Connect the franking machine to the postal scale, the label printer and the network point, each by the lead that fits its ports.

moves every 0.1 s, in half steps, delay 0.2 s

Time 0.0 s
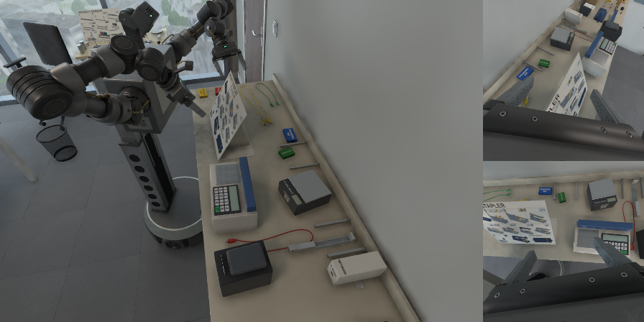C546 R458634449550584522542499409110e377582389 L488643531539566436413505452110e473602635

hold
R500496500 L500496500
R500486500e500488500 L500486500e500488500
R500474500e500474500 L500474500e500474500
R500460500e500460500 L500460500e500460500
R499450502e499454502 L497450500e498452499
R500444500e497452503 L499444502e497450500
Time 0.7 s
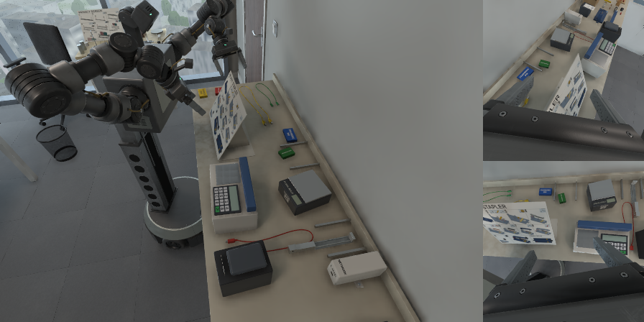C546 R458631449550584522542499409110e376580390 L488641531539566436413505452110e472600635

R498450499e499454502 L500450500e498452499
R500452500e499454502 L500452500e500454500
R500456500e500454500 L500456500e500456500
R500456500e500454500 L500456500e500456500
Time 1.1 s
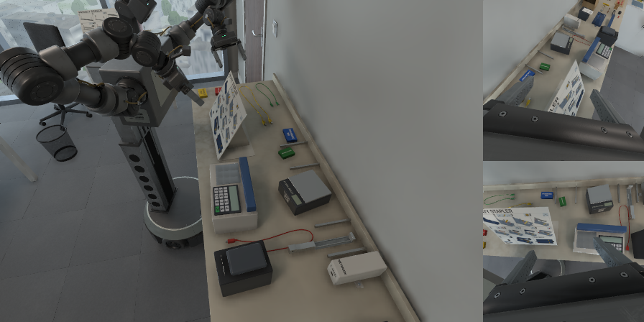C546 R458622449550584522542499409110e376570390 L488632531539566436413505452110e472591635

R500456500e500454500 L500456500e500454500
R499454502e500454500 L500454500e500454500
R499454502e500454500 L500454500e500454500
R500456500e501456498 L500456500e500454500
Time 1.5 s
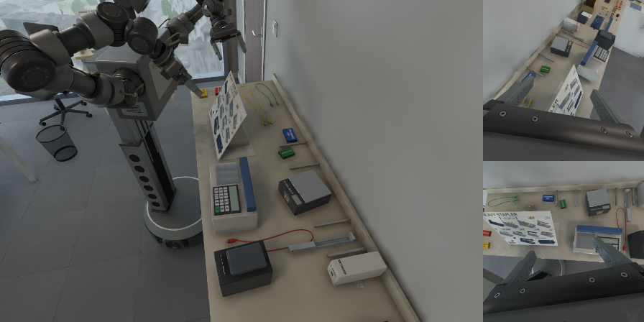C546 R458614449550584522542499409110e376561390 L488623531539566436413505452110e472582635

R500454500e500454500 L500454500e500454500
R500456500e500456500 L500456500e500456500
R500456500e500456500 L500456500e500456500
R500458500e501456498 L499458502e501458498
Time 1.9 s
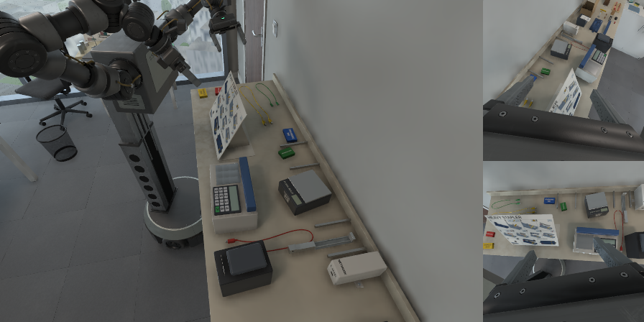C546 R458604449550584522542499409110e376553390 L488613531539566436413505452110e472573635

R500460500e503456497 L500460500e503458500
R500470500e504462495 L500472500e504464498
Re503478497 L500486500
R500496500
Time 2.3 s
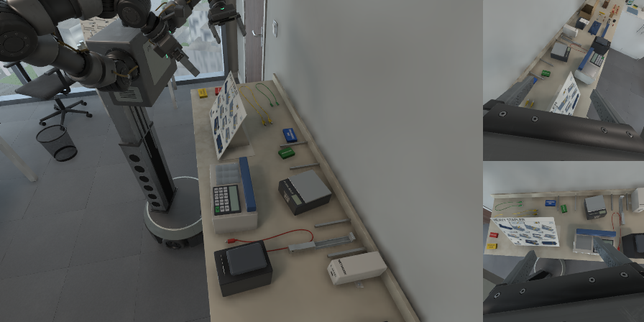C546 R458595449550584522542499409110e376544390 L488604531539566436413505452110e472564635

L500498500
hold
hold
hold
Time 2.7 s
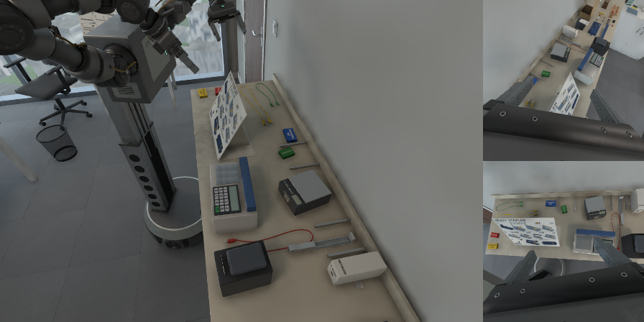C546 R458593449550584522542499409110e377541389 L488603531539567436412505452110e473562635

hold
R501498496501502498500
R503496490504504498500
R507496482508510496500e487516487
R509494474514514496500e480524484
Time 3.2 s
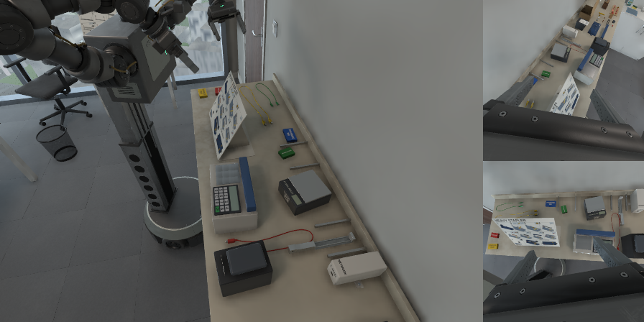C546 R458593449550584522542499409110e376541389 L488603531539566436413505452110e472562635

R509494466518518494500e473532476
R511494458522522492500e470544470
R515496450526524490500e469554465
R517500444530528488500e469566462
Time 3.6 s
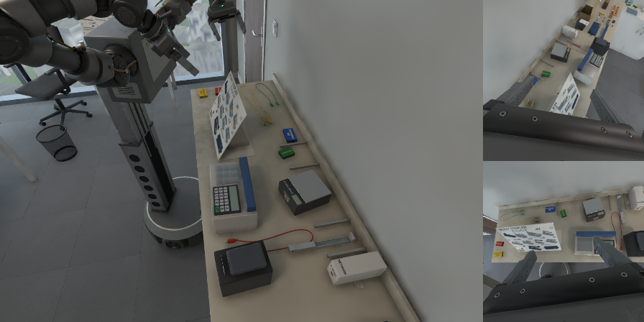C546 R459592445554581524535504406110e373546386 L488603531539566436413505452110e472562635

R519504441534528489500e472578459
R521510442538530492500e479586460
R527518445542530493500e487596459
R532526451543528494500e499600460
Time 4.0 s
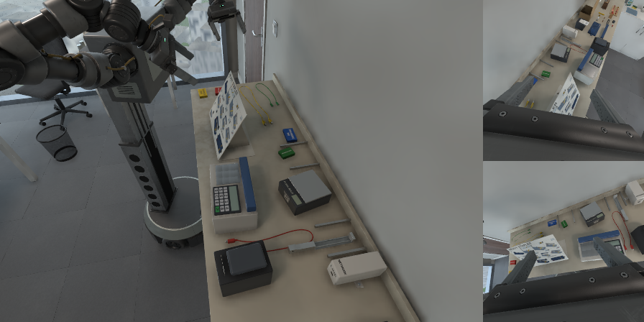C546 R462592434565571529518523404110e367558378 L487603531539566436412505452110e473561635

R539534462545524495500e510608459
R544540474547522497500e528612466
R552548490547520499500e542612470
R558552508544514503500e560604477
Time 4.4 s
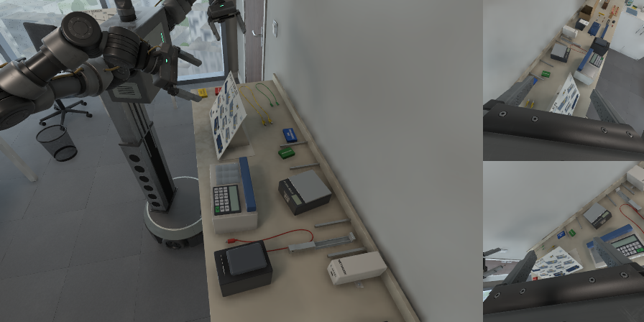C546 R468597424573558535502550413110e366578370 L487602531539566436413505452110e472562635

R564554529542510506500e575600484
R568554550538506507500e593590490
R571552571534502509500e608576500
R570546588527498511500e620558510
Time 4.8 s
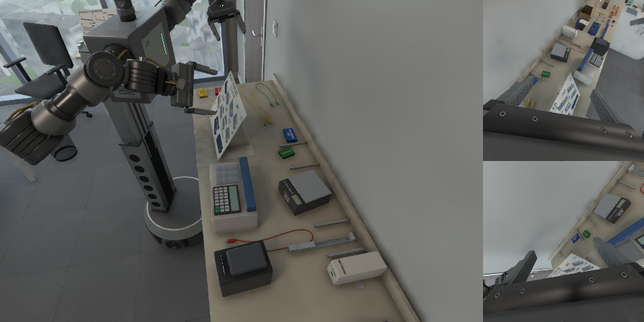C546 R477605424577548543494571430110e377599366 L487603531539566436413505452110e472561635

R566542603523494513500e624540518
R559536612516492513500e625522527
R551534618508492512500e624504534
R542532619501490511500e625490542
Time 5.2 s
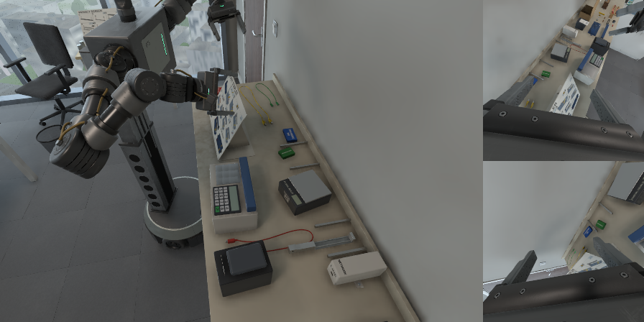C546 R493616441573543553487585449110e400612367 L488603531539566436413505452110e472562635

R535530616497490510500e616480545
R528528608492492509500e607466549
R521524597489494507500e596456553
R514524584486494504500e583450550
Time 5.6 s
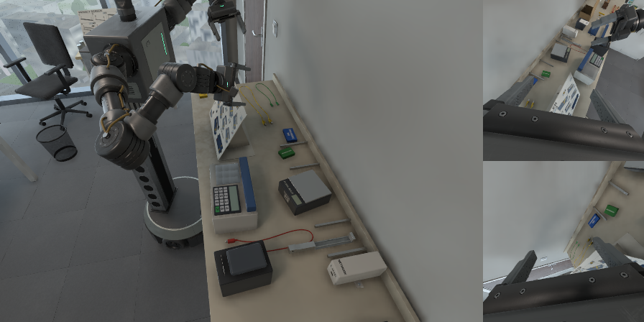C546 R502622463566547559484585450110e424611375 L488603531539567436413505452110e472562635

R510524573483496502500e571450552
R508522560482496500500e564448552
R507518549483498499500e552448547
R507516536486500499500e538454539
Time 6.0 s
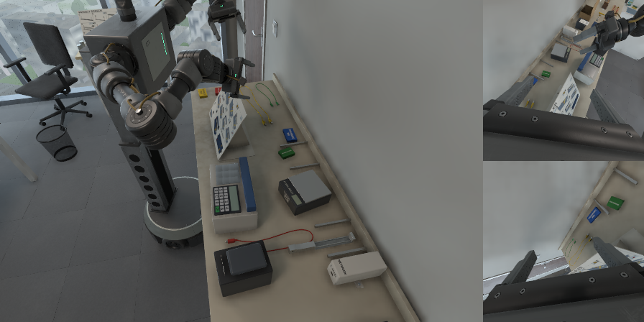C546 R506628481562554557483580443110e441602385 L488603531539566436413505452110e473561635

R506514528486500499500e532458536
R505510519488500498500e523464529
R503506513491500498500e515474520
R502504507e508486512
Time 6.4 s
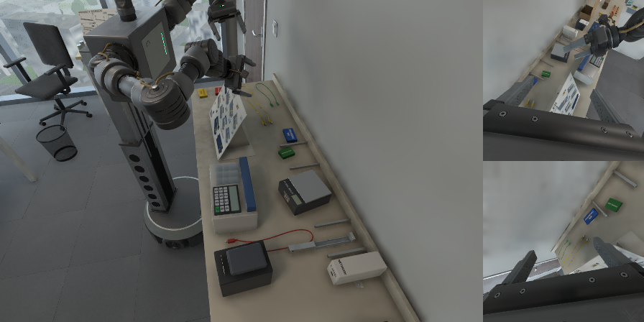C546 R507631489562559552484574434110e450593393 L488603531539566436413505452110e472561635

R500502503497500500500
hold
hold
hold
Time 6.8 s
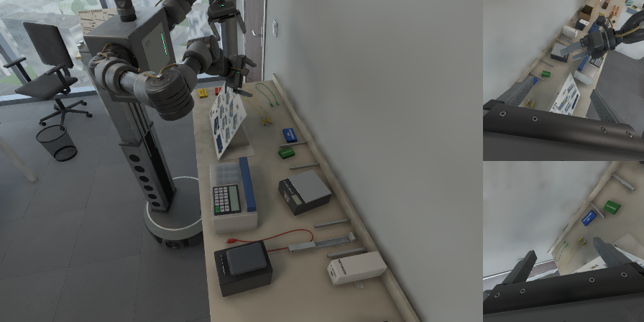C546 R508632491562561549485571431110e452589396 L488603531539566436413505452110e472561635

L508518509502500501460
L519542521506502502460
L532570536509502505460
R502502504500500500460 L543590548512502507460
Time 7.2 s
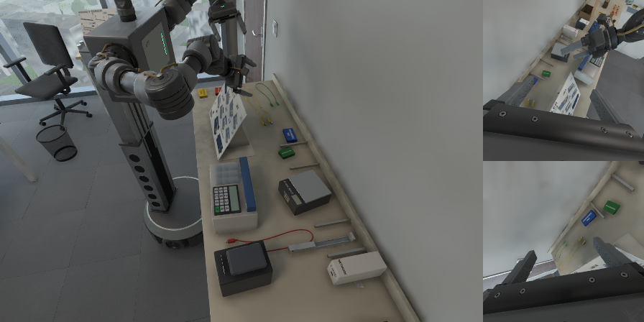C546 R508632491562561549485571431110e452589396 L488605532539567437412505452102e473562635

R504508521500500500460 L547600553514502509460
R507516542500500500460 L547602553514504509466
R511526568500500500460 L547600553512504507500e498564532
R513534588500500500460 L547600553513504506500
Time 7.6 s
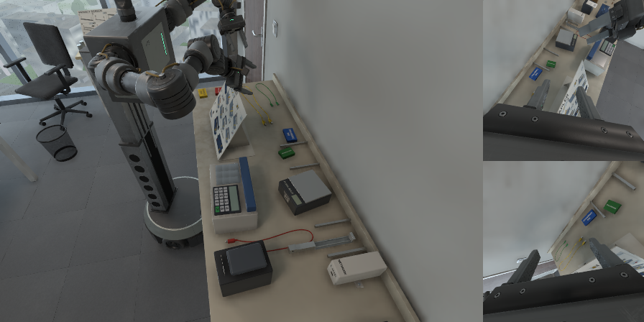C546 R508633493562561549485571431089e453589397 L497622541534574442411505454044e475575641

R515540599500500500462 L547600556515502507500
R516540601 L546600555515502507500
R516538601 L547600553514502509500
R515538599e544520598 L545600552512502507500
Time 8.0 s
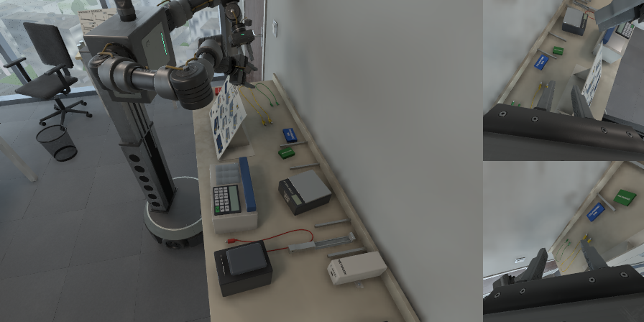C546 R511639510562561549485571431058e464592411 L506641551529580448410504457032e475587646

R515538599e540522600 L545600552513504506500
R515538599e531524598 L545600552515504507500
R513538601e526530598 L545600552515502507500
R515540599e523532599 L545600552515502507500
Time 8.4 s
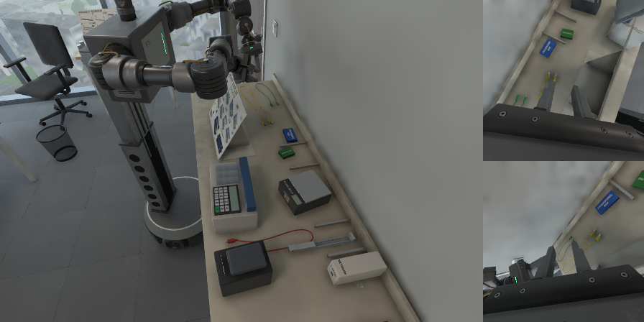C546 R514647530562561549485571431032e474596431 L515661561523586455409504459032e475597649

R515536599e511530597 L545598552513502506500
R514536597e508528594 L547598553513504506500
R513530580 L547598553513502506500
R508522560 L547598553515502507500
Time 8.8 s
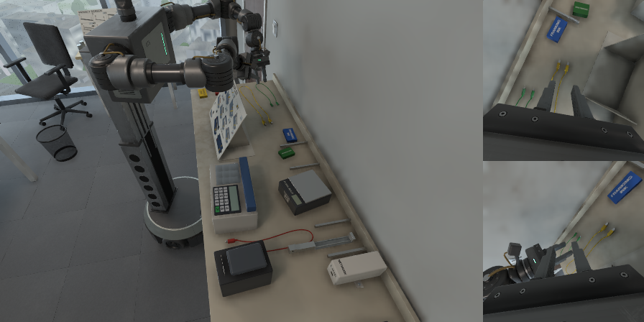C546 R518655549562561549485571431032e478602450 L524681572518591463408502461032e476605647

R503512531 L544598551515502507500
L545598549515504507500
L545598549515504507500
L545594549513502506500
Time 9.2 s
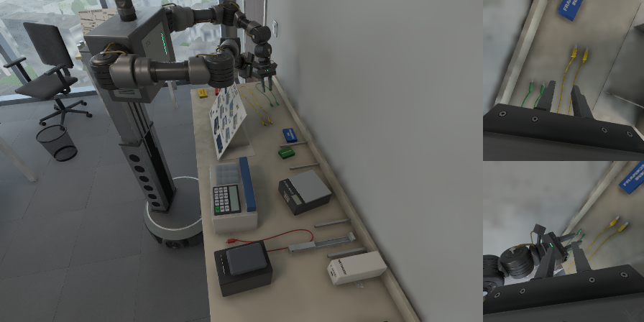C546 R519659560562561549485571431032e478606462 L533700582512595471407501464032e480612641

L538578542512502504500
L529558534507502503500
L515530517504500501500
L505510507
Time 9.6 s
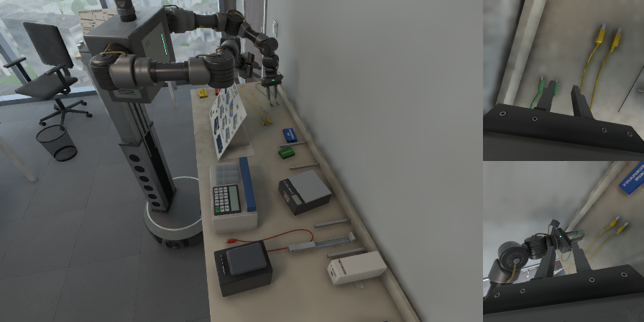C546 R519659560562561549485571431032e478606462 L541717591507597479406500466032e485621629

hold
hold
R500500500
hold
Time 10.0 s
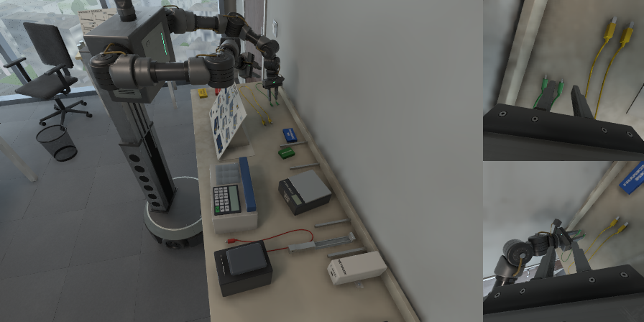C546 R519659560562561549485571431032e478606462 L542720593507598480406500466032e486623626

hold
hold
hold
L501512498
L501526498
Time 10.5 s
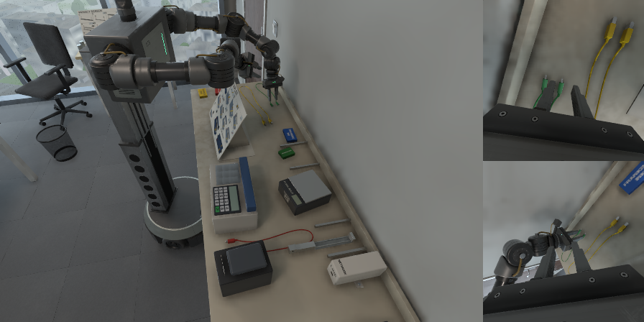C546 R519659560562561549485571431032e478606462 L542720593507598480406500466032e486623626

L501544498
L504550498502502501500
L503546500
L501534498
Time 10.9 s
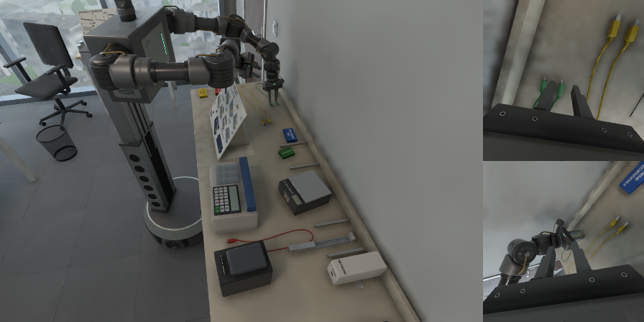C546 R519659560562561549485571431032e478606463 L543723592507598480406500466032e486626624

L500524500
L498518499
hold
L500504500
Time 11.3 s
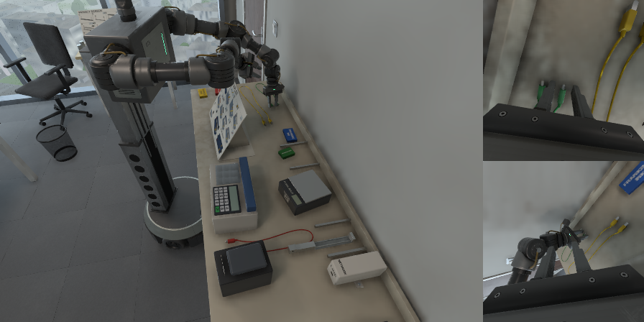C546 R519659560562561549485571431032e478606463 L543732592506598481406499466032e487631618

hold
L500504500500500500468
hold
hold
hold
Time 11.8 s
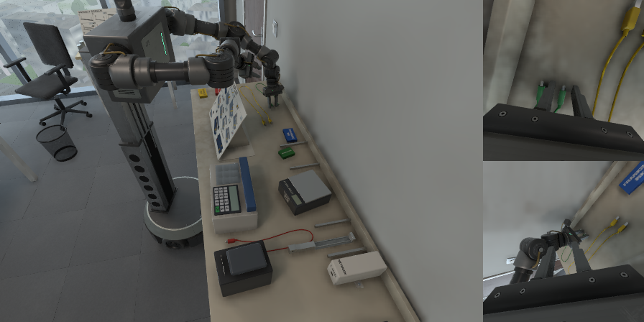C546 R519659560562561549485571431032e478606463 L543733592507598481406500466032e487632618

hold
hold
hold
hold
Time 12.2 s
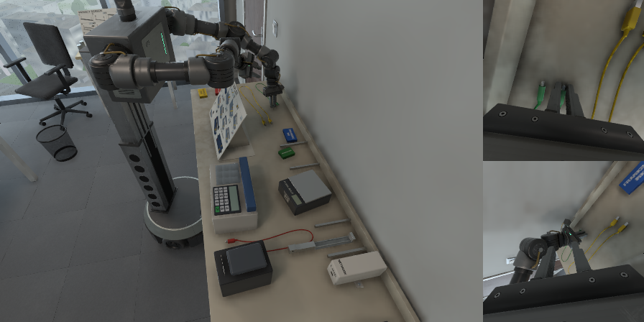C546 R519659560562561549485571431032e478606463 L543733592507598481406500466011e487632618

R517516511 L497500497
R534530522 L497490497497498500500
R542540531 L498462496496496502500
R539536532 L500432497495492503500
R522522520 L496418486490484510500
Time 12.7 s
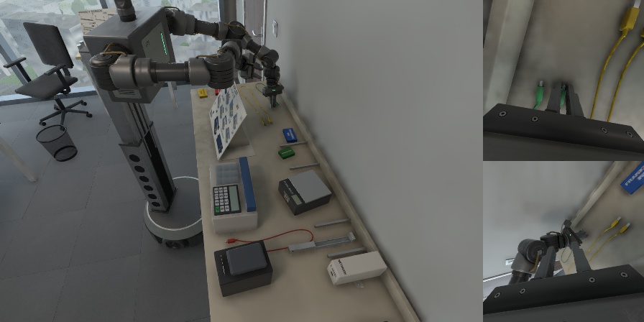C546 R522661561562561549485571431032e478608464 L543732592507598481406500466011e487631619

R508508506 L490422477483476515500
L490430468481470518500
L491434467479468519500
L492438465479468519500
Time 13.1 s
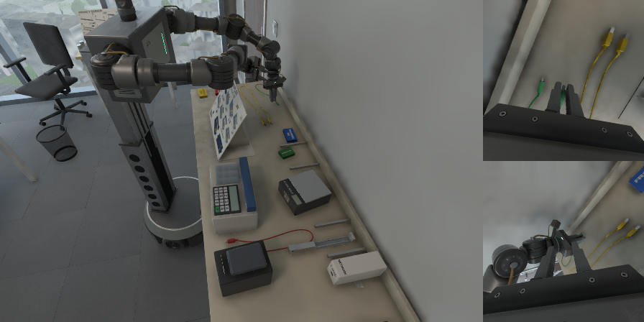C546 R527666566562561549485571431032e478611469 L542719590504597474410492457011e486624625

L493438471479468519500
L493436471479468519500
L493436471478468518500
L494436469479468516500
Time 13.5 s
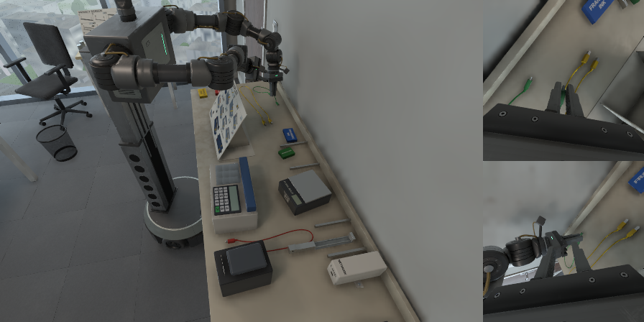C546 R527666565562561549485571431032e478612469 L541706584499592462423475441011e486620628

L492436468478468518500
L492436468479468519500
L494438469479470519500
L496438471479470519500
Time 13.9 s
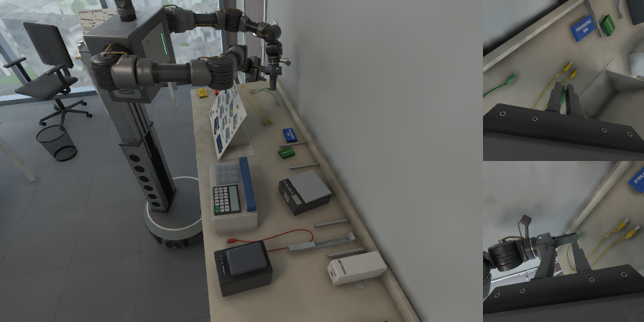C546 R527666566562561549485571431032e478611469 L539694578499586449442458431011e484618633

L496438471478468518500
L494436469478468518500
L494438472479468516500
L496448476483474515500
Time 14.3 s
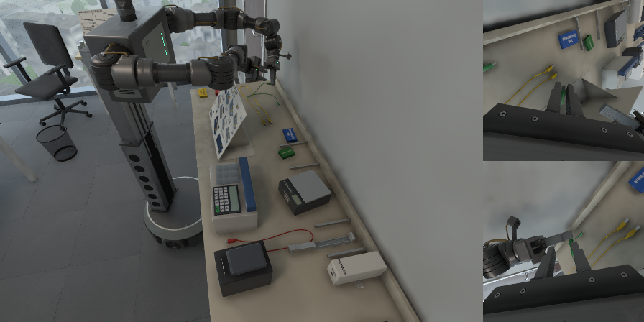C546 R527666566562561549485571431032e478611469 L538682572500578437464441428011e481618638

L497462482486482511500
R500500500 L499478489492490507500
hold
hold
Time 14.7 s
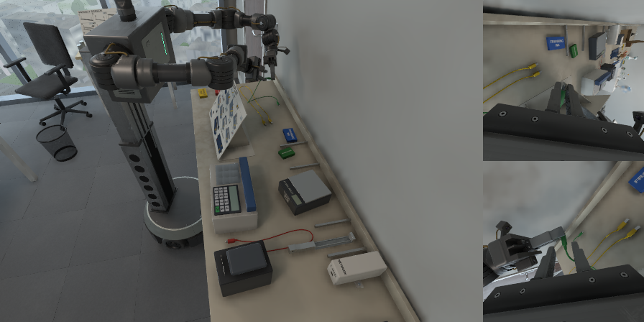C546 R527666566562561549485571431032e478611469 L537671567505570429483430430011e478620643

hold
hold
hold
R508508506500498500494
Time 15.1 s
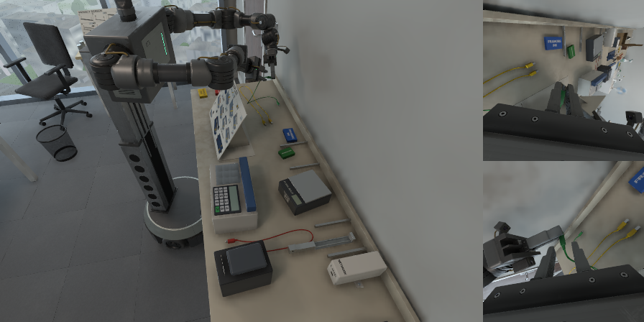C546 R527666566562561549485571431032e478612469 L537670567505569428485429431011e477620643

R517516514
R520522519
R520520519
R513514513 L500500500
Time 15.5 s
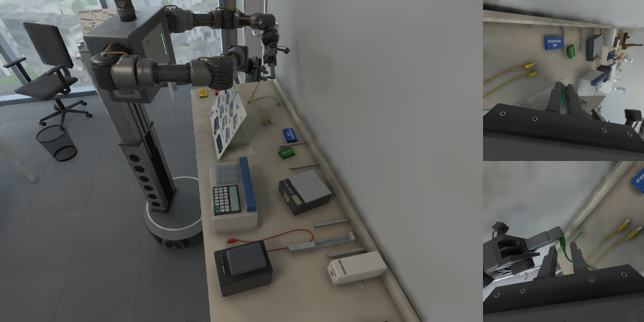C546 R529668567562561550485571431026e478612470 L537670567505569428485429431011e477620643

hold
hold
R498498499500500500474
hold
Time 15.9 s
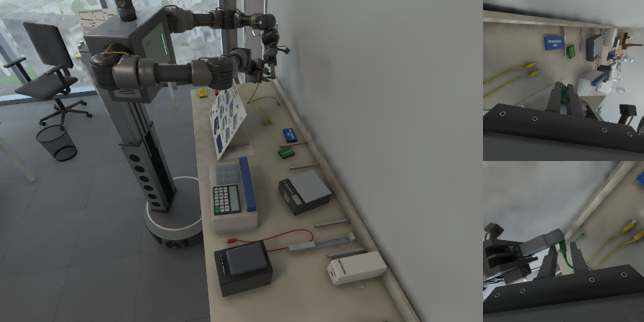C546 R532671570562561550485571431026e477614474 L538671567505569428485429431011e477620643

hold
hold
hold
hold
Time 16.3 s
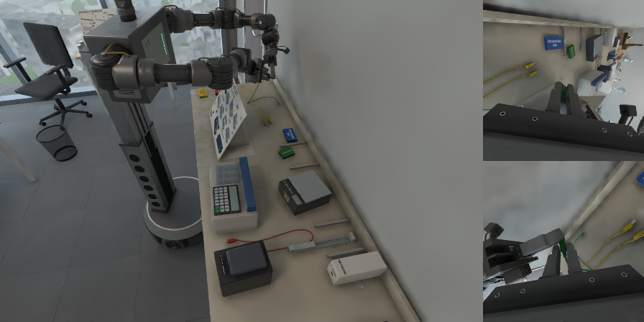C546 R532671569562561549485571431011e477614474 L538670567505569428485429431011e477620643

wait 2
R500498500 L500500500500500500521
R500498500500502500500 L500498500
L498488512
L498476524
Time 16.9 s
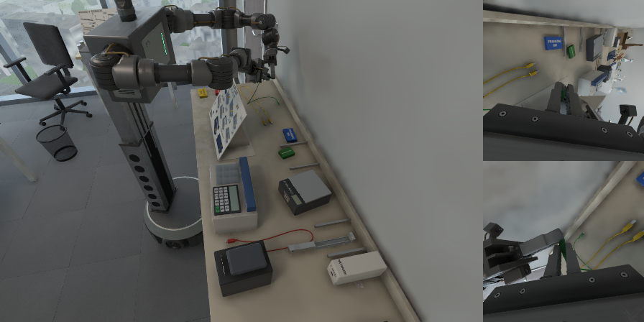C546 R532671570561561549485571431011e477614474 L538670567505569428485429431011e477620643

L502464548
L505464563
L513490570504508495500
L518522561510516490500
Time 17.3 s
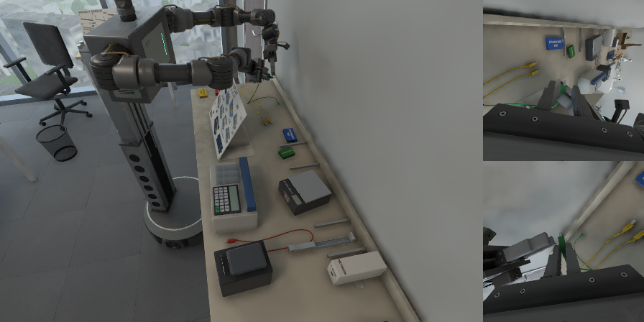C546 R532670570562561549485571431011e477614474 L538666573506569428485429431032e476617645

R501500498 L511540537514526486500
L497540513518530484500
L484536500519534482500
L480536499521534481500
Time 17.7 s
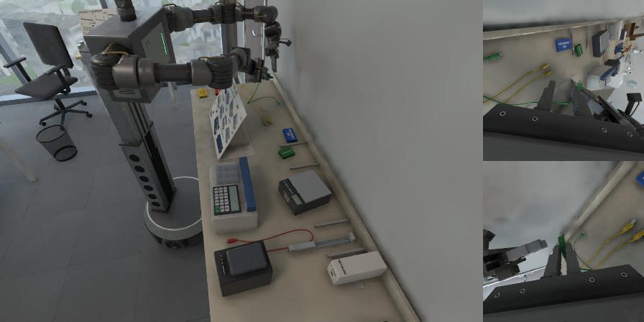C546 R532671570562562549485570431011e477614474 L540669583502573432472435429032e477613644

L486538501521532481500
L491542505521532481500
L500552510519534482500
L510560513519534482500
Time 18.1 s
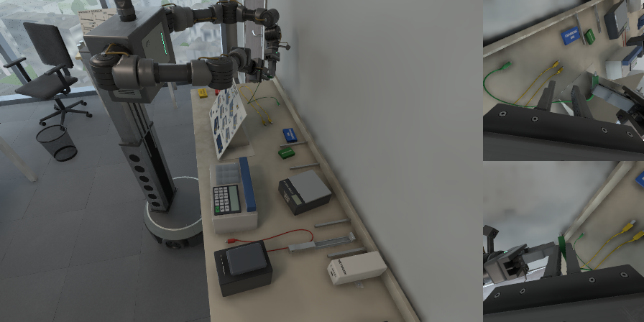C546 R532670569562561549485571431011e477614474 L537676583498581441451448430032e480611641

L517568517519534482500
L522574520519532482500
L527576524519532482500
L531578525521532481500
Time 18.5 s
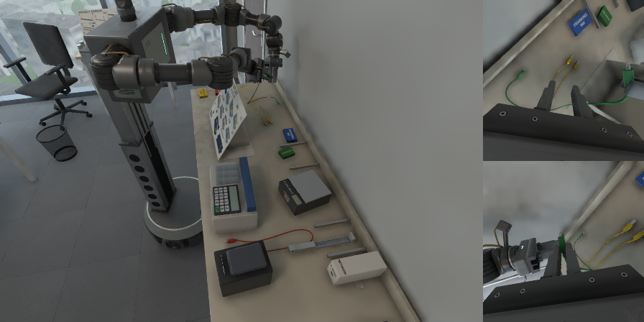C546 R532670569562562549485570431011e477614474 L539689586496589455428466439032e483612635

L534578525519532480500
L535582523521534481500
L537580525519532482500
L536578522519532482500
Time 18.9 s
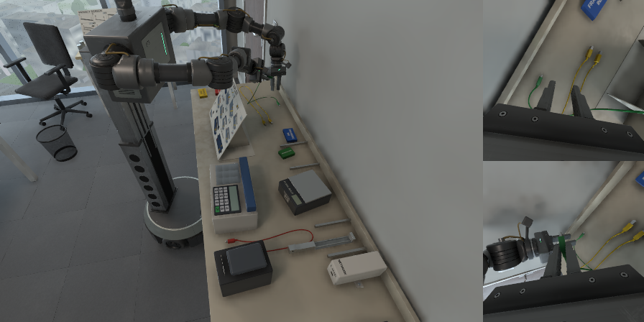C546 R532670569562562549485570431011e477614474 L545704591499594467413483454032e488616625

L530564520515526484500
L524548515513520487500
L514526509506510492500
L506510502
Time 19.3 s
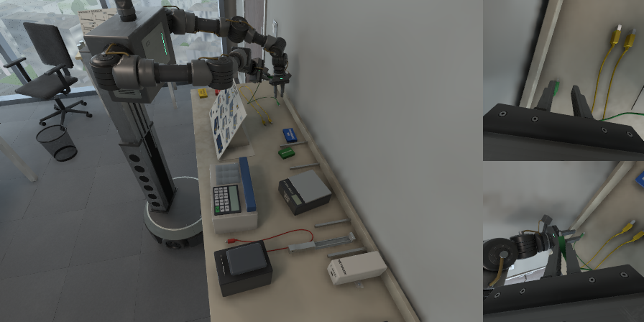C546 R532670569562562549485571431011e477614474 L552718595504597478404497471032e491624611

L500502500501500498500
L500500500
hold
hold
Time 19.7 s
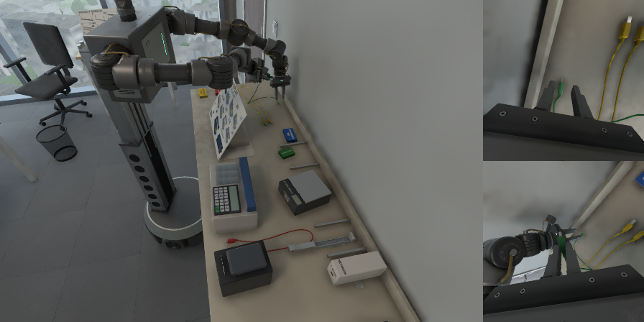C546 R532670570562561549485571431011e477614474 L553720596505598480403500474032e491626608

hold
L498524499500498500500
L500546500500496500500
L498556499500496500500
L501544498500496500500
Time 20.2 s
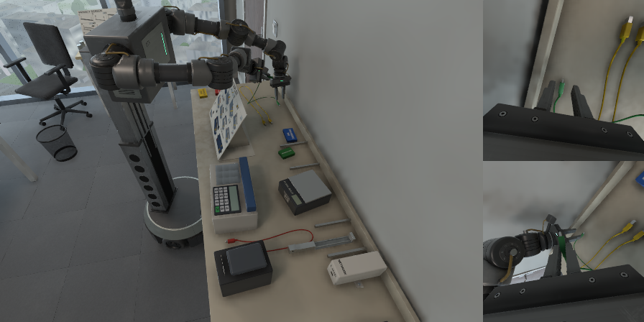C546 R532670569562561549485571431011e477614474 L553721596506598480404500474032e491627607

L500536500
L500530500
L500518500
hold
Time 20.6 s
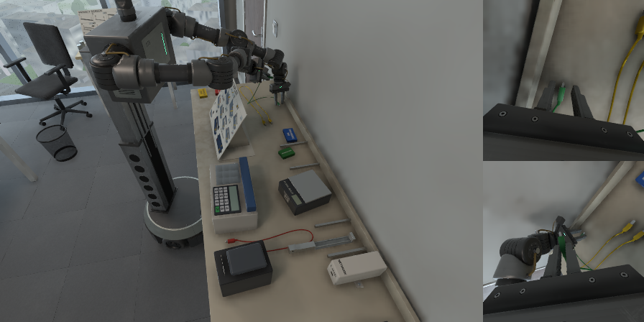C546 R532671569562562549485571431011e477614474 L553731596505598480404499471032e489637599

hold
L500504500500500500468
hold
hold
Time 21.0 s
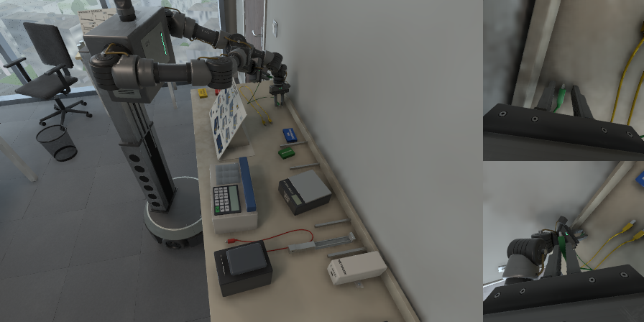C546 R531670569562561549485571431011e477614474 L553733596506598480404500471031e488639597

L500504500
hold
hold
hold
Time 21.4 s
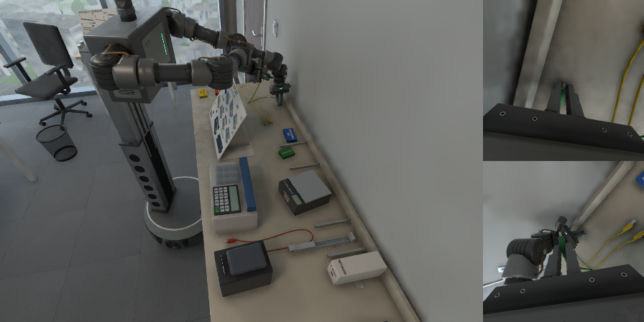C546 R532670569562561549485571431011e477614474 L554733596506598480404500471011e489639597

hold
R507484488498498499500 L496500499
R516466471 L496492499
R522440451498496499500 L496464499500498500500
R525426438498496499500 L497434497498496499500
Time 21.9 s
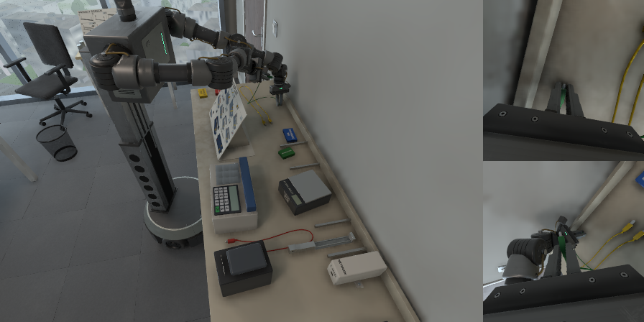C546 R532670569562561549485570430011e477614473 L553733596506598480404500471011e489639597

R528414430498494499500e506434438 L495402496496492499500e507448555
R527416432496494499500 L491388495494488498500e490424620
R529412433 L480374496493482499500e476418640
R530412431496496499500 L478358498491478495500
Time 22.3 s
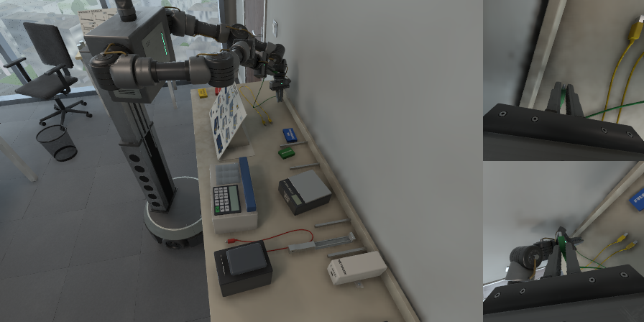C546 R537657558561561550488570429011e479604463 L554723596509598480405502469011e490630607

R526412433496494499500 L483364496489478494500
R525412431497494497500 L487376494491478495500
R532414426498494499500 L491378492491478495500
R534414427498496499500 L491382492491478495500
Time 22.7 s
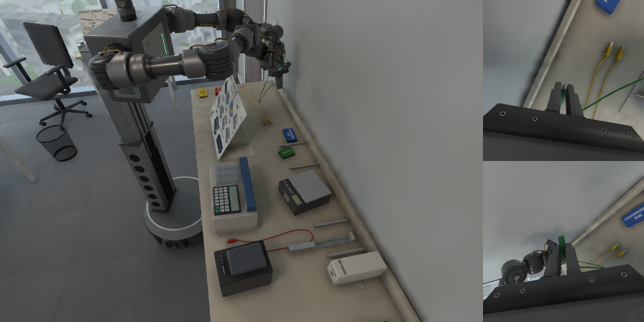C546 R542640545560562550491568427011e477592452 L551699595514596476410503457011e485616630

R534414427496496499500 L489380494491478495500
R529416433496496499500 L488380496491478495500e478436536
R521428445496496499500 L487380497492478494500e479422526
R517442457 L488380496492478494500e475414524
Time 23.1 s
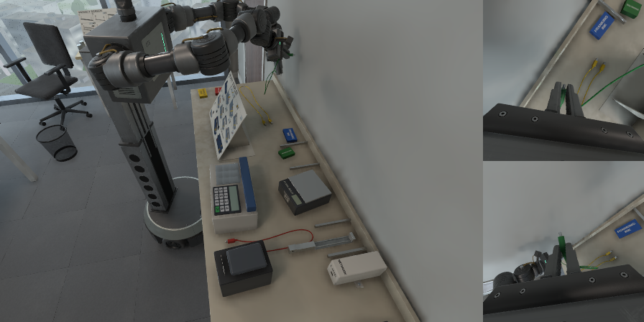C546 R549623530559563551494567426011e474582443 L549675594522594474418503443011e481606641

R509470474498498499500 L489382494492478494500e475416518
R506486487 L491380495491480495500e476420514
L488382496491480495500e475420508
L488384498493478497500e471418504
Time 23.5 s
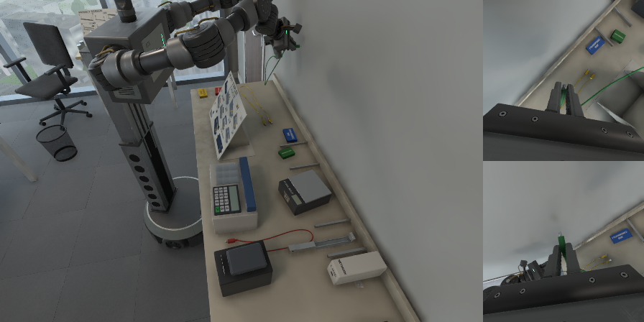C546 R552611522558563551496565424011e472576440 L547652594530591473427503431011e476591646

L488382498492478494500e472422500
L490382497492478494500e471426497
L489402494494482495500e474436494
L493426497495486496500e478446492
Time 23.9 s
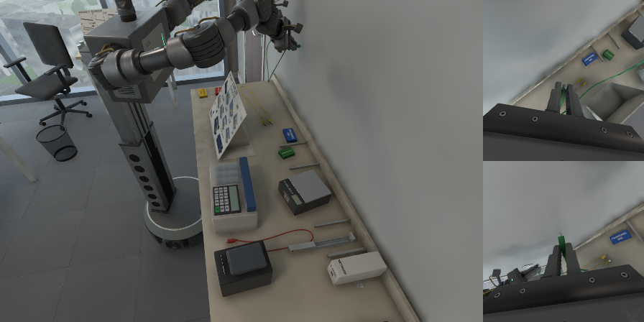C546 R552611522558563551496565424011e472575440 L545629593537589472438501421011e470575647

L497458497e487468494
R502500501
hold
hold
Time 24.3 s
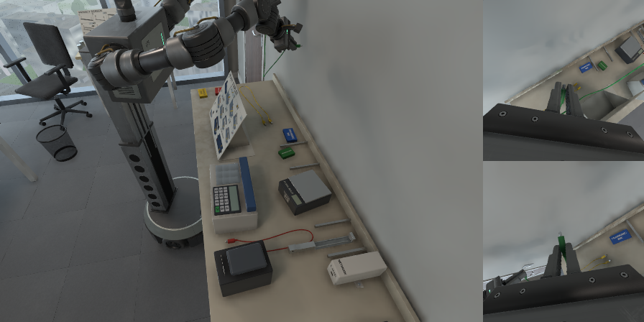C546 R552611521558563551496565424011e472575440 L543613592542586473446500416011e466565647

hold
hold
L498498499 B500500499
B500500494
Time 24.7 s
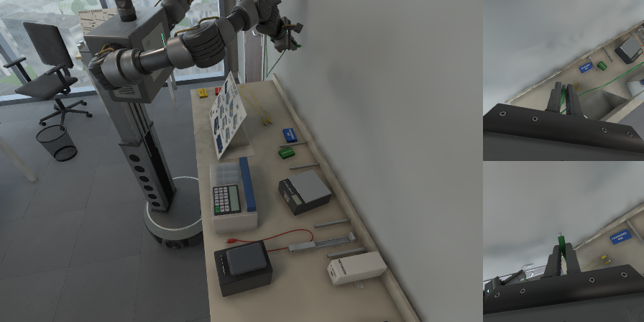C546 R552611522558563551496565424011e472575440 L544613593542587473446500416011e466565646

B500500486
B500500477
R499500494 B500500469
L501498493 B500500461
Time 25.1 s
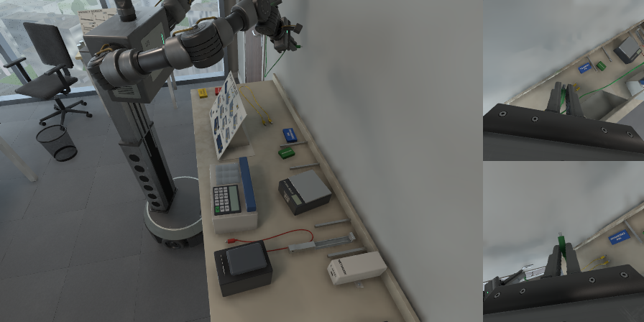C546 R552611519559563550495565424011e470575438 L545613590542586472445500417011e468565645

R499498492 B500500455
B500500448
L500500497 B500500443
L498500499 B500500437
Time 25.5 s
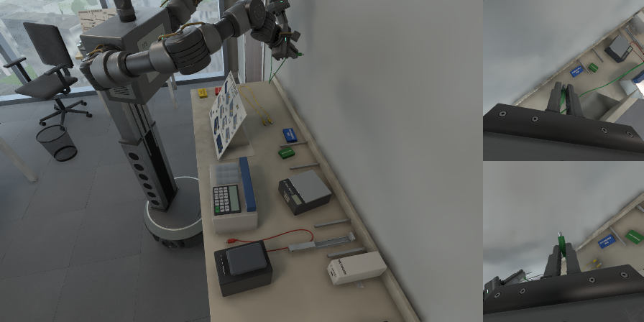C546 R550611499564563543486565425011e460575428 L551613570538587468436500423011e480564633

R498500499 B500500431
B500500428
L498498496 B500500424
B500500421
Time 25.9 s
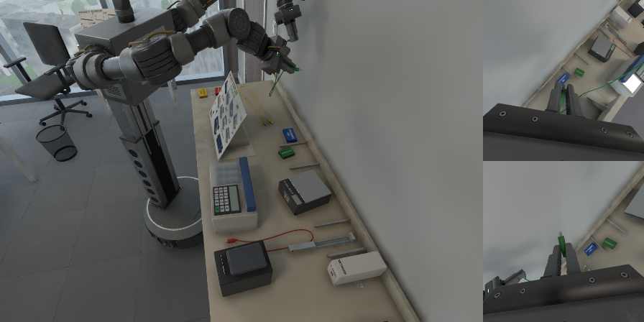C546 R543611471570563533475565428011e440575414 L555613542533587462425500434011e498564612

R497498500 B500500417
B500500416
L497498500 B500500415
B500500416
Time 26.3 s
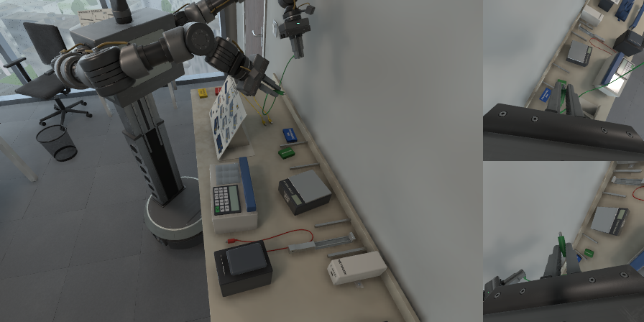C546 R526611434576563516459565436011e412576401 L554613499523587456411500453011e515564581

B500500418
B500500419
B500500420
B500500423
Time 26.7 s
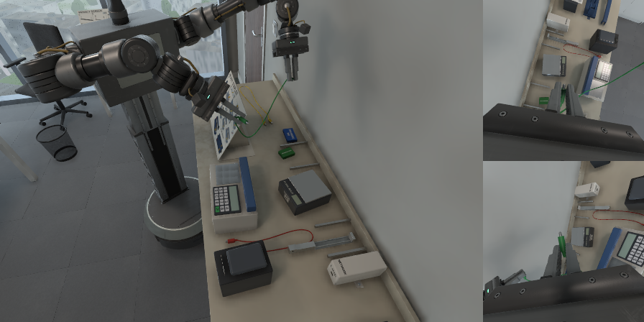C546 R498611399577563496444565449011e379575396 L541613455512587451403500477011e524564544

B500500427
B500500432
B500500437
B500500443
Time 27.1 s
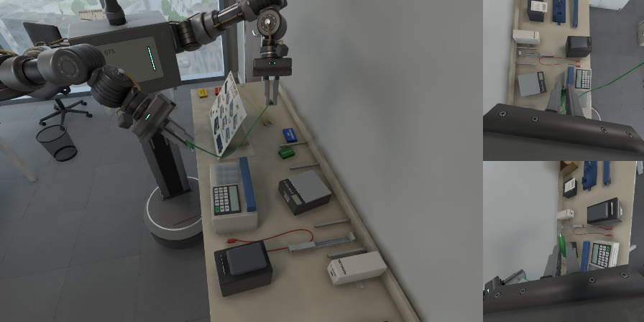C546 R460611371574563476433565465011e349575399 L517613415499587450400500503011e524564510

L502500504 B500500450
B500500456
R503500503 B500500464
L503500503 B500500470
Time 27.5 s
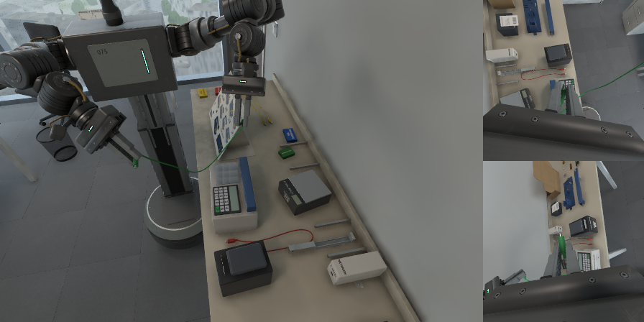C546 R434611360569563465428565476011e327575405 L497613394491587451402500519011e518564484

R503500503 B500500478
B500500486
R506498502 L505498504
B506500504
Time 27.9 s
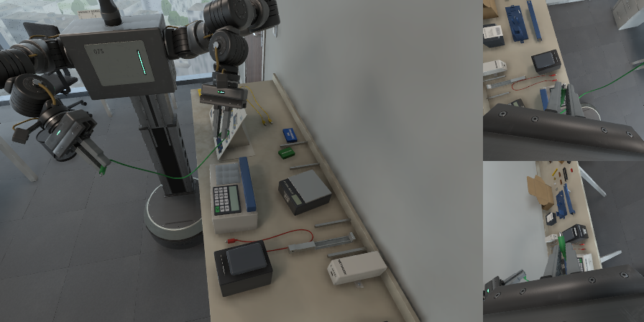C546 R416611354565563458426565484011e316576410 L482613381485587452404500530011e514565471

B516500515
L503502497 B529501527
L506508489 B539501537
B549502544
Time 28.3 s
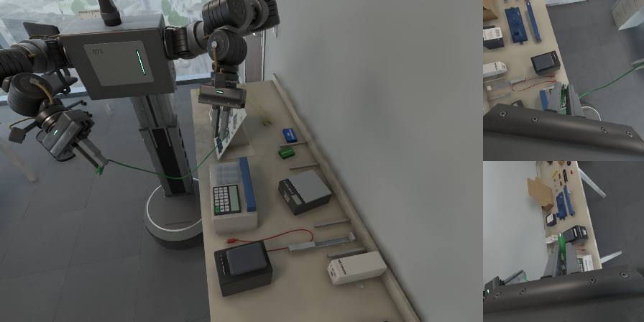C546 R418610353565563458426565483011e318575407 L483612381486586452404501529011e515564469

R508506491 L506506492502500501500 B555502550
B559503554
B558503554
B556503552
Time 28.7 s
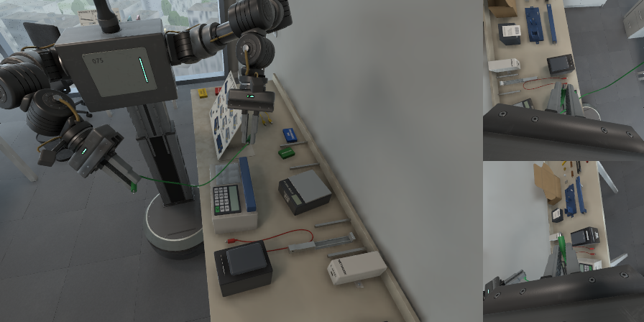C546 R443611339570563467429565474011e337575381 L505613375492587451401500516011e525565468

B550502545
B543502538
R493498502 B533501530
R492496504 B521501519
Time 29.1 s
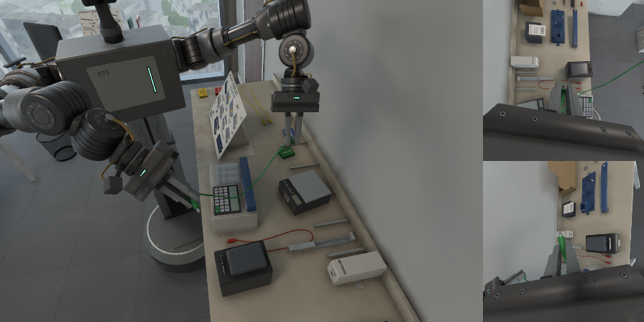C546 R477612329574563478433565464011e365575354 L532613373499587450400500501011e537565468

L492494507 B509500507
R488492508 L489492507
hold
L493496502
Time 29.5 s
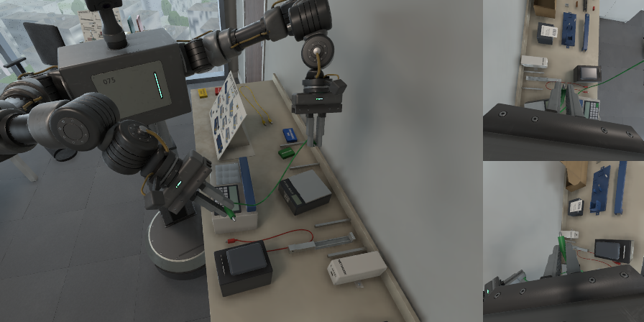C546 R491612325575564483436565460011e377575344 L544614373502587450400499495011e542565469

hold
hold
hold
hold
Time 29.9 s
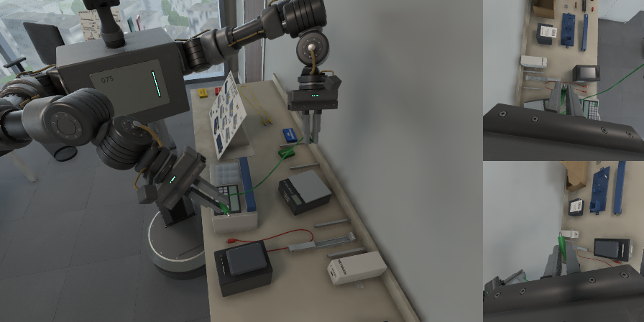C546 R489611326576563482436565459011e376575344 L542613374503586450400500495011e541565468

hold
hold
hold
hold
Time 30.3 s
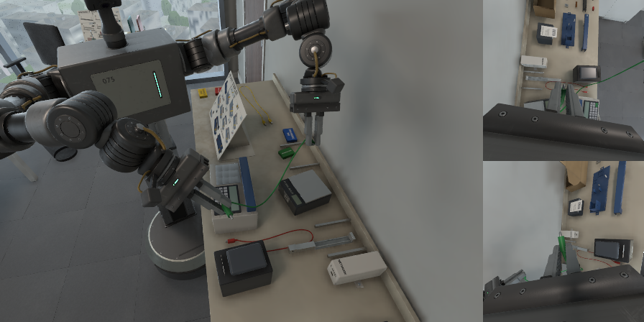C546 R490611325575563482436565459011e376576344 L543613373502587450400500495011e541565468

hold
hold
hold
hold
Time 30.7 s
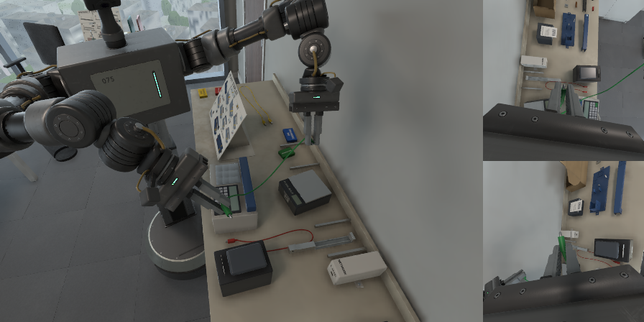C546 R490611325575563482436565459011e376575344 L542613373502587450400500495011e541565468

hold
hold
hold
hold
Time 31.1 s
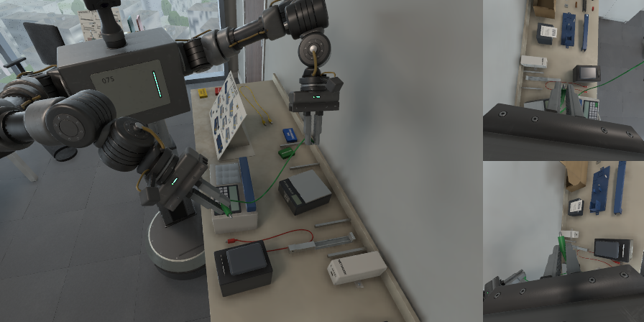C546 R490611326575563482436565459011e376575344 L542613374502587450400500495011e541565468

hold
hold
hold
hold
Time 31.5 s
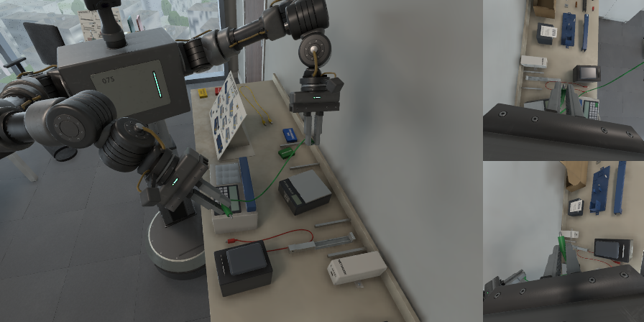C546 R490611325575563482436565459011e376575344 L543613373502587450400500495011e541565468

hold
hold
hold
hold
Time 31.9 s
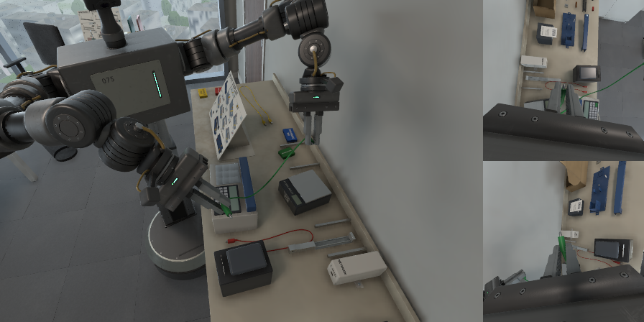C546 R490611326575563482436565459011e376575344 L542613374502587450400500495011e541565468

hold
hold
hold
hold
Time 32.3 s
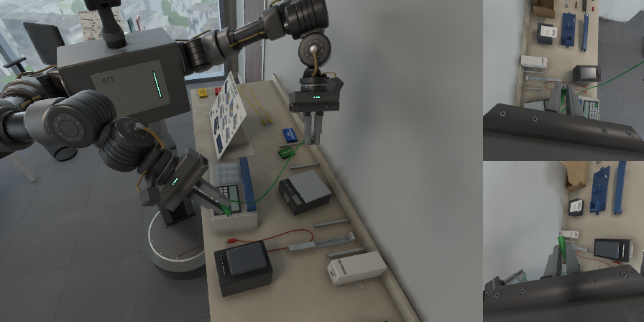C546 R490611326575563482436565459011e376575344 L542613374502587450400500495011e541565468

hold
hold
hold
hold
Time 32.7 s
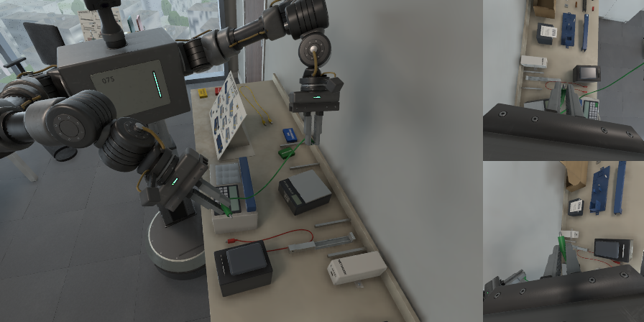C546 R490611326575563482436565459011e376575344 L542613374502587450400500495011e541565468

hold
R488516511497496500500 L488518508501498506500
R477534522495490503500 L475540518504496511500
R460560537491484505500 L458570530505494519500
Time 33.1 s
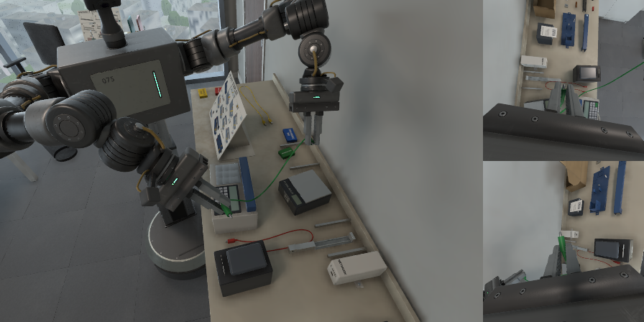C546 R490611326575563482436565459011e376575344 L542613374502587450400500495011e541565468

R449574546489480507500 L444586537507492523500
R441586550488476508500 L438598545507492526500
R440586552487476510500 L435600545506492528500
R443586551485476509500 L438600545506492528500e520558532
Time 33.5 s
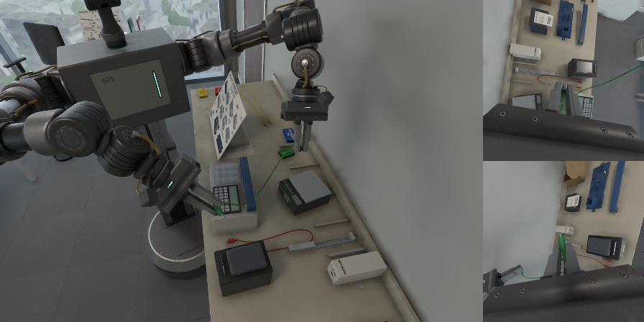C546 R483621332575564485438561450011e369580340 L536625378495588452401489491011e545572472

R442588553485476509500 L438600545507492529500e518554532
R443586551485476509500 L439598543507490529500
R441588550487476510500 L438598542507490526500
R446588551487474510500e474536491 L438598542507492526500
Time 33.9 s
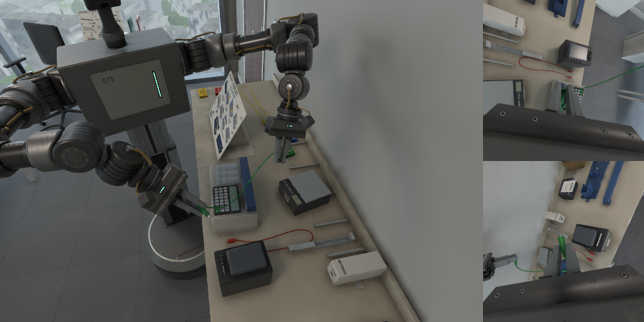C546 R472638342573568491444552435011e360588336 L523645387482588456405472484011e549583478

R450590552485474509500e482538493 L439598543507492526500
R456594554485472509500e489546494 L439598543506492528500
R463596555484472510500e500548497 L442596543506490528500
R470598556484470510500 L446596538505492525500
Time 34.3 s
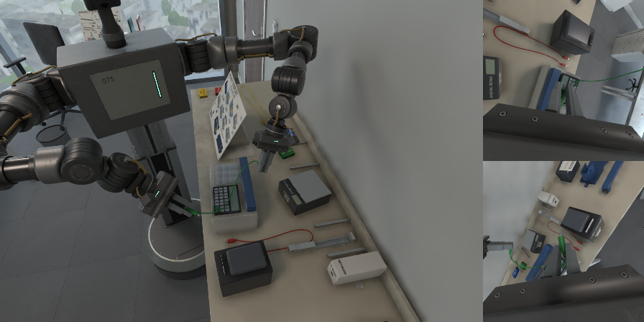C546 R461656352570571496453541422011e355596334 L511664395468585459413457477011e552595482

R477600556483470512500 L456594532505494519500
R483600556483470512500 L475580518503496513500
R486602555481468510500 L489566507
R486602555481468510500 L499546502
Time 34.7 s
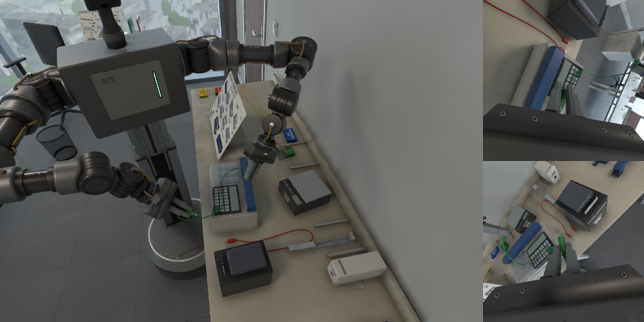C546 R455672361566575501466531411011e356606334 L501680402458581460422445471011e552606485

R487600554481468510500e539556516 L500530500
R489600555481468510500e543554520 L499518502
R489600555481470510500e542556521 L500510500
R490602554483470512500e545558527
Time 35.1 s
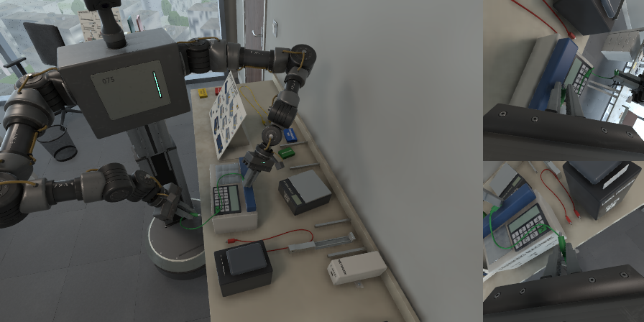C546 R453692372559580504484517403011e363618336 L499693404455580460424442469011e552612484

R494600549484472510500e543556527
R502588535488480508500
R508572522492488504500
R512552510496494502500
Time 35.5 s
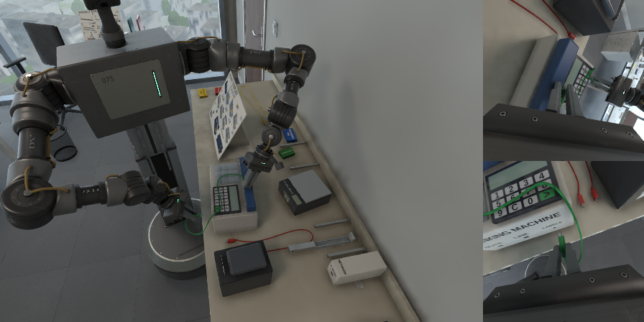C546 R451714384552585506506503400011e371629341 L499693404455580459424442470011e552612484

R510534503 L500510500
R506518499
hold
hold
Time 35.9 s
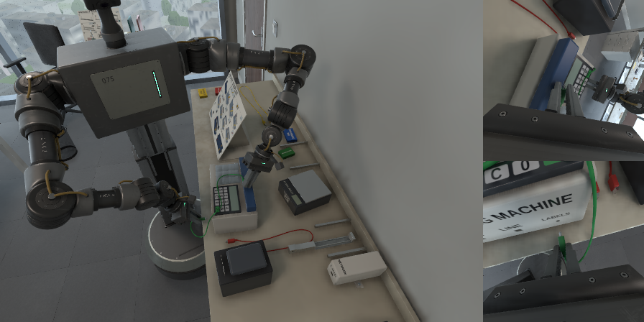C546 R452726387549587506512500401011e376636345 L499693404455580459424442470011e552612484

hold
hold
hold
hold
R501500498
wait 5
R503500497
hold
hold
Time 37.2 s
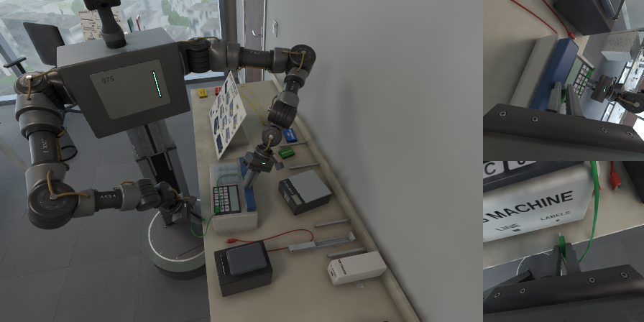C546 R453726387549587506512500401011e376637345 L499693404455580459424442470011e552612484

hold
R507500501
R513500500
R517500501
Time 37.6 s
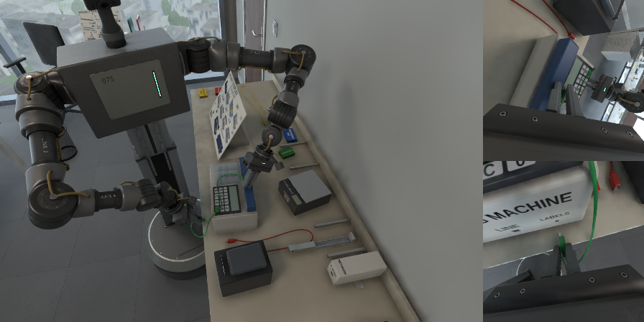C546 R453726387549587506512500401011e376637345 L499693404455580459424442470011e552612484

R517500501
R517500501
R516500500
R513500500
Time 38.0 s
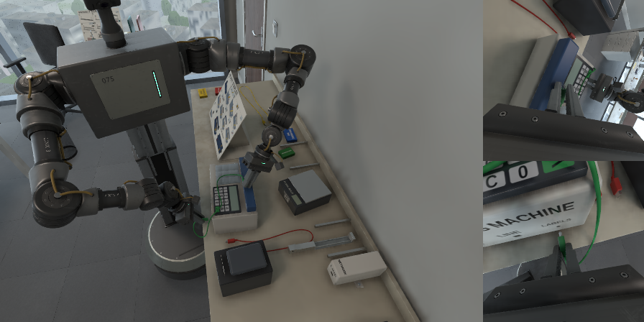C546 R456726387549587506512500401011e378637346 L499693404455580459424442470011e552612484

R513500500
R513500500
R513500500
hold
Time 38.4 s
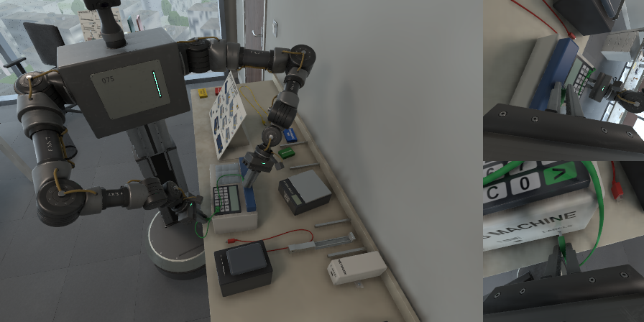C546 R458726388549587506512500401011e380637347 L499693404455580459424442470011e552612484

hold
hold
R508498499
R513498500
R517498501
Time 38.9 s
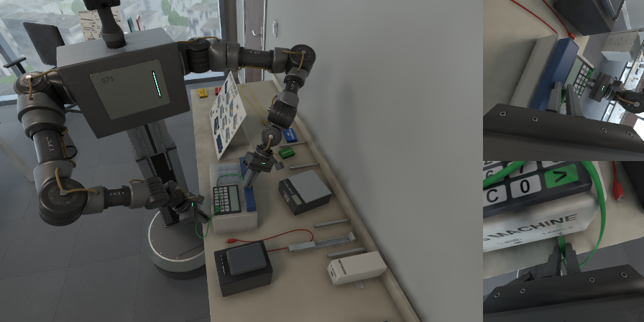C546 R459726388549587506512500401011e381637348 L499693404456580459424442470011e552612484

R518498500
R521498499
R524498499
R524498499
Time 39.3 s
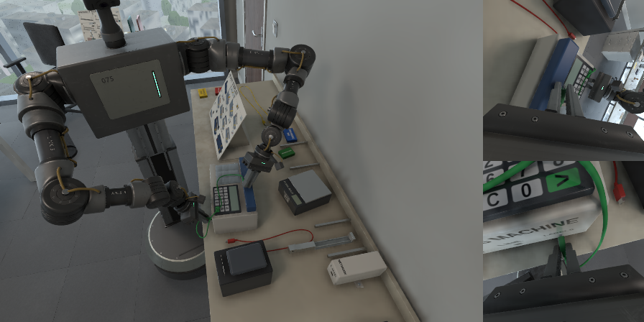C546 R460726388548587506512500401011e382637348 L499693404456580459424442469011e552612484

R523498500
R526498500
L502510501
hold
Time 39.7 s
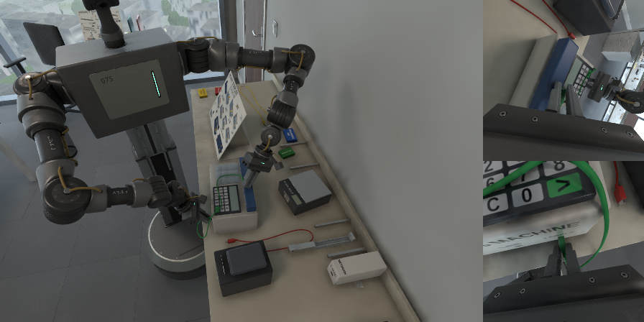C546 R461727388548588506512500401011e384637349 L499693403456580459424443470011e552612484

hold
R516498500
R507498498
R503498497
R500498497
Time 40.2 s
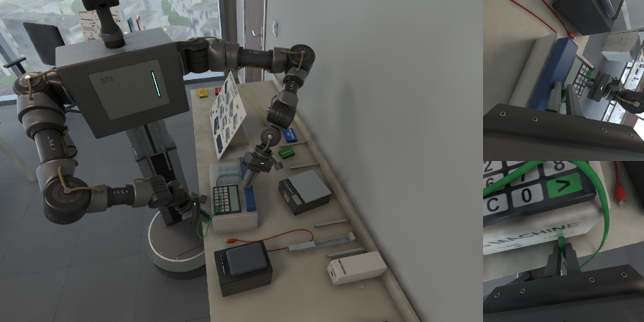C546 R461727388548588506512500401011e384637349 L499693403456580459424442470011e552612484

R498496496
hold
hold
R500498497
R501500498500500500521
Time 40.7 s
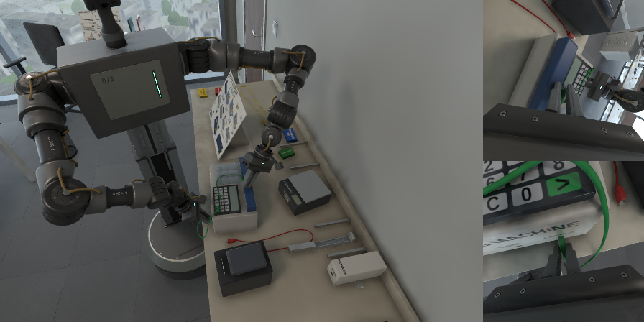C546 R461727388549587506512500401011e382637348 L499693403455579459425441470010e552612484

hold
hold
hold
R502502501
hold
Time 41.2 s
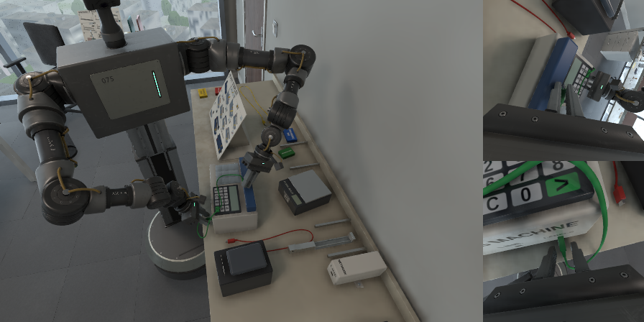C546 R461726388549587506512500401032e382637349 L499693403455579459425442470011e552612484

hold
hold
R494486498 L502488501500500500500
R485470496 L498468496499498502500
R475446493501502498500 L490446477495490506500e502478504
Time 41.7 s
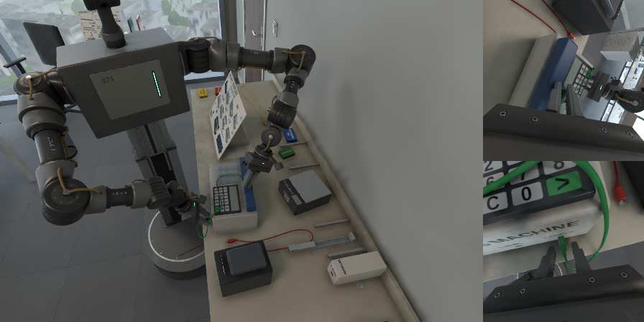C546 R461727388549587506512500401032e382637349 L499693403455579459425442470011e552612484

R471430492504506498500 L483442458491482511500e501484496
R479410478510514498500 L478460441487476516500e500500490
R492398468517522498500 L476480431483470517500
R510394459523528498500e473428473 L478496426483468517500
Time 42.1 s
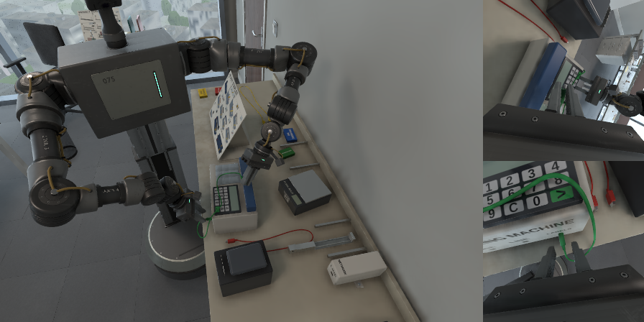C546 R458720387549587506511501401032e378631344 L498687401455577456428439468011e552609485

R521398455524532496500e475434480 L481498425483466517500
R526402452525534495500e475438483 L480498427482466519500
R526408452525532495500 L478498428482466519500
R529410449524532496500 L478496428483466517500
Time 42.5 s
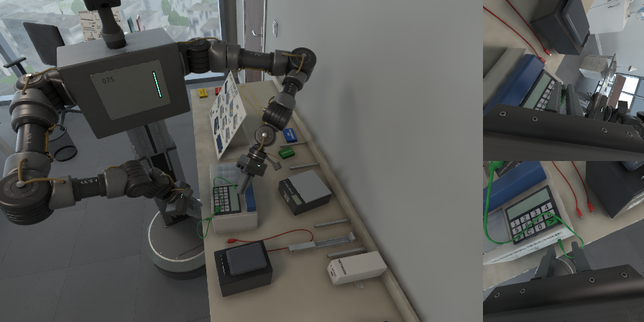C546 R457700381552585508496512401032e373618339 L493683388457567440442428462011e551614480

R533414447524532496500 L480496427483466517500
R537420442524534496500 L480498427482466519500
R543432444522532495500 L481500431483468517500
R549470462517524495500 L485498442486474514500
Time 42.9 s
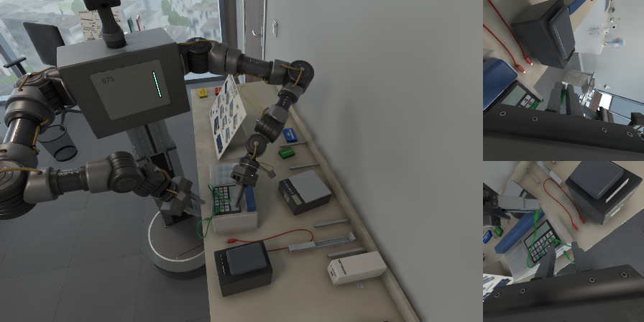C546 R463680370557581510473530409032e369608337 L489682372466554423463417459011e549622473

R552510480510514498500 L490498458488480511500
R542532496506506499500 L495500478493488505500
R533532501
R516518503
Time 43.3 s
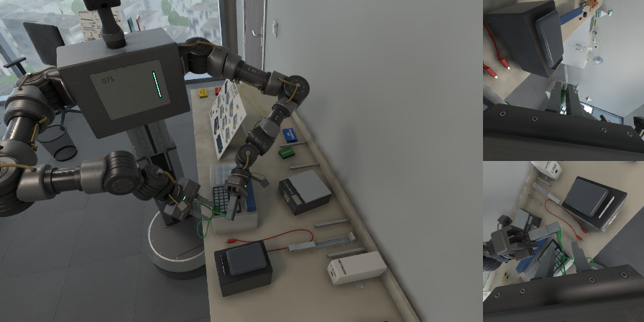C546 R471672362561579509460541418032e371607337 L486682361475544414478410461011e545632465

hold
R497500500
hold
hold
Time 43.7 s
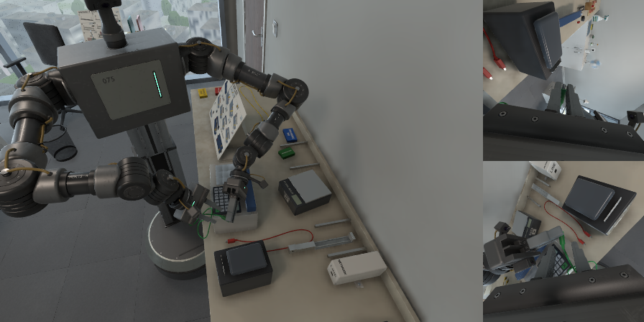C546 R476677362561579510458542420032e375610339 L486682359477541412480409462011e544634465

hold
hold
hold
R499500502
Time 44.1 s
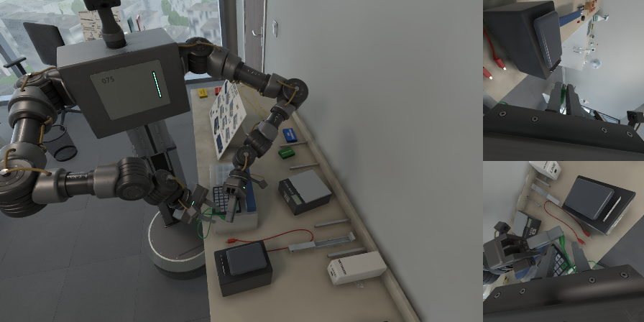C546 R476677362561579510458542420032e375610339 L485682359477542412480409462011e544634465

R497500503
hold
hold
hold
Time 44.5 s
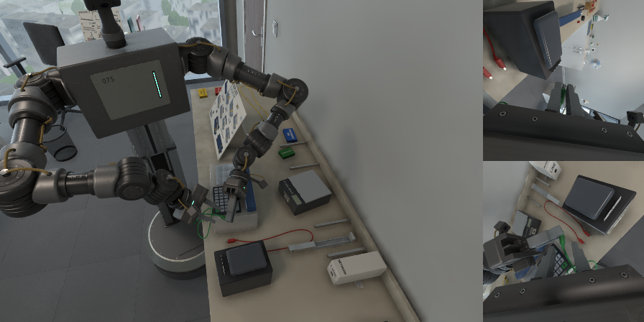C546 R476677362561579510458542420032e375610339 L485682359477542412480409462011e544634465

R509510502500504500493
R517520504502506501500
R522528508500508503500
R522526508500508503500
R515518504
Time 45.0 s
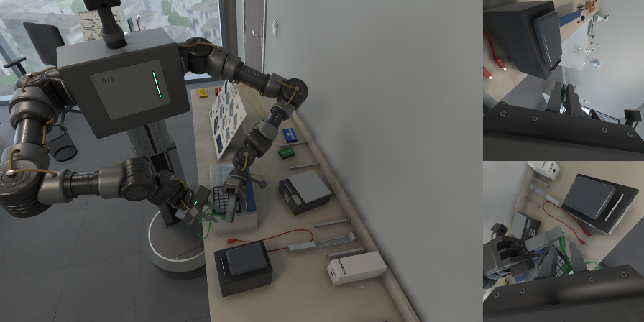C546 R478679363561579509456543421025e377612340 L485682359477542412480410462011e544634465

R506508502
hold
R497500500500500500475
hold
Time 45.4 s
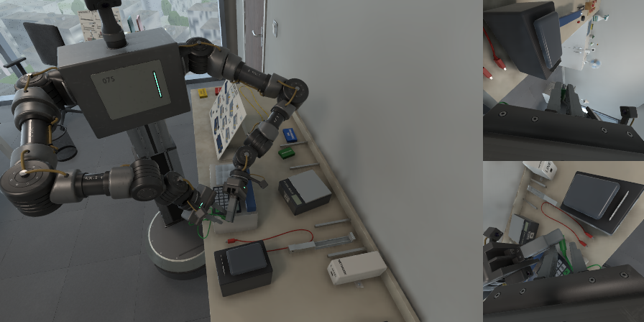C546 R481683364560580507453542422025e381614342 L486682359477542412480409462011e544634465

hold
hold
hold
hold
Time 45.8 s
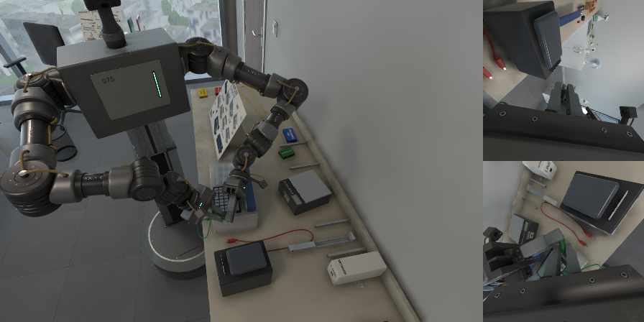C546 R480683364560580507453542422011e381614342 L485682359477541412480409463011e544634465

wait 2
L500500500500500500521
R498500499500498500500 L500498503
R492504488497494500500 L503492513
R480512474494486501500 L506486528501500498494
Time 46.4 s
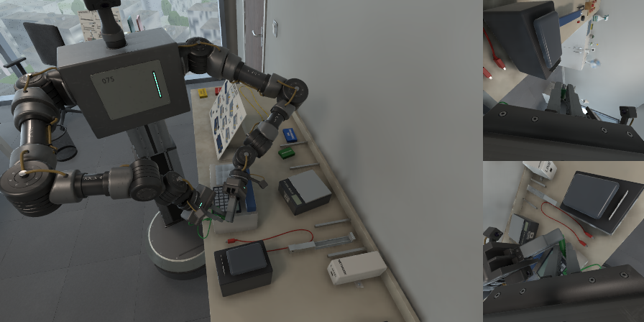C546 R480683364560580507453542422011e380614341 L485682359477541412480409463011e544634465

R467522452487478500500 L514480537505504491473
R457530439483472502500 L521480535509510482500
R450534431480468502500e463494485 L521490512511514473500
R450534431480466502500e462490487 L516502487514518470500
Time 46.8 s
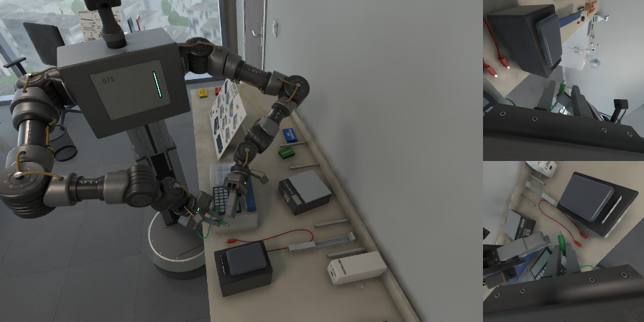C546 R477685359559580509460539417011e377614340 L487680364478543412478410462025e546631468

R446536430480466502500e466492488 L512510469516520467500
R445538432480466502500 L513512462518520465500
R448542437480466502500 L514512460516518464500
R456550443480468502500 L512514463515518466500e481456428
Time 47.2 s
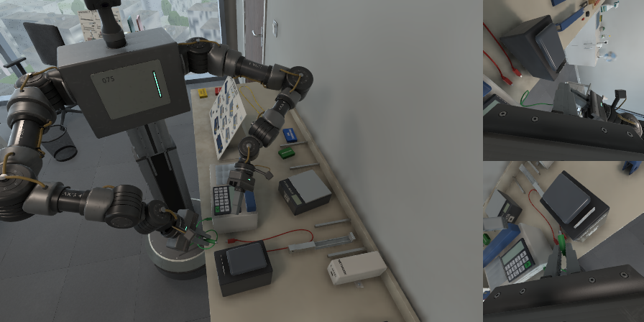C546 R467692346556582511479526406011e370613337 L490679363477554419457420458000e547622465

R473562455480468502500 L513512464515518466500e478454428
R489576460479468501500 L515512463515518466500e474462430
R502590466480466502500 L516512461516518464500e471464430
R510596472480470502500 L515512463518518465500
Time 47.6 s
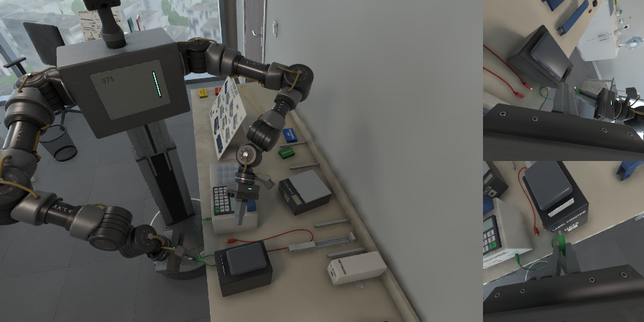C546 R459701334552584512501514401011e367615337 L493682356482567428435437458000e544614451

R512586482486478501500 L516510461518518465500
R515568491490488500500 L515510463515518466500
R514548499 L513510464515518466500
R512534502497498500500 L515508463515518466500
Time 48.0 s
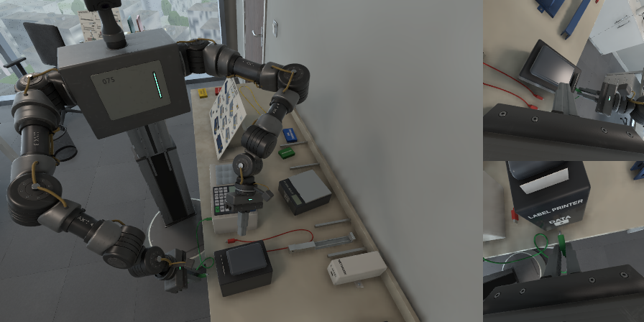C546 R460719329549586512521502402011e376625342 L496684348491578438418459461000e538607438

R506516499 L515510463515518466500
L515516463515518466500
R500500500 L512530469513514472500
L509544476509510479500
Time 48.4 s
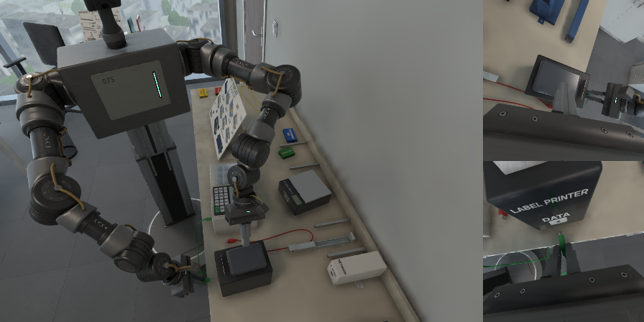C546 R462726329549587512523500403011e381630345 L499686341502584446406483469000e529603426

L506550489504506488500
L503542497
L502532501
L500522500
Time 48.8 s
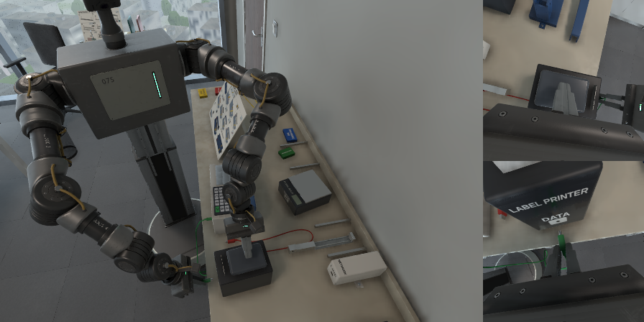C546 R462726328549587512523500403011e381630345 L501694335511587452403499477000e521605417

L499516502
L499516502
hold
L499518502
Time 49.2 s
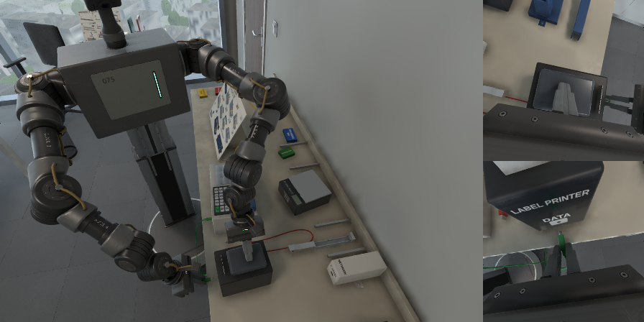C546 R462726329549587511523500403011e381630345 L501697335511586451403500477000e520608417

hold
hold
hold
hold
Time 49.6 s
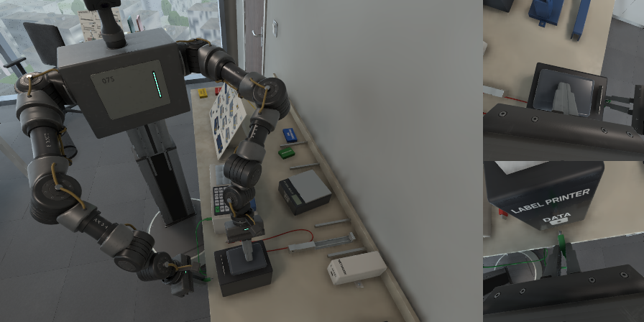C546 R462726329549587511523500403011e381630345 L501697335512586450403500476000e520608417

hold
hold
hold
hold
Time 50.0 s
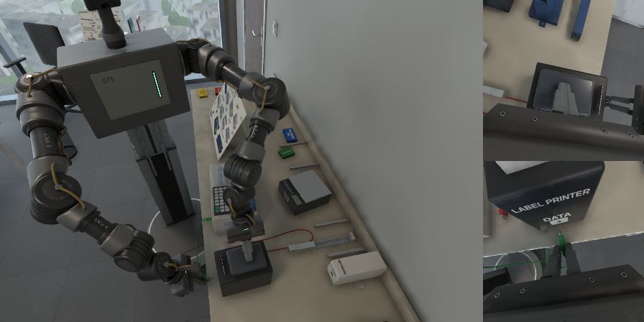C546 R462726329549587511523500403011e381630345 L501697335512586450403500476000e520608417

hold
R502504494
hold
hold
R503502497
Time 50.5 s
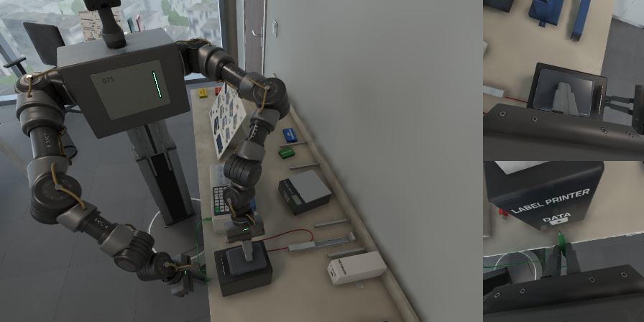C546 R462726329549587511523500403011e381630345 L501697335512586450403500476000e520608417

hold
hold
R506504499
R513504500
R516504500502498501500
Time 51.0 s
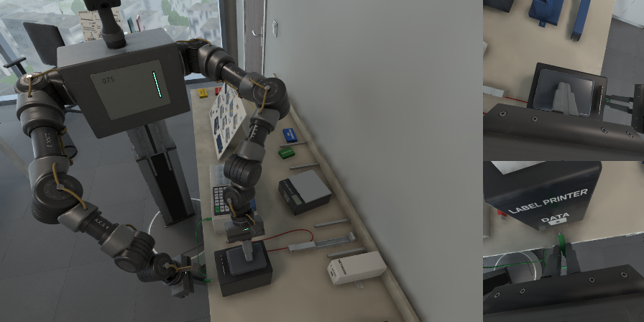C546 R462726328549587511523500403011e382631346 L501697335512586450403500476000e520608417

R516504500
R514502501
R514502501
R513502500
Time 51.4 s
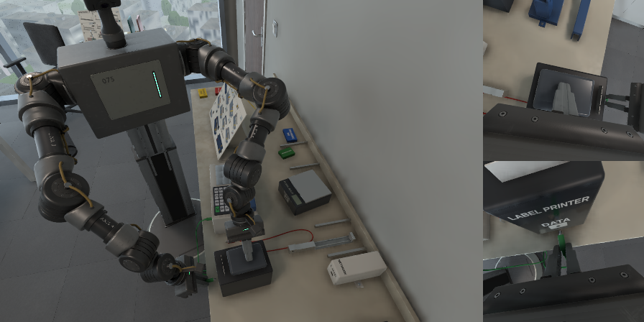C546 R465727329548587512524500403011e385632347 L501697335512586450403500476000e520608417

R511502499
R510502500
R511502499
R510502500
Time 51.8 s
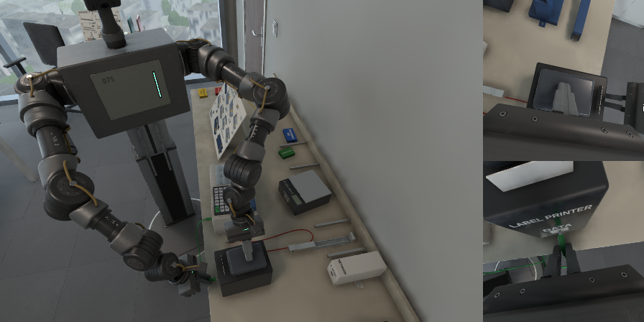C546 R467727329548587512524500403011e387632349 L501697335512586450403500476000e520608417

hold
hold
hold
R510502500
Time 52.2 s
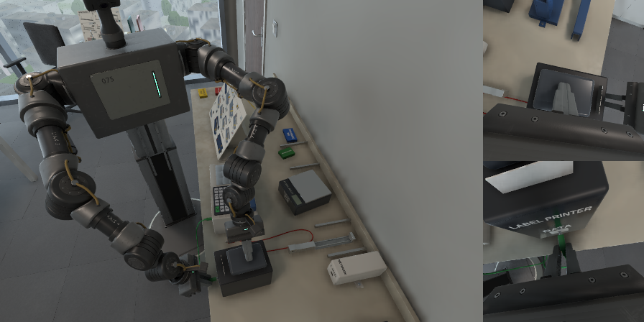C546 R467727329548587512524500403011e388632350 L501697335512586450403500476000e520608417

R514502501
R519502502
R523502503
R523502503
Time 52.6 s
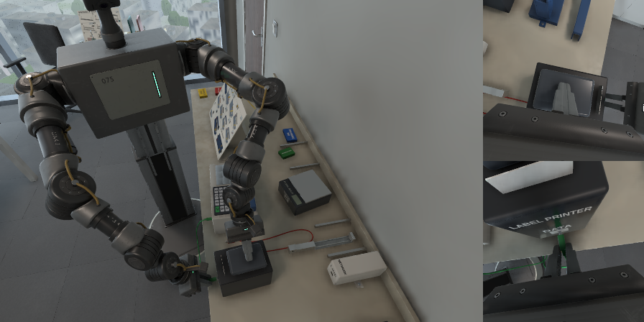C546 R467727329548587512524501403011e388632350 L501697335512586450403500476000e520608417

R523502503
R527502504
R526502503
R526502503
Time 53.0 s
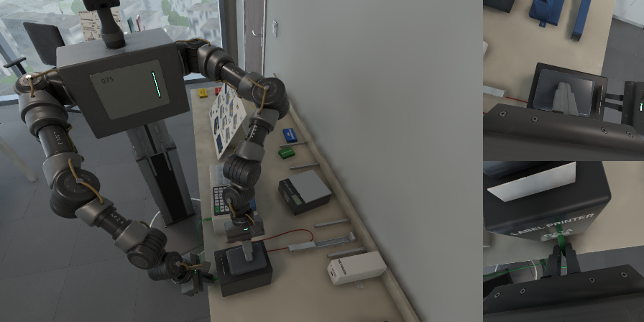C546 R469727330547587512524501403011e390632351 L501697335513586450403500476000e520608417

hold
hold
hold
R516502503
R507502501
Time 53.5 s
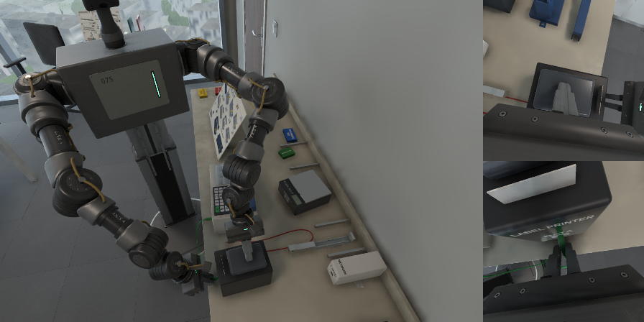C546 R469727330547588512524501403011e392633352 L501697335513586450403501476000e520608417

R501502498
R500502497
hold
hold
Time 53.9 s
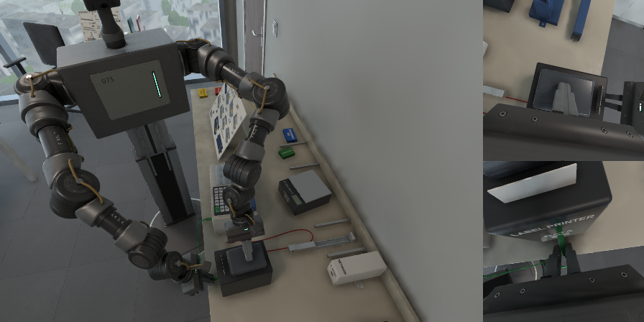C546 R469727330547587512524500403011e390632351 L501697335512586450403500476000e520608417

R500500497 L499518502
hold
hold
R500502497500500500521
hold
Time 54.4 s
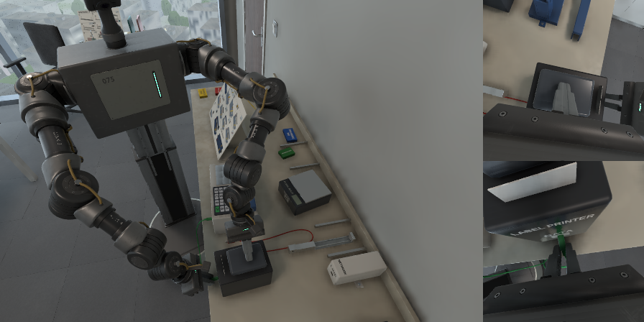C546 R469727330548587512524500403011e389632350 L501697335512586450403500476000e520608417

hold
R503502497 L499518502
hold
hold
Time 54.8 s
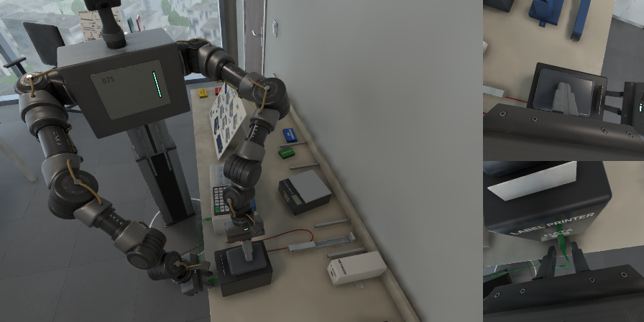C546 R469727330548587512524500403032e389632350 L501697335512586450403500476000e520608417

hold
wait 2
R493488497 L499492502502500501500
R484470495 L497466503502500501532e506468502
R474446491504508498500 L493444512504500501500e504450501
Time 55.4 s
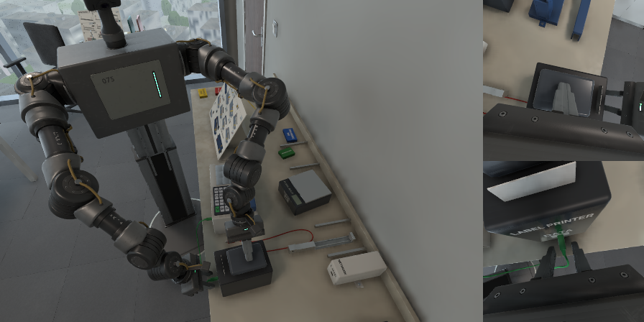C546 R469727330548587512524500403032e389632350 L501697335512586450403500476000e520608417

R470432496509516495500 L479444532512500504500
R474434500515526491500 L460476565523500506500
R485442503519530490500 L449510585532498508500
R493458505520534491500 L452550582533500506500
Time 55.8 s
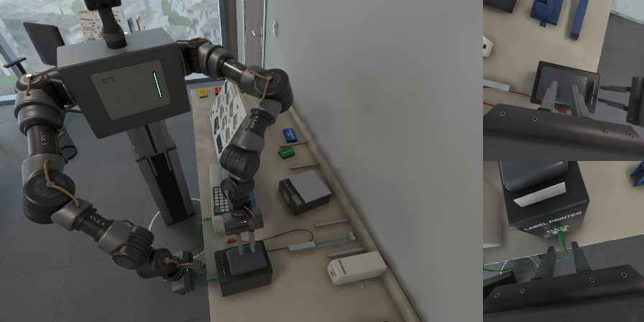C546 R464716328551585512517503401032e381625344 L499689339510589455403499476031e521601418

R500464503520536491500 L464574563528500507500
R502468504522536489500 L476586539517500504500
R501466506522536489500 L491582518
R501466506522534489500 L496578505503500500500
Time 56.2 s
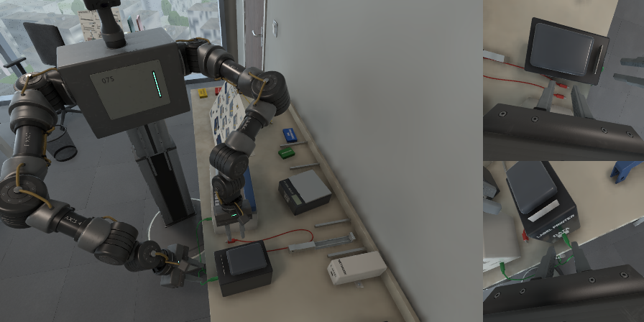C546 R463708329559580510494516401032e369623339 L491699354507596473403500476032e519602416

R501466506520534491500 L500574500
R503468505520536491500 L501568493
R503468505520536491500 L504558488
R505468507520536488500 L505538478
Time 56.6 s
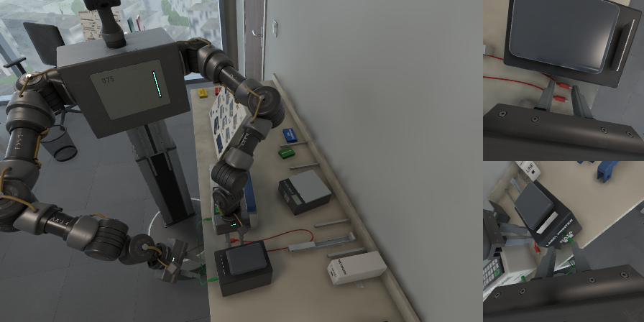C546 R463702330565575507476529407032e361625337 L490712355506597475403500476032e516613414

R505468507520534488500 L507516472e479508485
R502468507519534490500 L507502469
R505468507520536491500e480506499 L509496464
R505470504522536489500e483504499 L510496456
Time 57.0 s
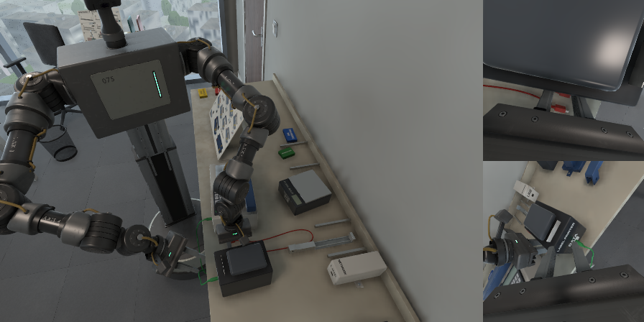C546 R464695331571570500457543420032e355627337 L491720352506597476403500476032e513619413

R507472501522536489500e484506500 L512500453
R507472501522534489500 L511500455
R507472501520534491500 L510498459
R506472502519536490500 L508496471
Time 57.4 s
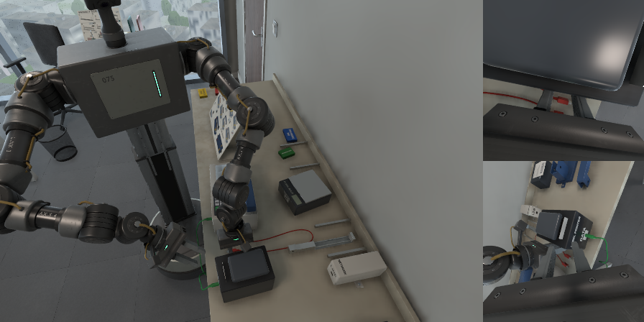C546 R465688333575565490442558442032e352628337 L492720346506597477403500476032e508619410

R506472505519536490500 L508496478
R506478505516528493500
R506484502512520494500
R504492498507512498500
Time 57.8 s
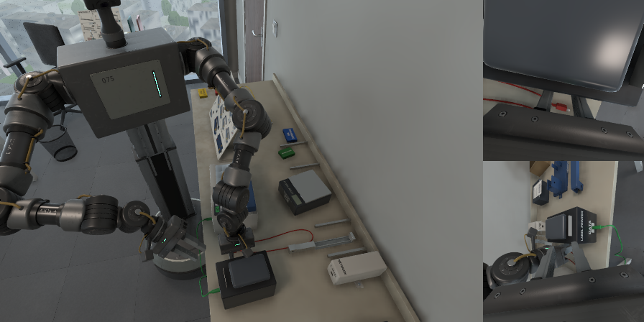C546 R466682334576562480436568465032e351631337 L493720343506597477403500475032e505620408

hold
L502498491497500500500
hold
hold
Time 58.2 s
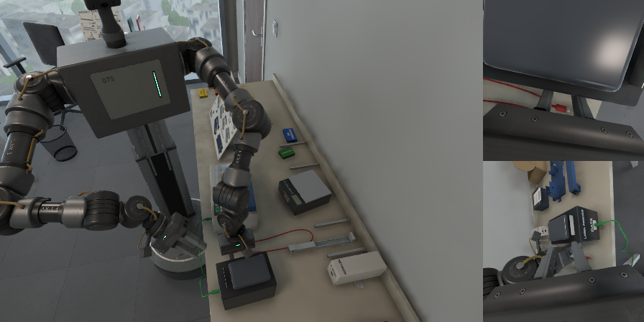C546 R467681334576562478434571473032e352631337 L493720342506597476403500476032e505620408

hold
hold
R498502499
hold
hold
R500500500
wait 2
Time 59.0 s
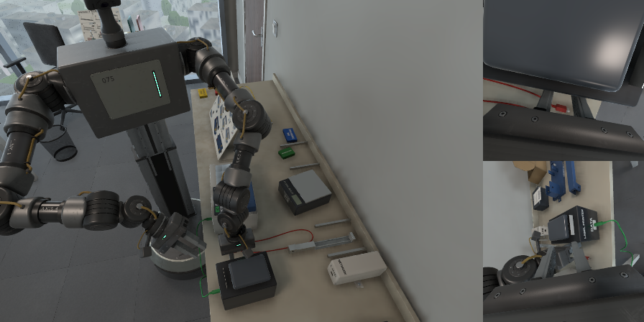C546 R466681334576562478434570473032e352631337 L493720342506597476403500476032e505620408

L497488510500496500500
L491480526502490501489
L487482538506478502500
L487490538509468505500
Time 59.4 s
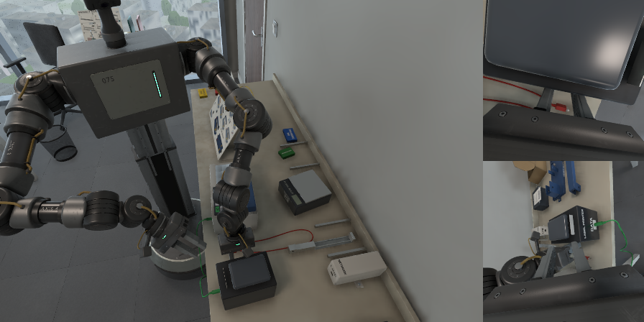C546 R466681334576562478434570473032e352631337 L493719343506597476403500474032e506620408

L486496533512462507500
R500500500 L487500528515462507500
L488502524515462507500
L488502521515462507500
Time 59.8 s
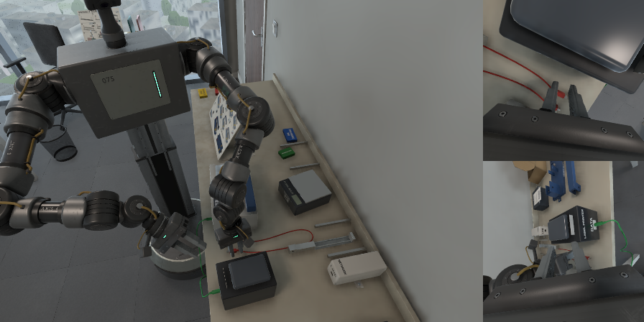C546 R466681334576562478434570473032e352631337 L490717350507598484411499454021e508618409

L490500522515462507500
L490500522513462506500
L490500522513462506500
L489500520515462507500
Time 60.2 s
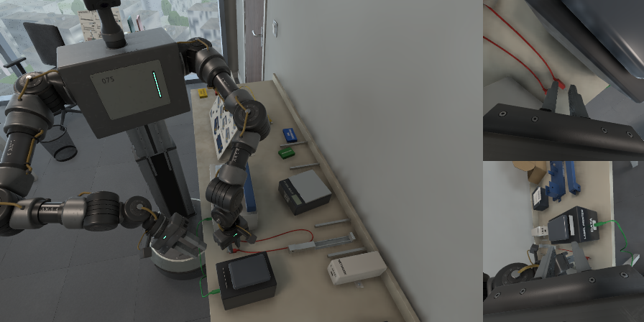C546 R467681334576562478434570473032e352631337 L488718354505600495426500433021e505620408

L492498516515462507500
L490498515514462509500e486500491
L490498515512462507500e488494490
L493498515513462506500e485490490
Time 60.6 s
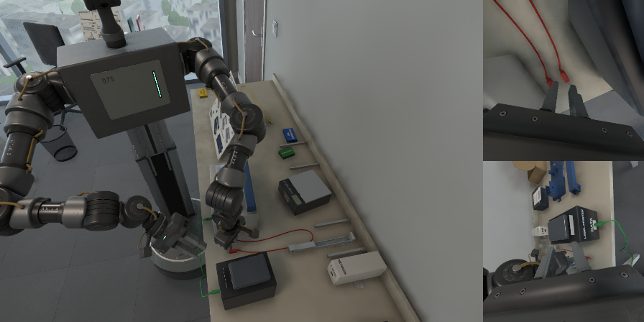C546 R467681334576562478434570473032e352631337 L486717358500600505446505416021e502622407

L494498513513462506500e485494490
L491500511515462507500
L491500508515462507500
L492502507515462507500e476506491
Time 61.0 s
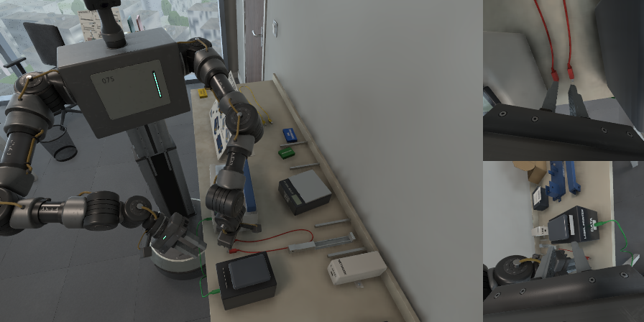C546 R467681334576562478434570473032e352631337 L485717360494599512466510407021e500621405

L493502505513462506500e479502494
L492502504513462506500e476504491
L490502502512462507500e478510492
L489502501512464507500e475514493
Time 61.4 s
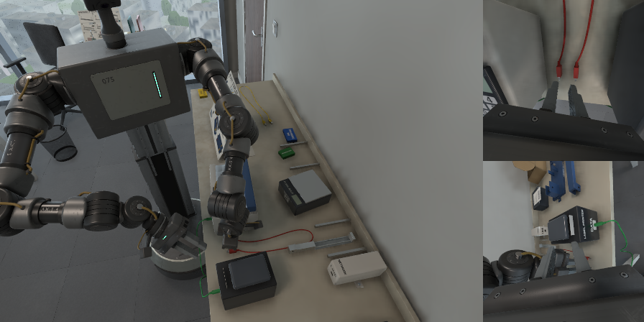C546 R467681334576562478434570473032e352631337 L483718362485597520493519402021e495622403

L493502499511470506500e479510494
L494504501507478503500
L497502500504488501500
hold
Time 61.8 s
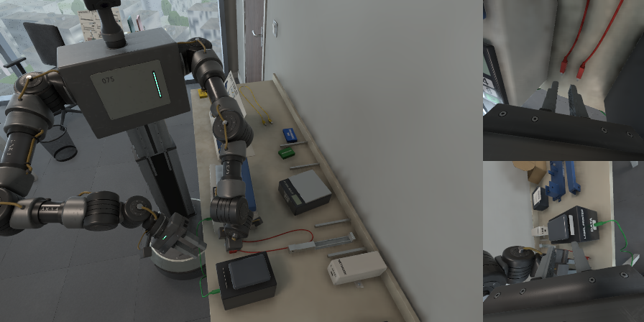C546 R467681334575562478434570473032e352631337 L481718362476594523515527405021e491624402

hold
hold
hold
L499510504
L498520509502500501500
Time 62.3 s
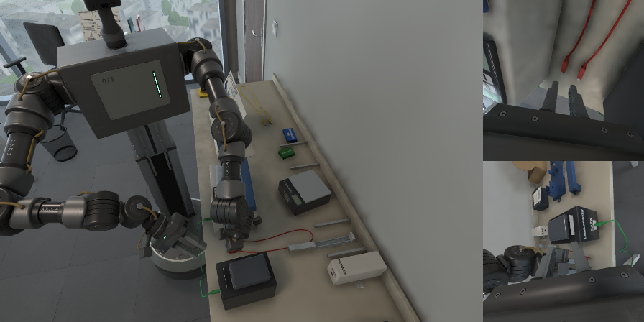C546 R467681334576562478434570473032e352631337 L481718362475594523518528406021e490625402

L499530514
L499534514502502501500
L499534514
L497530510
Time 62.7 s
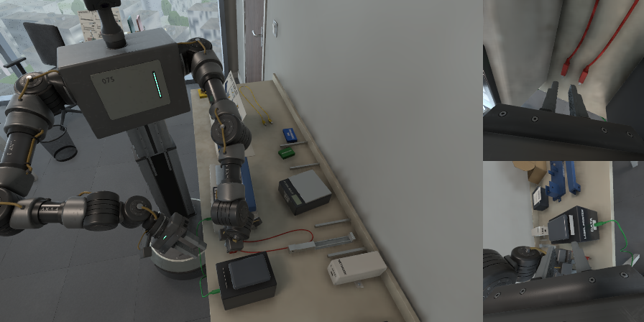C546 R467681334576562478434570473032e352631337 L481722364474594524518529406021e489627402

L498524506
L498524509
L499520507
L501516506
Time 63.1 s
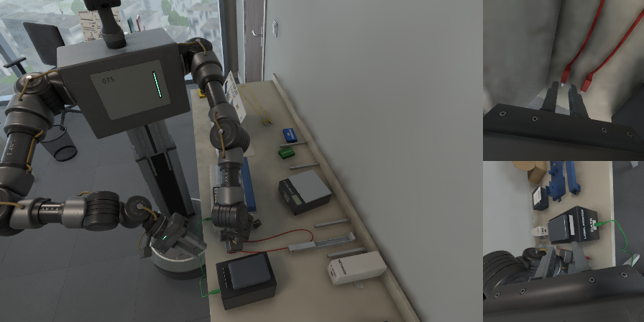C546 R467681334576562478434570473032e352631337 L480728366474593525517529406021e488632403

hold
hold
hold
L500500500500500500479
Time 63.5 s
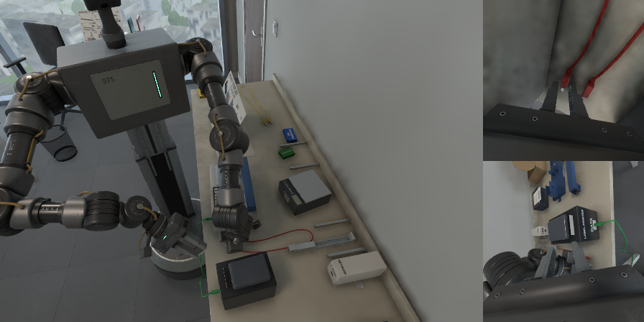C546 R467681334576562478434570473032e352631337 L480731367474593524517529406021e487634403

hold
hold
hold
hold
hold
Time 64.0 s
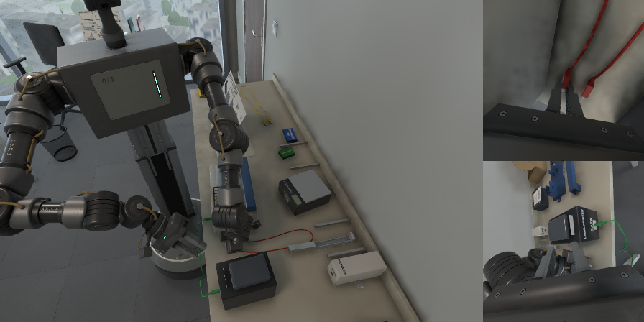C546 R467681334576562478434570473032e352631337 L480731367474593525517529406010e487634403

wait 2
L500494497
L501486496
L503462490500498500500
L507440485500494500500
L515426484502484504500
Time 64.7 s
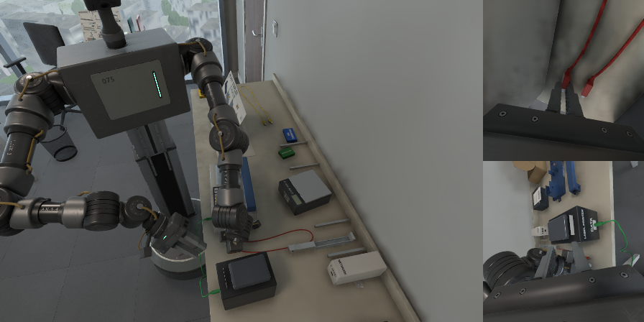C546 R467681334576562478434570473032e352631337 L480730366474593524517529406010e487633403

L522428489505472509500e542452506
L529434493507464511500e550456512
L531438494507462511500e556456517
L529442496506462512500e556466523
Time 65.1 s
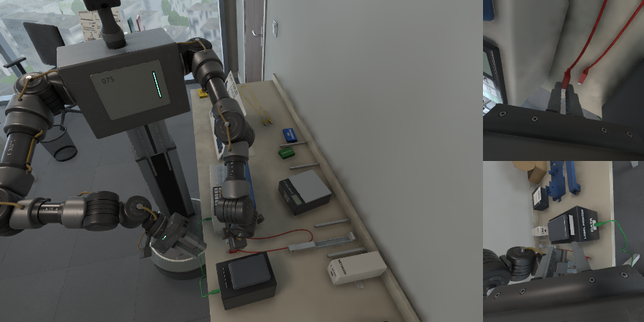C546 R466681334576562478435570473032e352631337 L482719363471593523523530407010e493625403

L528442494506462512500e554466523
L528444494506462512500e554468526
L525448495507464511500
L526454493507462511500
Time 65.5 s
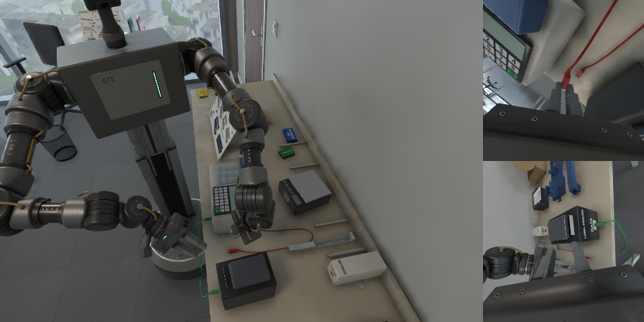C546 R467681334576562478434570473032e352631337 L489706362458589517546537419010e504617407

L522462495507462511500e544486531
L521472494506462512500e547492538
L518478494506462512500e543502535
L515486494506462512500
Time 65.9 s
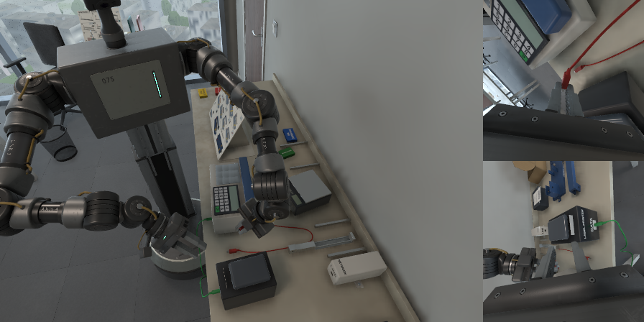C546 R466681334576562478434570473032e352631337 L494697361448585509562544435010e513613412

R502500504 L513490493505462509500
R510500519 L511494493505462509500
R525500539 L511496493504462511500
R544498564 L512500494506462512500
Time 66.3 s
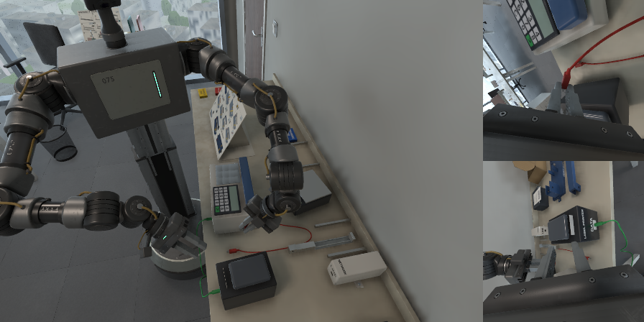C546 R467681334576562478434570473032e352631337 L497693359441581497572551454010e521615419

R557498585 L514500496506462512500
R564498596 L512500494507464511500
R566500597e585514528 L512498494505462509500
R567506588e587510532 L512498494505462509500
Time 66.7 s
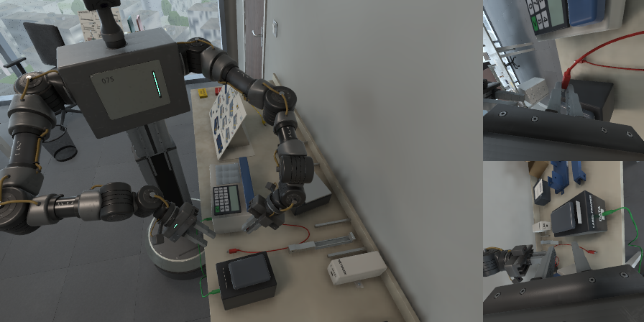C546 R474681345576562478435571473032e361633339 L499693358438577485578558475010e528620427

R569514577e585514538 L513498497504462511500
R569524548e571516537 L513498497506462512500
R560532518e552516532 L515496497506462512500
R547532497e534512522 L514496496506462512500
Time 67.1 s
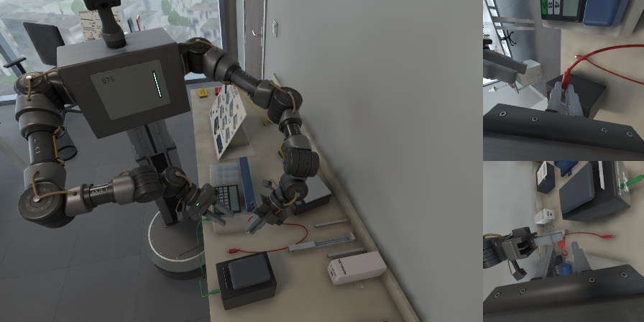C546 R487682362576562478435571473032e378636346 L501693357438573472577564498010e534626436

R530524491e521508515 L513496497505464509500
R515514494 L510496498504470508500
L508494499502476507500
hold
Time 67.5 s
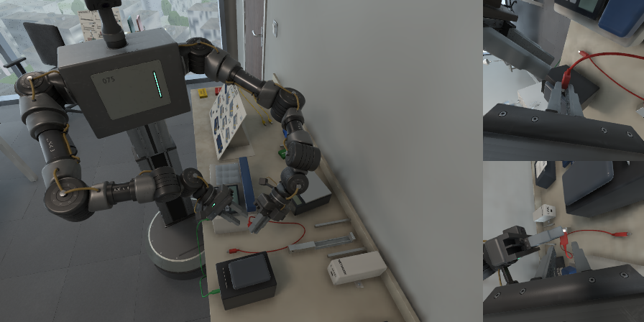C546 R497688364575562478434570473032e386638351 L504692356442570459570569519010e537632446

hold
hold
hold
hold
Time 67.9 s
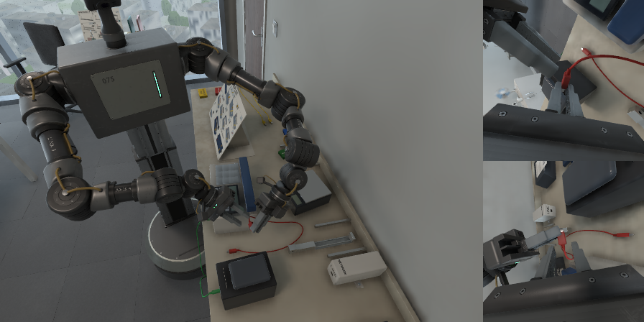C546 R498688364575562478434570473032e387638351 L506692356444569454565571527010e538634450

R500500500
hold
hold
hold
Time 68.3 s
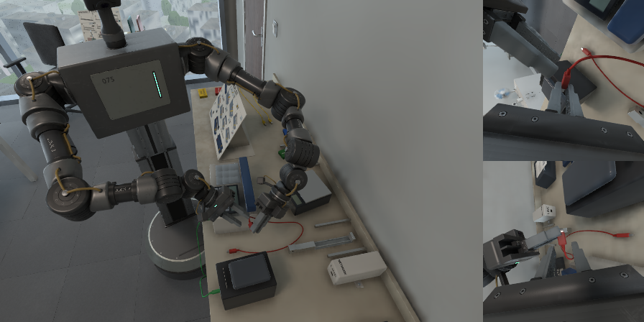C546 R498688364575562478434570473032e387638351 L505692356444569454565571527010e538634450

hold
hold
R499498502
hold
R499498502
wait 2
R507504498500500500494
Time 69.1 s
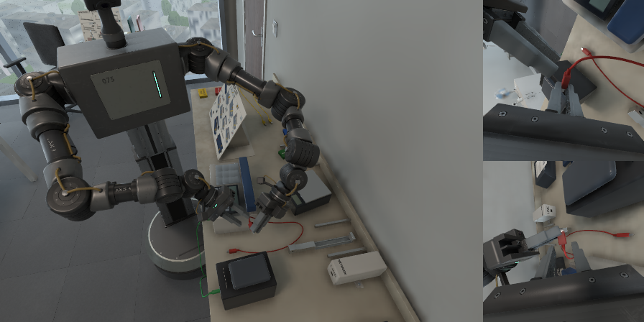C546 R498688364576562478434570473032e387638351 L505692356444569454565571527010e538634450

R515510497
R521514496
R521514496501502498500
R521516494
R518514494
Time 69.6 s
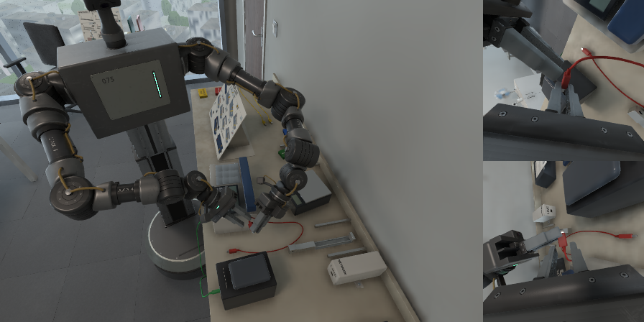C546 R500690363576562478434570473026e388639353 L505692356444569454565571527010e538634450

R513508497
hold
hold
R498498499500500500474
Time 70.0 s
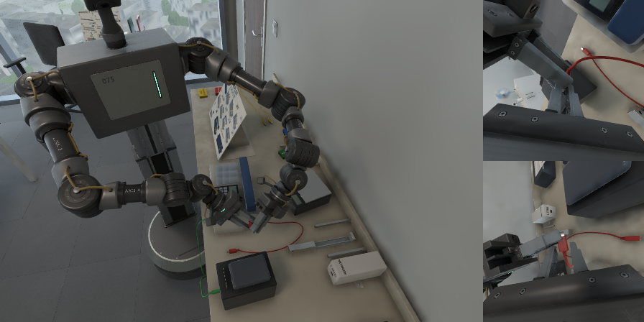C546 R504692362576561477435571474026e391640355 L506692356444569454565571527010e538634450

hold
hold
hold
hold
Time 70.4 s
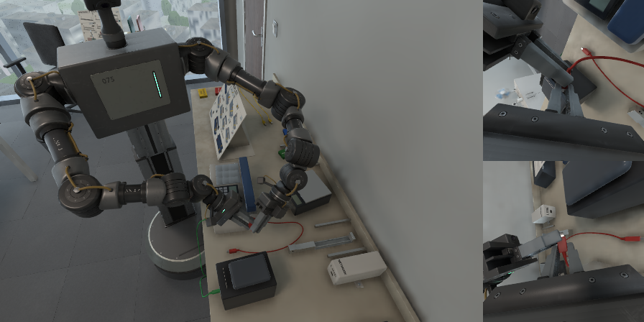C546 R504692362576561477435571474016e391640355 L506692356444569454565571527010e539634450

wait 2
R502500501 L498502499501500498522
R502500501499502502500 L500500503
L511486512
L525468523
L534456528
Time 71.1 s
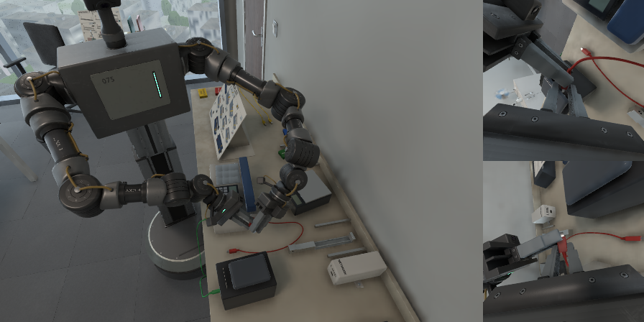C546 R504692362575562477434571474016e391640355 L506692356444569454565571527027e538634449

R498498499 L533456529
R497494482 L522470518
R497488459 L508488506
R497480428 L492500501498506499500
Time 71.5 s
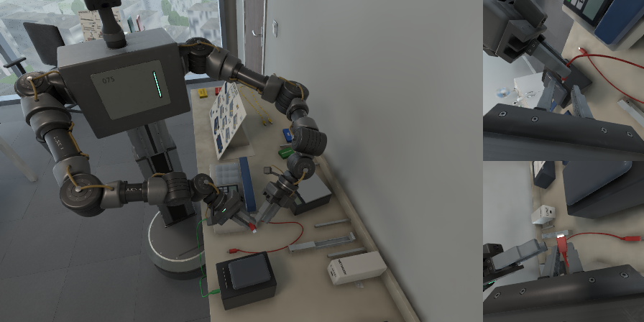C546 R504692362575562476434570474016e392640355 L512684362445569454565570527032e542630454

R494474405500498500500 L484502500497514495500
R493470394 L476502504493524489500
R493470394 L469502506491532485500
R493474394 L464504509493536484500
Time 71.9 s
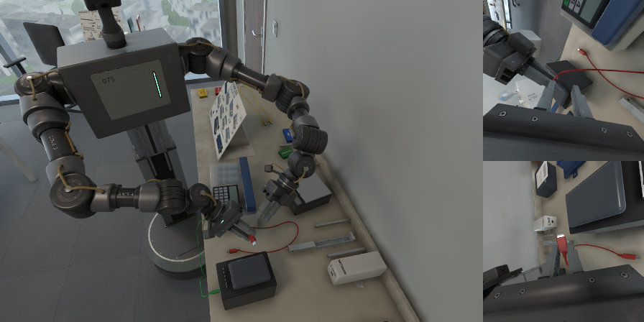C546 R504688347575562477434570473016e390636352 L511684362443570456568569522032e542629455

R493476394500500497500 L466504511493536484500
R495480393 L467504509491536482500
R495482395 L467504509491536482500
R497484415500498500500 L467504506491536482500
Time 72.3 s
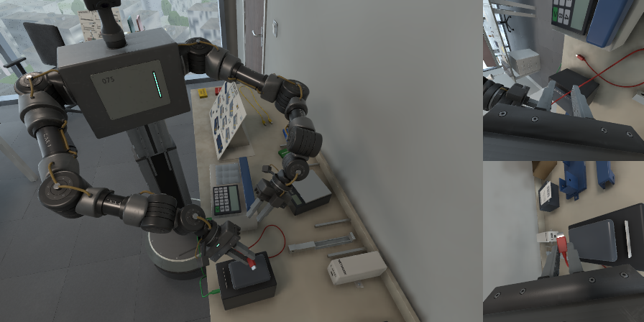C546 R502684327576561477435571473016e388630349 L504684364442574466578562501032e541627450

R498488436 L467504509493536484500
R498492465 L467504509493536484500
R499498486 L468504508490536484500
L477504507490534484500
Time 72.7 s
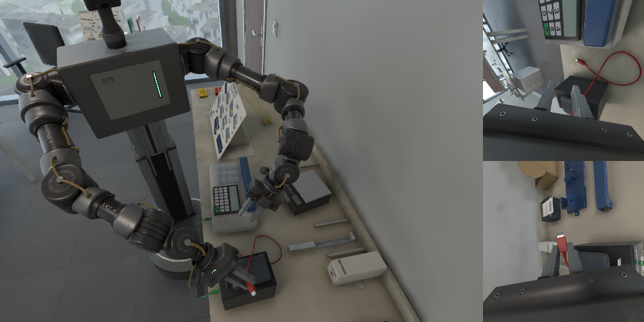C546 R502681311576561478435571473016e392626350 L498685366444579475582552478032e539624445

L486504504491534485500
L488518498493534484500
L486534491493534484500
L483544489491536482500
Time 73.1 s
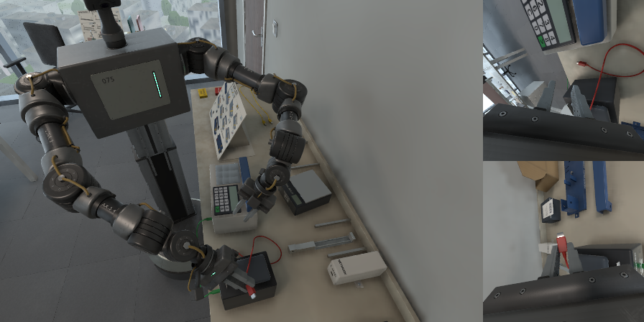C546 R502681310576561478435571473016e393625350 L494686367447583482580543458032e537621440

L482546488491536482500
R500498500 L482546488491536482500
L483546489491534482500
L484544487490534484500
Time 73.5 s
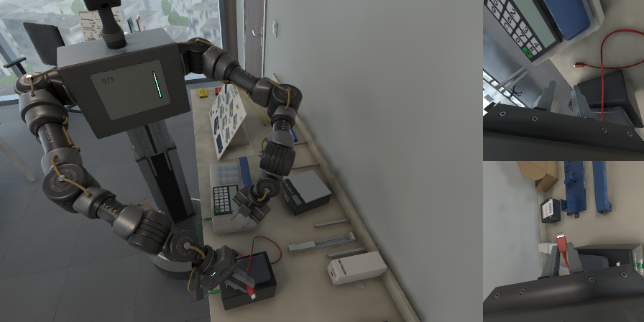C546 R502681310576561478435571473016e393625350 L491695364454588490570529435032e532621432

L484544487490536484500
L484544487491536482500
L484546487491536482500
L483544486491536482500
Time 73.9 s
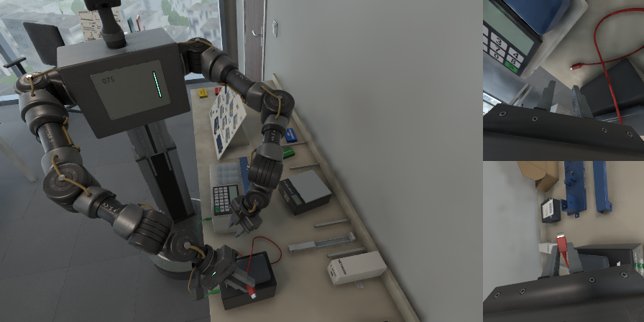C546 R502681310576561478435571473016e393625350 L488704362462592495555518418032e525622424

L483544486491536482500
L484544487491536482500
L486544486490534484500
L488536490490528487500
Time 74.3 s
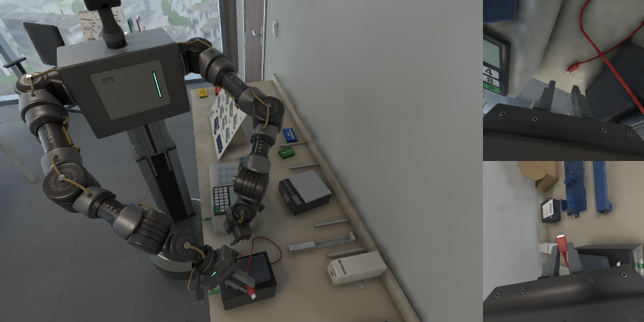C546 R502681310576561478435571473016e393625350 L484712359472596497534507406032e518623418

L491526492493520489500
L495514496498512493500
hold
L500500500500500500500
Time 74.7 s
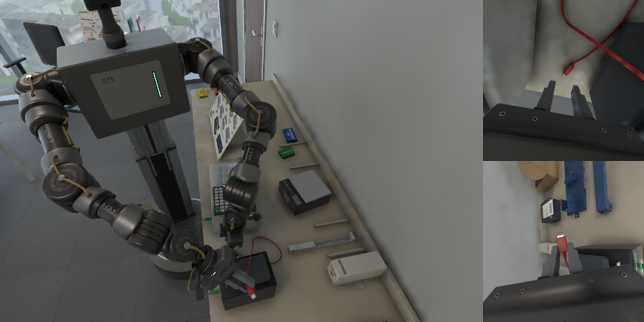C546 R502681310576561478435571473016e393625350 L483719357479598497519501402032e512626414

hold
hold
hold
hold
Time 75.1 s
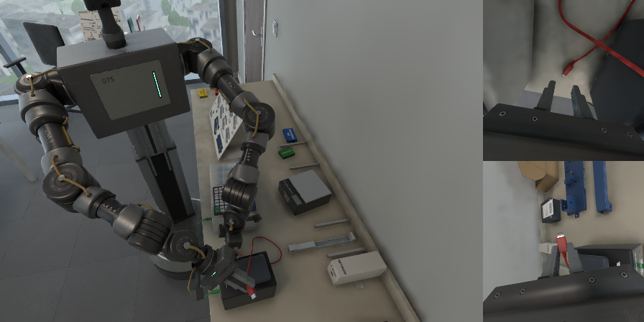C546 R502681310576561478435571473016e393625350 L482719357480598497517500401032e511626413

L497506500500508500500
L497512500500518500500
L499520502500530500500
L499524502500536500500
L499530502500540500500
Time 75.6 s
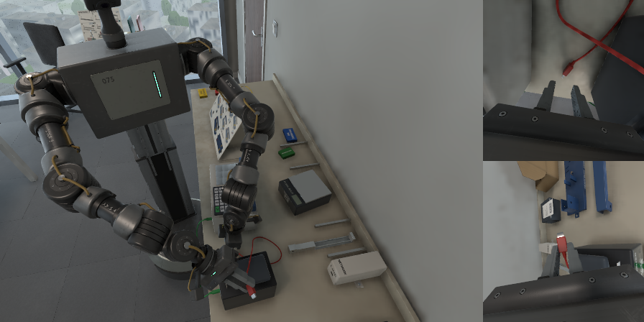C546 R502681310576561478435571473016e393625350 L482720357479598498512500401032e510626412

L499532502499540502500
L499534502497532500500
L499534502498520499500
L499528502
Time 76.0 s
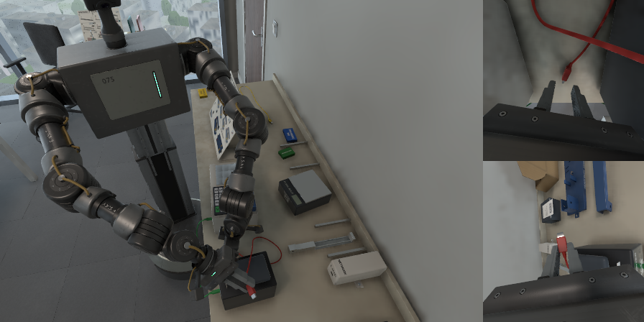C546 R502681310576561478435571473016e393625350 L482726357479598503486500401032e504628409

L499522502
L500512500
hold
hold
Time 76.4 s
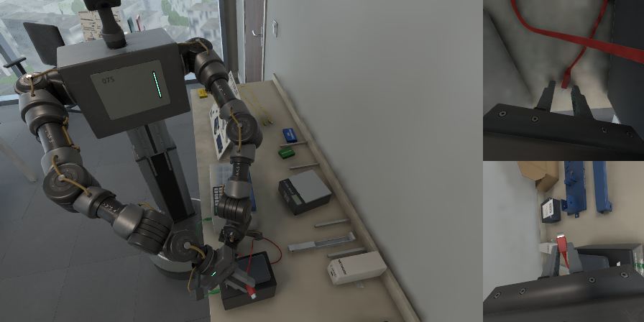C546 R502681310576561478435571473016e393625350 L482732358480598505477500403032e499631408

L500498500500500500468
hold
hold
hold
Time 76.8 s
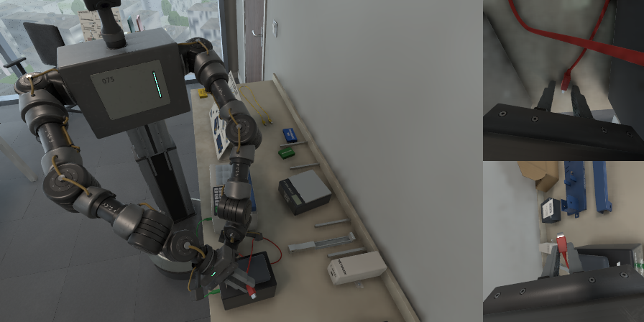C546 R502681310576561478435571473016e393625350 L482732358480598505478500403024e499632408

hold
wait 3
R493480505496496505500 L500496500
R485458509494492508500 L500484500
R475430515487488513500 L503456500500502500500e523462503
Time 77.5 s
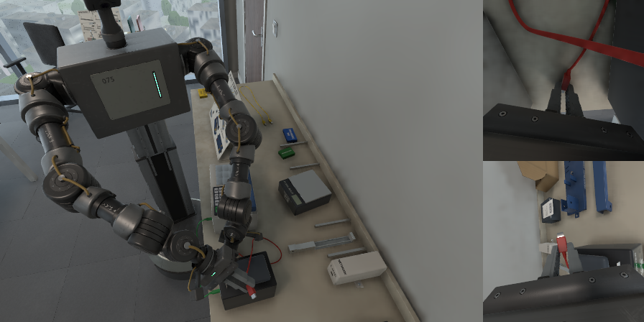C546 R502681310576561478435571473016e393625350 L482732358480598505478500403010e499632407

R465414521486484517500 L503428500498506499500e536440503
R453404526484480520500e464410468 L513402500494516495500
R443406529484478520500 L520390501492528491500
R432416533484478520500 L528386500490536487500
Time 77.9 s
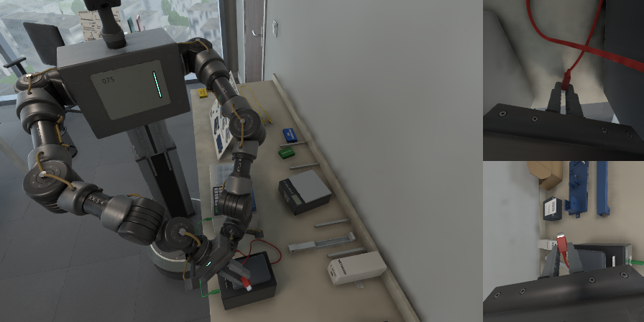C546 R498669312573565479432564463016e388616345 L482725357480598504476499403010e503625408

R425428535484478520500 L527388499490538487500
R414438536484478520500 L528386497490538487500
R404450538484480520500 L528386497490538487500
R400462540485482519500 L527388499489538486500
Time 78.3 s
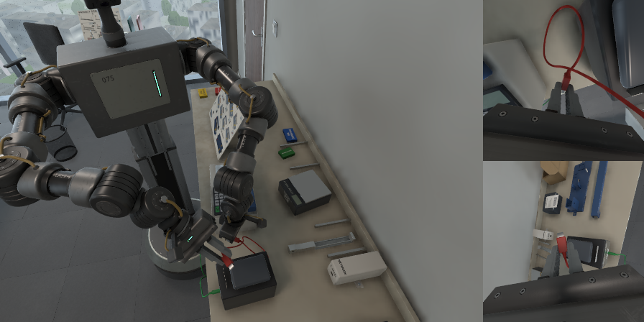C546 R487654318567571480431551449016e378600340 L486706357487599502459496409010e511608410

R398472540486482517500e428448488 L528386497487538487500
R396478542486482517500e428454490 L528386497487538487500
R393480542488482518500 L528386497490538487500
R393480542488482518500 L528386497489538486500
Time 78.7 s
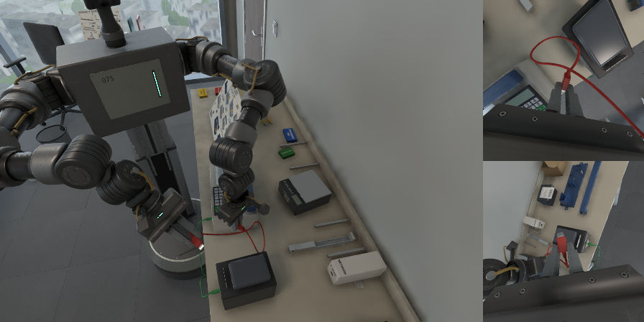C546 R467644326560577480434534434016e364590336 L492681357497600495434494425010e515590414

R395482541486482517500 L527388496489538486500e502416535
R395482541486484517500 L527388496489538486500e500418538
R398482540486484517500 L527386496490538487500e498424540
R414484533490486515500 L528386497489538488500e499428543
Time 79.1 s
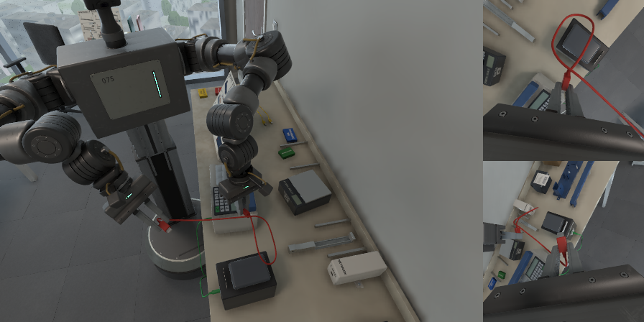C546 R449641333554581479438522425016e350583335 L497662356503599488418496443010e516574420

R436490525493490512500 L527388496489538488500
R466494513497494507500 L523408498489532488500
R488498506 L518432497492524491500
R500500500 L510464498
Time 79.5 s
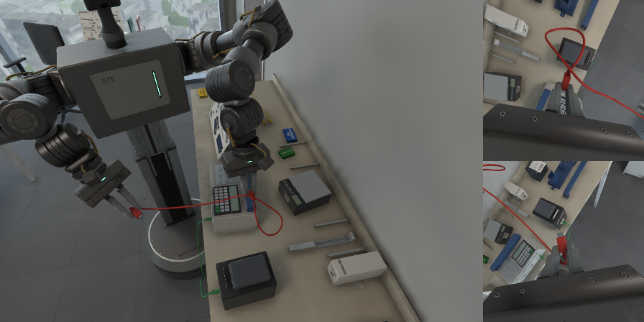C546 R429637340548585477445509417016e339577337 L503637355508597478405501469010e516560428

hold
hold
hold
hold
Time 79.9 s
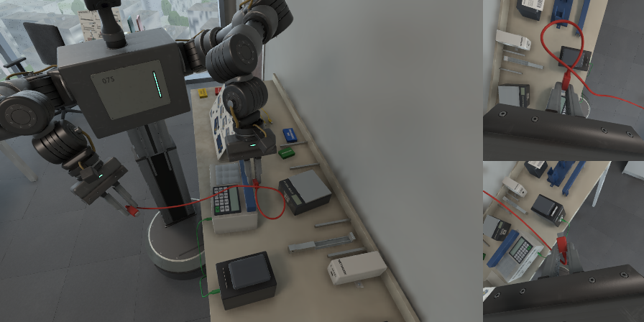C546 R428637341547585477446507416016e339576337 L505628355509596474402504479010e516554432

hold
L502500501
hold
L503502500498504496500
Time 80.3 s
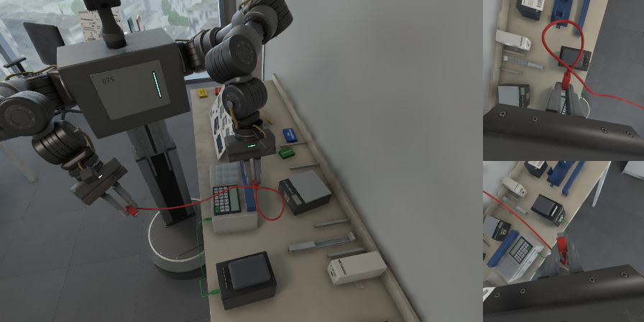C546 R428637341547585477446508416016e339576337 L505628355509596474402504479010e516555432

L501502498498510490500
L504502498495516483500
L507504495493520477500
L508506493491524472500
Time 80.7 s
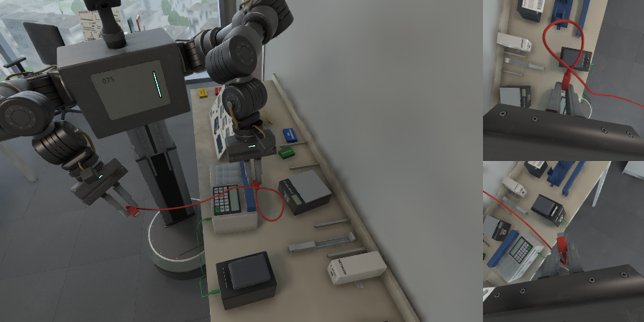C546 R428637341547585477446508416016e339576337 L506628354511596473402506482010e516554432

L508506493491526470500
L508504493490526471500
L508504493490526471500
L508504493491526472500
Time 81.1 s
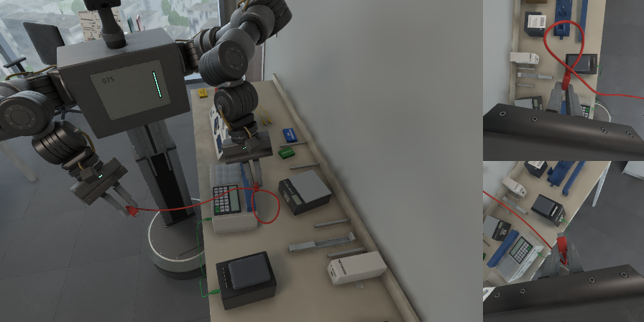C546 R428637341547585477446508416016e339576337 L507629353522591466403522496010e515553432

L508504493493526471500
L508504493493526471500
L505504494491526472500
L505504494491526472500e499496502
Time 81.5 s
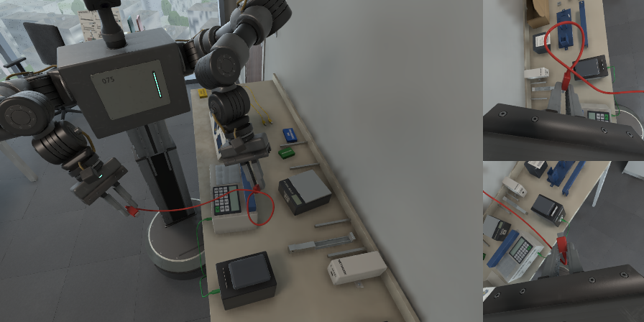C546 R428637341547585477446508416016e339576337 L509630352532583455410541511010e514552433

L505504494491526472500
L505504494491526472500
L505504494491524472500
L505504494490524471500
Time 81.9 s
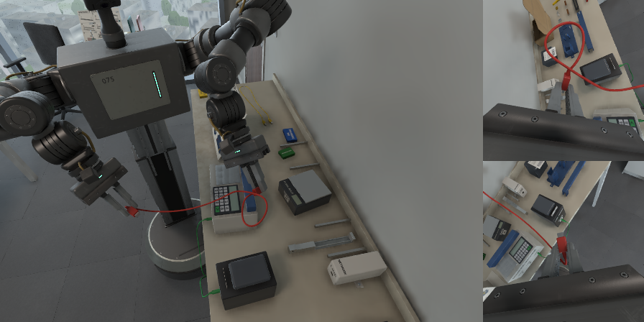C546 R428637341547585477446508416016e339576337 L510631350539574445422558524010e514552433

L505504494491526470500e523526500
L505504494493526471500e530532504
L505504494491526472500
L503502493491526472500
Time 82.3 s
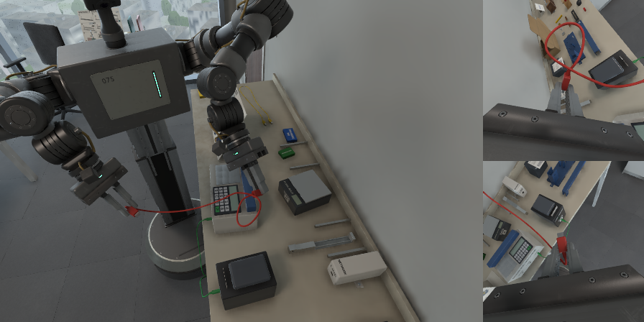C546 R428637341547585477446508416016e339576337 L511632349542562434440574531010e516554433

L502504494491526472500e530530511
L501502493491526472500e543546517
L501504493490528471500
L503504493490528471500
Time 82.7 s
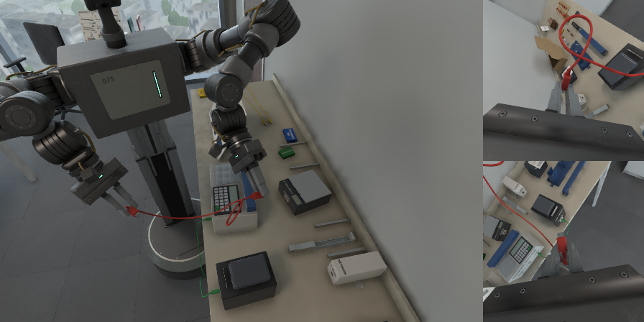C546 R428637341547585477446508416016e339576337 L511632348540551424461585536010e522559434

L504504495491526472500e551552539
L501504496492522475500e550556540
L500500497494518479500e543554535
L498498499496512486500
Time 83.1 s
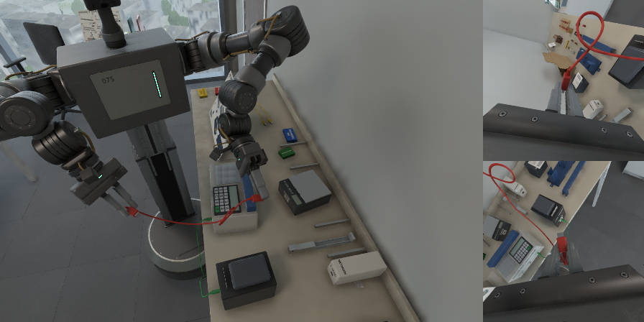C546 R428637341547585477446508416016e339576337 L512634346534539414485592536010e531569440

L498498499
hold
hold
hold
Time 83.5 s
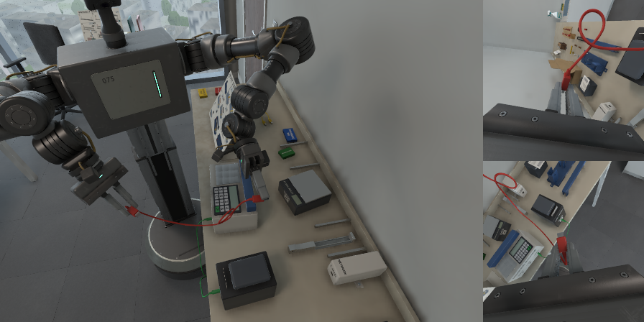C546 R428637341547585477446508416016e339576337 L512634346530533410497594534010e537576445

hold
hold
hold
hold
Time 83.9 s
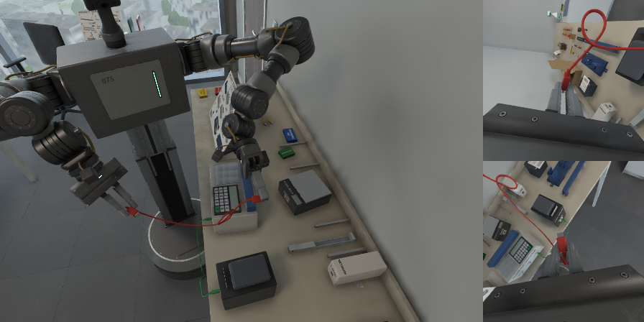C546 R428637341547585477446508416016e339576337 L512634346530533410497594534010e537576445

hold
B493500506
B480500516
B466499528
R497492516 L498492519 B454498538
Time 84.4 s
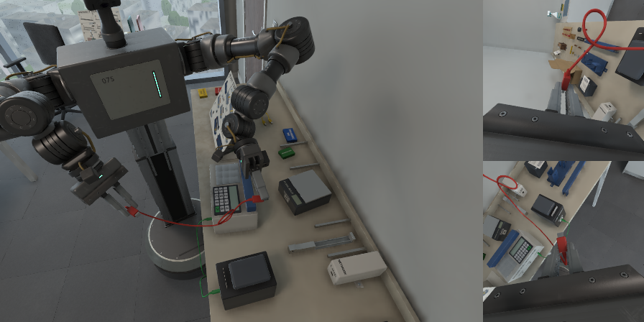C546 R428638341547585478446508416016e339576338 L512634346530533411497594534010e537576446

B446498544
R495492519 B441498546
B441498546
L497500495 B446498544
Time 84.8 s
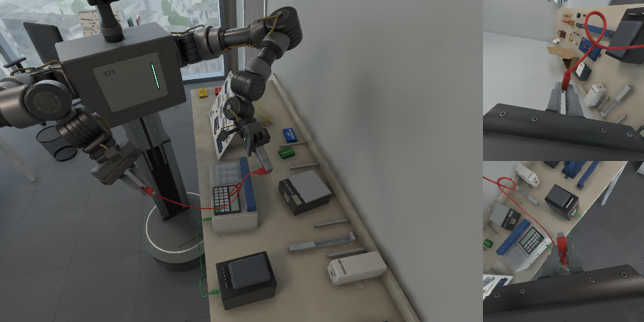C546 R434638361549586483455508411016e344576348 L516635376540533414493594534010e530576478

B455499537
L504506488 B468499526
B482500514
R502502494 L503504493 B497500508
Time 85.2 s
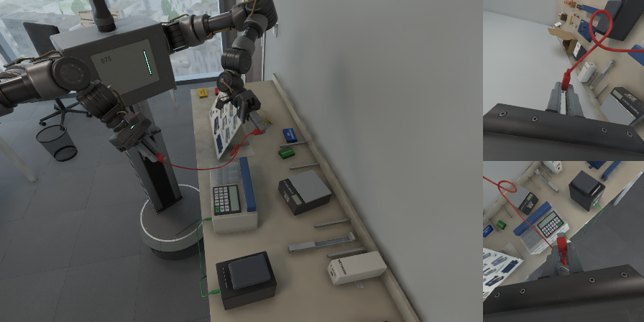C546 R434637389551585489467507406016e349576363 L514633414550533420489594532010e516577516

L503504490 B510500516
B520500533
R509504495 L509506495 B529501550
B535502561
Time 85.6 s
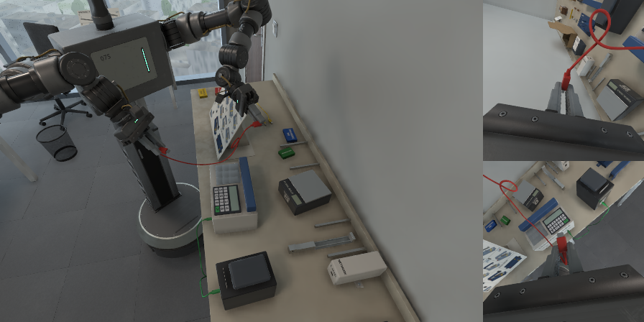C546 R436637394552585491471507405016e353576365 L515633422554533422488594531010e514577524

R511500509 B539502568
L505500509 B540502568
B537502564
R494498498 B533502558
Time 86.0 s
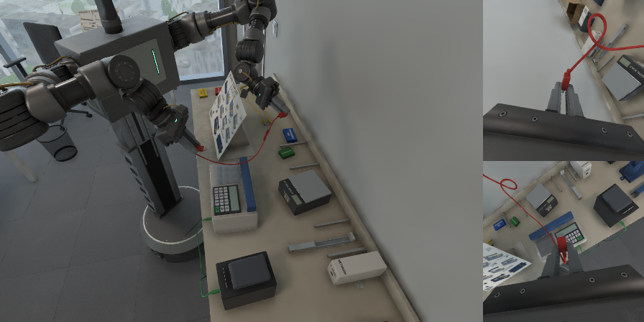C546 R467637398552585500488508401016e389576355 L540634439566533433483594529010e520577539

B526501544
L494496501 B516501527
R494496501 L496498499 B506500511
R488496498 L490496497
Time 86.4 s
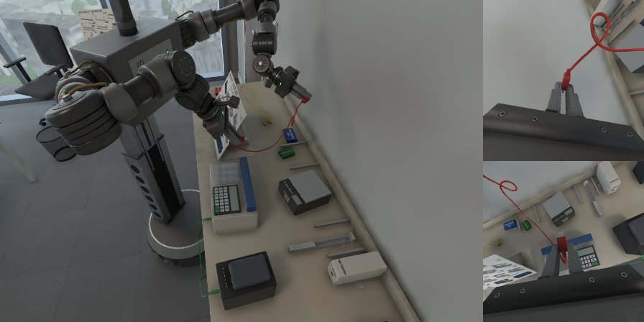C546 R494638406551585508503508400016e425576352 L560634459576533444478594526010e523577556

hold
hold
hold
hold
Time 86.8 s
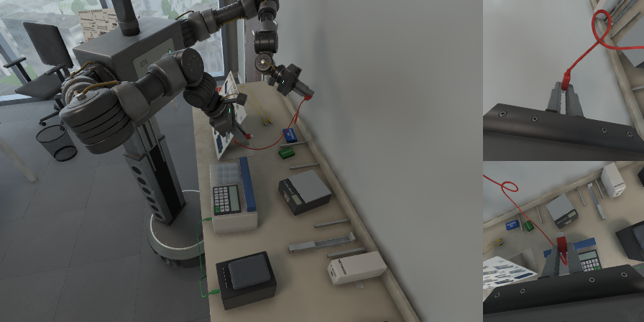C546 R498637409551585510507507400016e429576352 L562634463578533446478594525010e524577558

L506502502
hold
hold
hold
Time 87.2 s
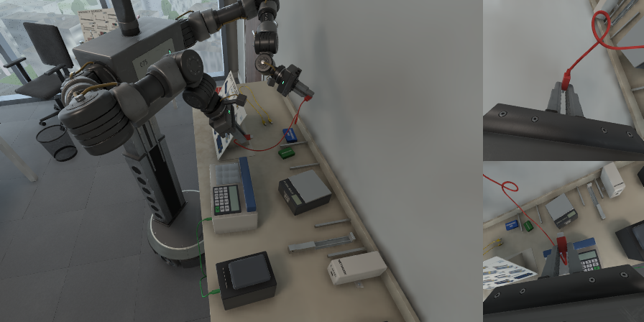C546 R499637408551585510506508401016e429576352 L563634462577533446477594525010e524577557

hold
hold
hold
hold
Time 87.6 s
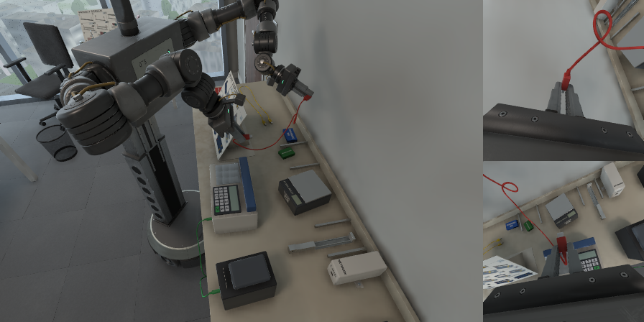C546 R498637408551585510506508400016e429576352 L562634462578533446478594525010e524577557

hold
hold
R487514494e489498494 L491524498500498500500
R474532487497498500500e480498486 L484550497500496500500
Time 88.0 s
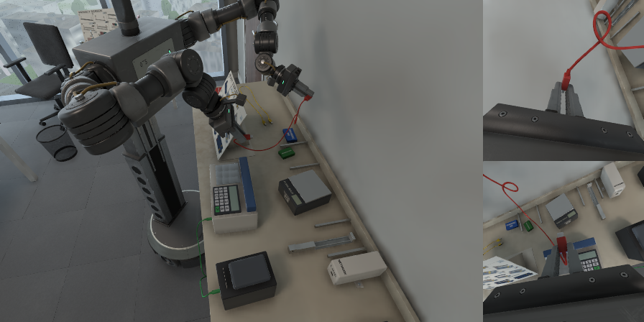C546 R498637408551585510507508400016e429576352 L562634462577533446477594525010e524577557

R459556477e470516476 L478568498500494500500
R446570472496496502500e467534468 L480560496499494502500
R438580468496496502500 L486542499
R437580467496496502500
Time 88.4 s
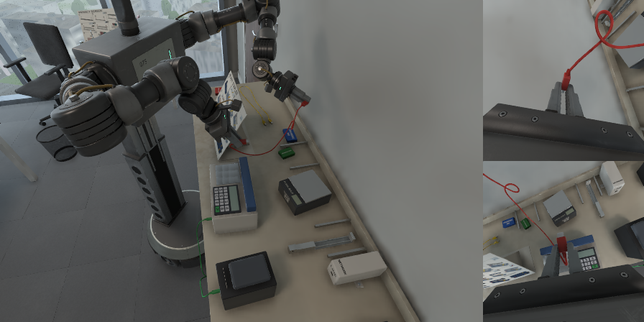C546 R494643406551585509507506400016e426577349 L560641462579533448477594525010e525581554

R437580470496496502500 L497502500
R437578470496498502500
R437580470494498501500
R440576469494496501500
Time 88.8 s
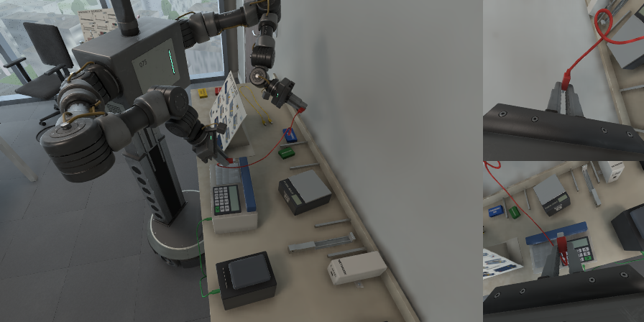C546 R484656401550586508510504401016e418587342 L558647462579533449476594524010e526585552

R449566474
R462546480497498500500
R479526491
R493510497
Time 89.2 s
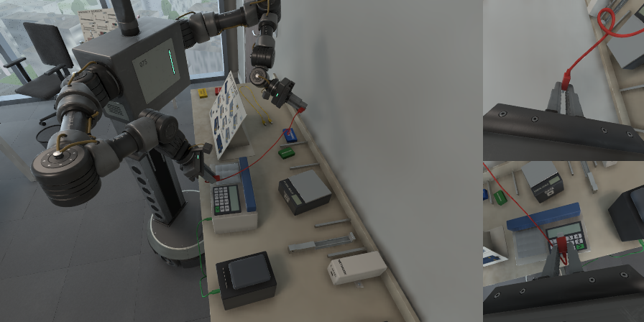C546 R472672395550587506512501401016e409600337 L558647462579533449476594524010e526585552

hold
hold
hold
hold
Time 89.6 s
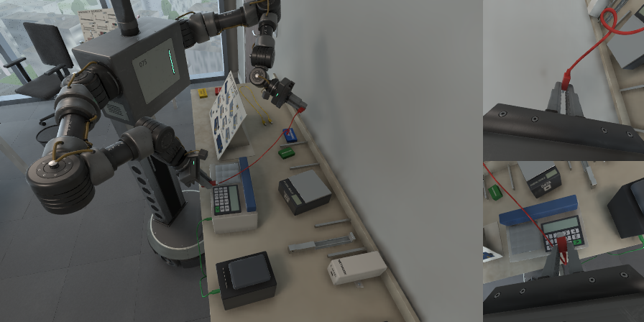C546 R468676393550587506512500401016e406603336 L558647462579533449476594524010e526585552

hold
hold
hold
L486506504506500505500
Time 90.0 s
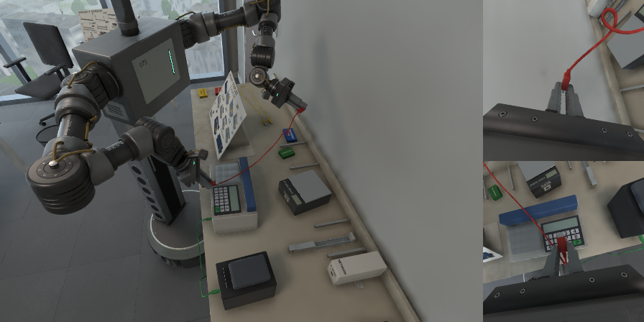C546 R468676393550587506512500401016e406603336 L558647462579533449476594524010e526585552

R497502500 L468510508511500512500
R486512491 L446516513519498521500e493458430
R471528482 L432520517524496525500e483432406
R452552477 L426518522528496526500
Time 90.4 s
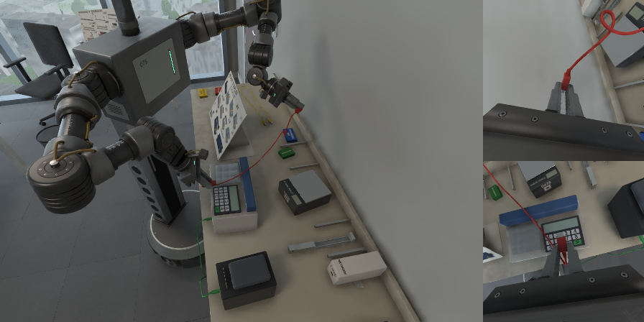C546 R468676393549587506512500401016e406603336 L556648463578538450473592527010e526584550

R438572478e420554484 L421520524530494527500e468426409
R437584495e428562490 L422520527531494528500e464430424
R442588515e444568499 L422522529530494530500e465440438
R451586538 L422522529529496528500e471454453
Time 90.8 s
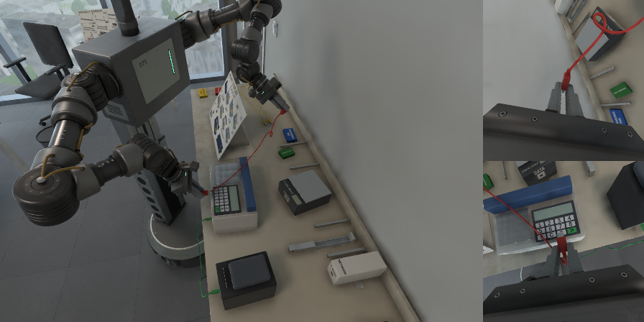C546 R459688389549587506512500401016e395610334 L540652467569560460456579543010e522572534

R460580555 L425520526527496527500e476464460
R469570573 L435518522524498525500e480476468
R476562586 L451512517518498519500
R484550595 L472508509
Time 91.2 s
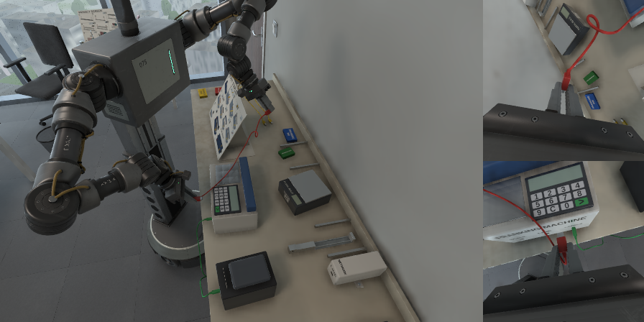C546 R450704397549587506512500401016e389624335 L525656472558578475442561554010e517562523

R489544602 L489504504503500505500
R494540603
R496542597e623552574
R502548577502500501500e539574557
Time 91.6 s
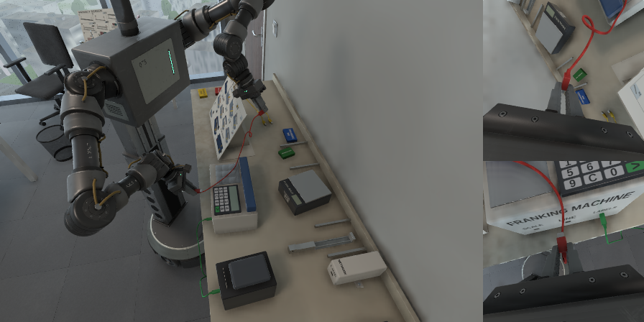C546 R447713413550587506512500401016e400640342 L520657473553583480438554557010e515560521

R508552550e430598536
R508544525e374598522
R507526503e387570516
R508510496e430536510
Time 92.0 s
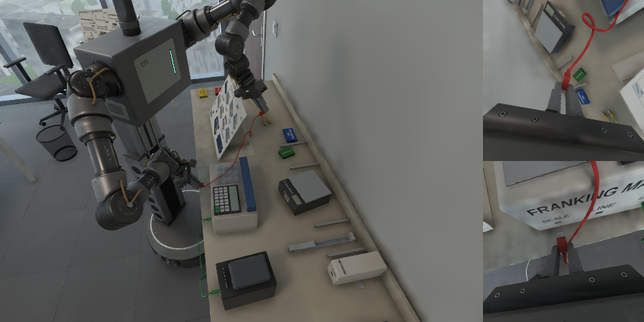C546 R447724429548587506512500401016e408656353 L521657474552583480438553557010e515560521

R508502496
hold
hold
hold
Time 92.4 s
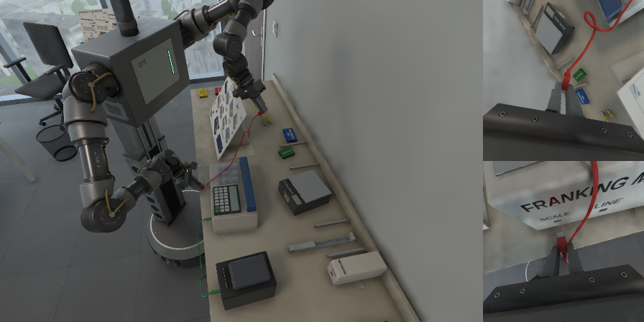C546 R448727429549587507512501401016e393665356 L520657473552583480438553557010e515560521

hold
hold
hold
hold
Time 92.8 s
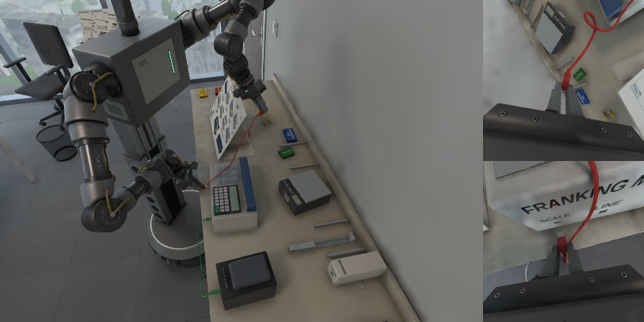C546 R448726429549587507512501401016e393665356 L520657473552583480438553557010e515560521

hold
hold
R498500499
hold
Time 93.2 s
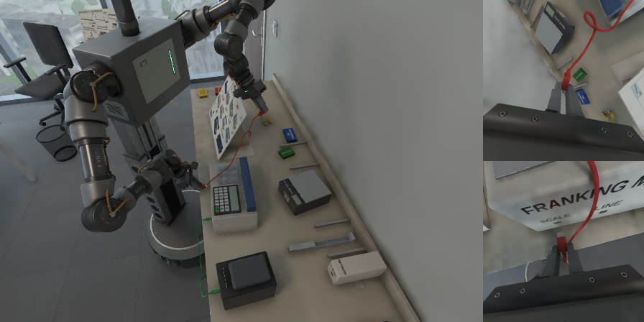C546 R449726429549587507512501401016e393665356 L521657474552583480438553557010e515560521

hold
hold
hold
R506500502498500499500
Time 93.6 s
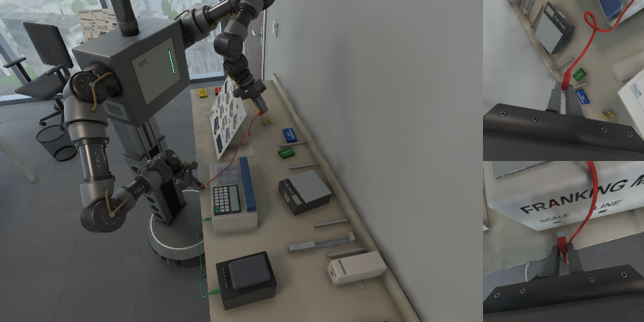C546 R448726429549587507512501401016e393665356 L520657473552583480438553557010e515560521

R510500503e526496503
R515500504e537494505
R516500503
R514504501499500502500
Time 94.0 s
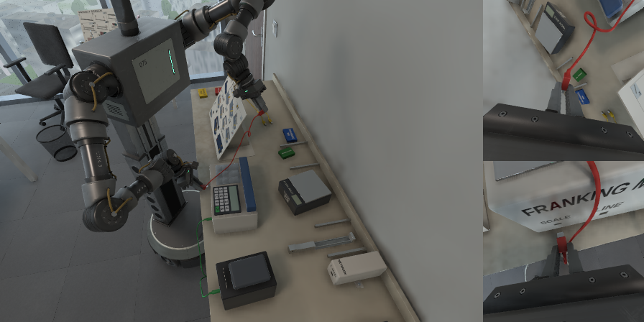C546 R450726429550586506512500401016e394665356 L520657473552583480438553557010e515560521

R513502503
R510500503
R510500500
R512500502
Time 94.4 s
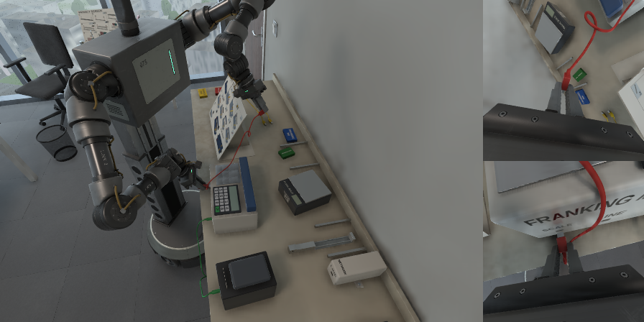C546 R453727430550587506512499401016e401664357 L520657473552583480438553557010e515560521

R512500502
hold
hold
hold
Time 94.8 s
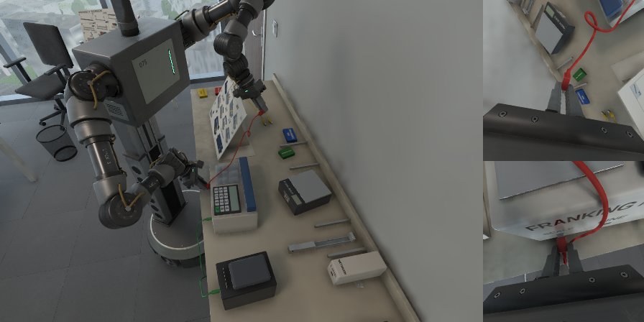C546 R454726430549587506512499401016e406663358 L520657473552583480438553557010e515560521

hold
R510500500
R512500502 L502500501
R516500503
R519500502
R520500504
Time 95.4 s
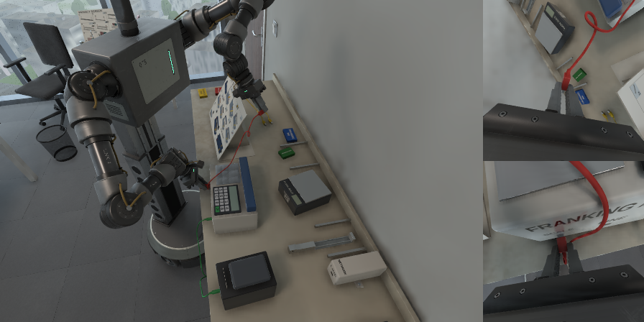C546 R454726430549587506512499401016e407663358 L520657473552583480438553557010e515560521

R523500503
R523500503
R522500502
hold
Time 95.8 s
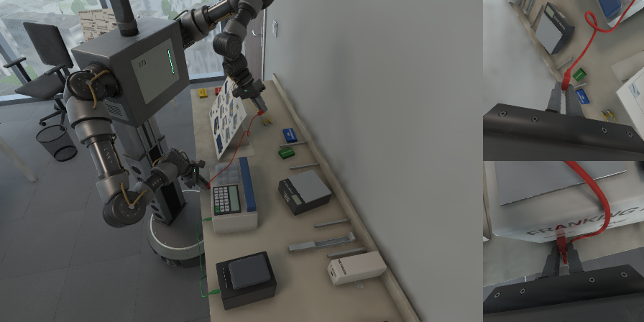C546 R456726430549587506512499401016e409663359 L520657473552583480438553557010e515560521

hold
hold
R514500501
R506500502
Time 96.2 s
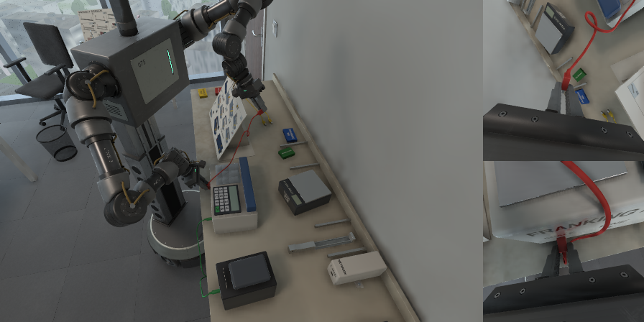C546 R456726430549587506512499401016e410663360 L519657474553583480438553557010e515560521

R502500501
R497500500
hold
hold
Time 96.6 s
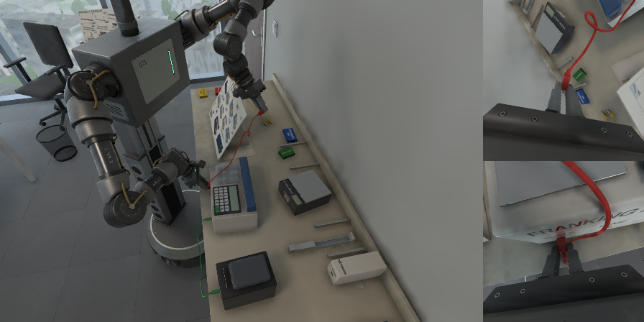C546 R456726430549587505512499401016e409663359 L520657474552583480438553557010e515560521

hold
hold
R500500500500500500516
hold
hold
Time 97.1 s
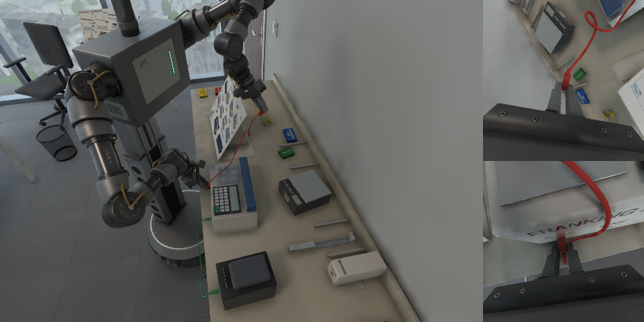C546 R456727430549587505512499401016e408663359 L521657474552583480438553557010e515560521

hold
hold
hold
hold
R492486501 L505508481497506497500
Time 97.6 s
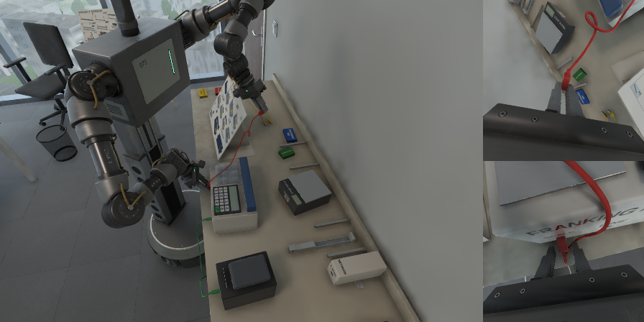C546 R456727430549587505512499401032e407663359 L520657474552583480438553557010e515560521

R482468500502500501500 L510518459492512494500
R477446494504498501500 L517532431488520490500
R474438484507498503500 L522540415486526489500
R480448474512496504500 L520538418486524489500
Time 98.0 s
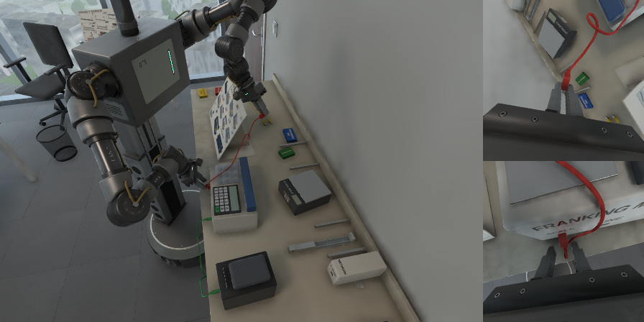C546 R453722431550587507513501401032e412661359 L521659468553581475442557559010e516563520

R489460466516494505500 L514528432488520490500
R493466458519494505500 L505522440489518491500
R497454459524492502500 L503520443489518491500e516546508
R510440456529488503500 L509522448491518492500
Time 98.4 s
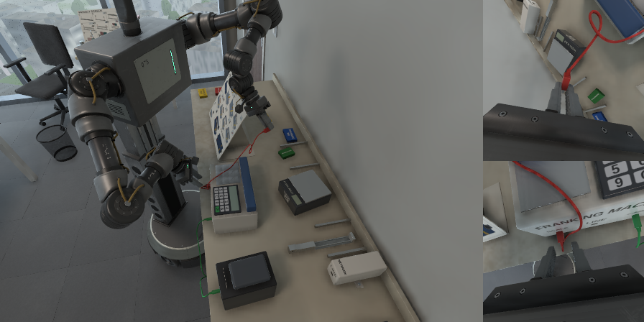C546 R450713426546587516515510402032e411653352 L526666454553575460455565562010e520575517

R523424449535486505500 L514522460491514495500
R531410446537486505500 L510514478494508498500
R536406447539486506500
R549414455536488506500
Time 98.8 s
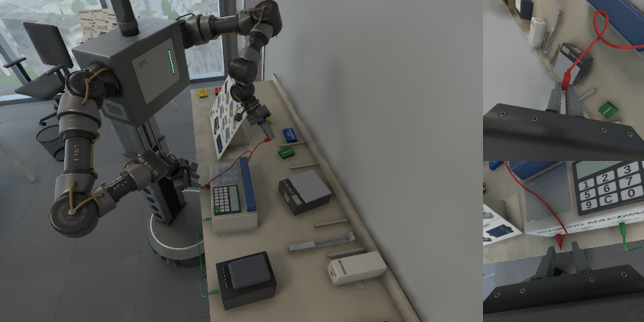C546 R451703418543584533521526406032e390642341 L526670445552570452464570562010e523584518

R570422471529486508500
R588434497520486511500
R600438517511484512500e615474514
R601442528507484513500 L506502502
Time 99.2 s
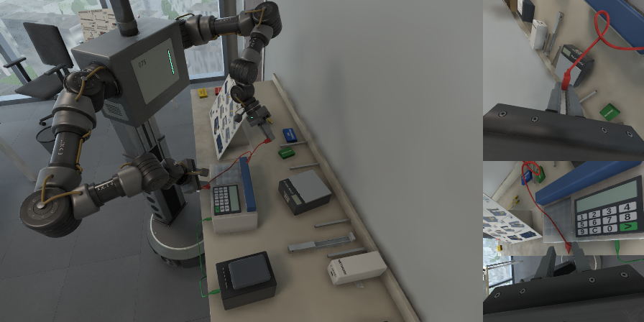C546 R463685408534575557528549418032e386629336 L526670443552569450465571562010e523585519

R597442527504484514500
R594442527504486514500
R594442527504486511500e620446546
R594446527504486511500
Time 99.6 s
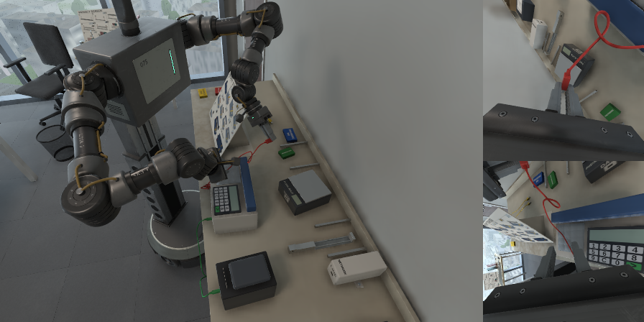C546 R482673413521574564531556424032e409624340 L527671444552569450465571561010e523585519

R598450531506484512500
R602458536508486512500
R601468544511488512500e611442595
R598480551514490509500e606448604
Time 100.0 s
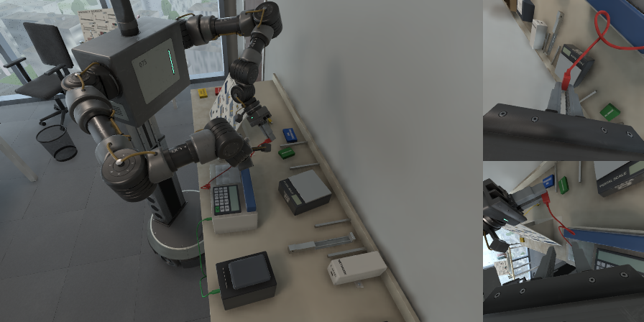C546 R501663418508573568534562430032e433614350 L527670443552569450465571562010e523585519

R584494555512492507500
R553518556507496503500
R527532553
R508536540
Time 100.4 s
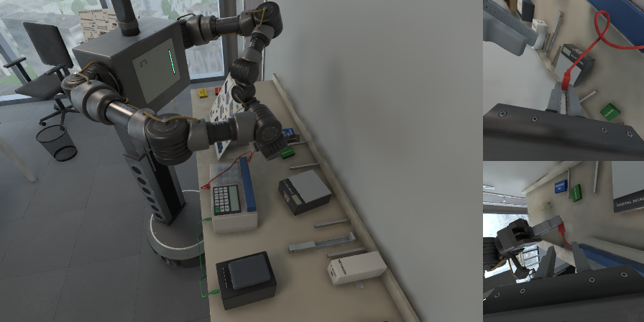C546 R519660429498567574535570438032e454604370 L527670444552569450465571562010e523585519

R500524526
R497514513
hold
hold
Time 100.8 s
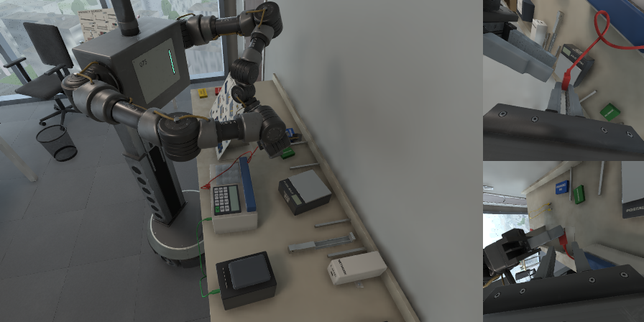C546 R521665436498566575535571438032e458608377 L527670444552569450465571562010e523585519

hold
hold
R498500499502500501500
hold
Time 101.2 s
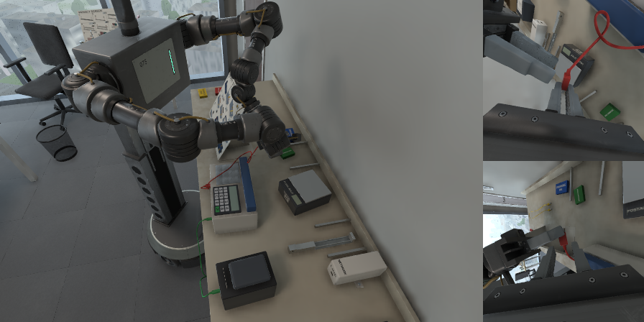C546 R521666436499566575535570438032e458609377 L527670444552569450465571562010e523585519

R500500500
hold
hold
R500506510
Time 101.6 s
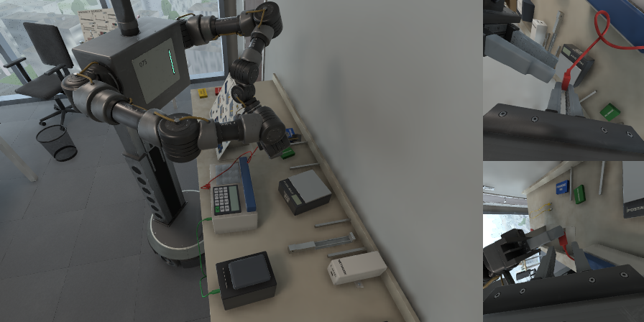C546 R521666436498566575534571439032e458609377 L527670444552569450465571562010e523585519

R498516519
R499524527498500499500
R500526526
R500516518
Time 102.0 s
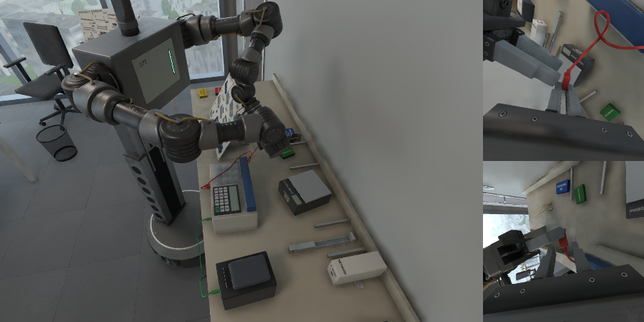C546 R520667438498566575535571439032e459610378 L527670444552569450465571562010e523585519

R500508510
hold
R500500500501500498468
hold
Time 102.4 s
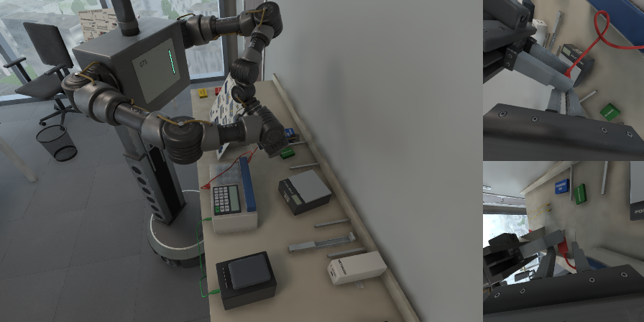C546 R521671442499566575535570438032e459612379 L527670444552569450465571562010e523585519

R498500499500500500500
hold
hold
hold
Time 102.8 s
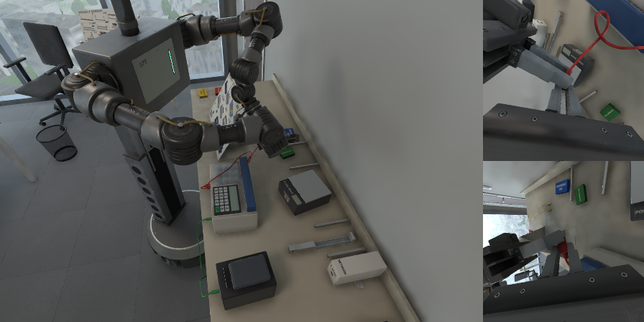C546 R521671442499566575535570438016e459613379 L527670444552569450465571561010e523585519

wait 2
L500500500501500498522
R499500494 L499498502
R503500477494502498500 L491488508
R507502454486504491500 L483476517499498502471
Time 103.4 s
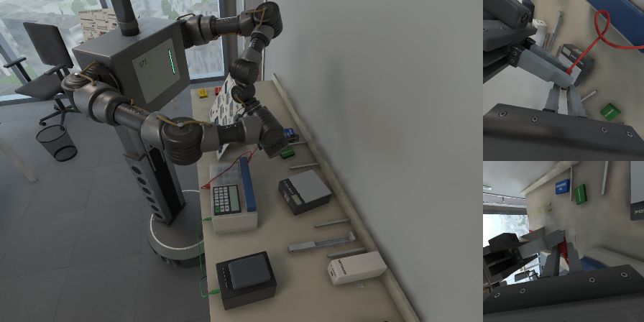C546 R520671442499566575535570438016e459613379 L527671444552569450465571562022e523585519

R509504425477506484500 L481470523495492506500
R511506404471508479500 L485474524493484512500
R515510396469508478500 L506492512491476518500
R515520399468508476500 L525516497488472521500
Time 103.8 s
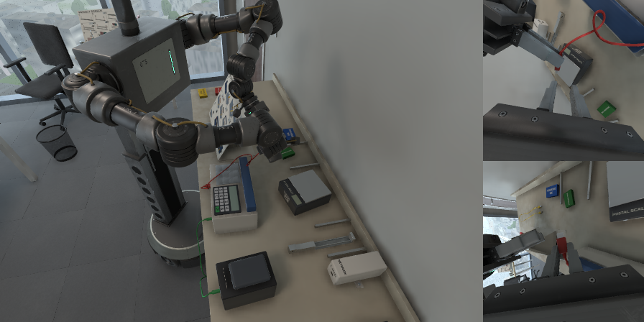C546 R522671431506574567538561430016e457611375 L524666447552570450462571559019e523582519

R515534412468510476500 L540532489487470523500
R513548423465510477500 L546538488487470523500
R509566441466510475500 L544536487487468523500
R506580458468508476500 L541536487485468521500
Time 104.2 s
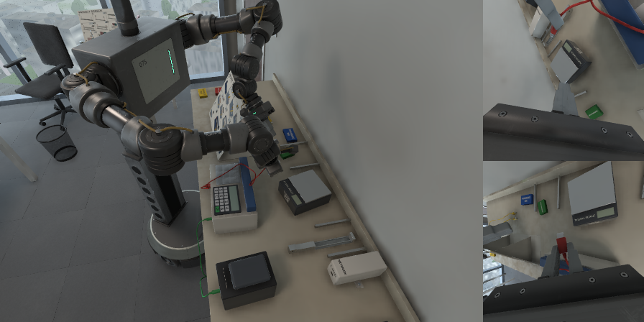C546 R525676412522584549541538417016e450608366 L529669447551573454442568544000e524583521

R500598477469508478500 L538534485485470521500
R499606492471508479500 L541536484485470524500
R497594503475508483500 L543536486485470524500
R499572507483506486500 L544538487484468523500
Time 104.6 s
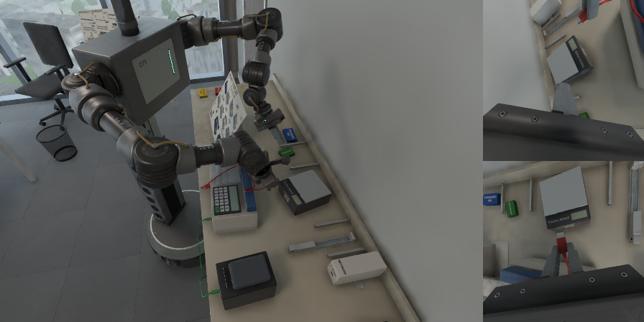C546 R526693405537588528540512409016e445615361 L537676444549577458425561524000e525591523

R501538506 L541536487485468521500
R497514503 L540536486487470523500
R497500500500500500500 L539534483487470523500
L541536484484470523500
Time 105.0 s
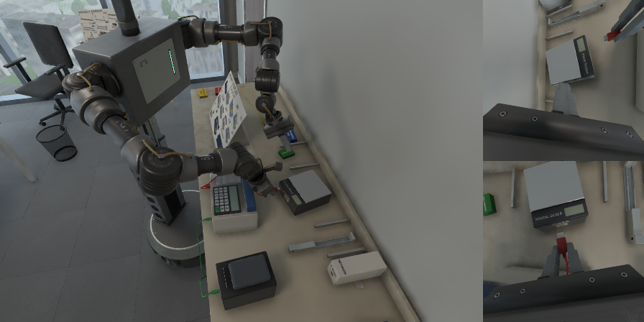C546 R526705406545587518537500407016e444624362 L546684441545580461413549501000e526599524

L541536484484470523500
L540536486485470521500
L540536486487468523500
L539536483487468523500
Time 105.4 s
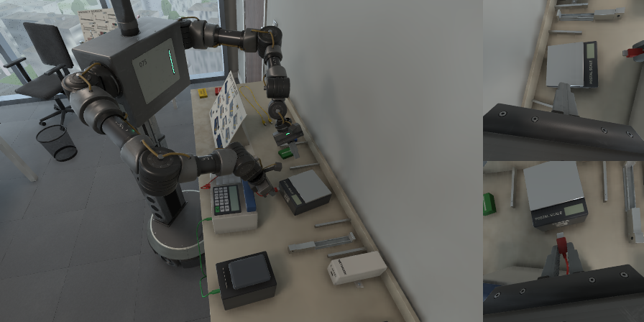C546 R525705405545587518537500407016e444624362 L553690438540583461408536481000e526607522

L541534484487468523500
L539534483485470521500
L541538484485470521500
L538542485485470521500
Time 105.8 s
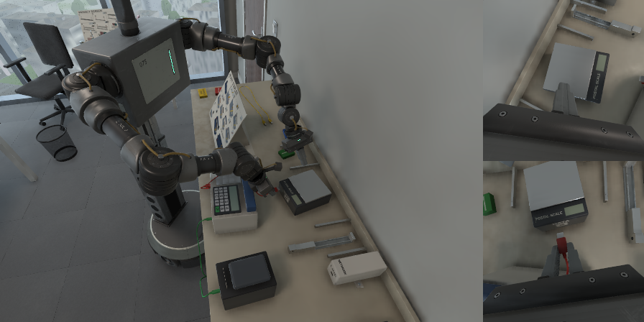C546 R525705405545587518537500407016e444624362 L562698435535586462411516457000e524615518

L527554489490478515500
L516562493495486509500
L507554498497494503500
L503538500
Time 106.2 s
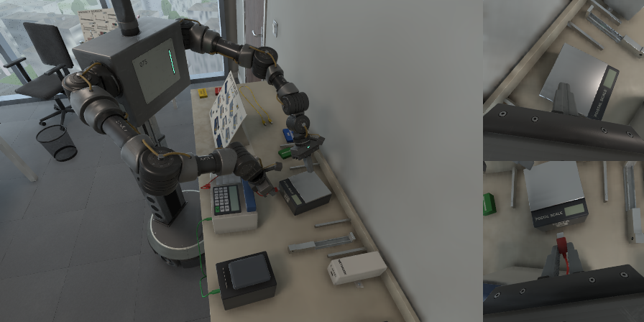C546 R525705406545587518537500407016e444624362 L568707432530587460419501441000e521623511

L500524500
L499520502
L499518502
L499520502
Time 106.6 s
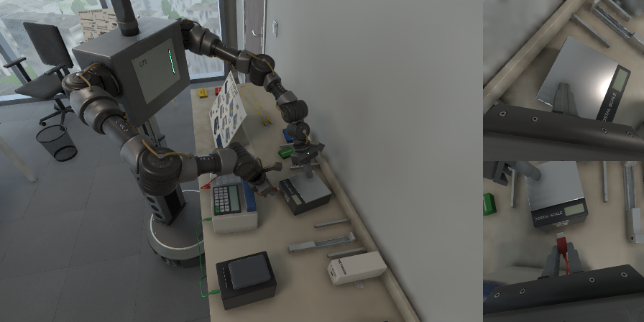C546 R525705406545587518537500407016e444624362 L569714432530586460420500440000e517629508

L499522502
hold
hold
hold
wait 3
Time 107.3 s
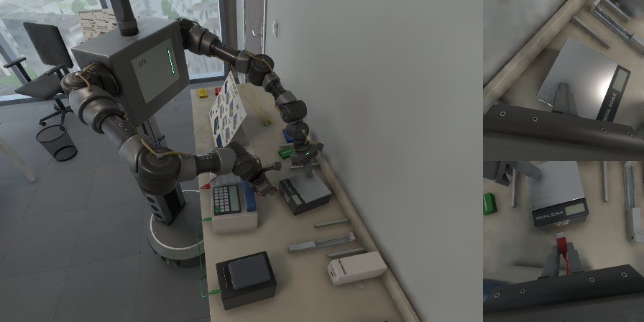C546 R525705406545587518537500407016e444624362 L569714432531586459420500440000e517630508

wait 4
R508506496
hold
R507506498
hold
hold
R520508504497500507500
R535520508494500513500
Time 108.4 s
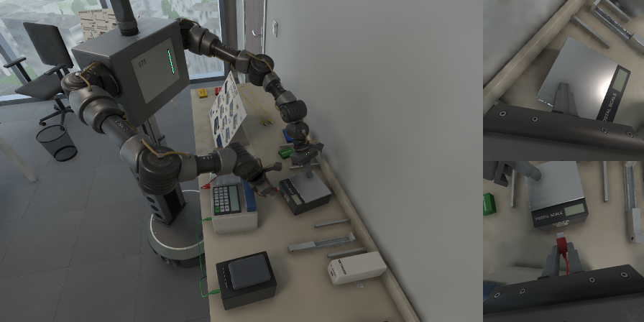C546 R525705406545587518537500407016e445624363 L569714432531586459420500440000e517630508

R543552514493500518500
R538582513493500518500
R528590507494500513500
R519580502
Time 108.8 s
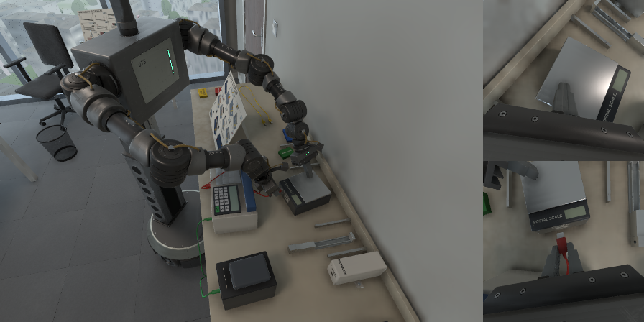C546 R530709407539591516538500407016e452625371 L569714432531586459420501440000e517630508

R508560499
R504542498
R504522498
R504510498499500502500
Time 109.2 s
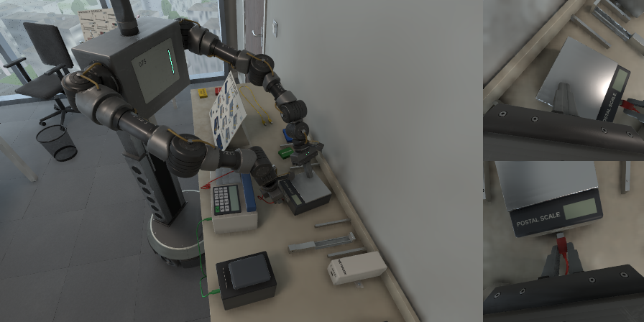C546 R533723409533593514538500407016e457632384 L569714432531586459420500440000e517630508

hold
hold
hold
R508502499
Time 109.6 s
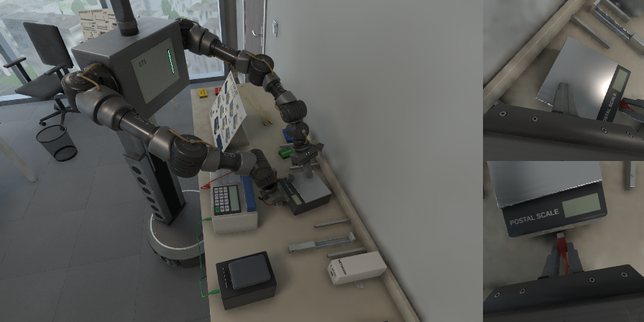C546 R533727408533593513538500407016e458634386 L569714432531586459420500440000e517630508

R512504502
R513504503
R513504503
R514502501
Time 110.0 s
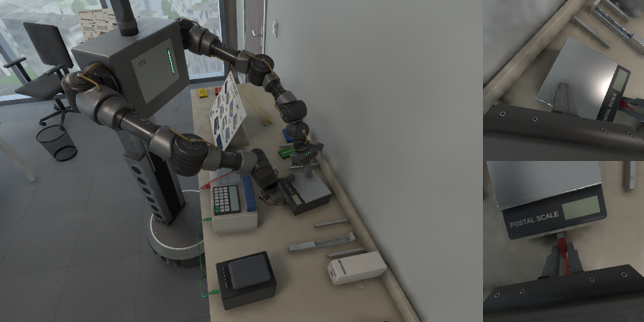C546 R534727409533593513538500407016e458634387 L569714432531586459420500440000e517630508

R513502500
R512504502501502498500
L500522500
R513504500
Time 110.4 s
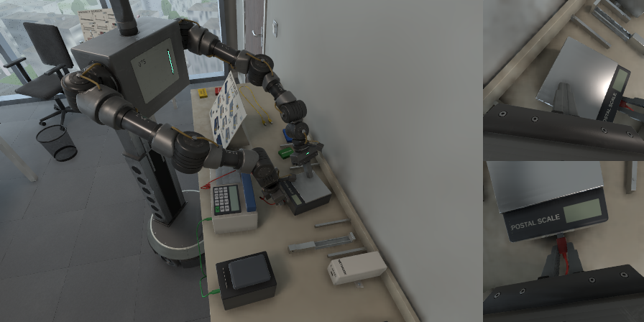C546 R535727409532594513538500407016e459634389 L569714432531586459420501440000e517630508

hold
hold
R514502501
R517502504
R523502506
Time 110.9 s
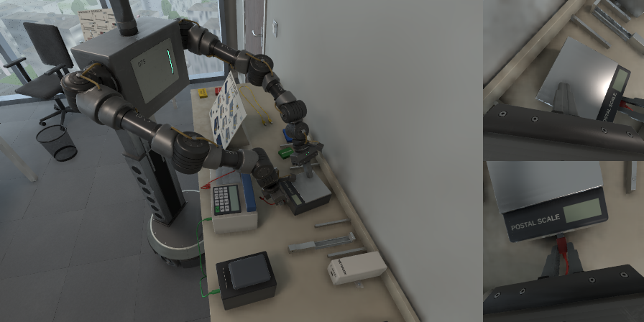C546 R535727409533594513537500407016e459634389 L569714432531586459420501440000e517630507

R525502507
R528502507
R529502508
R531502510
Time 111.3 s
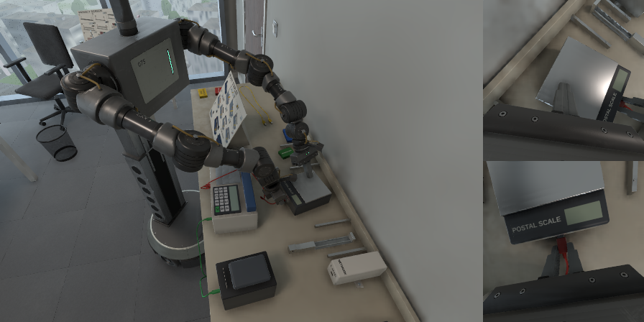C546 R536726410532594513537500407016e460634391 L569714432532586459420501440000e517630507

L500522500
hold
hold
R515502504
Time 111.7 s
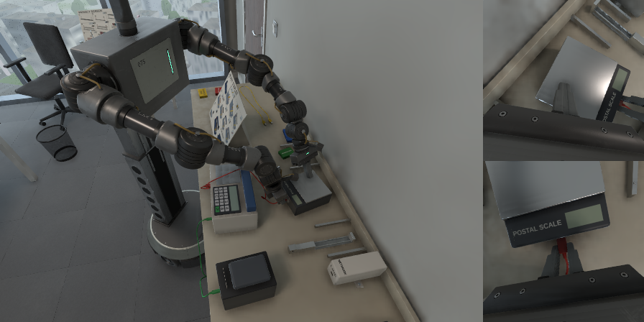C546 R537727410532594513537500407016e461634394 L569714432532586460420501440000e517630507

R507502501
R503502500
R501500498
hold
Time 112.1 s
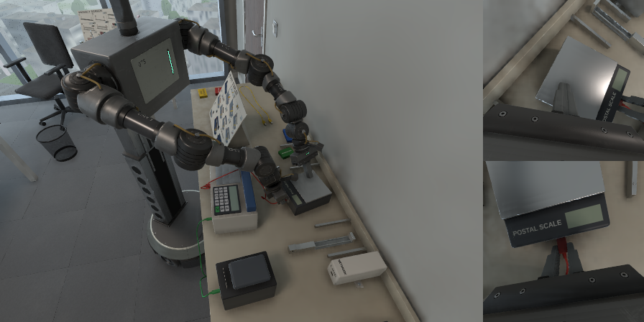C546 R537727410533594513537500407016e461634392 L569714432531586459420500440000e517630507

hold
R501500498 L502522501
hold
hold
R503502497500500500516
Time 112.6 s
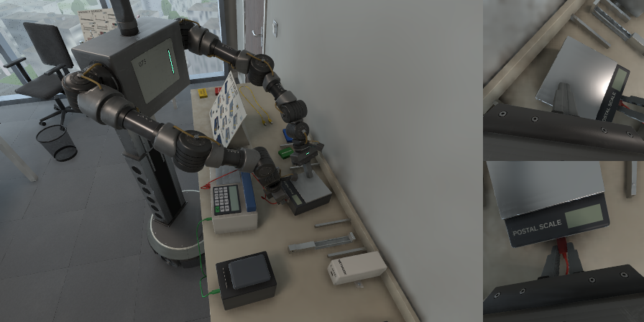C546 R537727410533593513537500407016e460634391 L569714432531586459420500440000e517630508

R506502499 L500522503
hold
hold
hold
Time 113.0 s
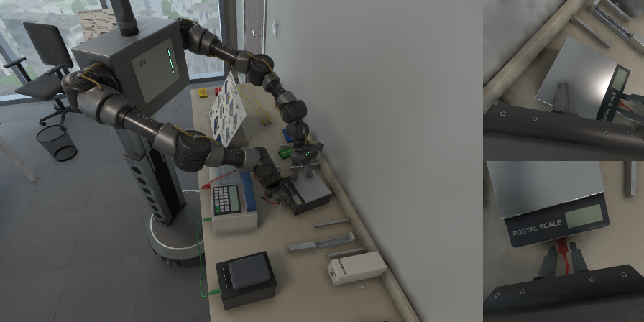C546 R537726410534593513537499407032e460634391 L569714432531586459420500440000e517630507

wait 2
R498490496 L500494500
R492474494 L498468506502502501532
R488450493503502500500 L490448528503502503500
R483430499507504501500 L476446558505504504500
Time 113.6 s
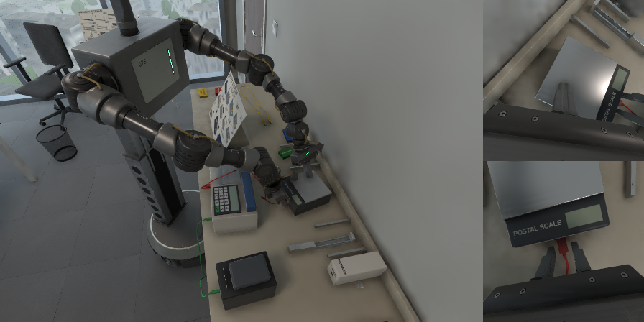C546 R537726410534593513537500407032e460634390 L569714432531586460420500440000e518629508

R484416510516512500500 L465470590509506505500e536460589
R492412519523518498500 L460496609512508507500e527474600
R501422524528520497500 L458514618514508509500e521482597
R508430525531522497500 L459518617514510509500e514488597
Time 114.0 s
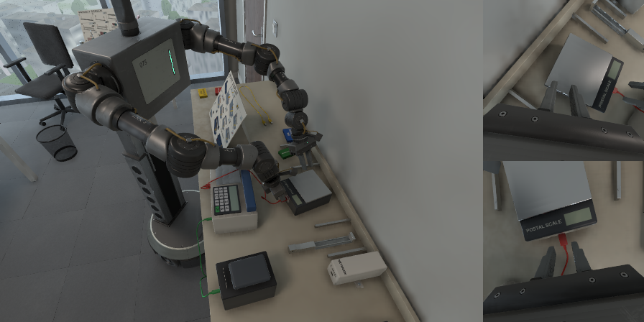C546 R535714409534593516533504406032e457627380 L565706441528588462419501442032e524622521

R506442533532522498500 L459518617514510509500
R503446544532522498500 L457518620516510508500
R497456557532522498500 L456516621516508508500
R495466566531522497500 L455516618514508509500
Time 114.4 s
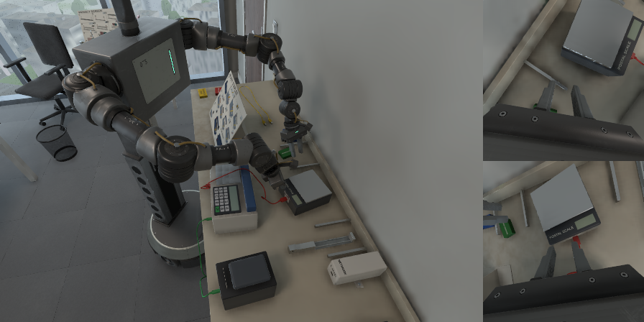C546 R536700414539587528519522404032e453624372 L558709463522592468415502447032e527619540

R493482579531522497500 L457516620514508509500
R492494589531522497500 L458518618514508509500
R489498596534522496500 L458516618514508509500
R487498598534522496500 L457516617515508510500
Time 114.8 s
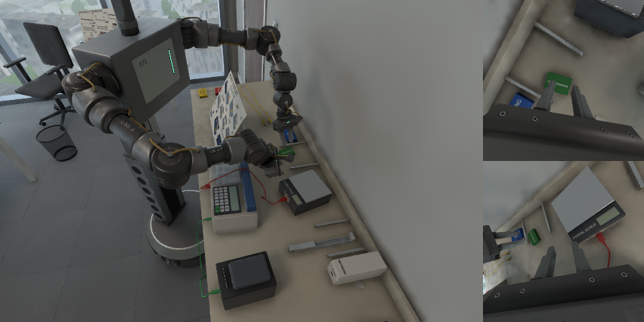C546 R535693425545581538507539408032e450629370 L550711484516596475413502451032e527618557

R487500598531524497500 L457516617515510510500
R488500594530522498500 L458514615514510509500
R490500579525518497500 L458516618515508507500e475490572
R492500558520514498500 L459514617515508507500e473490568
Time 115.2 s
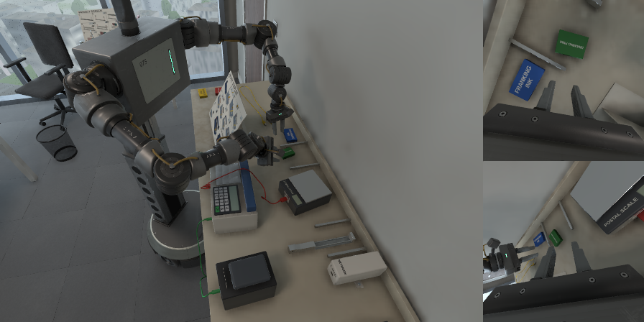C546 R533692446554569548493560420032e447640373 L541715509509598485410502457032e523616572

R495500532 L459514617515508507500e470488569
R497500510 L460514612514508509500
R500498500501500498500 L466512593512506507500
L475508569509504505500
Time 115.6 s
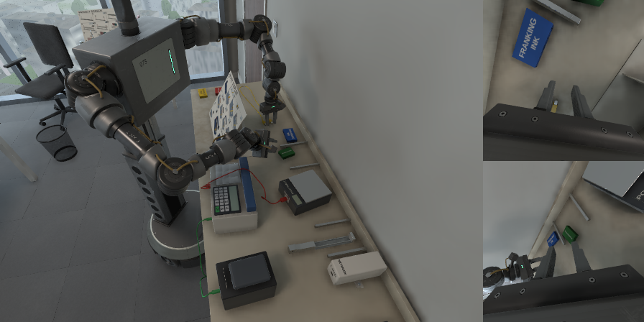C546 R531693458560562551486570430032e445649378 L533718532504600494407501462032e518615586

L487504538
L495502516502502501500
hold
hold
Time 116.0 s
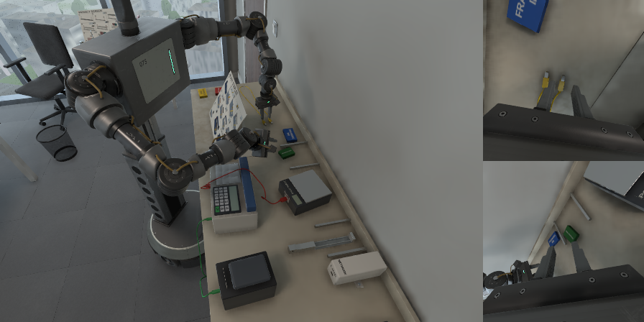C546 R531692458560561551487571431032e445649378 L528719546501600500406500465032e513614595

hold
hold
hold
hold
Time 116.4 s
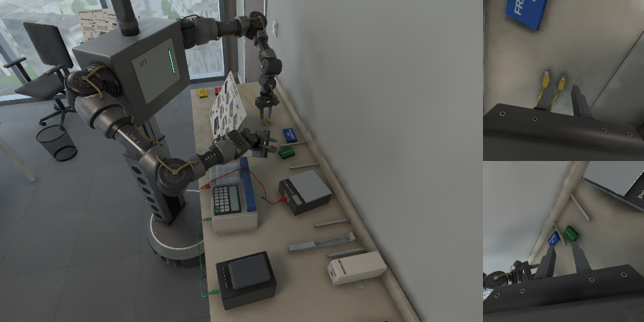C546 R531692458560561551487571431032e445649378 L528719547500600500406500466032e513614595

R497500500
R496498502
R496498502
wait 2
L500512500
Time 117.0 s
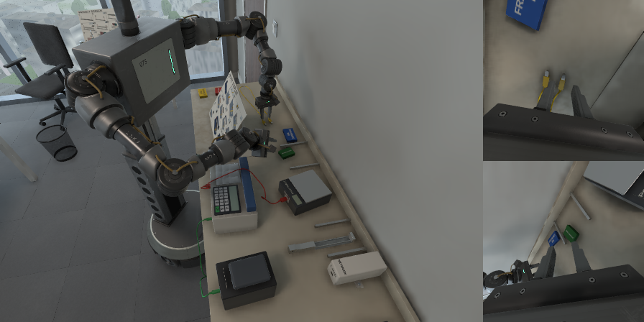C546 R531692459560561551487571431032e445649378 L528719547500600500406500466032e513614595

L500526500
L499542502500498500500
L499550502
L499546502
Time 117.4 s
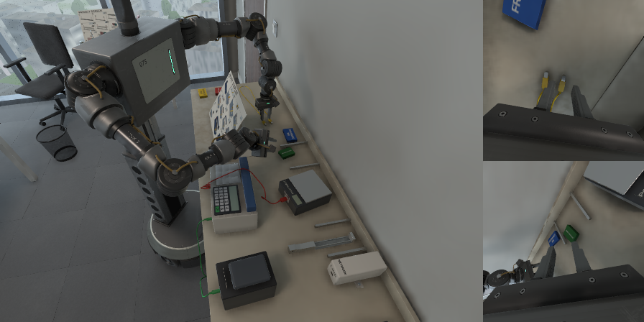C546 R531692458560561551487571431032e445649378 L528723547500600500406500466032e513615594

L499534502
L500524500
L498518499
hold
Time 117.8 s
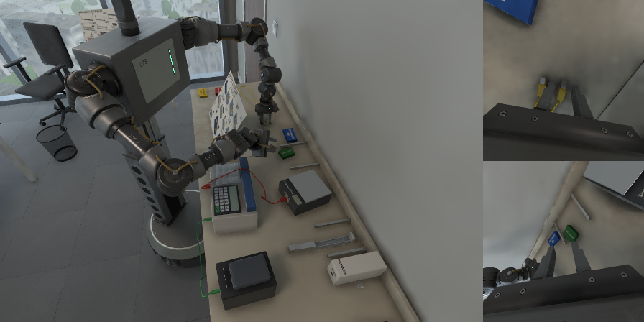C546 R531692459560561551487571431032e445649378 L528731548500600500406500465032e514620592

L500502500
hold
L500500500500500500468
hold
hold
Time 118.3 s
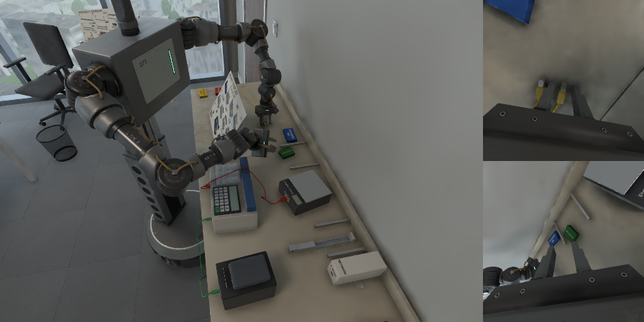C546 R531692459560561551487571431032e445649378 L528733548500600500406500465032e514622591

hold
hold
hold
hold
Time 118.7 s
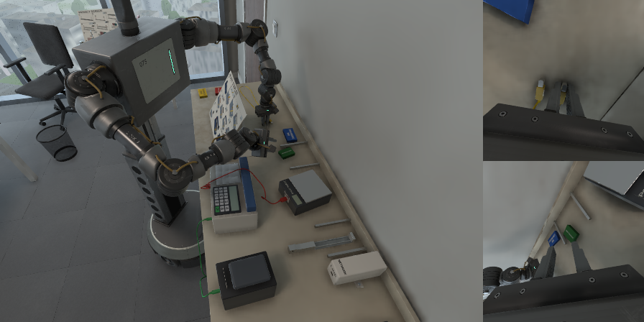C546 R531692459560561551487571431032e445649378 L528733547500600500406500465012e514622591

hold
R511514512 L499494502
R527528524 L499484502
R535538533 L501460498500498500500
R536536532 L504442488499496502500
R522524520498500499500 L511444458494486508500e513470487
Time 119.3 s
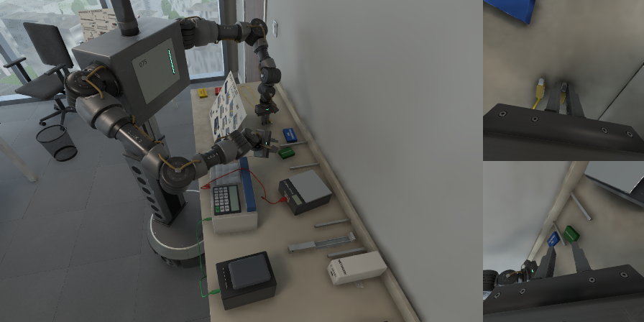C546 R534696461560561551487571431032e447650381 L528731548500600500406500465012e514621592

R509510508 L519460425487478513500e522484466
L526474405482472516500e525496456
L528480402479470516500
L530482403479470516500
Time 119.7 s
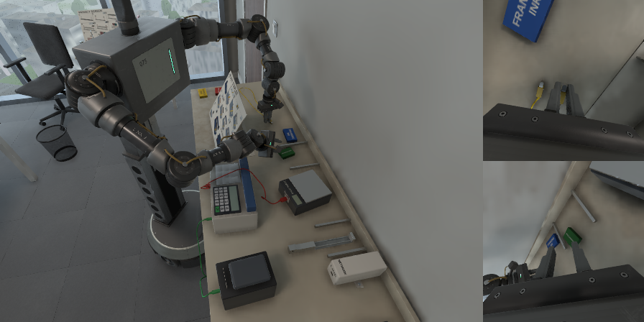C546 R538700465560561551487570430032e449651387 L530721538495600494411493456012e516616590

L529482407479470516500
L529480407480470515500
L529480407480470515500
L530480406480472515500
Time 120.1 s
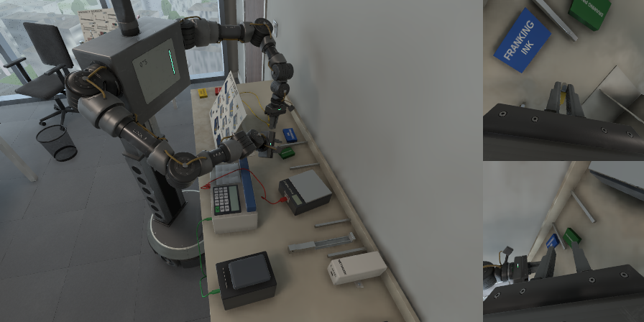C546 R538700465560561551487570430032e449652387 L536718520487597478423476441012e520618581

L529480407479470516500
L526478411480470515500
L524478414480470515500
L520478415480470515500
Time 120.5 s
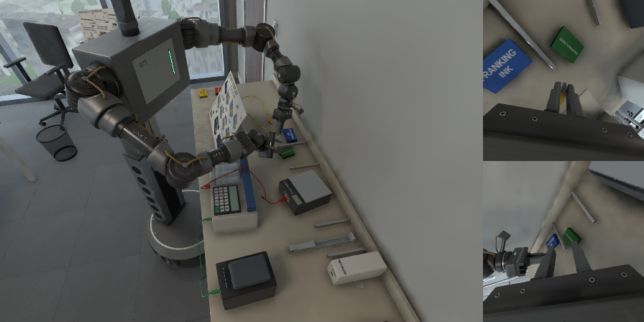C546 R538700465560561551487570430032e449652387 L542714501482591463440460431012e522621573

L516478417481470518500
L513478418481470518500
L513478420480470515500
L511478424480470515500
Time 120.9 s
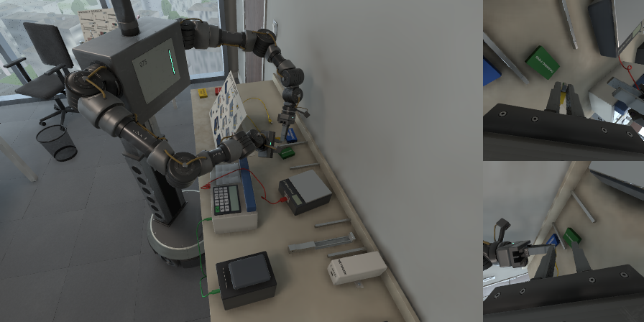C546 R538700465560561551487570430032e449652387 L545709485481583448460445427012e523625567

L508478429480470515500
L505480440484476513500
L504486457488482508500
L502492476493490505500
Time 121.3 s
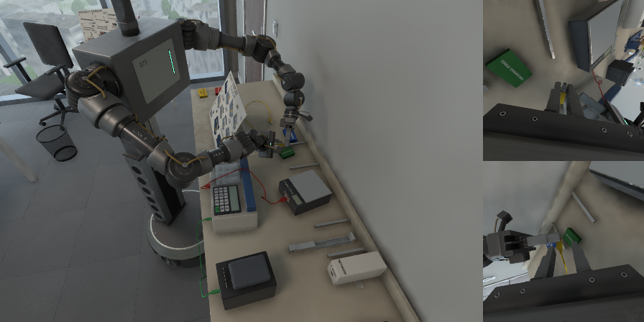C546 R538700465560561551487570430032e449652387 L547706470485574434480433429012e523630564

hold
hold
hold
hold
R507508508
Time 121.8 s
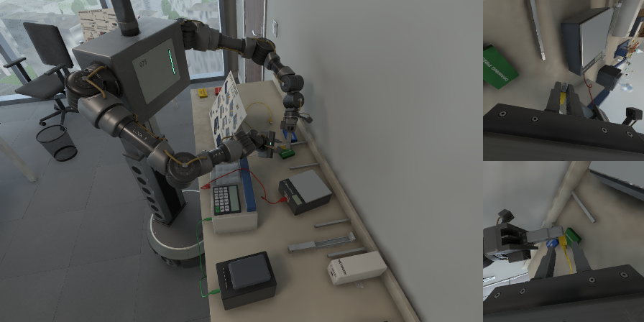C546 R538700465560561551487570430032e449652387 L548704466487571431487429430012e522633562

R516516515
R521522522502500501500
R522520520
R513514513
R505506504
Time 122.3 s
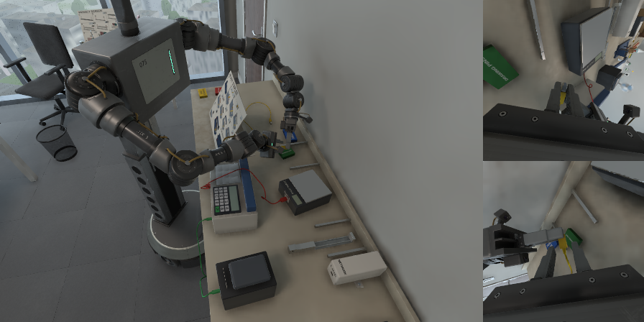C546 R541702467560561551487571430032e451652391 L548704466487571431487430430012e522633562

R498500499
R498498499501500498468
hold
hold
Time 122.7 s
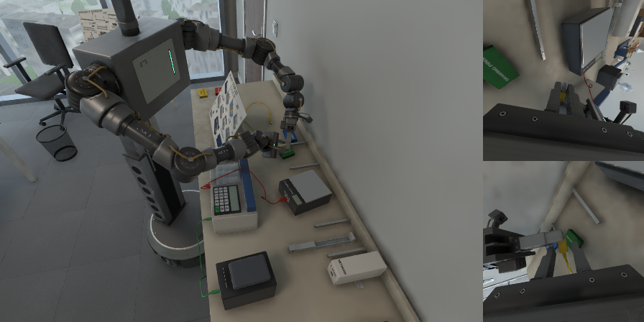C546 R542704469560561551487571431032e452653394 L548704466487571431487429430012e522633562

hold
hold
hold
hold
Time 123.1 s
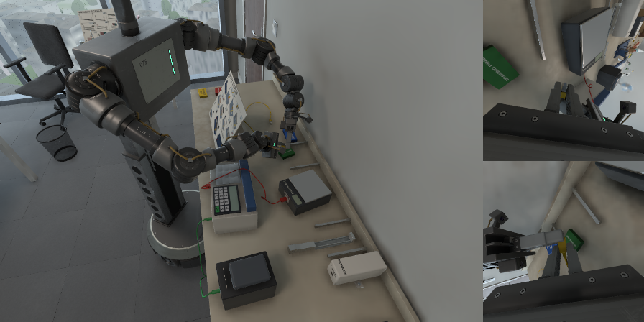C546 R542704469560561552487571431014e452653394 L548704466487571431487430430012e522633562

hold
R499500502 L500500500500498500520
R499500502499502502500 L500498500
L502488510
L503476525
L504464549501506496500e499466543
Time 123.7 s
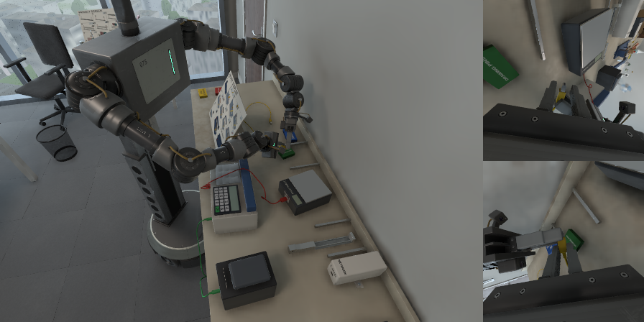C546 R542704469560561551486571431014e452653394 L548704466487571431487429430032e522633563

L501464568503512493500e497458552
L497480580506520487500e494462552
L489504584509528482500e492470545
L486518581512534479500
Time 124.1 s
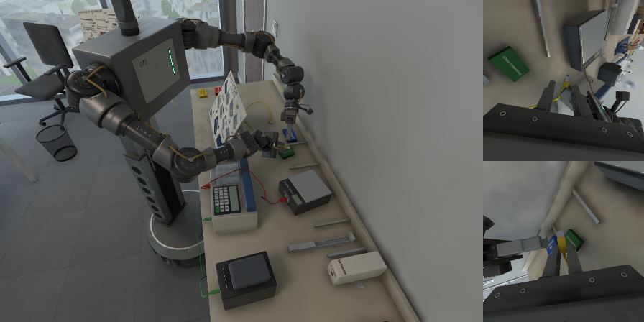C546 R542704469560561551486571431014e452653394 L548698476486572432481431430032e522627570

L484524580515534479500
L484526577515534479500
L484526580513534477500
L484524580512534479500
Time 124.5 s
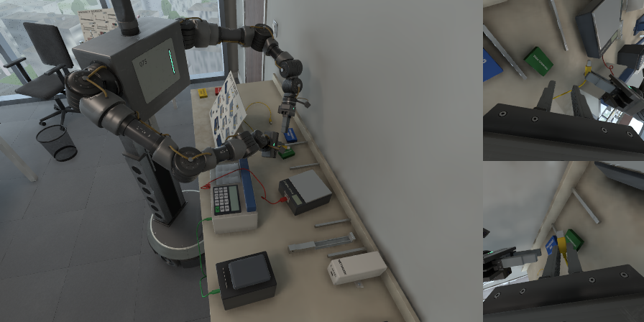C546 R542704469560561551486571431014e452653394 L546701492484580442457441431032e520622578

L485524578512534479500
L485526578512534479500
L485526578513534477500
L488524578513534477500
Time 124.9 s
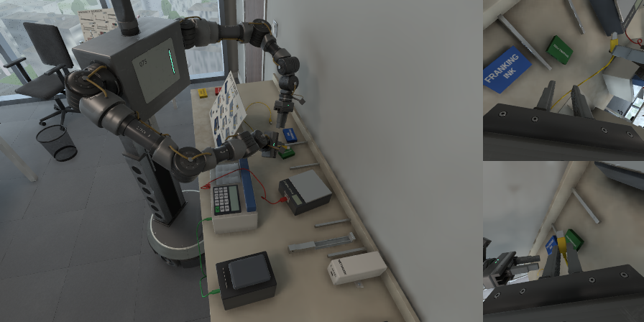C546 R542704469560561551486571431014e452653394 L543706508484586452434455440032e518619584

L487524577513534477500
L487524577512534479500
R500500500 L485524578512532479500
L488524578512532479500
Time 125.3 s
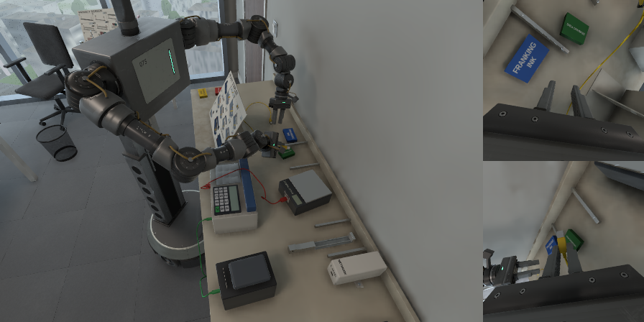C546 R542704469560561551486571431014e452653394 L540711523488592463416471454032e515617590

L488524578513532477500
L488522578513534477500e474490538
L488522575512534479500e477488535
L489518561509528482500
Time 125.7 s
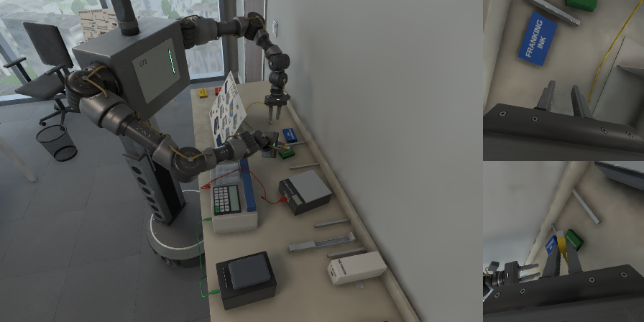C546 R542704469560561551486571431014e452653394 L538716538495596473405487473032e511616598

L493514546507520488500
L497506526503510493500
hold
hold
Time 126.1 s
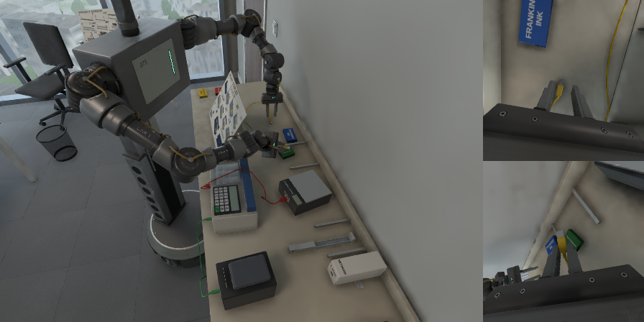C546 R542704469560561551486571431014e452653394 L536719549501598479401498489032e507614604

hold
hold
L498512499
L498526499
L500542497502502501500
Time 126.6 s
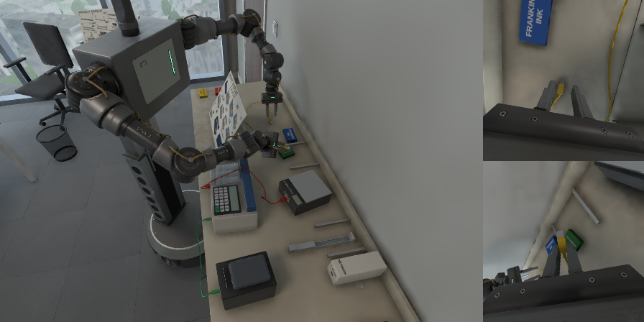C546 R542704469560561551486571431014e452653394 L536719550502598479401500490032e506614605

L501550498
L501546498
L500536500
L498524499
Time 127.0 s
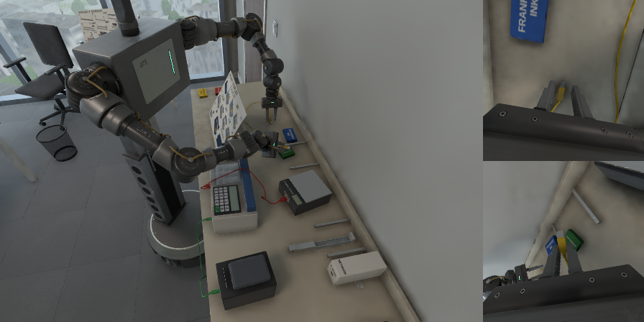C546 R542704469560562551486571431014e452653394 L537728550501598480400499491032e508618602

L500516500
L498508499
hold
hold
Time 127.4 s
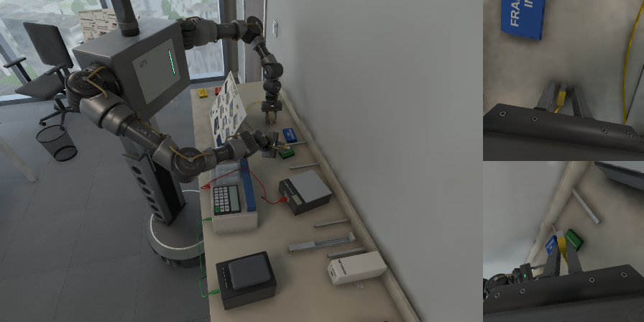C546 R542704469560562551486571431014e452653394 L536732550501598480400499491032e509621600

L500500500501500498468
hold
hold
hold
hold
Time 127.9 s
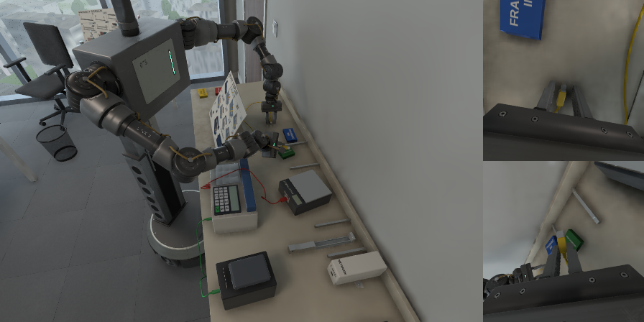C546 R542704469560562551486571431014e452653394 L537733550502598480400500491026e509621600

hold
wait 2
R500482484504500498500 L500492500497500500500
R501464467510498498500 L501482498
R501438444518498497500 L503458497
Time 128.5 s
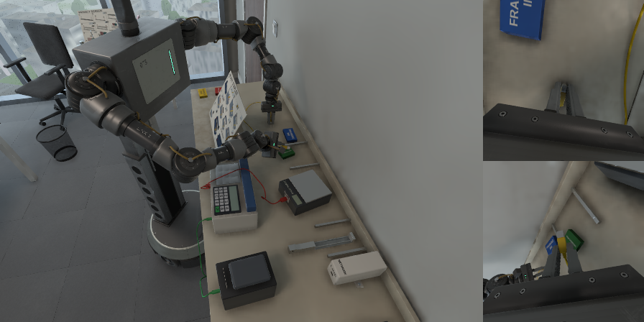C546 R542704469560561551486571431014e452653394 L536733550502598480400500491012e509621600

R500422430523498498500 L503434490499498502500
R502412422524500496500 L510416469499494504500
R500414420524498496500 L517412444497490507500
R499416419527498496500 L524414426497486510500
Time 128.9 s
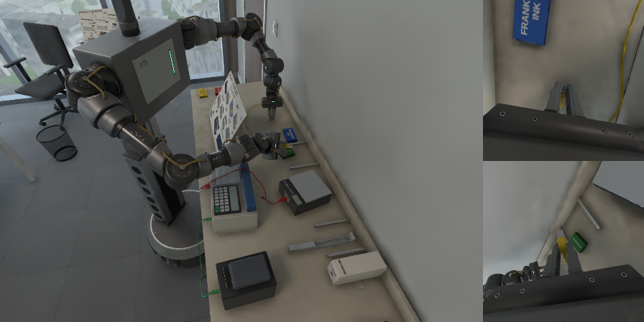C546 R543692458561554558488579439014e449650384 L537723549501598478401499490012e507618602

R496418417527498496500 L526418421496484512500
R491424413527498496500 L524418419496482512500e535466454
R485428411524498496500 L522420420496482512500
R476434409524498496500 L518420417494484511500
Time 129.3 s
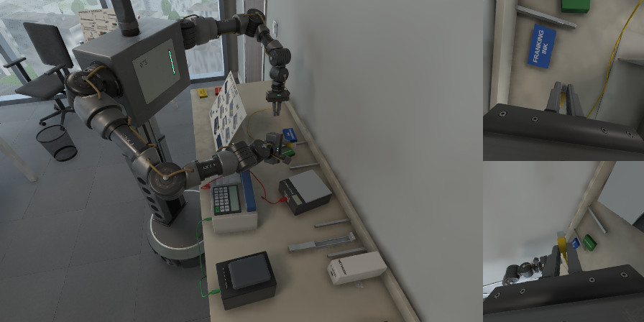C546 R542675442562542567491588454014e442646372 L542707535497597476402492480012e511612598

R470438404524500496500 L517420413494484511500
R464446401524498496500 L512422412494484511500
R461452399524498496500 L510422408496484512500
R457458401524498496500 L505426409496484512500
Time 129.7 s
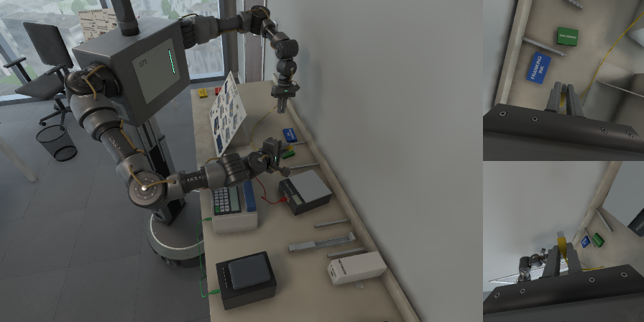C546 R537663424563529572493595468014e433643361 L545691519493596472406484470012e517606588

R455460399524498496500 L503426407494484511500
R454462401522498495500 L499430406494486511500
R454460401522498495500 L497430405494486511500
R454460401522500495500 L494432405495486509500e516464433
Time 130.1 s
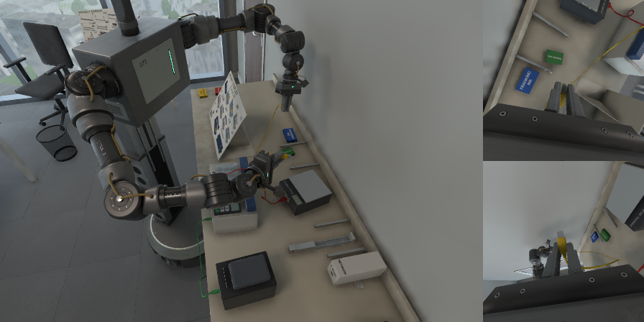C546 R529654404562515577496599484014e422642352 L546676501489594467411476460012e523600577

R454462398523500498500e454484471 L496432404495484509500
R453462400523498498500 L494430403495484509500
R454460398522498495500 L494430403494484511500
R454462398522498495500 L493432404494486511500
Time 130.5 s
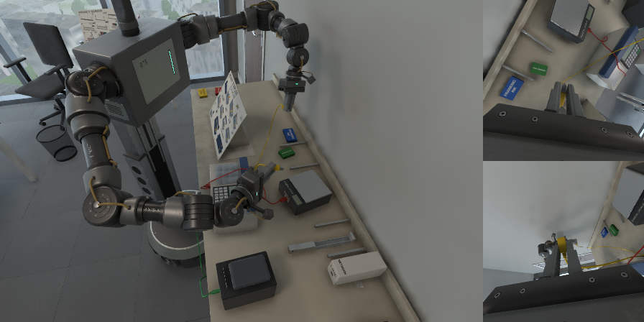C546 R521648387562504578498600496014e412641346 L546665484487592464417470454012e526594564

R456464402521498496500 L496432404494486511500
R463468419518498497500 L496430404495486509500
R472476439514500499500 L496430404495484509500
R485486467 L496430404495484509500
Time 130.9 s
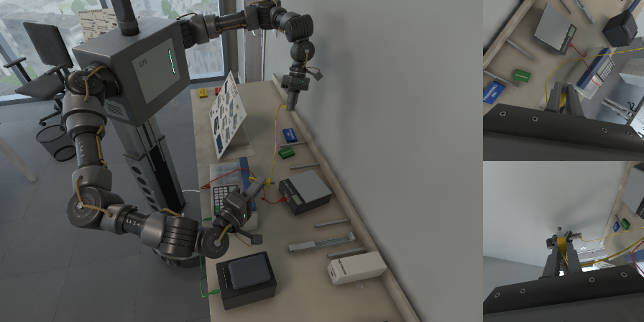C546 R511640365561489578501599513014e406636342 L544650463484590458425462446012e527588549

R493494489503500500500 L496430404494484511500
L496432407494486511500e477460414
L496434409494486511500e471454415
L496444422495488506500
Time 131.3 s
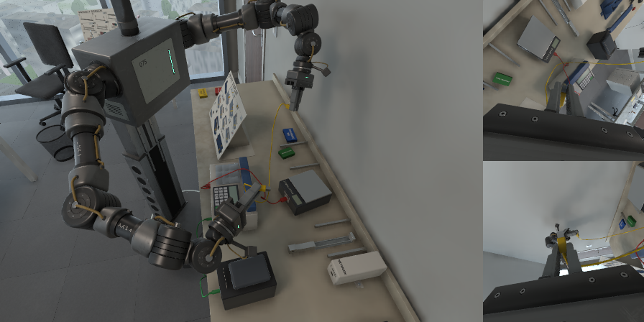C546 R508637359561485578502598517014e405635341 L543636444483587454434455440012e525581532

L497458441496490505500
L497476469
hold
hold
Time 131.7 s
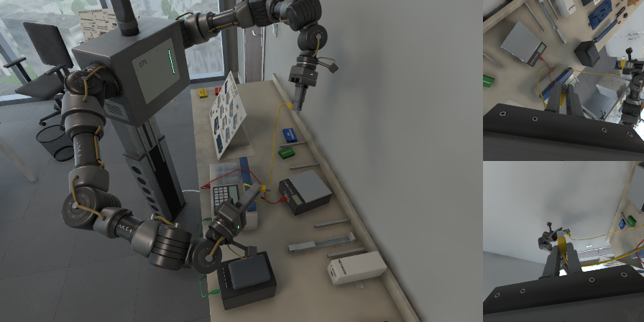C546 R508637359561485578502598518014e405635341 L543626430482585450441450436012e520574517

hold
L502500501
hold
hold
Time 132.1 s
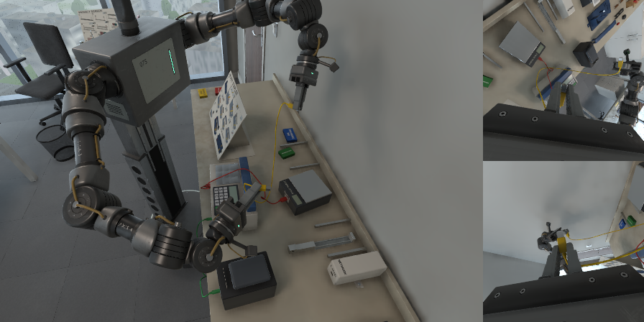C546 R508637359561485578502598517014e405635341 L543626430482585450441450436012e519574516

hold
hold
hold
hold
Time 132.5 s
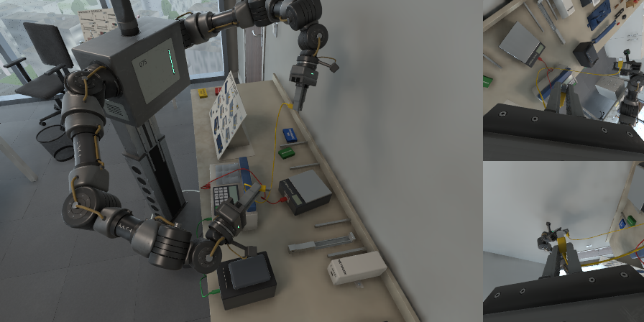C546 R508637359561485578502598517014e405635341 L543626429482585450441450436012e519574516

R500498500 L499500502
hold
hold
R500500503
hold
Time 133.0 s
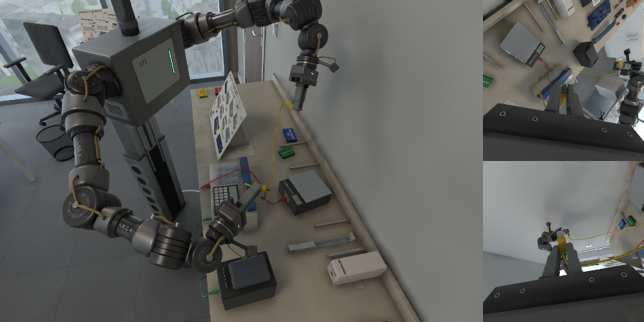C546 R508637359561485578502598517014e405635341 L543626430482585450441450436012e519574516

hold
hold
R488512508493498499500
R475526518483498499500
R458542533472498500500
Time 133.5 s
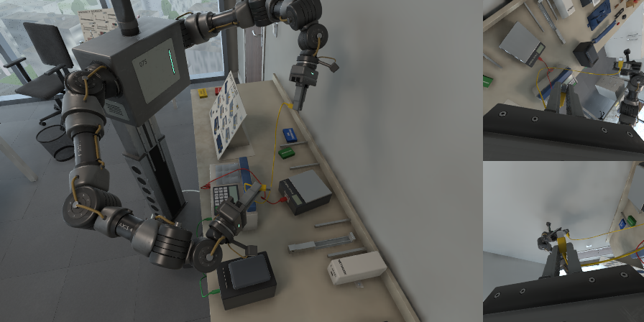C546 R508637359561485578502598517014e405635341 L543626430482585450441450436012e519574516

R446552541466496501500 L499498502
R438560545462494500500
R437562546459494500500 L498500499500498500500
R439562546459496500500 L494506485497494500500
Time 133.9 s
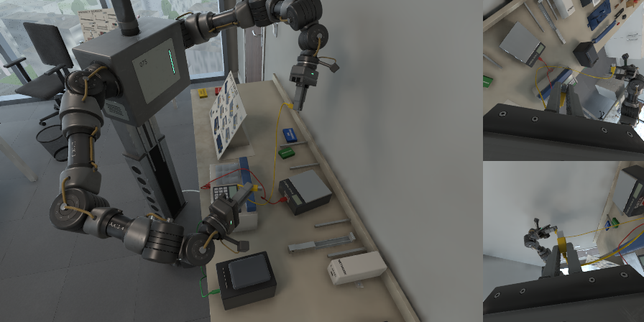C546 R501644365560498580502600501014e397634339 L543626430482585450441450436012e519574516

R441562545460496501500 L489514466495486503500
R441562545460496501500 L480526442491478505500
R439562543460494501500 L472534423487472507500
R438564542460494501500 L468538415487468507500
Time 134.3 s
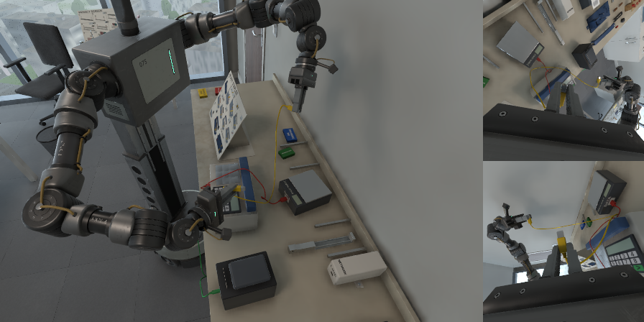C546 R489657374558520579502597474014e385631336 L542627427484584448444449435012e520576516

R439562540462494500500 L470536414485468506500
R440560542460496498500 L470536414485468506500
R439560540459496500500 L471538415485466506500
R439560540460496501500 L471536415487466507500
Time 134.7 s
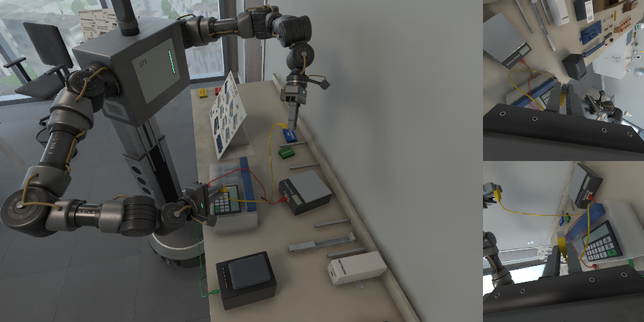C546 R478669382555541573503586449014e375628335 L536634411491579439460441430012e521586512

R440560539460494501500 L472536418487468507500
R441562537460494501500 L474530430488474506500
R447558534460496501500 L482524449490480502500
R446558531460496501500 L491512472493488502500
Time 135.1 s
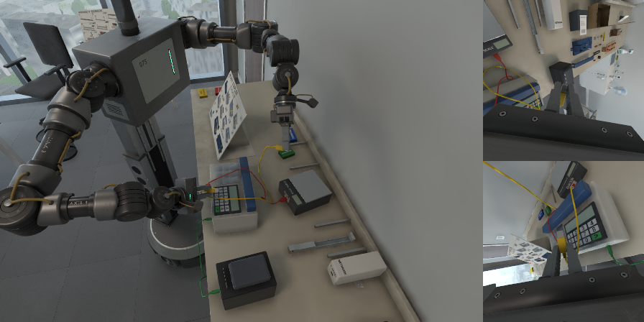C546 R466681390553559561505569428014e369626335 L531641394502572431479433429012e519596503

R449558531459496500500
R451560532459496500500
R455562533459496500500
R465566531460496501500
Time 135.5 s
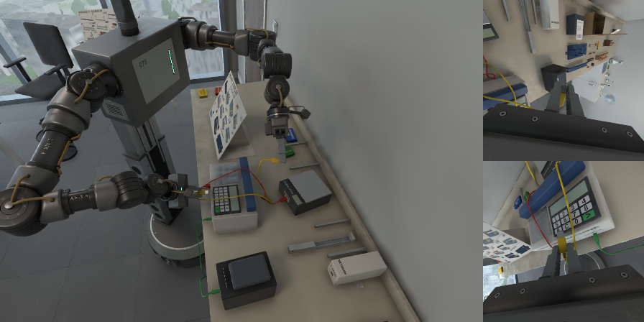C546 R455693396551574544507548412014e367628336 L528644387508569428487429431012e517600499

R475574531460496501500
R486582533459496500500
R498588534462496500500e547590541
R506582528469496500500
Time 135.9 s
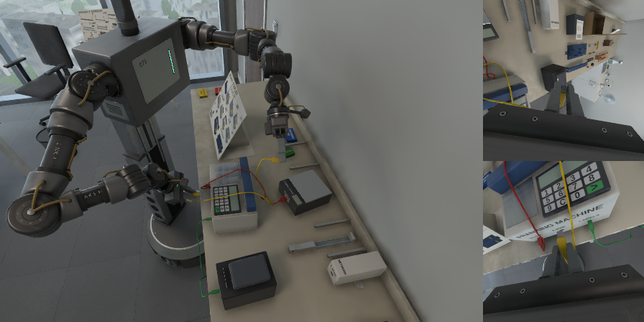C546 R448706402550583524510522403014e372638338 L528644388508569428487429431012e517600499

R510570519480498499500
R511552509490500500500
R510536503
R508518499
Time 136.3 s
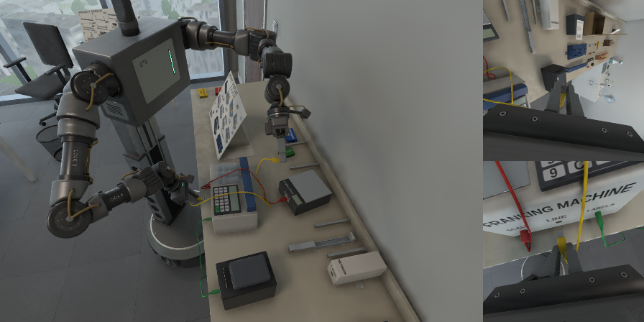C546 R449722408549587508513502401014e378654346 L528644388508569428487429431012e517600499

hold
hold
hold
hold
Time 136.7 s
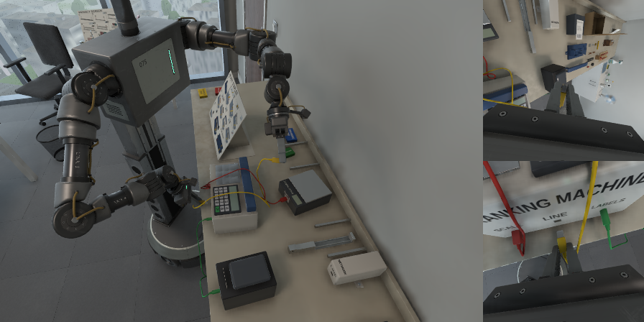C546 R450727408550587506512500401014e377658349 L528644388508569428487429431012e517600499

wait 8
L498500499
hold
hold
hold
R506500502
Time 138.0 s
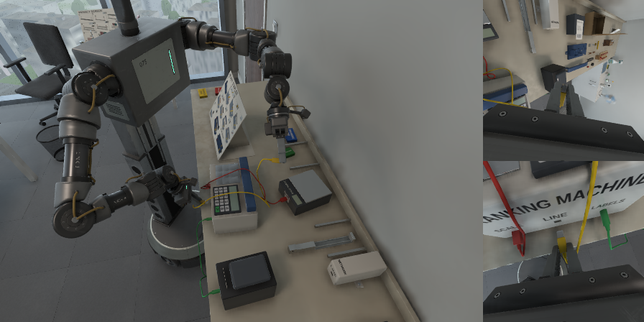C546 R450726408550587506512500401014e377658349 L528644387508569428487429431012e517600499

R510500503
R515500504
R516500503
R513500503
R512500502
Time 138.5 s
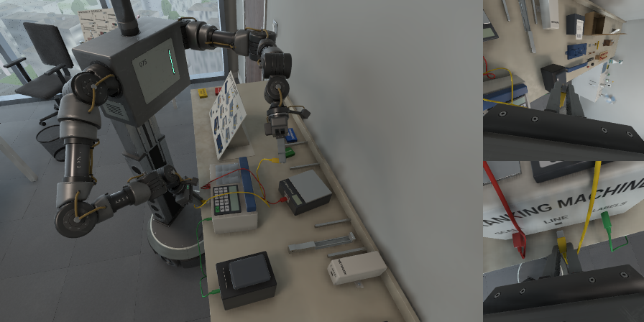C546 R452726409550587506512500401014e378658349 L528644387508569428487429431012e517600499

R512500502
R512500502
R510498503
R510498503
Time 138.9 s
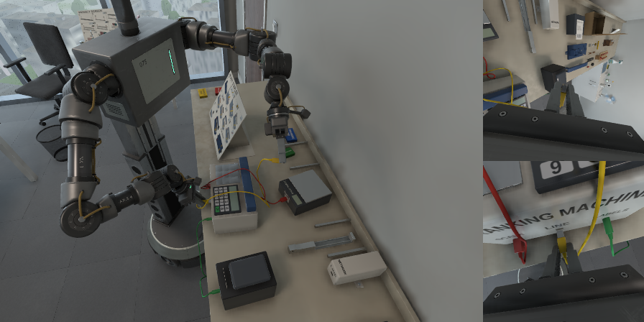C546 R455727409550587506512500401014e381659349 L528644387508569428487429431012e517600499

hold
hold
hold
R504500501
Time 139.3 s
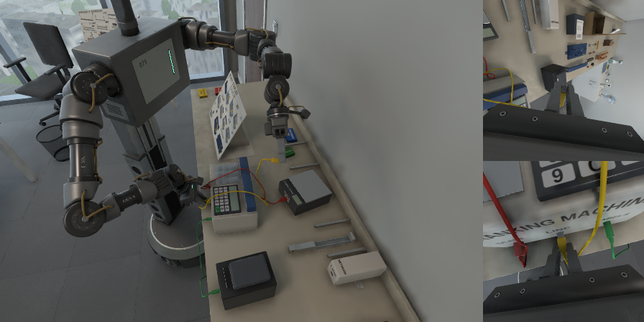C546 R456726409549587506512500401014e383659350 L528644387508569428487429431012e517600499

R509500502
R513500503
R516500503
R517500504
R520500504
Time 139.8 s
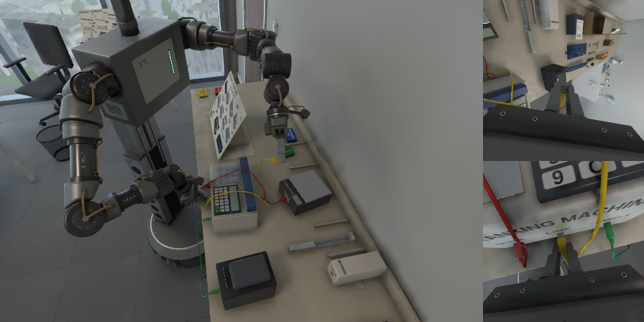C546 R457726409549587506512500401014e384659350 L528644387508569428487429431012e517600499

R523500503
R526500506
R529500506
hold
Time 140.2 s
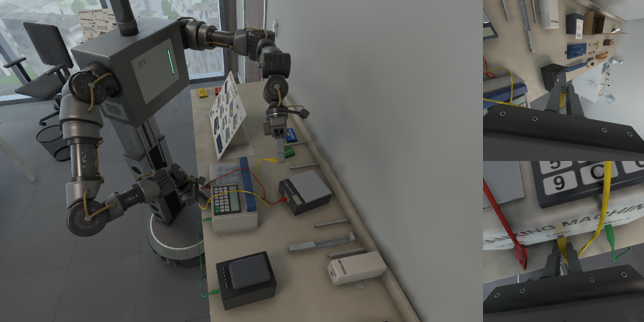C546 R458726409549587506512500401014e386659350 L527644387508569428487429431012e517600499

hold
R513500503
R504500501
R499500502
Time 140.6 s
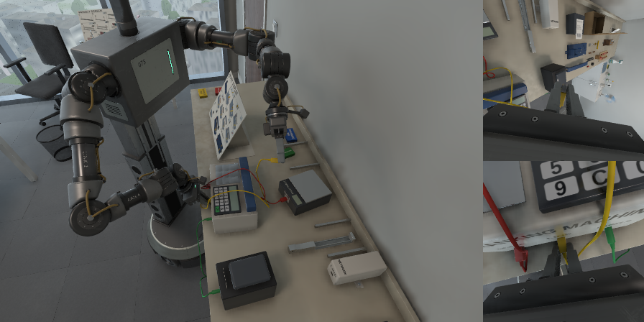C546 R459726409548587506512500401014e388659350 L527644387508569428487429431012e517600499

R497500500
R496500502
hold
L498498499
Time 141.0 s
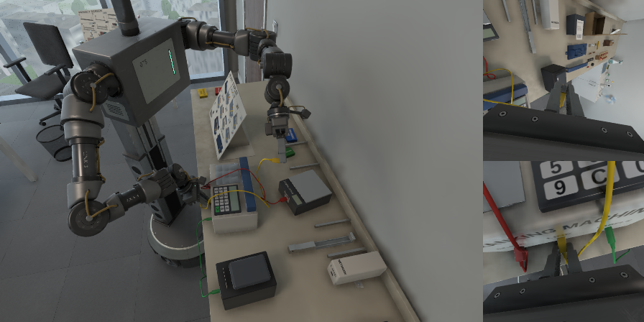C546 R459726409549587506512500401014e386659350 L529644388508569428487429431012e517600499

R497500500
hold
hold
R499500502500500500518 L499500502
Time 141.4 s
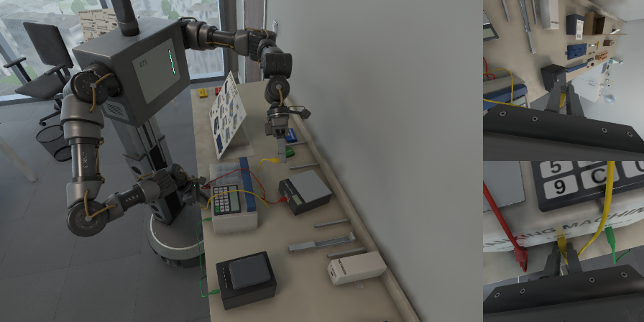C546 R459726409550587506512500401014e385659350 L528644387508569428487429431012e517600499

R500500503
hold
hold
hold
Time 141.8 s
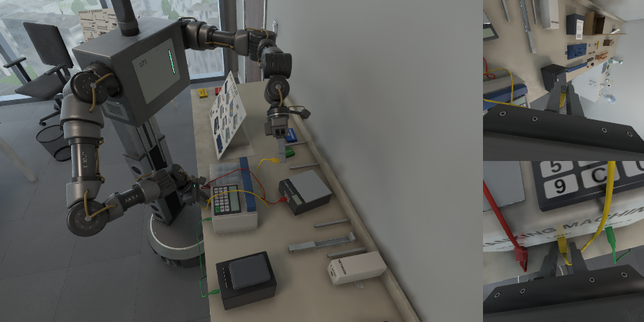C546 R458727409550587506512500401032e385660350 L528644387508569428487429431012e517600499

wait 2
R491484498
R483468496
R475446493503500500500
R473428489508502499500
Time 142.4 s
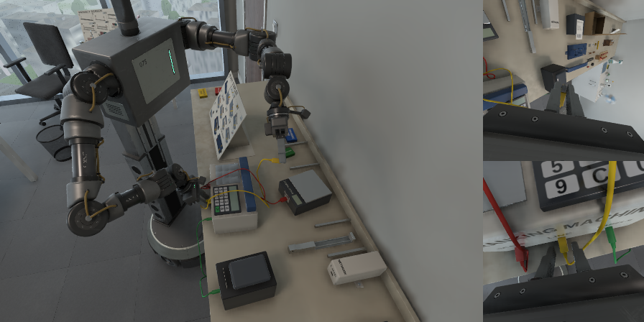C546 R458726410550587506512500401032e385659350 L528644387508569428487429431012e517600499

R486412476518504500500
R501404464530506498500
R513404452537506499500
R519408445541506500500
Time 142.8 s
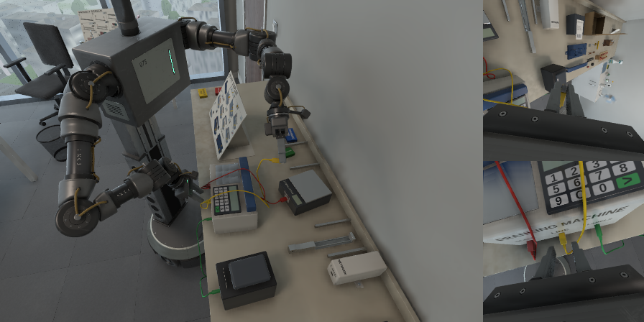C546 R454713407551586511511506401032e385650344 L528644387508569428487429431012e517600499

R522410438542508498500
R522414438541508497500
R526418439540508499500
R536418439537508499500
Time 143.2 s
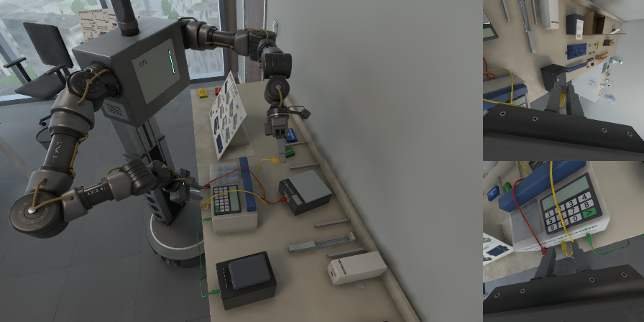C546 R457695397552580530506531405032e373632336 L528644387508569428487429431012e517600499

R556418447528508500500e505464491
R572422458517508501500
R585422466512508502500
R586424470509508502500
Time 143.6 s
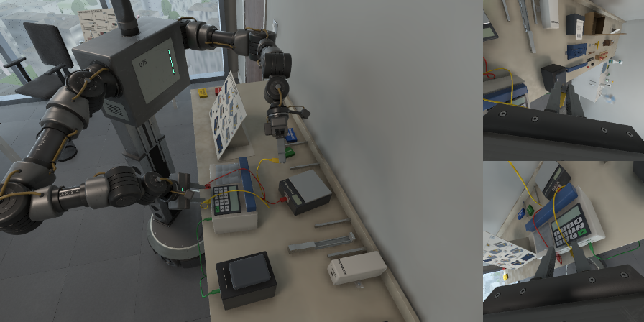C546 R462680386555571544502551414032e367623334 L528644387508569428487429431012e517600499

R586422470506508502500
R585420468506510502500
R585420468507510503500
R584420473509508502500
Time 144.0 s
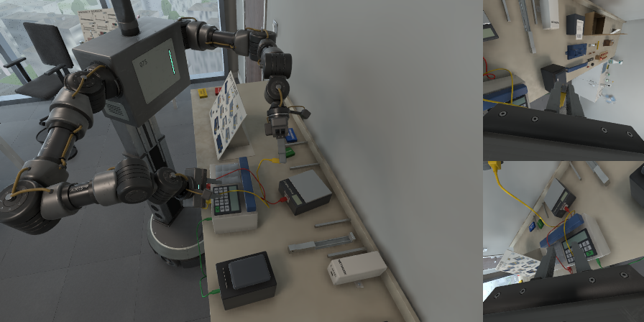C546 R480663378556568547496559419032e381620333 L528644387508569428487429431012e517600499

R584418488509508502500
R585416507512508502500
R582422533514508501500
R575436551516508500500
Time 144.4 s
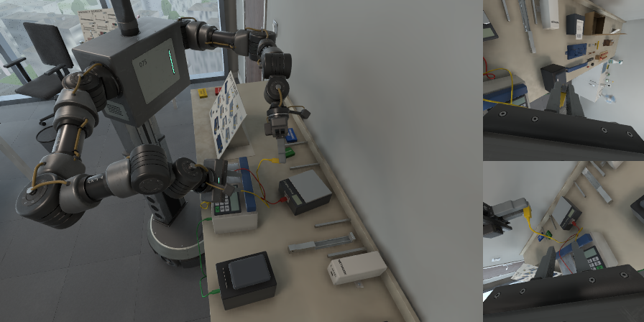C546 R497648373558566547491563423032e397615334 L528644387508569428487429431012e517600499

R566470556
R555504547506502499500
R540524533
R528526523
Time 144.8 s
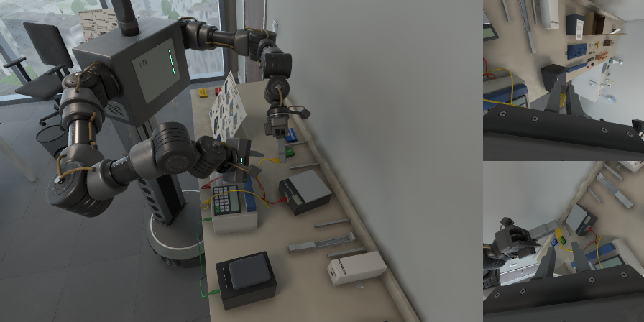C546 R512636381560562551487570430032e412611339 L528644387508569428487429431012e517600499

R514516511
hold
L499498502
hold
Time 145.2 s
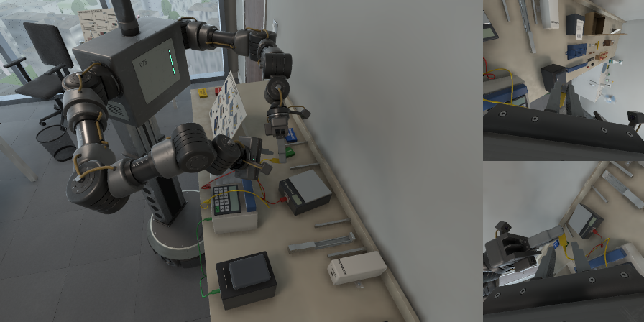C546 R518640386560562551487571430032e418614341 L528644387508569428487429431012e517600499

hold
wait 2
R508510509
R515518517498500499500
R521524522
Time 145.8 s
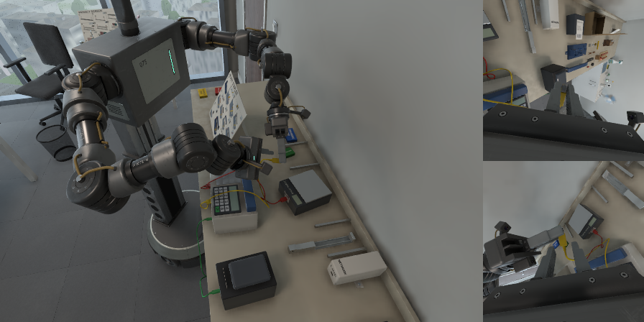C546 R518640386560562551487571430032e418614341 L528644387508569428487429431012e517600499

R519520521
R514514514
R506506505501502498500
hold
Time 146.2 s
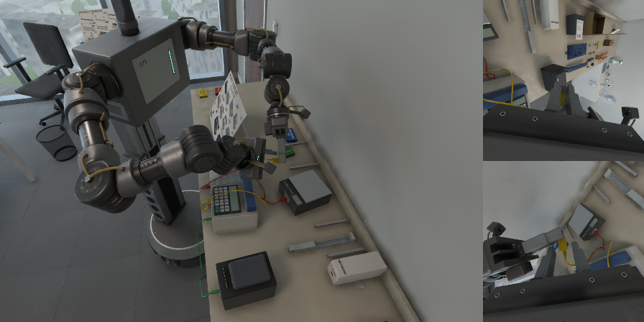C546 R521644390560562551487570430032e421616343 L528644387508569428487429431012e517600499

R497500500500500500468
hold
hold
hold
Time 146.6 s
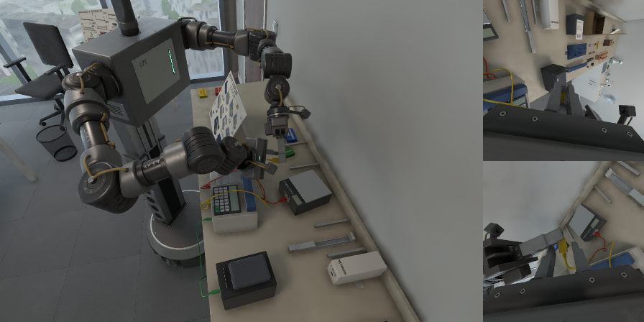C546 R522645390561561551487571430032e422617344 L528644387508569428487429431012e517600499

hold
hold
hold
hold
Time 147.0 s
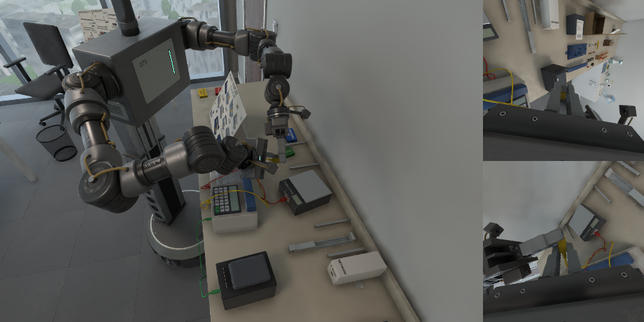C546 R522645390560561551487570430014e422617344 L528644387508569428487429431012e517600499

hold
R500498500 L502500501500500500520
L500498503
L498488512
L497476526
R498500499493500499500 L495464545503502497500
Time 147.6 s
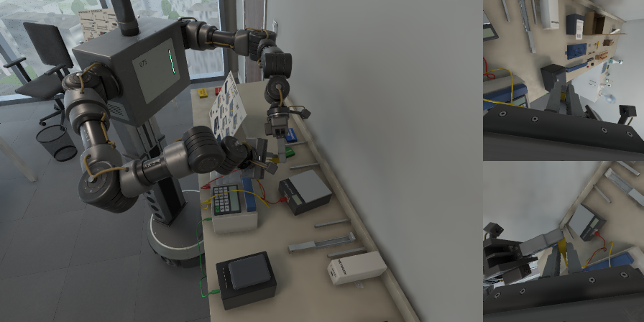C546 R522644390560561551487570430014e422617344 L528644387508569428487429431016e517600499

R499502494486500501500 L495460563507502495500
R502502491473500504500 L493466585513506487500
R502502488467498506500 L495476599519510482500e518448561
R503502487462498505500 L495486607525514476500
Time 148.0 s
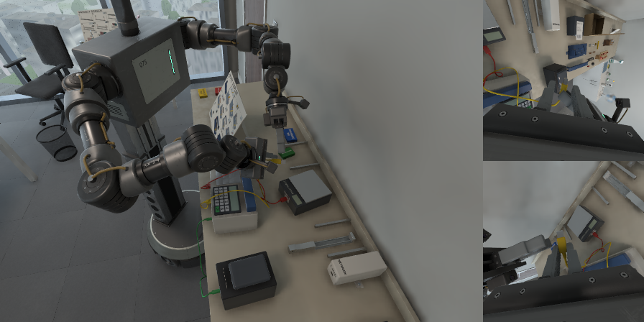C546 R522645389560563548487567427014e422616344 L527638395508570429485431429032e520597505

R503504484461498507500 L498492607526516475500
R502502481461500507500 L495496604529516474500
R502502481461500507500e529450518 L496498603529514474500
R502502481461500507500e526446519 L498496604529514474500e498442550
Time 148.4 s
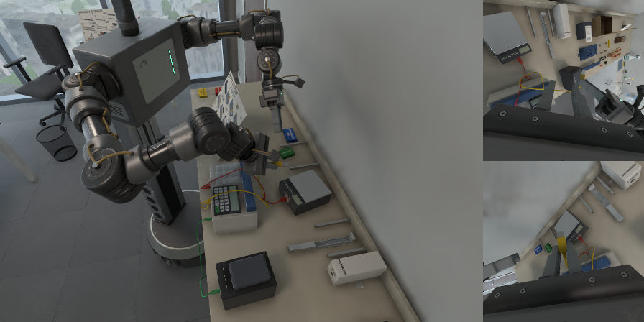C546 R522645387557575533486548414014e427608346 L527635415514578438470444423032e523587517

R501500483461498507500e526440521 L498494604529514474500e488422552
R501500483461498507500e527440524 L497496608529514474500e481416552
R503498484464498507500e525440526 L497492606529514474500e477416548
R501498486469500506500e521450525 L497494606529516474500e473422545
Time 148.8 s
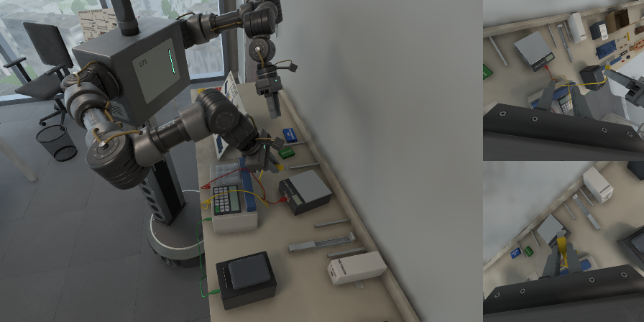C546 R523646383554583515485527405014e433598350 L527634432522584450457462418032e523577527

R502498488476500504500e516464521 L498494601529514474500e469422542
R501500493e508480512 L499496584522512479500e472440534
Re500490503 L499496561517508485500
L499498533509504492500
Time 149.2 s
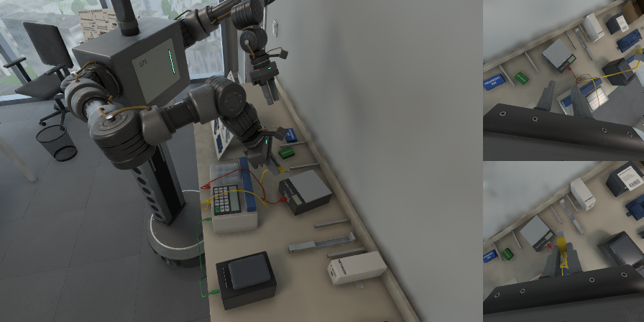C546 R523646380550586496485504401014e437589354 L526633453533587463444487418032e518561536

R500500500500500500500 L501500511505502497500
L502500501
hold
hold
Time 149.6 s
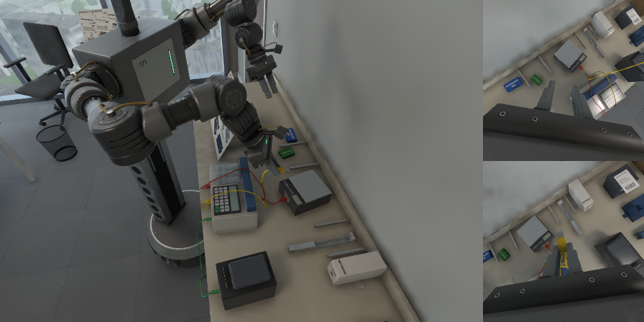C546 R523646380550586493485500401014e437587355 L526632463540586469439499421032e516556540

hold
hold
hold
hold
R498500499
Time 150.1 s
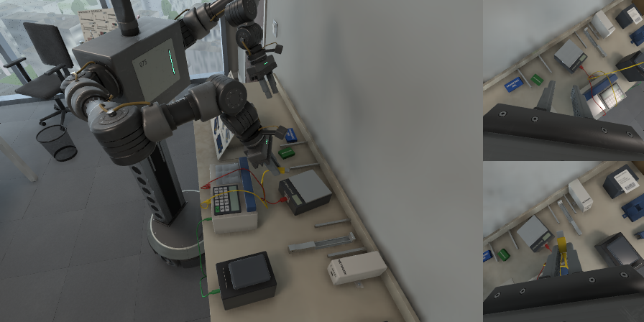C546 R523646380550586493485500401014e437587355 L526632463540587470439500421032e516556540

R498500499
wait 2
B502500504
B509500517
B518501535
R510502503 L507504503 B527501551
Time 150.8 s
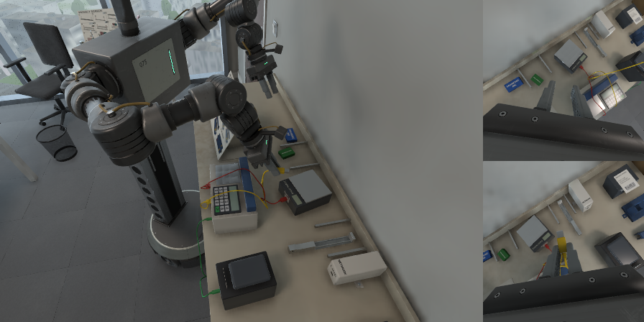C546 R524646380550586493485500401014e438587355 L526632463540587470439500421032e516556540

B533502560
R513504506 L512506507 B535502564
R503502505 B534502564
B530502556
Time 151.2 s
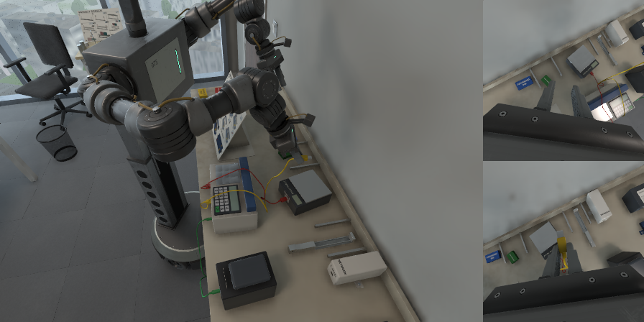C546 R547646395550586500499500400014e465587359 L538632478544587476450500413032e518556553

R490494500 L490494500 B523501544
B514501526
R492496494 L494496495 B506500510
R492496491 L493496492
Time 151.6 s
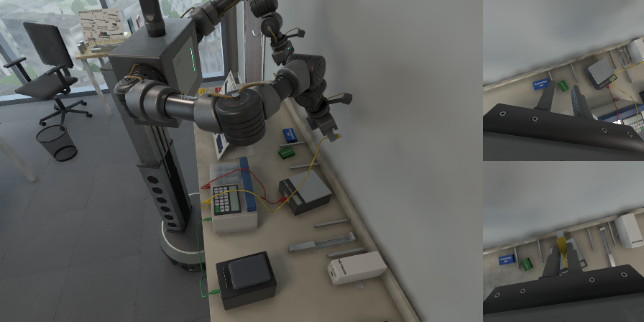C546 R575646419549587508516500401014e499587369 L552633500547587483466500406032e518556569

hold
hold
R500500503
hold
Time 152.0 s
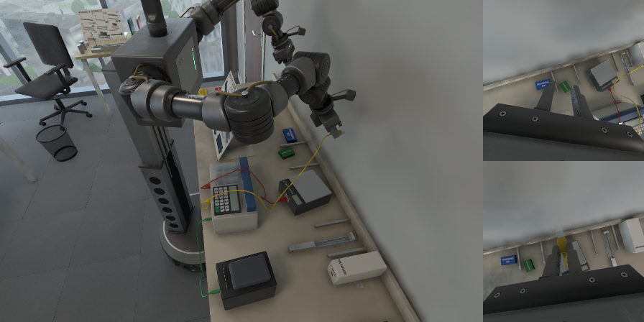C546 R576646421549586509517500402014e503587370 L552632501547587484467500405032e518556570

hold
hold
hold
hold
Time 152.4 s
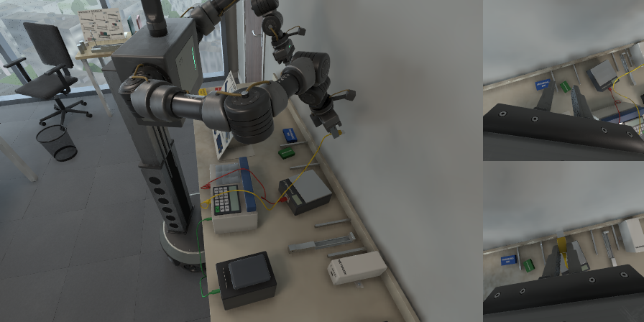C546 R577646421549587509517500402014e502587370 L553632501547587484467500405032e518556570

hold
hold
hold
hold
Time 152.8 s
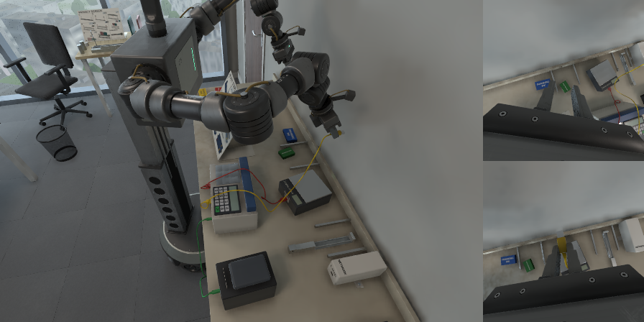C546 R576646421549586509517500402014e503587370 L552632501547587484467500405032e518556570

hold
hold
hold
hold
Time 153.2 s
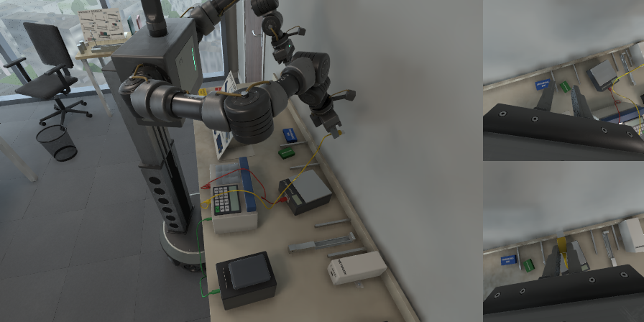C546 R576646421549587509517500402014e503587370 L552632501547587484467500405032e518556570

hold
hold
hold
hold
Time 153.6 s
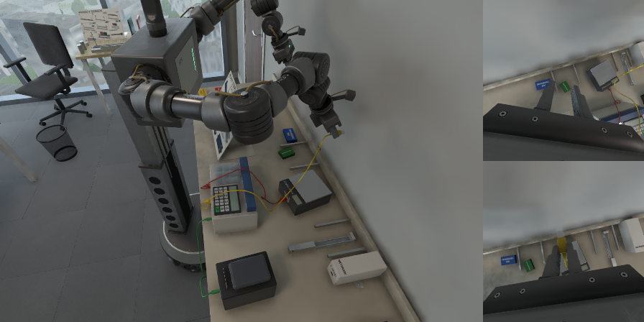C546 R576646421549587509517500402014e503587370 L552632501547587484467500405032e518556570

hold
hold
hold
hold
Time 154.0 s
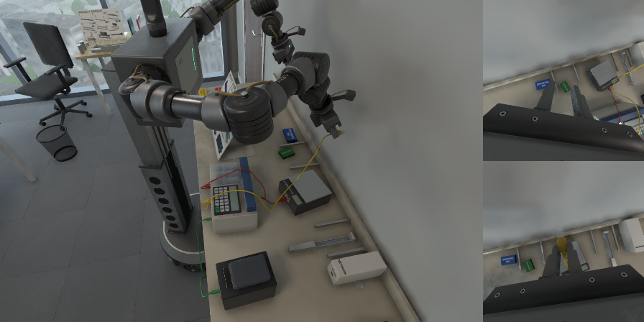C546 R576646421549586509517500402014e503587370 L552632501547587484467500405032e518556570

hold
hold
hold
hold
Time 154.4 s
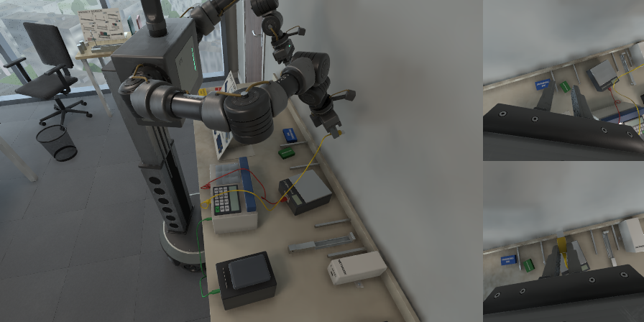C546 R576646421549587509517500402014e503587370 L552632501547587484467500405032e518556570

R495506481e488496483
R490512456e475494464
R483520422e460502442
R480526401e452512432
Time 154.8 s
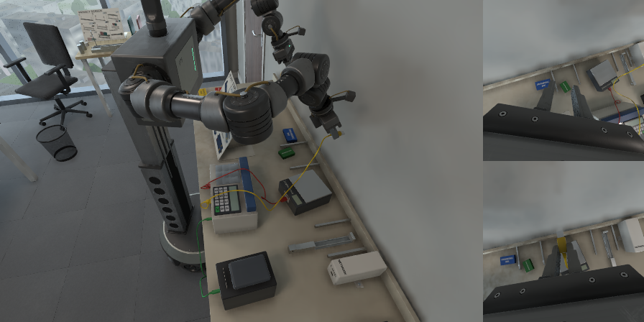C546 R576647419549587509517500402014e502587369 L553632501547587484467500405032e518556570

R477530389
R477532386
R477530389
R476532390
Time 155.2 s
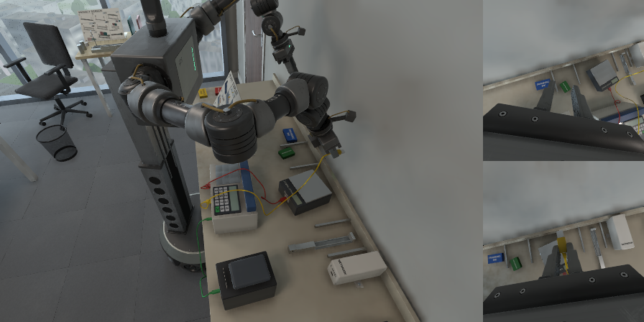C546 R572652400549586509517500402014e493589357 L552632501547587484467500405032e518556570

R477530391
R477530389
R477532389
R476532387
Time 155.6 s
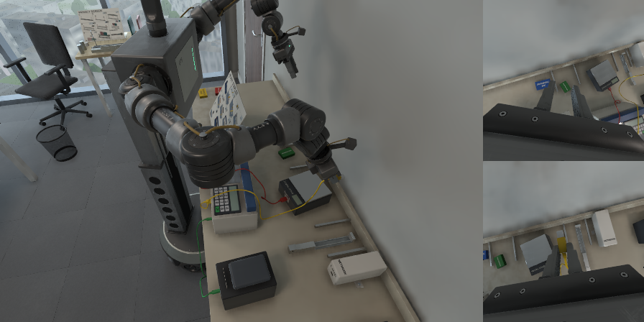C546 R568657381549586509518500402014e481594345 L552632501547587484467500405032e518556570

R476536390
R478538394
R478550400
R478564407
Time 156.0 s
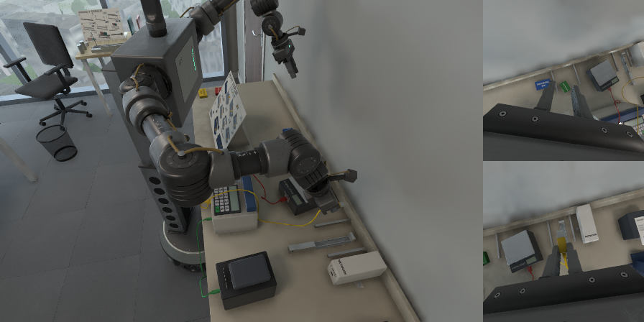C546 R563665357549587509518501402014e471599337 L552632501547587484467500405032e518556570

R480580420
R482592434
R483602451
R487608466
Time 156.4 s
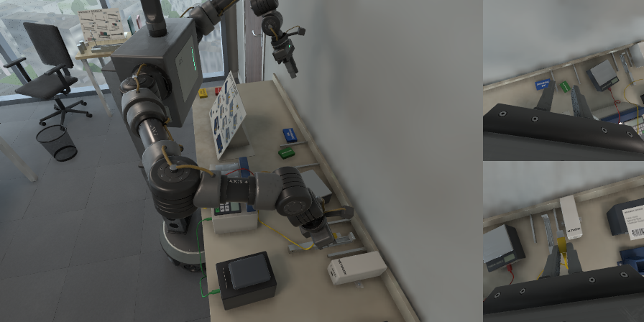C546 R559678340549587509518501402014e464604334 L552632501547587484467500405032e518556570

R488614480
R490616487
R492616491500498500500
R493612492
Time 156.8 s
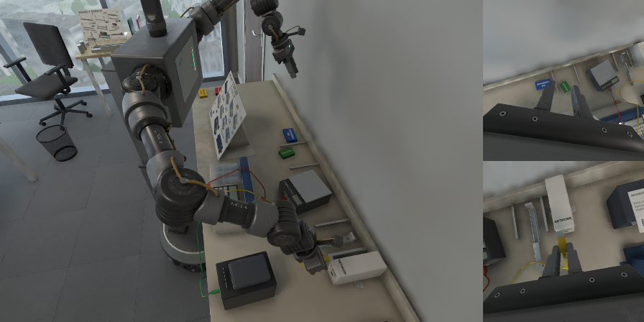C546 R556699333549587509518501402014e464614334 L552632501547587484467500405032e518556570

R501596496
R508578499
R512554502
R510536503
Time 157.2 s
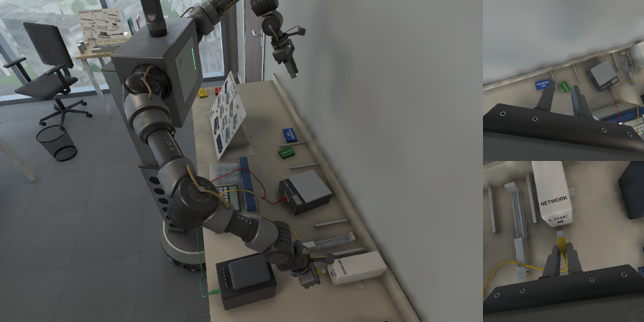C546 R556720332549587510519501402014e469626339 L552632501547587484467500405032e518556570

R506518502
hold
hold
hold
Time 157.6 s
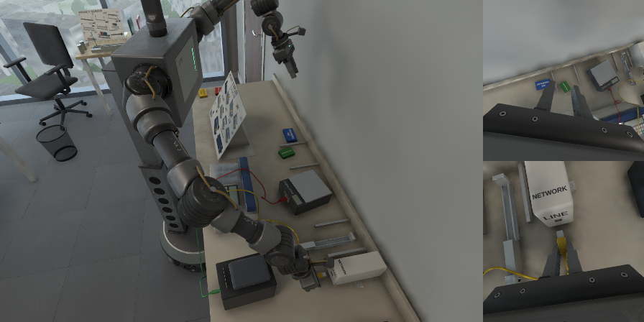C546 R558727332549587510518501402014e473632344 L553632501547587484467500405032e518556570

hold
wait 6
R504498501
R512498502
R516500503497500500500
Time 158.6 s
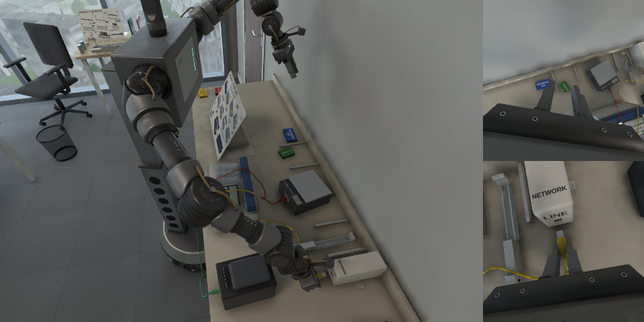C546 R557727332549587510518501402014e473632344 L552632501547587484467500405032e518556570

R516500503
R516498503
R514498501
R513498503
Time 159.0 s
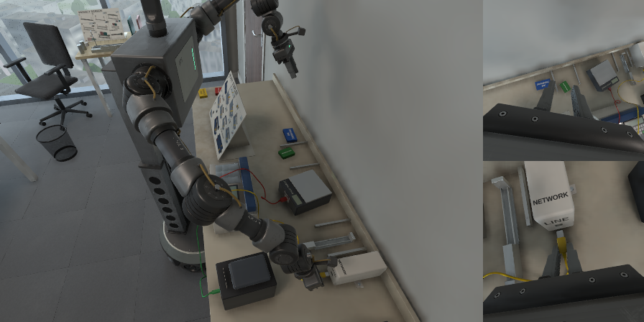C546 R560727332549587509518500402014e476633345 L552632501547587484467500405032e518556570

R512500502
R512500502
R510500503
hold
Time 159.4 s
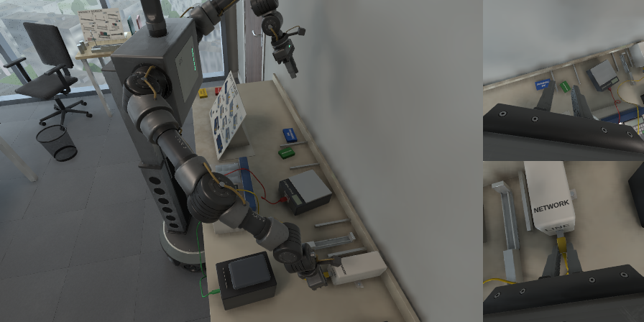C546 R563726333549587509518499402014e478633348 L552632501547587484467500405032e518556570

hold
hold
R504498501
R509498502
R513498503
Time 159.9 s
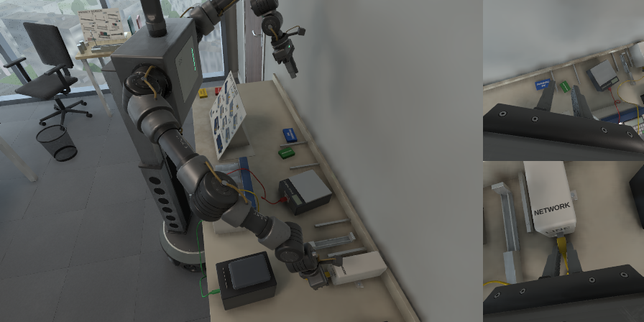C546 R564727333549587509518499402014e480633349 L552632501547587484467500405032e518556570

R516498503
R517498504
R520498504
R523498503
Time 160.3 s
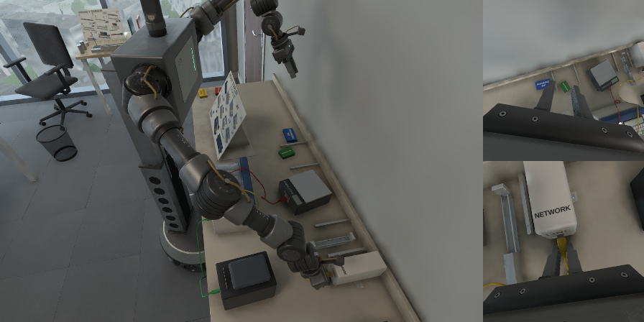C546 R565727333548587509518500402014e481634350 L552632501547587484467500405032e518556570

R527498504
R527500504
R525500505
R522498505
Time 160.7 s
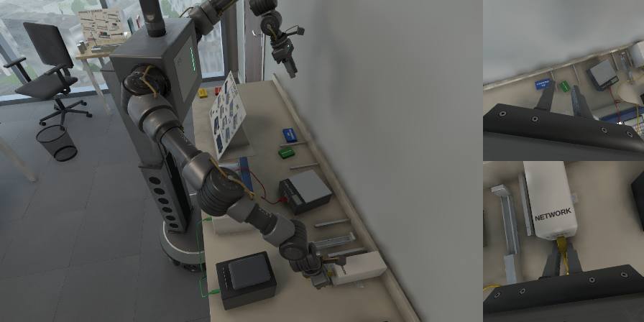C546 R566727333547588509519500402014e484634353 L552632501547587484467500405032e518556570

hold
hold
R513500503
R506500502
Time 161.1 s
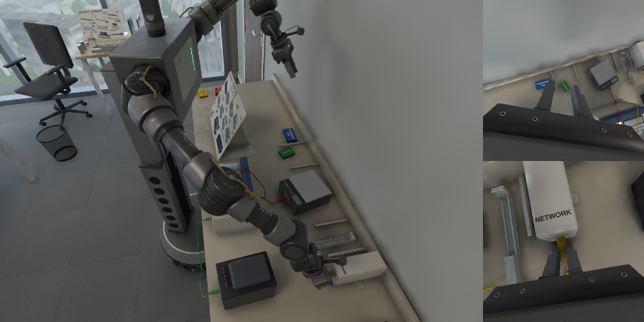C546 R566727333547588509518500402014e484635354 L551632501547587484467500405032e518556570

R502500501
R497498500
hold
hold
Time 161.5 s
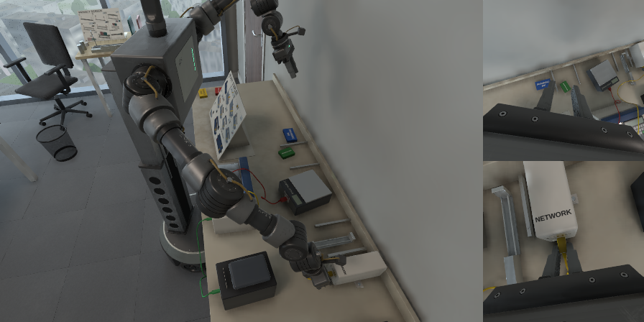C546 R566727333548587508518499402014e483634352 L552632501547587484468500405032e518556570

R497498500
L500500500
hold
hold
hold
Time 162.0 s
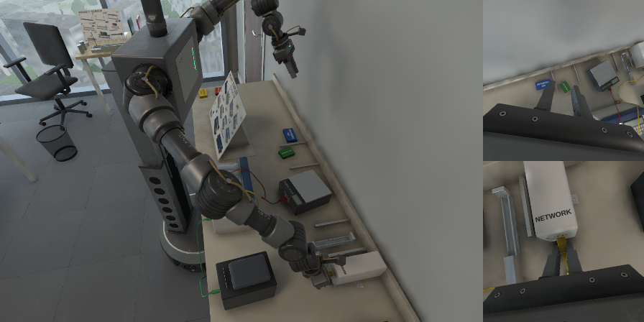C546 R566727333549587509518499402014e482634351 L553632501547587484468500405032e518556570

R498498499500500500518
R500500500
R502500501 L497498503
hold
R500500500
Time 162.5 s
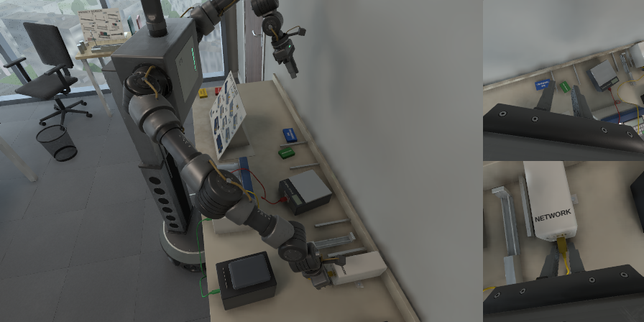C546 R566727333549587509518499402026e482634351 L553632501547587484467500405032e518556570

hold
hold
hold
hold
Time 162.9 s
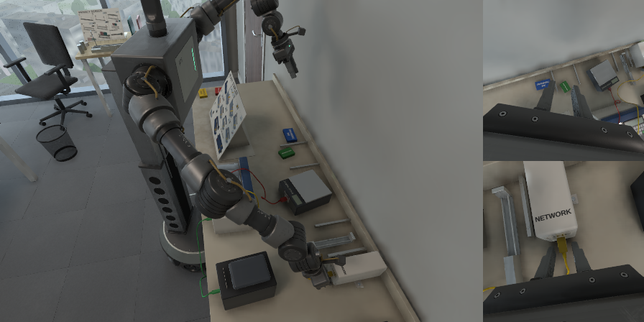C546 R566727333549587509518499402032e482634351 L552632501547587484467500405032e518556570

R493486499
R486472499
R475454495
R467442496
R461428497
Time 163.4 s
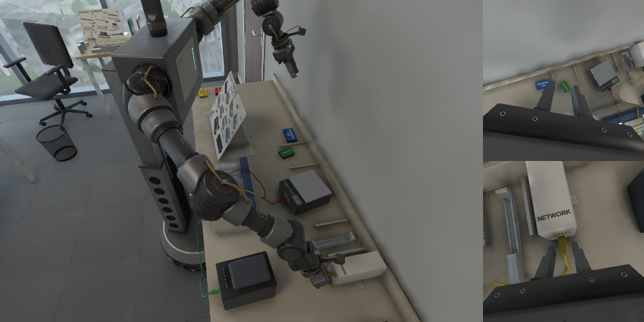C546 R564724333549587508518499402032e480632348 L553632501547587484467500405032e518556570

R458422502
R453416503
R454412506e439440458
R454410506
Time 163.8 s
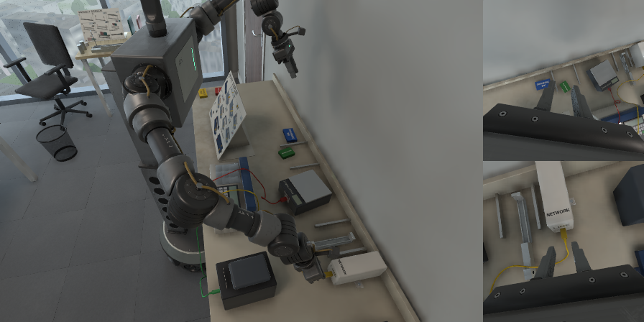C546 R557710333549587508518499402032e469622338 L552632501547587484467500405032e518556570

R457412506
R462428505
R472446503
R485472503
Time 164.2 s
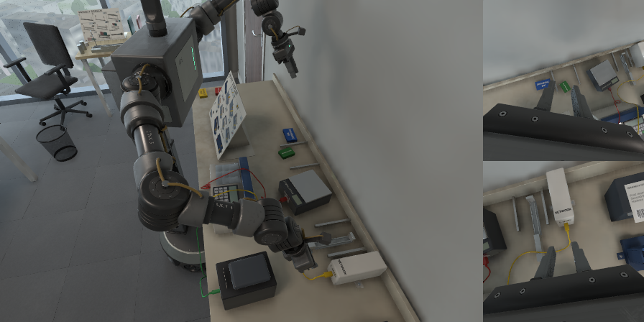C546 R548692334549587508518499402032e457612331 L552632501547587484467500405032e518556570

R496490502
hold
R501500498
hold
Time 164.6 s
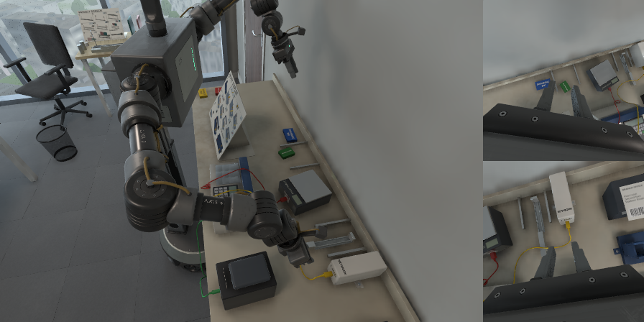C546 R545687334549587508518499402032e452609329 L552632501547587484467500405032e518556570

hold
hold
hold
hold
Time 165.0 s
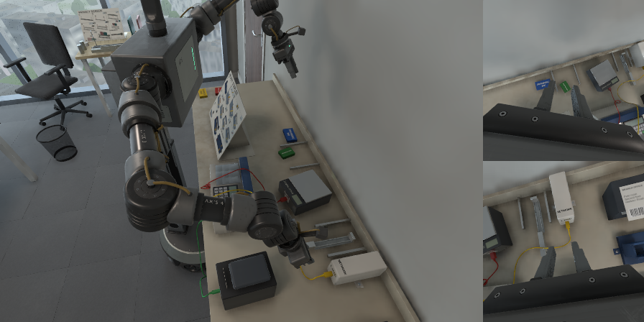C546 R545687334549587509518499402032e452609329 L552632501547587484467500405032e518556570

hold
hold
hold
hold
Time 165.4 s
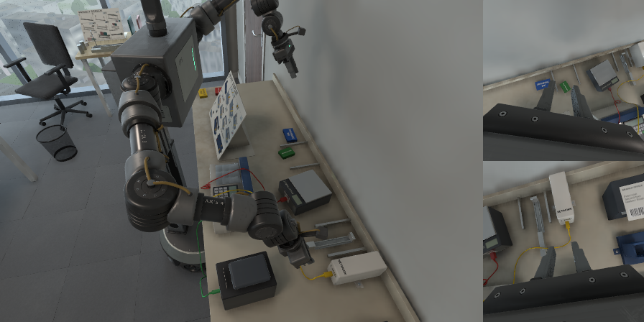C546 R545687334549587509518499402032e452609329 L552632501547587484467500405032e518556570

hold
hold
hold
hold
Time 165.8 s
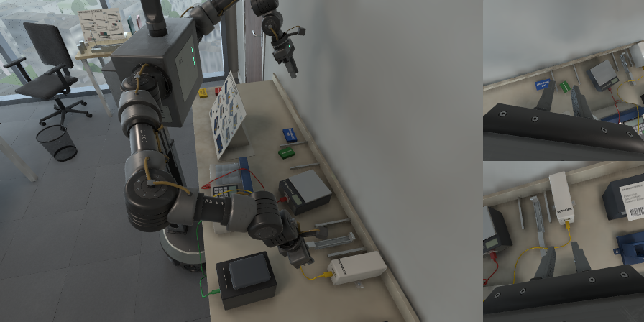C546 R545687334549587509518499402032e452609329 L552632501547587484467500405032e518556570

done
